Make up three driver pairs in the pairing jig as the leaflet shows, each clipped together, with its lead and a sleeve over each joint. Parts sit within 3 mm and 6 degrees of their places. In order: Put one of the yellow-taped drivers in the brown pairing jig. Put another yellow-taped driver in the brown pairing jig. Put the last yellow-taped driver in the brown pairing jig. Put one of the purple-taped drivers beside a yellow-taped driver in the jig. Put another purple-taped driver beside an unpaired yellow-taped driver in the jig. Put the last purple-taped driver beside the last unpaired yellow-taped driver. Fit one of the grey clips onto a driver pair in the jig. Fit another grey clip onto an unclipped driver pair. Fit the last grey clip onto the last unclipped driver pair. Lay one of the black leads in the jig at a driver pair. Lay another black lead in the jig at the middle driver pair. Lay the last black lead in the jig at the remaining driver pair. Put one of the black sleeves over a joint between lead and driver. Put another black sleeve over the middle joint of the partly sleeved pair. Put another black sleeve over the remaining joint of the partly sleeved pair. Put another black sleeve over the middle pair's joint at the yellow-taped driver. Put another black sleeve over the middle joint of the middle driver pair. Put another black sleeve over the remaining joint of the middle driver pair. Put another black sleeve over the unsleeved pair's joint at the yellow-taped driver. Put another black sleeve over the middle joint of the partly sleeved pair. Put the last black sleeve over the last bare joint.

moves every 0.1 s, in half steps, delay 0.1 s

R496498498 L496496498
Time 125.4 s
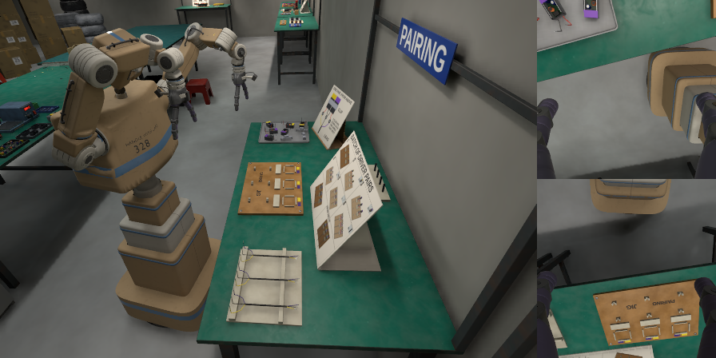C535 R420618504500600500527500596126t500426646i500574647e378551464 L463635604500600500473500404126t500575646i500426647e415564630

R496494498 L496494498
R496486498e507494504 L496484498e503488497
R496474498e514482503 L497472500e503474497
R496462498e514470503 L499460499e503462497
R499450499e508464509 L497450497e502456496
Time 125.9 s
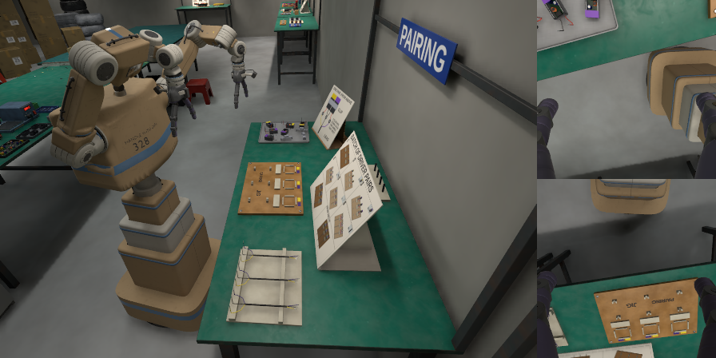C535 R419614504500600500527500596126t500426646i500574647e378549464 L463631604500600500473500404126t500575646i500426647e415561630

R499442499e502460517 L497440497e499450493
R496446498e501460516 L497444500e500452494
R496448498e500460511 L497446500e500454494
R496452498e500460508 L497452497e502456496
R497458497e503460503 L497456497e503458497
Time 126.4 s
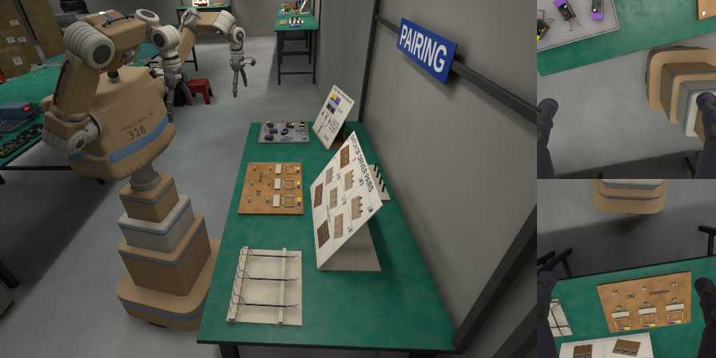C535 R420600504500600500527500596126t500426646i500574647e379538466 L463617604500600500473500404126t500575646i500426647e415548629

R497456497e501458504 L497454497e503458497
R497452497e500456506 L497450500e501456499
R496454498e500458506 L497452500e501458499
R496456498e501458504 L496454498e501456499
R497454500e501458504 L497454497e503456497
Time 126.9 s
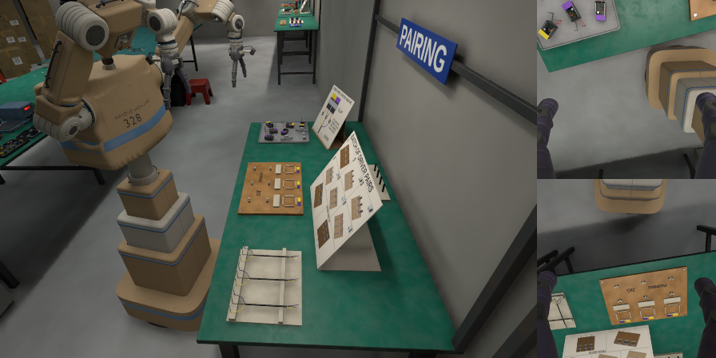C535 R420589504500600500527500596126t500426646i500574647e379527467 L463606604500600500473500404126t500575646i500426647e415537628

R496454498e501458504 L497454497e503456497
R496454498e501458504 L497454497e503458497
R497456497e501458504 L496454498e503458497
R497458497e504458502 L497456500e503458500
R496466498e510462493 L497464500e506462503
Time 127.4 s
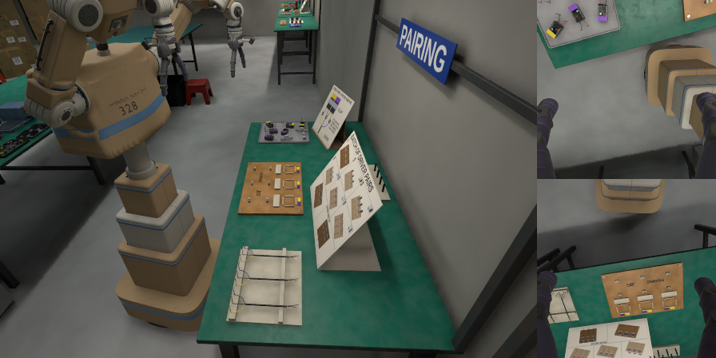C535 R420577504500600500527500596126t500426646i500574647e378516467 L463595604500600500473500404126t500575646i500426647e415525628

R496478498e509474495 L496476498e506474503
hold
hold
hold
hold
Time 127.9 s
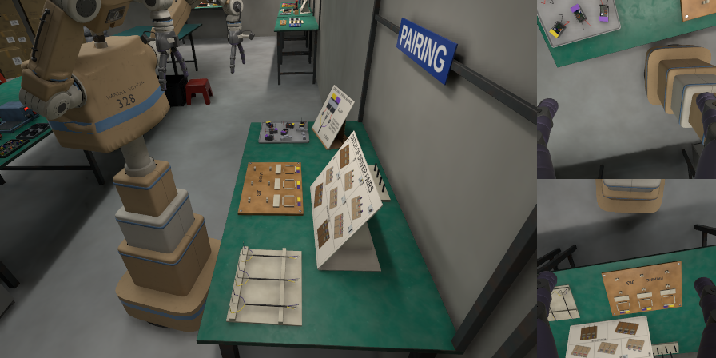C535 R420574504500600500527500596126t500426646i500574647e380510465 L463591604500600500473500404126t500575646i500426647e415520629

hold
L497496497 B501500499
B505502494
B512504485
B520507475
B528509465
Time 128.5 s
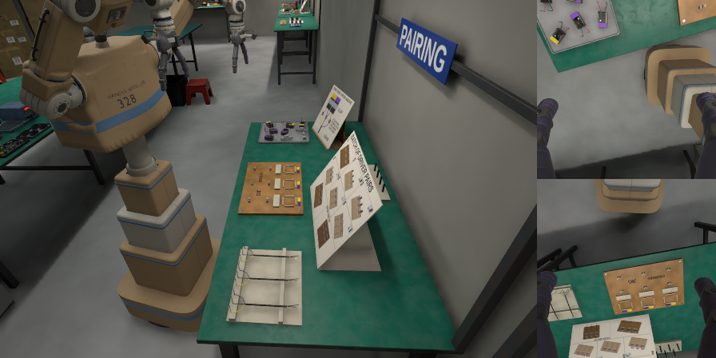C535 R422574502500600500530500595126t500426646i500574647e381510465 L468591601500600500470500405126t500575646i500426647e420520628

B534511457
B539512451
B542513447
B544514445
B544514446
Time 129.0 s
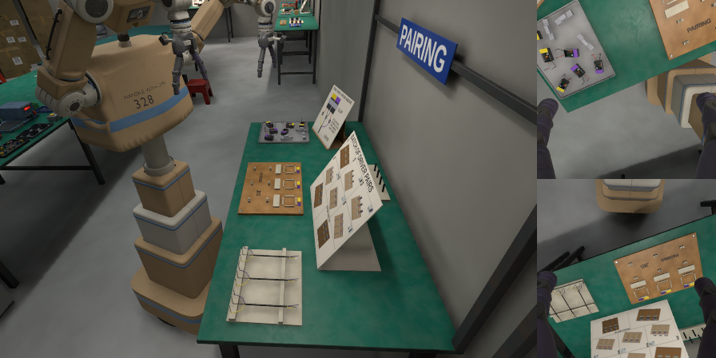C535 R438574491500600500545500589126t500426646i500574647e390510461 L500591580500600500455500411126t500575646i500426647e454520615

B543513447
B539512452
B534511458
B526508468
B519506476
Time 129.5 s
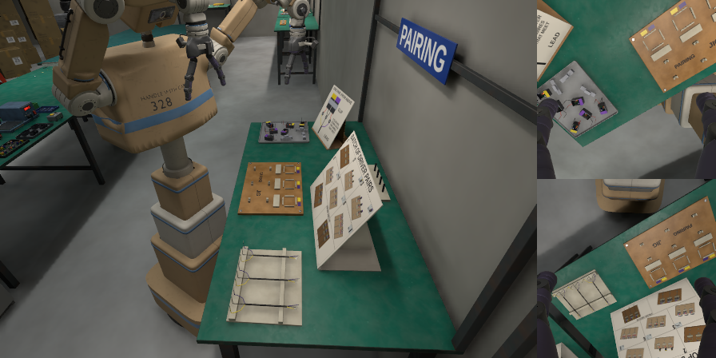C535 R452574476499600500560500580126t500426646i500574647e399510455 L528591554500600500440500420126t500575646i500426647e489520596

B511504486
hold
hold
hold
hold
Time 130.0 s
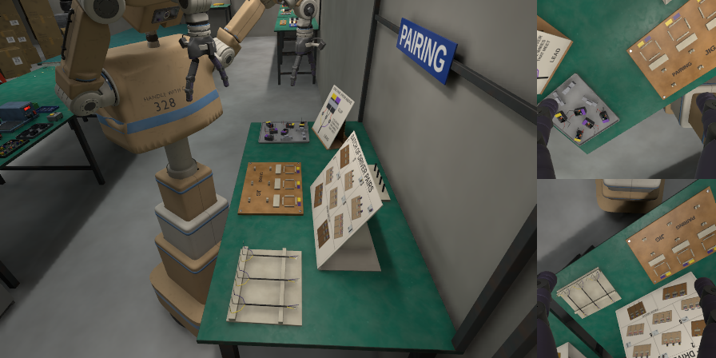C535 R453574474500600500562500578126t500426646i500574647e401510454 L532591549500600500437500422126t500575646i500426647e498520591

hold
hold
hold
hold
L489512497502492496500t500495500i500506500
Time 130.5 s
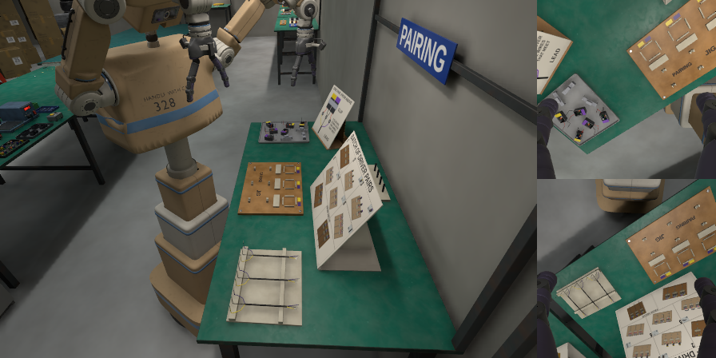C535 R453574473500600500562500578126t500426646i500574647e401510454 L532591548500600500438500422126t500575646i500426647e498520590

L482532495506480492500t500488500i500512500
L472560494512464486500t500488500i500512500
L465582495516448482500t500490500i500511500
L459600503517432481500t500493500i500511500
L459610517517418483500t500495500i500511500e538534458
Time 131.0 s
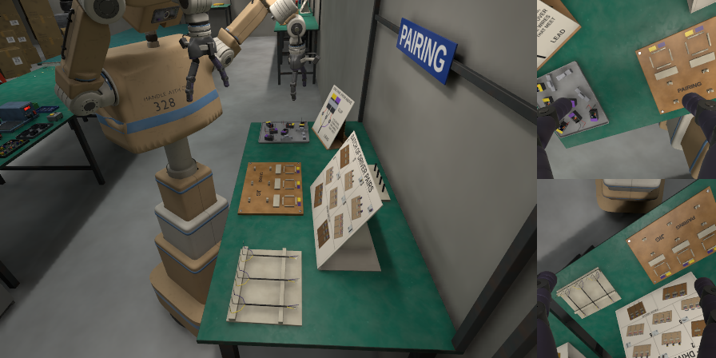C535 R453574473500600500562500578126t500426646i500574647e401510454 L527606548509599511465514407102t500560646i500441647e501523590

L467606540512412489500t500495500i500511500e537544478
L473602562506406492500t500494500i500511500e537558512
L481590579497408491500t500493500i500511500e529568553
L484588590495408491500t500492500i500511500
L482588592495408491500t500492500i500505500
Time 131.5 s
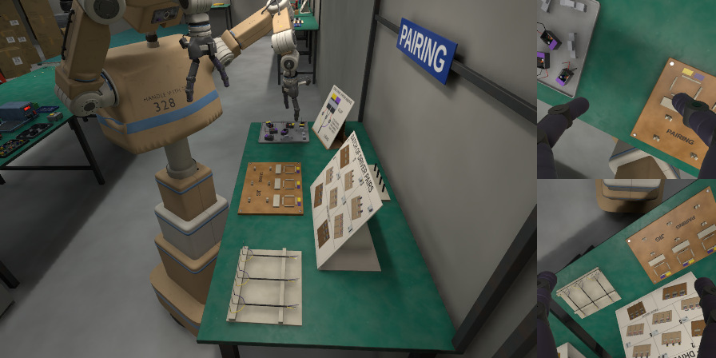C535 R453574473500600500562500578126t500426646i500574647e401510454 L520633562502597523543520412076t500550646i500458647e510536589

L480588586499408493500t500492500i500505500
L478588582502406493500t500492500
L478584582503408494500t500492500i500503500
L477574586502406496500t500498499i500506499e457596591
L477560586500408494500t500492498i500516497e437588591
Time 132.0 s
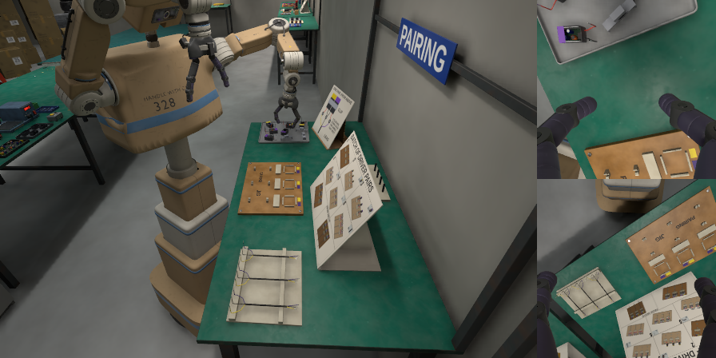C535 R453574473500600500562500578126t500426646i500574647e401510453 L515657584489598519595516474057t500538646i500464647e509560611

L478540579500422494500t500497499i500504499e433566578
Re506502503 L482524567499436493500t500499501i500495501e436536561
L483514563499442493500t500502501e439516552
L483512580500430492500e427498556
L478512593499418490500i500498500e415490556
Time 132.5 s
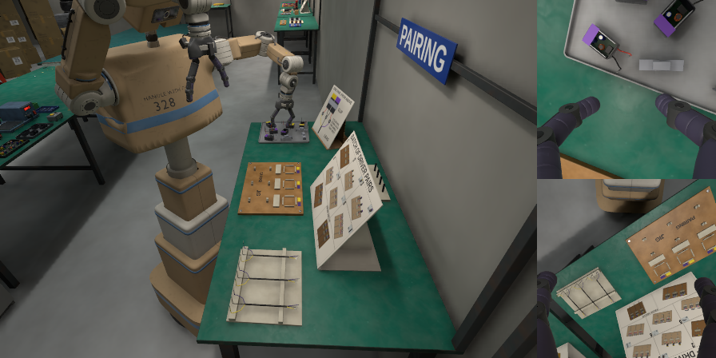C535 R453574473500600500562500578126t500426646i500574647e401510453 L510666603484598508592512538053t500536646i500466647e491575630

L472514598500410489500e414472549
L470512601500406489500e416470539
L472508598502406487500
L474508594500406489500
L471506594502406490500
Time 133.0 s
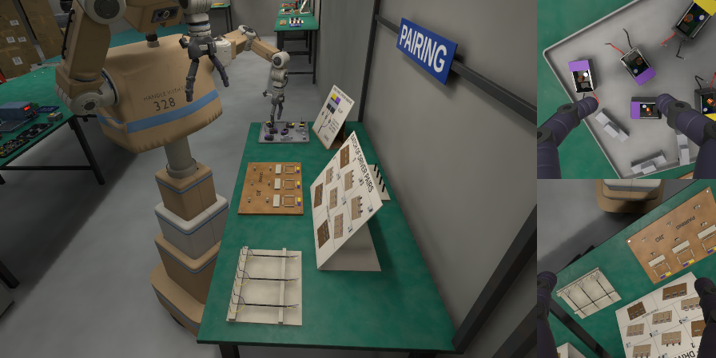C535 R453574473500600500562500578126t500426646i500574647e402510453 L504670629492600497535506593054t500536646i500465647e469570642

L471504591506410492500
L471502586507416493500e446514510
L477502572506430494500e459520503
L482504553506448497500
L488506537506466497500
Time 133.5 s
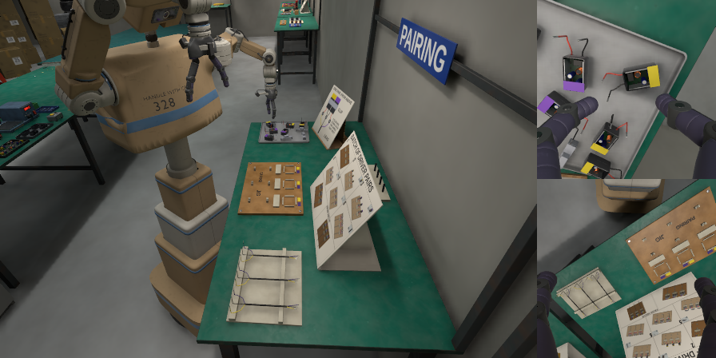C535 R453574474500600500562500578126t500426646i500574647e402510454 L498671650500600498464502593054t500536646i500465647e454572645

L494504520504482499500
hold
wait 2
L497496500
hold
L497492500
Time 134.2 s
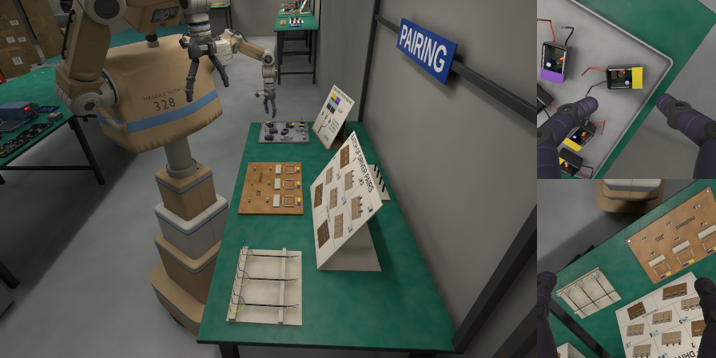C535 R453574473500600500562500578126t500426646i500574647e402510453 L497673654500600500453500588054t500536646i500465647e452573645

hold
hold
hold
L493498493
L489498488
L489500491
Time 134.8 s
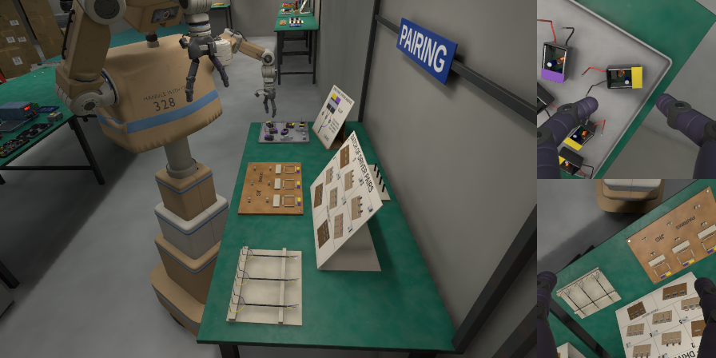C535 R453574473500600500562500578126t500426646i500574647e402510454 L496672654500600500453500588054t500536646i500465647e452573645

L494506497
L499522499
L497538500
L497546500
L497546500
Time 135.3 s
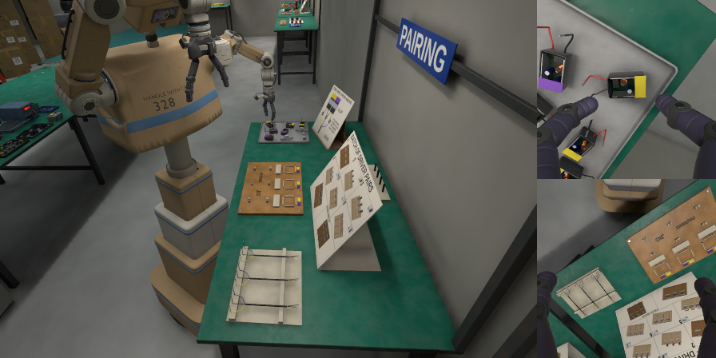C535 R453574473500600500562500578126t500426646i500574647e402510454 L496677653500600500453500588054t500536646i500465647e452575645

L497538500501500499500
L497526500
L499512499
hold
hold
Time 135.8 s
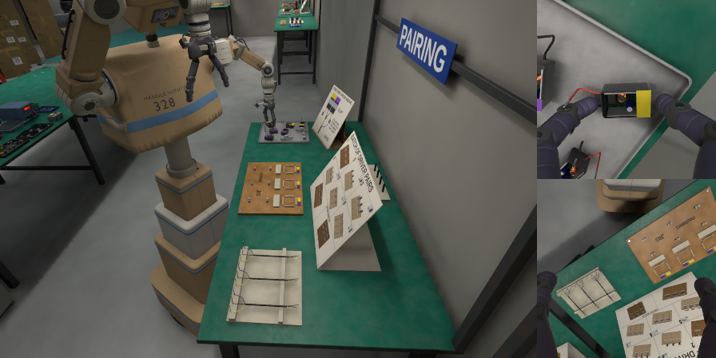C535 R453574473500600500562500578126t500426646i500574647e402510453 L496686653500600500453500588054t500536646i500465647e455580644

Lt500495500i500505500
hold
Lt500495500i500505500
Lt500495500i500505500
Lt500498500i500503500
Lt500494499i500509498
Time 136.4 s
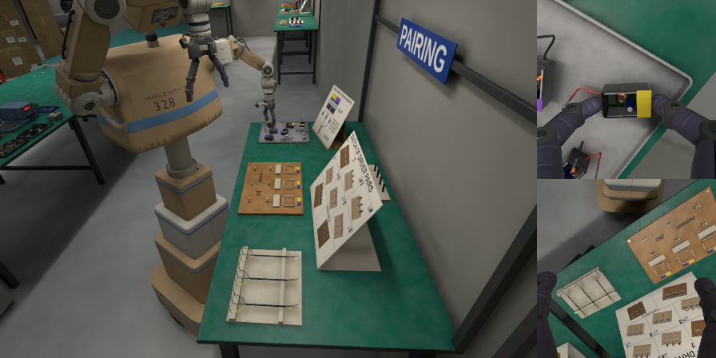C535 R453574473500600500562500578126t500426646i500574647e402510454 L496686653500600500453500588043t500530646i500470647e455580644

Lt500491497i500515496
Lt500489497i500517495
L497494500t500488497i500518495
L496480498
L496460498
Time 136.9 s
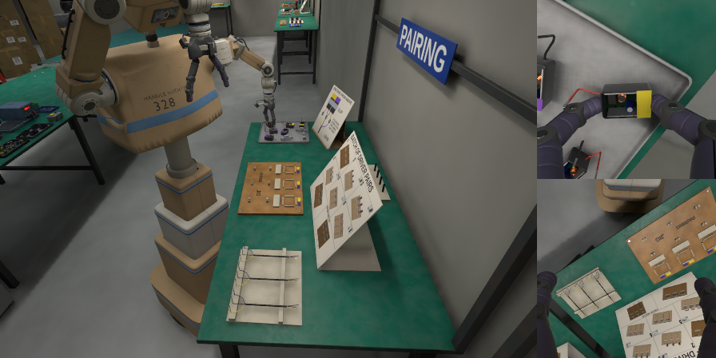C535 R453574473500600500562500578126t500426646i500574647e402510454 L496686653500600500453500588041t500529646i500472646e455580644

L497434500
L500416492500504500500e483460505
L507426452500524500500
L512450408499546501500
L517474382499562501500
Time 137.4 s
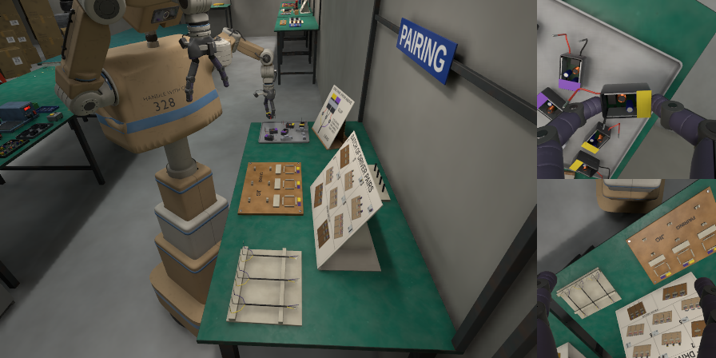C535 R453574474500600500562500578126t500426646i500574647e402510454 L497670647501600501463500593041t500529646i500472646e450572645

L520488370499568501500
L521496369497568500500e568510490
L520498367497568500500e581514483
L520496367499570501500e598510475
L518496372499568501500e610510459
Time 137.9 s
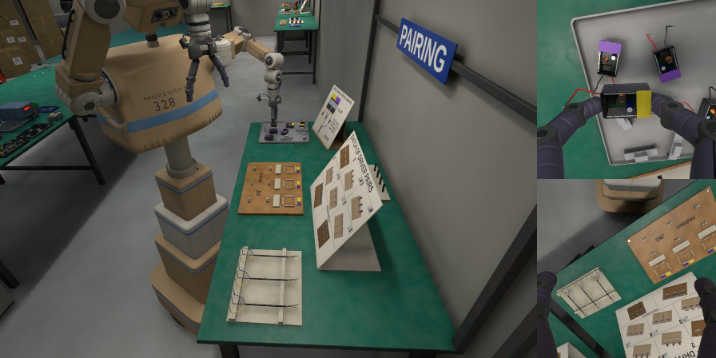C535 R453574473500600500562500578126t500426646i500574647e402510454 L503668614500600500522500598041t500529646i500472646e464571643

L520496367499570501500e619512445
L521496369499568499500
L520496370500568500500
L518496372499568501500
L518496372499568501500
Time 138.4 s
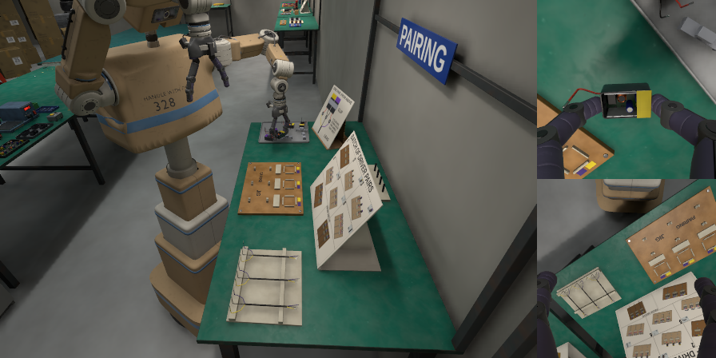C535 R453574473500600500562500578126t500426646i500574647e402510453 L510668580500600501575500566041t500529646i500472646e496573627

L518498372497566500500
L518498369499568499500
L518502375500566500500
L517512387500560500500e538504383
L513524404499550499500e523508400
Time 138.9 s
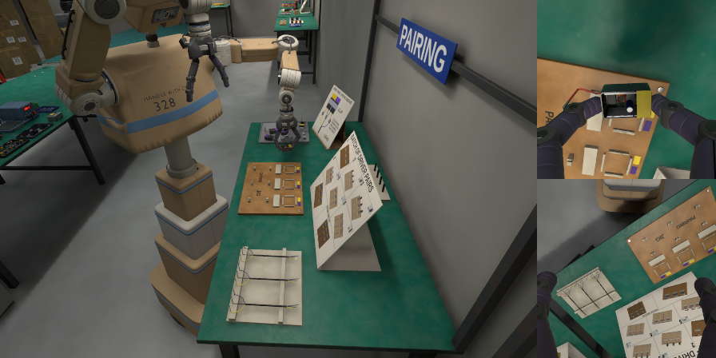C535 R453574473500600500562500578126t500426646i500574647e402510454 L516669547499600501599501512041t500529646i500472646e517574596

L507530444499530499500
L500530483
L499526501
L497516503
hold
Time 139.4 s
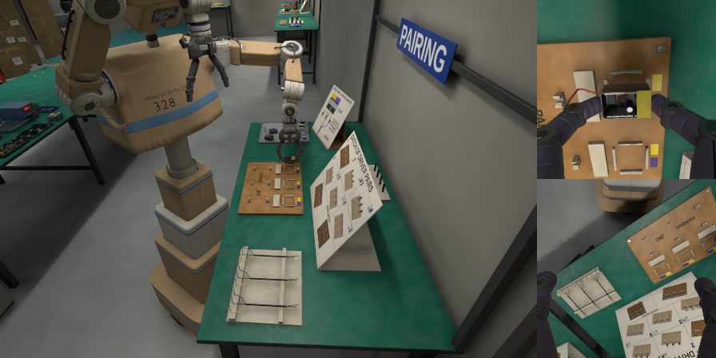C535 R453574474500600500562500578126t500426646i500574647e402510454 L517677537499600501600501493041t500529646i500472646e520578581

L497500500
hold
hold
L499504499499500499500
L497514497
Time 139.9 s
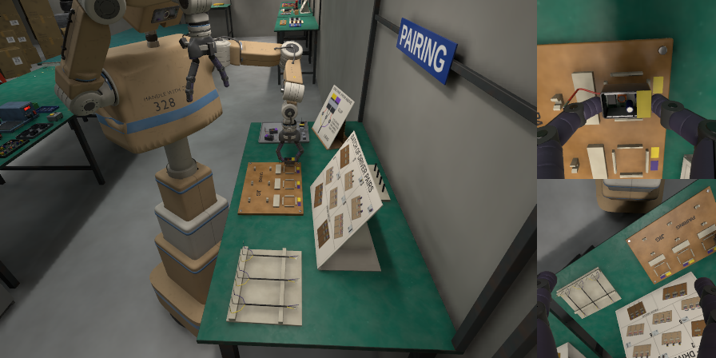C535 R453574473500600500562500578126t500426646i500574647e402510454 L517678537500600500600500493041t500529646i500472646e520578581

L497520497
L497520500
L497514500
L497510500
L497508500
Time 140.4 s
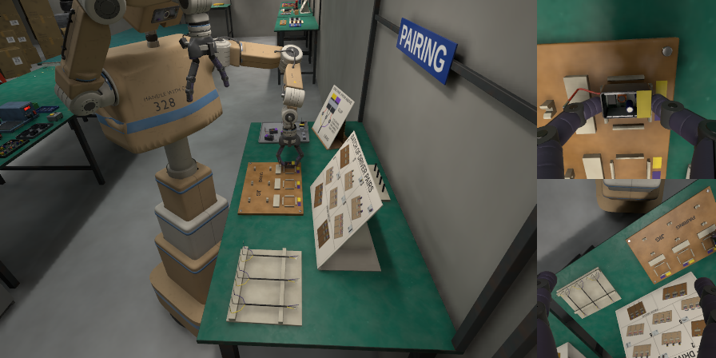C535 R453574473500600500562500578126t500426646i500574647e402510454 L517683537500600500600500493041t500529646i500472646e520581580

L497508500
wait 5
Lt500494499i500509498
Lt500499500i500501500
Lt500502500i500498500
Lt500504500i500496500
Lt500506500i500495500
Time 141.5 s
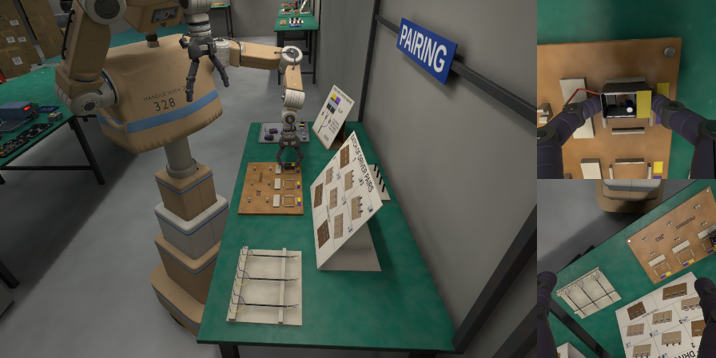C535 R453574473500600500562500578126t500426646i500574647e402510454 L518684536500600500600500493043t500530646i500470647e520582580

L497498500
hold
hold
L497490500
L497476500
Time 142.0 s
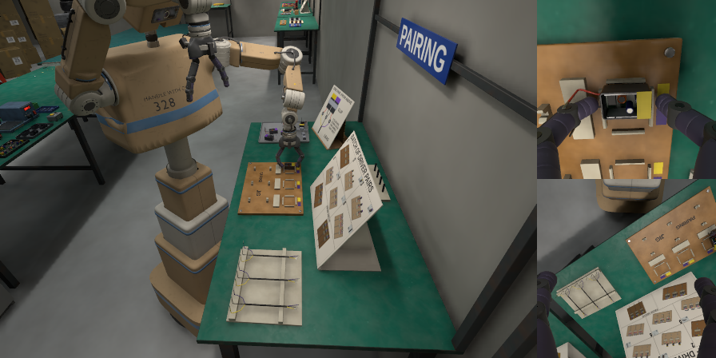C535 R453574473500600500562500578126t500426646i500574647e402510454 L517685537500600500600500493054t500536646i500465646e519583580

L497456500
L499436499
L500432523
L503446567501504501500
L506466602501506501500
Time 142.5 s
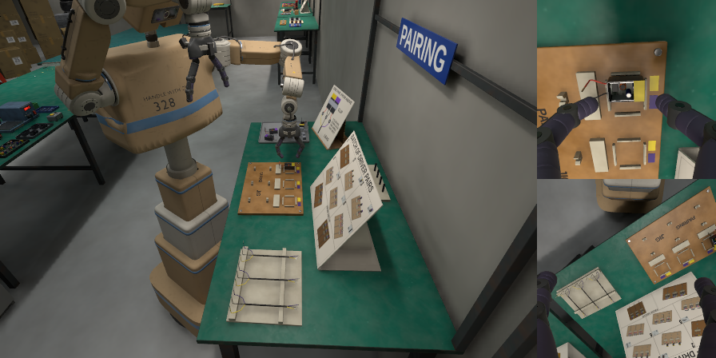C535 R453574473500600500562500578126t500426646i500574647e402510454 L518672540500600499600500493054t500536646i500465646e520577584

L507482620500508500500
L507492626500508500500
L506496625501508501500
L506496625501508501500
L507496623501508499500
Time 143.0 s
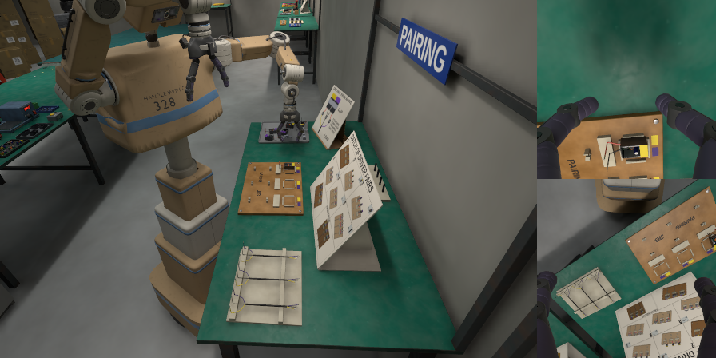C535 R453574474500600500562500578126t500426646i500574647e402510453 L520669571499600499599500486054t500536646i500465646e508573613

L509498625501508499500
L507498623501506499500e427500562
L509496625500506500500e430504554
L507496620500508500500e438504543
L507498626501508499500e448500533
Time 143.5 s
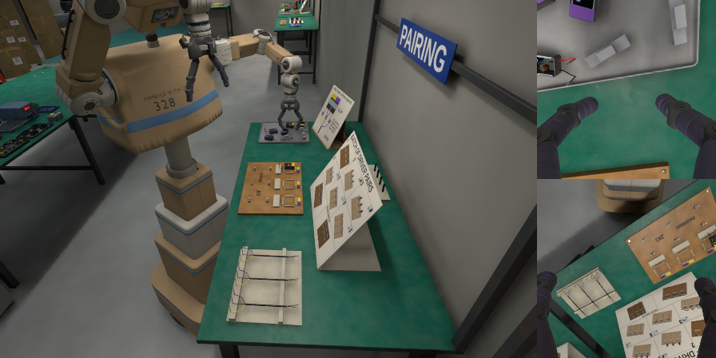C535 R453574473500600500562500578126t500426646i500574647e402510453 L522669604499600499598500480054t500536646i500465646e488573633

L507498623501508499500e460496522
L509496625501508499500e473496515
L507500620503508500500
L506506610503508500500
L505514592501508499500
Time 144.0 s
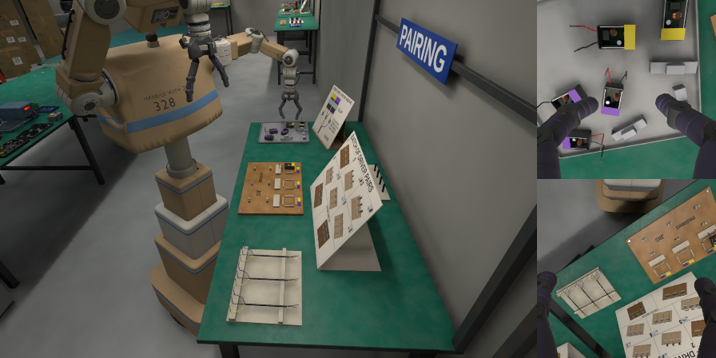C535 R453574473500600500562500578126t500426646i500574647e402510453 L524670636499600499596501473054t500536646i500465646e478572638

L504520562
L502524531503502497500
L498518510
L497508500
hold
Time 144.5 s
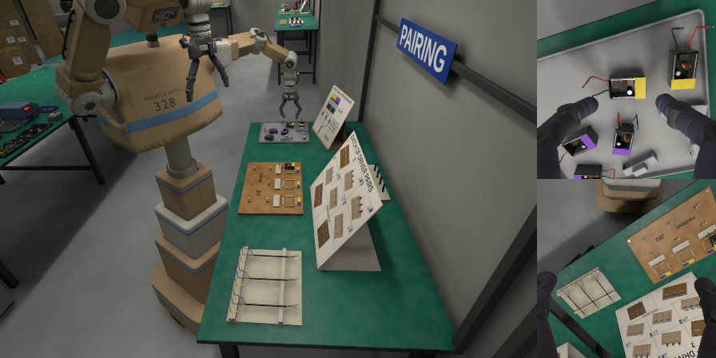C535 R453574473500600500562500578126t500426646i500574647e402510453 L525675648499600500595501470054t500536646i500465646e482573637

hold
hold
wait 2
L497496497
hold
hold
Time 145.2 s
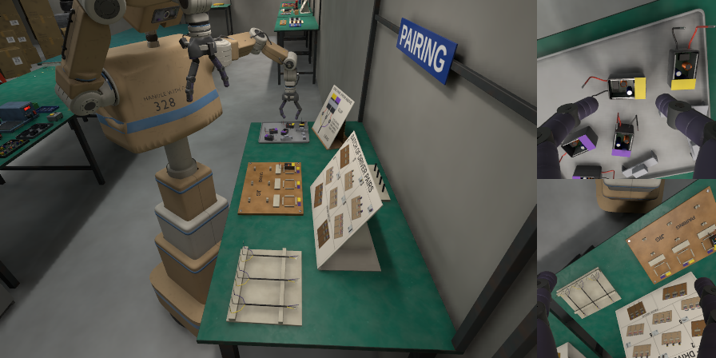C535 R453574473500600500562500578126t500426646i500574647e402510453 L525676647500600500596500470054t500536646i500465646e482573637

hold
L497500497
L496508496
L497526497
L497542500
L499542499
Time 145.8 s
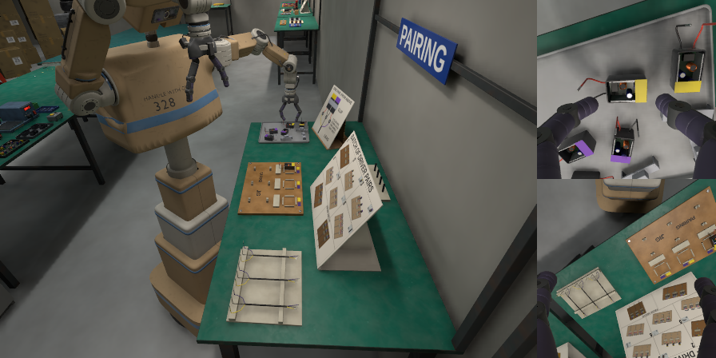C535 R453574473500600500562500578126t500426646i500574647e402510453 L525680647500600500596500470054t500536646i500465646e483573636

L496534498
L494516500
hold
hold
hold
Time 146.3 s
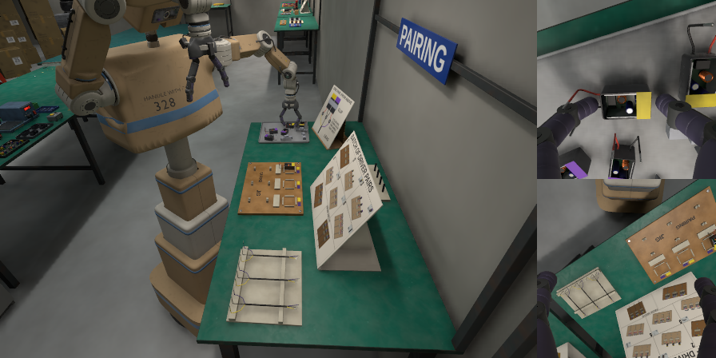C535 R453574473500600500562500578126t500426646i500574647e401510453 L525687647500600500596500470054t500536646i500465646e488575633

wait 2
Lt500495500i500505500
hold
Lt500495500i500505500
Lt500495500i500505500
Lt500498500i500503500
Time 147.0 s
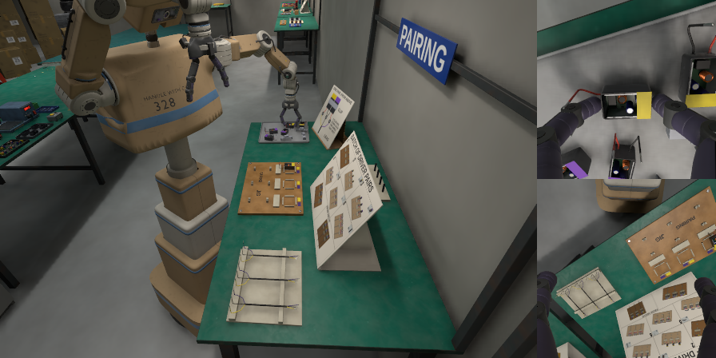C535 R453574473500600500562500578126t500426646i500574647e402510453 L525687647500600500596500470045t500531646i500470647e488575633

Lt500494499i500509498
Lt500490497i500515496
Lt500489497i500517495
L499488499t500488497i500517496
L497470497e496488507
L496444498e478476515
L496418498
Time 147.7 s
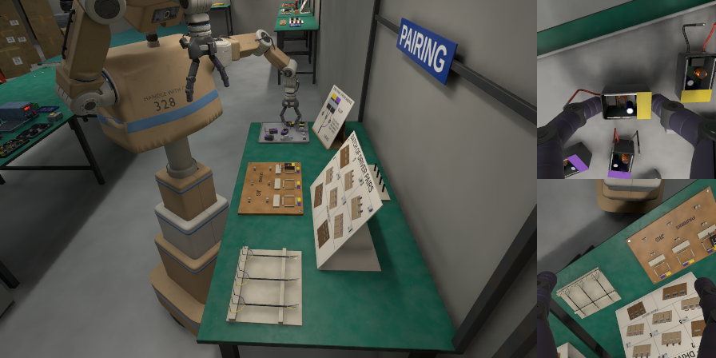C535 R453574473500600500562500578126t500426646i500574647e402510453 L525683647500600500596500470041t500529646i500472646e487574634

L495416474500498500500
L492436433
L490462397499496501500
L490480380499494501500
L487492374499492501500e521512491
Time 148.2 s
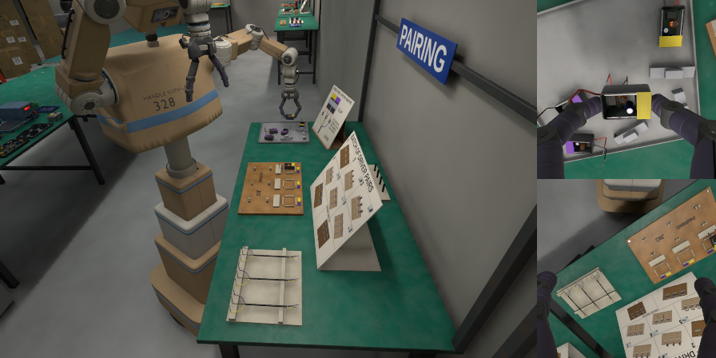C535 R453574473500600500562500578126t500426646i500574647e402510453 L524668632500600500596500473041t500529646i500472646e478568638

L487496374499494501500e533516479
L487496374499494501500
L487496374499494501500
L486498372499494501500
L486498375500494500500
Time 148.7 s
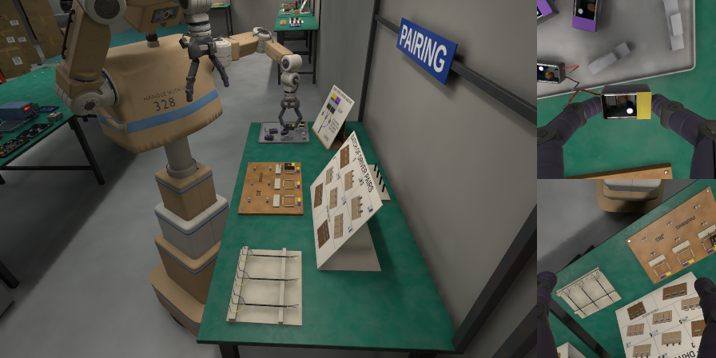C535 R453574473500600500562500578126t500426646i500574647e402510453 L522667599500600501598500478041t500529646i500472646e488571633

L487496377500494500500
L487496377497494500500
L487496377497492500500
L486496372499492501500e570506397
L487496377500494500500e562504388
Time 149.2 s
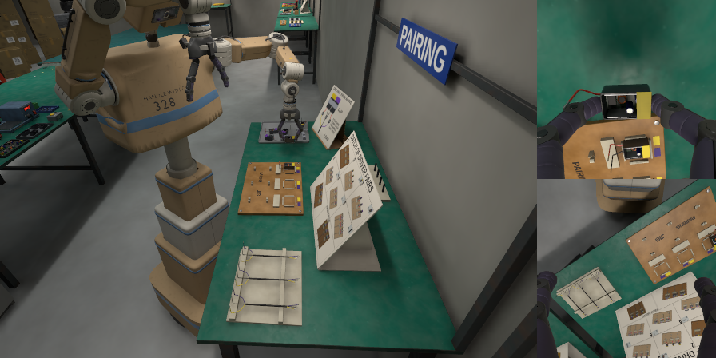C535 R453574473500600500562500578126t500426646i500574647e402510453 L520667567500600500599500484041t500529646i500472646e507574615

L489496375500494500500e552504381
L486498378500494500500e539504382
L486496375499494499500
L486496375499494499500
L487498377499494499500e505504378
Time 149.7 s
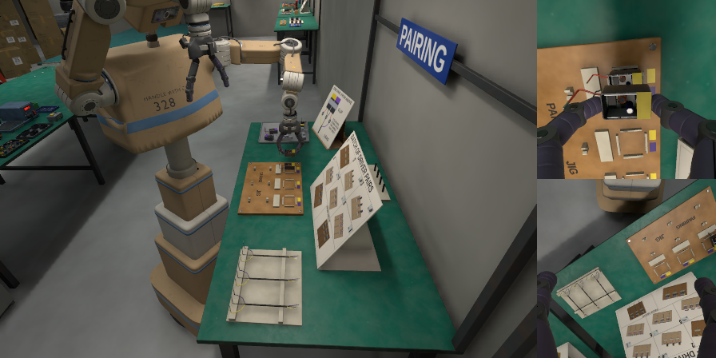C535 R453574473500600500562500578126t500426646i500574647e402510454 L518667534500600501599500489041t500529646i500472646e520575584

L487506382499494499500e495508382
L488518395499494499500e487516394
L490530426e485522423
L495538466
L497538494
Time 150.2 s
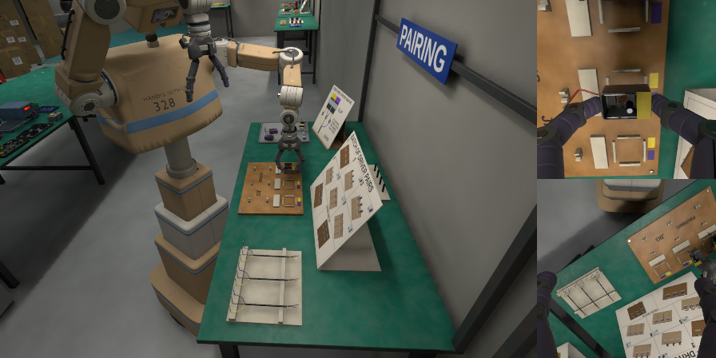C535 R453574473500600500562500578126t500426646i500574647e402510454 L516673509500600501600500494041t500529646i500472646e519578556

L497528503
L499514501
hold
hold
hold
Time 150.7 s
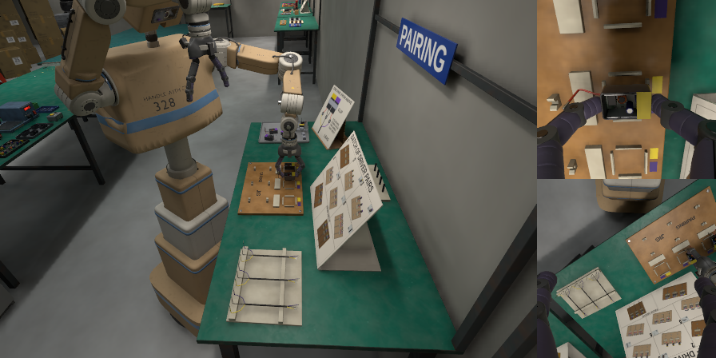C535 R453574473500600500562500578126t500426646i500574647e402510454 L516678509500600500600500494041t500529646i500472646e518582555

hold
hold
hold
L496498501
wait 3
L496500501
L496506501
L499514501
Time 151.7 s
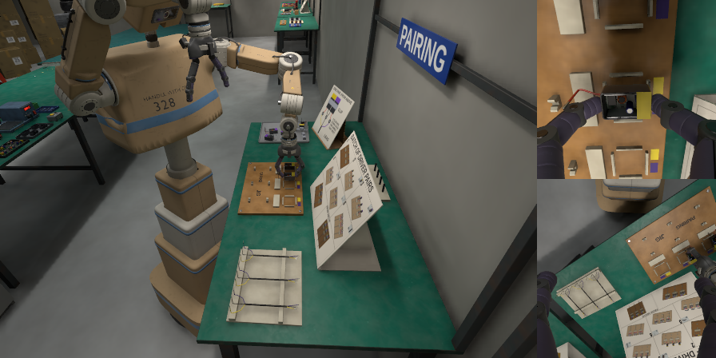C535 R453574473500600500562500578126t500426646i500574647e402510454 L516679509500600500600500494041t500529646i500472646e518583555

L499518501
L497516500
L497512500
L497508500
L497506500
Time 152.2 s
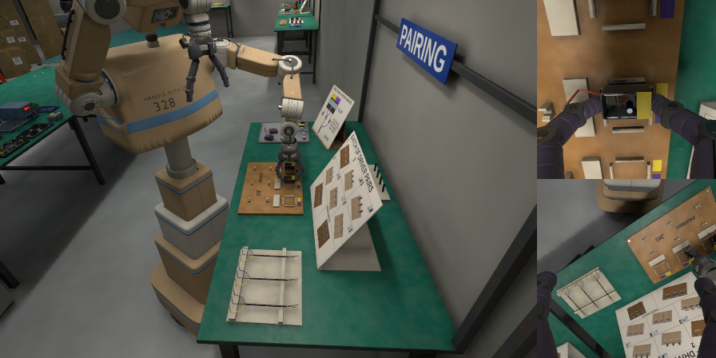C535 R453574473500600500562500578126t500426646i500574647e402510454 L516684509500600500600500494041t500529646i500472646e517585554

L497504500
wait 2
Lt500492498i500513497
Lt500497499i500505499
Lt500501500i500499500
Lt500503500i500497500
Lt500505500i500495500
Lt500506500i500494500
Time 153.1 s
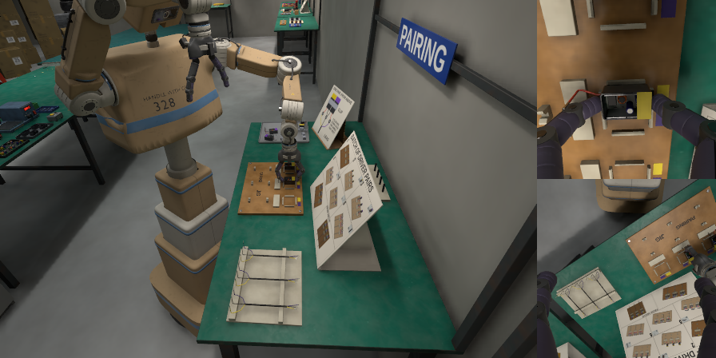C535 R453574473500600500562500578126t500426646i500574647e402510454 L516685509500600500600500494044t500531646i500470647e517586554

Lt500503500i500496500
Li500498500
L497494500
L497482500
L497468500
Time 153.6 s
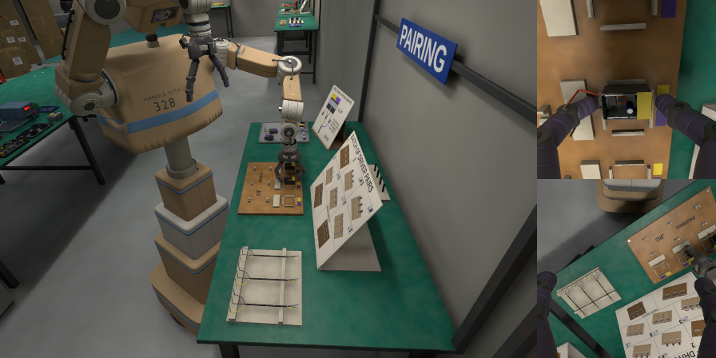C535 R453574473500600500562500578126t500426646i500574647e402510454 L516684509500600500600500494054t500536646i500465647e517586554

L497446500
L498430507500496500500
L508436545500486500500
L515452588501476501500
L520474616500468503500
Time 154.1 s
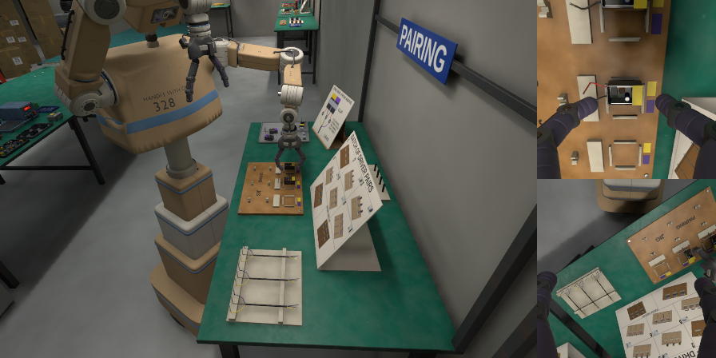C535 R453574473500600500562500578126t500426646i500574647e402510454 L517671515501600500600499500054t500535646i500465647e519579560

L524488624501466501500
L524496626501464501500e490488620
L523496625500464500500
L521498626500464500500
L523498628501464501500
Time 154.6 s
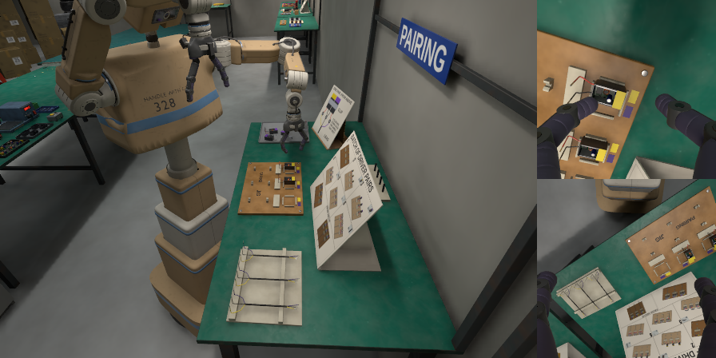C535 R453574473500600500562500578126t500426646i500574647e401510454 L523669547500600499595500531054t500535646i500465647e518576592

L524498626501464501500
L523496625500464500500
L524496626501464499500
L523496625501466499500
L524496624501466499500
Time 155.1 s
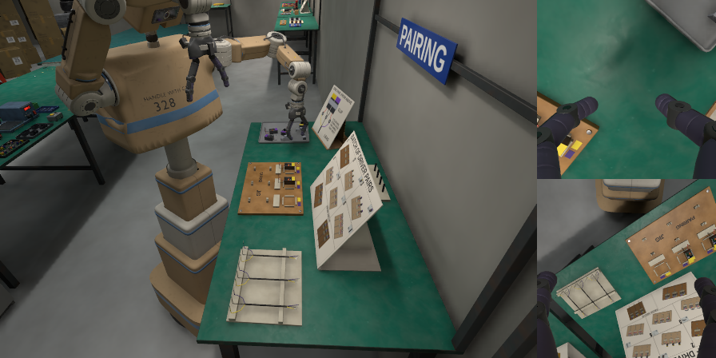C535 R453574474500600500562500578126t500426646i500574647e401510454 L529669580500600499580501560054t500535646i500465647e505574618

L524496624501464499500
L524496626500464500500
L523496625500464500500
L524498626501464499500
L524498624501466499500
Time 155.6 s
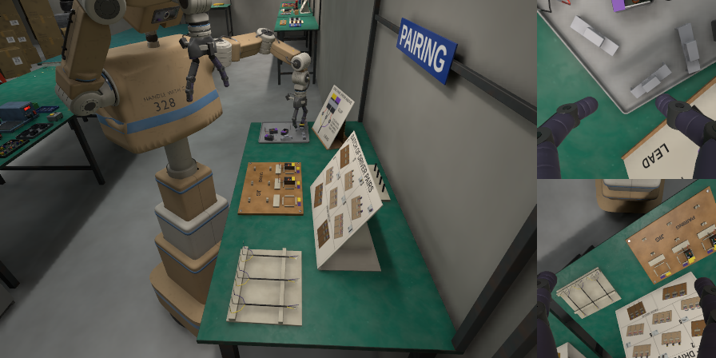C535 R453574474500600500562500578126t500426646i500574647e401510454 L536669613500600498557502582054t500535646i500465647e492572630

L523498625501466499500
L521500618501466499500
L519510601503470500500
L515518582503476500500
L509522547503486497500
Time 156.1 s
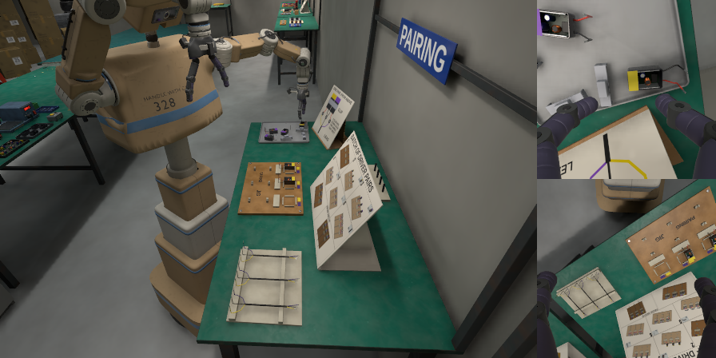C535 R453574474500600500562500578126t500426646i500574647e401510453 L541671643499600498531502595054t500535646i500465647e495573628

L501524518
L497516503
hold
hold
hold
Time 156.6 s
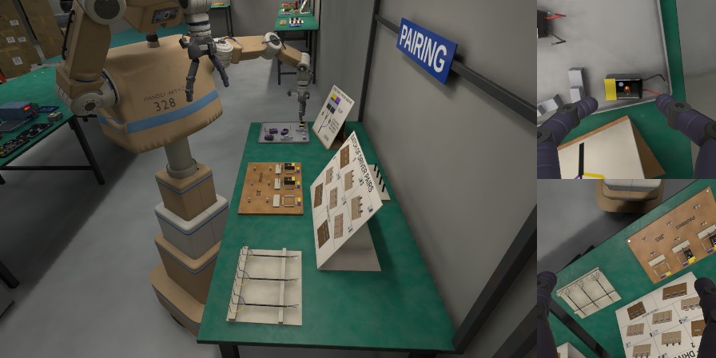C535 R453574473500600500562500578126t500426646i500574647e401510453 L542675648500600499527501596054t500535646i500465647e498576625

hold
hold
L497494497
hold
L497496497
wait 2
L496500496
L496506493
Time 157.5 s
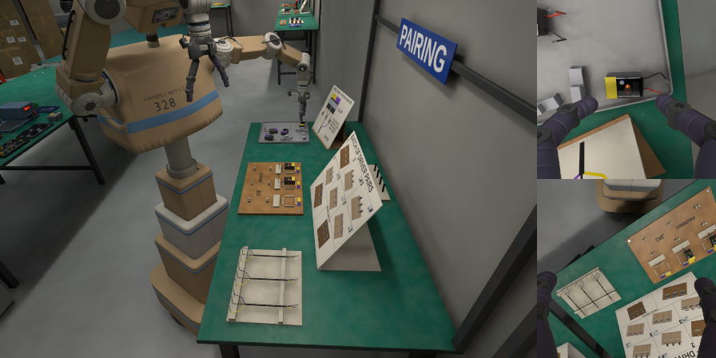C535 R453574473500600500562500578126t500426646i500574647e401510453 L542675647501600499527501596054t500535646i500465647e498576624

L497524494
L497542497
L496544501
L494534500
L494516500
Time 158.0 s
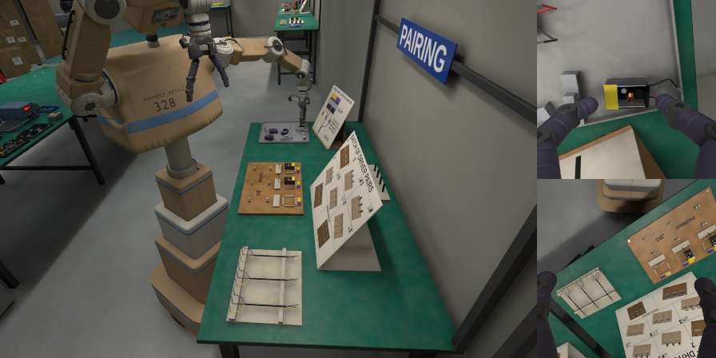C535 R453574473500600500562500578126t500426646i500574647e401510453 L543684646500600499527501596054t500535646i500465647e501581621

L497502497
hold
hold
Lt500495500i500505500
hold
Lt500495500i500505500
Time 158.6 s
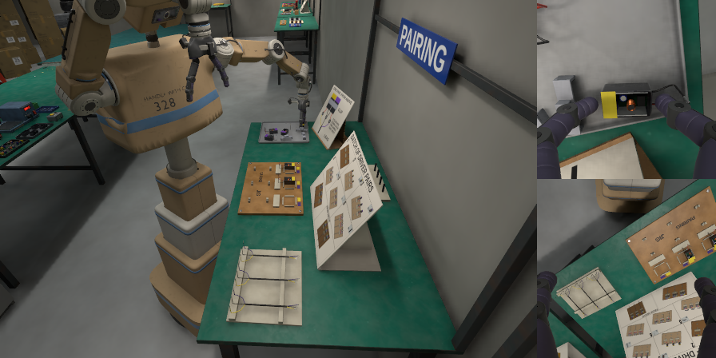C535 R453574473500600500562500578126t500426646i500574647e401510453 L543686646501600499527501596052t500534646i500466647e501582621

Lt500495500i500505500
Lt500499500i500501500
Lt500496499i500507498
Lt500492498i500513497
Lt500489497i500517495
L496494498i500516496
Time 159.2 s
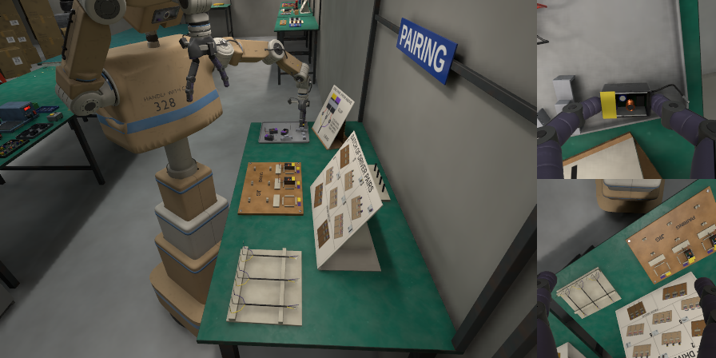C535 R453574473500600500562500578126t500426646i500574647e401510453 L543686647501600499527501596042t500529646i500471646e501582621

L496478498t500488497i500516496
L497458500
L497430500
L495412491500504500500
L484422452499534501500
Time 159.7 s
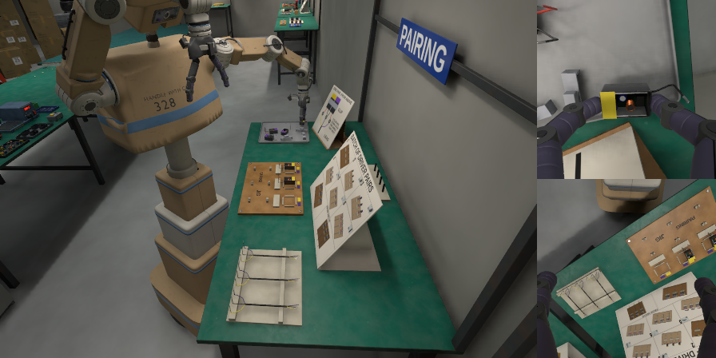C535 R453574473500600500562500578126t500426646i500574647e401510453 L543679647501600499527500596041t500529646i500471646e499578624

L477448409500568503500
L474472383500590503500
L474486375500598503500
L473494371499600501500
L472496372499600501500
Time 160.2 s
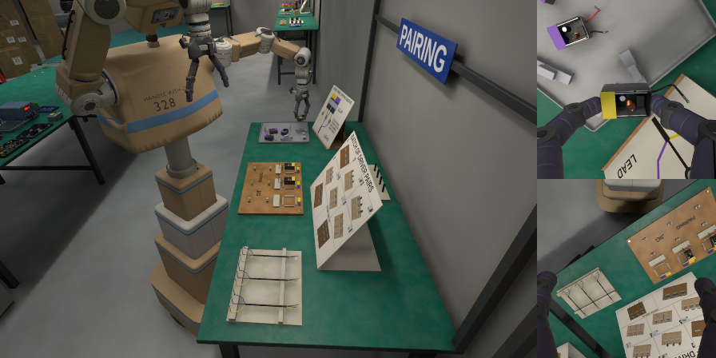C535 R453574473500600500562500578126t500426646i500574647e401510454 L539667625500600500575500566041t500529646i500471646e492571630

L472498375499598501500
L473498374499598501500
L473496374499596501500
L473496376499596501500
L473496376499596501500e554512440
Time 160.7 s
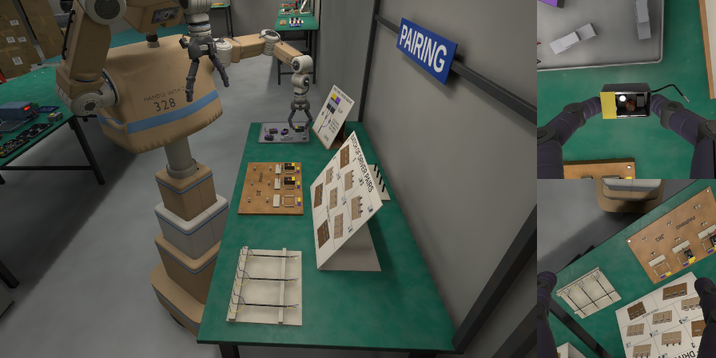C535 R453574473500600500562500578126t500426646i500574647e401510454 L533667592500600500598500482041t500529646i500471646e499573624

L473496374499598501500
L476496374499598499500
L473498376500596500500
L472498375499598501500
L473496376499596501500e541496389
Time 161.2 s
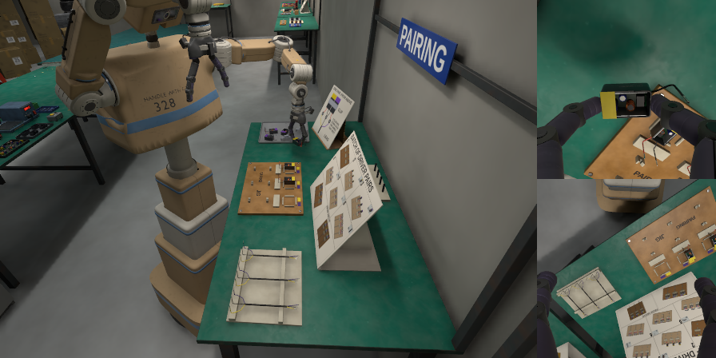C535 R453574473500600500562500578126t500426646i500574647e401510454 L528667559500600501548501412041t500529646i500471646e513576605

L473496376497596500500e532486383
L476494374499598499500e524480372
L473496376499596499500e511486373
L474496378499596499500
L473496376499598501500
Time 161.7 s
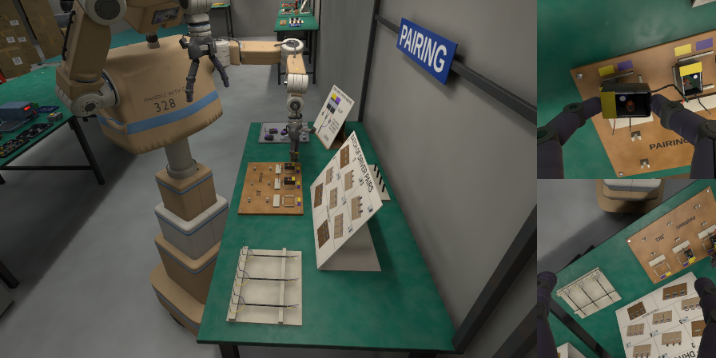C535 R453574473500600500562500578126t500426646i500574647e401510454 L522667527500600501464501407041t500529646i500471646e521574573

L473496376499598501500
L474498378497596500500
L474502375499598499500
L476512388499588499500
L478524402497576500500
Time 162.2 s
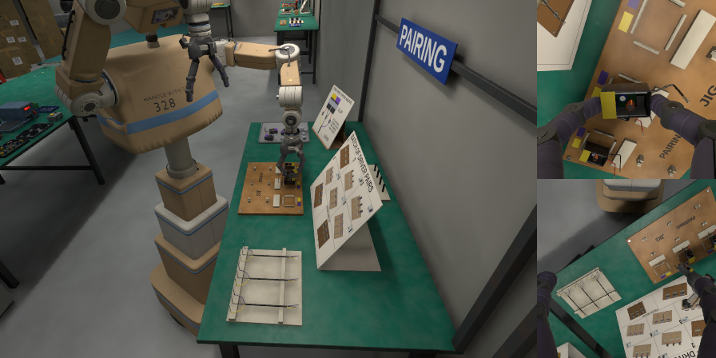C535 R453574473500600500562500578126t500426646i500574647e402510454 L517668494499600501405500469041t500529646i500471646e514573541

L486534445497546500500
L493538481497518497500
L499532501
L498522504499500499500
L500510503
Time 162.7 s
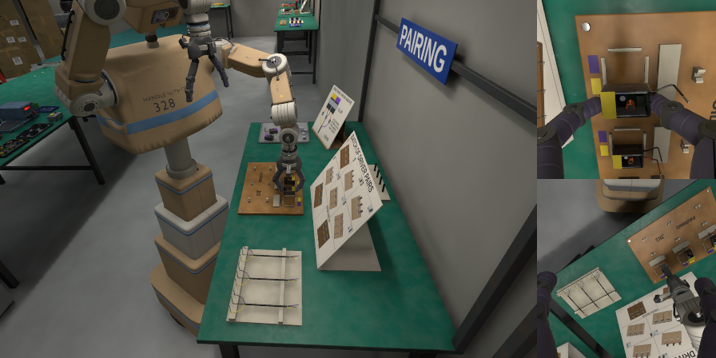C535 R453574473500600500562500578126t500426646i500574647e402510454 L514676481500600500400500505041t500529646i500471646e505578526

hold
hold
hold
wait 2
L497498503
L497498506
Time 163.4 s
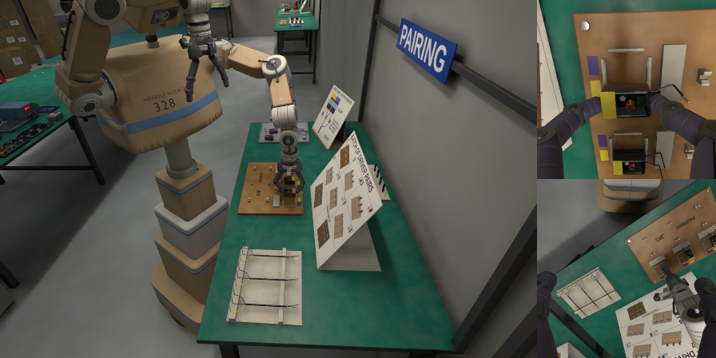C535 R453574473500600500562500578126t500426646i500574647e402510454 L514678481500600500400500505041t500529646i500471646e505578526

hold
hold
hold
L496502501
L496508504500502500500
L496516504
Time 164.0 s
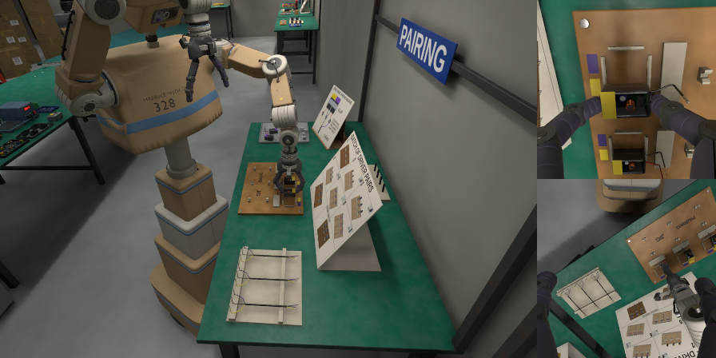C535 R453574473500600500562500578126t500426646i500574647e402510454 L514679481500600500400500505041t500529646i500471646e505578527

L497518503
L497516500
L497510500
L496508501
L497506500
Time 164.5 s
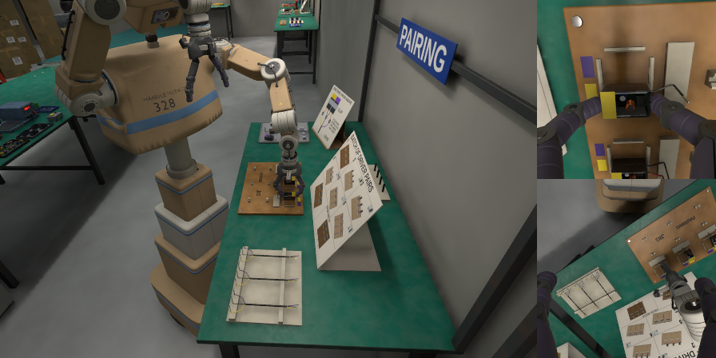C535 R453574473500600500562500578126t500426646i500574647e402510454 L514683482500600500400500506041t500529646i500471646e504581526

L499504501
hold
L497498503
hold
Lt500492498i500512497
Lt500497499i500504499
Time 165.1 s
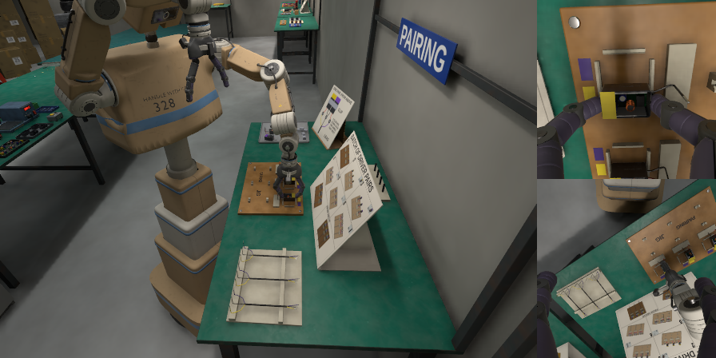C535 R453574473500600500562500578126t500426646i500574647e402510454 L514684482500600500400500506042t500529646i500471646e503582525

Lt500501500i500499500
Lt500503500i500497500
Lt500505500i500496500
hold
Lt500503500
Li500498500
L497494500
L497484500
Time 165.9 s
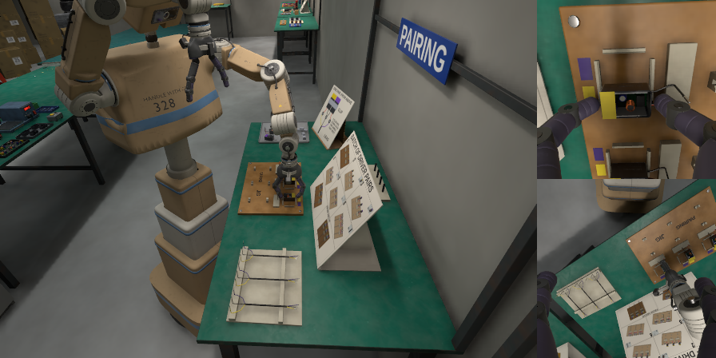C535 R453574473500600500562500578126t500426646i500574647e402510454 L514685482500600500400500506051t500534646i500466646e503582525

L499468501
L497446503t500501500
L496430510500496500500
L495436547503472500500
L492454588501444501500e555466580
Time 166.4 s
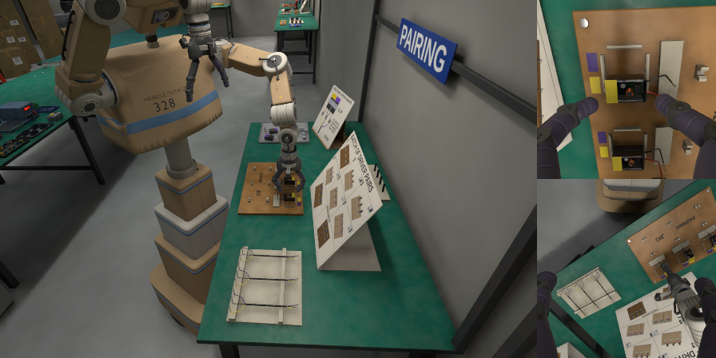C535 R453574473500600500562500578126t500426646i500574647e402510454 L514675482500600499400500505053t500535646i500466646e506575528

L489474616501428501500e557482603
L487488626501420501500e548496614
L489496627501420501500e539504613
L487498628501418501500
L487496628501418501500
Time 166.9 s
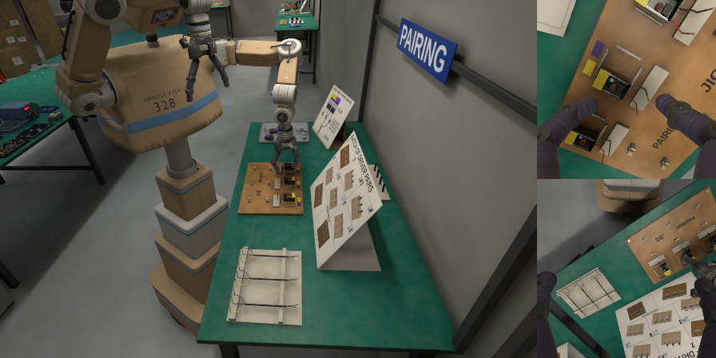C535 R453574474500600500562500578126t500426646i500574647e402510454 L512669510500600499415500447053t500535646i500466646e519570554

L487498628501418501500
L486498627501418501500
L486498624501420501500
L487498626503420500500
L487498626503418500500
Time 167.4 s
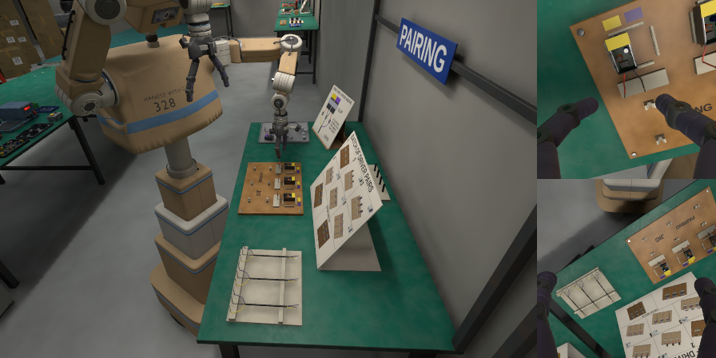C535 R453574474500600500562500578126t500426646i500574647e402510454 L508669542500600499473499404053t500535646i500466646e519572588

L487498626501418501500
L486498624501420501500
L487498626503420500500
L487496623501422499500
L487496623500422500500e379508599
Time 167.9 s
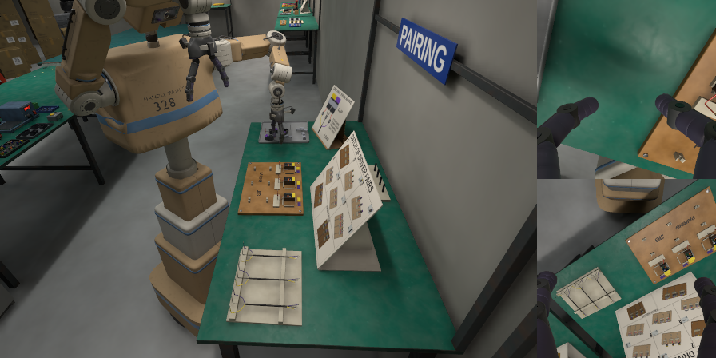C535 R453574474500600500562500578126t500426646i500574647e402510454 L505669576500600500545500410053t500535646i500466646e501573622

L489498624500420500500e379500582
L489498624501418499500e384492564
L489496624503420500500e396492544
L489498621503422500500
L489504619501424499500
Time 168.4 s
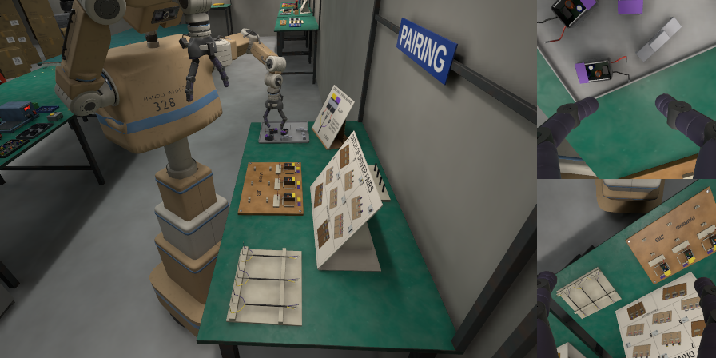C535 R453574474500600500562500578126t500426646i500574647e402510454 L502669608500600499593500462053t500535646i500466646e470573641

L489510602501436499500
L491518580501448499500e469510505
L495524549503468500500e487516501
L497524520
L497514503
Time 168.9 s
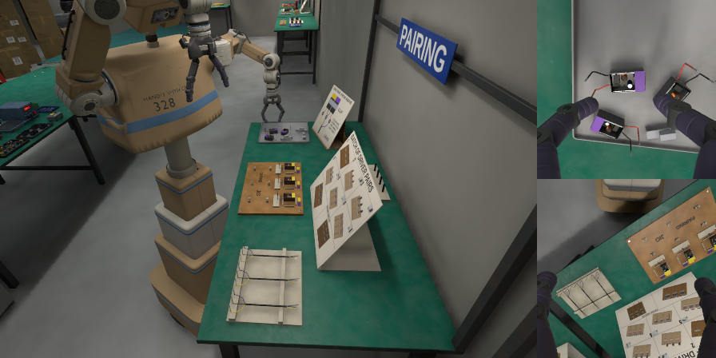C535 R453574474500600500562500578126t500426646i500574647e402510454 L500673631500600499599500514053t500535646i500466646e457574644

hold
L497498497
hold
hold
L499500499
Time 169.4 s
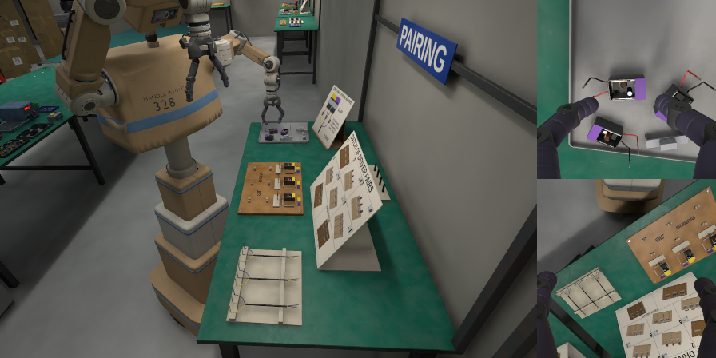C535 R453574473500600500562500578126t500426646i500574647e402510454 L500675632500600500599500514053t500535646i500466646e458575644

L499508496499498499500
L497526497
L497542500500500500500
L499544501
L497534500
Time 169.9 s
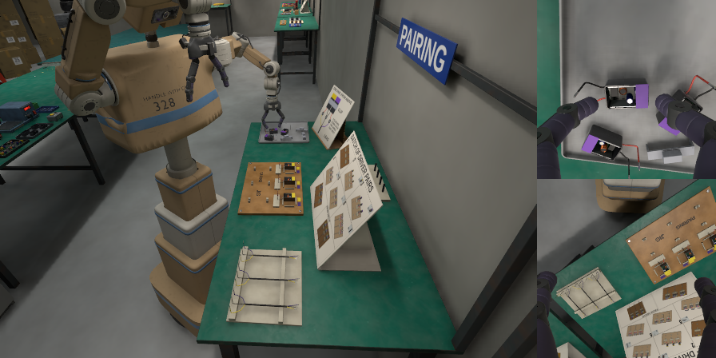C535 R453574473500600500562500578126t500426646i500574647e402510454 L500682631500600500599500515053t500535646i500466646e460577644

L497518500
hold
hold
hold
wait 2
L497496497
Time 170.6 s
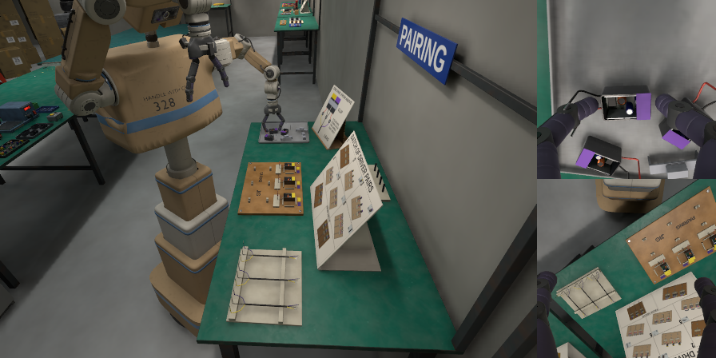C535 R453574473500600500562500578126t500426646i500574647e402510454 L500686632500600500599500515053t500535646i500466646e462579643

hold
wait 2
Lt500496500i500504500
hold
Lt500496500i500504500
Lt500496500i500504500
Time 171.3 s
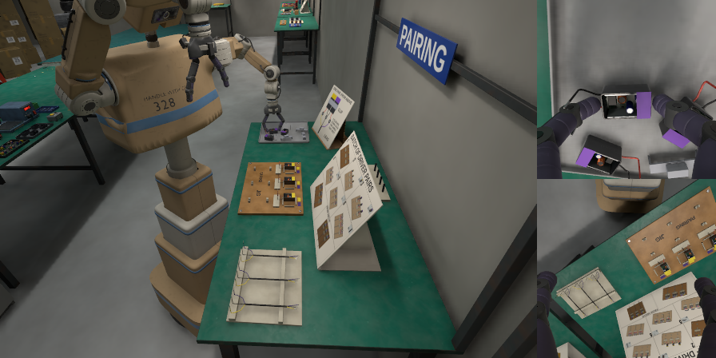C535 R453574473500600500562500578126t500426646i500574647e402510454 L500686631500600500599500515047t500532646i500468646e462579643

Lt500496500i500504500
Lt500496500i500504500
Li500505499
Lt500493498i500511497
Lt500490497i500517496
Li500516496
L499488499t500489497i500517496e493502501
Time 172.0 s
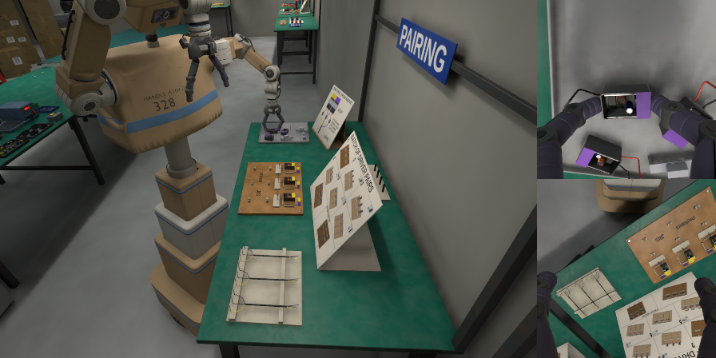C535 R453574473500600500562500578126t500426646i500574647e402510454 L500686631500600500599500515041t500529646i500471646e462579643

L499472499i500516496
L496446498
L496420498
L501418475
L509436431500504500500e520488498
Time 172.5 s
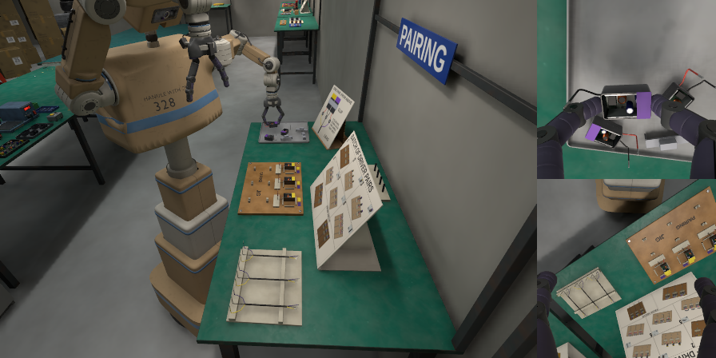C535 R453574473500600500562500578126t500426646i500574647e402510454 L500674631501600500599499515041t500529646i500472646e458575644

L515462394500506500500e554500490
L518482377500508500500e591490479
L516492369499508501500e611494463
L514496367499508501500
L516496372499508501500
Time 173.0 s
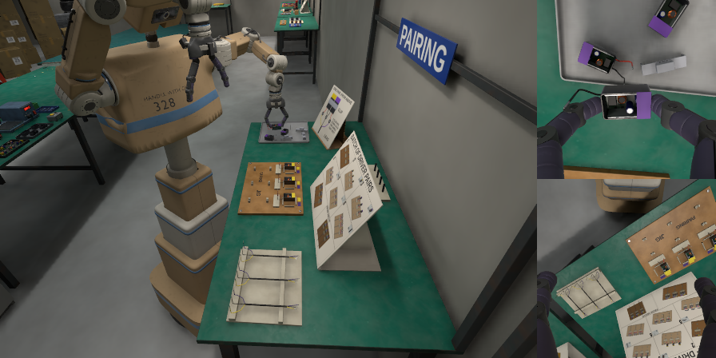C535 R453574473500600500562500578126t500426646i500574647e402510454 L505667602501600500600499509041t500529646i500472646e474572640

L514496373499508501500
L516496372500508500500
L516498372500506500500
L514498373497506500500e589498385
L514496373497508500500
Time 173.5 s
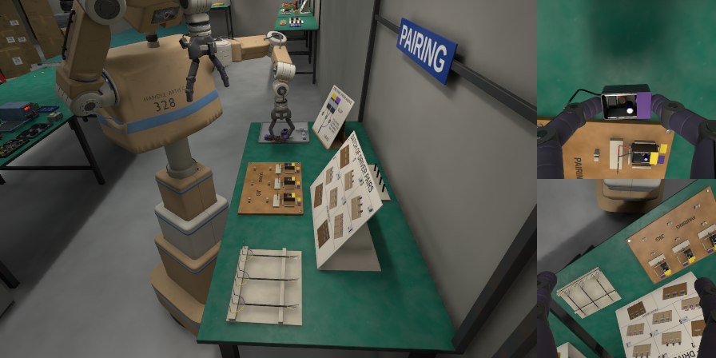C535 R453574473500600500562500578126t500426646i500574647e402510454 L510668569500600501600500502041t500529646i500472646e504574618

L517494373499508499500
L516498372500508500500
L514506376500508500500
L512518391499506499500
L507530421499504499500
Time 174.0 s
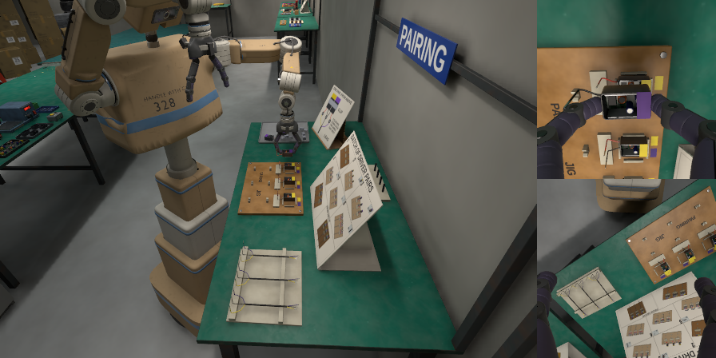C535 R453574473500600500562500578126t500426646i500574647e402510454 L516669536500600501600500495041t500529646i500472646e520574586

L502538465
L499536493
L497526503
L497514503
hold
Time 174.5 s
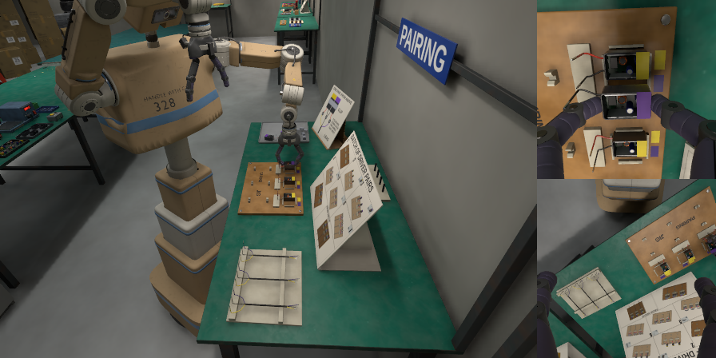C535 R453574474500600500562500578126t500426646i500574647e402510454 L517678529500600500600500494041t500529646i500472646e520579574

hold
hold
hold
L499502501
L499508501
L500514503
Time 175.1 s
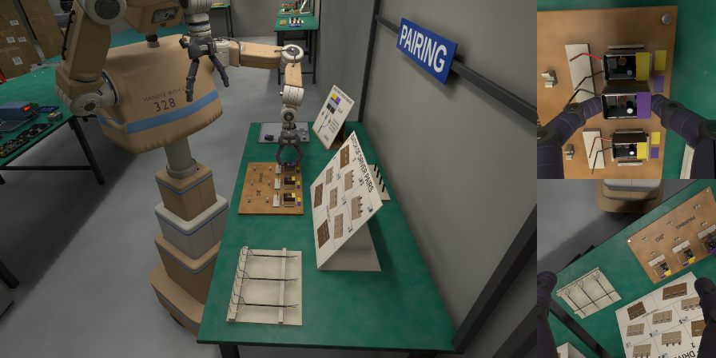C535 R453574473500600500562500578126t500426646i500574647e402510454 L517679529500600500600500494041t500529646i500472646e520580574

L498516504
L497516503
L496512501
L497508500
L499506499
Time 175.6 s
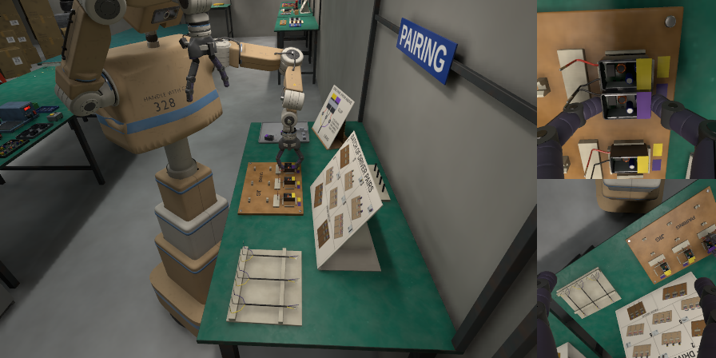C535 R453574473500600500562500578126t500426646i500574647e402510454 L517683530500600500600500494041t500529646i500472646e520583574

L497504500
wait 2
Lt500494499i500508499
Lt500499500i500501500
Lt500502500i500498500
Lt500504500i500496500
Lt500504500i500496500
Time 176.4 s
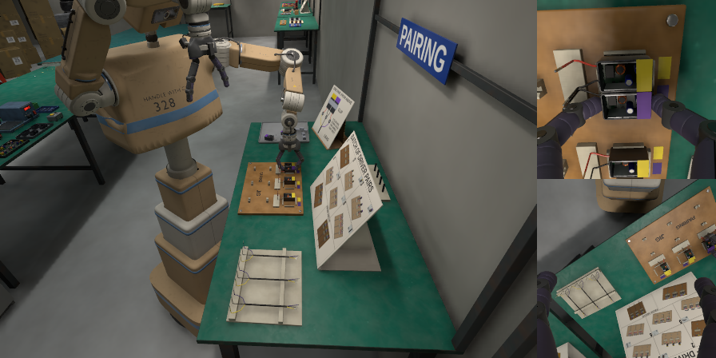C535 R453574473500600500562500578126t500426646i500574647e402510454 L517684530500600500600500494043t500530646i500470646e520583574

hold
Lt500502500i500498500
Li500498500
L497490500t500501500
L497476500
L497458500
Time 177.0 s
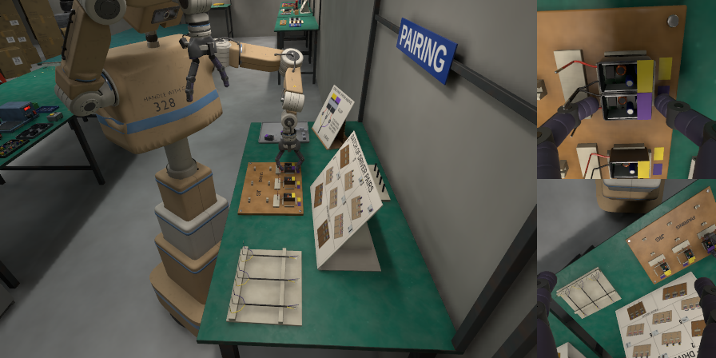C535 R453574473500600500562500578126t500426646i500574647e402510454 L517684530500600500600500494052t500535646i500466646e520583574

L499436499
L494432517500482500500
L485444551500450500500
L477464580500424500500
L474482591500412500500
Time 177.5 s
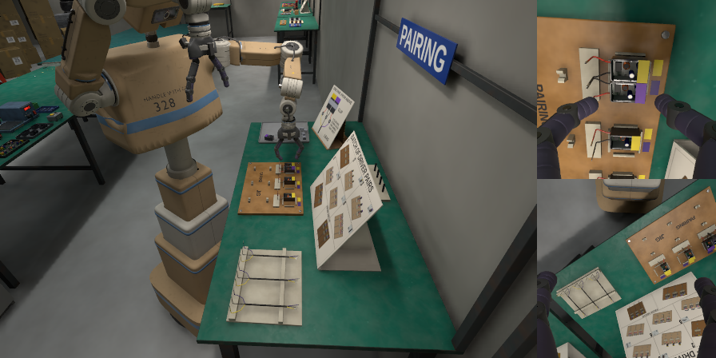C535 R453574473500600500562500578126t500426646i500574647e402510454 L516671534501600500600499510053t500535646i500465646e520577581

L473492593501410501500
L473496593501408501500
L473498593501406501500
L473498593500408500500
L473496593500410500500
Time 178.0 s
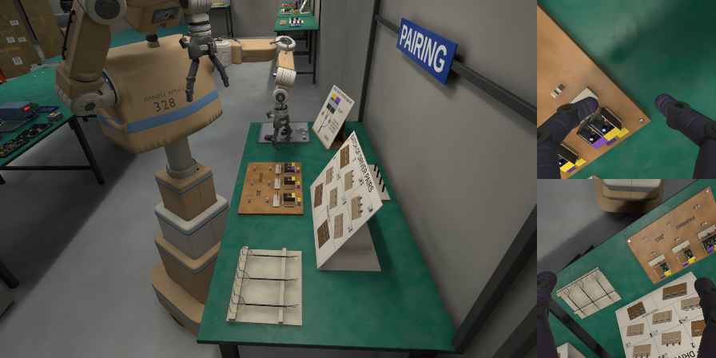C535 R453574473500600500562500578126t500426646i500574647e402510454 L509669558501600500561500579053t500535646i500465646e513576606

L474496594500408500500
L474498591500408500500
L474498594501406501500
L473496593501408501500e412484573
L474496591500410500500e404486567
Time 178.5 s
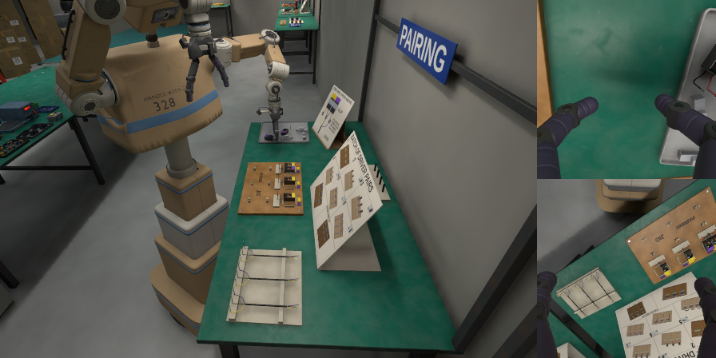C535 R453574473500600500562500578126t500426646i500574647e402510454 L503669583501600500482500598053t500535646i500465646e495572628

L474500589500412500500e404488556
L474502589501414499500e411486543
L476508582501420499500e423490532
L479514570500430500500e440494521
L485520551500450500500e462500512
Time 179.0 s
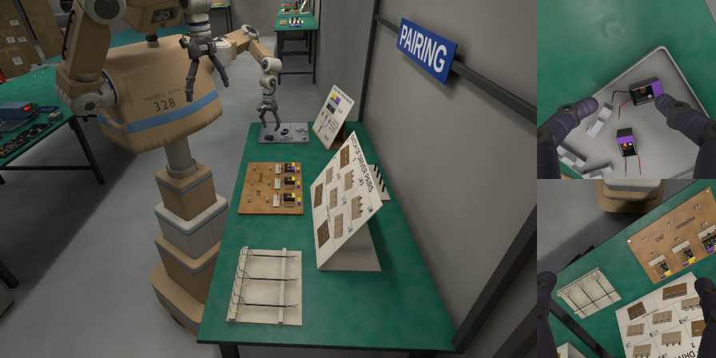C535 R453574473500600500562500578126t500426646i500574647e402510454 L496670606500600501418500557053t500535646i500465646e471569641

L491524525501476499500e487506504
L496520507501494499500
hold
hold
L497496500
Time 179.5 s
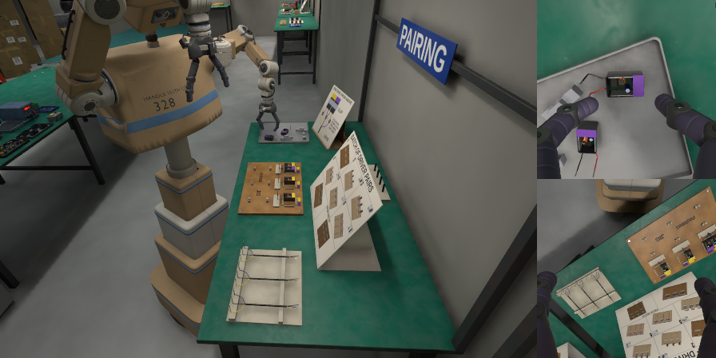C535 R453574473500600500562500578126t500426646i500574647e402510454 L494675613500600501407500536053t500535646i500465646e466570643

L497496500500500500500
L497500500
L500504497500502500500
L500516497
L499534499500502500500
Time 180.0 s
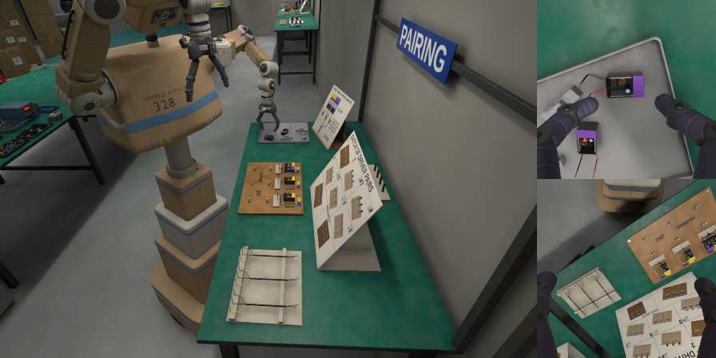C535 R453574473500600500562500578126t500426646i500574647e402510454 L494676613500600501407500537053t500535646i500465646e467570642

L497544500
L497542500
L497528500
hold
hold
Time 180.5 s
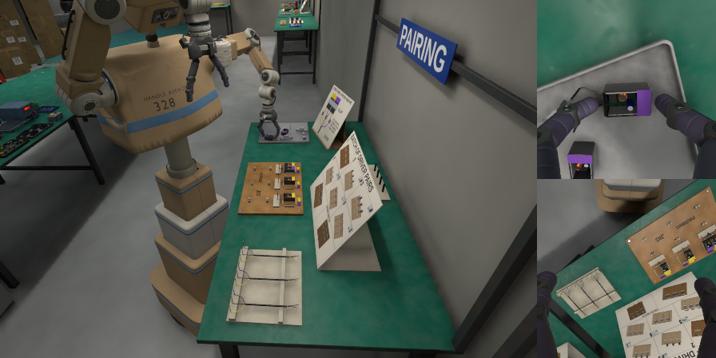C535 R453574473500600500562500578126t500426646i500574647e402510454 L495686612500600501407499538053t500535646i500465646e474573640

L497496500
hold
Lt500495500i500504500
hold
Li500505500
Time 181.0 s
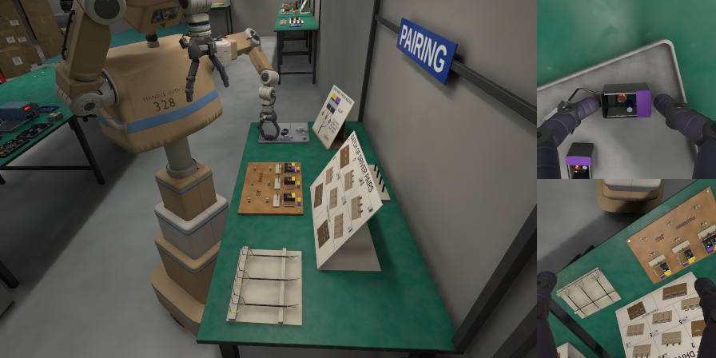C535 R453574473500600500562500578126t500426646i500574647e402510454 L495686612500600501407500537049t500533646i500467646e473573640

Lt500495500i500504500
Li500504500
Lt500498500i500503500
Lt500495499i500510498
Lt500491497i500516496
L497488500t500490497i500517496
L499472499t500488497i500517496
L497446497
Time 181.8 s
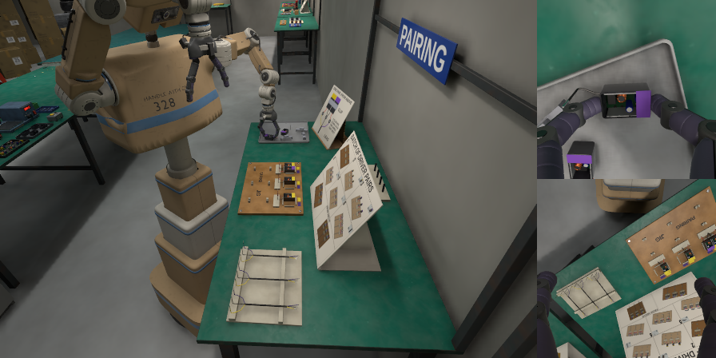C535 R453574473500600500562500578126t500426646i500574647e402510454 L495685612500600501407500538041t500529646i500471646e473573641

L496420498
L500416477500518500500
L509436434500548500500
L516462396501574501500
L520484379501586501500
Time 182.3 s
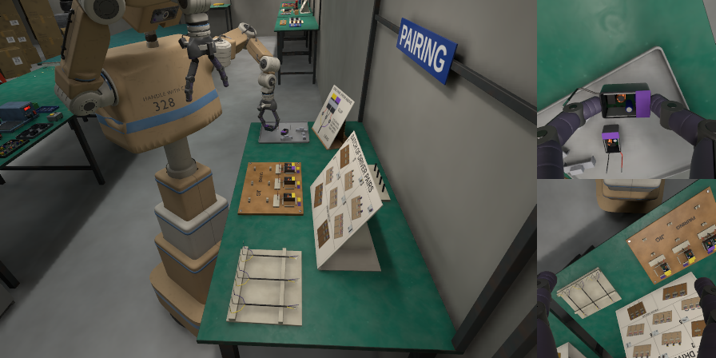C535 R453574474500600500562500578126t500426646i500574647e402510454 L496668604501600500418500557041t500528646i500471646e470567642

L518494377500588500500
L518496375500590500500
L517496373499592501500
L517496373499592501500
L518496375499590501500e583516373
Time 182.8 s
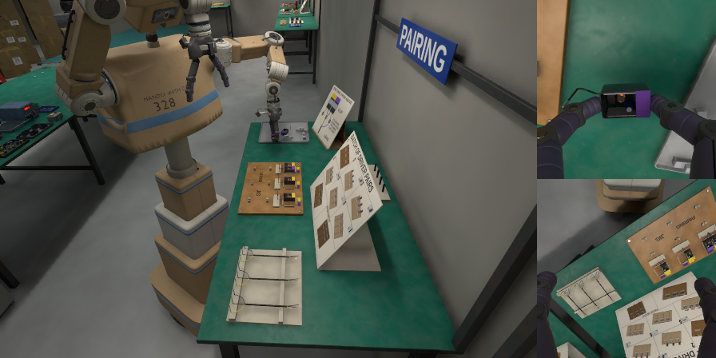C535 R453574473500600500562500578126t500426646i500574647e402510454 L502667572500600500484500599041t500528646i500471646e501574622

L518496375500590500500e571506369
L518496375499592499500e555494367
L517496376499590499500e540488371
L518496375499590499500e525490370
L518496375500590500500
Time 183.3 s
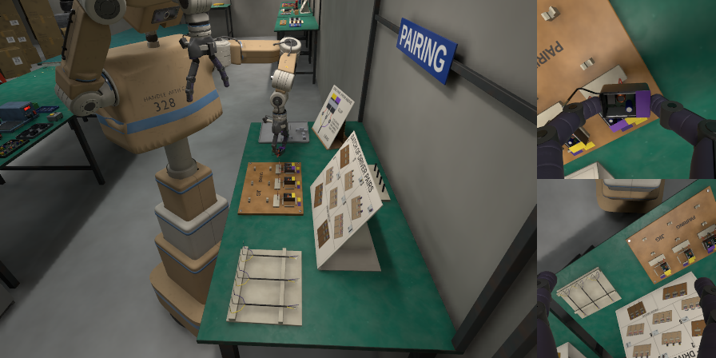C535 R453574473500600500562500578126t500426646i500574647e402510454 L508667539500600500561500579041t500528646i500471646e519575588

L518496375497590500500
L518498377497590500500
L515506383499586499500
L514518396499576499500
L510532424499558499500
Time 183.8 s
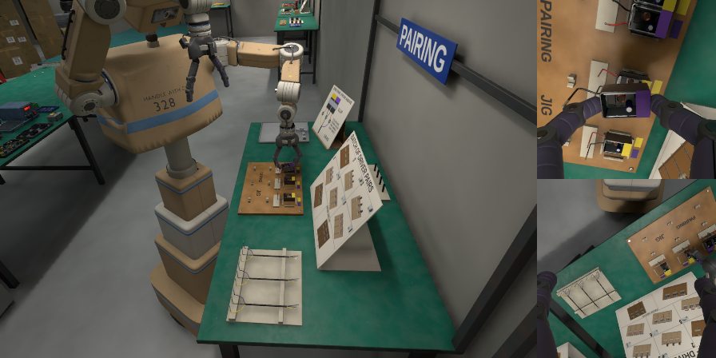C535 R453574473500600500562500578126t500426646i500574647e402510454 L514669508499600500599501512041t500528646i500471646e519575557

L504538466
L500536494497506497500
L498528504
L497516503
hold
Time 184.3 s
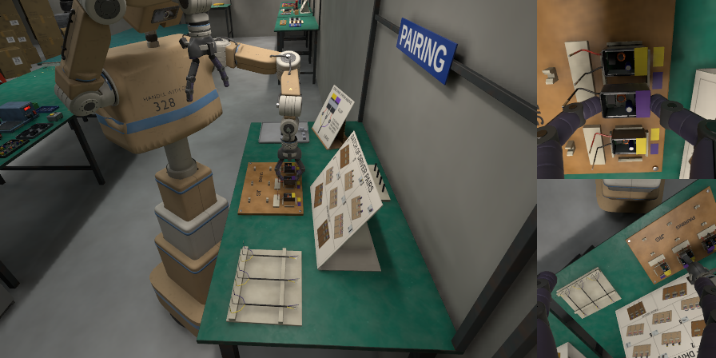C535 R453574474500600500562500578126t500426646i500574647e402510454 L515678501500600500600500493041t500528646i500471646e516580547

hold
hold
hold
hold
L497502503501500499500
L498508504
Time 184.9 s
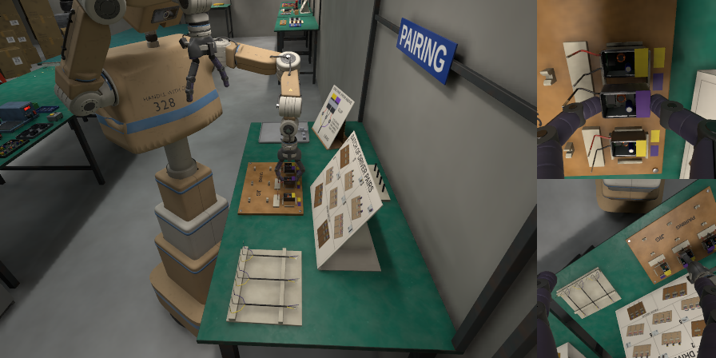C535 R453574473500600500562500578126t500426646i500574647e402510454 L515678501500600499600500494041t500528646i500471646e516580547

L498516504
L497518503
L497516503
L499510501
L497508500
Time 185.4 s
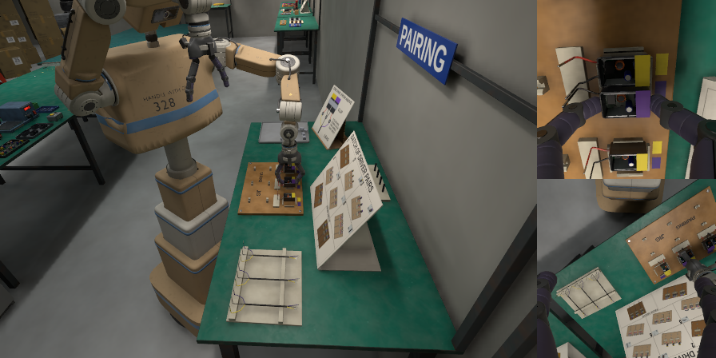C535 R453574473500600500562500578126t500426646i500574647e402510454 L516683502500600500600500494041t500528646i500471646e515583546

L494508500
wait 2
Lt500492498i500513497
Lt500497499i500505499
Lt500501500i500499500
Lt500503500i500497500
Lt500505500i500495500
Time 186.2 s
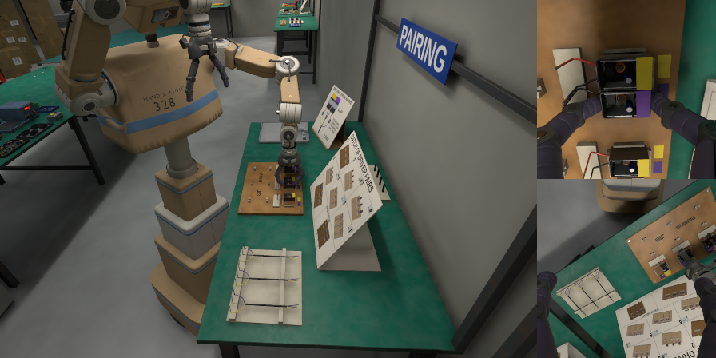C535 R453574473500600500562500578126t500426646i500574647e402510454 L515684502500600500600500494043t500530646i500470646e515584546

Lt500506500i500494500
Lt500504500i500497500
hold
hold
L497484500
L497468500
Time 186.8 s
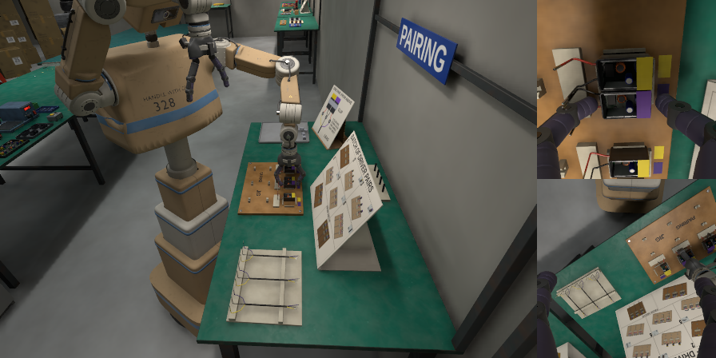C535 R453574473500600500562500578126t500426646i500574647e402510454 L515684502500600500600500494054t500536646i500465646e515584546

L499446501
L500432508501498501500
L499436545503488500500
L498454588506476500500
L499474615507470502500
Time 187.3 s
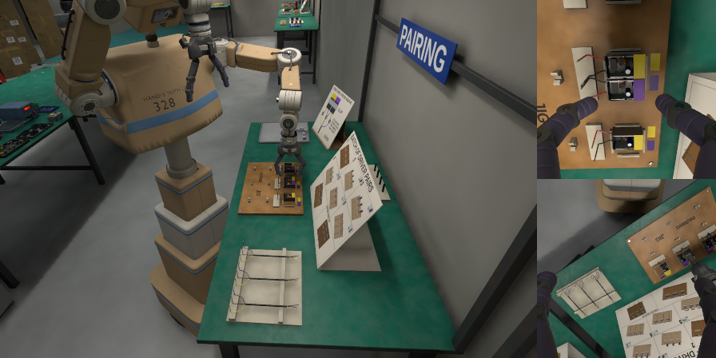C535 R453574473500600500562500578126t500426646i500574647e402510454 L516672505501600500600500497054t500536646i500465646e518577552

L500488624507468502500
L499496626507466502500
L499498629507466502500e499494606
L499498626507466502500e491492606
L500496624506466503500e481494607
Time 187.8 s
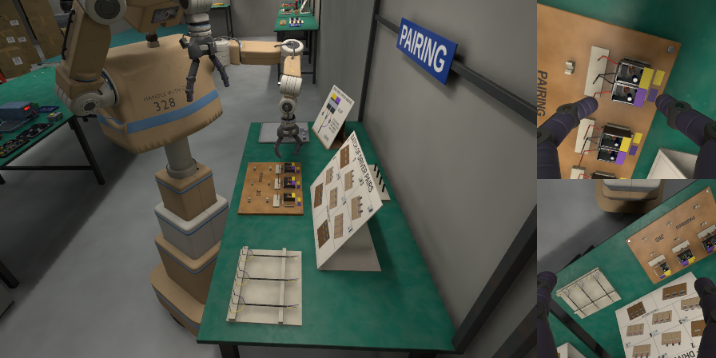C535 R453574474500600500562500578126t500426646i500574647e402510454 L516669537499600505597500526054t500536646i500465646e521575579

L500498630507466504500
L499498626507468504500
L499498623507468504500
L500496624506466503500
L500496624506466503500
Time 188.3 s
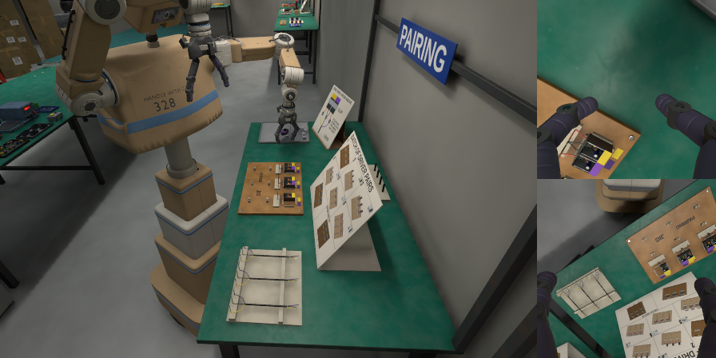C535 R453574474500600500562500578126t500426646i500574647e402510454 L516669570494599509584501553054t500536646i500465646e511574608

L500496627506466503500
L502498626507468504500
L502498623507468504500
L500498624506468503500
L499502617506468503500
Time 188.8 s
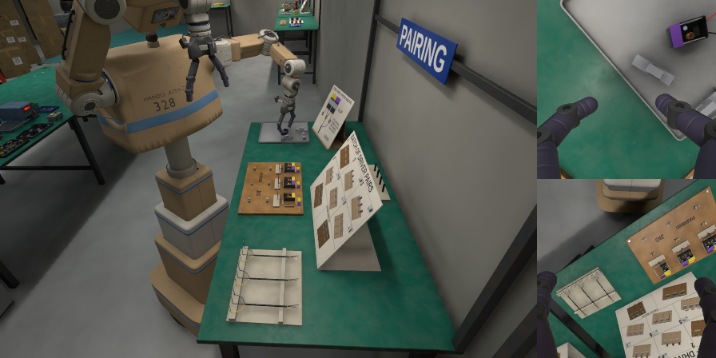C535 R453574473500600500562500578126t500426646i500574647e401510454 L516669603487599510564501576054t500536646i500465646e494573629

L499510603506472503500
L501516582504478502500
L500522547503488500500
L498524518
L497516503
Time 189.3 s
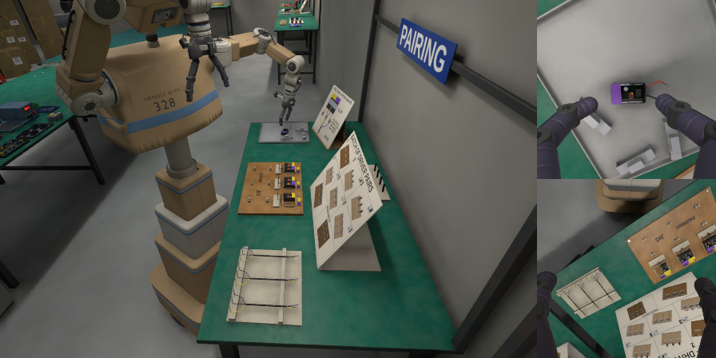C535 R453574474500600500562500578126t500426646i500574647e402510454 L516673627482598509546500589054t500536646i500465646e488572633

hold
hold
hold
L499500496
L497508494
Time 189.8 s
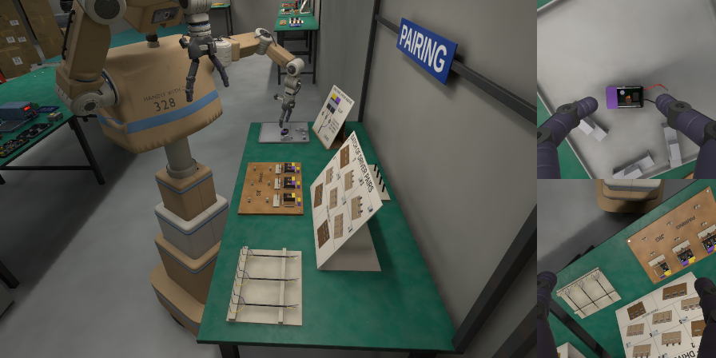C535 R453574473500600500562500578126t500426646i500574647e401510454 L516675627482598510546500589054t500536646i500465646e489572633

L497526494
L497542497
L497544500
L497536503
L497518500
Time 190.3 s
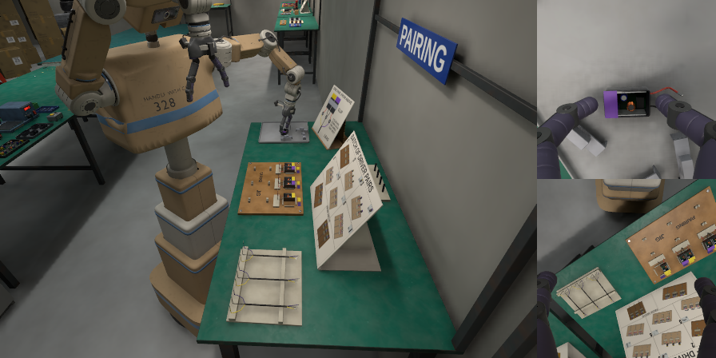C535 R453574473500600500562500578126t500426646i500574647e402510454 L516685627482598510546500589054t500536646i500465646e494574629

hold
hold
L497496500
Lt500495500i500505500
hold
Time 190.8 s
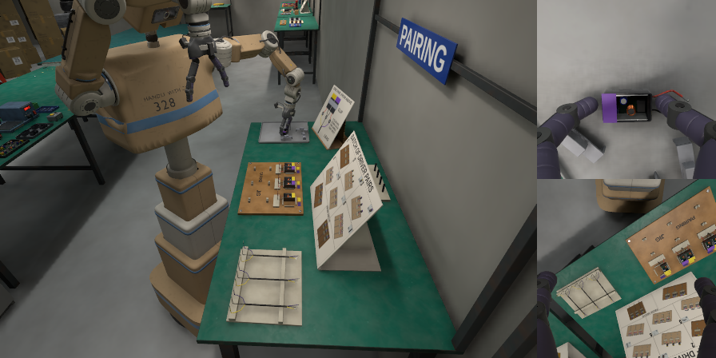C535 R453574473500600500562500578126t500426646i500574647e401510454 L516687627482598510546500589054t500536646i500465646e495575628

Lt500495500i500505500
Lt500495500i500505500
Lt500495500i500505500
Lt500498499i500504499
Lt500494498i500511497
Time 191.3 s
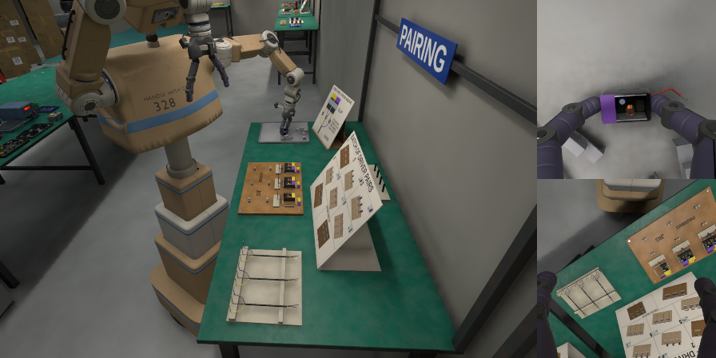C535 R453574473500600500562500578126t500426646i500574647e401510454 L516687627482598510546500589043t500530646i500470647e495575628

Lt500490497i500517495
L497494500
L497478500t500489497
L497458500
L497430500
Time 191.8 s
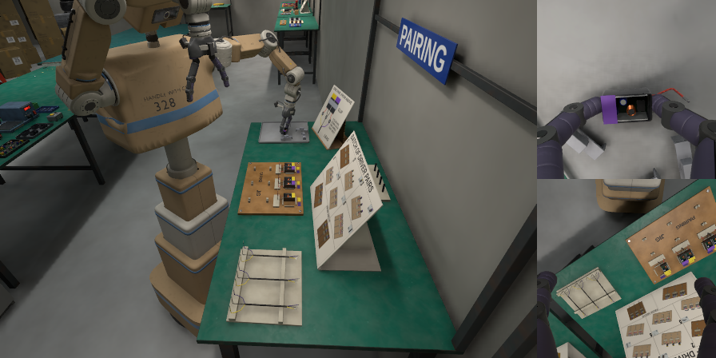C535 R453574473500600500562500578126t500426646i500574647e402510454 L516684627482598510546500589041t500529645i500472646e494574629

L496414490500506500500
L495422455500534500500
L493448415500566503500
L494472390500586503500
L493488382501592501500
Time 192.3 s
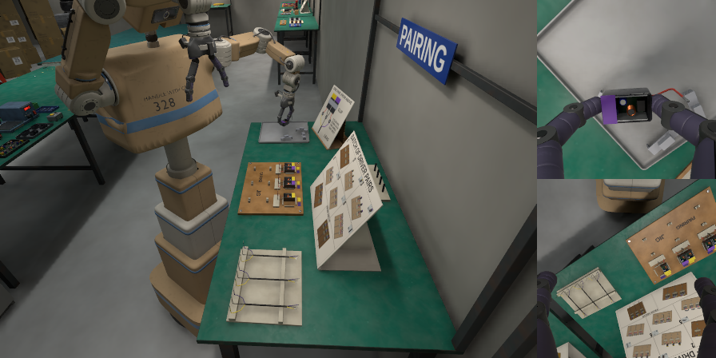C535 R453574473500600500562500578126t500426646i500574647e402510454 L516668615486598514571500570041t500529645i500472646e489571633

L491496384500592500500
L491496381499592501500
L491496384499592501500
L490498382499592501500e567508411
L490498382499592501500e566488398
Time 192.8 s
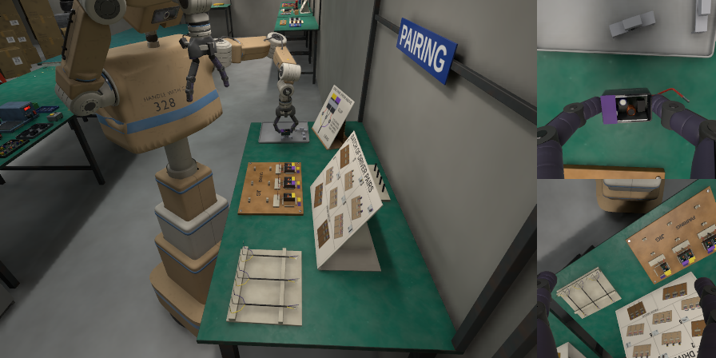C535 R453574473500600500562500578126t500426646i500574647e402510454 L515667585501598520600500494041t500529645i500472646e505575618

L493496382500594500500e562474385
L493496388500592500500e546474384
L491496387500592500500
L493496388499592501500
L493496385497594500500
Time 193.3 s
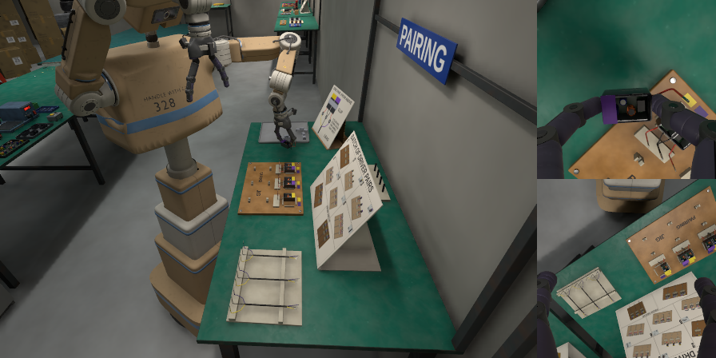C535 R453574473500600500562500578126t500426646i500574647e402510454 L515667555516598513562501422041t500529645i500472646e519571589

L493496385497594500500
L493496382499594499500
L494496384500592500500e497494428
L493496385499592501500e494500442
L494496387497592500500
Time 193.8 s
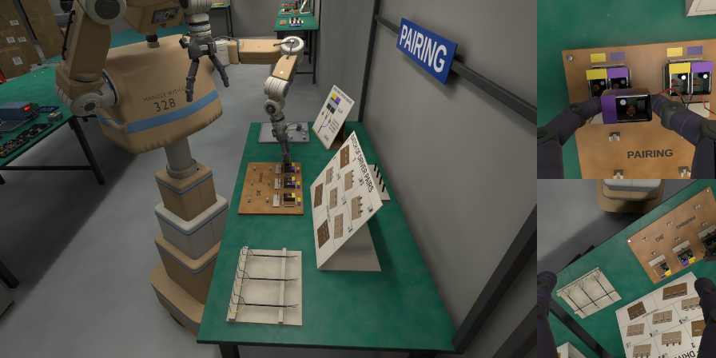C535 R453574473500600500562500578126t500426646i500574647e402510454 L514667524520598498483501401041t500529645i500472646e521571567

L495496385497594500500
L495496388497592500500
L495496385497594500500
L495498385497594500500
L495502388497592500500e472496419
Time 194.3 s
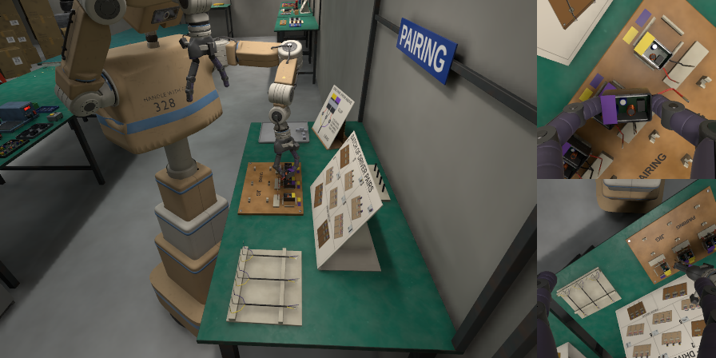C535 R453574473500600500562500578126t500426646i500574647e402510454 L514667494510598483415500447041t500529645i500472646e518571552

L497512395499586499500e462502414
L498522408499574499500e457516417
L498534446497546500500e469526447
L498538483e485532476
L499534501
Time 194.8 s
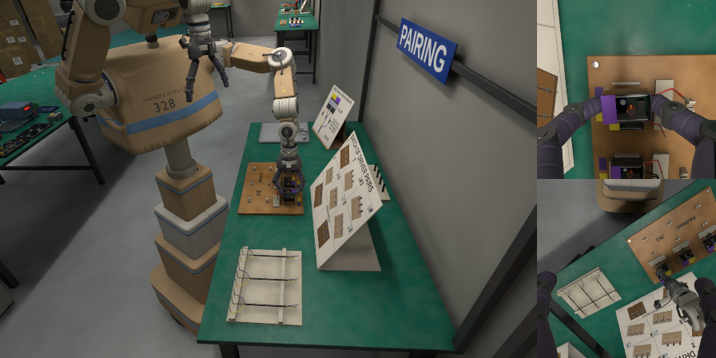C535 R453574473500600500562500578126t500426646i500574647e401510455 L513674472499598480400499504041t500529645i500472646e510573533

L498522504
L498510504
hold
hold
hold
hold
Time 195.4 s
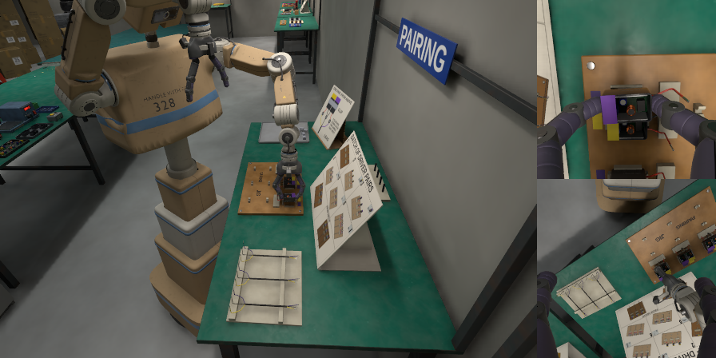C535 R453574473500600500562500578126t500426646i500574647e402510454 L513678473499598479400500504041t500529645i500472646e509578532

hold
L497498500506502500500
L499498499511504500500
L497498500514504503500
L497498500513504502500
L497502503508502500500
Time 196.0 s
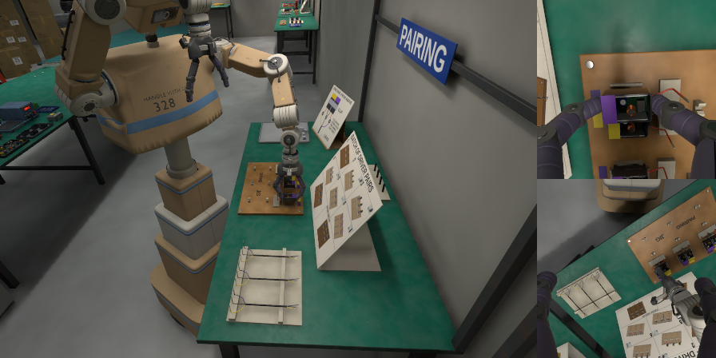C535 R453574473500600500562500578126t500426646i500574647e402510454 L514679473497599486400498506041t500529645i500472646e506578528

L496508504
L498514507
L498518507
L497516503
L497512500
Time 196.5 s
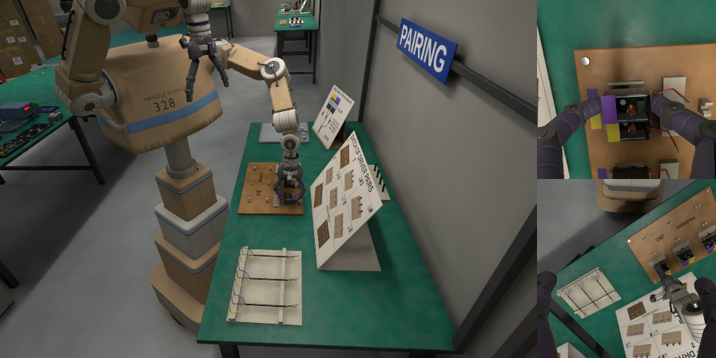C535 R453574473500600500562500578126t500426646i500574647e402510454 L514683474497599489400497507041t500529645i500472646e504580526

L497508500
L497506503
L497504503
hold
hold
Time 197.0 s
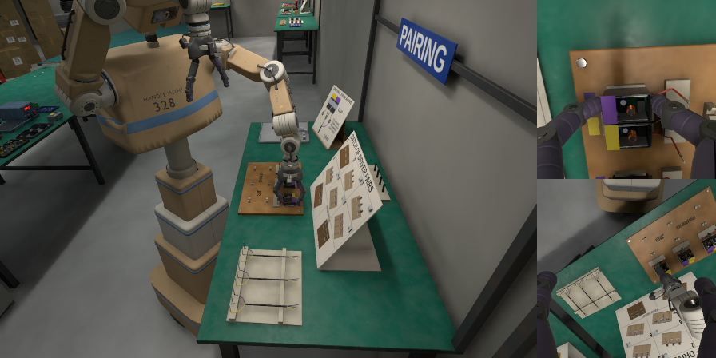C535 R453574473500600500562500578126t500426646i500574647e402510454 L514685474497599489400498507041t500529645i500472646e503583525

Lt500491499i500512498
Lt500497500i500504500
Lt500501500i500499500
Lt500503500i500497500
Lt500504500i500496500
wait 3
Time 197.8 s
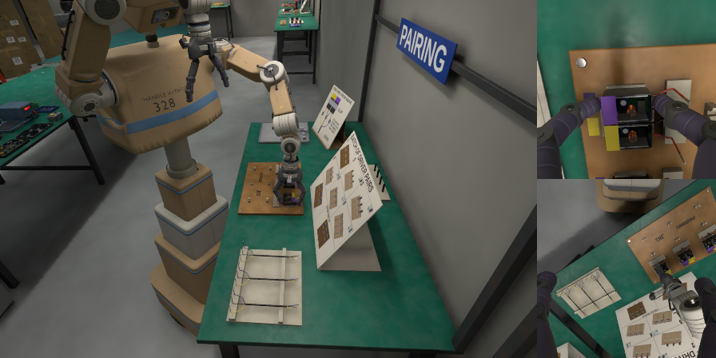C535 R453574473500600500562500578126t500426646i500574647e402510454 L514685474497599489400497507049t500533646i500468646e503583525

L497494500
L497482500
L497466500i500499500
L497444503t500501500
L498428510500498500500i500498500
L499434548501482501500t500501500
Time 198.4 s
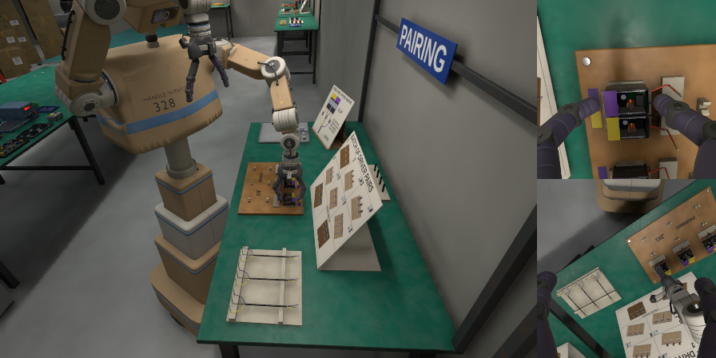C535 R453574473500600500562500578126t500426646i500574647e402510454 L514679473497599489400498507051t500534646i500467646e505578526

L501452588503466500500t500501500
Re503504500 L503474616503456500500e555470595
L503488627504450502500
L501496629506448503500
L503498625504450502500
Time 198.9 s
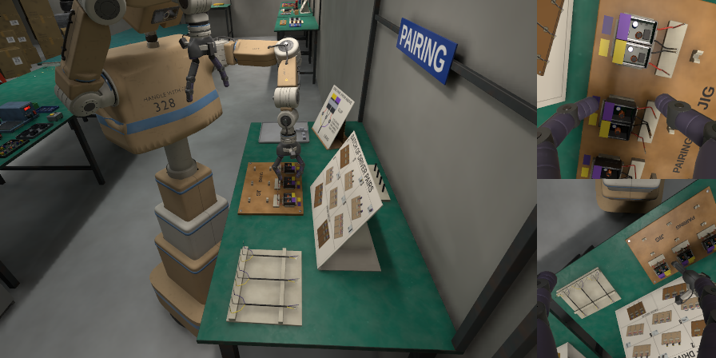C535 R453574473500600500562500578126t500426646i500574647e402510454 L514669495501599489403498477053t500535646i500465646e517568547

L503498627504448502500
L500498624504450502500
L502498623506450503500
L502498626506450503500e493514617
L503498627504450502500
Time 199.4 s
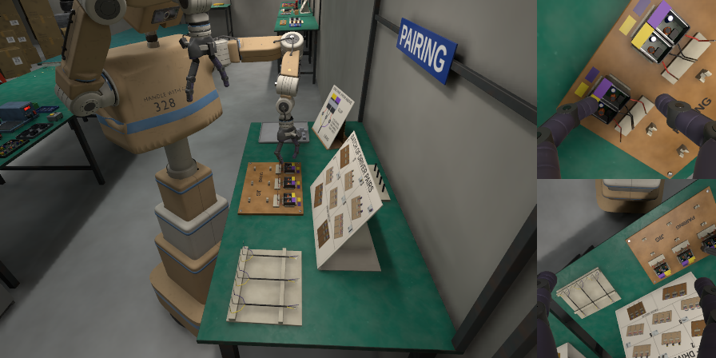C535 R453574473500600500562500578126t500426646i500574647e402510454 L515669528503600493423498436053t500535646i500465646e521568576

L504498626504450502500
L503498625504450502500
L502496626503448503500
L503496625503448503500
L503498625503450503500
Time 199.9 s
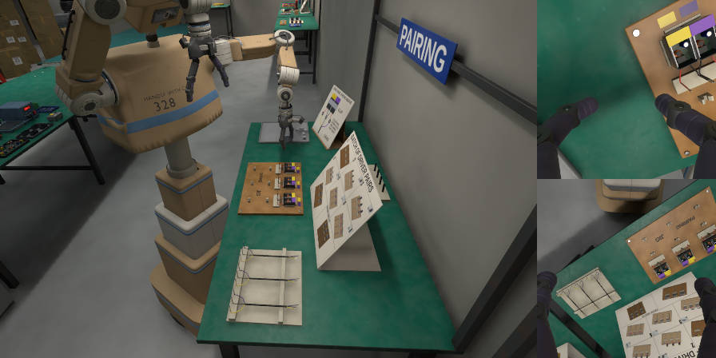C535 R453574473500600500562500578126t500426646i500574647e402510454 L516669561503600497459498409053t500535646i500465646e511571609

L504498623503452503500
L504498623503450503500
L503500625503450503500
L502502617503452503500
L501510602504458502500
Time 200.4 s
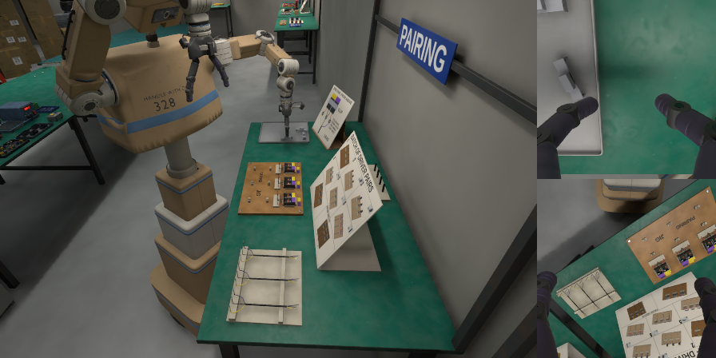C535 R453574473500600500562500578126t500426646i500574647e402510453 L517669594501600499504499400053t500535646i500465646e489574632

L502518581503468500500
L502524548503482500500
L498524518501492499500
L497514503501498499500
L497504500
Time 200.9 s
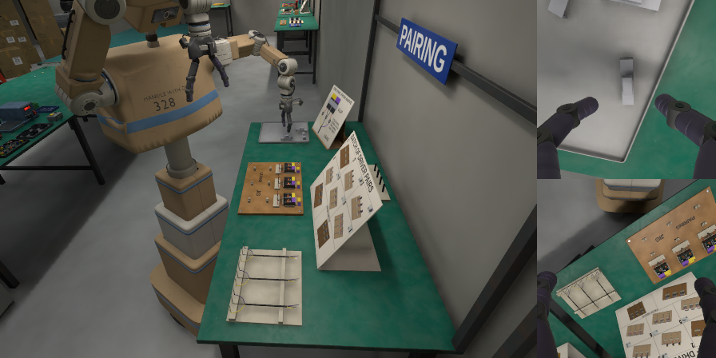C535 R453574473500600500562500578126t500426646i500574647e402510453 L518675611499600500528500404053t500535646i500465646e481575637

hold
hold
L497500497t500494500i500505500
L496504496t500488500i500511500
L497508497t500488500i500511500
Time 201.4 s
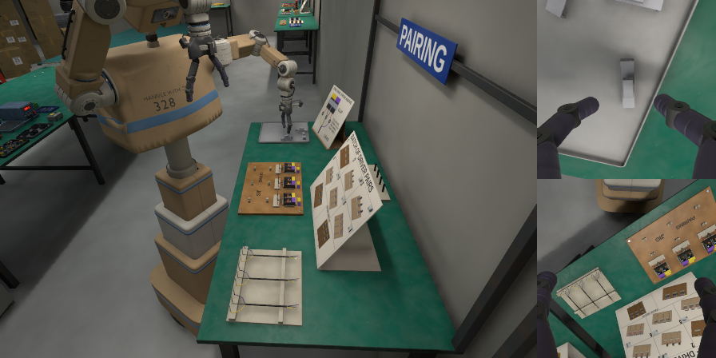C535 R453574473500600500562500578126t500426646i500574647e402510453 L518676611500600500528500404048t500532646i500467646e482575636

L499512499t500489500i500511500
L497514500t500495500i500504500
L497512500t500496500i500504500
L497512500499500499500t500499500i500501500
L497514500t500495498i500508498
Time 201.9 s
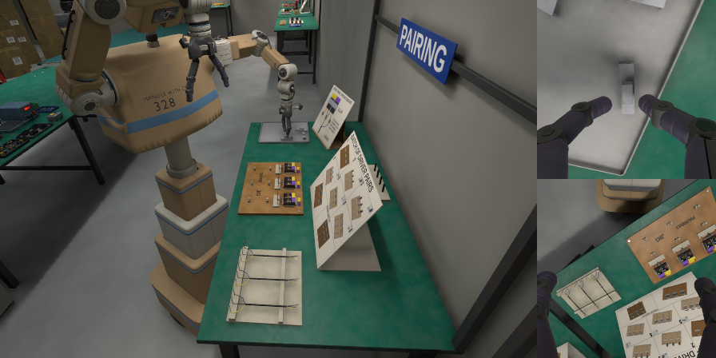C535 R453574473500600500562500578126t500426646i500574647e402510453 L518680611500600500528501404024t500519646i500479646e484575635

L497514500t500499500i500503500
L497512500t500496499i500505499
L496512498t500502501i500498501e519492491
L496512498i500499501
hold
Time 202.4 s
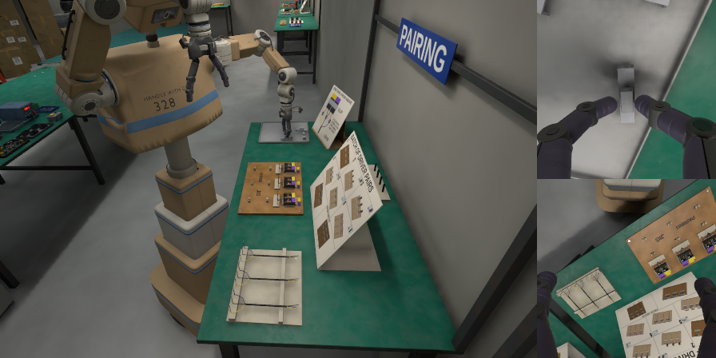C535 R453574473500600500562500578126t500426646i500574647e402510453 L518684611500600500528500404017t500517645i500483646e487574634

hold
hold
Lt500496500i500505500
hold
Lt500495500i500505500
Lt500496500i500505500
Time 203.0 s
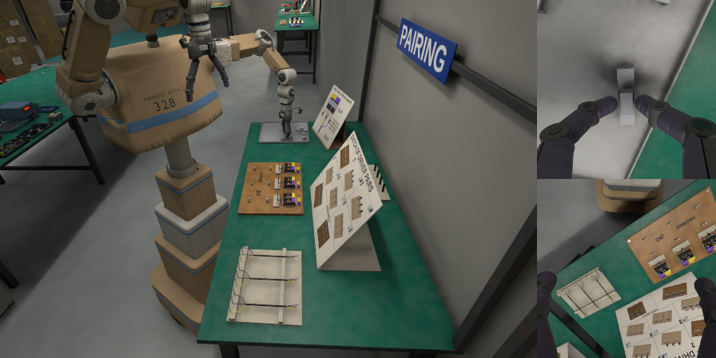C535 R453574473500600500562500578126t500426646i500574647e402510454 L518685611500600500528500404014t500515646i500485647e488574633

Lt500498500i500503499
Lt500495498i500509497
Lt500492496i500513494
Lt500491496i500514494
L497488500t500490496i500514494
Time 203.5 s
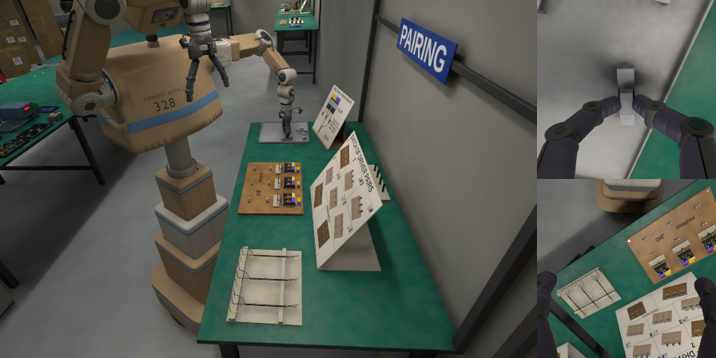C535 R453574473500600500562500578126t500426646i500574647e402510454 L518685611500600500528500404008t500513646i500488646e488574633

L497472500
L499446499
L499420499
L496416473500488500500
L496436429501468501500
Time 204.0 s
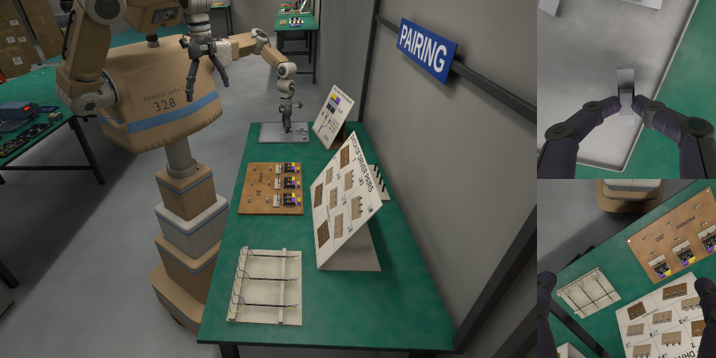C535 R453574473500600500562500578126t500426646i500574647e402510454 L518675611501600500528500404007t500512645i500489646e482573636

L497462390501450501500
L496482371500442503500
L494492370499440501500
L493496368500438500500
L492496367500438500500
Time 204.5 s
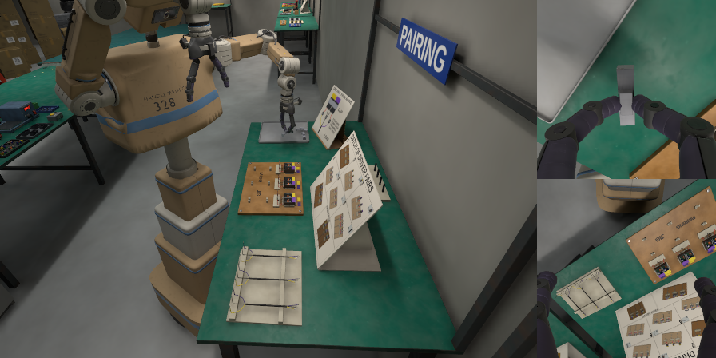C535 R454574473500600500562500578126t500426646i500574647e402510454 L518666585500600500564500423007t500512645i500489646e496573627

L493496365500438500500e583500384
L494498367500438500500e571498374
L496498368499438499500e555502372
L493506374497440500500e539510376
L494518390499446501500
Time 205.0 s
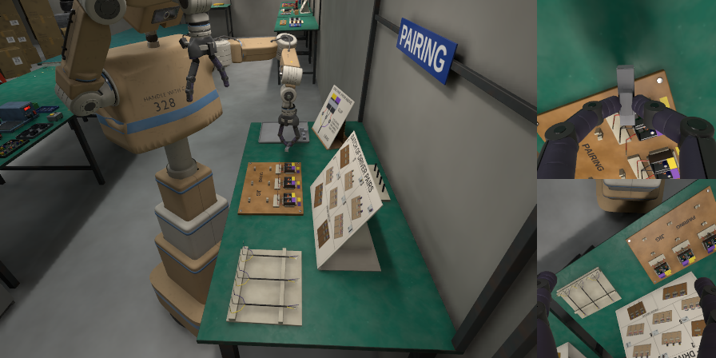C535 R453574473500600500562500578126t500426646i500574647e402510454 L518667550500600501595500467007t500512645i500489646e517573596

L495528422500462500500
L495534463499482499500
L497532494
L497522503
L499512501
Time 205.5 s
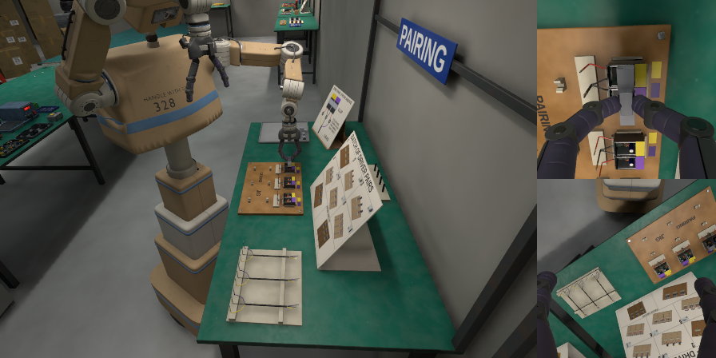C535 R453574473500600500562500578126t500426646i500574647e402510454 L517674533500600501600500495007t500512645i500489646e520579579

L497504500
hold
L497496500
hold
hold
L499500499
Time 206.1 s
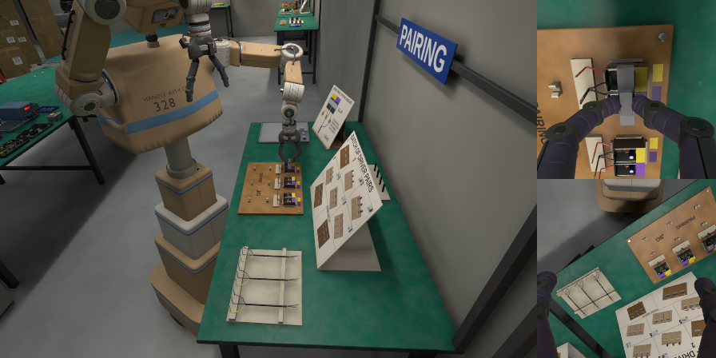C535 R453574473500600500562500578126t500426646i500574647e402510454 L517676533500600500600500495007t500512645i500489646e520580579

L499504499
L497508500
L497512500
L497518500
L497516500
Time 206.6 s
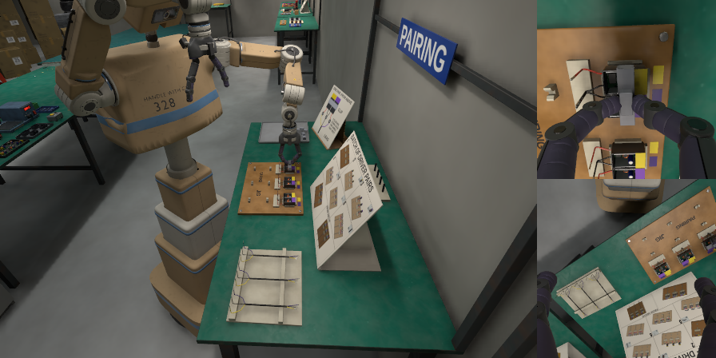C535 R453574473500600500562500578126t500426646i500574647e402510454 L517679533500600500600500494007t500512645i500489646e520581579

L497506500
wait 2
Lt500496498i500507497
Lt500501500i500501500
Lt500502500i500498500
Lt500504500i500496500
Li500496500
Lt500503500
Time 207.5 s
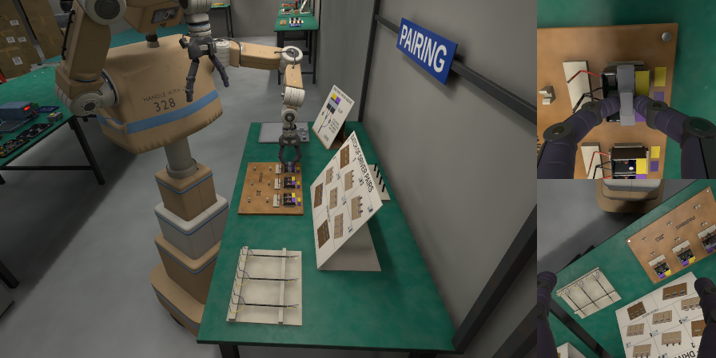C535 R453574473500600500562500578126t500426646i500574647e402510454 L517681533500600500600500495011t500514645i500487646e520582578

Li500497500
Lt500502501i500497501
L497492500i500497501
L497484500t500502501i500497501
L497470500t500501500
L497454500i500499500
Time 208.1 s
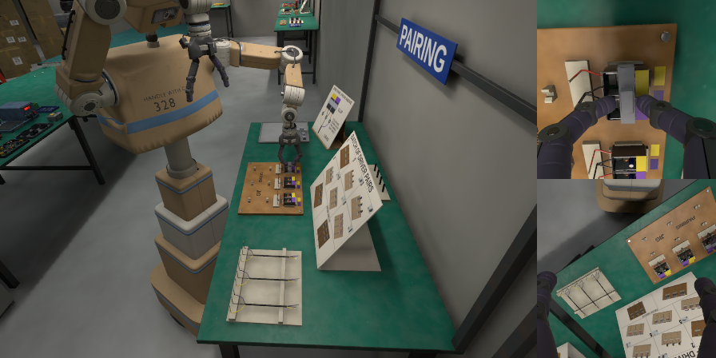C535 R453574473500600500562500578126t500426646i500574647e402510454 L517679533500600500600500494019t500518646i500482647e520582578

L504448521
L517452564500498500500
L528466601500496500500
L531482617501496501500
L534492620501496501500
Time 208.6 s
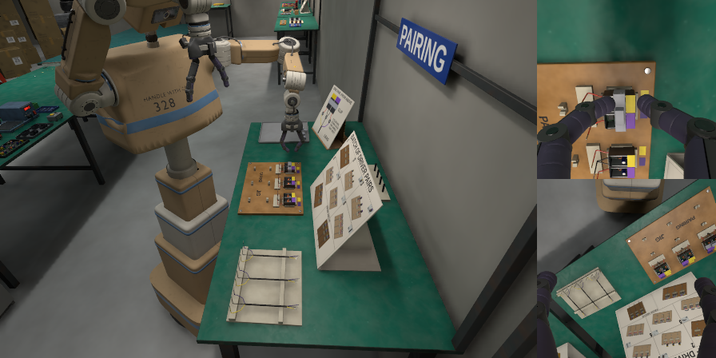C535 R453574474500600500562500578126t500426646i500574647e402510454 L522669548500600499600500496020t500518646i500482647e518576592

L534496620500496500500
L536496621500496500500
L534496620501496499500
L534496622501496499500
L536498621501496499500
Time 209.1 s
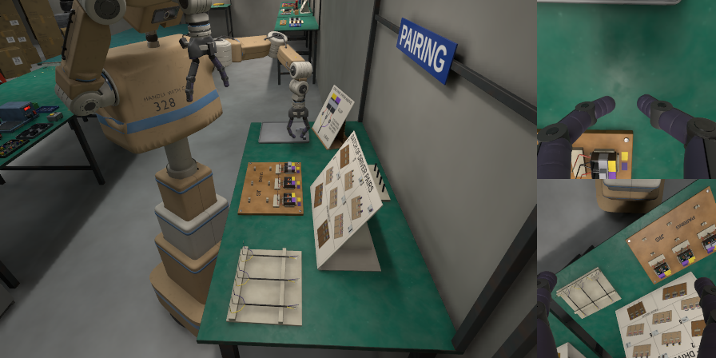C535 R453574473500600500562500578126t500426646i500574647e402510453 L531669580500600499600500500020t500518646i500482647e505574617

L534498617501496499500
L534500620501496499500
L530506610501496499500
L525514592
L517520564501498499500
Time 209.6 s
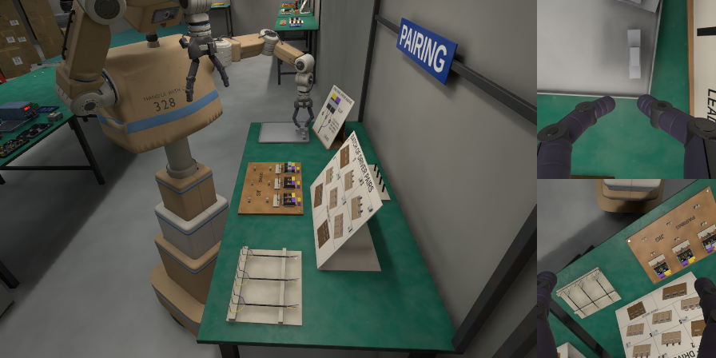C535 R453574473500600500562500578126t500426646i500574647e402510453 L539670610500600499600501504020t500518646i500482647e496573627

L506524530
L501520507
L497510500
L496500498
hold
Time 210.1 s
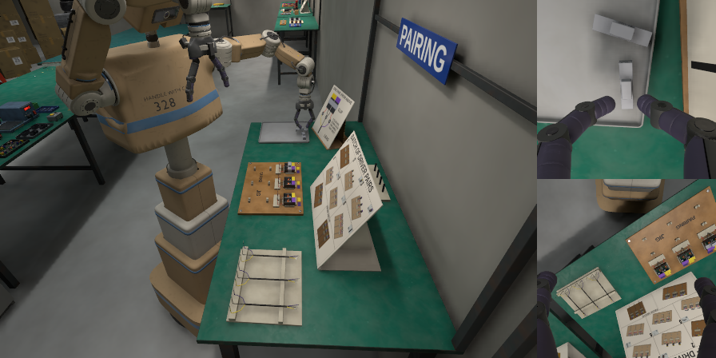C535 R453574473500600500562500578126t500426646i500574647e402510453 L541676616500600500600500504020t500518646i500482647e498574626

hold
hold
L497500497
L499506496
L499524496
L497538497
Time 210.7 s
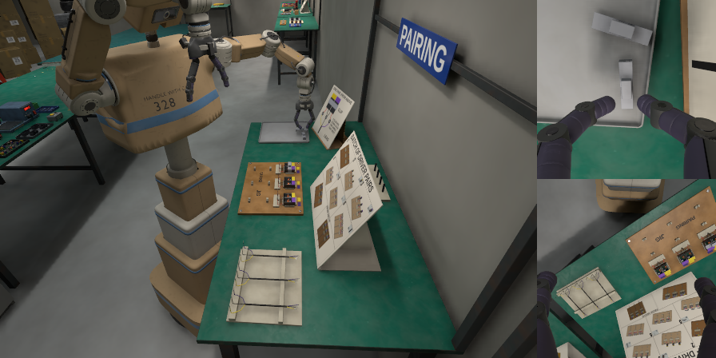C535 R453574473500600500562500578126t500426646i500574647e402510453 L541676616500600500600500504020t500518646i500482647e498574625

L496538498
L497530500
L497516500
hold
hold
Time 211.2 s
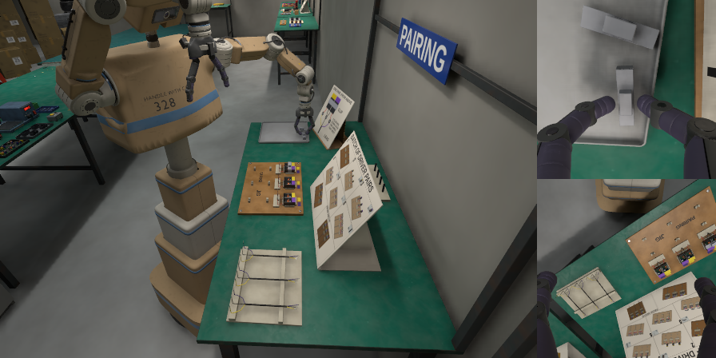C535 R453574473500600500562500578126t500426646i500574647e402510453 L541685615500600500600500504020t500518646i500482647e501577621

hold
Lt500496500i500505500
hold
Lt500496500i500505500
Lt500496500i500505500
Lt500499500i500503499
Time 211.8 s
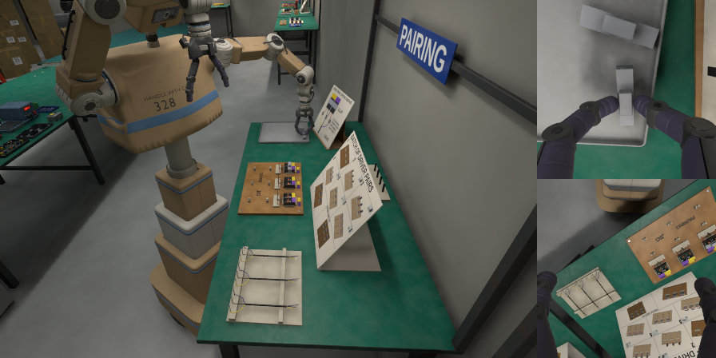C535 R453574473500600500562500578126t500426646i500574647e402510453 L542685615500600500600500504012t500514646i500486647e501577622

Lt500495498i500508497
Lt500492496i500513494
Lt500491496i500513494
L497486500t500491496i500513494
L497470500
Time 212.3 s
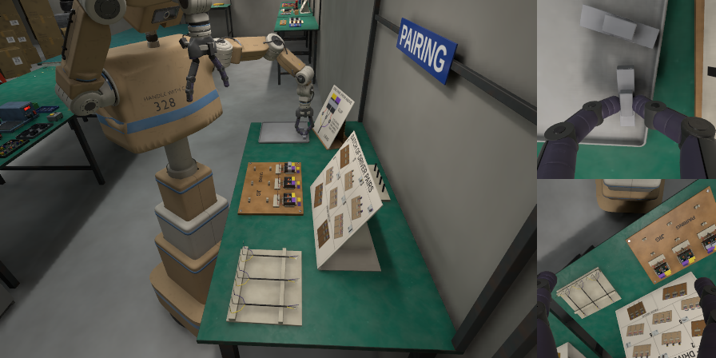C535 R453574473500600500562500578126t500426646i500574647e402510453 L541685615500600500600500504007t500512645i500489646e501577622

L497446500i500513495
L496420498
L491416476
L479434434501502501500
L472462399
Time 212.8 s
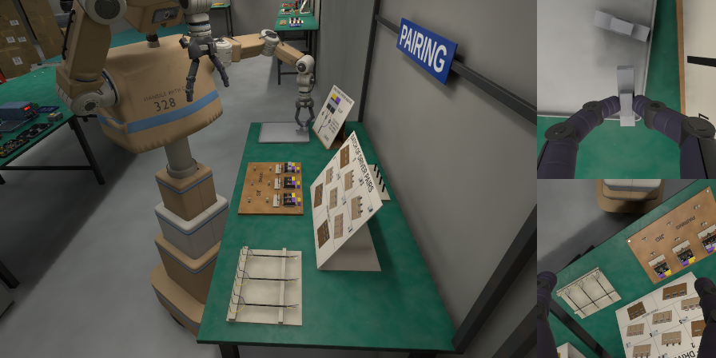C535 R453574474500600500562500578126t500426646i500574647e402510453 L541671614501600500600499504007t500512645i500489646e496573627

L469482380501504501500
L466492375
L466496378499502501500
L466496378499502501500
L466498378499504501500e550506433
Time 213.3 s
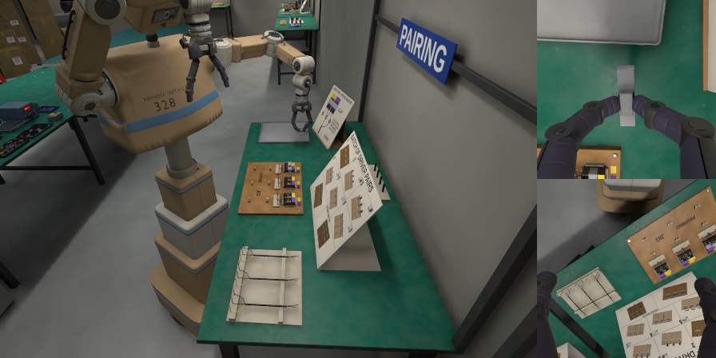C535 R453574473500600500562500578126t500426646i500574647e402510454 L534666585501600501600499502007t500512645i500489646e503573620

L466498380e550504422
L466496378499504501500
L467496379
L466496375e539504391
L466496378499502499500e532490383
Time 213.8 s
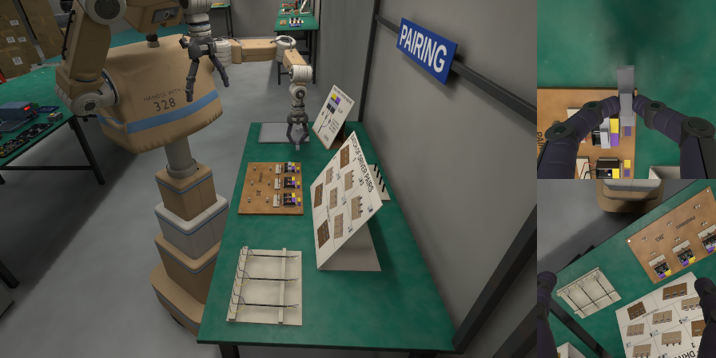C535 R453574473500600500562500578126t500426646i500574647e402510454 L527666553500600500600500499007t500512645i500489646e516576599

L466496380499504499500e522484379
L467498382500504500500e510492383
L467498379500504500500e498504383
Re500502506 L469508386e491512387
L470520402499502499500
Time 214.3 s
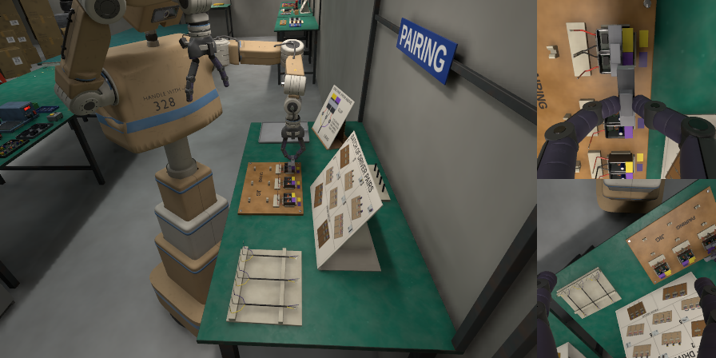C535 R453574473500600500562500578126t500426646i500574647e402510453 L519666520500600501600500496007t500512645i500489646e521574567

L479528429499502499500
L488532464
L496532493
L497524503
L499514501
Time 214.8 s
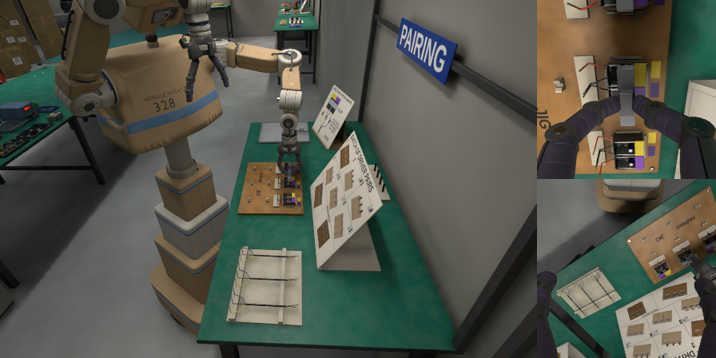C535 R453574473500600500562500578126t500426646i500574647e401510454 L515674505500600501600500495007t500512645i500489646e518579552

hold
hold
hold
hold
L496500501
L496504501
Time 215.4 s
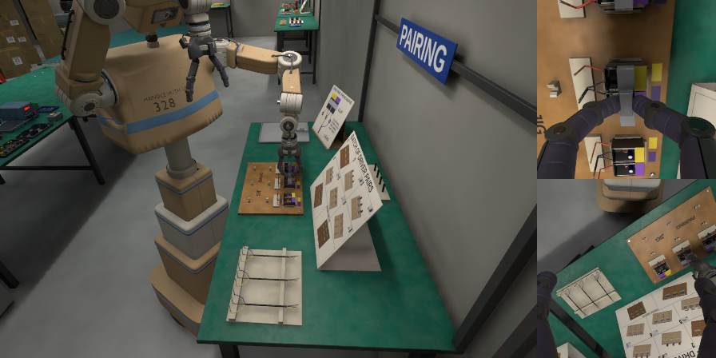C535 R453574473500600500562500578126t500426646i500574647e401510454 L516676505500600500600500495007t500512645i500489646e517581552

L497506500
L497508500
L497514500
L497518500
L497512500
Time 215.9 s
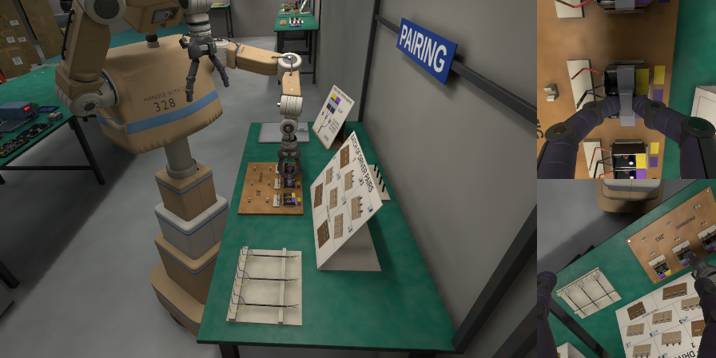C535 R453574473500600500562500578126t500426646i500574647e401510454 L515679505500600500600500495007t500512645i500489646e517583551

hold
hold
Lt500496499i500507498
Lt500499500i500501500
Lt500502500i500498500
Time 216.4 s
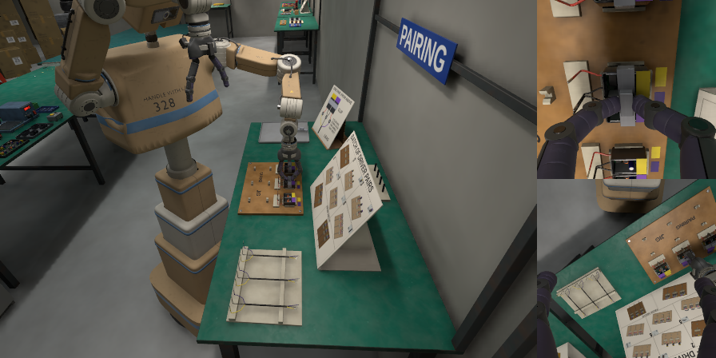C535 R453574473500600500562500578126t500426646i500574647e401510454 L515681505500600500600500495007t500512645i500489646e517584551

Lt500504500i500496500
hold
hold
Li500497501
Lt500503501i500497501
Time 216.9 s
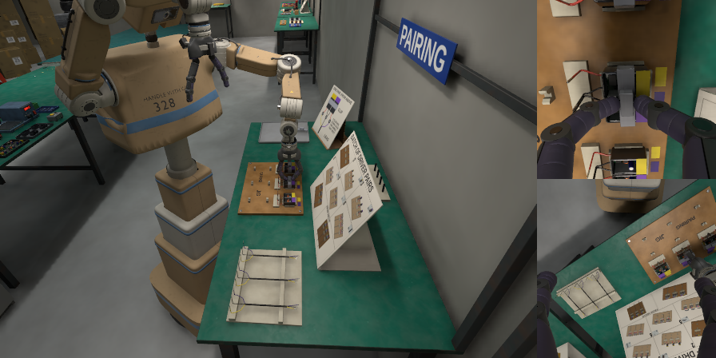C535 R453574473500600500562500578126t500426646i500574647e401510454 L515681505500600500600500495012t500515645i500486645e517584551

L497494500i500496501
L497486500
L497470500
L496452501
L502446526500494500500
L513452568500480500500
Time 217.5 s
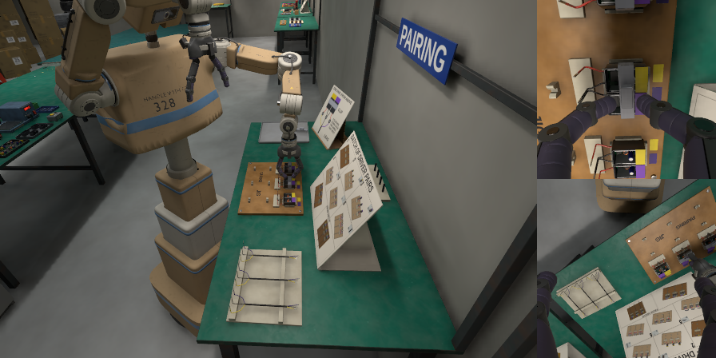C535 R453574473500600500562500578126t500426646i500574647e401510454 L515676505500600500600500495018t500518646i500483646e518581552

L519466604499470501500t500501500
L523480625500464503500e513482621
L524492626501462501500
L524496624501460501500
L523498625501462501500
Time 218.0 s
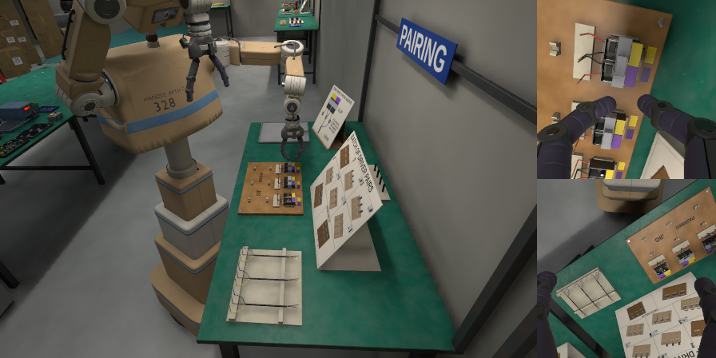C535 R453574474500600500562500578126t500426646i500574647e401510454 L521669531500600499598500521019t500518646i500483646e521575579

L523498625501462499500
L524498629501462499500
L524496626500462500500
L524496629501460501500
L523496625501460501500
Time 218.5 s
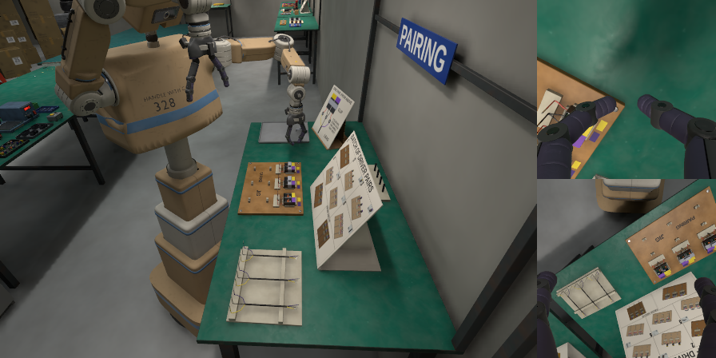C535 R453574473500600500562500578126t500426646i500574647e401510454 L527669564500600499585500553019t500519646i500483646e511574609

L524498626501462499500
L524498626501462499500
L524496626501462499500
L524496624501462499500
L524496626501462499500
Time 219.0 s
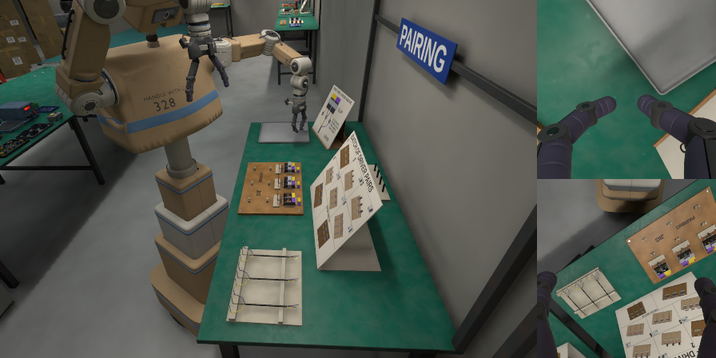C535 R453574474500600500562500578126t500426646i500574647e401510454 L533669597500600499561501579019t500519646i500483646e497573626

L523498622501462499500
L522504615501464499500
L516514595501470499500
L513522568501480499500
L505526534501490499500
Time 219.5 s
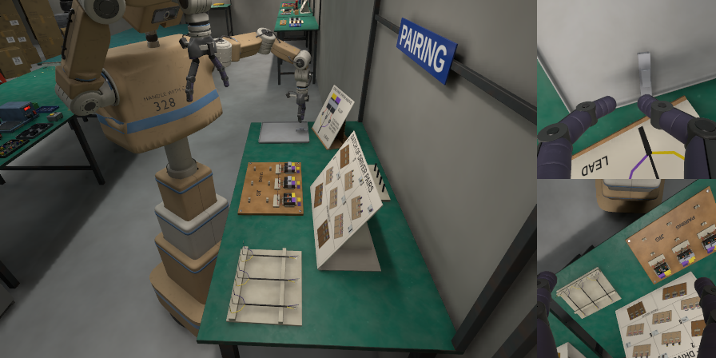C535 R453574474500600500562500578126t500426646i500574647e401510453 L539671628500600499533501594019t500519646i500483646e492572630

L500520508
L497508500
hold
hold
L497500497
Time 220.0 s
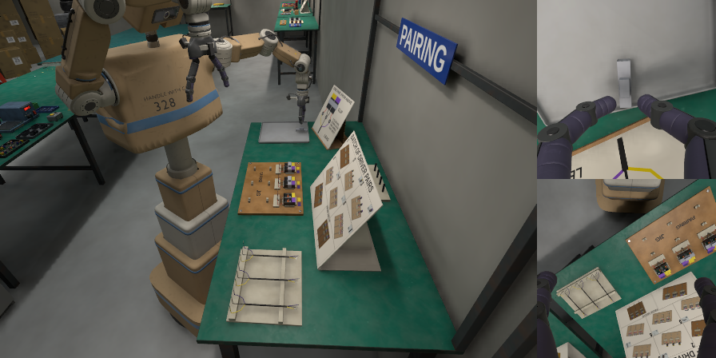C535 R453574473500600500562500578126t500426646i500574647e401510453 L540675633500600500529500596019t500519646i500483646e494573628

L497508494
L497524494
L497538497
L497538500
L497530500
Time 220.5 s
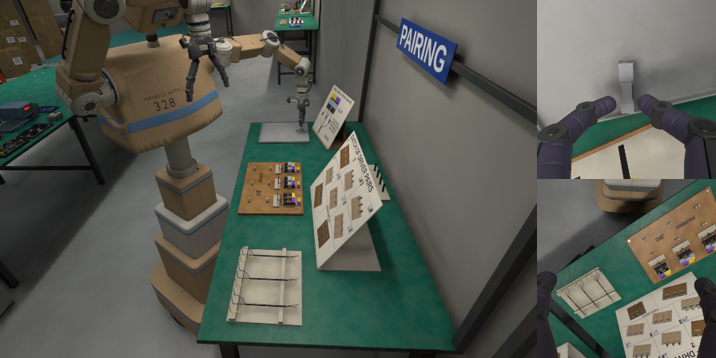C535 R453574473500600500562500578126t500426646i500574647e401510454 L540681632500600500529500596019t500519646i500483646e497575626

L497514500
L496502498
hold
hold
Lt500496500i500504500
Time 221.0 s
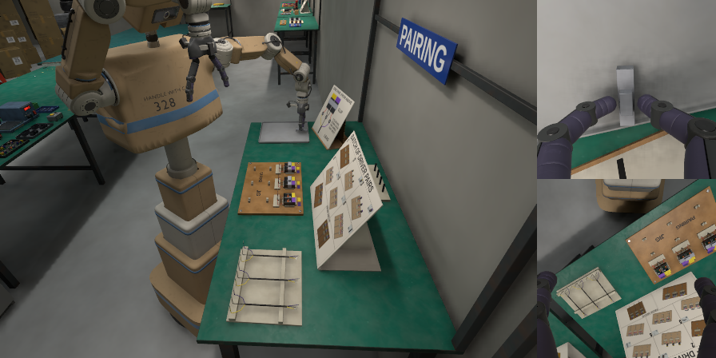C535 R453574473500600500562500578126t500426646i500574647e401510453 L540685632500600500529500596019t500519646i500483646e499577624

hold
Lt500496500i500504500
Lt500496500i500504500
Lt500496500i500504500
Lt500497499i500505498
Lt500495497i500510495
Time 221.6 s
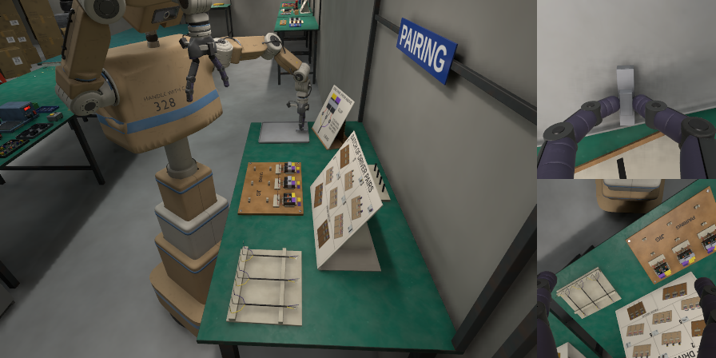C535 R453574473500600500562500578126t500426646i500574647e401510454 L540685632500600500529500596009t500513646i500487647e499577624

Lt500492496i500514494
L497494500
L497480500t500491497i500512495
L497460500
L496432498
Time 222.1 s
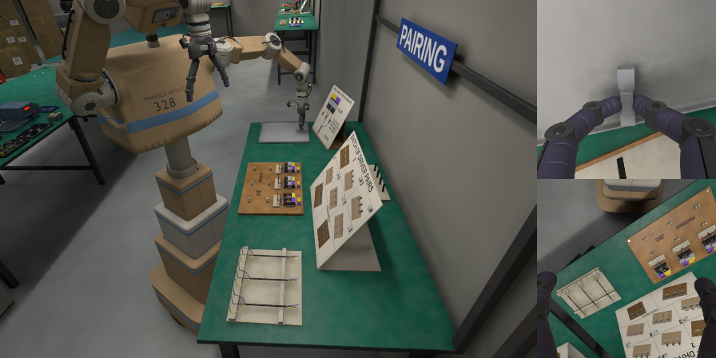C535 R453574473500600500562500578126t500426646i500574647e401510454 L540684632500600500529500596007t500513645i500489646e498576625

L495412491501502501500
L488422453501510501500
L481448410499522501500
L474474383499530501500
L474488372501532501500
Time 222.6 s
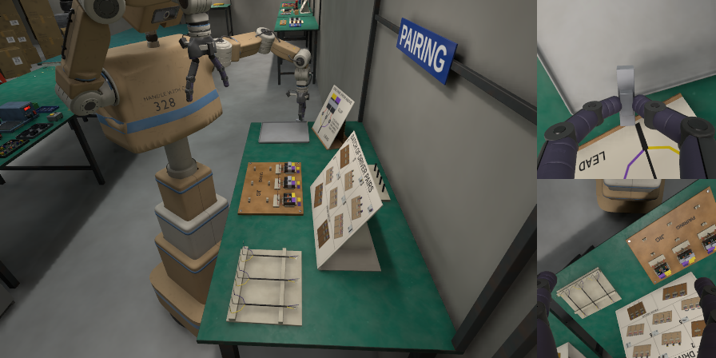C535 R453574473500600500562500578126t500426646i500574647e401510454 L539668623501600500536500593007t500512646i500489646e491571631

L473494371501532501500
L473496371499532501500
L470498371499532501500
L472498372499532501500
L473496371499532501500e558512431
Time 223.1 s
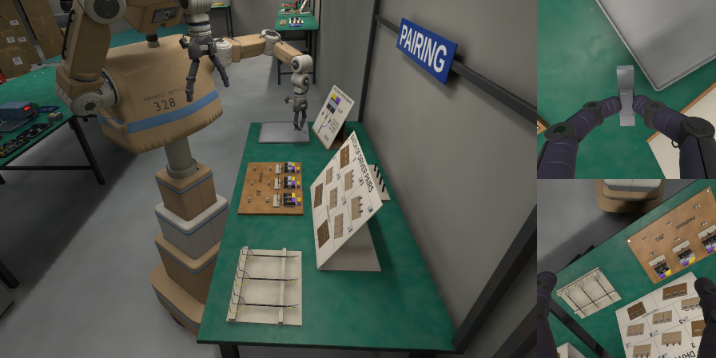C535 R453574473500600500562500578126t500426646i500574647e401510454 L533666590501600501561499579007t500512646i500489646e500573624

L474496372499532501500e558508419
L473496371499532501500
L472498372499532501500
L472496372500532500500e545504393
L472496372500532500500e539494379
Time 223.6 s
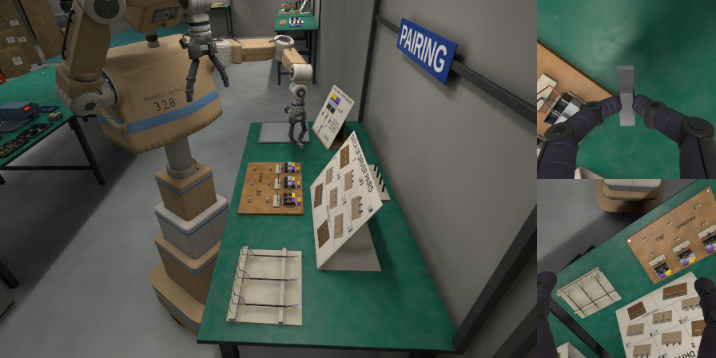C535 R453574473500600500562500578126t500426646i500574647e401510454 L527666557500600500581500559007t500512646i500489646e514576603

L473496374499532499500e528484379
L474496375499532499500e517486376
L474496372500532500500
L473496371499532501500
L473496374499532501500
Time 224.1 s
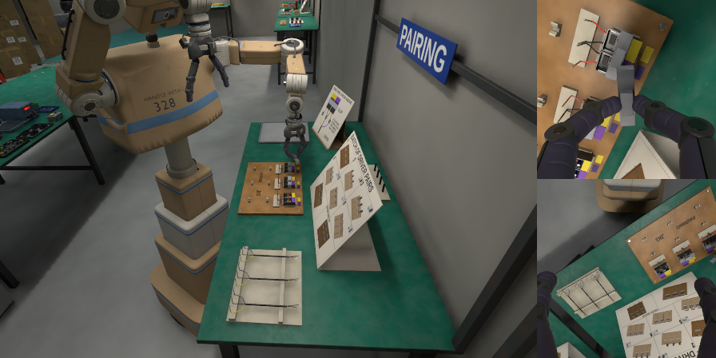C535 R453574473500600500562500578126t500426646i500574647e401510454 L522666523500600501594500533007t500512646i500489646e521574570

L472498375499532499500e470496373
L470498373499532499500e456488370
L474500378499530499500e443496377
L477512386499528499500e432510388
L479526409499522499500e431528405
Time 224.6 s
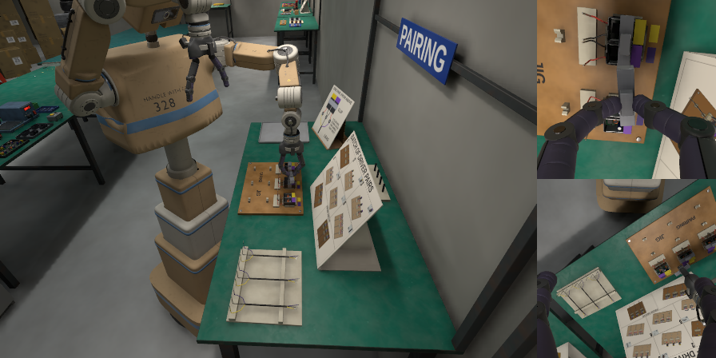C535 R453574473500600500562500578126t500426646i500574647e401510454 L516667490499600501600501505007t500512646i500489646e512573537

L488532447497514497500e453536442
L493536481
L499530501499500499500
L498520504
L499508501
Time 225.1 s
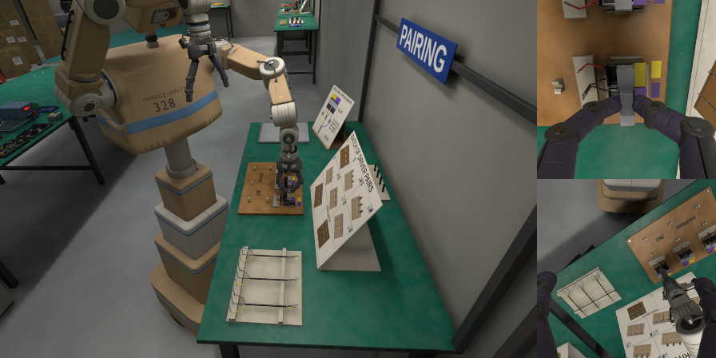C535 R453574473500600500562500578126t500426646i500574647e401510454 L514675477500600500600500494007t500512646i500489646e502580523

L497502503
L497498503
hold
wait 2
L497496503
L496496504
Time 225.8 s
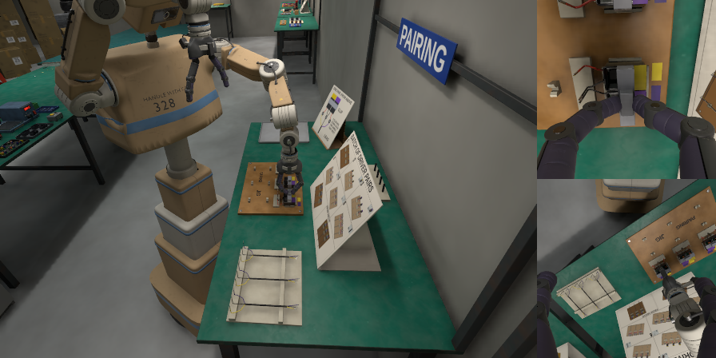C535 R453574473500600500562500578126t500426646i500574647e401510454 L514677477500600500600500494007t500512646i500489646e502581523

hold
Lt500491496i500511496
hold
hold
L497500503
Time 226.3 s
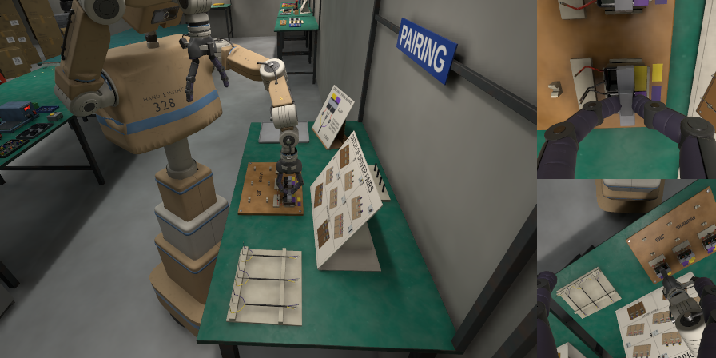C535 R453574473500600500562500578126t500426646i500574647e401510454 L514676477500600500600500494007t500512645i500488646e502581524

L497504503
L499506501
L497508500
L496514501
L497518503
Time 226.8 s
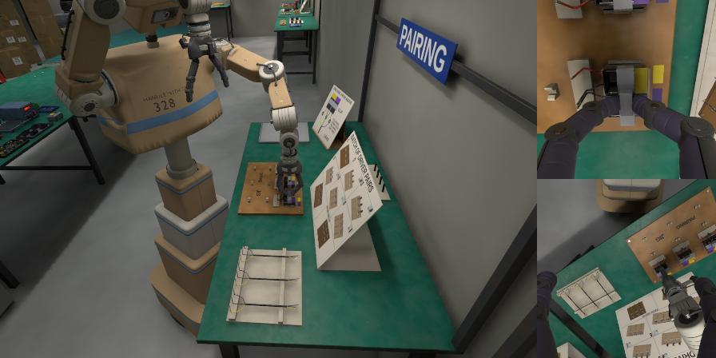C535 R453574473500600500562500578126t500426646i500574647e401510454 L514679477500600500600500494007t500512645i500488646e501582523

L497512503
L497504503
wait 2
Lt500496498i500506498
Lt500501500i500501500
Lt500502500i500498500
Lt500504500i500495500
hold
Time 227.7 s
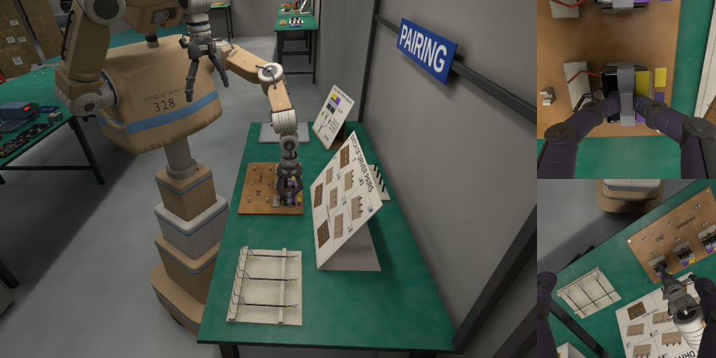C535 R453574473500600500562500578126t500426646i500574647e401510454 L514681478500600500600500494009t500514645i500488646e500584523

hold
Lt500503501i500497501
Li500497501
L497492503t500503501i500497501
L497480503i500497501
L499462501
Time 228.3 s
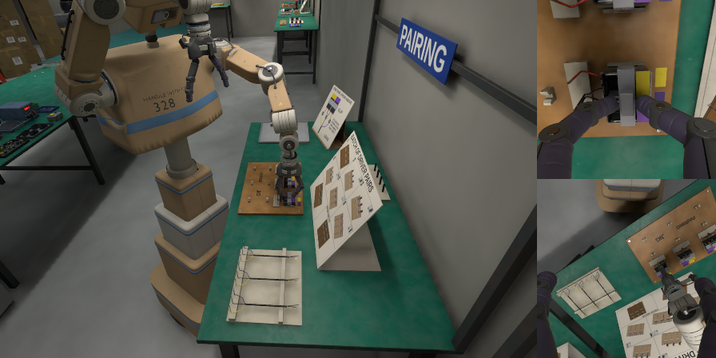C535 R453574473500600500562500578126t500426646i500574647e401510454 L514680478500600500600500494017t500517645i500484646e501584523

L499446501
L496444501
L496456504
L497474503
L497486500
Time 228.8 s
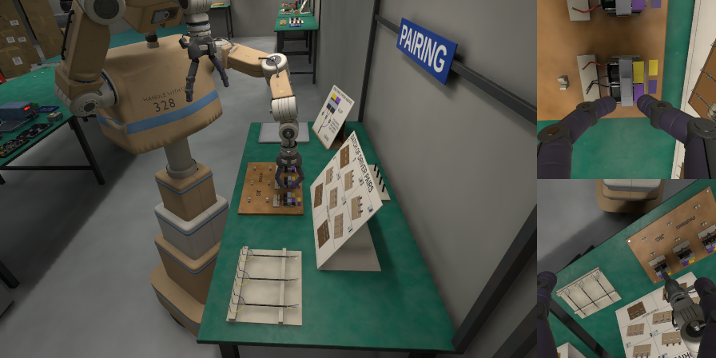C535 R453574473500600500562500578126t500426646i500574647e401510454 L514669478500600500600500494019t500518646i500483646e504576525

hold
hold
hold
B501498499
B503492498
B507483496
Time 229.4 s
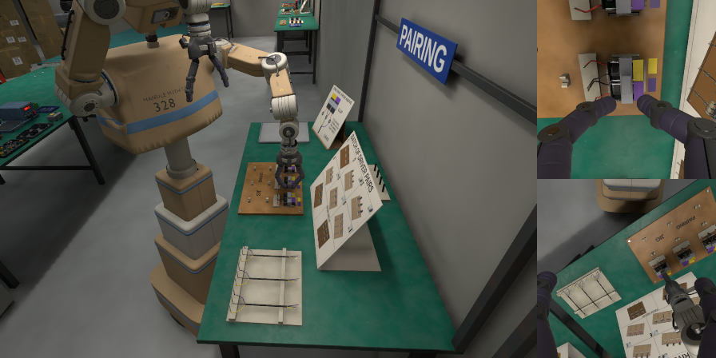C535 R453574473500600500562500578126t500426646i500574647e401510454 L514669477500600500600500494019t500518646i500483646e504576525

B511474494
B514465492
B517458490
L497496503 B519451488
B521445487
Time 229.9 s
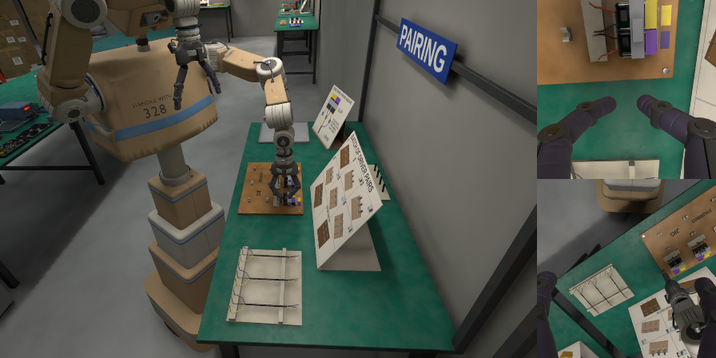C535 R447574456500600500564500577126t500426646i500574647e395510438 L508669459500600500600500492019t500518646i500483646e499576506

B524439486
B526435485
B526434484
B526432483
B526433484
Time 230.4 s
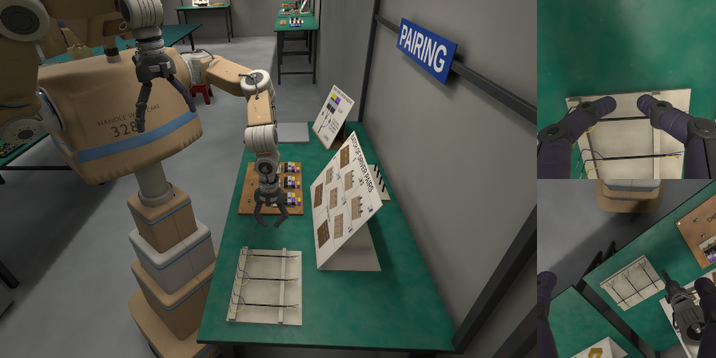C535 R434574422500600500568500573126t500426646i500574647e380510407 L494669422500600500599500487019t500518646i500483646e488576470

B526435485
B524437485
B522443486
B521448487
B518454489
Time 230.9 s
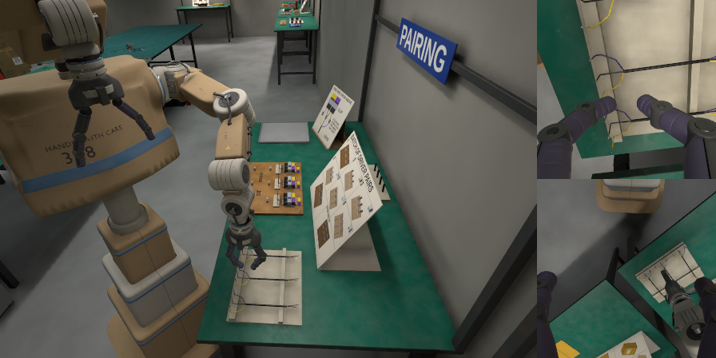C535 R417574386500600500572500569126t500426646i500574647e363510375 L477669383500600500598500481019t500518646i500483646e474576432

B515460491
B512469493
B509479495
B505488497
hold
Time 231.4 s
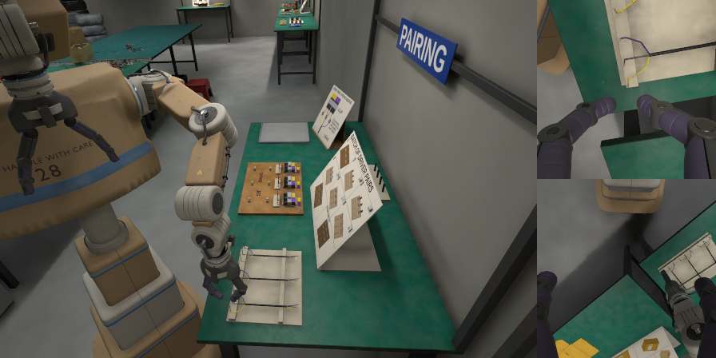C535 R406574366500600500574500567126t500426646i500574647e353510357 L467669361500600500598500478019t500518646i500483646e466575410

hold
hold
hold
hold
L505496517500514500500t500499500i500502500
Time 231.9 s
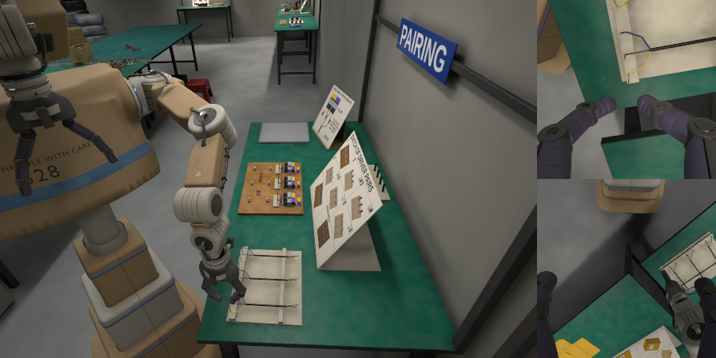C535 R406574366500600500574500567126t500426646i500574647e352510356 L467669360500600500598500478019t500518646i500483646e465576409

L515496539500530500500t500493498i500512496
L532498569500554500500t500498500i500504499
L546498592500574500500t500491497i500514495
L556498610500590500500t500499500i500500501
L558498619501598501500t500493498i500509497
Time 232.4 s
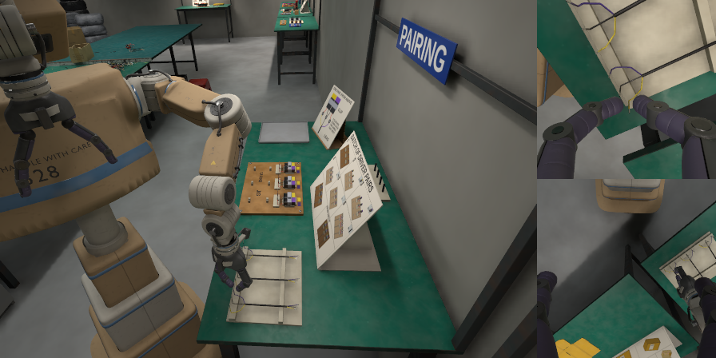C535 R406574366500600500574500567126t500426646i500574647e352510356 L473669372501600500584499446006t500513644i500491644e475572420

L558500621501600501500t500504503i500492504
L558502619501598501500t500504502
L551512609501592501500i500492503e532506594
L542526590500576500500e521524580
L526536556501546499500e509530541
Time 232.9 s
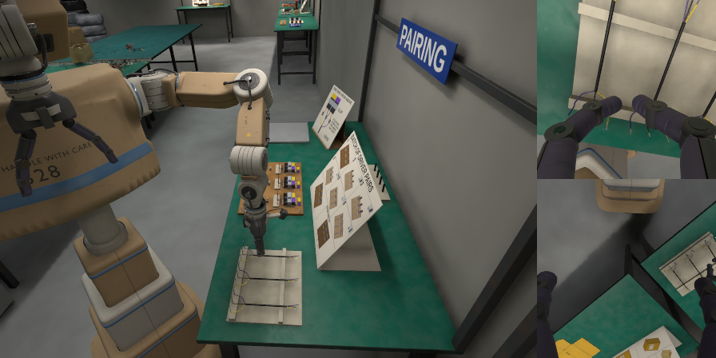C535 R406574366500600500574500567126t500426646i500574647e352510356 L488670403500600499512499401010t500514646i500487647e488567447

L509538519501518499500e500530506
L497532500e497534494
L496520498e499528496
L499508501
hold
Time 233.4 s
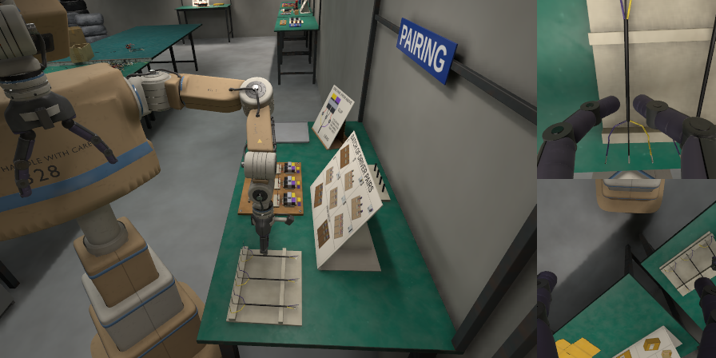C535 R406574366500600500574500567126t500426646i500574647e352510355 L491679410500600500492500400012t500514646i500486647e489575452

L497496500
hold
hold
hold
L496496498
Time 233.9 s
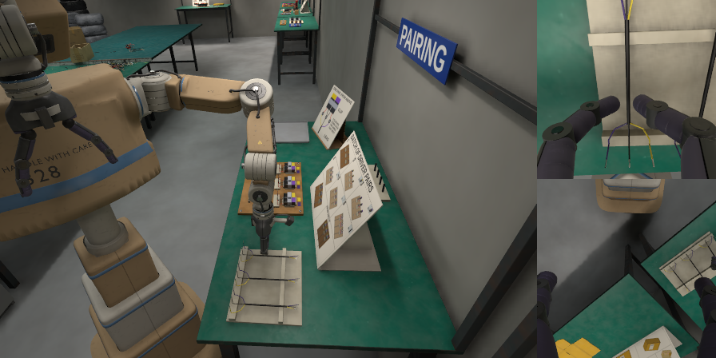C535 R406574366500600500574500567126t500426646i500574647e352510356 L491680410500600500492500400012t500514646i500486647e489576452

hold
L496496498
hold
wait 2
L497500500500502500500
L494506500500504500500
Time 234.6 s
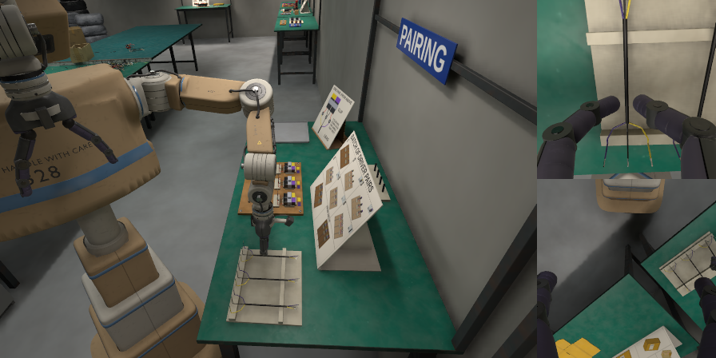C535 R406574366500600500574500567126t500426646i500574647e352510356 L491680409500600500492500400012t500514646i500486647e489576452

L494516500
L496524501
L496524501
L497516500
L497506500
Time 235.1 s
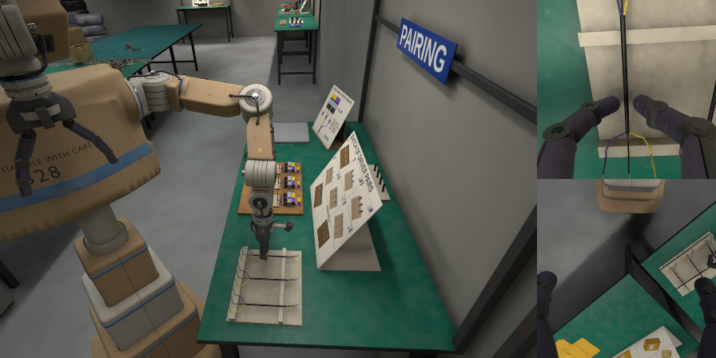C535 R406574366500600500574500567126t500426646i500574647e352510356 L491685409500600500490500400012t500514646i500486647e489579450

hold
hold
Lt500496500i500505500
hold
Lt500496500i500505500
Lt500496500i500505500
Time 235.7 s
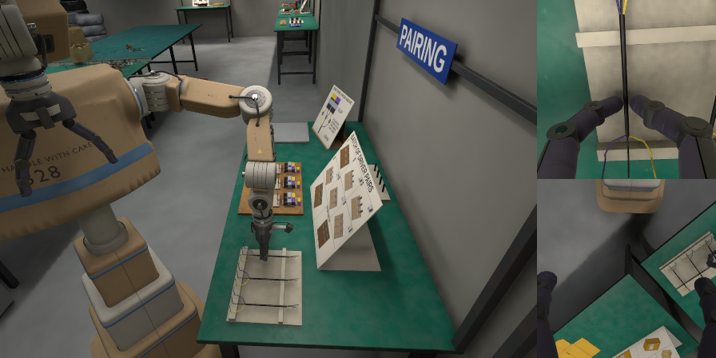C535 R406574366500600500574500567126t500426646i500574647e352510356 L491686409500600500490500400004t500511646i500490647e488579450

Lt500496500i500505500
Lt500499500i500502499
Lt500497498i500507496
Lt500494497i500511494
Lt500492496i500513494
Li500511495
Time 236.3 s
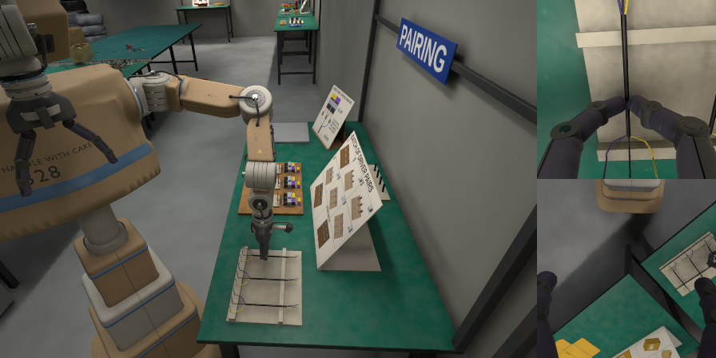C535 R406574366500600500574500567126t500426646i500574647e352510356 L491686409500600500490500400000t500509646i500493646e488579450

L497490500t500492496i500511495
L497474500
L497452500
L496428501
L497424525500482500500
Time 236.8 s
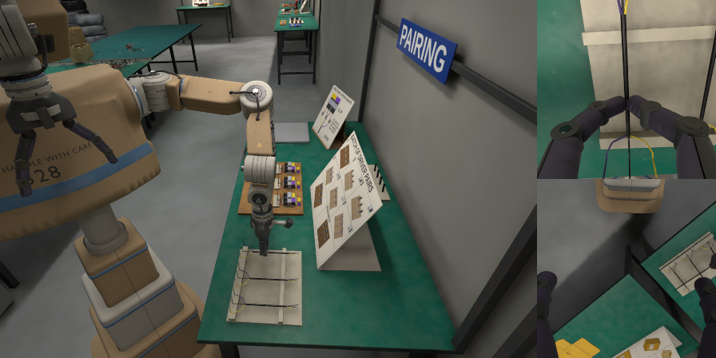C535 R406574366500600500574500567126t500426646i500574647e352510356 L491680409500600500490500400000t500508645i500493646e489577451

L496440568500452500500
L493464606500426500500
L493482620501414501500
L493492623501410501500e486502613
L492496624501410501500e475502615
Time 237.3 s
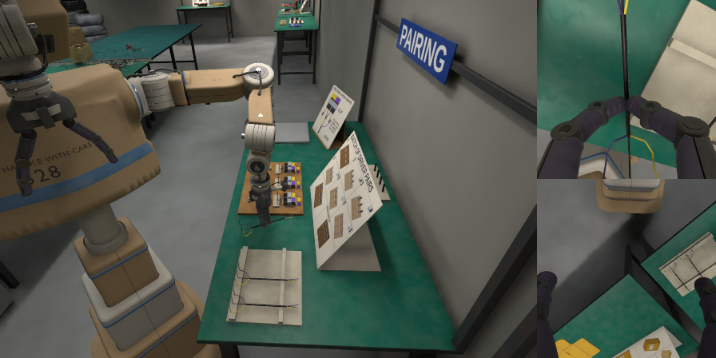C535 R406574366500600500574500567126t500426646i500574647e352510356 L490669431500600499543499410000t500508645i500493646e490571474

L492498624503410500500
L492498627503410500500
L493498626500408500500
L492498624500410500500
L492498624501410501500
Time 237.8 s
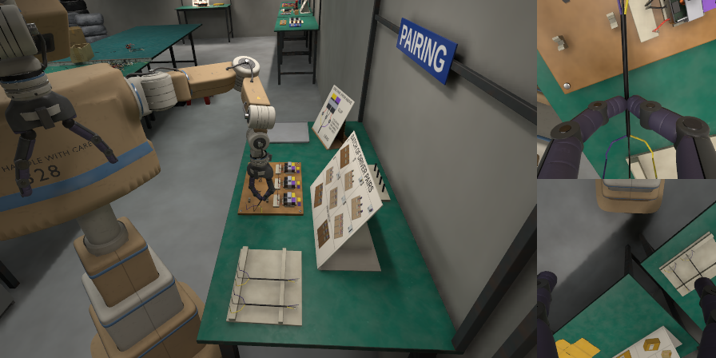C535 R406574366500600500574500567126t500426646i500574647e352510355 L488669464500600499595499470000t500508645i500493646e477573506

L492496624503410500500
L493496626503408500500
L493496626501408499500
L493498626501410499500
L493498626501410499500e430502537
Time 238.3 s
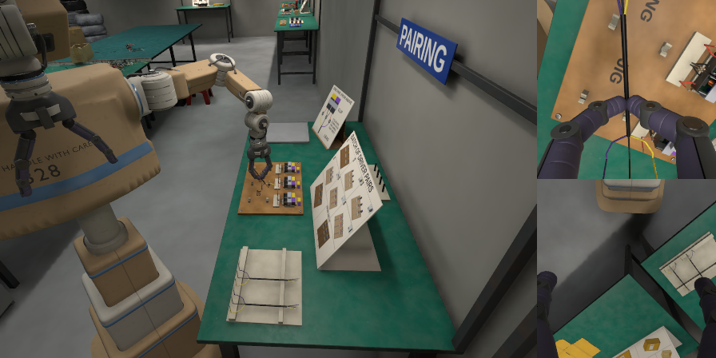C535 R406574366500600500574500567126t500426646i500574647e352510355 L486669496500600500587500550000t500508645i500493646e454574527

L493498623501410499500e440506527
L493498623501410499500e450506520
L493506617500416500500e467510512
L493518609500422500500e486516505
L494532578503444500500e501522499
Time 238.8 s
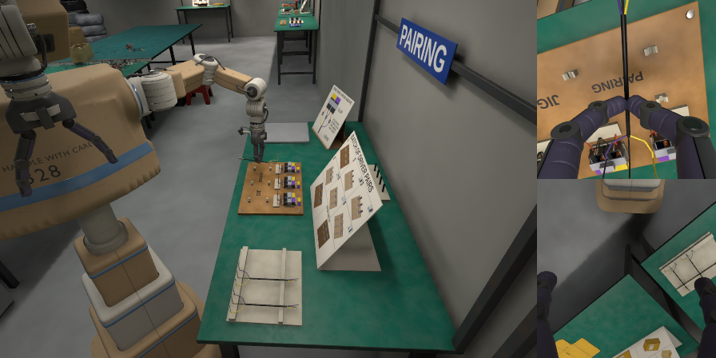C535 R406574366500600500574500567126t500426646i500574647e352510356 L484670528499600499524501597000t500508645i500493646e438575534

L495542538504472499500e506530494
L498542510e507536493
L499532499e509522495
L499520499e507514496
hold
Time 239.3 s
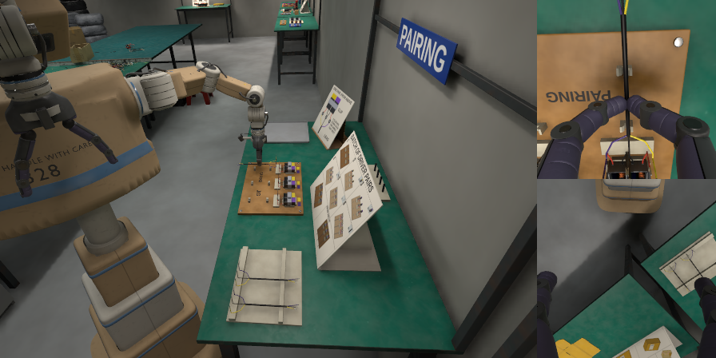C535 R406574366500600500574500567126t500426646i500574647e352510355 L484681536500600501505499600000t500508645i500493646e438582533

hold
hold
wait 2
L506500497497500497500
L513506496494500497500
L510510496
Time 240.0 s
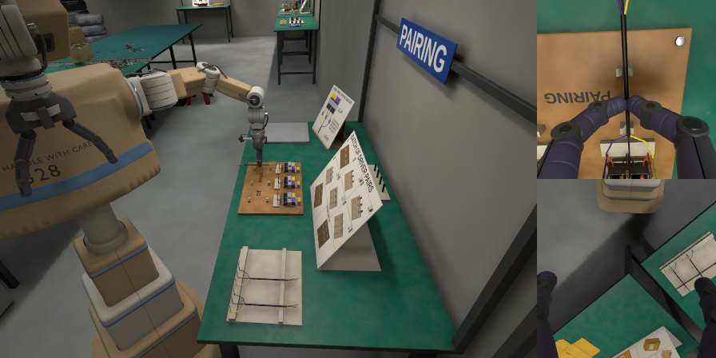C535 R406574366500600500574500567126t500426646i500574647e352510355 L485681536501600500506500600000t500508645i500493646e439583533

L506512497
L501510499
L499508501
L497506500
L499506499
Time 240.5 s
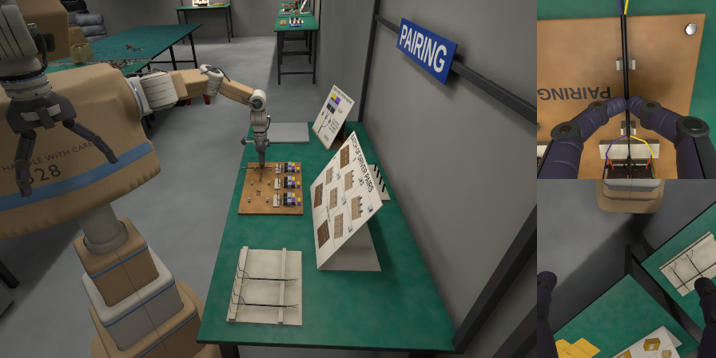C535 R406574366500600500574500567126t500426646i500574647e352510355 L487685535501600498506502600000t500508645i500493646e441585532

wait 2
L497498500
hold
Lt500494498i500508497
Lt500498499i500503499
Lt500501500i500499500
Lt500503500i500497500
Lt500504500i500496500
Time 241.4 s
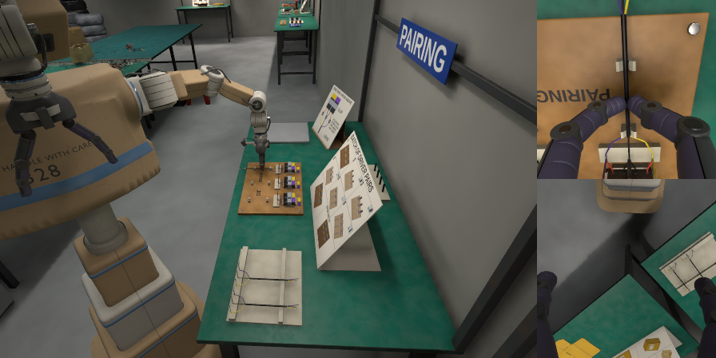C535 R406574366500600500574500567126t500426646i500574647e352510355 L487686535501600498506502600001t500509645i500492646e442585531

hold
Lt500501500i500497500
Lt500501500
L497494500i500498500
L497482500
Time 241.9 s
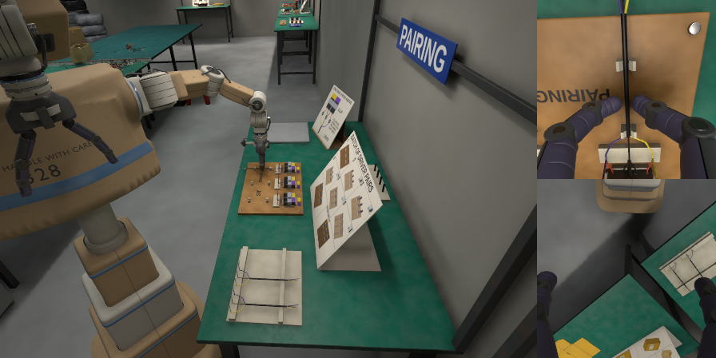C535 R406574366500600500574500567126t500426646i500574647e352510355 L487686535501600498506502600009t500513645i500488646e442585531

L497464500
L497438500t500501500
L496422490
L495432452
L498450408e508472500
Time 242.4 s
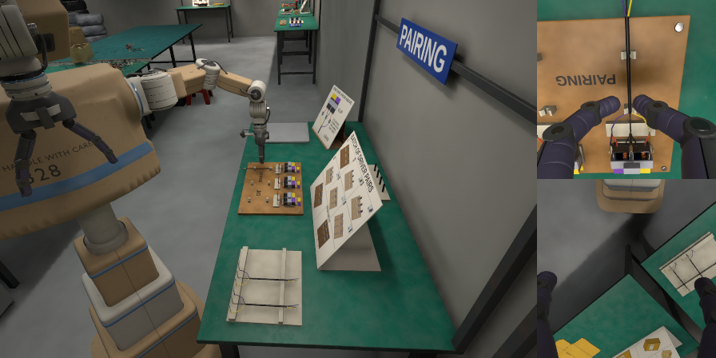C535 R406574366500600500574500567126t500426646i500574647e352510355 L487673534501600499506501600011t500514645i500486646e439579533

L498474383e528474492
L497490370499502501500e550486483
L497496364e557504476
L497496367e570500466
L497496367500500500500e586490454
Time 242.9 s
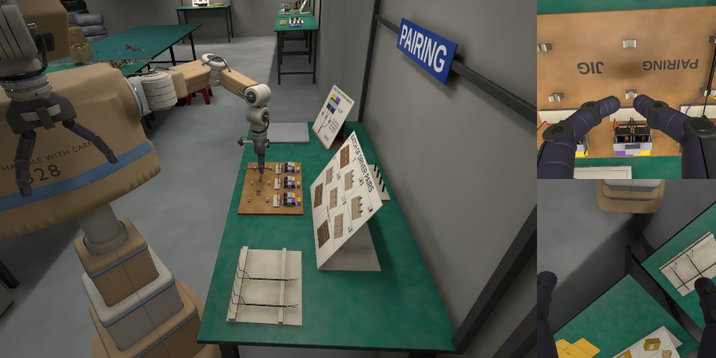C535 R406574366500600500574500567126t500426646i500574647e352510355 L488669502501600499506501600011t500514645i500486646e446575531

L496496366
L496498366
L497496370499500501500
L497496370
L497496370
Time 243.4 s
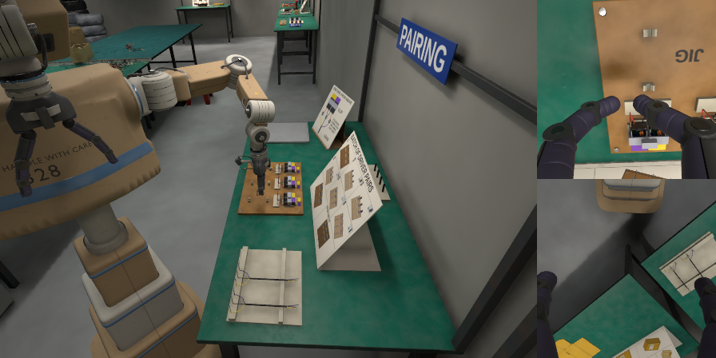C535 R406574366500600500574500567126t500426646i500574647e352510355 L488669468501600500507500600011t500514645i500486646e470573515

L497496370499502501500
L497496367e559494371
L497496370
L499496371
L497496373500500500500
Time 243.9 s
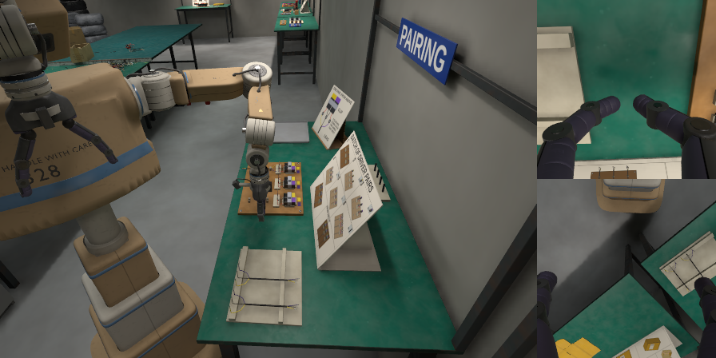C535 R406574366500600500574500567126t500426646i500574647e352510355 L489669434500600500507500600011t500514645i500486646e488572483

L499496368
L497498370
L497502373e482504374
L497512381
L498522402499502499500
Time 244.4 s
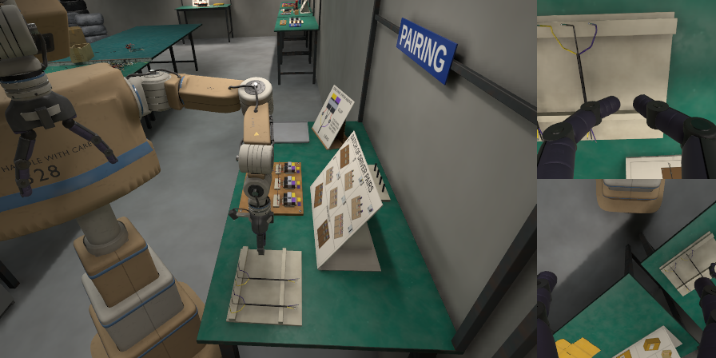C535 R406574366500600500574500567126t500426646i500574647e352510355 L490670400499600500507500600011t500514645i500486646e489574449

L498534441
L499538482
L499532501
L497520503
L499508501
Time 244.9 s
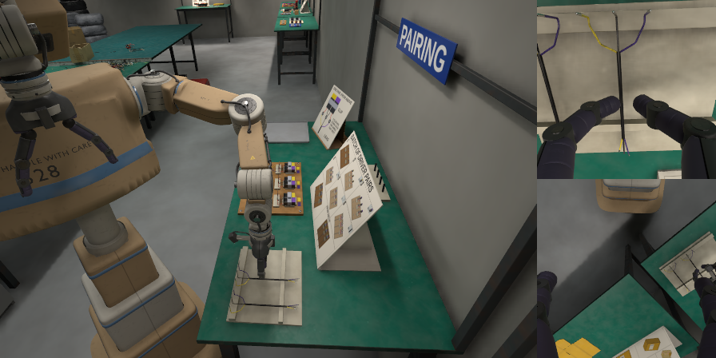C535 R406574366500600500574500567126t500426646i500574647e352510356 L490679390499600500508500600011t500514645i500486646e484580435

hold
hold
hold
hold
hold
L492496494
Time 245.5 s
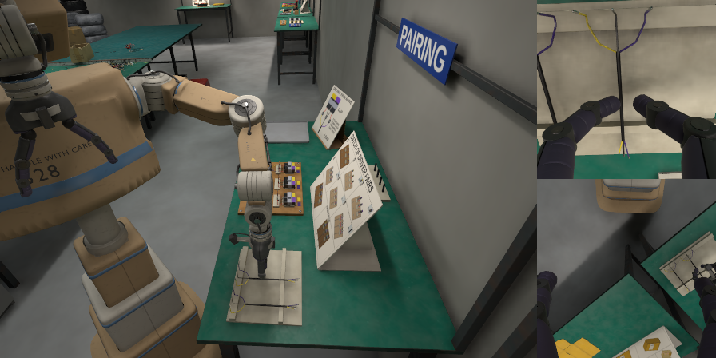C535 R406574366500600500574500567126t500426646i500574647e352510355 L490680390500600500508500600011t500514645i500486646e483580435

L489498488
L492500491
L496506498
L496516501
L496526501
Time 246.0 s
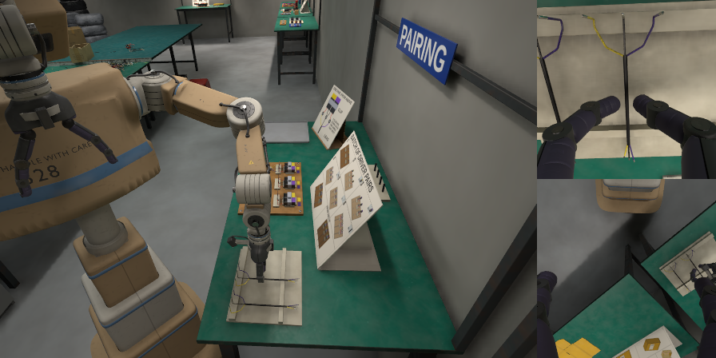C535 R406574366500600500574500567126t500426646i500574647e352510355 L489681388500600500508500600011t500514645i500486646e482581433

L497524500
L499516501
L499506501
hold
hold
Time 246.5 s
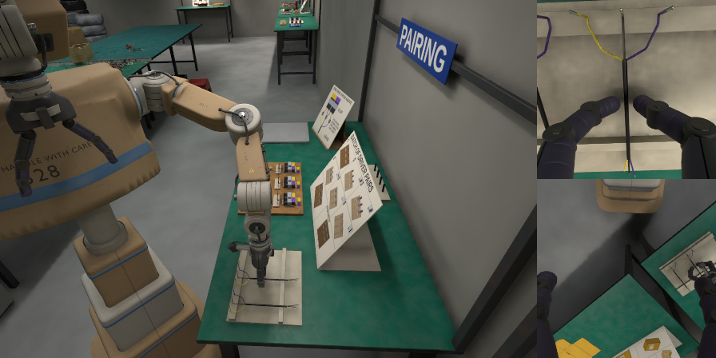C535 R406574366500600500574500567126t500426646i500574647e352510355 L489686388500600500508500600011t500514645i500486646e481585432

L496496501t500496500i500505500
hold
hold
Lt500496501i500505500
Li500505500
Lt500501500i500501500
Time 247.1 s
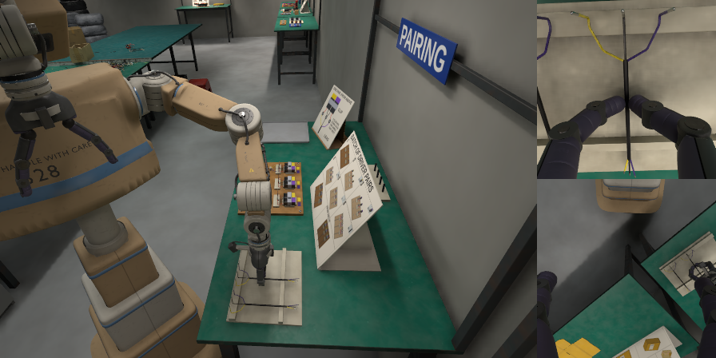C535 R406574366500600500574500567126t500426646i500574647e352510355 L489686388500600500508500600002t500510646i500492647e481585432

Lt500498498i500505497
Lt500494497i500510495
L497496500t500491496i500512494
L497482500
L497464500
L499438501
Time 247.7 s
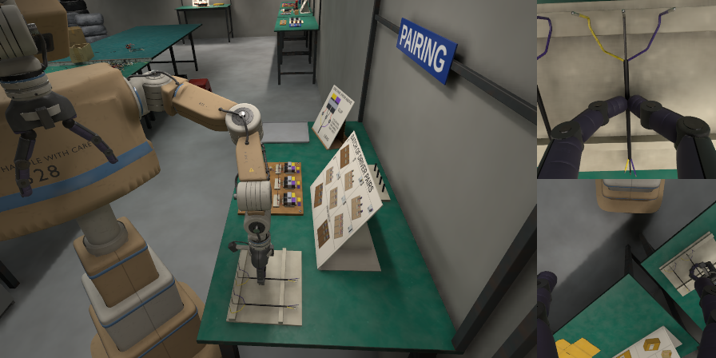C535 R406574366500600500574500567126t500426646i500574647e352510355 L489685388500600500508500600000t500509645i500494646e481584432

L496424510500506500500
L496430548500536500500e527444549
L495450593503568500500
L494472624501588501500
L494488630501596501500
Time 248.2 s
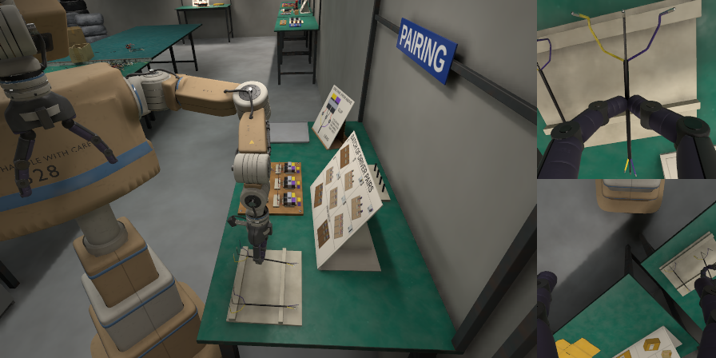C535 R406574366500600500574500567126t500426646i500574647e352510355 L489670397501600500532500595000t500509645i500494646e487572444

L494496633501600501500
L493498631501600501500
L491498633501598501500t500496499i500506498
L493498634503600500500t500496499i500506498
L494498630501598499500t500495498i500508496
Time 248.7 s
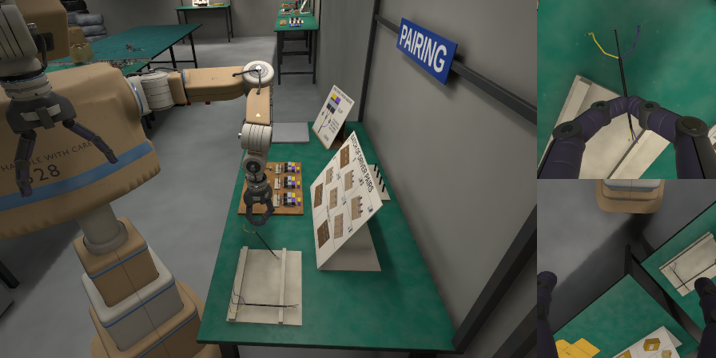C535 R406574366500600500574500567126t500426646i500574647e352510355 L487669431500600499593500536000t500507645i500496645e489569477

L493498631501600501500t500493497i500511495e445522633
L494496630501600501500
L494496633501600499500
L494498630501600499500t500496498i500507497
L491500633500600500500t500499499i500502499
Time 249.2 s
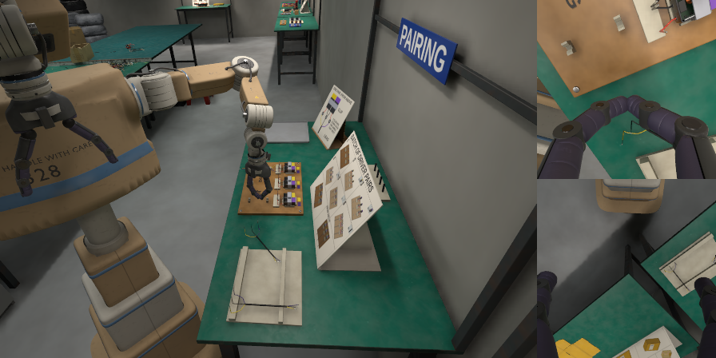C535 R406574366500600500574500567126t500426646i500574647e352510355 L486669465500600499587500450000t500507645i500496645e473574511

L493498629500600500500e411492574
L496500629501598499500t500499499i500502499e421480556
L496512626501596499500e434482538
Re504500507 L496528609501584499500e453492526
L496542565501552499500e486504505
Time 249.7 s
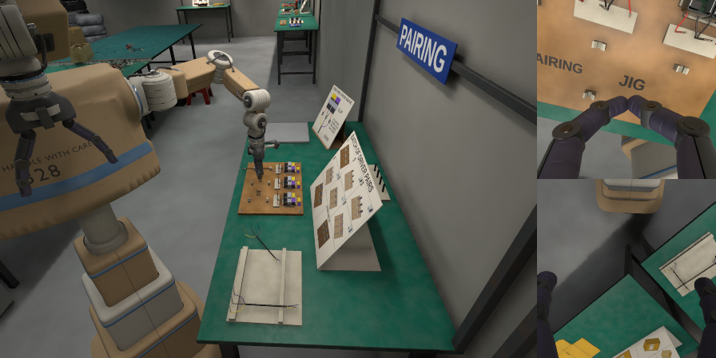C535 R406574366500600500574500567126t500426646i500574647e352510355 L484670499499600500517500402000t500509645i500495646e451572529

L498552527e509512495
L499542501
L497530497
L496512498
Lt500498500
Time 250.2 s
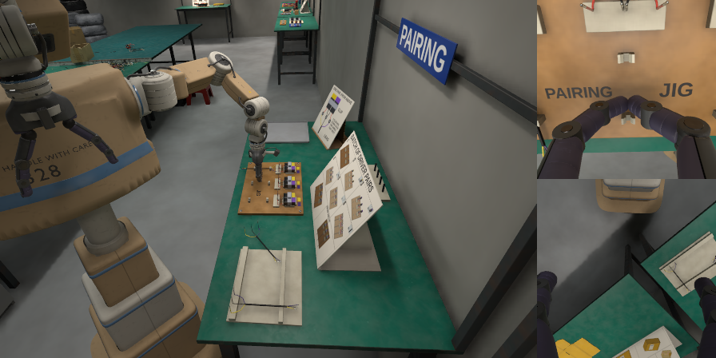C535 R407574366500600500574500567126t500426646i500574647e352510355 L484682508499600500495500400000t500509645i500495646e451574529

hold
hold
L497486500t500497499i500503499
L497472500
L497456500
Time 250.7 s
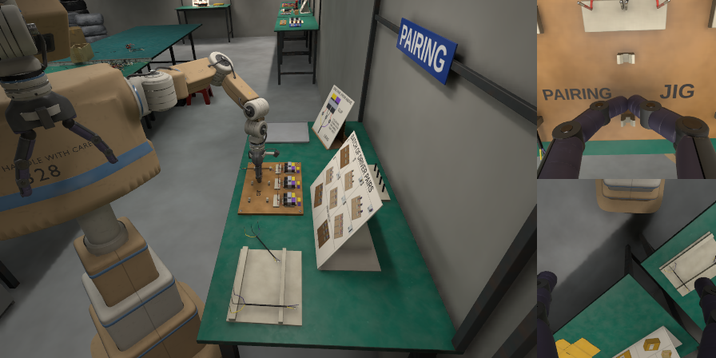C535 R406574366500600500574500567126t500426646i500574647e352510355 L484682508500600500495500400000t500508646i500495646e451574529

L497450500
L497456500
L497468500
L497482500
hold
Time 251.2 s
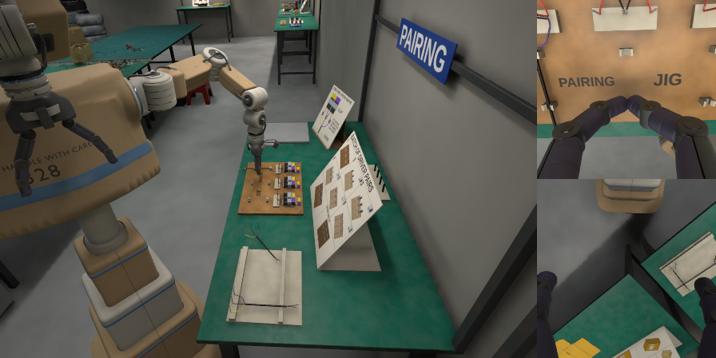C535 R406574366500600500574500567126t500426646i500574647e352510355 L484672508500600500495500400000t500508646i500495646e447570531

L497496500500502500500
hold
hold
Lt500498499
Lt500507503i500493503
Lt500529507i500474507
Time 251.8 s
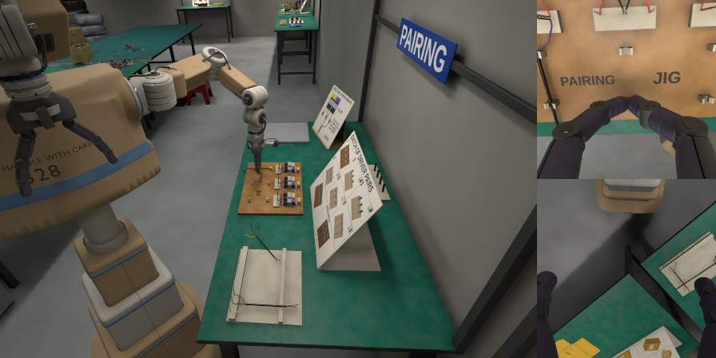C535 R406574366500600500574500567126t500426646i500574647e352510355 L484671508500600500494500400000t500508646i500495646e447570531

Lt500547506i500448505
Lt500553499i500444499
Lt500535495i500459495
Lt500521494i500476494
Lt500509496
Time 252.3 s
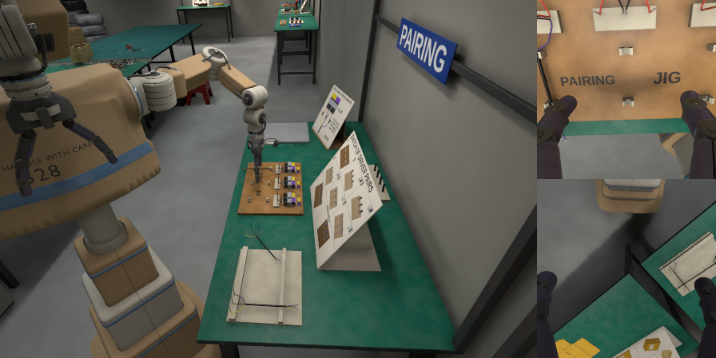C535 R406574366500600500574500567126t500426646i500574647e352510355 L484671508500600500494500400112t500566650i500438650e447570531

hold
L497496497500498500500t500496499i500504499
L498492483500486500500t500487500i500511500e506510497
L498488463500472500500t500487500i500510499e513512493
L500486431499448501500t500490499i500510499e536514482
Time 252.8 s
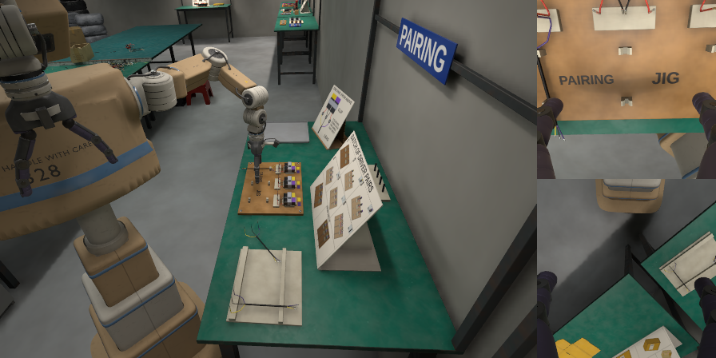C535 R406574366500600500574500567126t500426646i500574647e352510355 L484671507500600500498500400119t500568646i500433647e447570531

L501490405499426501500t500494499i500510499e556516469
L501494388500412503500t500495500i500511500e572514456
L500496376498402504500t500495500i500512500
L500496370497396503500t500494500i500512497
L500496370499396501500t500493500i500512493
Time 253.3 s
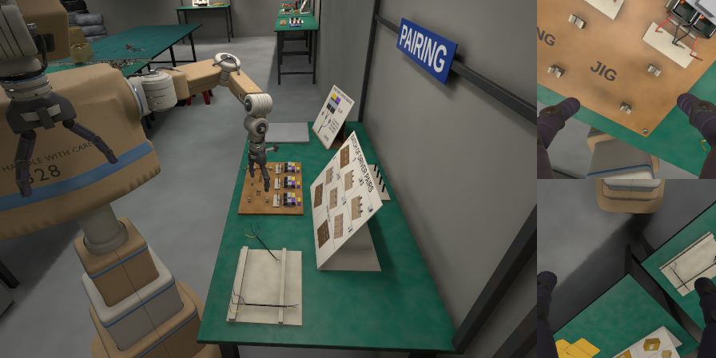C535 R406574366500600500574500567126t500426646i500574647e352510355 L485669482498600499559500419089t500555646i500449647e462574522

L497496373496398501500t500492500i500514486
L498496374496398501500t500492498i500512487
L498496374496398501500t500492495i500511491e565496391
L498500374497400500500t500492492i500510497e558492381
L500512381496404498500t500490488i500511499
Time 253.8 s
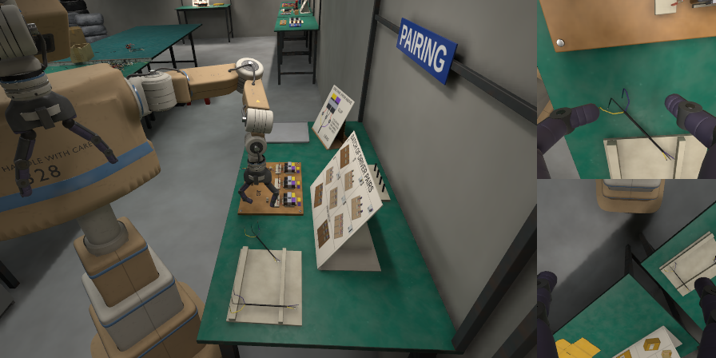C535 R406574366500600500574500567126t500426646i500574647e352510355 L486669448500600496600500497056t500543644i500470632e482573498

L498526397496416498500t500489489i500512500
L497538436499448499500t500491493i500505500
L498542477499480499500t500493497i500505500
L497536500t500495499
L497522503t500495500
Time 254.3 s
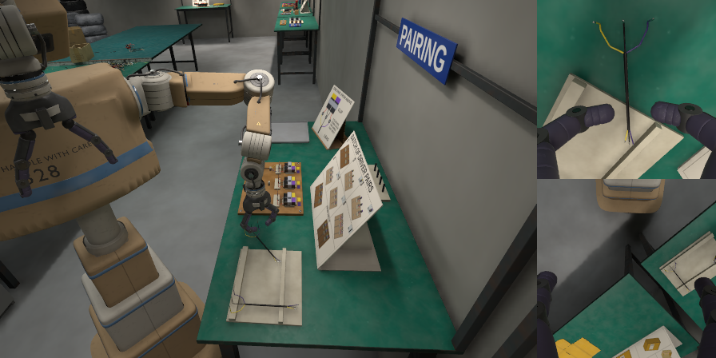C535 R406574366500600500574500567126t500426646i500574647e352510355 L487677427503600495586499552029t500528630i500482631e489577475

L499510501t500493500
hold
Lt500495500
L496496501t500496500
L496498501t500500499i500501499
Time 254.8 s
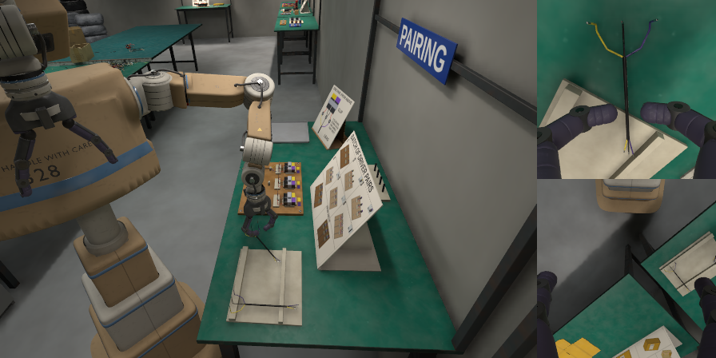C535 R406574366500600500574500567126t500426646i500574647e352510355 L487681428504600495586500552018t500519630i500485631e489578475

L496508501t500498500i500500499
L496518501i500499500
L496528501i500499500
L497534500
L497532500
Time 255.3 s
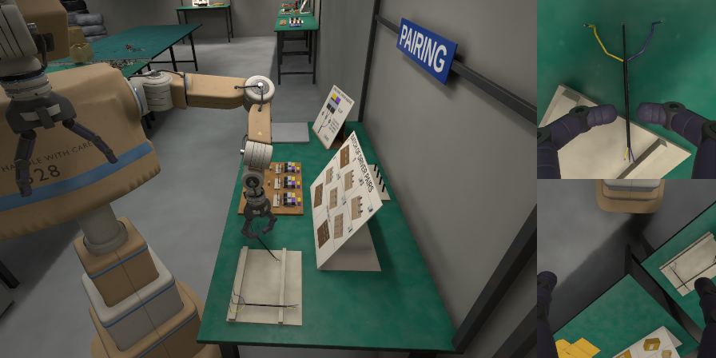C535 R406574366500600500574500567126t500426646i500574647e352510355 L487685428504600495586500552015t500516630i500484630e489581474

L497526503
L499518501
L497512500
L497506500
L496506501
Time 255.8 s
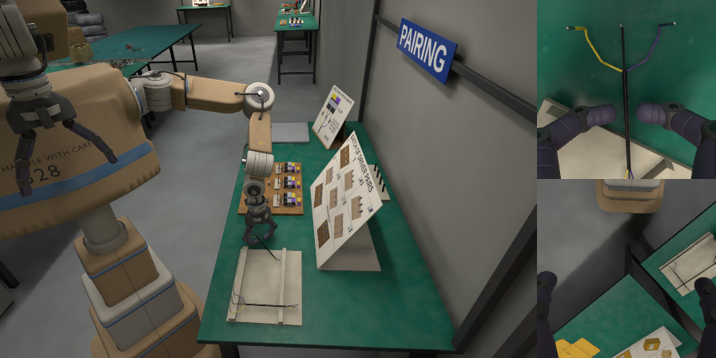C535 R406574366500600500574500567126t500426646i500574647e352510355 L487692428503600495586500552015t500516630i500484630e489584472

hold
hold
hold
Lt500495500i500505501
hold
Li500505500
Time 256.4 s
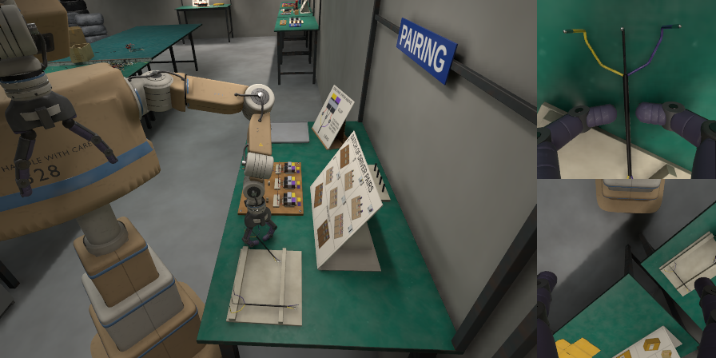C535 R406574366500600500574500567126t500426646i500574647e352510355 L487693428504600495586500552014t500515630i500485630e488585471

Lt500496500i500506500
Li500506500
Lt500496500i500505500
Lt500496500i500504500
Lt500500499i500503498
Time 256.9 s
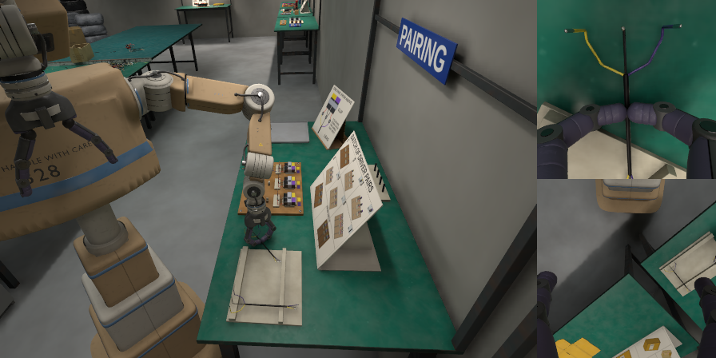C535 R406574366500600500574500567126t500426646i500574647e352510355 L487693428504600495586500552000t500508631i500493632e488585471

Lt500498497i500506495
hold
L499494501t500497498i500505497
L499486501i500505498
L497480500
L497478500
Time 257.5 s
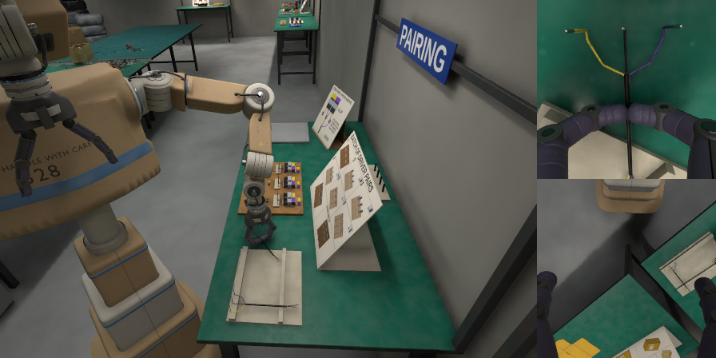C535 R406574366500600500574500567126t500426646i500574647e352510355 L487692428504600495586500552000t500509630i500494630e489585472

L497476500
L499476499
L499482499
L497490500
hold
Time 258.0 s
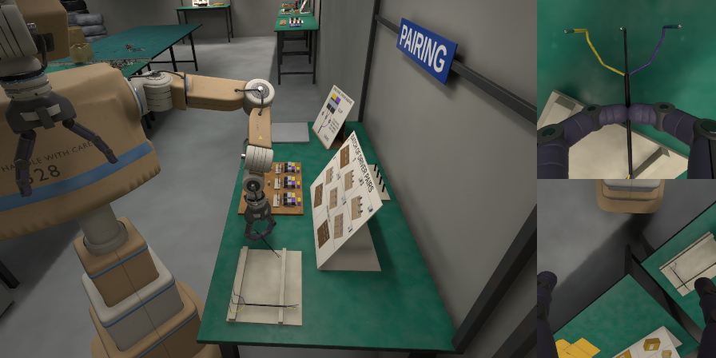C535 R406574366500600500574500567126t500426646i500574647e352510355 L487687428504600494586500552000t500509630i500494631e489582473

hold
hold
L497482500
L497462500e503478506
L497434500e504462516
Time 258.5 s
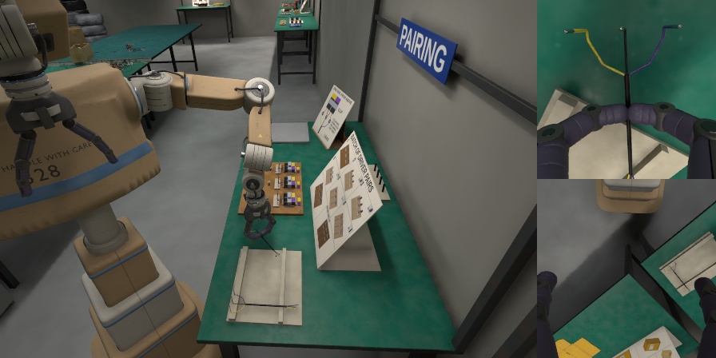C535 R406574366500600500574500567126t500426646i500574647e352510355 L487685428504600495586500552000t500509630i500494631e489582474

L497418508500504500500
L498430541501532501500
L498452579503562503500
L499474606504582502500
L499488615503588500500
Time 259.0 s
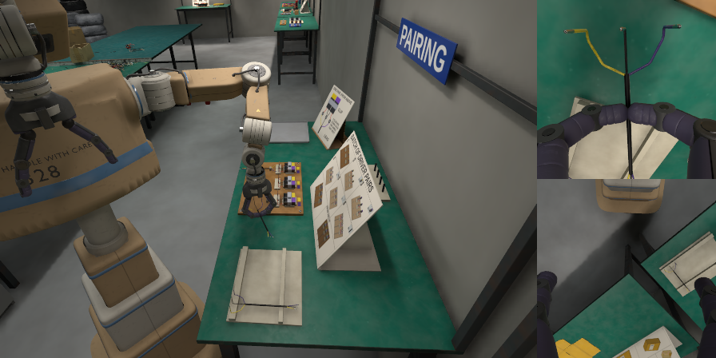C535 R406574366500600500574500567126t500426646i500574647e352510356 L487670439501600494597500525000t500509630i500494631e487573486

L499494615503590500500
L499496615503590500500
L499496615504592499500
L499498615504592499500
L499498612503590497500e432508565
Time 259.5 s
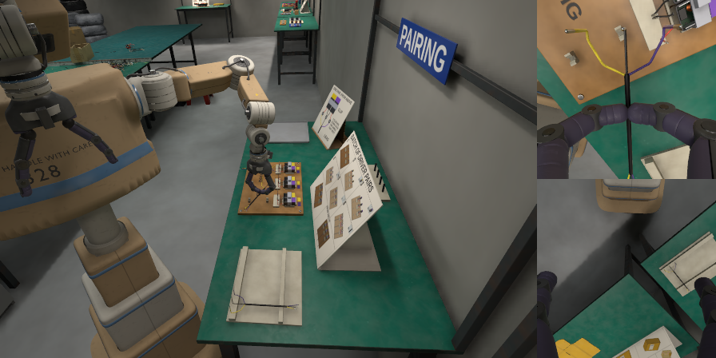C535 R406574366500600500574500567126t500426646i500574647e352510355 L487669468498600497585500448000t500509630i500494631e472573512

L499498615503592497500
L498498613503592497500
L496502614503592497500
L498512607502586496500
L499526592500574497500e461496520
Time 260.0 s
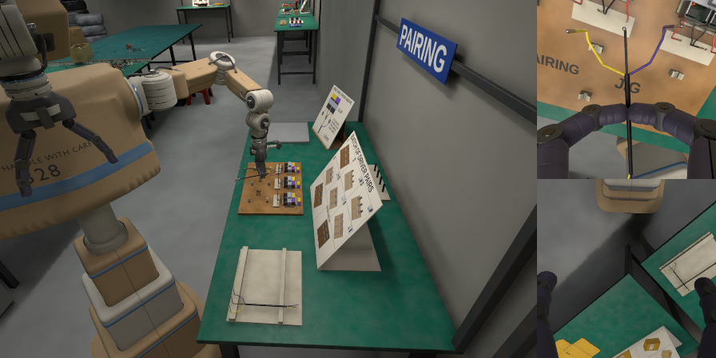C535 R406574366500600500574500567126t500426646i500574647e352510355 L486670498498600500522500402000t500509630i500494631e454573527

Re503500506 L497550558500548497500e490510504
L498566521e517520489
L500556503
L499538499
L497516500
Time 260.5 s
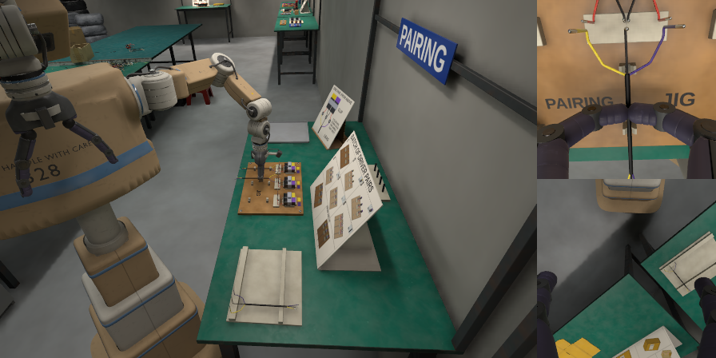C535 R407574366500600500574500567126t500426646i500574647e352510355 L487684508499600500494500400000t500509630i500494631e453575528

hold
hold
hold
L499502499e514494492
L501510499e523492486
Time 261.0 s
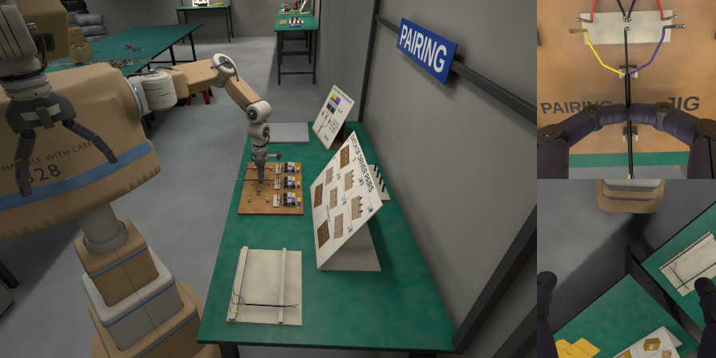C535 R406574366500600500574500567126t500426646i500574647e352510355 L487685508500600500494500400000t500509630i500494631e454575527

L500510500e523496486
L499508499e513498490
L497506500e517498489
L499506501
hold
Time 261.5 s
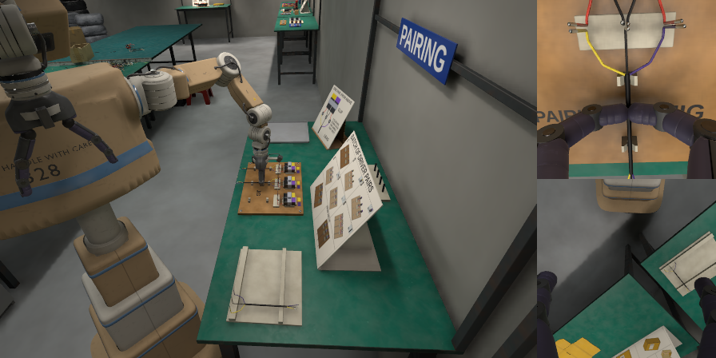C535 R406574366500600500574500567126t500426646i500574647e352510355 L487688508500600500494500400000t500509630i500494631e458574525

L497498500
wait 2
Lt500498499i500502499
Lt500499500i500501500
Lt500502500i500498500
Lt500505500i500495500
L497498500t500510501i500489500
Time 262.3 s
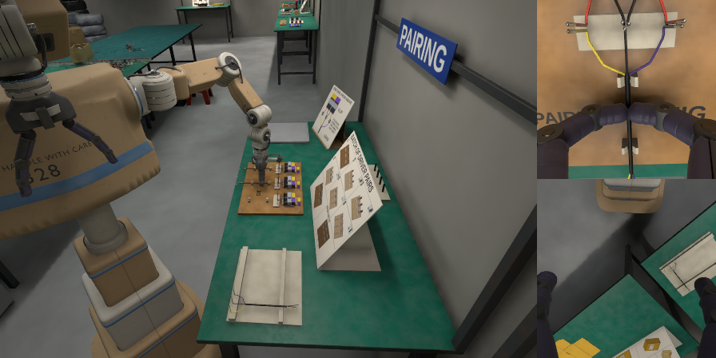C535 R406574366500600500574500567126t500426646i500574647e352510355 L487689508500600500494500400000t500510630i500494631e459574524

Lt500506500i500491500
hold
hold
Lt500499500
hold
L497486500
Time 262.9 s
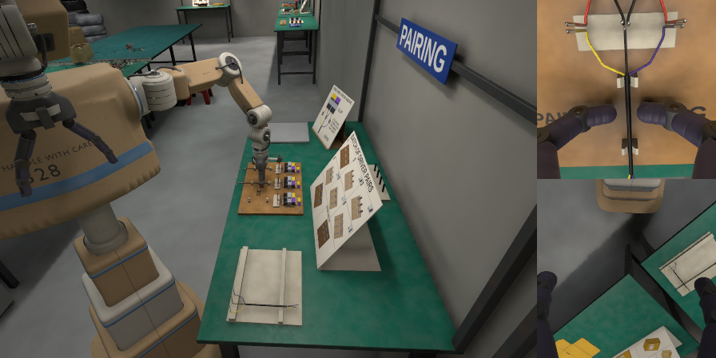C535 R406574366500600500574500567126t500426646i500574647e352510355 L487689508500600500494500400016t500517630i500484631e459574524

L497468500e493482507
L497446500
L497426500
L497424500
L497440500
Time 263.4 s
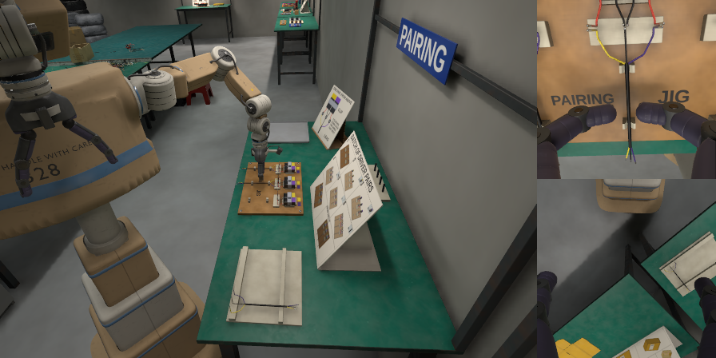C535 R406574366500600500574500567126t500426646i500574647e352510355 L487677508500600500494500400016t500516630i500484631e454569527

L499462499
L500482500
hold
L497496500
hold
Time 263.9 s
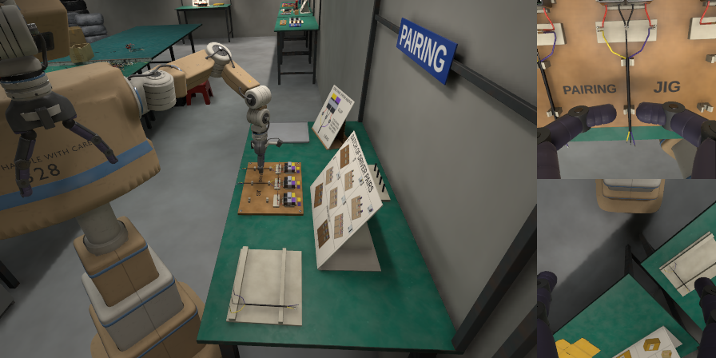C535 R406574366500600500574500567126t500426646i500574647e352510355 L487671508500600500494500400016t500516630i500484631e451566529

Lt500502502i500498502
Lt500514511i500486511
Lt500533517i500465518
Lt500547514i500453514
Lt500539505i500458504
Lt500524499i500474498
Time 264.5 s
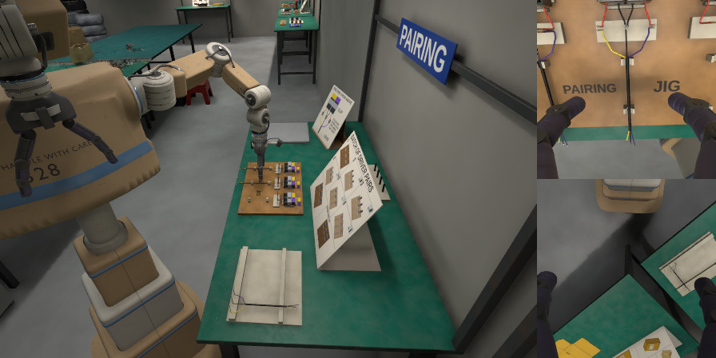C535 R406574366500600500574500567126t500426646i500574647e352510355 L487671508500600500494500400096t500557649i500444649e451566529

Lt500512498
Lt500506498
hold
L496494493t500488500i500512500
L496490479t500487500
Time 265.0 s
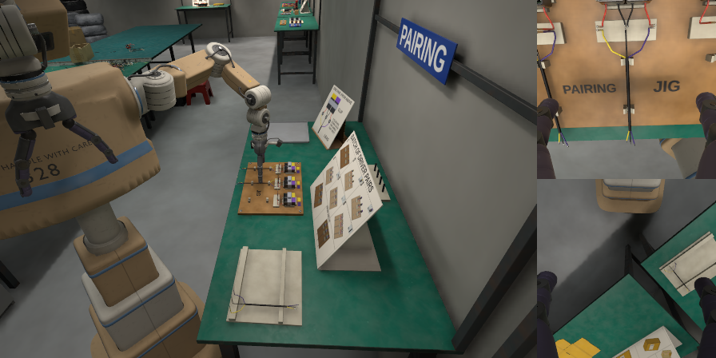C535 R406574366500600500574500567126t500426646i500574647e352510355 L487671508500600500494500400126t500574646i500427647e451566529

L497488453499502499500t500488500i500511500
L497488425497502500500t500493499i500510499
L496490404496500501500t500495500i500511500e543518473
L495494385496500501500t500495500i500511500e556524463
L494496378496500501500t500494500i500512500
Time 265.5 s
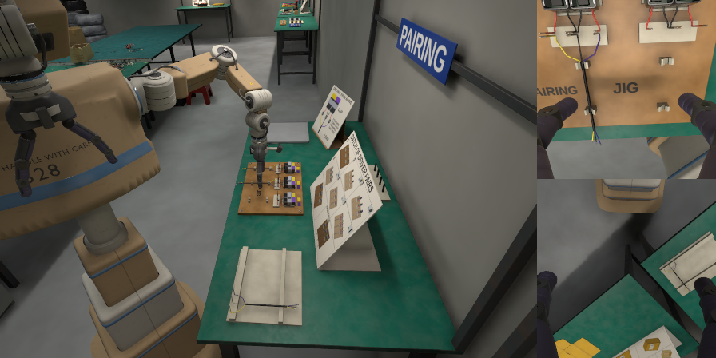C535 R406574366500600500574500567126t500426646i500574647e352510355 L487669490500600498494498400093t500557646i500447647e456568526

L496496377494502500500t500493500i500511500
L494498375t500492500i500511500
L494498375494500500500t500492500i500512500
L494496378t500492500i500512500
L496496377494500500500t500492500i500512500
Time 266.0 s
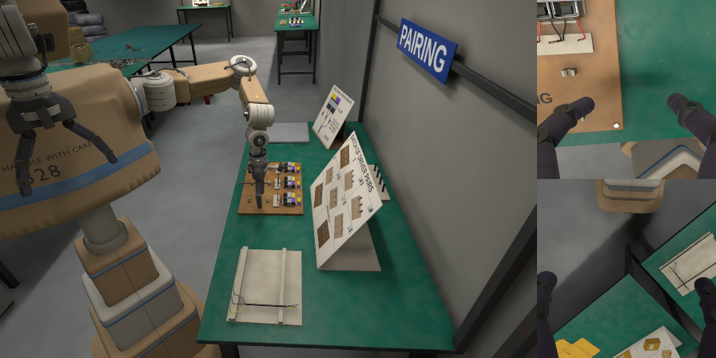C535 R406574366500600500574500567126t500426646i500574647e352510355 L487669458500600494493494400065t500546646i500464647e475573510

L496496377494502500500t500493500i500512500
L494496378494502500500t500489500i500513500e542512396
L496496377494500500500t500488500i500513500e535506392
L496496377494500500500t500488500i500506500
L494496378494500500500t500487500i500506500
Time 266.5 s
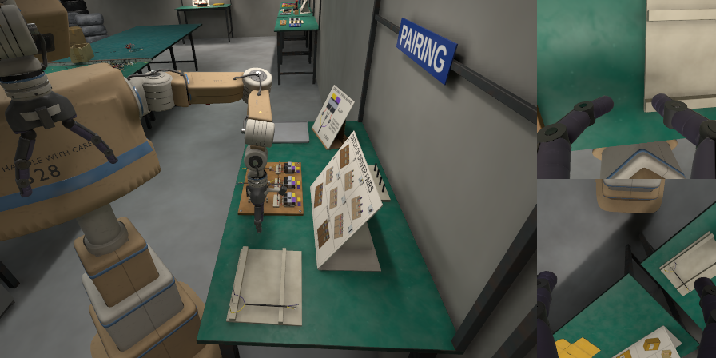C535 R406574366500600500574500567126t500426646i500574647e352510355 L487669426499600490493490401032t500530646i500482647e488576483

L494496375494500500500t500487500
L494498375494502500500t500497499i500506498
L494496375t500492496i500515494
L494498378496500498500t500496499i500504499
L496498377493500498500t500491498i500508497
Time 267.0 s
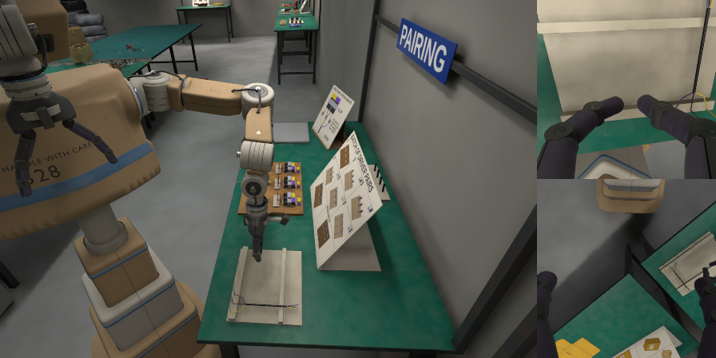C535 R406574366500600500574500567126t500426646i500574647e352510356 L487669393498599487492487401007t500516644i500493644e489579454

L495506385t500489497i500512495
L495518397494500500500t500501502i500493503
L496530426496500498500
L498538466i500490503
L500536494
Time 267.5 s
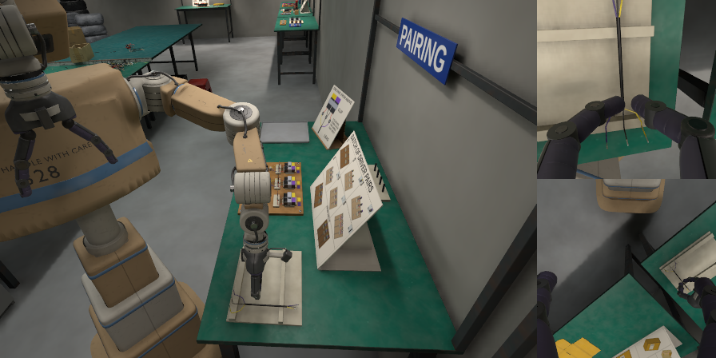C535 R406574366500600500574500567126t500426646i500574647e352510356 L487674367497599484492483402007t500513646i500489646e480583429

L501528504t500501500
L498516504
hold
hold
hold
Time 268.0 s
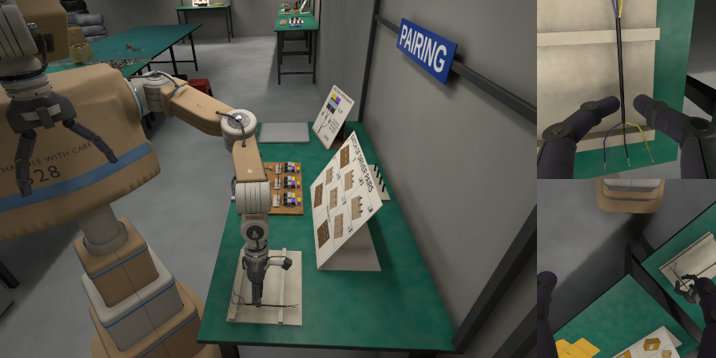C535 R406574366500600500574500567126t500426646i500574647e352510356 L487680367498599483492483402012t500515646i500486646e478587427

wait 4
L497496503
hold
hold
hold
L496504501
L496514501
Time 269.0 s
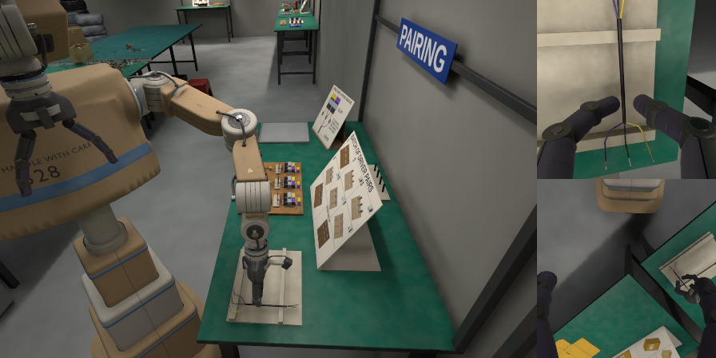C535 R406574366500600500574500567126t500426646i500574647e352510356 L487680368498599483492483402012t500515646i500486646e478586427

L496526501
L496532501
L496520501
L497506500499500499500
hold
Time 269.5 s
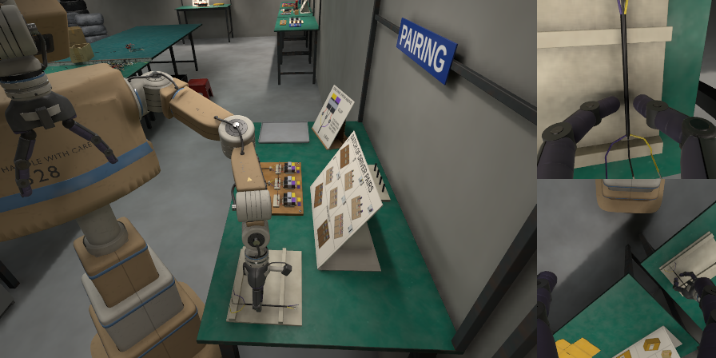C535 R406574366500600500574500567126t500426646i500574647e352510356 L487686368498599483492483402012t500515646i500486646e476590426

hold
Lt500495500i500505500
hold
Lt500495500
Lt500495500i500505500
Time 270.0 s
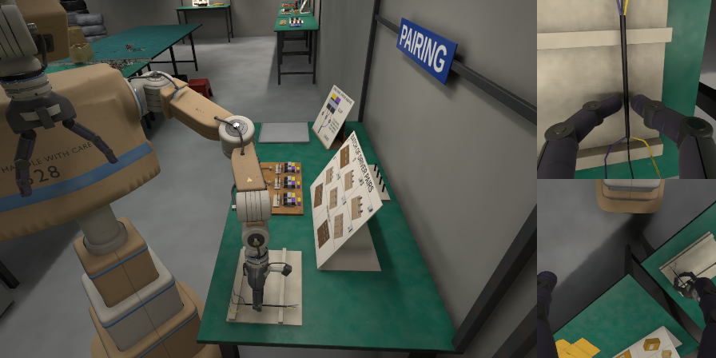C535 R406574366500600500574500567126t500426646i500574647e352510356 L487686367499598483492483402005t500511646i500489647e476590426

L496492501t500495500i500505500
L496480501t500498499i500503499
L496464501t500495497i500508496
L496440501t500492495i500513493
L497422508500494500500
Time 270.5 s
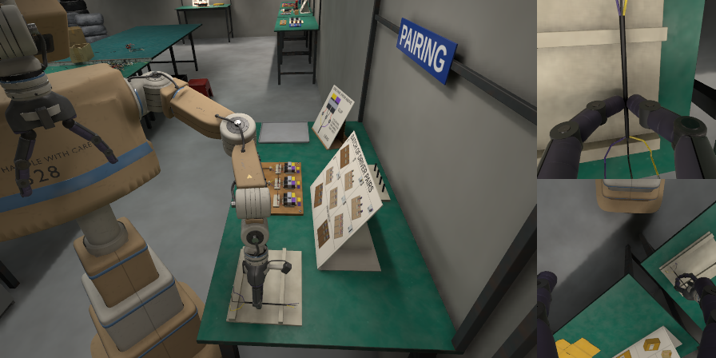C535 R406574366500600500574500567126t500426646i500574647e352510356 L487683367499598482492482402001t500508646i500491647e478588427

L495430547501464501500t500491496i500513494
L494450589501430501500
L493474617500408500500e539498598
L493490620500402500500
L493496623501398501500e518494577
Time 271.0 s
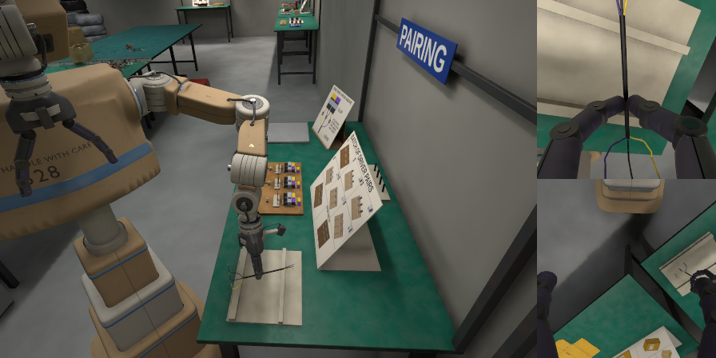C535 R406574366500600500574500567126t500426646i500574647e352510356 L486669382507598483532482407000t500508646i500492646e487582444

L493498623501398501500e514476564
L493498623501398501500e511466558
L492498624501398501500e509470558
L493498623501398501500e504476557
L494498624501396501500e502476559
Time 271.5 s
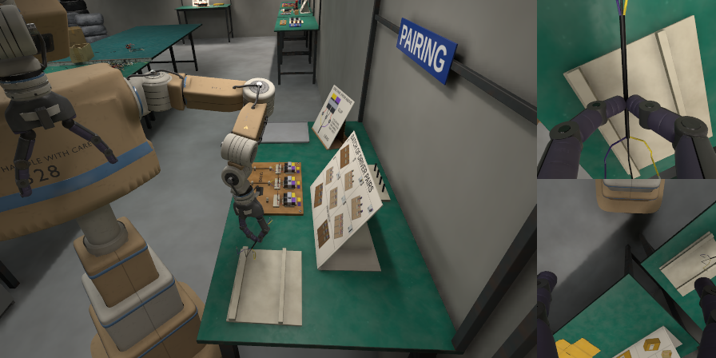C535 R406574366500600500574500567126t500426646i500574647e352510355 L485669414517598493593482467000t500508646i500492646e490577463

L494498624503398503500e496484565
L494498624503400503500e490494579
L494498624503398500500e485498589
L494498624503398500500e477496594
L495498622501400501500
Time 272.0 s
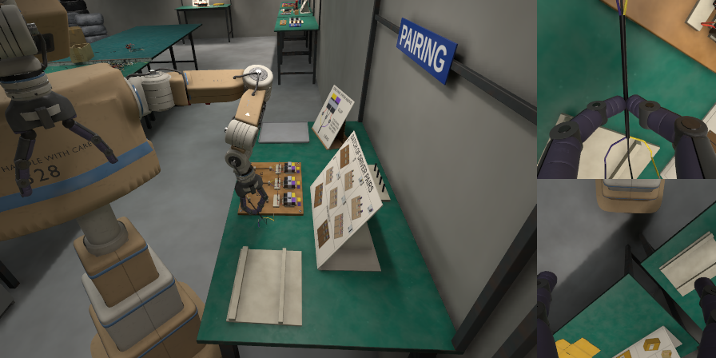C535 R406574366500600500574500567126t500426646i500574647e352510355 L484669446515599509583483553000t500508646i500492646e488574483

L496502620501402501500
L496514614503406500500
L496528603501414499500
L496542562501448499500
L497552525
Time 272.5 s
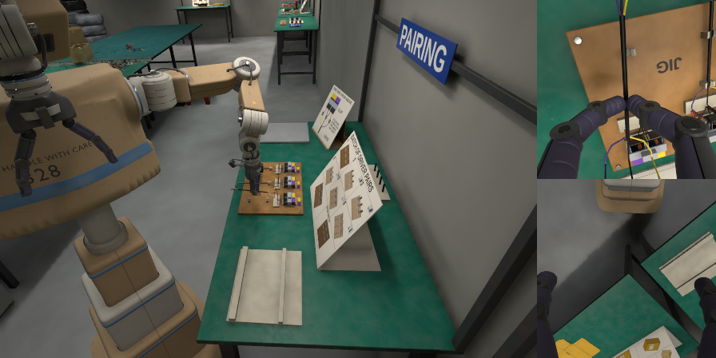C535 R406574366500600500574500567126t500426646i500574647e352510355 L483672476502599517514483598000t500508646i500492646e476574508

L497546503
L499528499
L497512500
hold
hold
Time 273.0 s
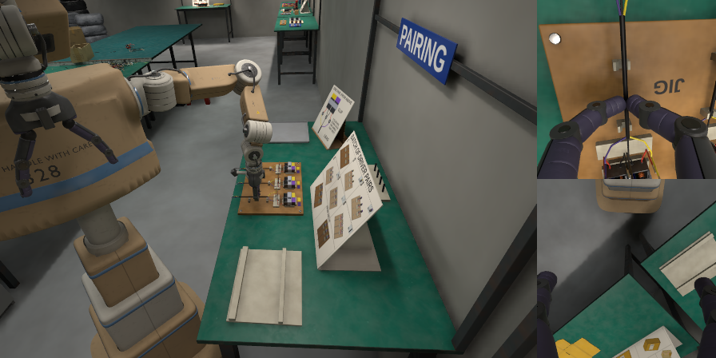C535 R407574366500600500574500567126t500426646i500574647e352510355 L483682479501598518506482598000t500508646i500492646e477576505

hold
hold
hold
L497498497
L499498496
hold
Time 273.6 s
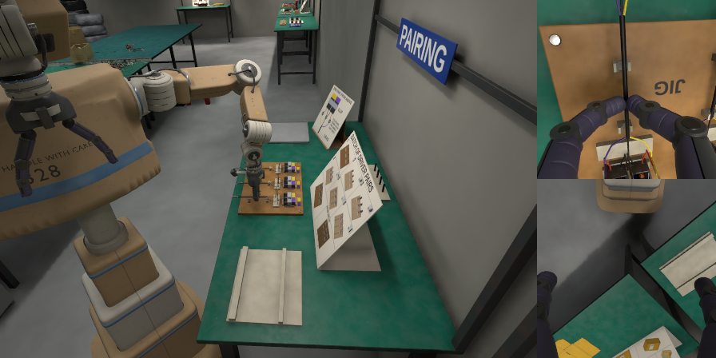C535 R406574366500600500574500567126t500426646i500574647e352510355 L482683479501598518506482598000t500508646i500492646e477576505

hold
hold
L500502500
L501508501
L500510500
L500506500
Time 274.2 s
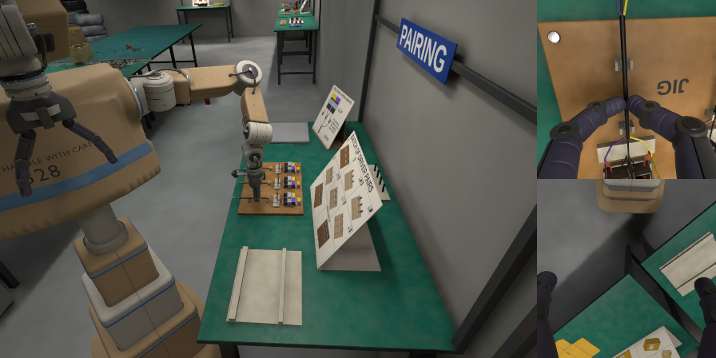C535 R406574366500600500574500567126t500426646i500574647e352510355 L483684479501598518506482598000t500508646i500492646e478576504

L499506499
L497506500
hold
hold
hold
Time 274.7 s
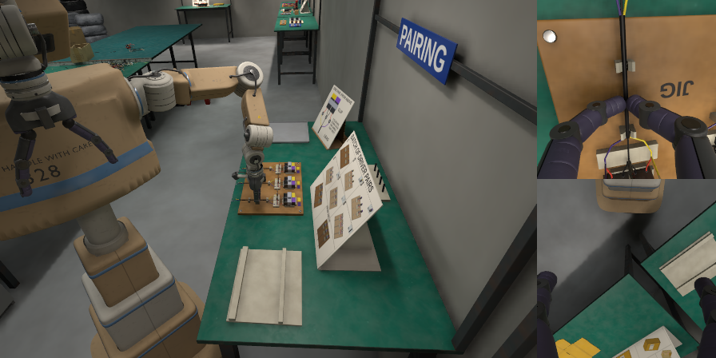C535 R406574366500600500574500567126t500426646i500574647e352510355 L483686479501598518506482598000t500508646i500492646e479577503

Lt500496498i500507497
Lt500501500i500501500
Lt500502500i500498500
Lt500504500i500496500
Li500495500
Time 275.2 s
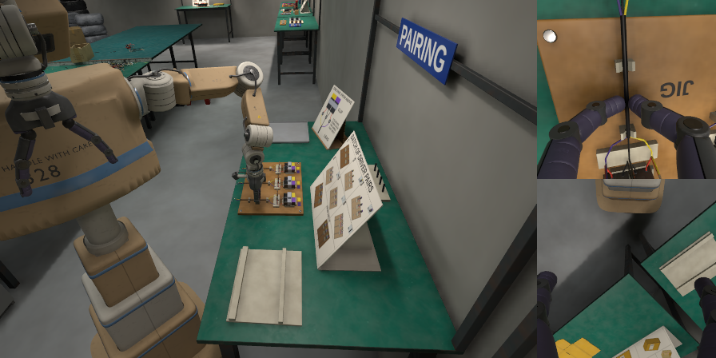C535 R406574366500600500574500567126t500426646i500574647e352510355 L483686479501598518506482598003t500510646i500491646e479577503

Lt500503500
hold
hold
L497488500i500498500
L497470500
L497448500
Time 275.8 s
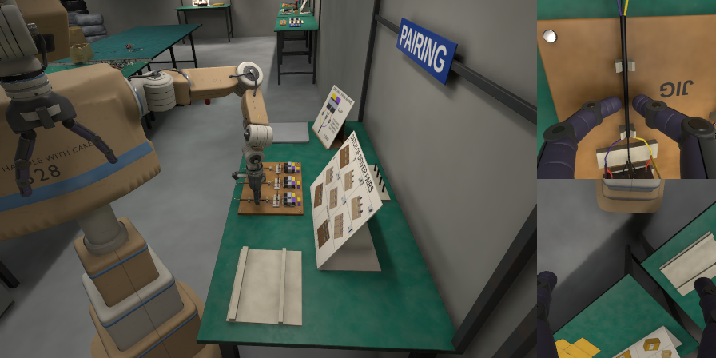C535 R406574366500600500574500567126t500426646i500574647e352510355 L483685479501598518506482598010t500514646i500487646e479577503

L497428500t500501500
L497428500
L496442501
L497464500
L497482500
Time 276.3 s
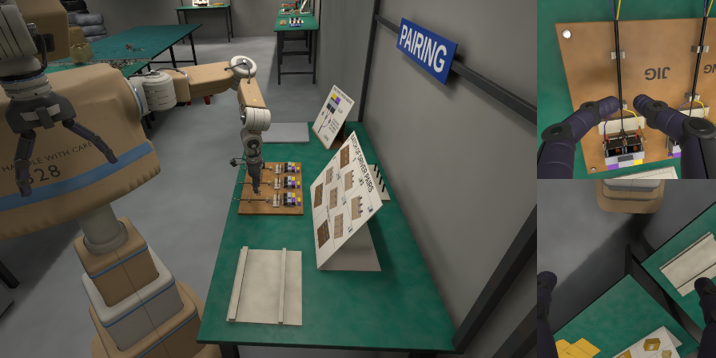C535 R406574366500600500574500567126t500426646i500574647e352510355 L483670479501599517506483598012t500515646i500486646e474574510

hold
hold
hold
hold
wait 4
B498502498
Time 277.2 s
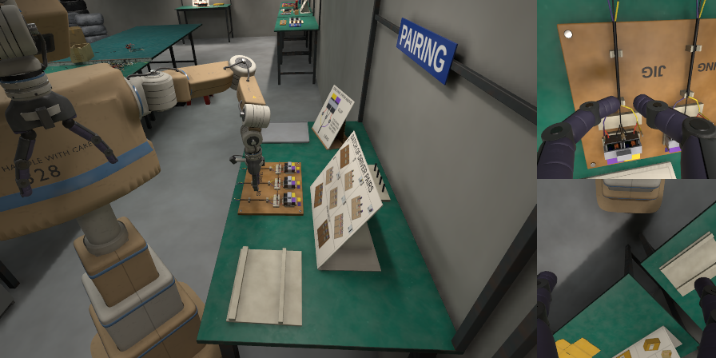C535 R406574366500600500574500567126t500426646i500574647e352510355 L483669479501598518506482598012t500515646i500486646e474573511

B495506496
L497498503 B492510495
B489513493
B487516491
B485518489
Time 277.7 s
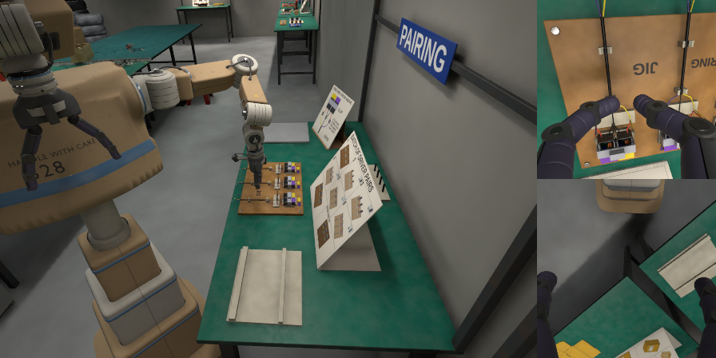C535 R406574371500600500576500566126t500426646i500574647e352510361 L485669483501598518508482598012t500515646i500486646e475573514

B482522488
B479525486
B477527485
B476530484
B474533482
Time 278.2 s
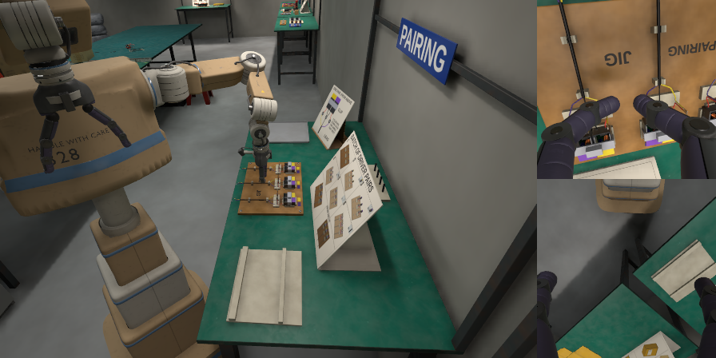C535 R406574385500600500579500562126t500426646i500574647e351510376 L491669493502598518512482598012t500515646i500486646e482573524

B472535480
B470537479
B469538479
B467540478
B465542477
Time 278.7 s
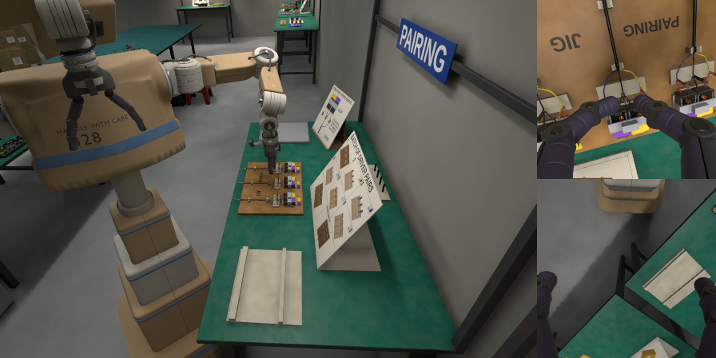C535 R408574406500600500583500556126t500426646i500574647e352510400 L500669507503598518520482596012t500515646i500486646e493573538

B466542476
B465545475
B464546475
B464544476
B463545475
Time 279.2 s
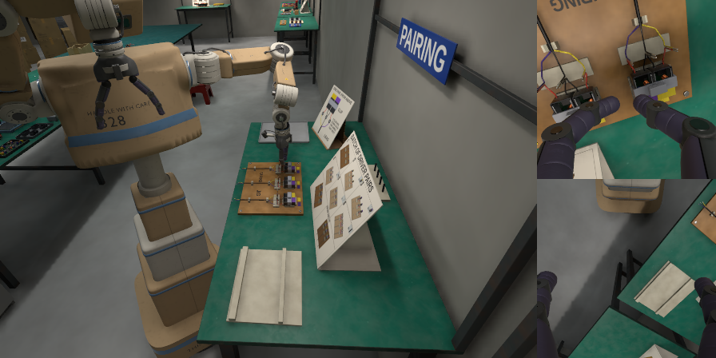C535 R412574431500600500588500548126t500426646i500574647e356510430 L512669523505598517528482594012t500515646i500486646e508573554

B463545475
B464545475
B464545475
B465544476
B466543476
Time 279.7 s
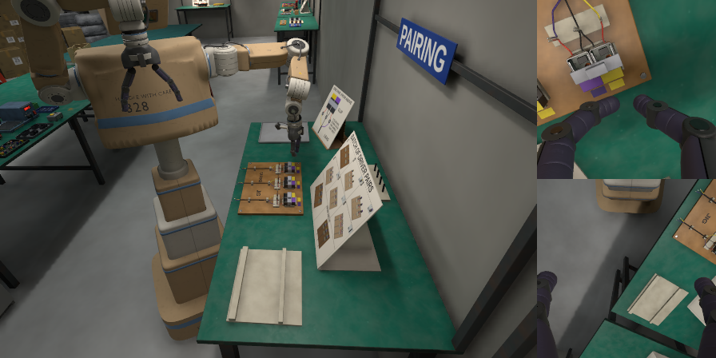C535 R418574456500600500592500540126t500426646i500574647e362510459 L526669539506598517537482591012t500515646i500486646e525573570

B467541477
B468539478
B469538479
B471535480
B473533482
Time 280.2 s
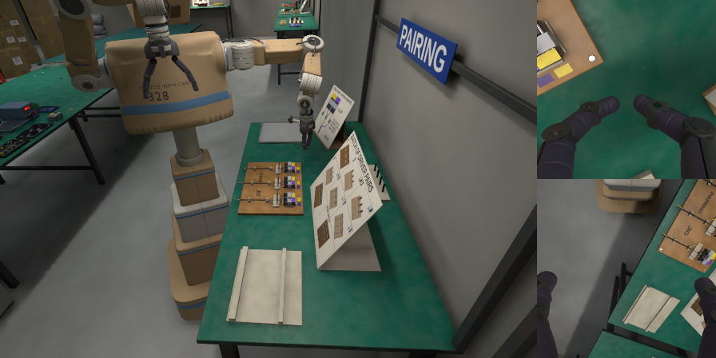C535 R425574477500600500595500533126t500426646i500574647e370510486 L540669551508598516544482588012t500515646i500486646e542573583

B475531483
B477529484
B479526486
B481524487
B484520489
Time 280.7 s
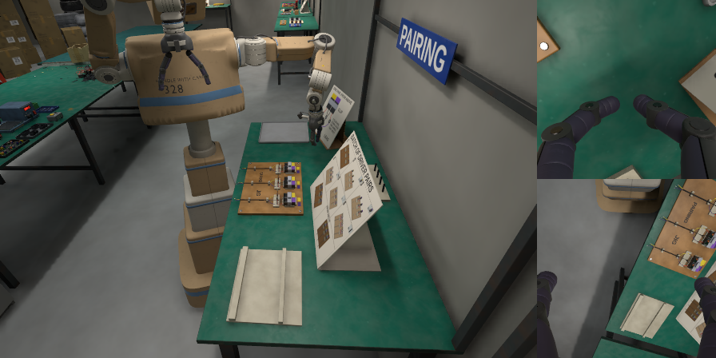C535 R432574493500600500596500527126t500426646i500574647e377510505 L551669560509598515549482585012t500515646i500486646e555573591

B486517490
B488514492
B491510494
B494507496
hold
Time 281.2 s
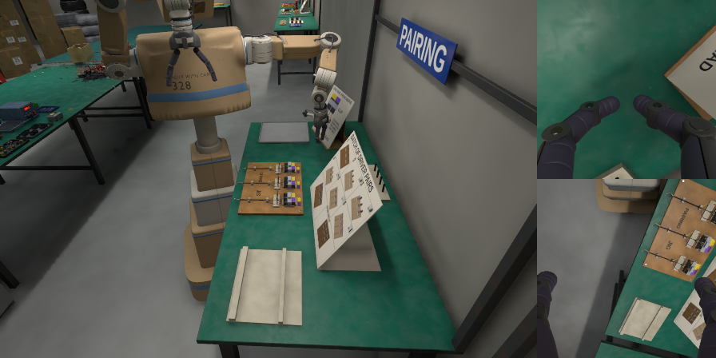C535 R435574500500600500597500524126t500426646i500574647e381510515 L556669564509598515551482584012t500515646i500486646e562573596

hold
hold
hold
hold
L513498493497508500500t500502500i500498500
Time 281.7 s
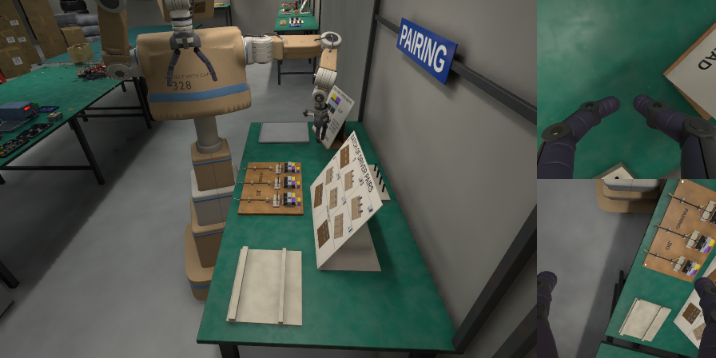C535 R435574500500600500597500524126t500426646i500574647e382510517 L556669564509598515552482584012t500515646i500486646e563573596

L527498479493518498500
L552496462490534498500t500501500
L573496446486548497500
L592498434482558498500
L599498430480562500500
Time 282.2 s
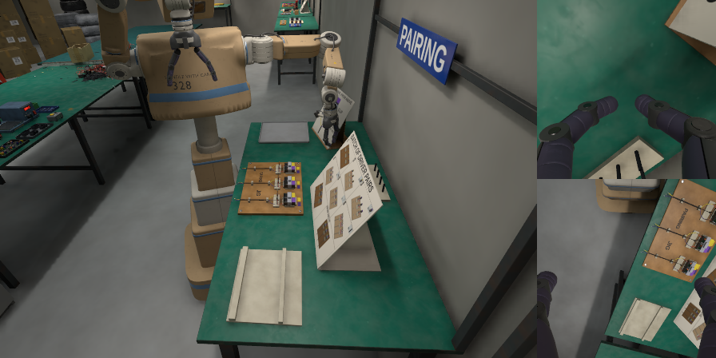C535 R435574500500600500597500524126t500426646i500574647e382510517 L569669555513599504572488568015t500516646i500484646e562573597

L602498427480564502500
L602500427480564502500
L588506435482556504500
L570510449484544504500
L547514466490530501500
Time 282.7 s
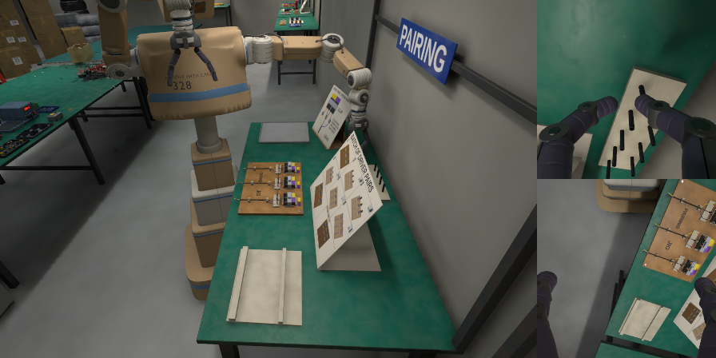C535 R435574500500600500597500524126t500426646i500574647e382510517 L595671537505598483597499523015t500516646i500484646e564574590

L527516479494518500500
L509510492
L500502500499502499500
L497496503
hold
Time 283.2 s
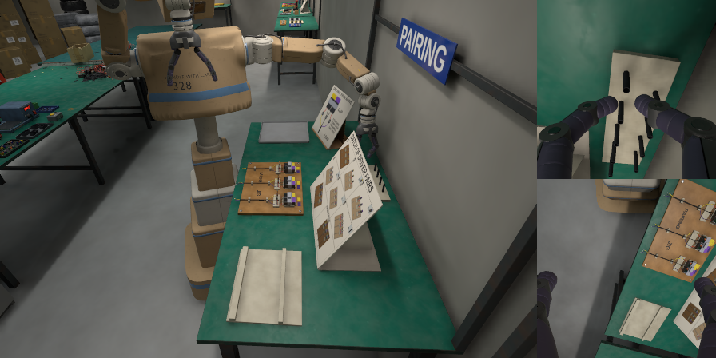C535 R435574500500600500597500524126t500426646i500574647e382510517 L600674533502598480599500512015t500516646i500484646e564576581

hold
hold
L496504501
L496514501
L496526501
L497534503
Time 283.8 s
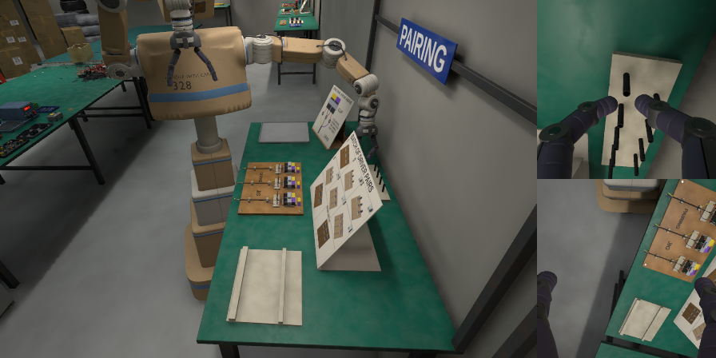C535 R435574500500600500597500524126t500426646i500574647e382510517 L600676533502598480599500512015t500516646i500484646e564577580

L497522503
L497506503
hold
hold
hold
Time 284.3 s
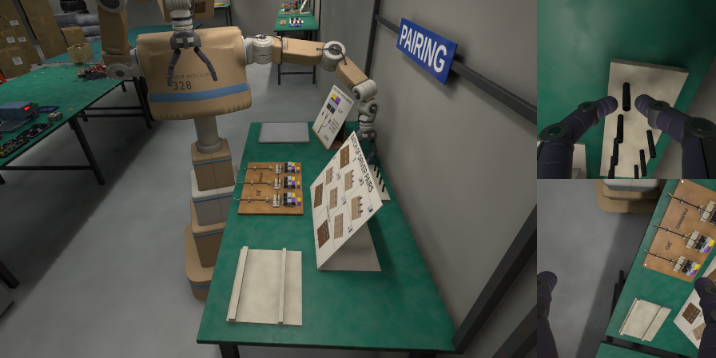C535 R435574500500600500597500524126t500426646i500574647e382510517 L600681533502598480599500512015t500516646i500484646e563579578

L496496501
Lt500495500i500504500
hold
Lt500495500i500504500
Lt500495500i500504500
Lt500495500i500504500
Lt500499499i500501499
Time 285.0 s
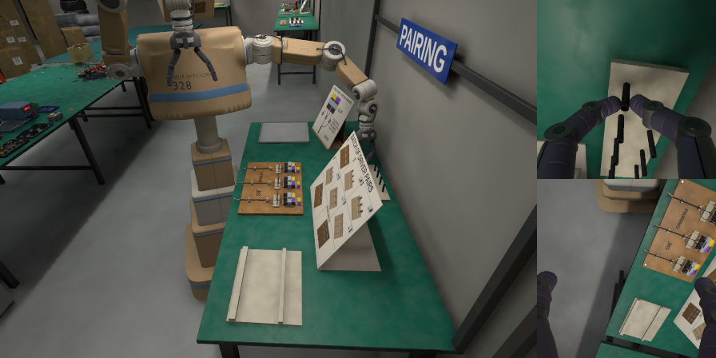C535 R435574500500600500597500524126t500426646i500574647e382510517 L600681533502598480599500512006t500510646i500488646e563579578

Lt500497498i500505498
hold
L497488503t500496498i500506498
L497474503t500496499
L497450500
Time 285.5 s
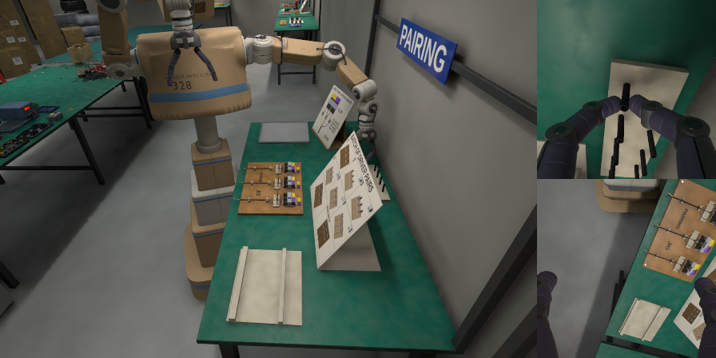C535 R435574500500600500597500524126t500426646i500574647e382510517 L600680533502598480599500512004t500510646i500489646e564579578

L497426500
L476424504500520500500
L440442507500552500500
L412464509500576500500
L399480511500588503500
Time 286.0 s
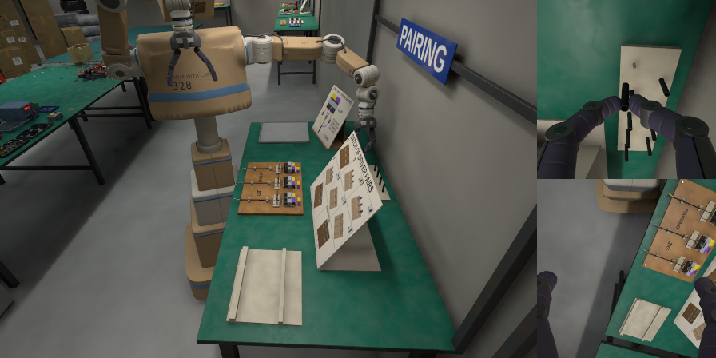C535 R435574500500600500597500524126t500426646i500574647e382510517 L595666533500598479600499496004t500509646i500489646e564573587

L395490509500590503500
L395496509501592501500
L394498510501592501500
L394498510500592503500
L391498510500594503500
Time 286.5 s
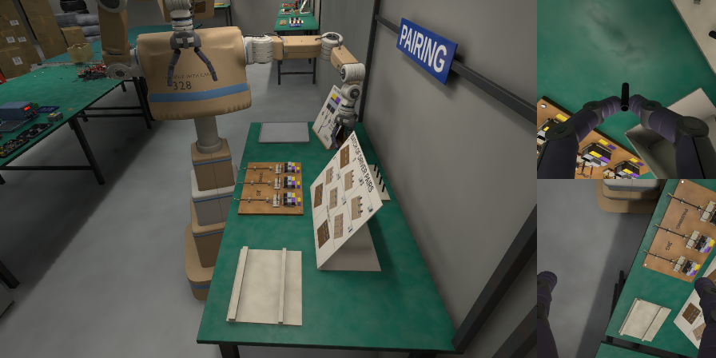C535 R435574500500600500597500524126t500426646i500574647e382510517 L569663535486598486567499426004t500509646i500489646e563573592

L394496510501592501500
Re507502502 L394496510501592501500e502496453
L392498509501592501500e503494439
L394496508500592503500e500492431
L394498510501590501500
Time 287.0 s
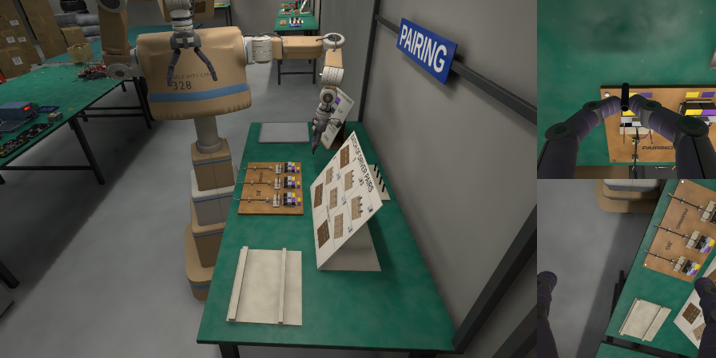C535 R435574500500600500597500524126t500426646i500574647e382510517 L541663537480598502489500401004t500509646i500489646e564572583

L394498510501590501500
L397500510501588501500
L404502509500580503500
L418508507500568503500
L440512507501550501500
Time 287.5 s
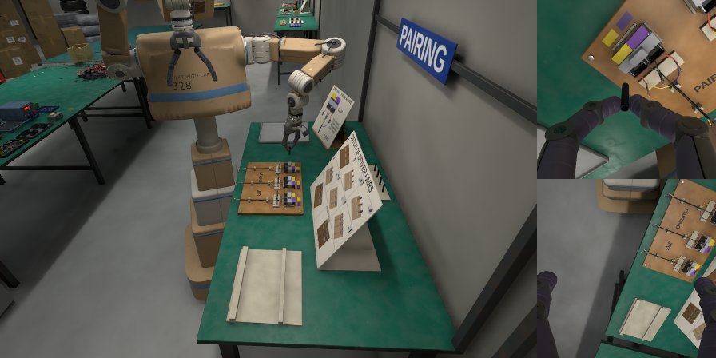C535 R435574500500600500597500524126t500426646i500574647e382510517 L515664539488598516421500438004t500509646i500489646e560572558

L459516506501532501500
L479512504499516501500
L491506503
hold
hold
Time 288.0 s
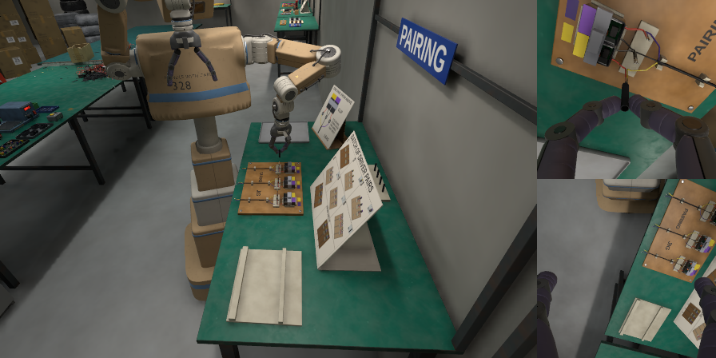C535 R435574501500600500597500524126t500426646i500574647e383510517 L506668540492598519407500462004t500509646i500489646e554576546

hold
hold
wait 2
L498498504
hold
hold
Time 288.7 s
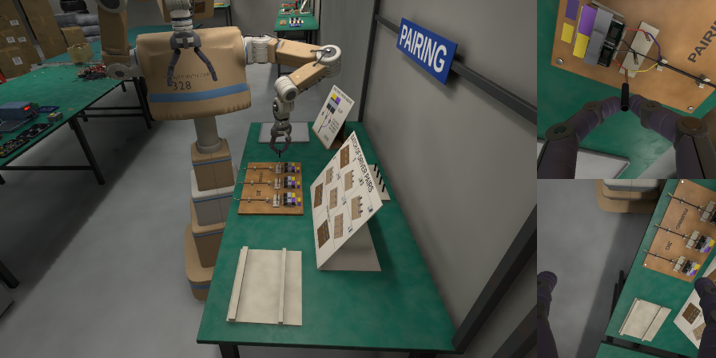C535 R435574500500600500597500524126t500426646i500574647e382510517 L506668540492598519408500462004t500509646i500489646e554576546

hold
L496500501
L493504501
L494504503
L496504504
L497504503
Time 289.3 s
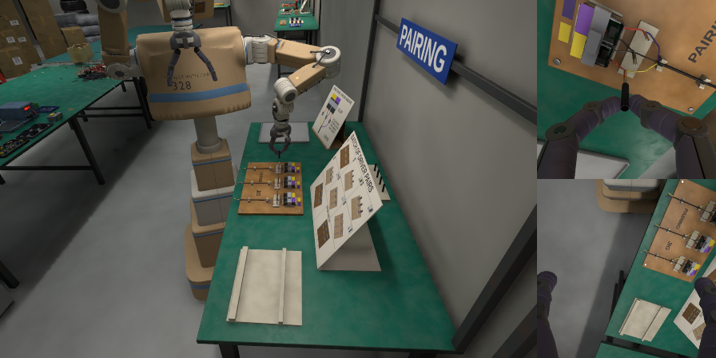C535 R435574500500600500597500524126t500426646i500574647e382510517 L506669540492598519408500462004t500509646i500489646e554577546

L499504501
L499504501
L499506501
L496516501
L496526501
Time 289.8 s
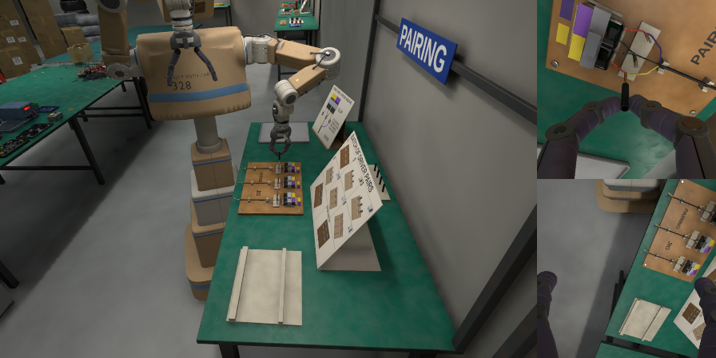C535 R435574500500600500597500524126t500426646i500574647e382510517 L506671540492598519408500462004t500509646i500489646e554578545

L497532503
L499530501e494512494
L499518501e493506493
L499504501499500499500e497502497
hold
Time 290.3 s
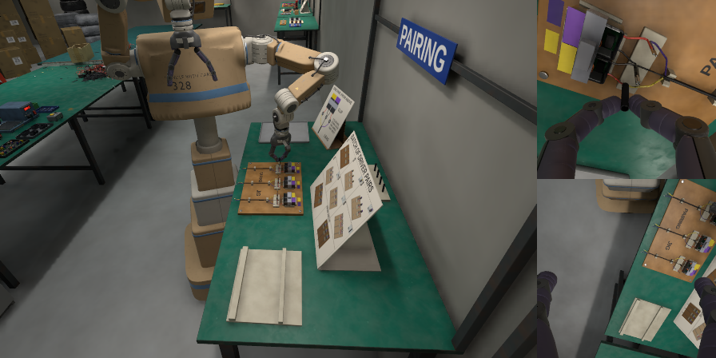C535 R435574500500600500597500524126t500426646i500574647e382510517 L506679540492598520408500462004t500509646i500489646e553582544

hold
Lt500497499i500504499
Lt500499500i500501500
Lt500501500i500499500
Lt500503500i500497500
Lt500505500i500496500
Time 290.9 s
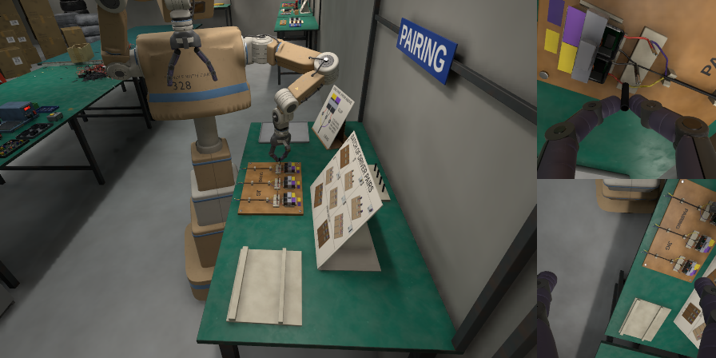C535 R435574500500600500597500524126t500426646i500574647e382510517 L506678541492598519408500462006t500510647i500488647e553582544

hold
Lt500504500i500499500
hold
L496494501
L496476501
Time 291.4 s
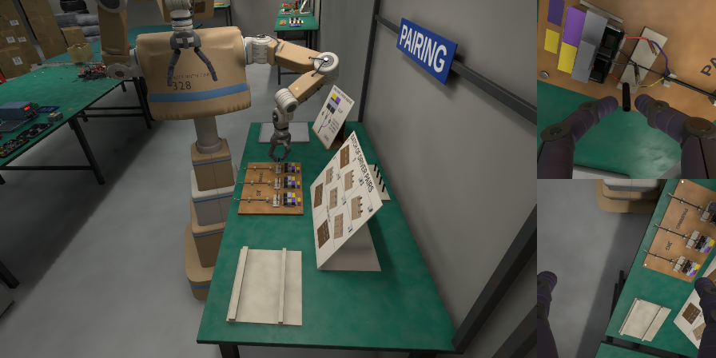C535 R435574500500600500597500524126t500426646i500574647e382510517 L506678541492598519408500462015t500516647i500484647e553582544

L504456499500496500500
L540452492500470500500
L575460486501438499500
L602474480501416499500
L612488478500410500500
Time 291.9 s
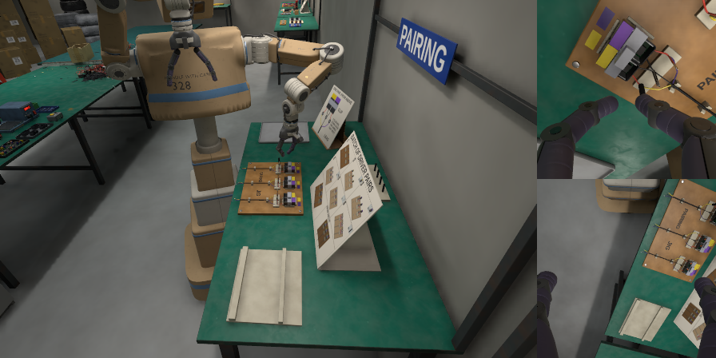C535 R435574500500600500597500524126t500426646i500574647e382510517 L516669538487598516423500436015t500516647i500484647e559576554

L615496476500408500500
L615496476500406500500
L618496476500404497500
L616498477500404497500
L618498476500404497500
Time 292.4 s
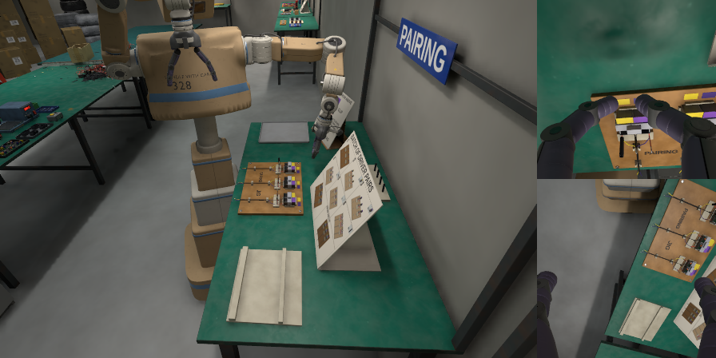C535 R435574500500600500597500524126t500426646i500574647e382510516 L547669532478598501497501400015t500516647i500484647e564574577

L615498476500406497500
L614498474500406497500
L614498474500404497500
L612498473500406497500e496504467
L608500474500408497500e494504456
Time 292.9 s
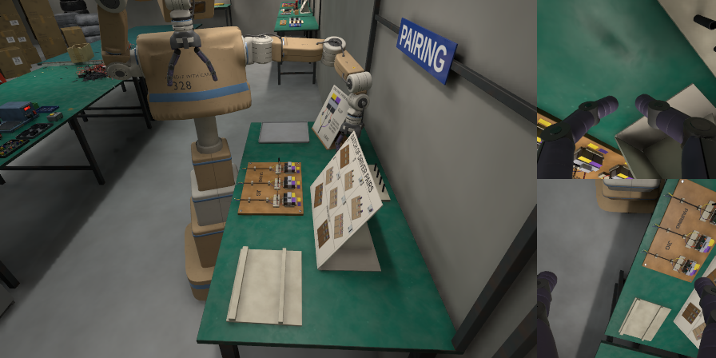C535 R435574500500600500597500524126t500426646i500574647e382510516 L578669525484598485574502433015t500516647i500485647e564575579

L594506477499420496500
L574512482499436496500
L547520488500460497500
L523522492500478497500
L504514496500492497500
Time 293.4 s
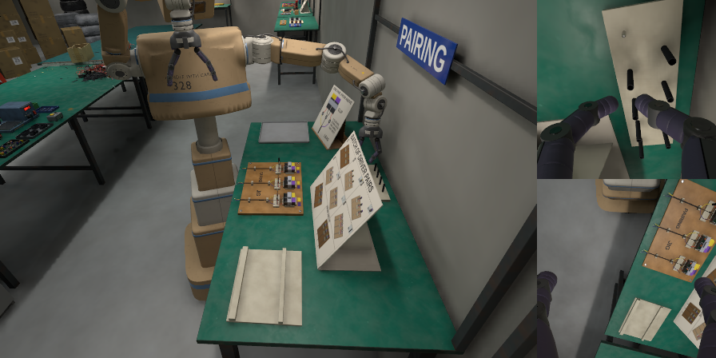C535 R435574500500600500597500524126t500426646i500574647e382510517 L599673521495598479599501483015t500516647i500485647e562578568

hold
hold
hold
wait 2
L494496503
hold
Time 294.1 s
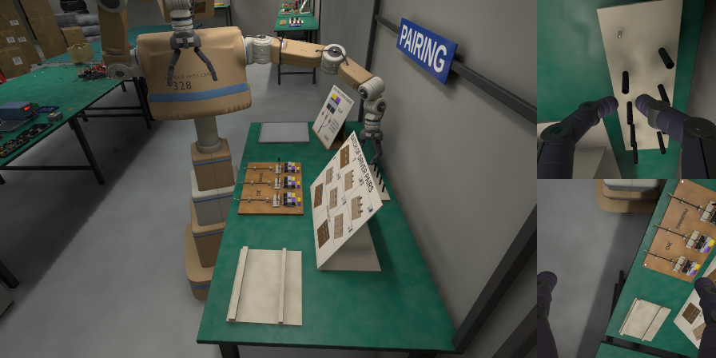C535 R435574500500600500597500524126t500426646i500574647e382510517 L599674521497598479599500485015t500516647i500485647e562580566

hold
hold
L496504501
L496512501
L496524501
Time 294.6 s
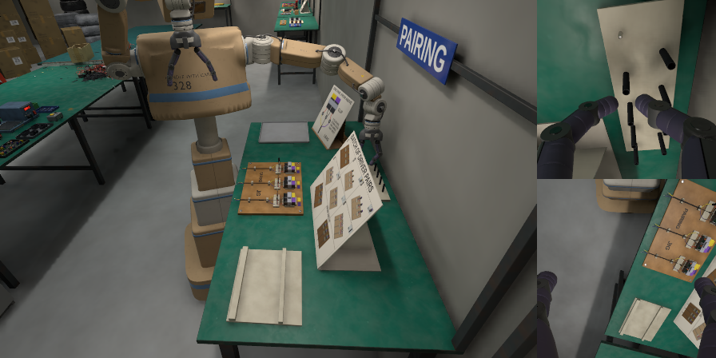C535 R435574500500600500597500524126t500426646i500574647e382510517 L599675520497598479599500485015t500516647i500485647e562580566

L497530503
L494522503
hold
hold
hold
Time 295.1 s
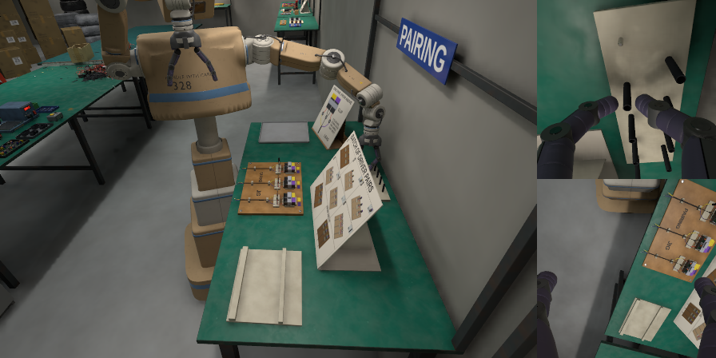C535 R435574500500600500597500524126t500426646i500574647e382510517 L599681521496598479599500485015t500516647i500485647e561584564

hold
Lt500494500i500505500
hold
Lt500494500i500505500
Lt500494500i500505500
Lt500497499i500503499
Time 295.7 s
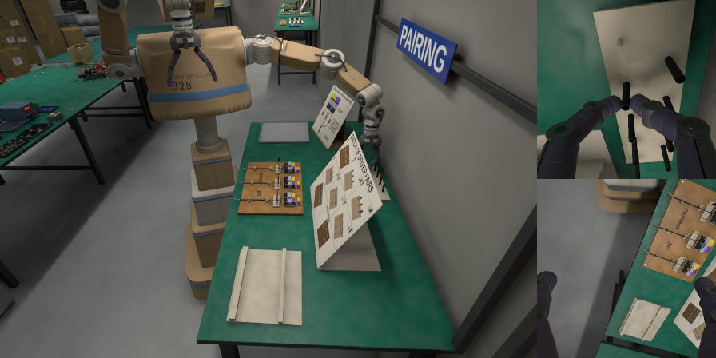C535 R435574500500600500597500524126t500426646i500574647e382510517 L599681521497598479599500485006t500511647i500488647e561584564

Lt500496498i500506497
L496494501
L496480501t500494498i500508497
L497462503i500507498
L497438503
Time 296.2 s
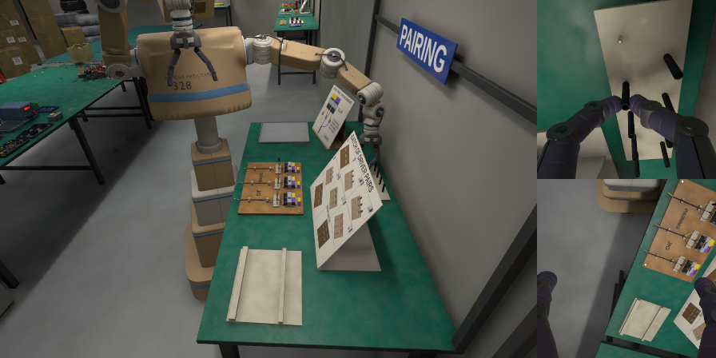C535 R435574500500600500597500524126t500426646i500574647e382510517 L599679520497598479599500485003t500509647i500489647e561583564

L489422503500506500500
L453428509500534500500
L413450517501566501500
L389472520501586501500
L381488520501594501500
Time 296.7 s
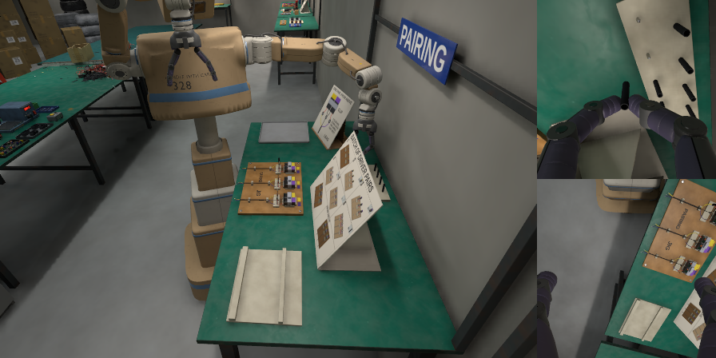C535 R435574501500600500597500524126t500426646i500574647e382510517 L588664522491598481590499456003t500509647i500489647e564573575

L378496520501596501500
L377496519501598501500
L379496519500596503500
L379498519500596503500
L377498519501596501500e497494465
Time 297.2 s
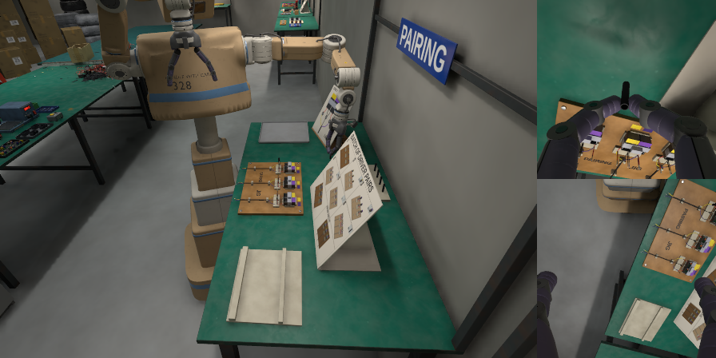C535 R435574500500600500597500524126t500426646i500574647e382510517 L557663526481598494526499403003t500509647i500489647e564572579

L377498519501596501500e496490446
L378496520503596503500e490496435
L378498520503596503500e483498422
L379500519501594501500
L384502517500590503500
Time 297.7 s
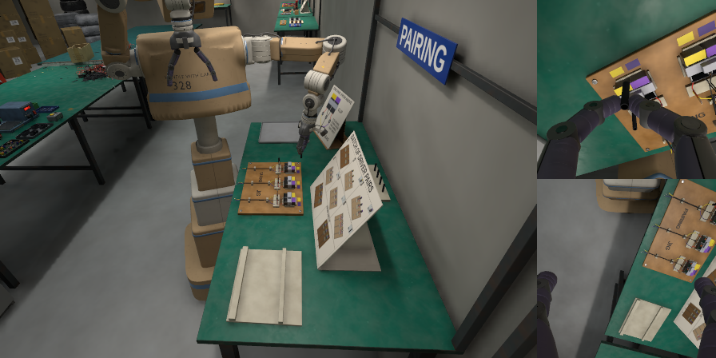C535 R435574500500600500597500524126t500426646i500574647e382510516 L527663531484598511444500417003t500509647i500489647e562571566

L395508518500580503500
L415514515501566501500
L446520510501540501500
L473522506501520501500
L490514504
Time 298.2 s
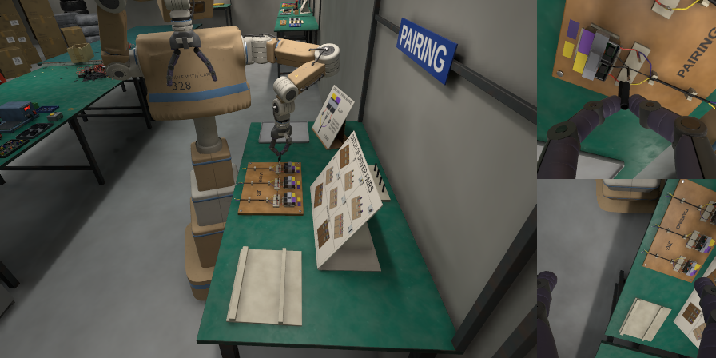C535 R435574500500600500597500524126t500426646i500574647e382510517 L506667534492598519408500461003t500509647i500489647e553574543

hold
hold
hold
hold
hold
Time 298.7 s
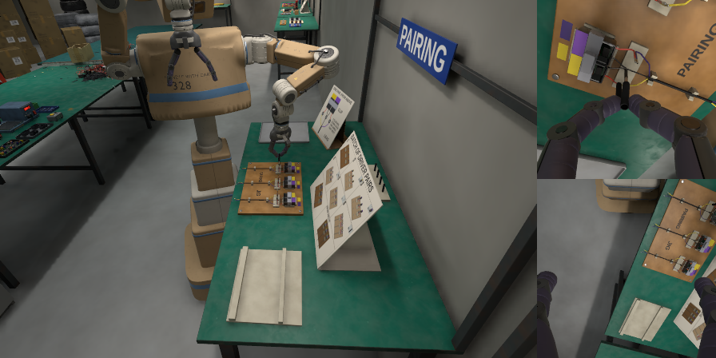C535 R435574500500600500597500524126t500426646i500574647e382510517 L505669534492598520407500462003t500509647i500489647e552576542

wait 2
L497498503499500496500
L494498503500500492500
L494498503500500492500
L496500501
L497504503
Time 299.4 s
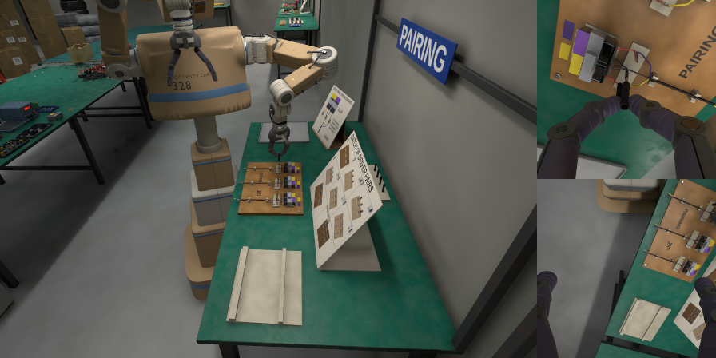C535 R435574500500600500597500524126t500426646i500574647e382510517 L505669534496598520408504462003t500509647i500489647e550576539

L497504503
L499504501
L499506501
L497516503
L496528501
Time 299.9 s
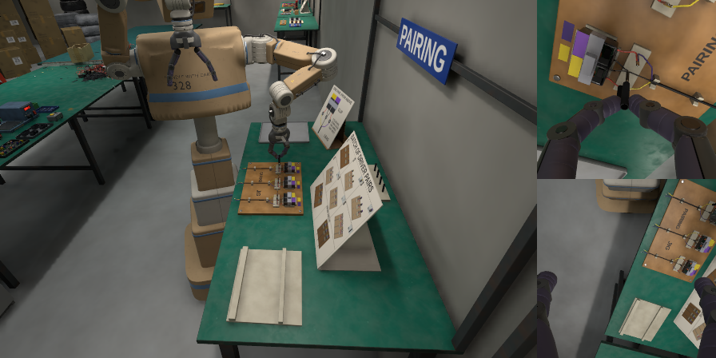C535 R435574500500600500597500524126t500426646i500574647e382510517 L505671534496598520408504462003t500509647i500489647e550577539

L497534500
L499530501
L497516503
hold
Lt500496499i500508497
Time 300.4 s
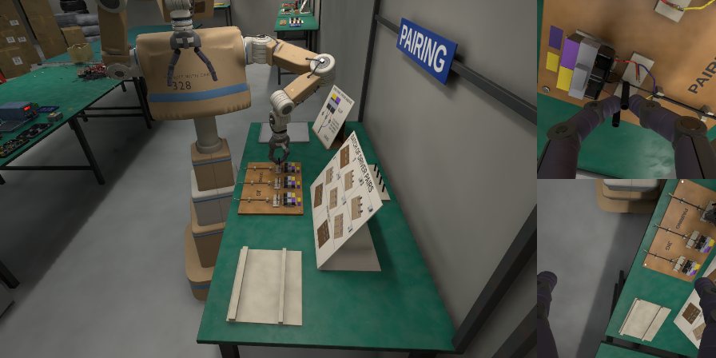C535 R435574500500600500597500524126t500426646i500574647e382510517 L505678534496598520408504462003t500509647i500489647e548582538

hold
L499498501t500497499i500506498
Lt500499499i500502499
Lt500501499i500499500
Lt500503499i500496500
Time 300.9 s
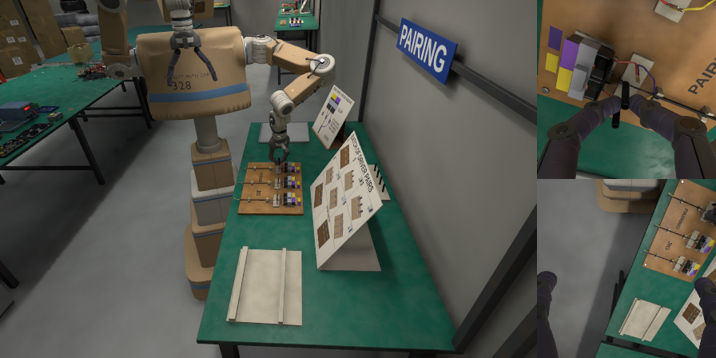C535 R435574500500600500597500524126t500426646i500574647e382510517 L505678534496598520408504462004t500510647i500489647e548582538

Lt500505500i500495500
Lt500506500i500494500
Li500498500
hold
L499492501t500500499
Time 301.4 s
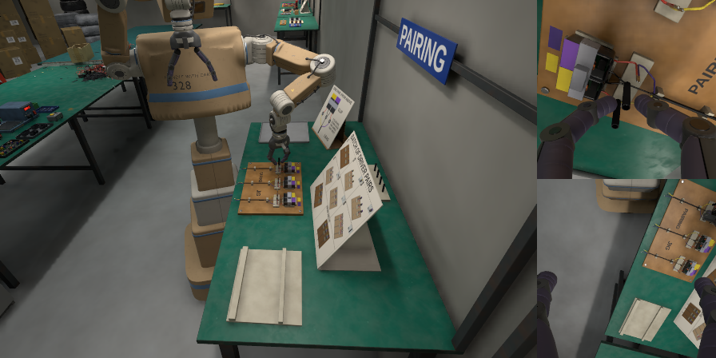C535 R435574500500600500597500524126t500426646i500574647e382510517 L505678534496598520408504462017t500516647i500483647e549582538

L499476501i500501499
L504458502500494500500
L533454496500470500500e534464542
L569462492500440500500e552462575
L594476488501420501500
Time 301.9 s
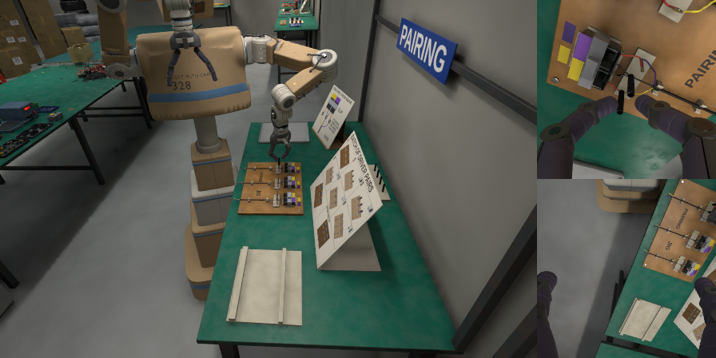C535 R435574500500600500597500524126t500426646i500574647e382510517 L508672534495598519411504454015t500516646i500484646e552577542

L604488487500410503500
L609492481499406501500
L607496481499406499500
L605496477499406499500
L602498477499408499500
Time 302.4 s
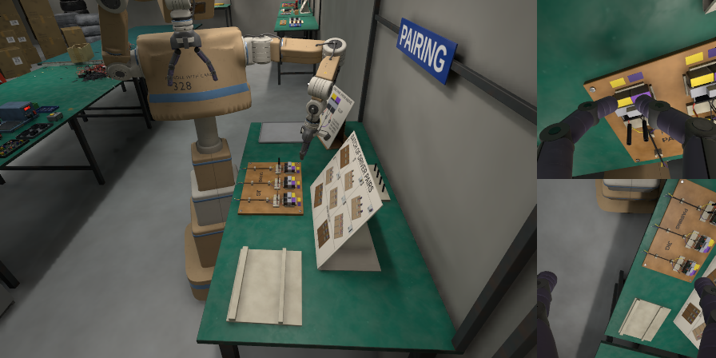C535 R435574501500600500597500524126t500426646i500574647e382511517 L535669529481598509470503405015t500516646i500484646e563574567

L600498477499410499500
L597498474499412499500
L597496471499410499500
L597496468499408496500e500498492
L600496465499406496500
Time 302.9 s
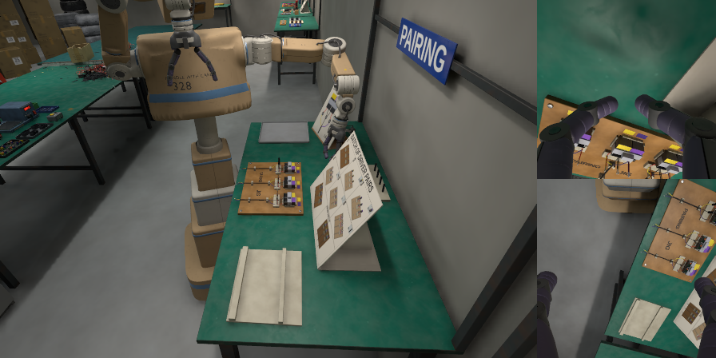C535 R435574500500600500597500524126t500426646i500574647e382511517 L561669523480598492549503413015t500516646i500484646e564575575

L598496461499408496500
L596500461499410496500
L591502460499410496500
L577508465499422496500
L563512467499434496500
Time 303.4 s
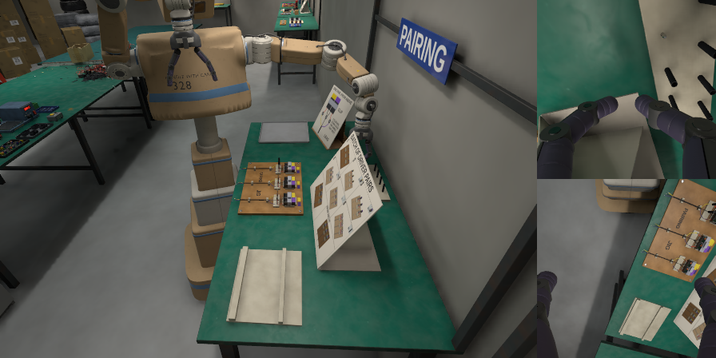C535 R435574500500600500597500524126t500426646i500574647e382510516 L588669513494598480597502477015t500516646i500484646e562576567

L537518478500460497500
L519520488500478497500
L503512497
hold
hold
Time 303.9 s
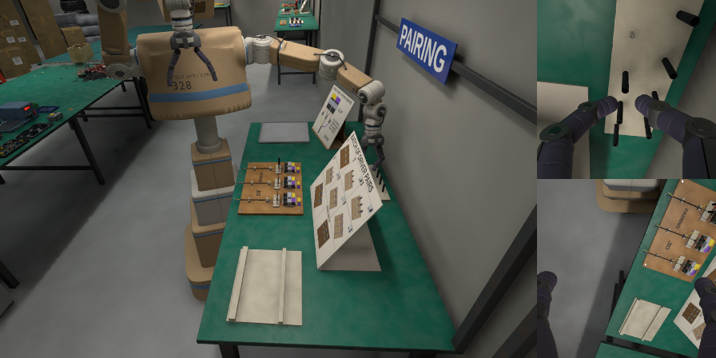C535 R435574500500600500597500524126t500426646i500574647e382510516 L599674508502598480599501512015t500516646i500484646e558582556

hold
hold
hold
L494496503
L493496504
hold
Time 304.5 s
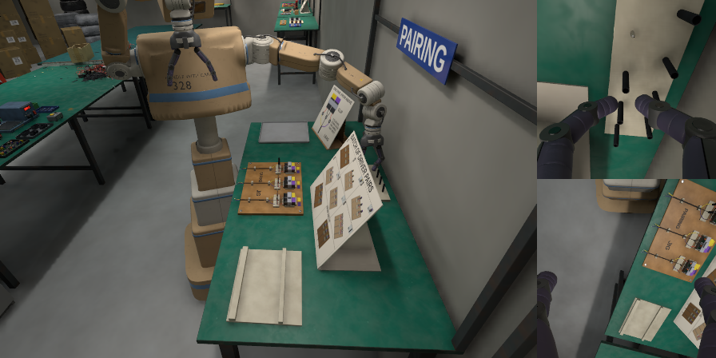C535 R435574500500600500597500524126t500426646i500574647e382510516 L598674508502598480599500511015t500516646i500484646e558582556

L494496503
hold
hold
L496502504
L496512504
L496524501
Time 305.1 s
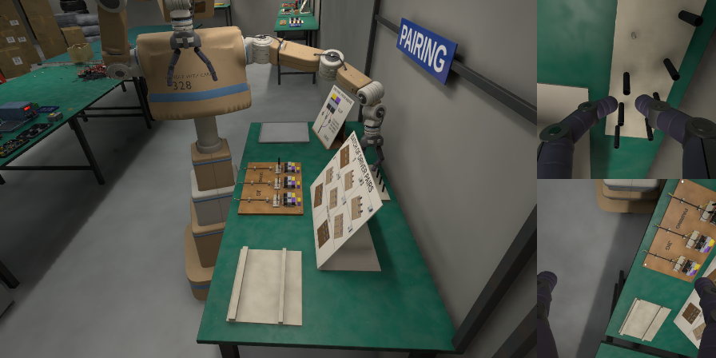C535 R435574500500600500597500524126t500426646i500574647e382510516 L598675508502598480599500511015t500516646i500484646e558582556

L496530501
L496520504
L496504504
hold
hold
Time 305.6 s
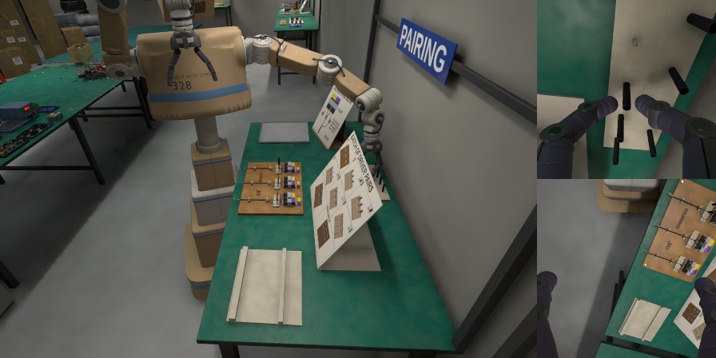C535 R435574500500600500597500524126t500426646i500574647e382510516 L598681508502598480599500511015t500516646i500484646e556586554

Lt500496500i500504500
hold
Lt500496500i500504500
Lt500496500i500504500
Lt500496500i500504500
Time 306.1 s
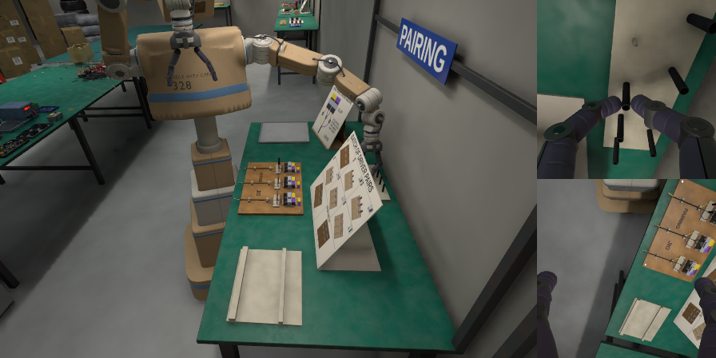C535 R435574500500600500597500524126t500426646i500574647e382510516 L598681508502598480599500511007t500512646i500488646e557586554

Lt500498500i500502500
Lt500498499i500505498
hold
L496494504t500496499i500506498
L496482504
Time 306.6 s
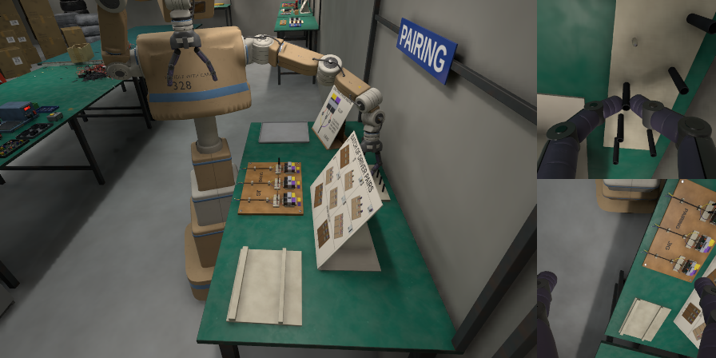C535 R435574500500600500597500524126t500426646i500574647e382510516 L598681508502598480599500511005t500511646i500490646e557586554

L496462501
L494436503
L487422504
L453430515500512500500
L413450522500524500500
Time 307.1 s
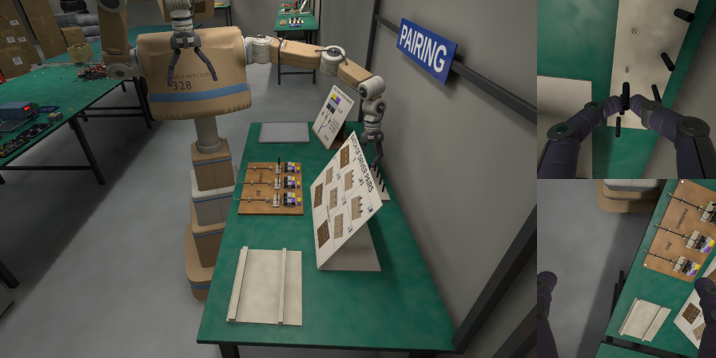C535 R435574500500600500597500524126t500426646i500574647e382510516 L597668508503598479599500511004t500510646i500489647e560579559

L395472526501530501500
L393486525500530503500
L392496526500532503500
L388498527500534503500
L382498527500534503500
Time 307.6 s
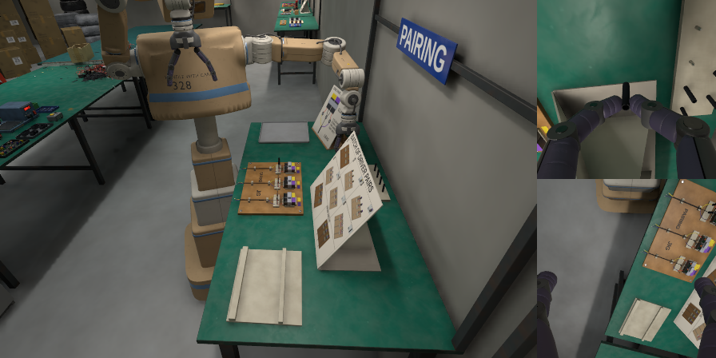C535 R435574500500600500597500524126t500426646i500574647e382510516 L571663514498598479599499484004t500510646i500489647e564574577

L376498530500536503500
L373498530501536501500e501498499
L373498530501538501500e500496486
L375498528500538503500
L375498528501536504500
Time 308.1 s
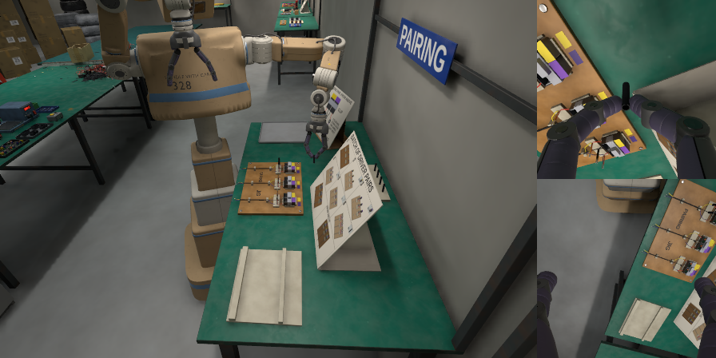C535 R435574500500600500597500524126t500426646i500574647e382510517 L539663521492598481589499454004t500510646i500489647e564574580

L375500528503536503500
L379502527501536501500
L395508526501532501500
L416514522501524501500
L446520513501514501500
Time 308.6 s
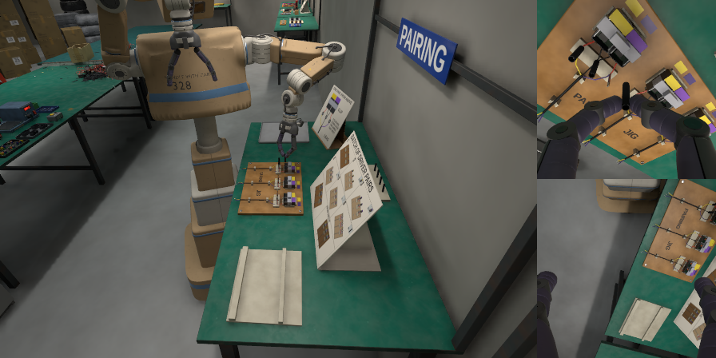C535 R435574500500600500597500524126t500426646i500574647e382510517 L510665527486598485571500430004t500510646i500489647e562577566

L473520506499508501500
L490512504
L496502504
hold
hold
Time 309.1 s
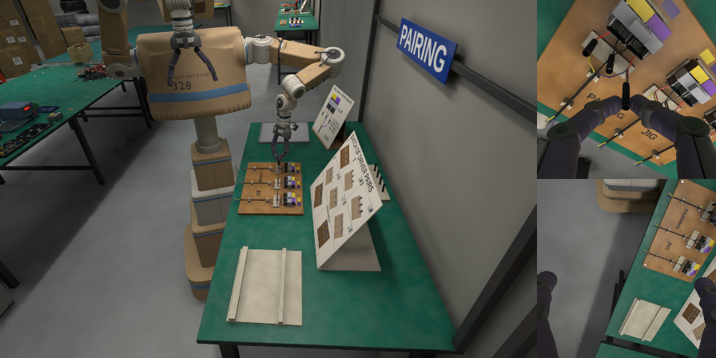C535 R435574501500600500597500524126t500426646i500574647e382510517 L505668528484598486567500426004t500510646i500489647e560581560

hold
hold
L500498500
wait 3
L499498501
L497500500
L497504500
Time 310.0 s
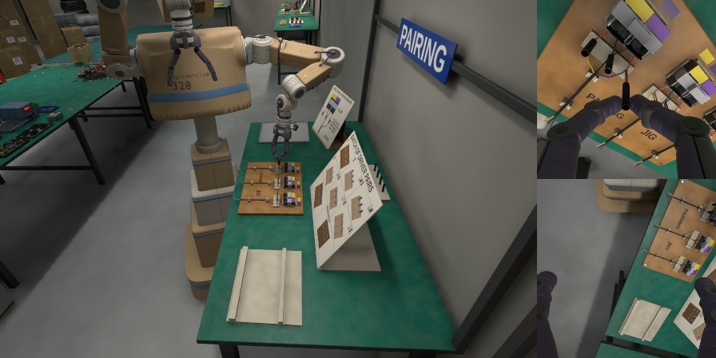C535 R435574500500600500597500524126t500426646i500574647e382510517 L505669528484598486567500426004t500510646i500489647e560581561

L499504501
L499504501
L497506503
L497518503
L497528503
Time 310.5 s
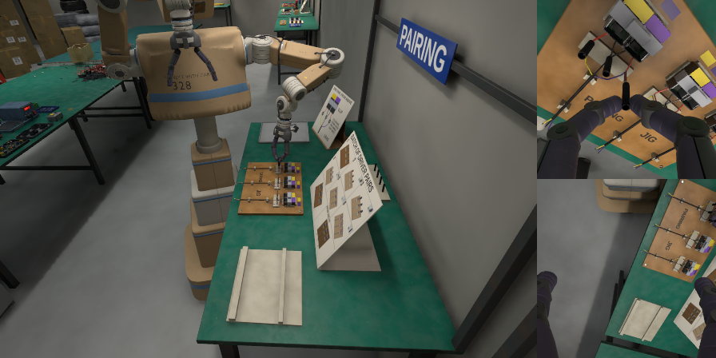C535 R435574500500600500597500524126t500426646i500574647e382510517 L505671527484598486567500426004t500510646i500489647e560582561

L499532501
L497528500e494510494
L497516500
hold
hold
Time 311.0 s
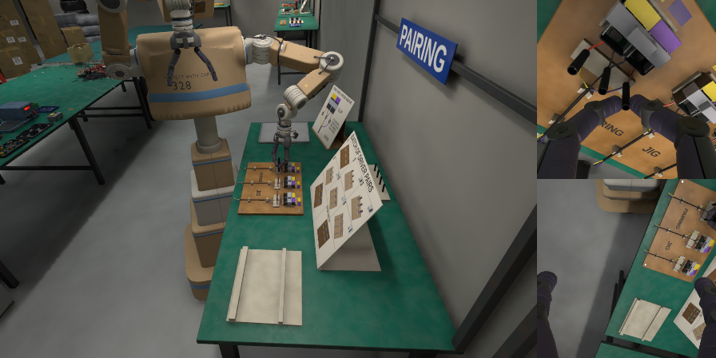C535 R435574500500600500597500524126t500426646i500574647e382510517 L505678527484598486567500426004t500510646i500489647e559585560

hold
hold
hold
Lt500497499i500504499
Lt500499500i500501500
Lt500501500i500499500
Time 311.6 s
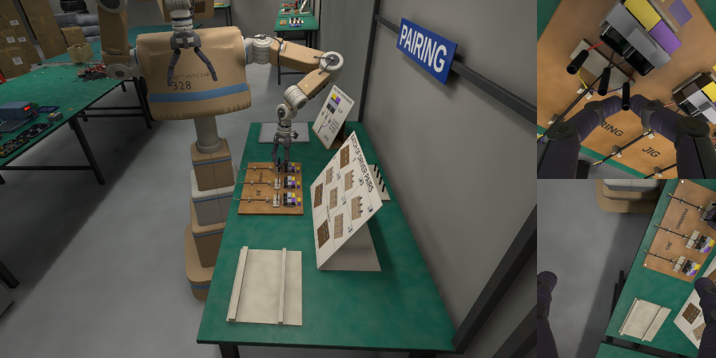C535 R435574500500600500597500524126t500426646i500574647e382510517 L505678527484598486567500426004t500510646i500489647e559585560

Lt500503500i500497500
Lt500505500i500495500
hold
Lt500503500i500498500
hold
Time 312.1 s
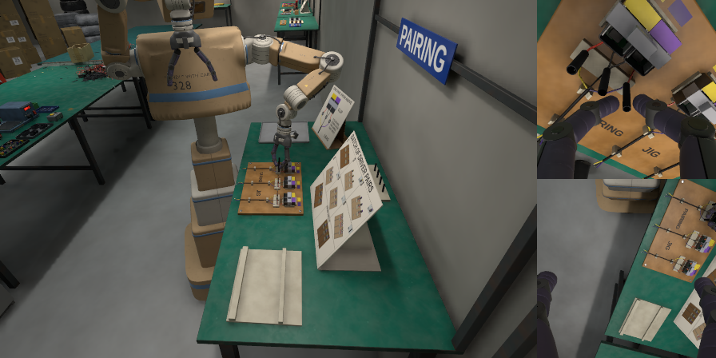C535 R435574500500600500597500524126t500426646i500574647e382510517 L505678527484598486567500426013t500515647i500485647e559585560

L497494503
L497476503
L504458502501496499500
L541454499501476499500
L581462498500450500500
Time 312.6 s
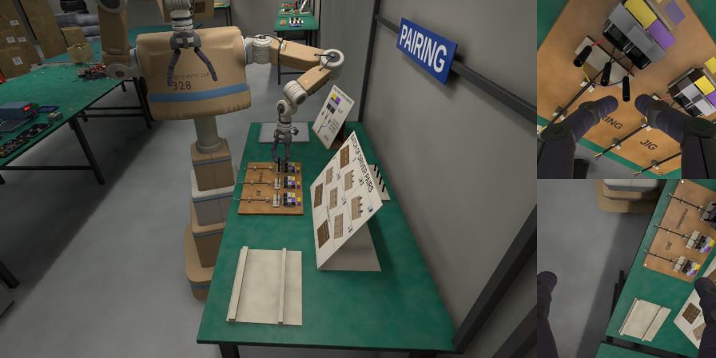C535 R435574500500600500597500524126t500426646i500574647e382510517 L506673527485598486569500428015t500516647i500484647e560583560

L612474498500432500500
L623488498500426500500
L632494499501420499500
L627496497500420497500
L629496496500420497500
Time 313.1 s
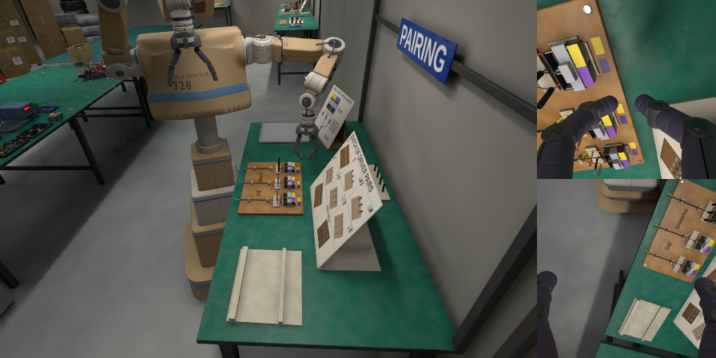C535 R435574501500600500597500524126t500426646i500574647e382510517 L537669527496598480599501483015t500516647i500484647e564576581

L630498497499422499500
L633498497499420499500
L630496497500420497500
L629496496500420497500
L630496494500420497500
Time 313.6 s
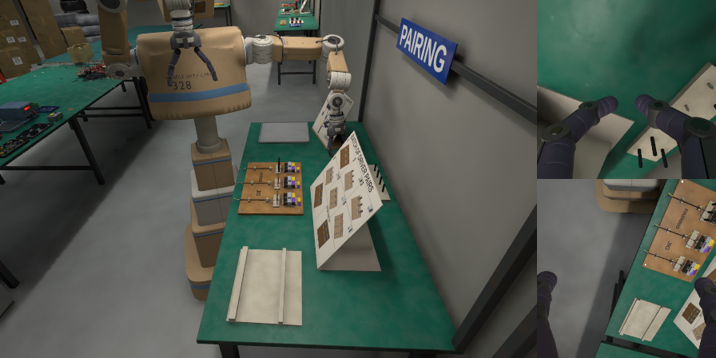C535 R435574501500600500597500524126t500426646i500574647e382510516 L572669527510598482585501552015t500516647i500484647e564575587

L626498496500422497500e501506443
L623500496500424497500
L613504494500432497500
L588512496500444497500
L555518497502464496500
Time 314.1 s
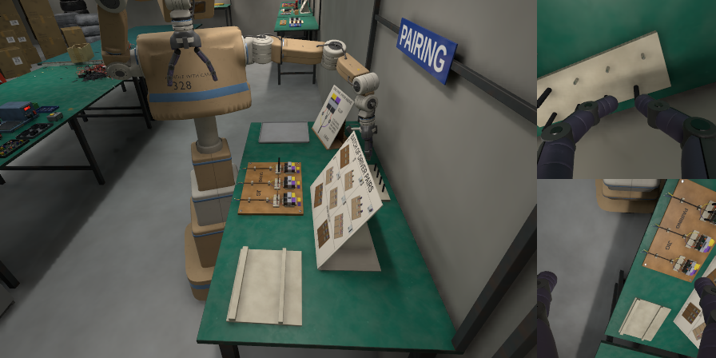C535 R435574500500600500597500524126t500426646i500574647e382510516 L604670526518598492536501593015t500516647i500484647e563577573

L527520499502482496500
L507512502
L499504501
hold
hold
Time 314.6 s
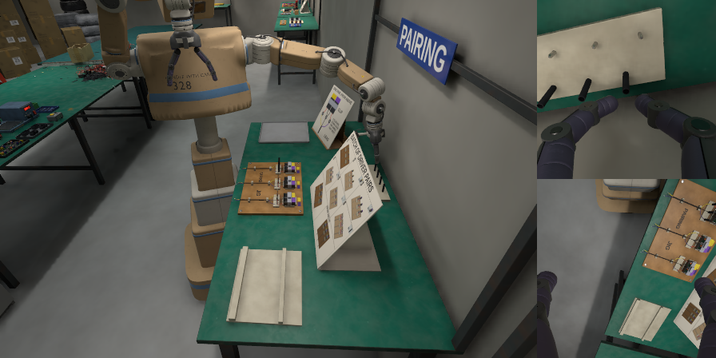C535 R435574501500600500597500524126t500426646i500574647e382510516 L611674526520598495523500597015t500516647i500484647e561581564

hold
hold
hold
L494494503500498500500
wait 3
L497504503
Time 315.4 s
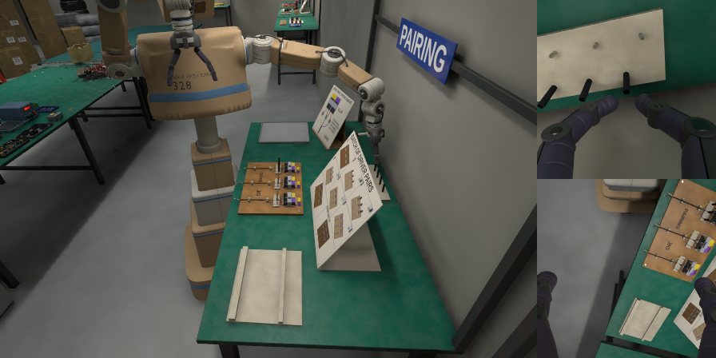C535 R435574500500600500597500524126t500426646i500574647e382510516 L610674526520598496523500597015t500516647i500484647e561581563

L499514501
L497526503
L496530501
L497520503
L497504503
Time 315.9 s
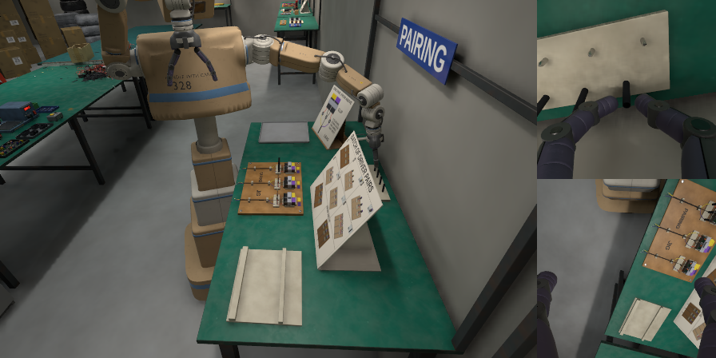C535 R435574500500600500597500524126t500426646i500574647e382510516 L611680526520598496523500597015t500516647i500484647e559585561

hold
hold
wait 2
Lt500494499i500506499
hold
Lt500494500i500506500
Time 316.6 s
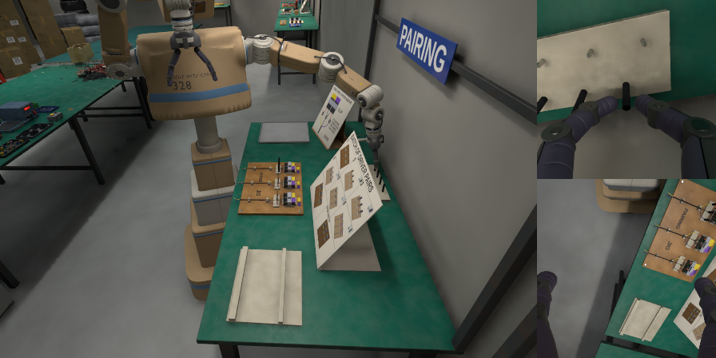C535 R435574500500600500597500524126t500426646i500574647e382510516 L611681526520598496523500597013t500515646i500485647e559585560

Lt500495500i500505500
Lt500498499i500504498
Lt500498498i500505497
L494488503
L494474503t500495498i500506498
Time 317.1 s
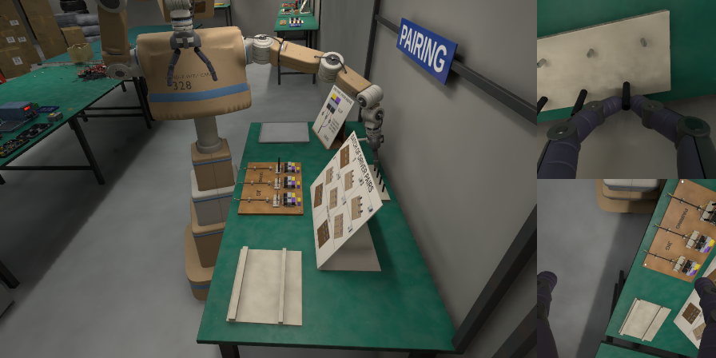C535 R435574500500600500597500524126t500426646i500574647e382510516 L611681526520598496523500597005t500511646i500489647e559585560

L497450503t500495499
L496426501
L470424501500512500500
L425442497500534500500
L390462492500554500500
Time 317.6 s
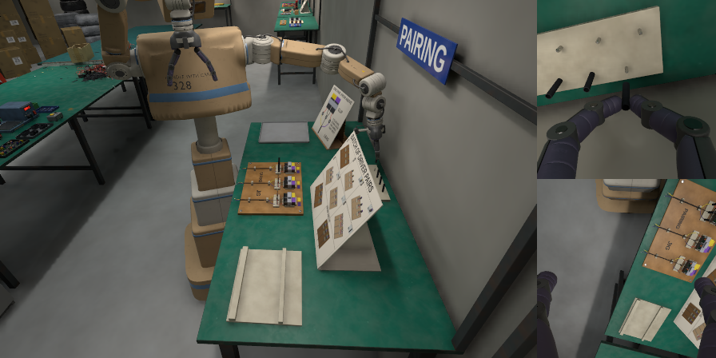C535 R435574500500600500597500524126t500426646i500574647e382510516 L609668526520598495526500597004t500510646i500489647e562578568

L371480490501562501500
L362492489500566503500
L360498490500568503500
L360498490500568503500
L362498489501568504500
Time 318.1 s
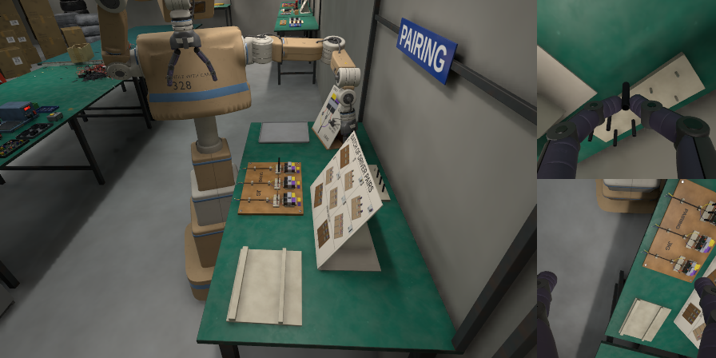C535 R435574500500600500597500524126t500426646i500574647e382510516 L578663522516598485571499570004t500510646i500489647e564574582

L359498488501568504500
L357498487501568501500
L357498487501568501500
L362500489500568503500e493502438
L364500489500568503500
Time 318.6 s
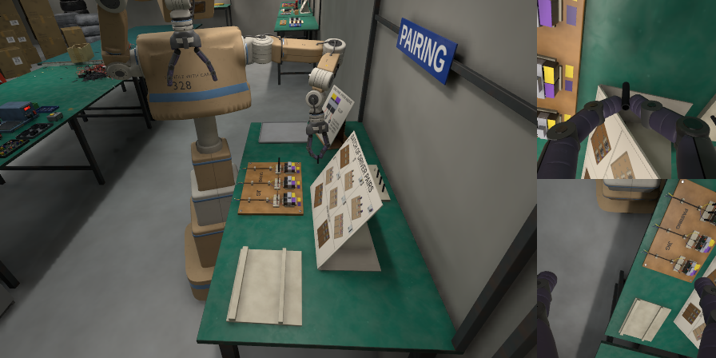C535 R435574500500600500597500524126t500426646i500574647e382510517 L543663518505598479598499518004t500510646i500489647e564576575

L367498489501564501500
L374504490501560501500
L390510492501552501500
L420516494501540501500
L452522496499524501500
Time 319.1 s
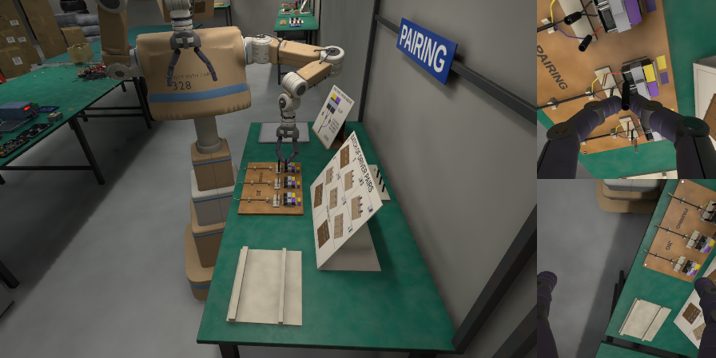C535 R435574500500600500597500524126t500426646i500574647e382510517 L510665514493598481593500464004t500510646i500489647e558579553

L479520501499510501500
hold
hold
hold
hold
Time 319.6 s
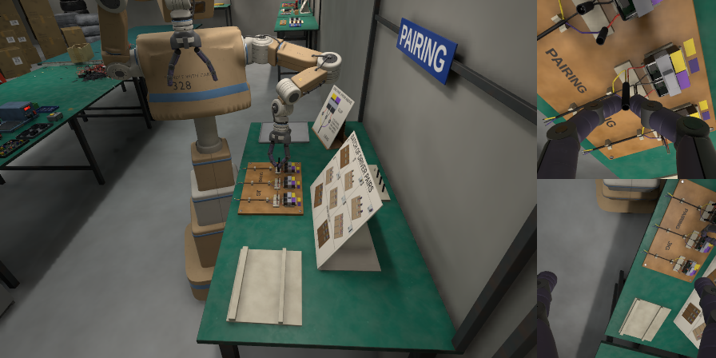C535 R435574501500600500597500524126t500426646i500574647e382510517 L504669513490598481588500453004t500510646i500489647e555583549

hold
hold
L499498501
hold
hold
L499496501
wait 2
L497498500
L497500500
L497502500
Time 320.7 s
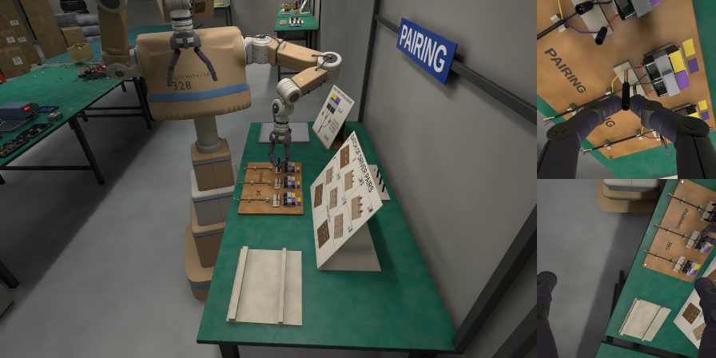C535 R435574500500600500597500524126t500426646i500574647e382510517 L504669513490598481589500454004t500510646i500489647e555583549

L499504501
L497504503
L497506503
L499516501
L499528501
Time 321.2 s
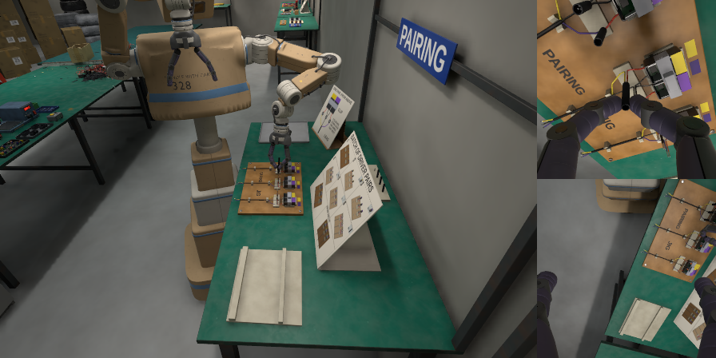C535 R435574500500600500597500524126t500426646i500574647e382510517 L504671513490598481589500453004t500510646i500489647e555584549

L499534501
L497530503
L499516501
hold
hold
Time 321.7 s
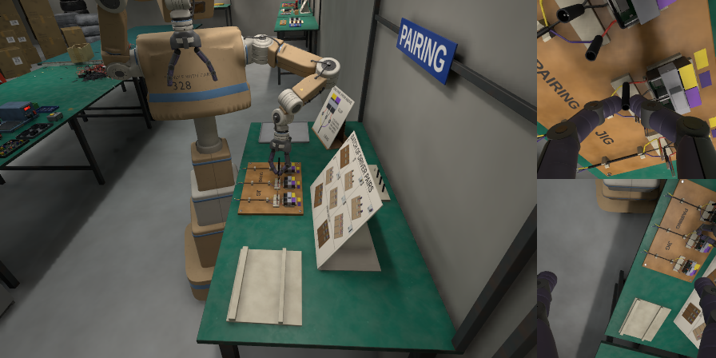C535 R435574500500600500597500524126t500426646i500574647e382510517 L504678513490598482589500453004t500510646i500489647e554588550

hold
Lt500498499i500503499
Lt500499500i500501500
Lt500502500i500498500
Lt500504500i500496500
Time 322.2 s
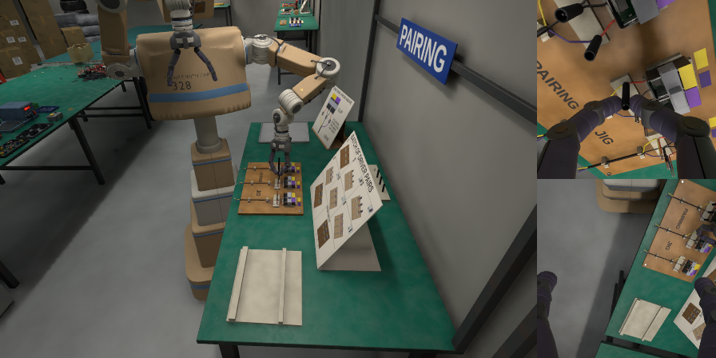C535 R435574500500600500597500524126t500426646i500574647e382510517 L504678513490598481589500454005t500510646i500489647e554588550

Lt500505500i500495500
Lt500504500i500497500
hold
hold
L497486503
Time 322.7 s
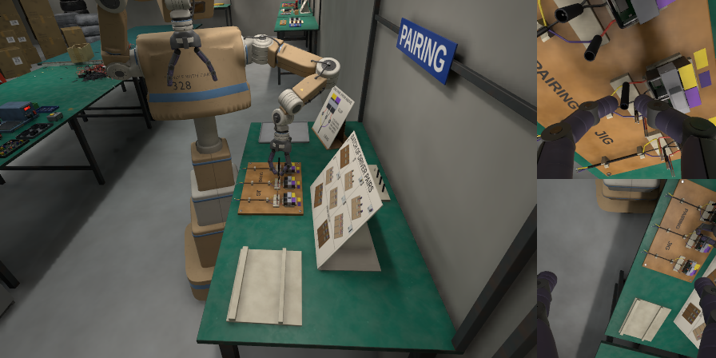C535 R435574500500600500597500524126t500426646i500574647e382510517 L505678513490598481589500454015t500516646i500484647e554588550

L497466503e502476493
L517454500500490500500
L557456501500470500500
L590468505500454500500
L610482508497444500500
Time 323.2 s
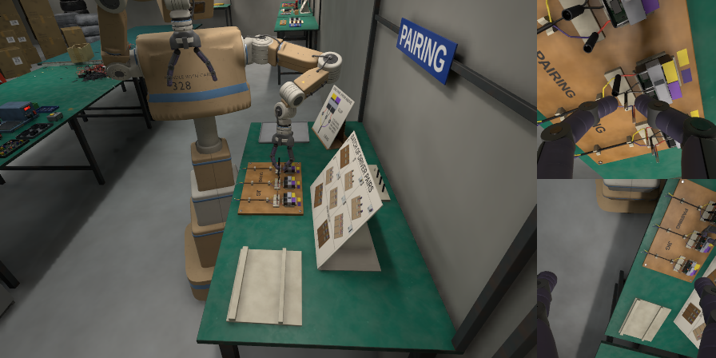C535 R435574500500600500597500524126t500426646i500574647e382510517 L510671513492598480593500462015t500516646i500484647e557582553

L620490510497440500500
L619496511497438500500
L617496510499438499500
L621496511497438497500
L619496511497440497500
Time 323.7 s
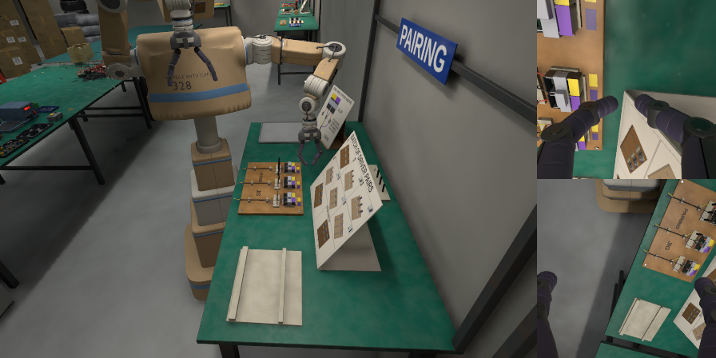C535 R435574501500600500597500524126t500426646i500574647e382510517 L541669516503597477599501514015t500516646i500484647e563578574

L613498511497442497500
L607496508499444499500
L603496504497448497500
L602496499499448496500
L609496495499444496500e498502469
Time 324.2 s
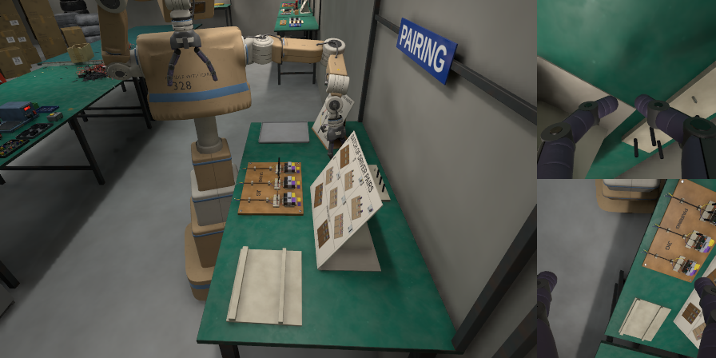C535 R435574500500600500597500524126t500426646i500574647e382510517 L571669518514597480579501561015t500516646i500484647e564577580

L612498490499442496500e495502452
L615498484499440496500
L604502481499446496500
L585508479499454496500
L561514483499466496500
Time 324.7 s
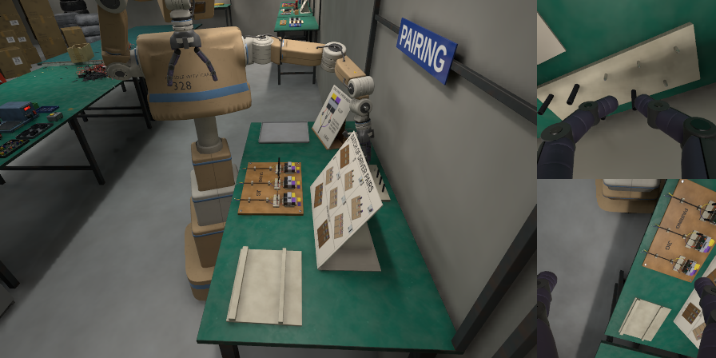C535 R435574500500600500597500524126t500426646i500574647e382510517 L600670516523597490539500592015t500516646i500484647e562578567

L531520489502482496500
L510516496502494496500
hold
hold
L496496501
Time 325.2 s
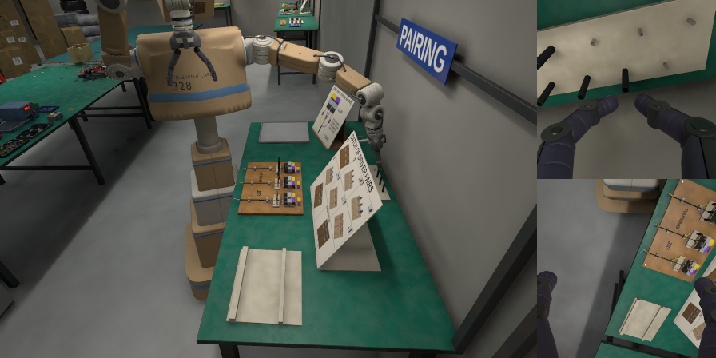C535 R435574500500600500597500524126t500426646i500574647e382510517 L610674514526596494523500597015t500516646i500484647e558583554

hold
hold
L496504501
L497514503
L496524504
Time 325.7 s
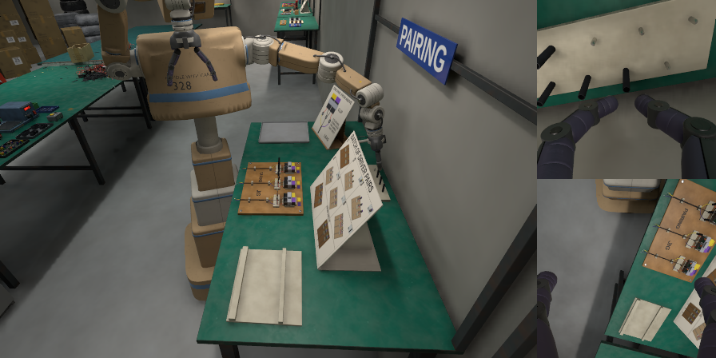C535 R435574500500600500597500524126t500426646i500574647e382510517 L610675513527596494523500597015t500516646i500484647e557584554

L496530504
L494520503
hold
hold
L496496504
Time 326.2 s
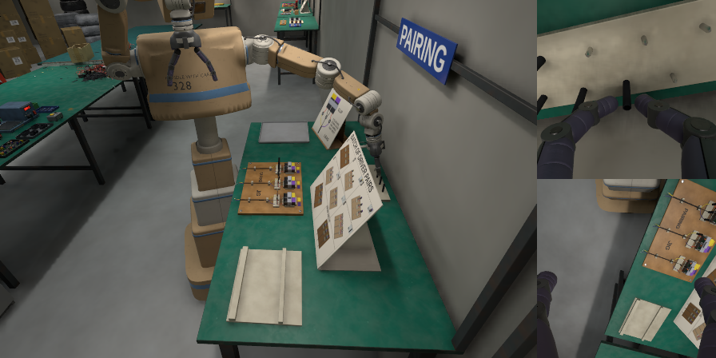C535 R435574500500600500597500524126t500426646i500574647e382510517 L610681513527596494523500597015t500516646i500484647e555588551

hold
hold
hold
hold
L493494504
hold
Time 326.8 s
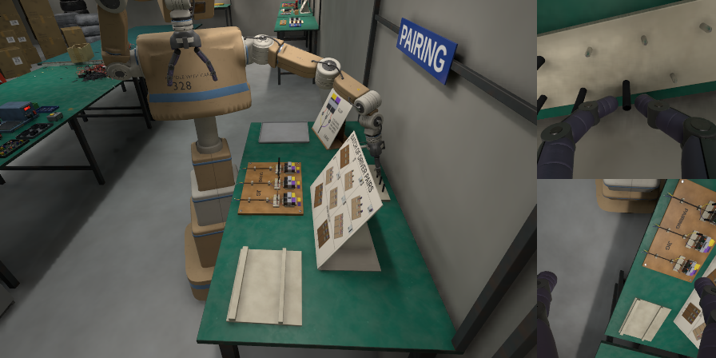C535 R435574500500600500597500524126t500426646i500574647e382510517 L610681513527596494523500597015t500516646i500484647e555588551

L493494504
hold
hold
Lt500494500i500506500
hold
Lt500494500i500506500
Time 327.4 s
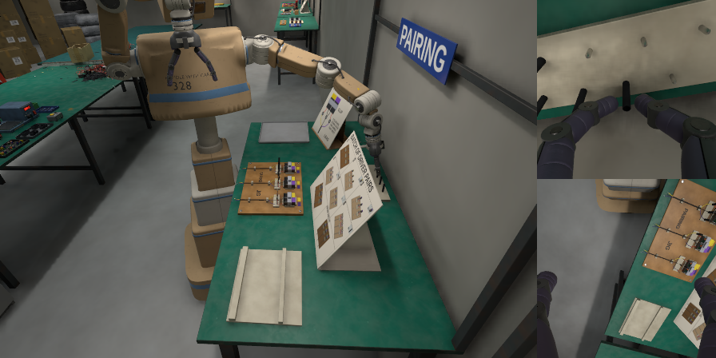C535 R435574500500600500597500524126t500426646i500574647e382510517 L610681513527596494523500597013t500515646i500485647e555588552

Lt500494500i500506500
Lt500497498i500505497
Lt500497498i500507497
L496492504
L496480504i500505498
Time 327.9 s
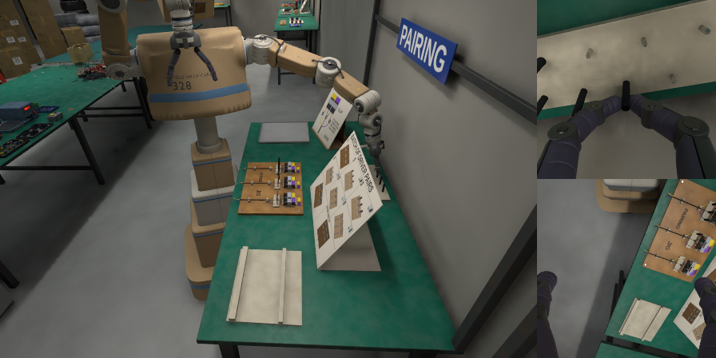C535 R435574500500600500597500524126t500426646i500574647e382510517 L610681513527596494523500597004t500510646i500489647e555588552

L496462504
L496436504
L489422505499502501500
L461434515499516501500
L432454524500532500500
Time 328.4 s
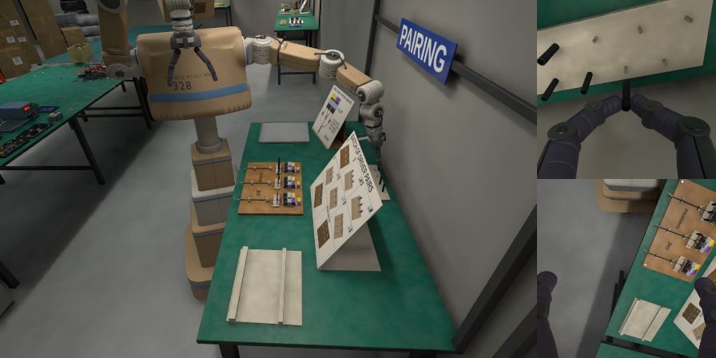C535 R435574500500600500597500524126t500426646i500574647e382510517 L609670514527596493524500597004t500510646i500490647e559581558

L407470528500546500500
L388484527501556501500
L381494520501558501500
L381498512500558503500
L387498503500554503500
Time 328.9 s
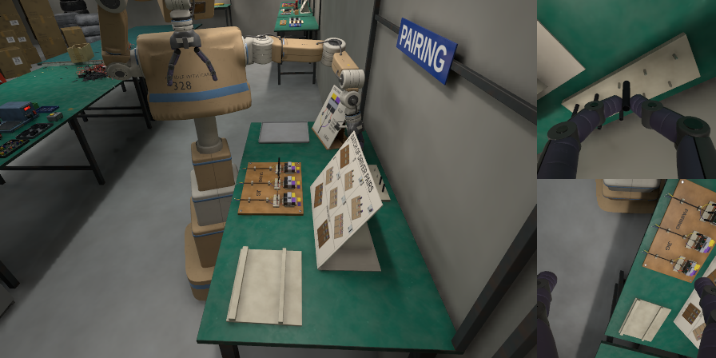C535 R435574501500600500597500524126t500426646i500574647e382510517 L586663518523596483560499580004t500510646i500490647e564575580

L387498498500554503500
L387498492501554501500
L386498488501556501500
L380498482501560501500
L380498479500560503500
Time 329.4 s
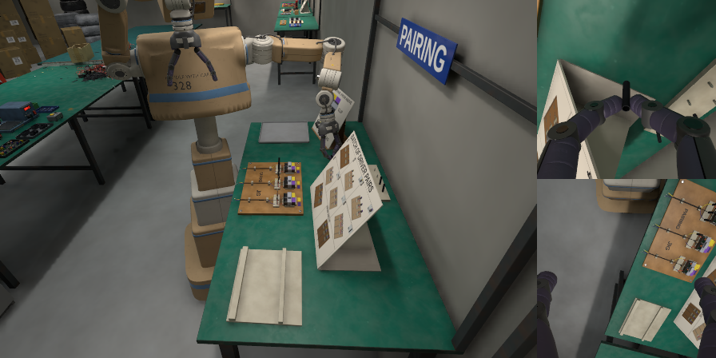C535 R435574500500600500597500524126t500426646i500574647e382510517 L557663516513596475591499542004t500510646i500490647e564576581

L377498479500560503500
L376498478501560501500e490510432
L377498479501560501500e483508422
L375498479501562501500
L386504485500556500500
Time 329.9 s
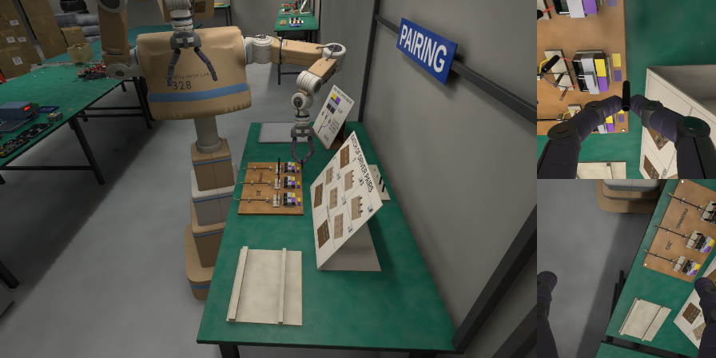C535 R435574500500600500597500524126t500426646i500574647e382510517 L526663510497596473599500489004t500510646i500490647e562579566

L405510491499546501500
L429518496500534503500
L460522499501518501500
L482520501500508500500
hold
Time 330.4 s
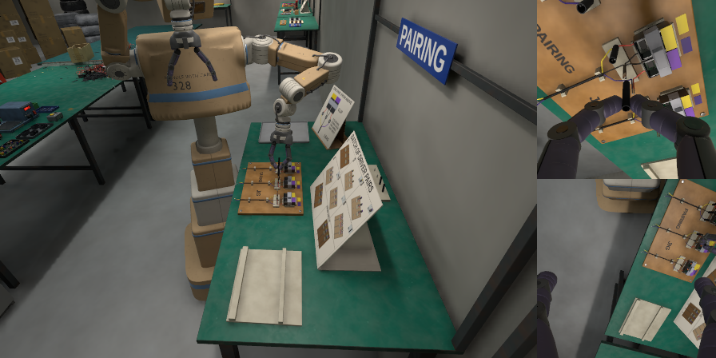C535 R435574500500600500597500524126t500426646i500574647e383510517 L504667507487596476589500454004t500510646i500490647e556584551

hold
hold
L499496501
hold
L501498499
hold
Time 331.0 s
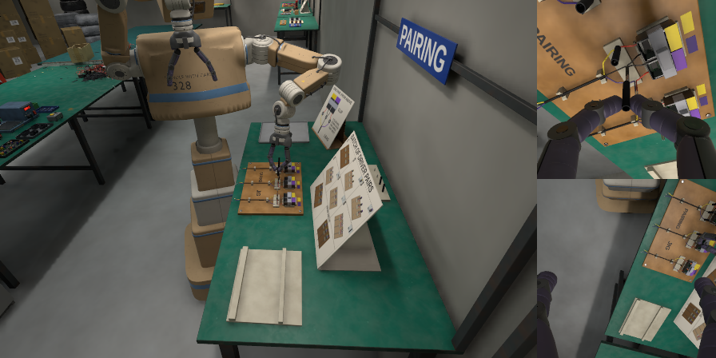C535 R435574500500600500597500524126t500426646i500574647e382510517 L504669507487596476588500453004t500510646i500490647e556585551

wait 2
L497498503
L497500503
L497504503
L497504503
L497504503
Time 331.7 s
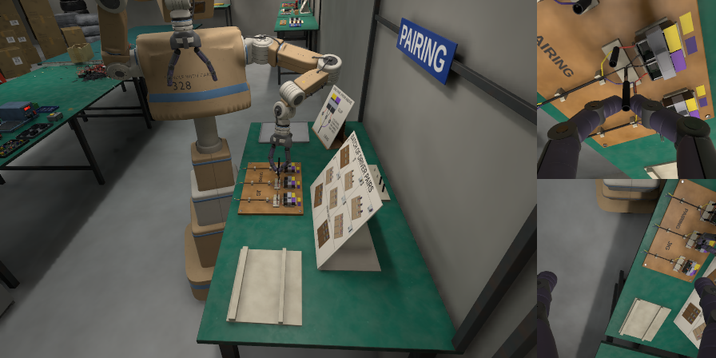C535 R435574500500600500597500524126t500426646i500574647e382510517 L504670507487596476589500453004t500510646i500490647e556585551

L499506501
L499516501
L499528501
L497532500
L499530501
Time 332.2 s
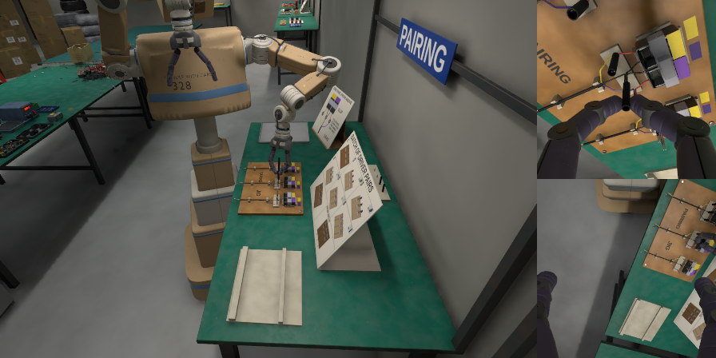C535 R435574500500600500597500524126t500426646i500574647e382510517 L504674507487596476588500453004t500510646i500490647e555588551

L499516501
L497504503
hold
hold
hold
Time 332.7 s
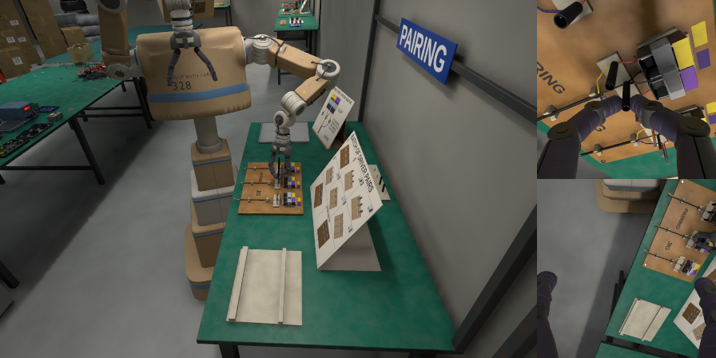C535 R435574500500600500597500524126t500426646i500574647e382510517 L504678507487596476589500453004t500510646i500490647e555590552

hold
hold
hold
hold
hold
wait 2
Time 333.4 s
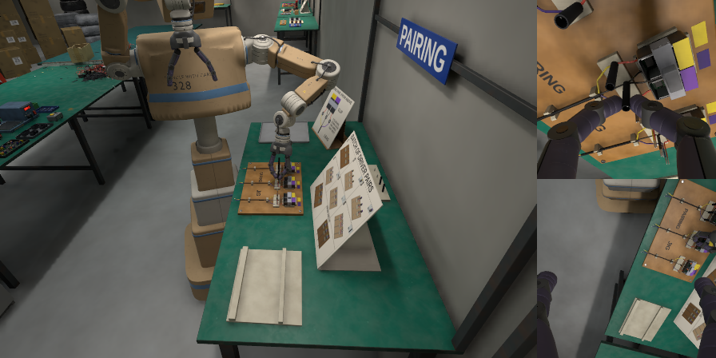C535 R435574500500600500597500524126t500426646i500574647e382510517 L504678507487596476589500453004t500510646i500490647e555590552

hold
Lt500498499i500502499
Lt500501500i500499500
Lt500503500i500498500
Lt500505500i500496500
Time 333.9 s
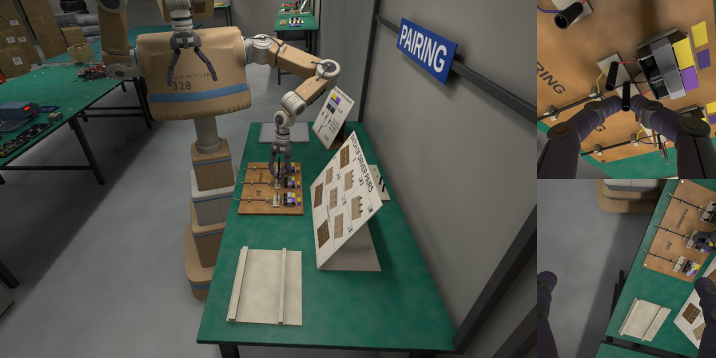C535 R435574500500600500597500524126t500426646i500574647e382510517 L504678507487596476589500453005t500511646i500489647e555590552

Lt500505500i500495500
Lt500503500i500497500
hold
hold
L499482501
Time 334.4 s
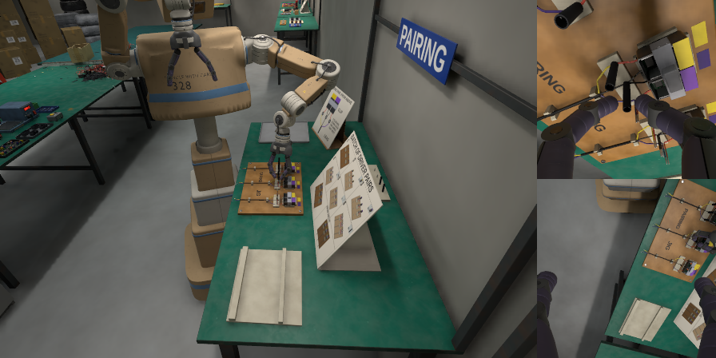C535 R435574500500600500597500524126t500426646i500574647e382510517 L504678507487596476589500453015t500516646i500484647e555590552

L499462501
L523452500500494500500
L561456500500484500500
L595468503500476500500
L613484511500472500500
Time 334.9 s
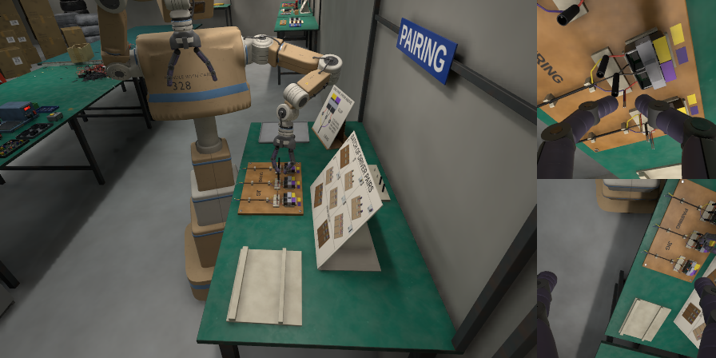C535 R435574500500600500597500524126t500426646i500574647e382510517 L510671507488596475591500458015t500516646i500484647e558585556

L617494518500470500500
L613496522500470500500
L604496522500472497500
L596496522500474497500
L597496518499474499500
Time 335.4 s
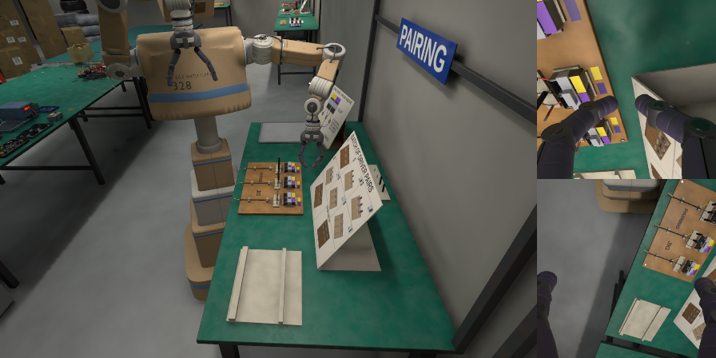C535 R435574501500600500597500524126t500426646i500574647e382510517 L540669511495596473598500483015t500516646i500484647e563579575

L602496514500474500500
L609498507500472500500
L609498498500472497500
L605496485500472497500e499498479
L597494471499474499500e498502455
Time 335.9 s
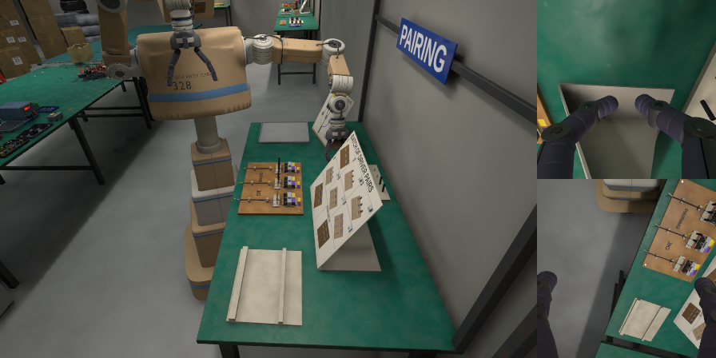C535 R435574501500600500597500524126t500426646i500574647e382510517 L568669514501596473600501507015t500516646i500484647e564577582

L590496455499474499500
L579500447500474497500
L568504441500476497500
L555510442500478497500
L536516454500484497500
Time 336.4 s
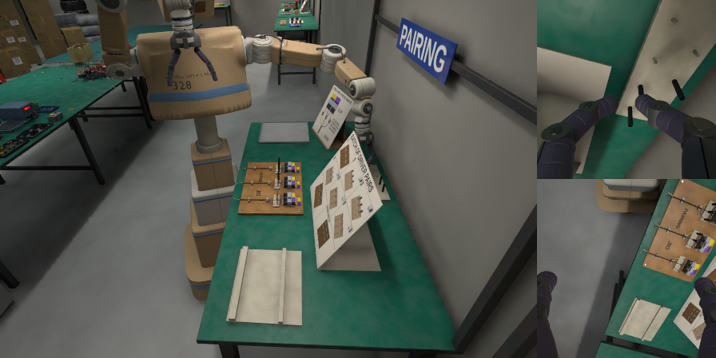C535 R435574500500600500597500524126t500426646i500574647e382510516 L591670503507596473596501529015t500516646i500484647e562580565

L518520472500490497500
L506516489
L499506499
hold
hold
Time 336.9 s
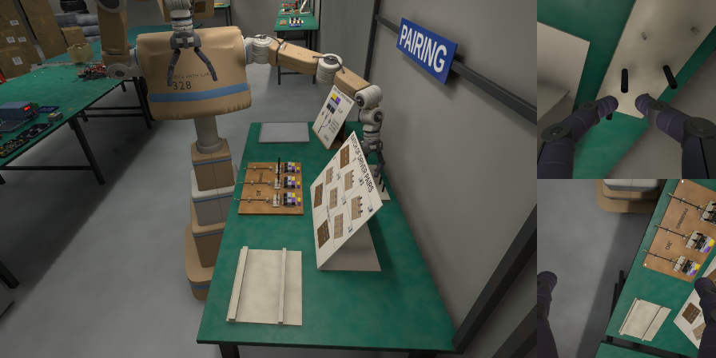C535 R435574500500600500597500524126t500426646i500574647e382510516 L598674496510596474593501537015t500516646i500484647e556585551

hold
hold
hold
L493496504
hold
hold
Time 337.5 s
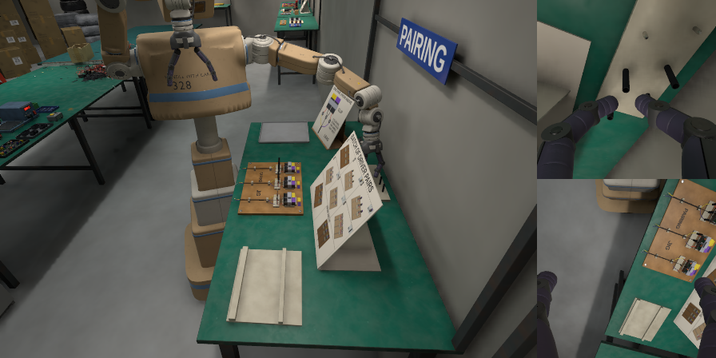C535 R435574500500600500597500524126t500426646i500574647e382510516 L597674496510596474593500537015t500516646i500484647e556585552

hold
L494502503
L494512503
L496524504
L496530504
L494520503
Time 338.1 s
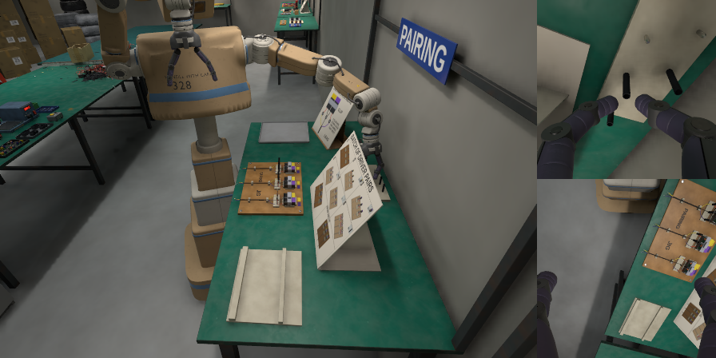C535 R435574500500600500597500524126t500426646i500574647e382510516 L597678496510596474593500537015t500516646i500484647e555587550

L496506504
hold
hold
Lt500494500i500506500
hold
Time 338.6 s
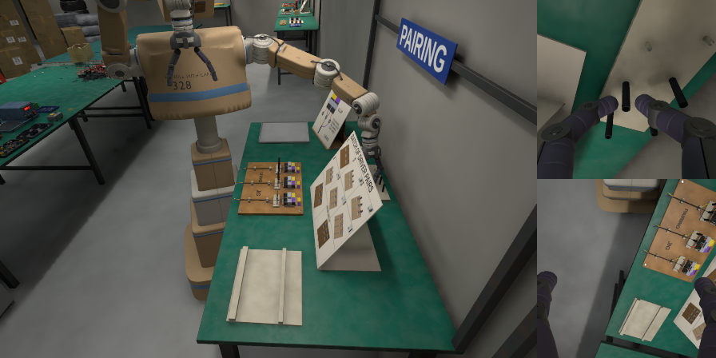C535 R435574500500600500597500524126t500426646i500574647e382510516 L597681496510596474593500537015t500516646i500484647e553589549

Lt500494500i500506500
Lt500494499i500507499
Lt500497499i500505498
Lt500497498i500507497
L494492503
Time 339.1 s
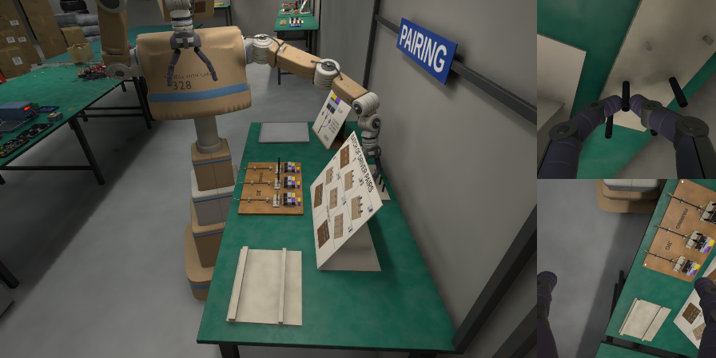C535 R435574500500600500597500524126t500426646i500574647e382510516 L597681496510596474593500537004t500510647i500489648e553589549

L494480503t500496498i500506497
L496462504
L496438504
L493420510500502500500
L475430535500508500500
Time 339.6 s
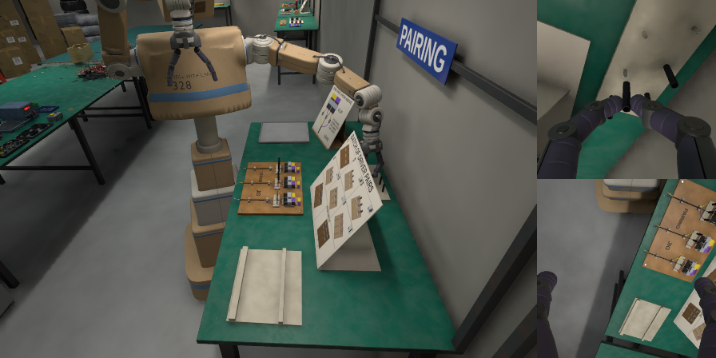C535 R435574500500600500597500524126t500426646i500574647e382510516 L597672496510596474593500537004t500511646i500490647e556584552

L456452561501516501500
L440474579501522501500
L426486582501526501500
L405494574500528503500
L388498560500530503500
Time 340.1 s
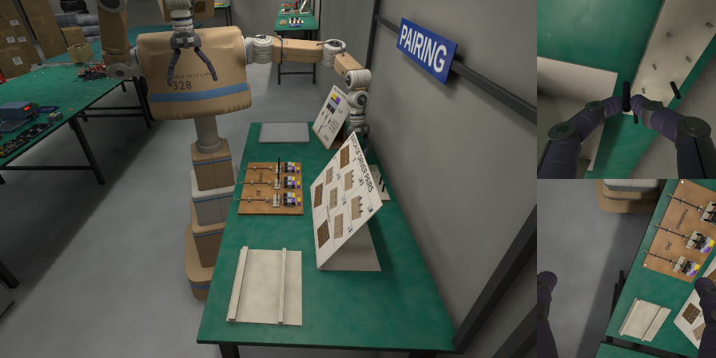C535 R435574501500600500597500524126t500426646i500574647e382510516 L584663512507596473598499521004t500511646i500490647e564576577

L375500537500532503500
L370498511500532503500
L373498486500530503500
L380500471501528501500
L393500464501526501500e497512433
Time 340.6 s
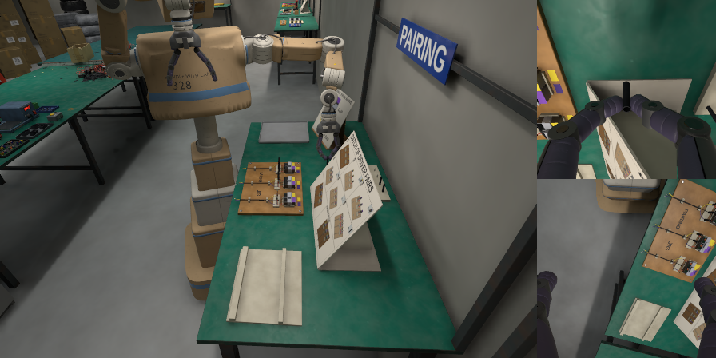C535 R435574500500600500597500524126t500426646i500574647e382510516 L553663515500596472600499495004t500511646i500490647e564575585

L396498458501526501500e493512423
L395496457501528501500e489514419
L389496457501528501500e479518409
L379498461501530501500e472518405
L380500468499530501500e464514407
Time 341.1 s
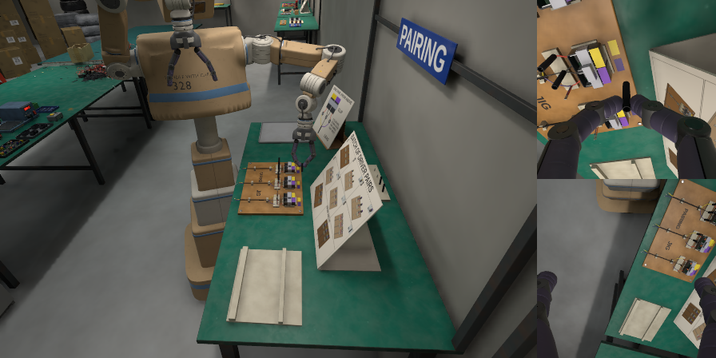C535 R435574500500600500597500524126t500426646i500574647e382510517 L525663503492596474596500471004t500511646i500490647e562579565

L390508483499526501500
L412514498500520500500
L445522506500512500500
L473522504499506501500
L490514504
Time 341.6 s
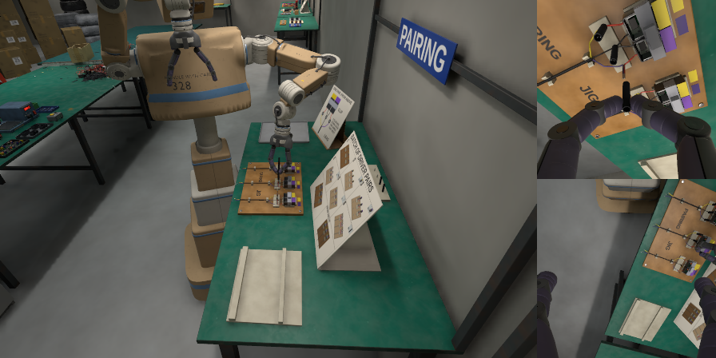C535 R435574500500600500597500524126t500426646i500574647e383510517 L504667500488596476589500454004t500511646i500490647e554584547

hold
hold
hold
hold
hold
L500498500
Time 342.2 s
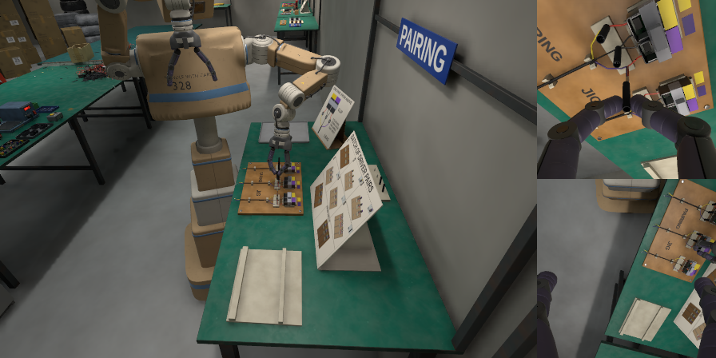C535 R435574500500600500597500524126t500426646i500574647e382510517 L503669500487596475589500454004t500511646i500490647e554585547

hold
hold
L499496501i500505498
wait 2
L497498503501500499500
L497500503
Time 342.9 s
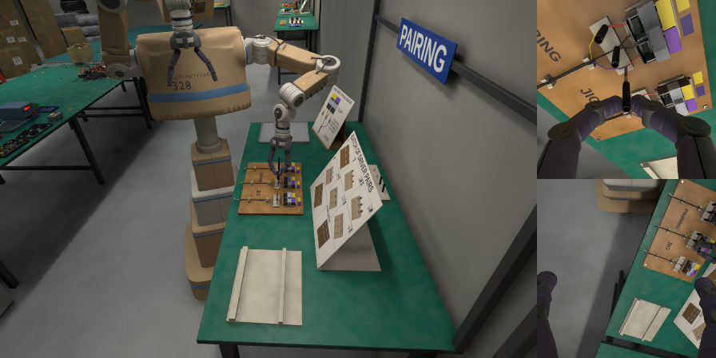C535 R435574500500600500597500524126t500426646i500574647e382510517 L504669500487596475589500454004t500511646i500490647e554585547

L496502501
L499504501
L499504501
L497506503
L496516501
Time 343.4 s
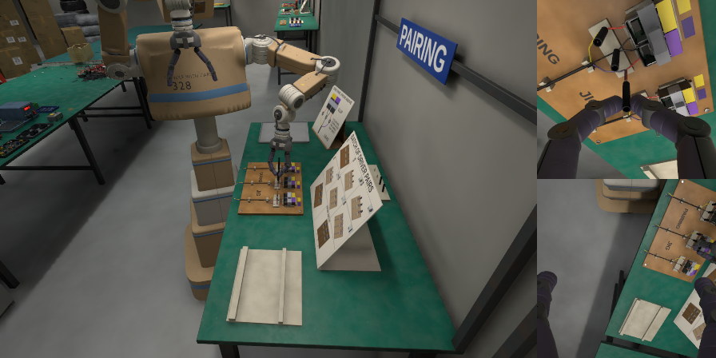C535 R435574500500600500597500524126t500426646i500574647e382510517 L504671500487596476589500454004t500511646i500490647e553586547

L499528501
L499532501499500499500
L497528503
L497516503
hold
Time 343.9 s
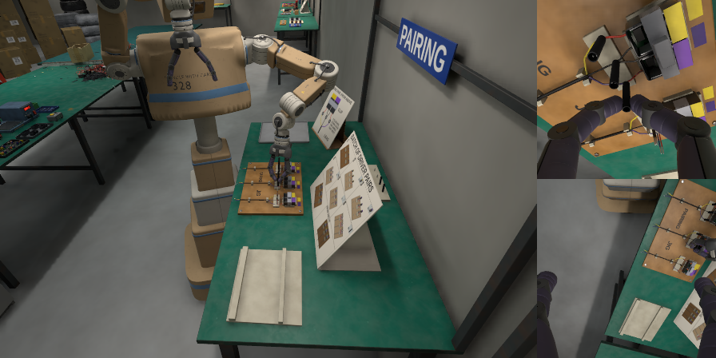C535 R435574500500600500597500524126t500426646i500574647e382510517 L503678500488596476589500454004t500511646i500490647e552590547

L499498501
hold
Lt500497499i500503499
Lt500499500i500501500
Lt500501500i500499500
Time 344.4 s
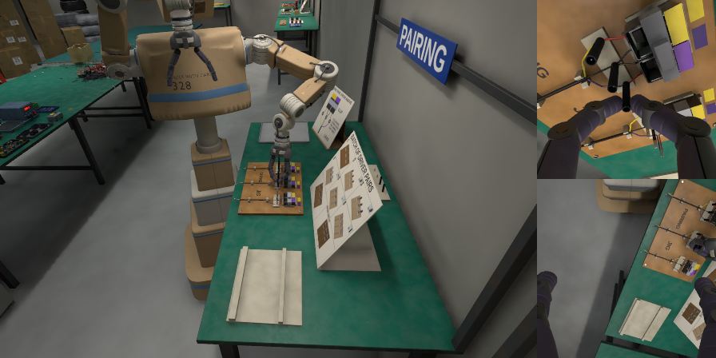C535 R435574500500600500597500524126t500426646i500574647e382510517 L504678500488596476589500454004t500511646i500490647e552590547

Lt500503500i500497500
Lt500505500i500495500
hold
Li500497500
hold
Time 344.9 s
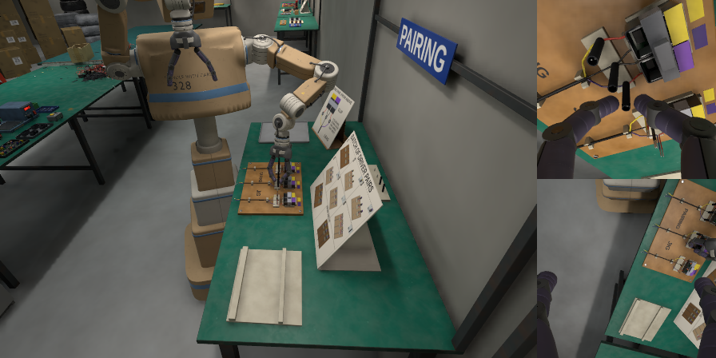C535 R435574500500600500597500524126t500426646i500574647e382510517 L504678500488596475589500454014t500516646i500485647e552590547

L497494503
L497478503
L497462500
L497456500
L499462501
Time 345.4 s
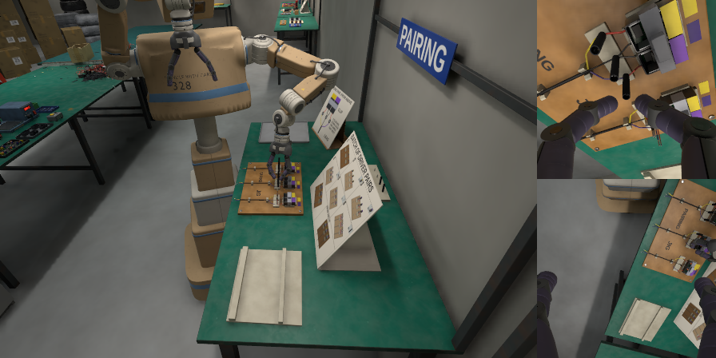C535 R435574500500600500597500524126t500426646i500574647e382510517 L503674500488596475589500454015t500516646i500484647e553589547

L499474501
hold
hold
hold
B502499500
B509497500
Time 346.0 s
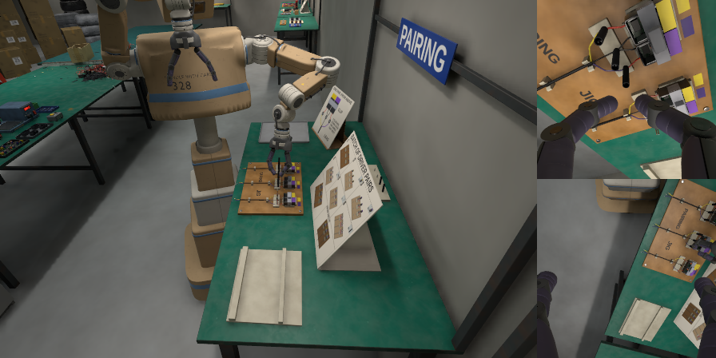C535 R435574500500600500597500524126t500426646i500574647e383510517 L504670500488596475589500454015t500516646i500484647e553586547

L497496500 B519494500
B528491500
B534488500
B538487500
B539487500
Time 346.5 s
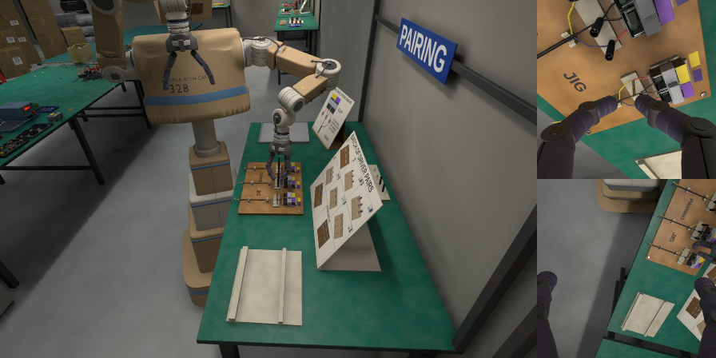C535 R434574489500600500597500524126t500426646i500574647e382510505 L503670489488596476589500454015t500516646i500484647e552586535

B536488500
B530489500
B521492500
B512496500
hold
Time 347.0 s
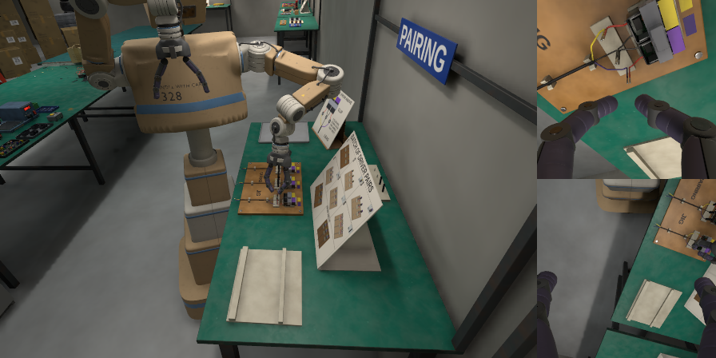C535 R433574471500600500597500524126t500426646i500574647e380510488 L501670471488596476589500454015t500516646i500484647e551586519

hold
hold
hold
L507496510500494500500
L522492526500486500500
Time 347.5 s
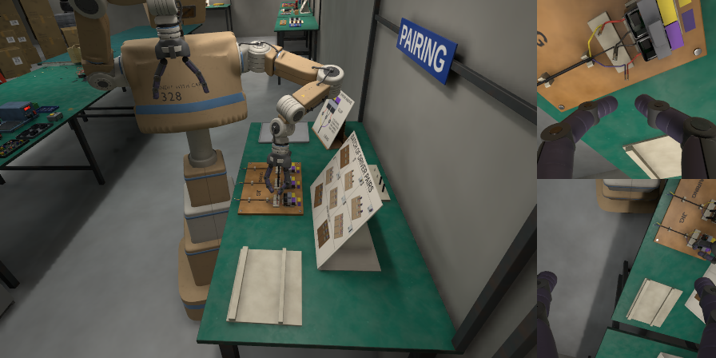C535 R433574471500600500597500524126t500426646i500574647e380510487 L501670471488596475589500454015t500516646i500484647e551586517

R497498506 L543492550501474499500
L561492569501464499500
L572496584501456499500
L581498591503450500500
L584498591503450500500
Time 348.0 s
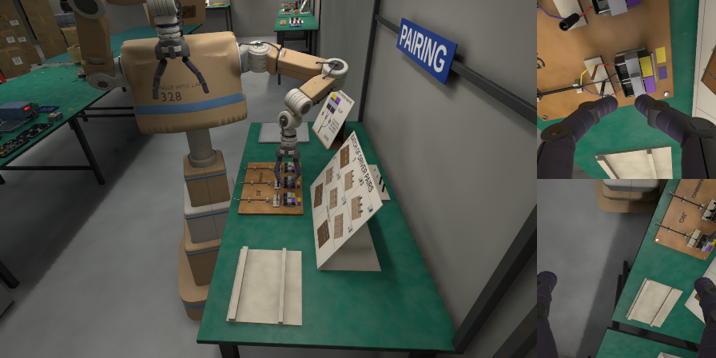C535 R433574471500600500597500524126t500426646i500574647e380510487 L514669484495596474597499478015t500516646i500484647e558583533

L589496590503448500500
L584496582503452500500
L582496574503456500500
L585498565501458499500
L589498559501456499500
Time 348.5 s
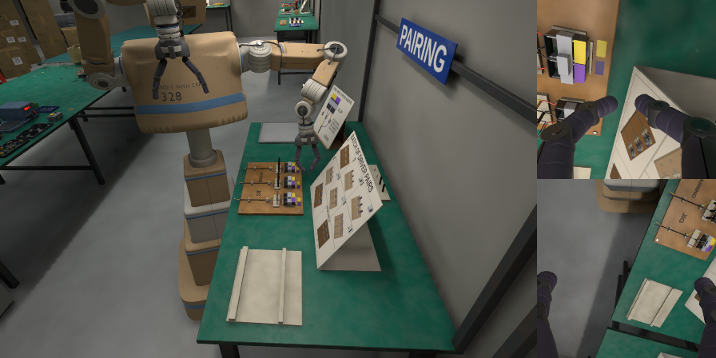C535 R433574471500600500597500524126t500426646i500574647e380510487 L536669506505597476598500521015t500516646i500484647e561575562

L595498550501454501500
L600496540501456501500e489482546
L604496528501456499500
L604496514501456499500
L603496498501456501500
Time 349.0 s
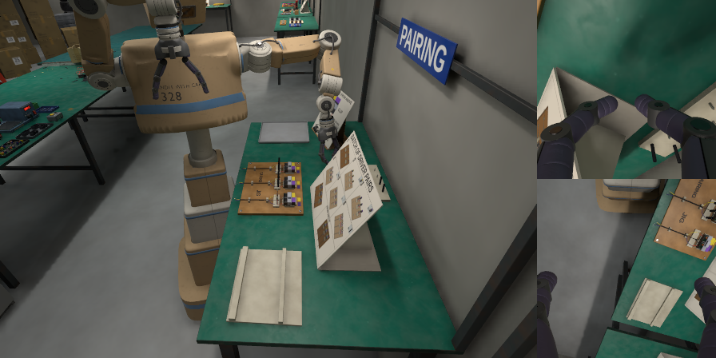C535 R433574471500600500597500524126t500426646i500574647e380510487 L562669519513597481582500558015t500516646i500484647e557568576

L601496484501458501500
L600496471501458499500
L596496461501458499500
L590496452501458499500
L582500449501460499500
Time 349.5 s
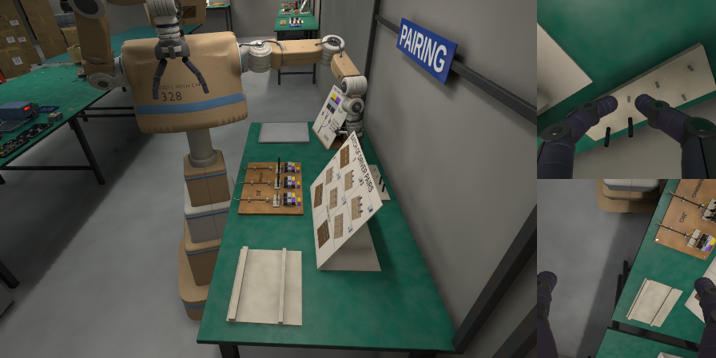C535 R433574471500600500597500524126t500426646i500574647e380510487 L589669514518598488554501584015t500516646i500484647e560572566

L573506446501462499500
L562510449501466499500
L542514463500476497500
L522516479500488497500
L507510493500496497500
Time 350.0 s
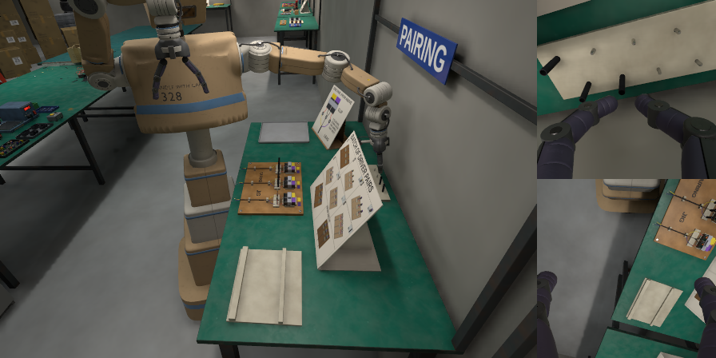C535 R433574471500600500597500524126t500426646i500574647e379510487 L608672502519598495525501597015t500516646i500484647e560581542

hold
hold
hold
hold
hold
L494496503
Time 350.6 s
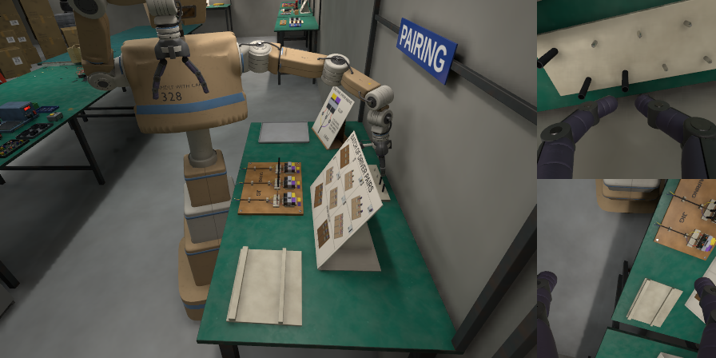C535 R433574471500600500597500524126t500426646i500574647e379510487 L609673501520598495523500597015t500516646i500484647e559582539

L493496501
hold
hold
hold
L497502500
L499512501
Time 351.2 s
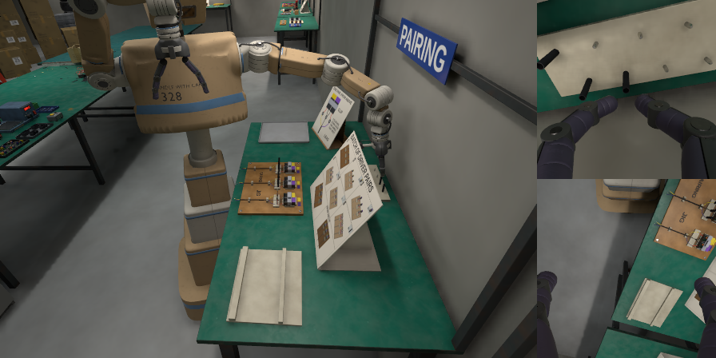C535 R433574471500600500597500524126t500426646i500574647e379510487 L609674501520598495523500597015t500516646i500484647e560582540

L497522503
L496526501
L496522501
L497514503
L496506504
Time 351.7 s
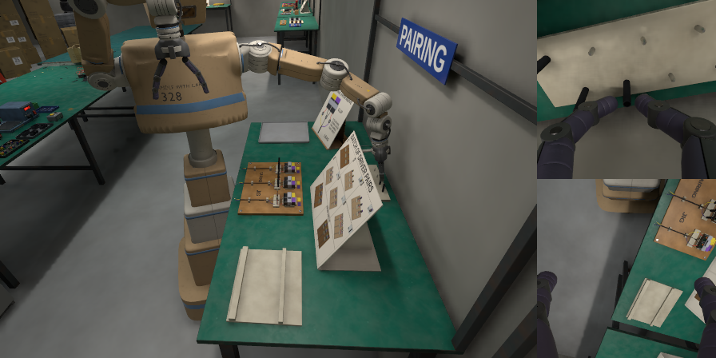C535 R433574471500600500597500524126t500426646i500574647e379510487 L609680501520598495523500597015t500516646i500484647e558586536

hold
hold
hold
Lt500494500i500506500
hold
Lt500494499i500506499
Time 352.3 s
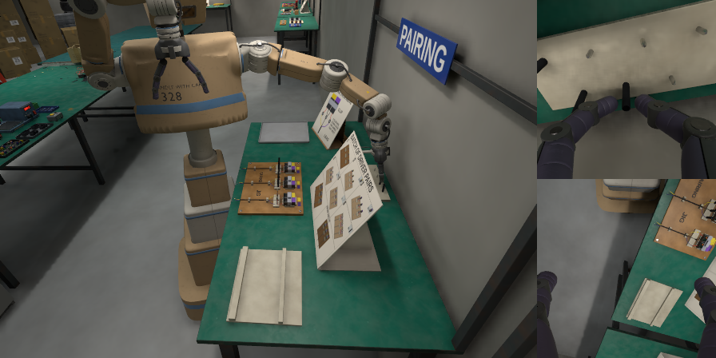C535 R433574471500600500597500524126t500426646i500574647e379510487 L609681501520598495523500597013t500515647i500485647e558586536

Lt500494499i500507499
Lt500497499i500504498
Lt500496498i500506497
L496488501t500497498
L496472501
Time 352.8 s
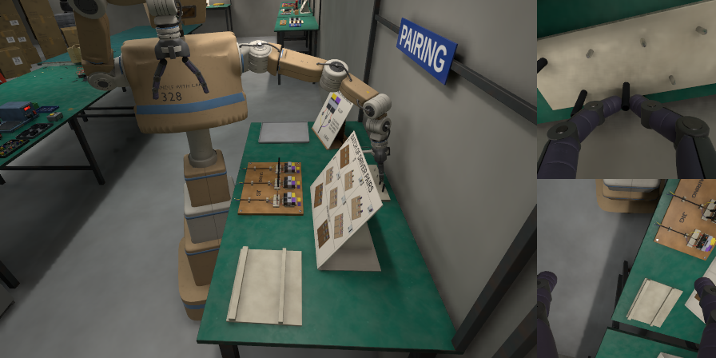C535 R433574471500600500597500524126t500426646i500574647e379510487 L609681501520598495523500597004t500510646i500489647e558586536

L496448501
L494426503
L478424518500508500500
L448440544500526500500
L424462562500540500500
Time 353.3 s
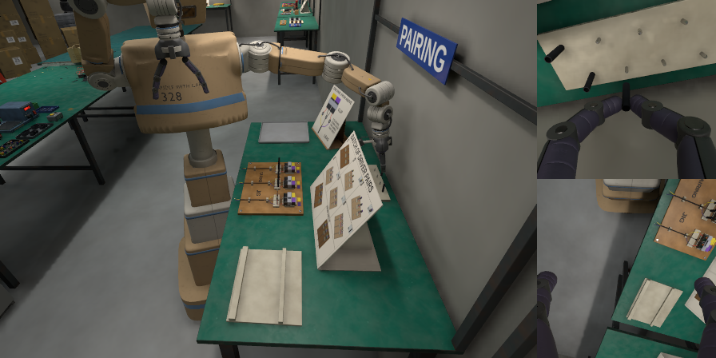C535 R433574471500600500597500524126t500426646i500574647e379510487 L608668502520598495525500597004t500510646i500489646e561579544

L412480565500546500500
L405492557501548501500
L396498550500550503500
L395498537500548503500
L393498527500548503500
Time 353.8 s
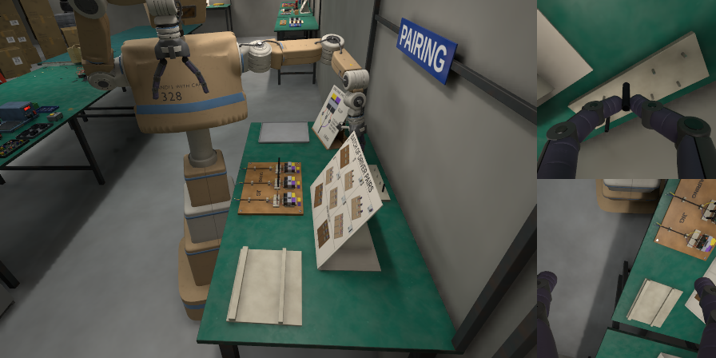C535 R433574471500600500597500524126t500426646i500574647e380510487 L586663515518597487561499580004t500510646i500489646e559570571

L389498515501548504500
L385498499501550504500e498504510
L384498486501552501500
L382498472499554501500
L383500462500552503500
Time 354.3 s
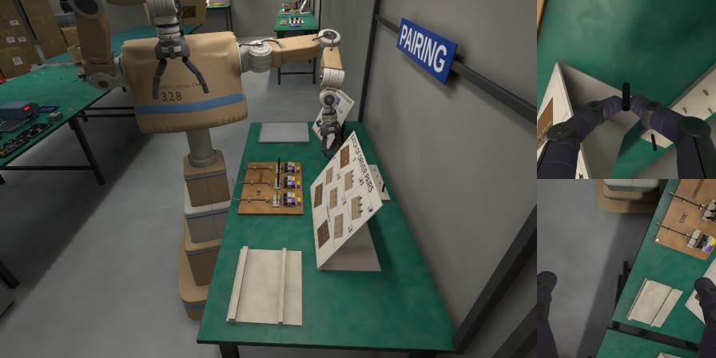C535 R433574471500600500597500524126t500426646i500574647e380510487 L558663517511598481589499546004t500510646i500489646e557568576

L386498454501552501500
L389496445501554501500
L391496438499556501500
L390498434499556501500e496536374
L391498433500556500500e483532364
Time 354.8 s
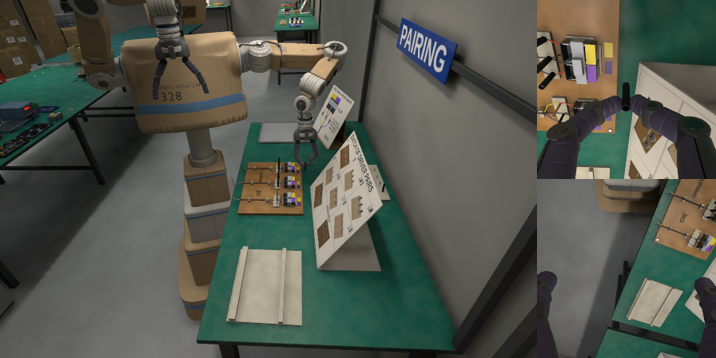C535 R433574471500600500597500524126t500426646i500574647e380510487 L529663503500598479600500499004t500510646i500490646e561576556

L398500434500552500500
L409508443501546501500
L433512459500534500500
L454516475500522500500
L476514490500512500500
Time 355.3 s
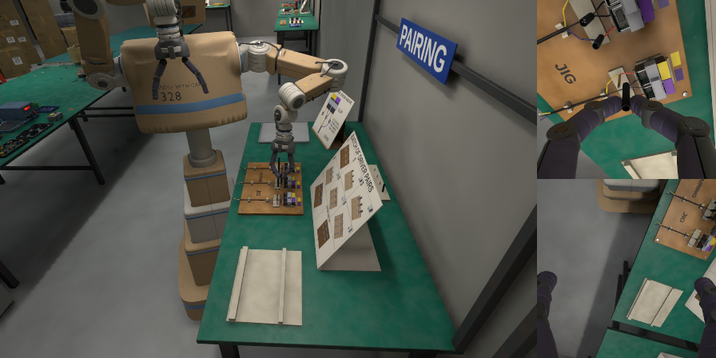C535 R433574471500600500597500524126t500426646i500574647e380510487 L505665487491598481591500458004t500510646i500490646e555584526

hold
hold
hold
hold
L497502500
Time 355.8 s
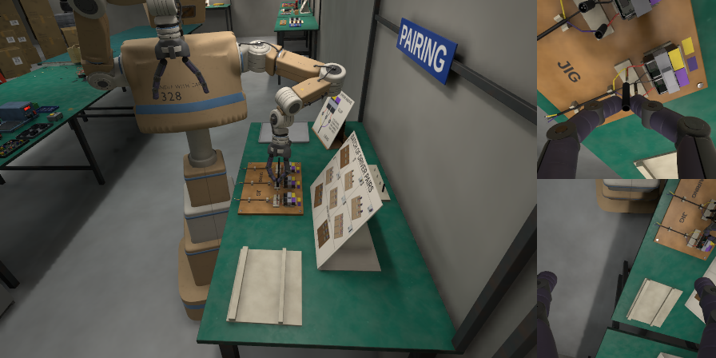C535 R433574471500600500597500524126t500426646i500574647e380510487 L502667485490598482588500453004t500510646i500490646e553586523

L497504500
L499506501
L499506501
L497506500497498500500
L497504500
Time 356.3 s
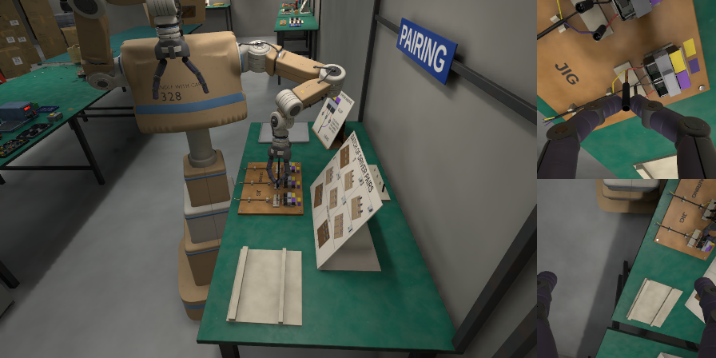C535 R433574471500600500597500524126t500426646i500574647e380510487 L503669485490598482588500453004t500510646i500490646e553587523

L497504503
L497506503
L497516503
L499526501
L499532501
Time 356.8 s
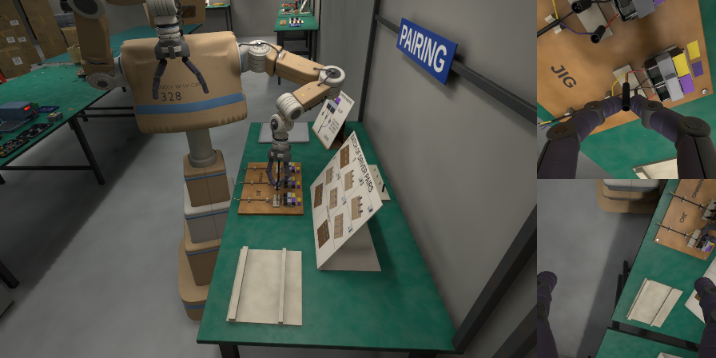C535 R433574471500600500597500524126t500426646i500574647e380510487 L502673485490598481589500454004t500510646i500490646e553589524

L499528501
L499518501
hold
hold
hold
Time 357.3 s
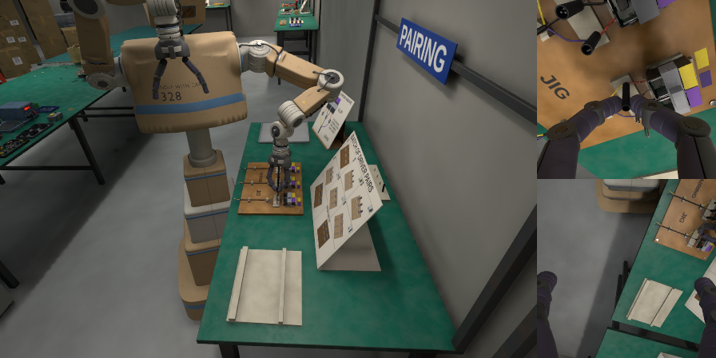C535 R433574471500600500597500524126t500426646i500574647e380510487 L503678485490598481589500454004t500510646i500490646e553592525

Lt500498499i500502499
Lt500501500i500501500
Lt500502500i500498500
Lt500504500i500496500
Lt500504500i500496500
hold
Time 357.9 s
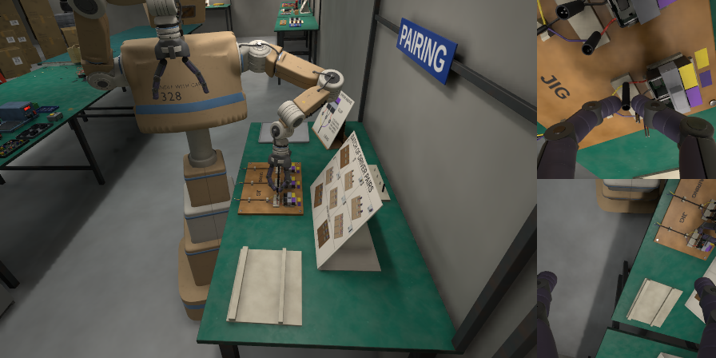C535 R433574471500600500597500524126t500426646i500574647e380510487 L503678485490598481589500454010t500513646i500487647e553592525

hold
hold
L497486503
L497466503
L515456513
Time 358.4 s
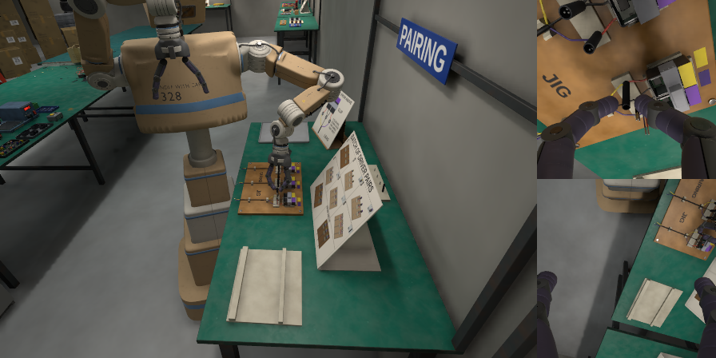C535 R433574471500600500597500524126t500426646i500574647e380510487 L503677485490598481589500454014t500516646i500485647e553592525

L547460535500498500500
L574472560500494500500
L589482578500490500500
L590488583500488500500
L594486581499486499500
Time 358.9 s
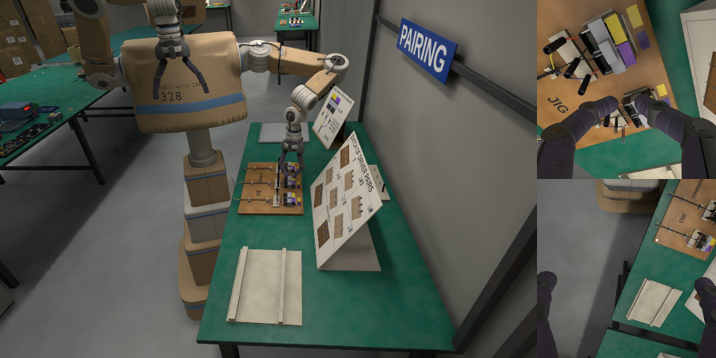C535 R433574471500600500597500524126t500426646i500574647e380510487 L519670498491598480591500458014t500516646i500485647e560583543

L593484569499486499500
L594488557500486500500
L594494543500490500500
L597498532500490500500e489478552
L607498522501488499500
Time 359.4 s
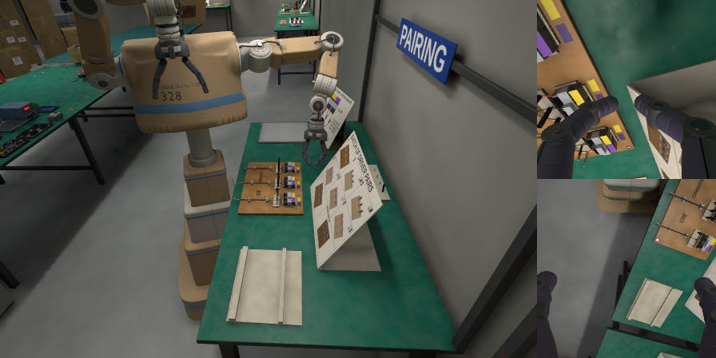C535 R433574471500600500597500524126t500426646i500574647e380510487 L543668514494598479595499469014t500516646i500485647e559569571

L613498505501486499500
L612498493501486499500
L607498478500488500500
L601500472500488500500
L601500470500490500500
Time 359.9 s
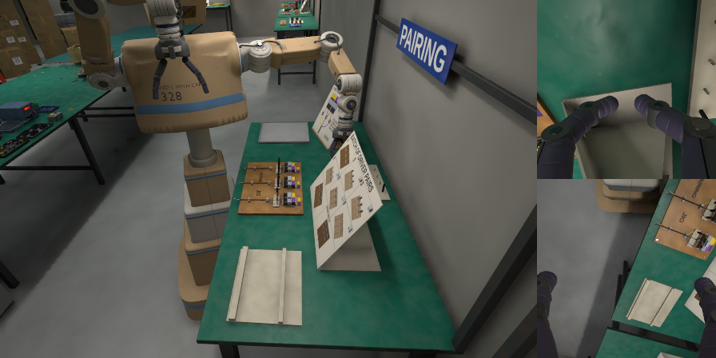C535 R433574471500600500597500524126t500426646i500574647e380510487 L572668513495598479598501479014t500516646i500485647e559569572

L601502464500488500500
L599504453500484500500
L578504434500478500500
L544504416500474497500
L512504411503474494500
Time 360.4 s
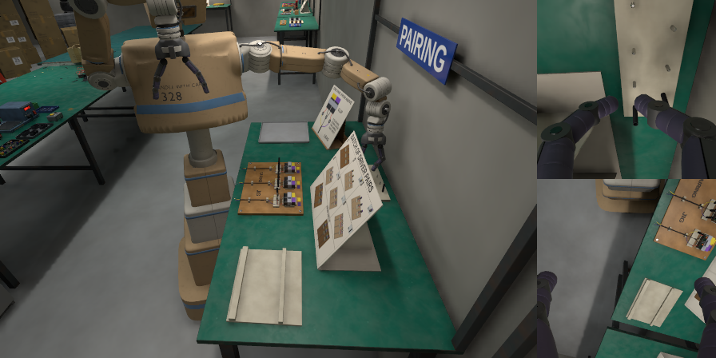C535 R433574471500600500597500524126t500426646i500574647e379510487 L597670500495597477600503494014t500516646i500485647e561578551

L492508414503474494500
L484512435502478496500
L485518461502486496500
L490514484
L493506496
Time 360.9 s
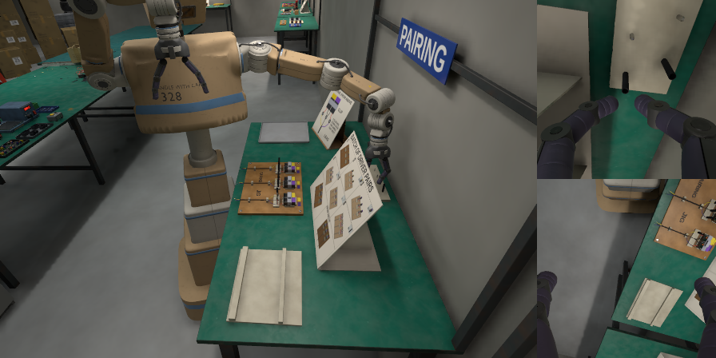C535 R433574471500600500597500524126t500426646i500574647e379510487 L597674484502598479599501511014t500516646i500485647e558584533

hold
L494496503
hold
hold
hold
L496502504
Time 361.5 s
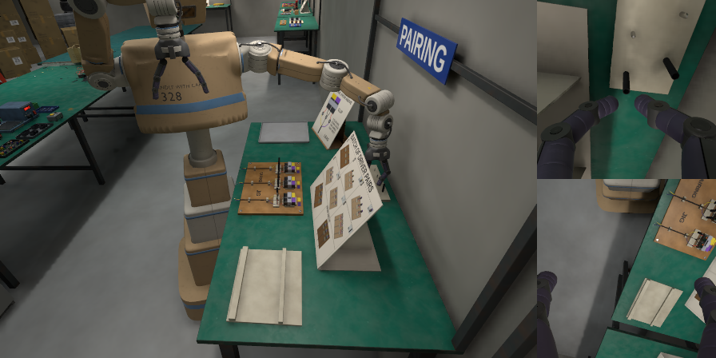C535 R433574471500600500597500524126t500426646i500574647e379510487 L596674483502598479599500511014t500516646i500485647e557585532

L496512504
L497524503
L497530503
L494518503
L494504503
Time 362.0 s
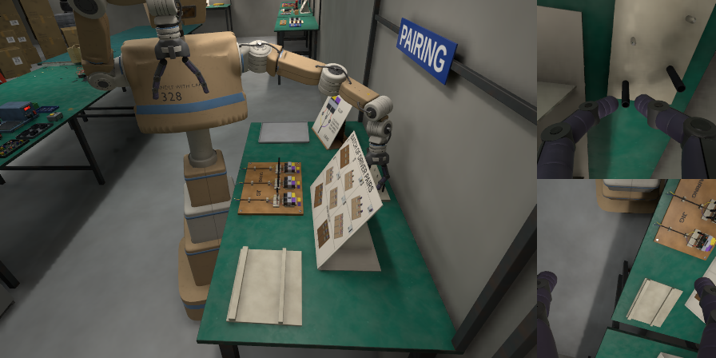C535 R433574471500600500597500524126t500426646i500574647e379510487 L597680483502598479599500511014t500516646i500485647e556588529

hold
hold
hold
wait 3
L493494504
hold
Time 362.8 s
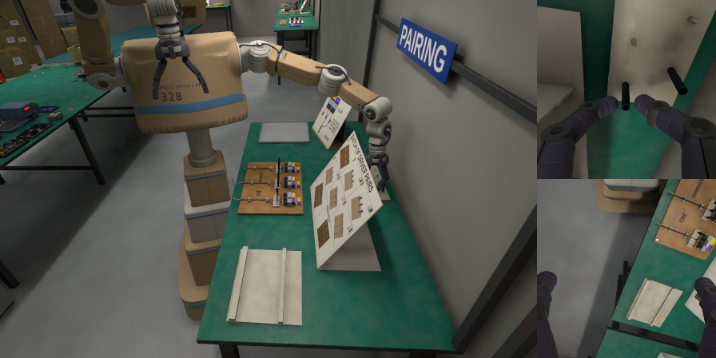C535 R433574471500600500597500524126t500426646i500574647e379510487 L597681483502598479599500511014t500516646i500485647e555588529

hold
hold
Lt500495500i500505500
hold
Lt500495500i500505500
Lt500495500i500506500
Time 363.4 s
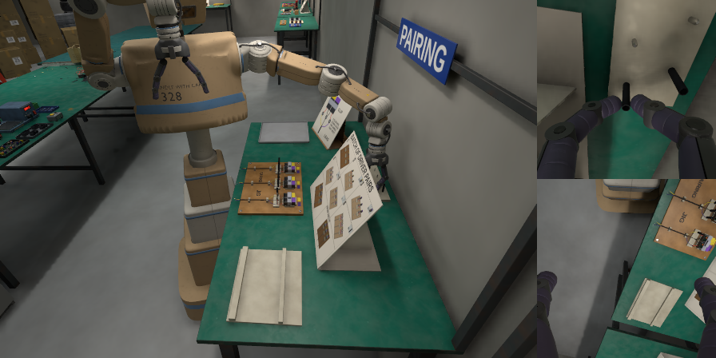C535 R433574471500600500597500524126t500426646i500574647e379510487 L596680483502598479599500511007t500512646i500488647e556588529

Lt500499499i500502499
Lt500497498i500506497
L494488503
L494474503t500495499i500506498
L496450504
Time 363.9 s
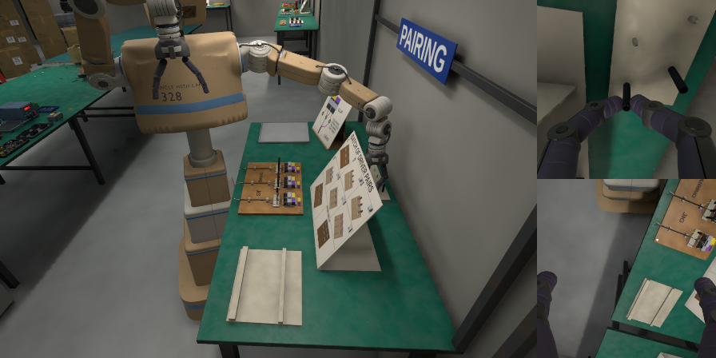C535 R433574471500600500597500524126t500426646i500574647e380510487 L596679483502598479599500511004t500511646i500490646e556588530

L494426503
L500426523499504501500
L507444557499514501500
L505466586498522504500
L491480600498528504500
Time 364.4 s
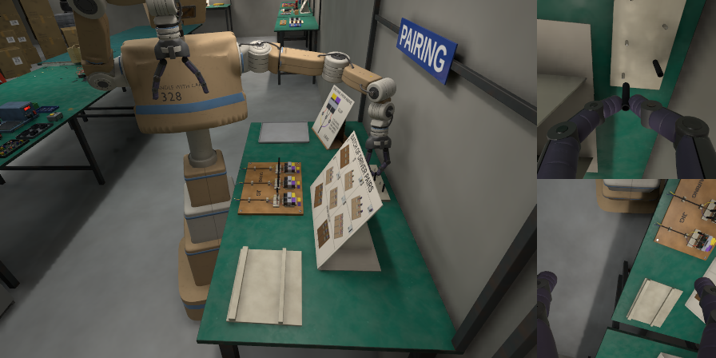C535 R433574471500600500597500524126t500426646i500574647e379510487 L598665490501598478600500505004t500510647i500489647e560580540

L461488598500528503500
L426490582500524500500
L403492560501518499500
L390492544500514500500e487470573
L387494536500512500500e487480559
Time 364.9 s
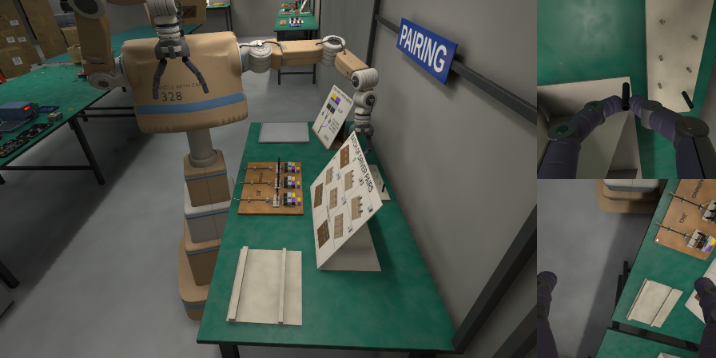C535 R433574471500600500597500524126t500426646i500574647e379510487 L582663511497598479599500485004t500510647i500489647e560571566

L387496536500514500500e486486549
L383496529499514501500e488488539
L375496511499516501500
L380496490499518501500
L390496472500516503500
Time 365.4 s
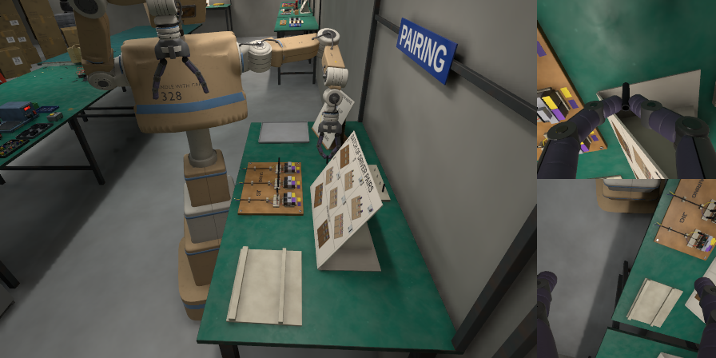C535 R433574471500600500597500524126t500426646i500574647e380510487 L552662516496598479596498472004t500510647i500489647e557567578

L399496455501512501500
L398498440501512501500
L397502427501514501500
L403508419499514501500
L409508413500512500500
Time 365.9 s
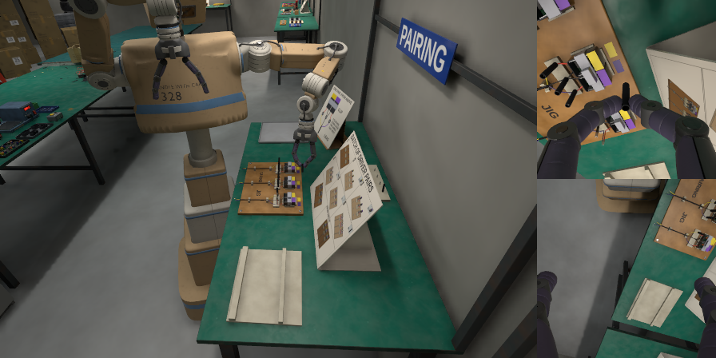C535 R433574471500600500597500524126t500426646i500574647e380510487 L526663501492598480592500461004t500510647i500489647e561575558

L410506412501510501500e473538359
L414504422500508500500e465526373
L421506437500506500500e460520394
L437510458
L461516479
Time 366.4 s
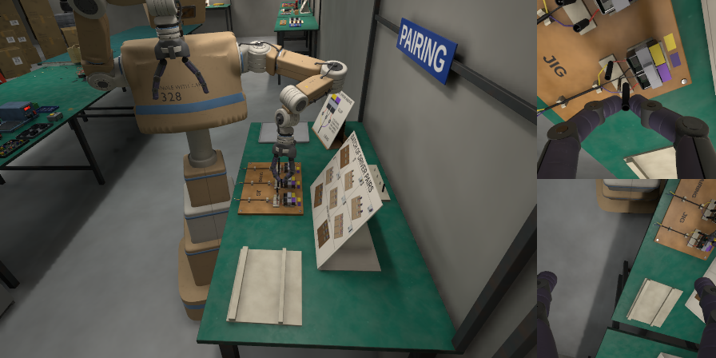C535 R433574471500600500597500524126t500426646i500574647e380510487 L505666481490598482589501454004t500510647i500489647e555584525

L480516494
hold
hold
hold
hold
hold
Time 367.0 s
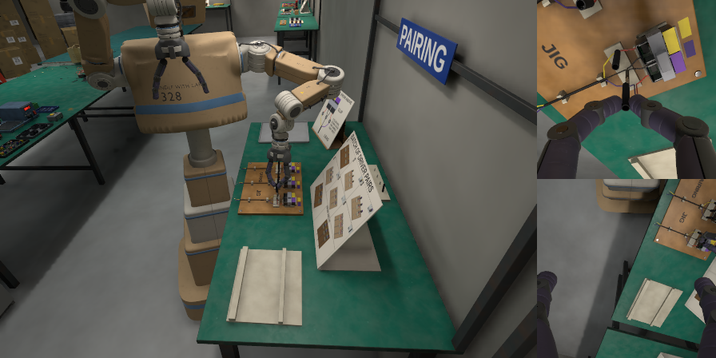C535 R433574471500600500597500524126t500426646i500574647e380510487 L502668479490598482589500454004t500510647i500489647e551587519

hold
L500498500
hold
hold
hold
L497498503499500499500
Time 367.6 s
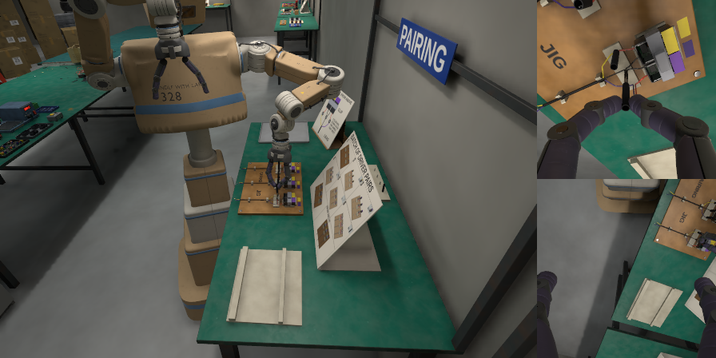C535 R433574471500600500597500524126t500426646i500574647e380510487 L502669478490598482589501454004t500510647i500489647e552587519

L497500503
L499504501
L499504501
L499504501
L497506503
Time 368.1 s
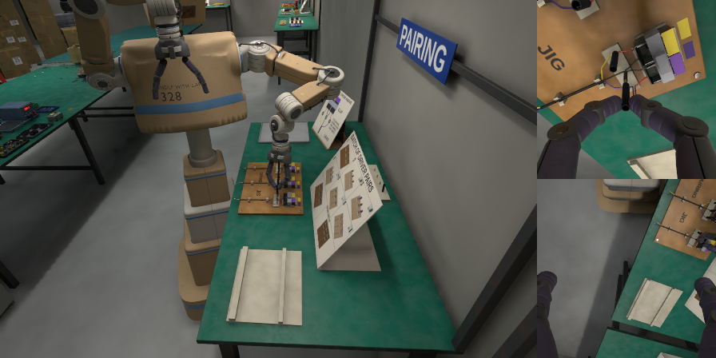C535 R433574471500600500597500524126t500426646i500574647e380510487 L502670479490598481589500454004t500510647i500489647e551587519

L497518503
L499528501
L497532500
L497528500
L497518503
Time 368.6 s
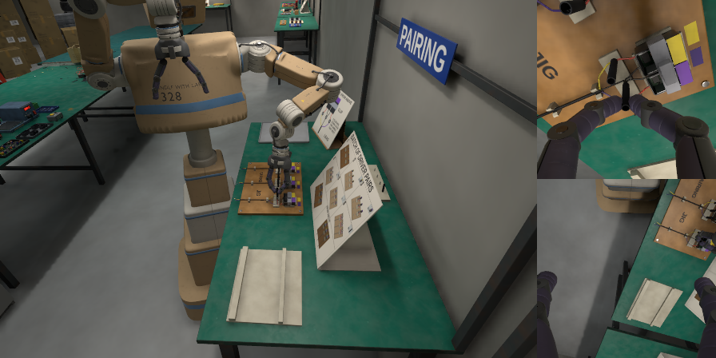C535 R433574471500600500597500524126t500426646i500574647e380510487 L502676478490598481589500454004t500510647i500489647e551591520

hold
hold
hold
hold
Lt500497498i500505498
Lt500499500i500502500
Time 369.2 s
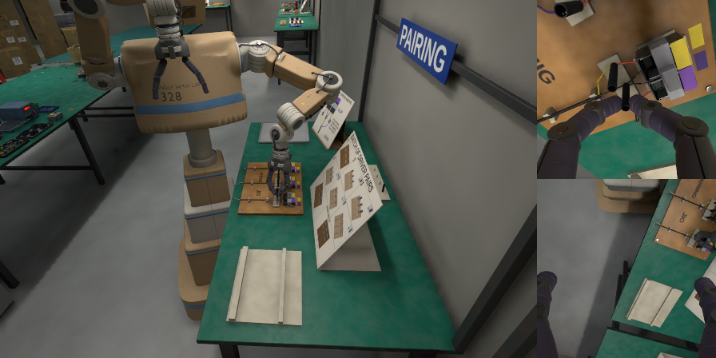C535 R433574471500600500597500524126t500426646i500574647e380510487 L502678479490598481589500454004t500510646i500489647e551592520

Lt500501500i500499500
Lt500503500i500497500
Lt500505500i500495500
Lt500506500i500495500
Lt500504500i500497500
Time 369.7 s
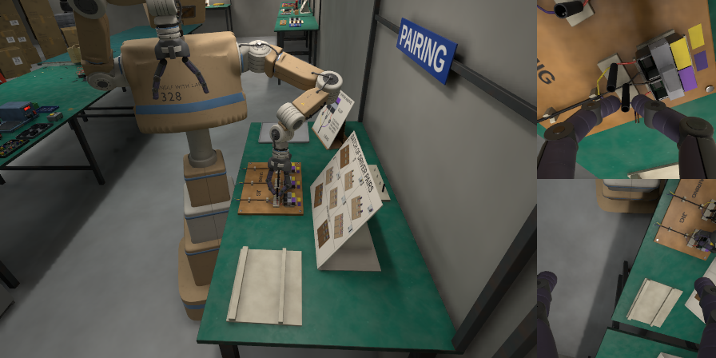C535 R433574471500600500597500524126t500426646i500574647e380510487 L502678479490598481589500454012t500514647i500486647e551592520

Lt500501499i500499499
L499492501
L499476501
L504458504501498499500
L531454523506486497500
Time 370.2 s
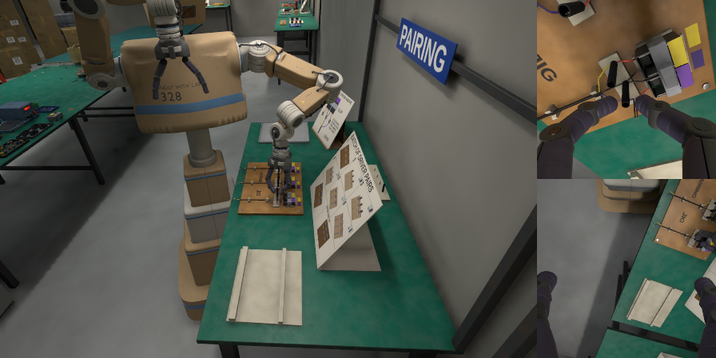C535 R433574471500600500597500524126t500426646i500574647e380510487 L503675479490598481589500454015t500516646i500484646e551591520

L564460547511470495500e526456533
L589474570517458495500i500501500e536452557
L596488580517452495500e534462573
L596496586516452496500
L590496583514454497500
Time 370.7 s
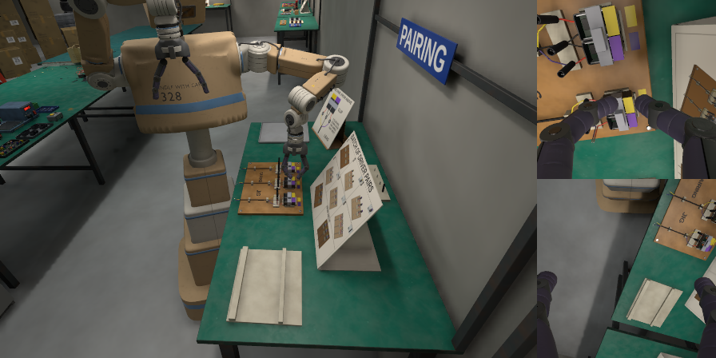C535 R433574471500600500597500524126t500426646i500574647e380510487 L522669494498600490599500484015t500516646i500485646e558581532

L585496580513456499500
L580496572508460500500
L586498570506460500500
L595498567506456500500
L610496560503452500500
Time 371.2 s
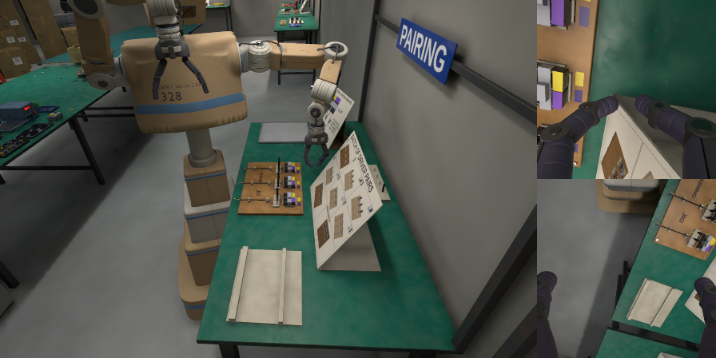C535 R433574471500600500597500524126t500426646i500574647e380510487 L545669514500600499597500522015t500516646i500485646e561575557

L618496548501452499500
L624496525497452497500
L623496498496452496500
L614496471494454494500
L600498448496456493500
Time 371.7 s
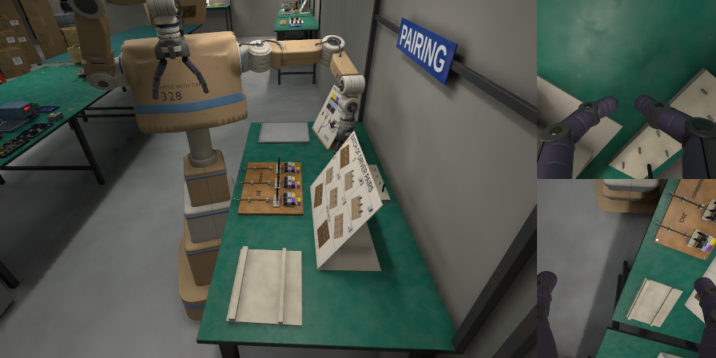C535 R433574471500600500597500524126t500426646i500574647e380510487 L576669521501600498579501561014t500516646i500485646e560571567

L585498433495458491500
L574496424492460489500
L567496417492460486500
R496498504 L563500409493458484500e488522389
L553506411493462484500
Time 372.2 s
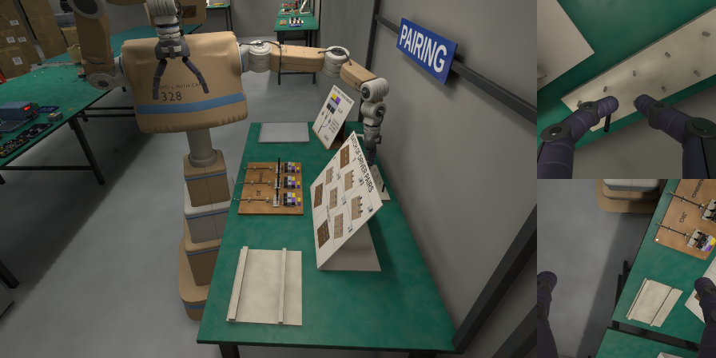C535 R433574471500600500597500524126t500426646i500574647e379510487 L598669503509599494551501586014t500516646i500485646e561577549

L546508418495468483500
L527518444496478487500
L509520469497488491500
L500512489
hold
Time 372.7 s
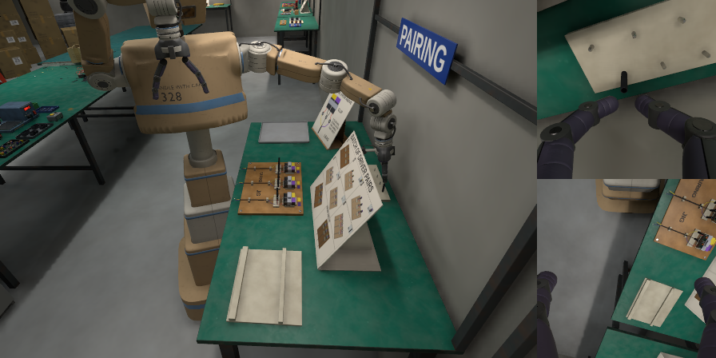C535 R433574471500600500597500524126t500426646i500574647e380510487 L608674489519598494531500595014t500516646i500485646e555584526

L494498500
hold
hold
hold
hold
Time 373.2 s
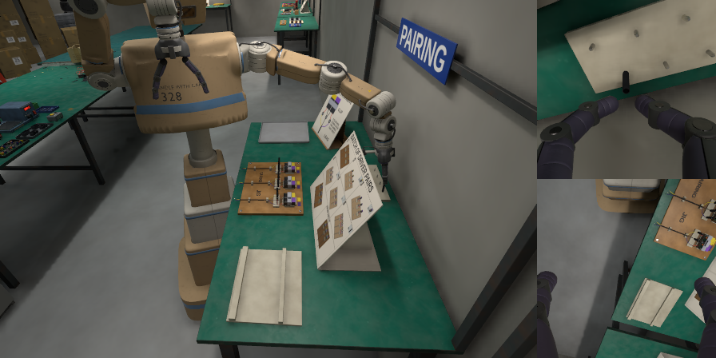C535 R433574471500600500597500524126t500426646i500574647e380510487 L608674488520598494532500595014t500516646i500485646e555584525

L493494504
L491494505
hold
hold
hold
L494502503
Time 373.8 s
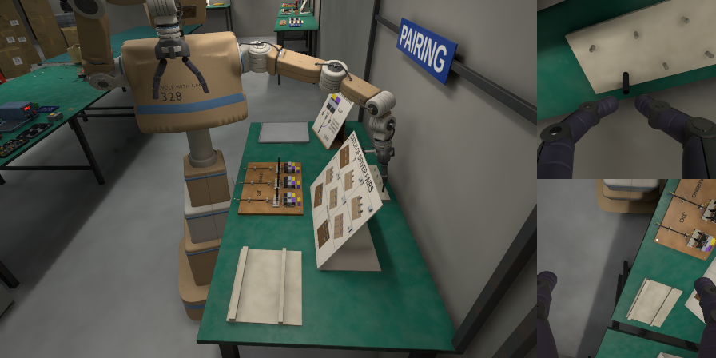C535 R433574471500600500597500524126t500426646i500574647e380510487 L608674489520598494532500595014t500516646i500485646e555584526

L496512501
L497524503
L494530503
L494520503499500499500
hold
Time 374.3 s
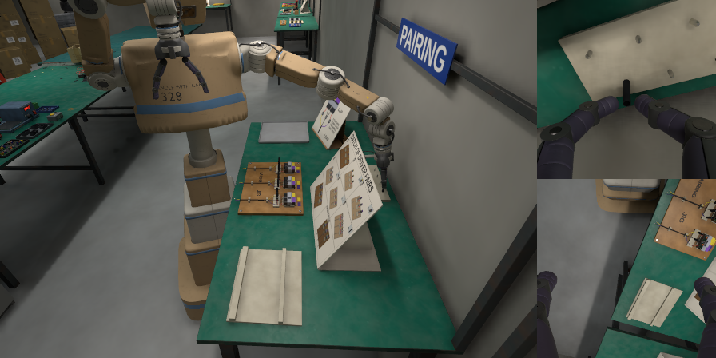C535 R433574471500600500597500524126t500426646i500574647e380510487 L608680488519598494532500595014t500516646i500485646e552588521

hold
hold
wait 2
Lt500496500i500504500
hold
Lt500496500i500504500
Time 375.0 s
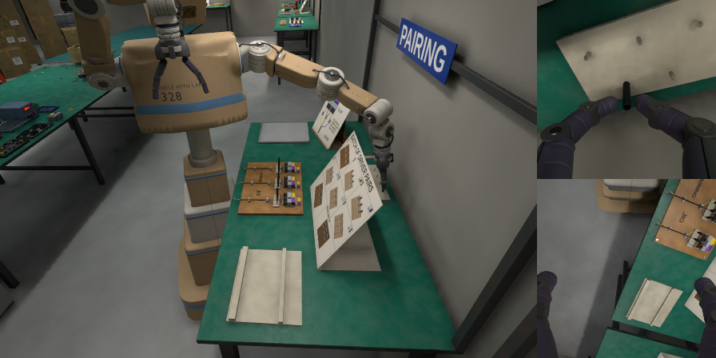C535 R433574471500600500597500524126t500426646i500574647e380510487 L608681488520598493532500595013t500515646i500485646e552589521

Lt500496500i500504500
Lt500496500i500504500
Lt500500499i500501500
Lt500498499i500505498
hold
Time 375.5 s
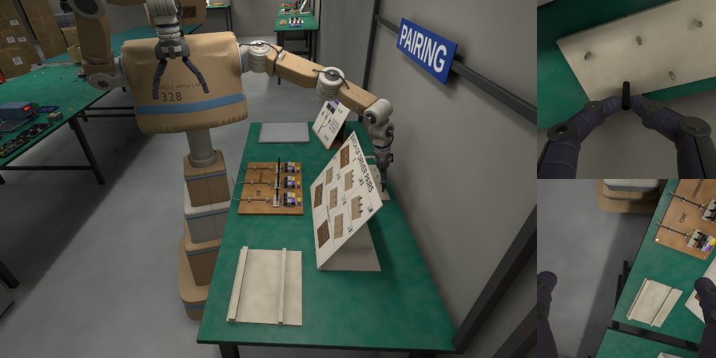C535 R433574471500600500597500524126t500426646i500574647e380510487 L608680488520598493532500595005t500511646i500489647e552589521

L493488504t500496499i500505498
L493474504
L496450504
L494426506t500497499i500505498
L484426518501510501500
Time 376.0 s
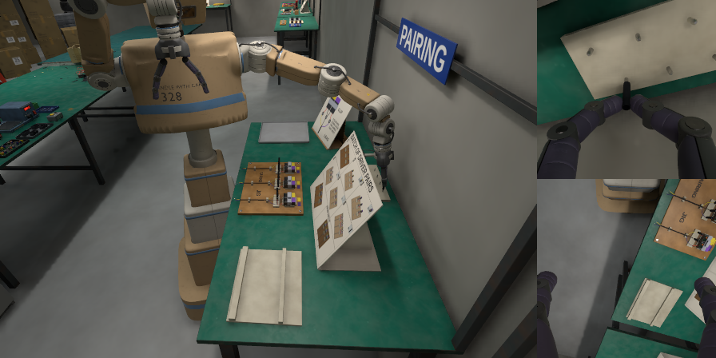C535 R433574471500600500597500524126t500426646i500574647e380510487 L608676488520598493532500595004t500511646i500490647e555586525

L468446545501530501500
L458464563500548500500
L449478574499556501500
L442488578500560503500
L435494576500560503500
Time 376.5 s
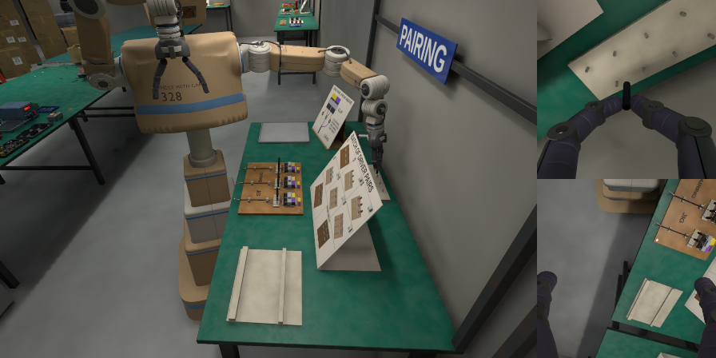C535 R433574471500600500597500524126t500426646i500574647e380510487 L600664499518598488557499582004t500511646i500490646e561576551

L429498576500560503500
L416498577500562503500
L402498577500566503500
L388498560500564503500
L377498540500562503500
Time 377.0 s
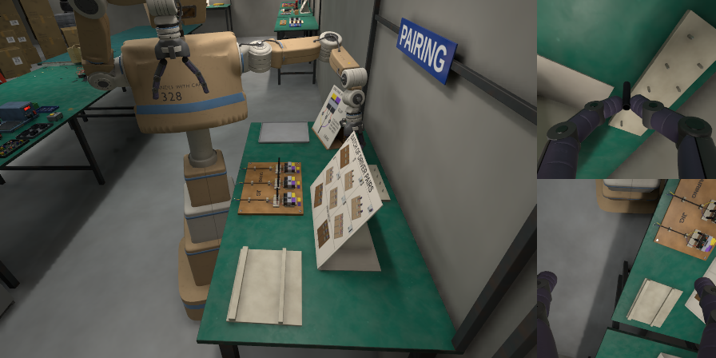C535 R433574471500600500597500524126t500426646i500574647e380510487 L581663518509598481591499540004t500511646i500490646e557568576

L375498509500556503500
L377498482500554503500
L385500458501548501500
L398500445501540501500
L411498439500534503500
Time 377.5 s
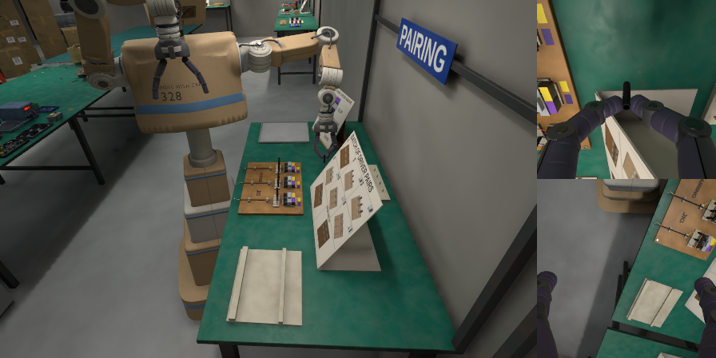C535 R433574471500600500597500524126t500426646i500574647e380510487 L550663517499598479600499492004t500511646i500490646e557566578

L419496433499530501500
L420496425500526500500
L416498418500524500500
L409498410500524500500e494536364
L410496409500520500500e480520358
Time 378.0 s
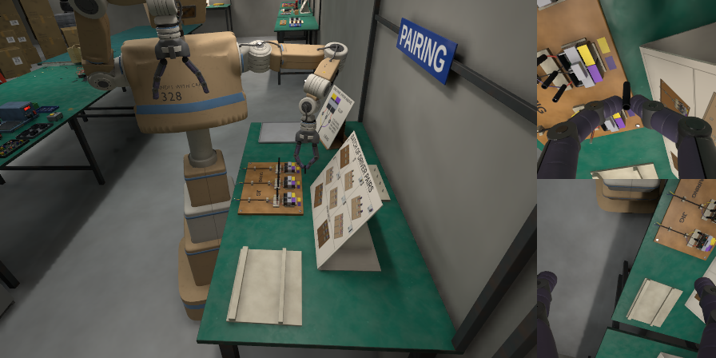C535 R433574471500600500597500524126t500426646i500574647e380510487 L529663498493598480594500466004t500511646i500490646e561577554

L413496412500514500500e468520368
L413502420500510500500e457524380
L418508435500508500500e451524397
L433514450e459516423
L460518472e473516457
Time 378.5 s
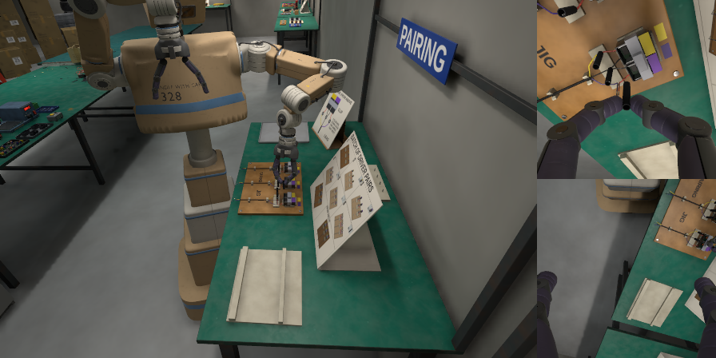C535 R433574471500600500597500524126t500426646i500574647e380510487 L507664476490598482589500454004t500511646i500490646e553583520

L479520487
hold
L496502501
hold
hold
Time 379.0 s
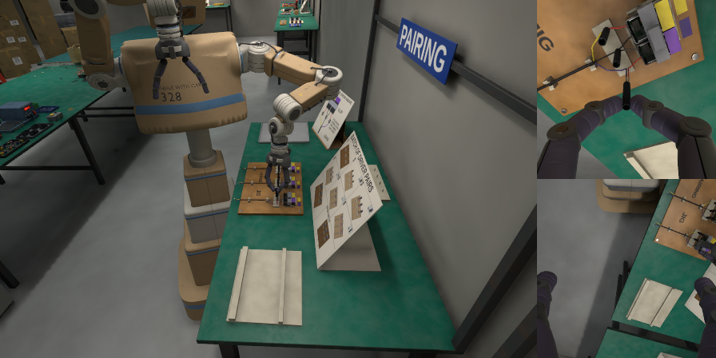C535 R433574471500600500597500524126t500426646i500574647e380510487 L501668472490598482589500454004t500511646i500490646e549586514

hold
hold
L500498500
L501498501
hold
hold
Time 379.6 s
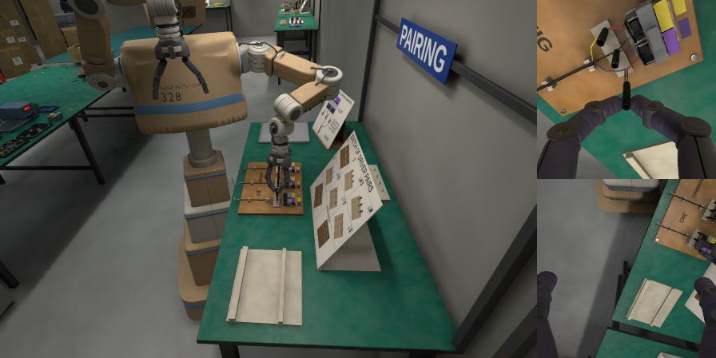C535 R433574471500600500597500524126t500426646i500574647e380510487 L502669472490598482589500454004t500511646i500490646e549586514

hold
L496500501
hold
L496502501
L499504501
L499506501
L499506501
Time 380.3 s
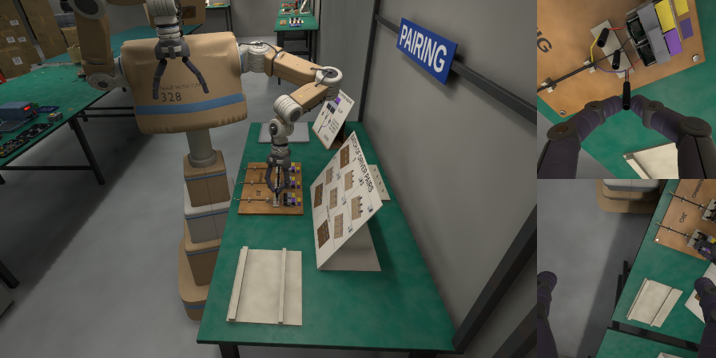C535 R433574471500600500597500524126t500426646i500574647e380510487 L502670472490598482589500454004t500511646i500490646e549587514

L497516503
L497526503
L499532501
L497528500
L497516503
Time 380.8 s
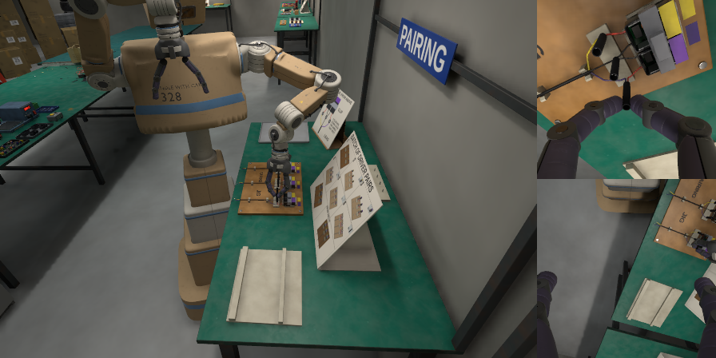C535 R433574471500600500597500524126t500426646i500574647e380510487 L502676472490598482589500454004t500511646i500490646e548590515

hold
L499498501
hold
hold
hold
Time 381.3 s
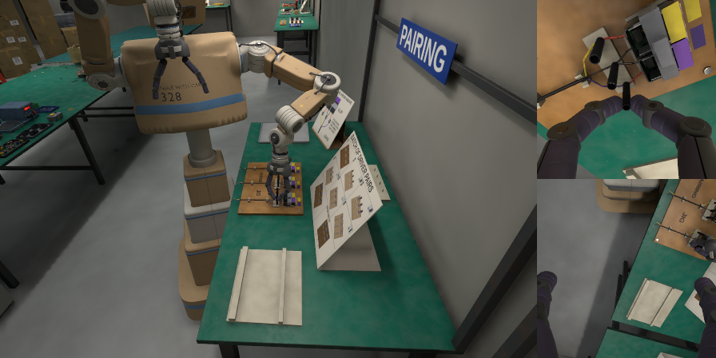C535 R433574471500600500597500524126t500426646i500574647e380510487 L502678472490598482589500454004t500511646i500490646e548591515

hold
hold
hold
hold
hold
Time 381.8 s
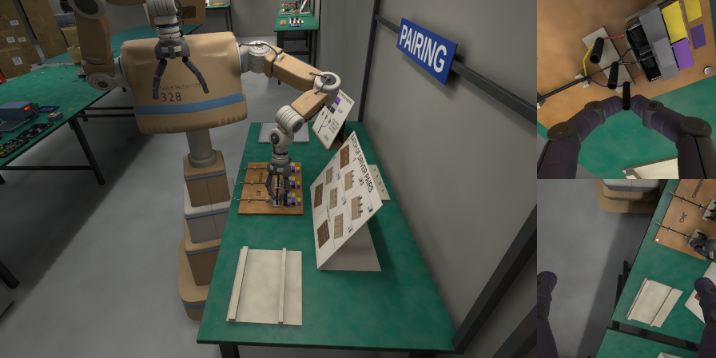C535 R433574471500600500597500524126t500426646i500574647e380510487 L502678472490598482589500454004t500511646i500490646e548591515

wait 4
Lt500498499i500503499
Lt500499500i500501500
Lt500502500i500498500
Lt500504500i500496500
Lt500504500i500496500
hold
Li500498500
Lt500501500
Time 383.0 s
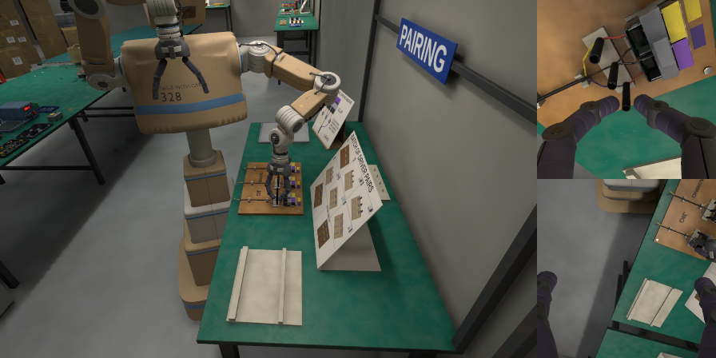C535 R433574471500600500597500524126t500426646i500574647e380510487 L502678472490598482589500454014t500515646i500485647e548591515

L497494503
L497488503
L499478501
L499464501
L494454497500510500500
L480446491503542497500
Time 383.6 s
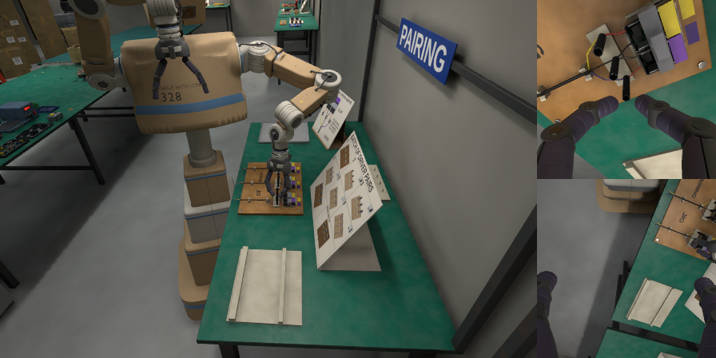C535 R433574471500600500597500524126t500426646i500574647e380510487 L502673472490598481588500453015t500516646i500485647e549589515

L468446484506572494500e476454451
L459454478507588493500e462448437
L457464475506596492500e452444432
L457472478504596490500e443448432
L458476479502596490500e440454441
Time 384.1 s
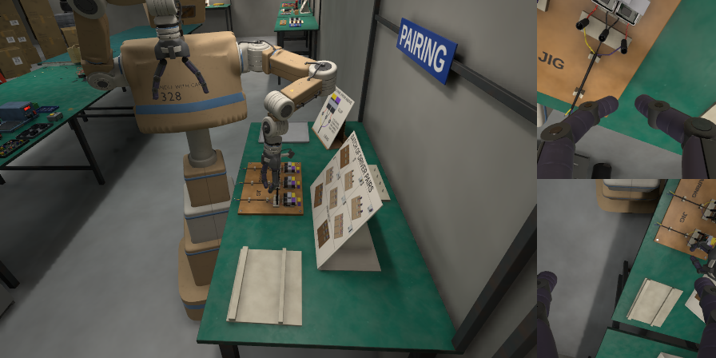C535 R433574471500600500597500524126t500426646i500574647e380510487 L493662467487599494538500408015t500516646i500485647e542578503

L457478481502596490500e432454443
L455480479499594490500e428456450
L457482478496596490500e432470457
L459484481495590491500e438478468
L464484485496580493500
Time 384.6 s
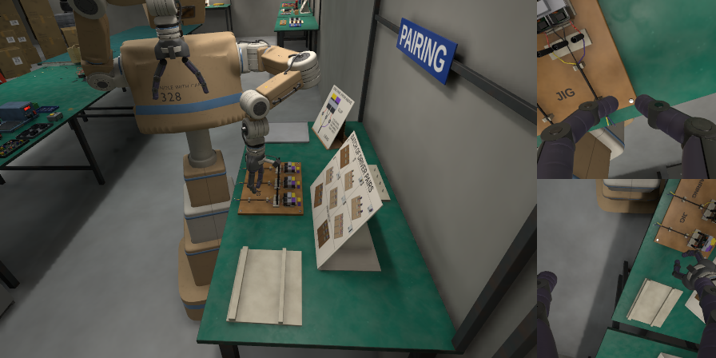C535 R433574471500600500597500524126t500426646i500574647e380510487 L483658461495600502454500411015t500516646i500485647e526567490

L469488488494564494500
L478490491496546496500
L486494494497530497500
L493496498
hold
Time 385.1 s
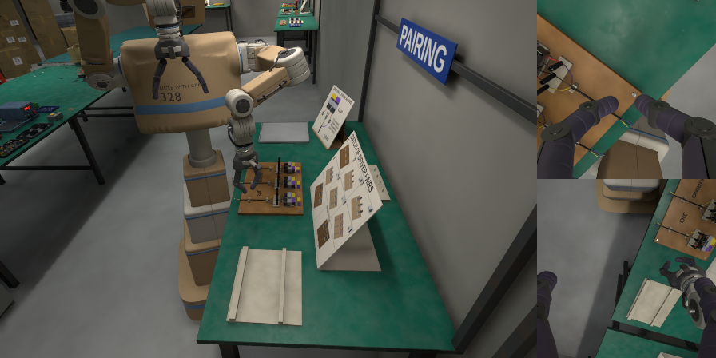C535 R433574471500600500597500524126t500426646i500574647e380510487 L477656458500600500420500440015t500516646i500485647e516563485

hold
hold
hold
hold
hold
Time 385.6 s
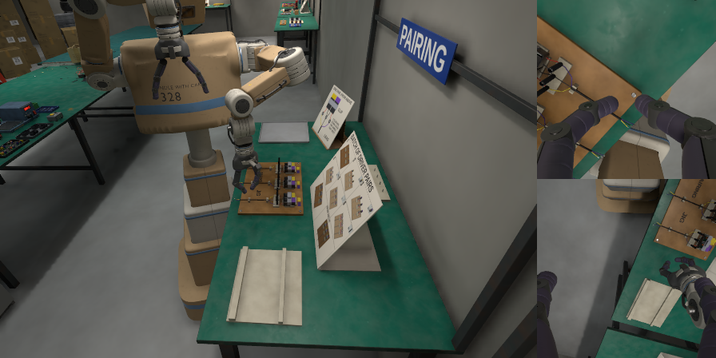C535 R433574471500600500597500524126t500426646i500574647e380510487 L477656458500600500420500440015t500516646i500485647e516563485

hold
hold
hold
hold
hold
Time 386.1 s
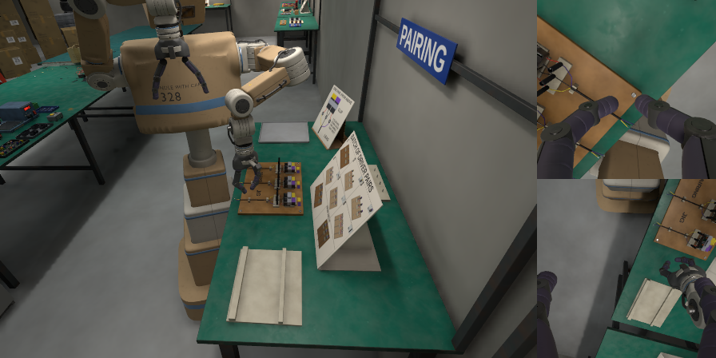C535 R433574471500600500597500524126t500426646i500574647e380510487 L477656458500600500420500440015t500516646i500485647e516563485

done
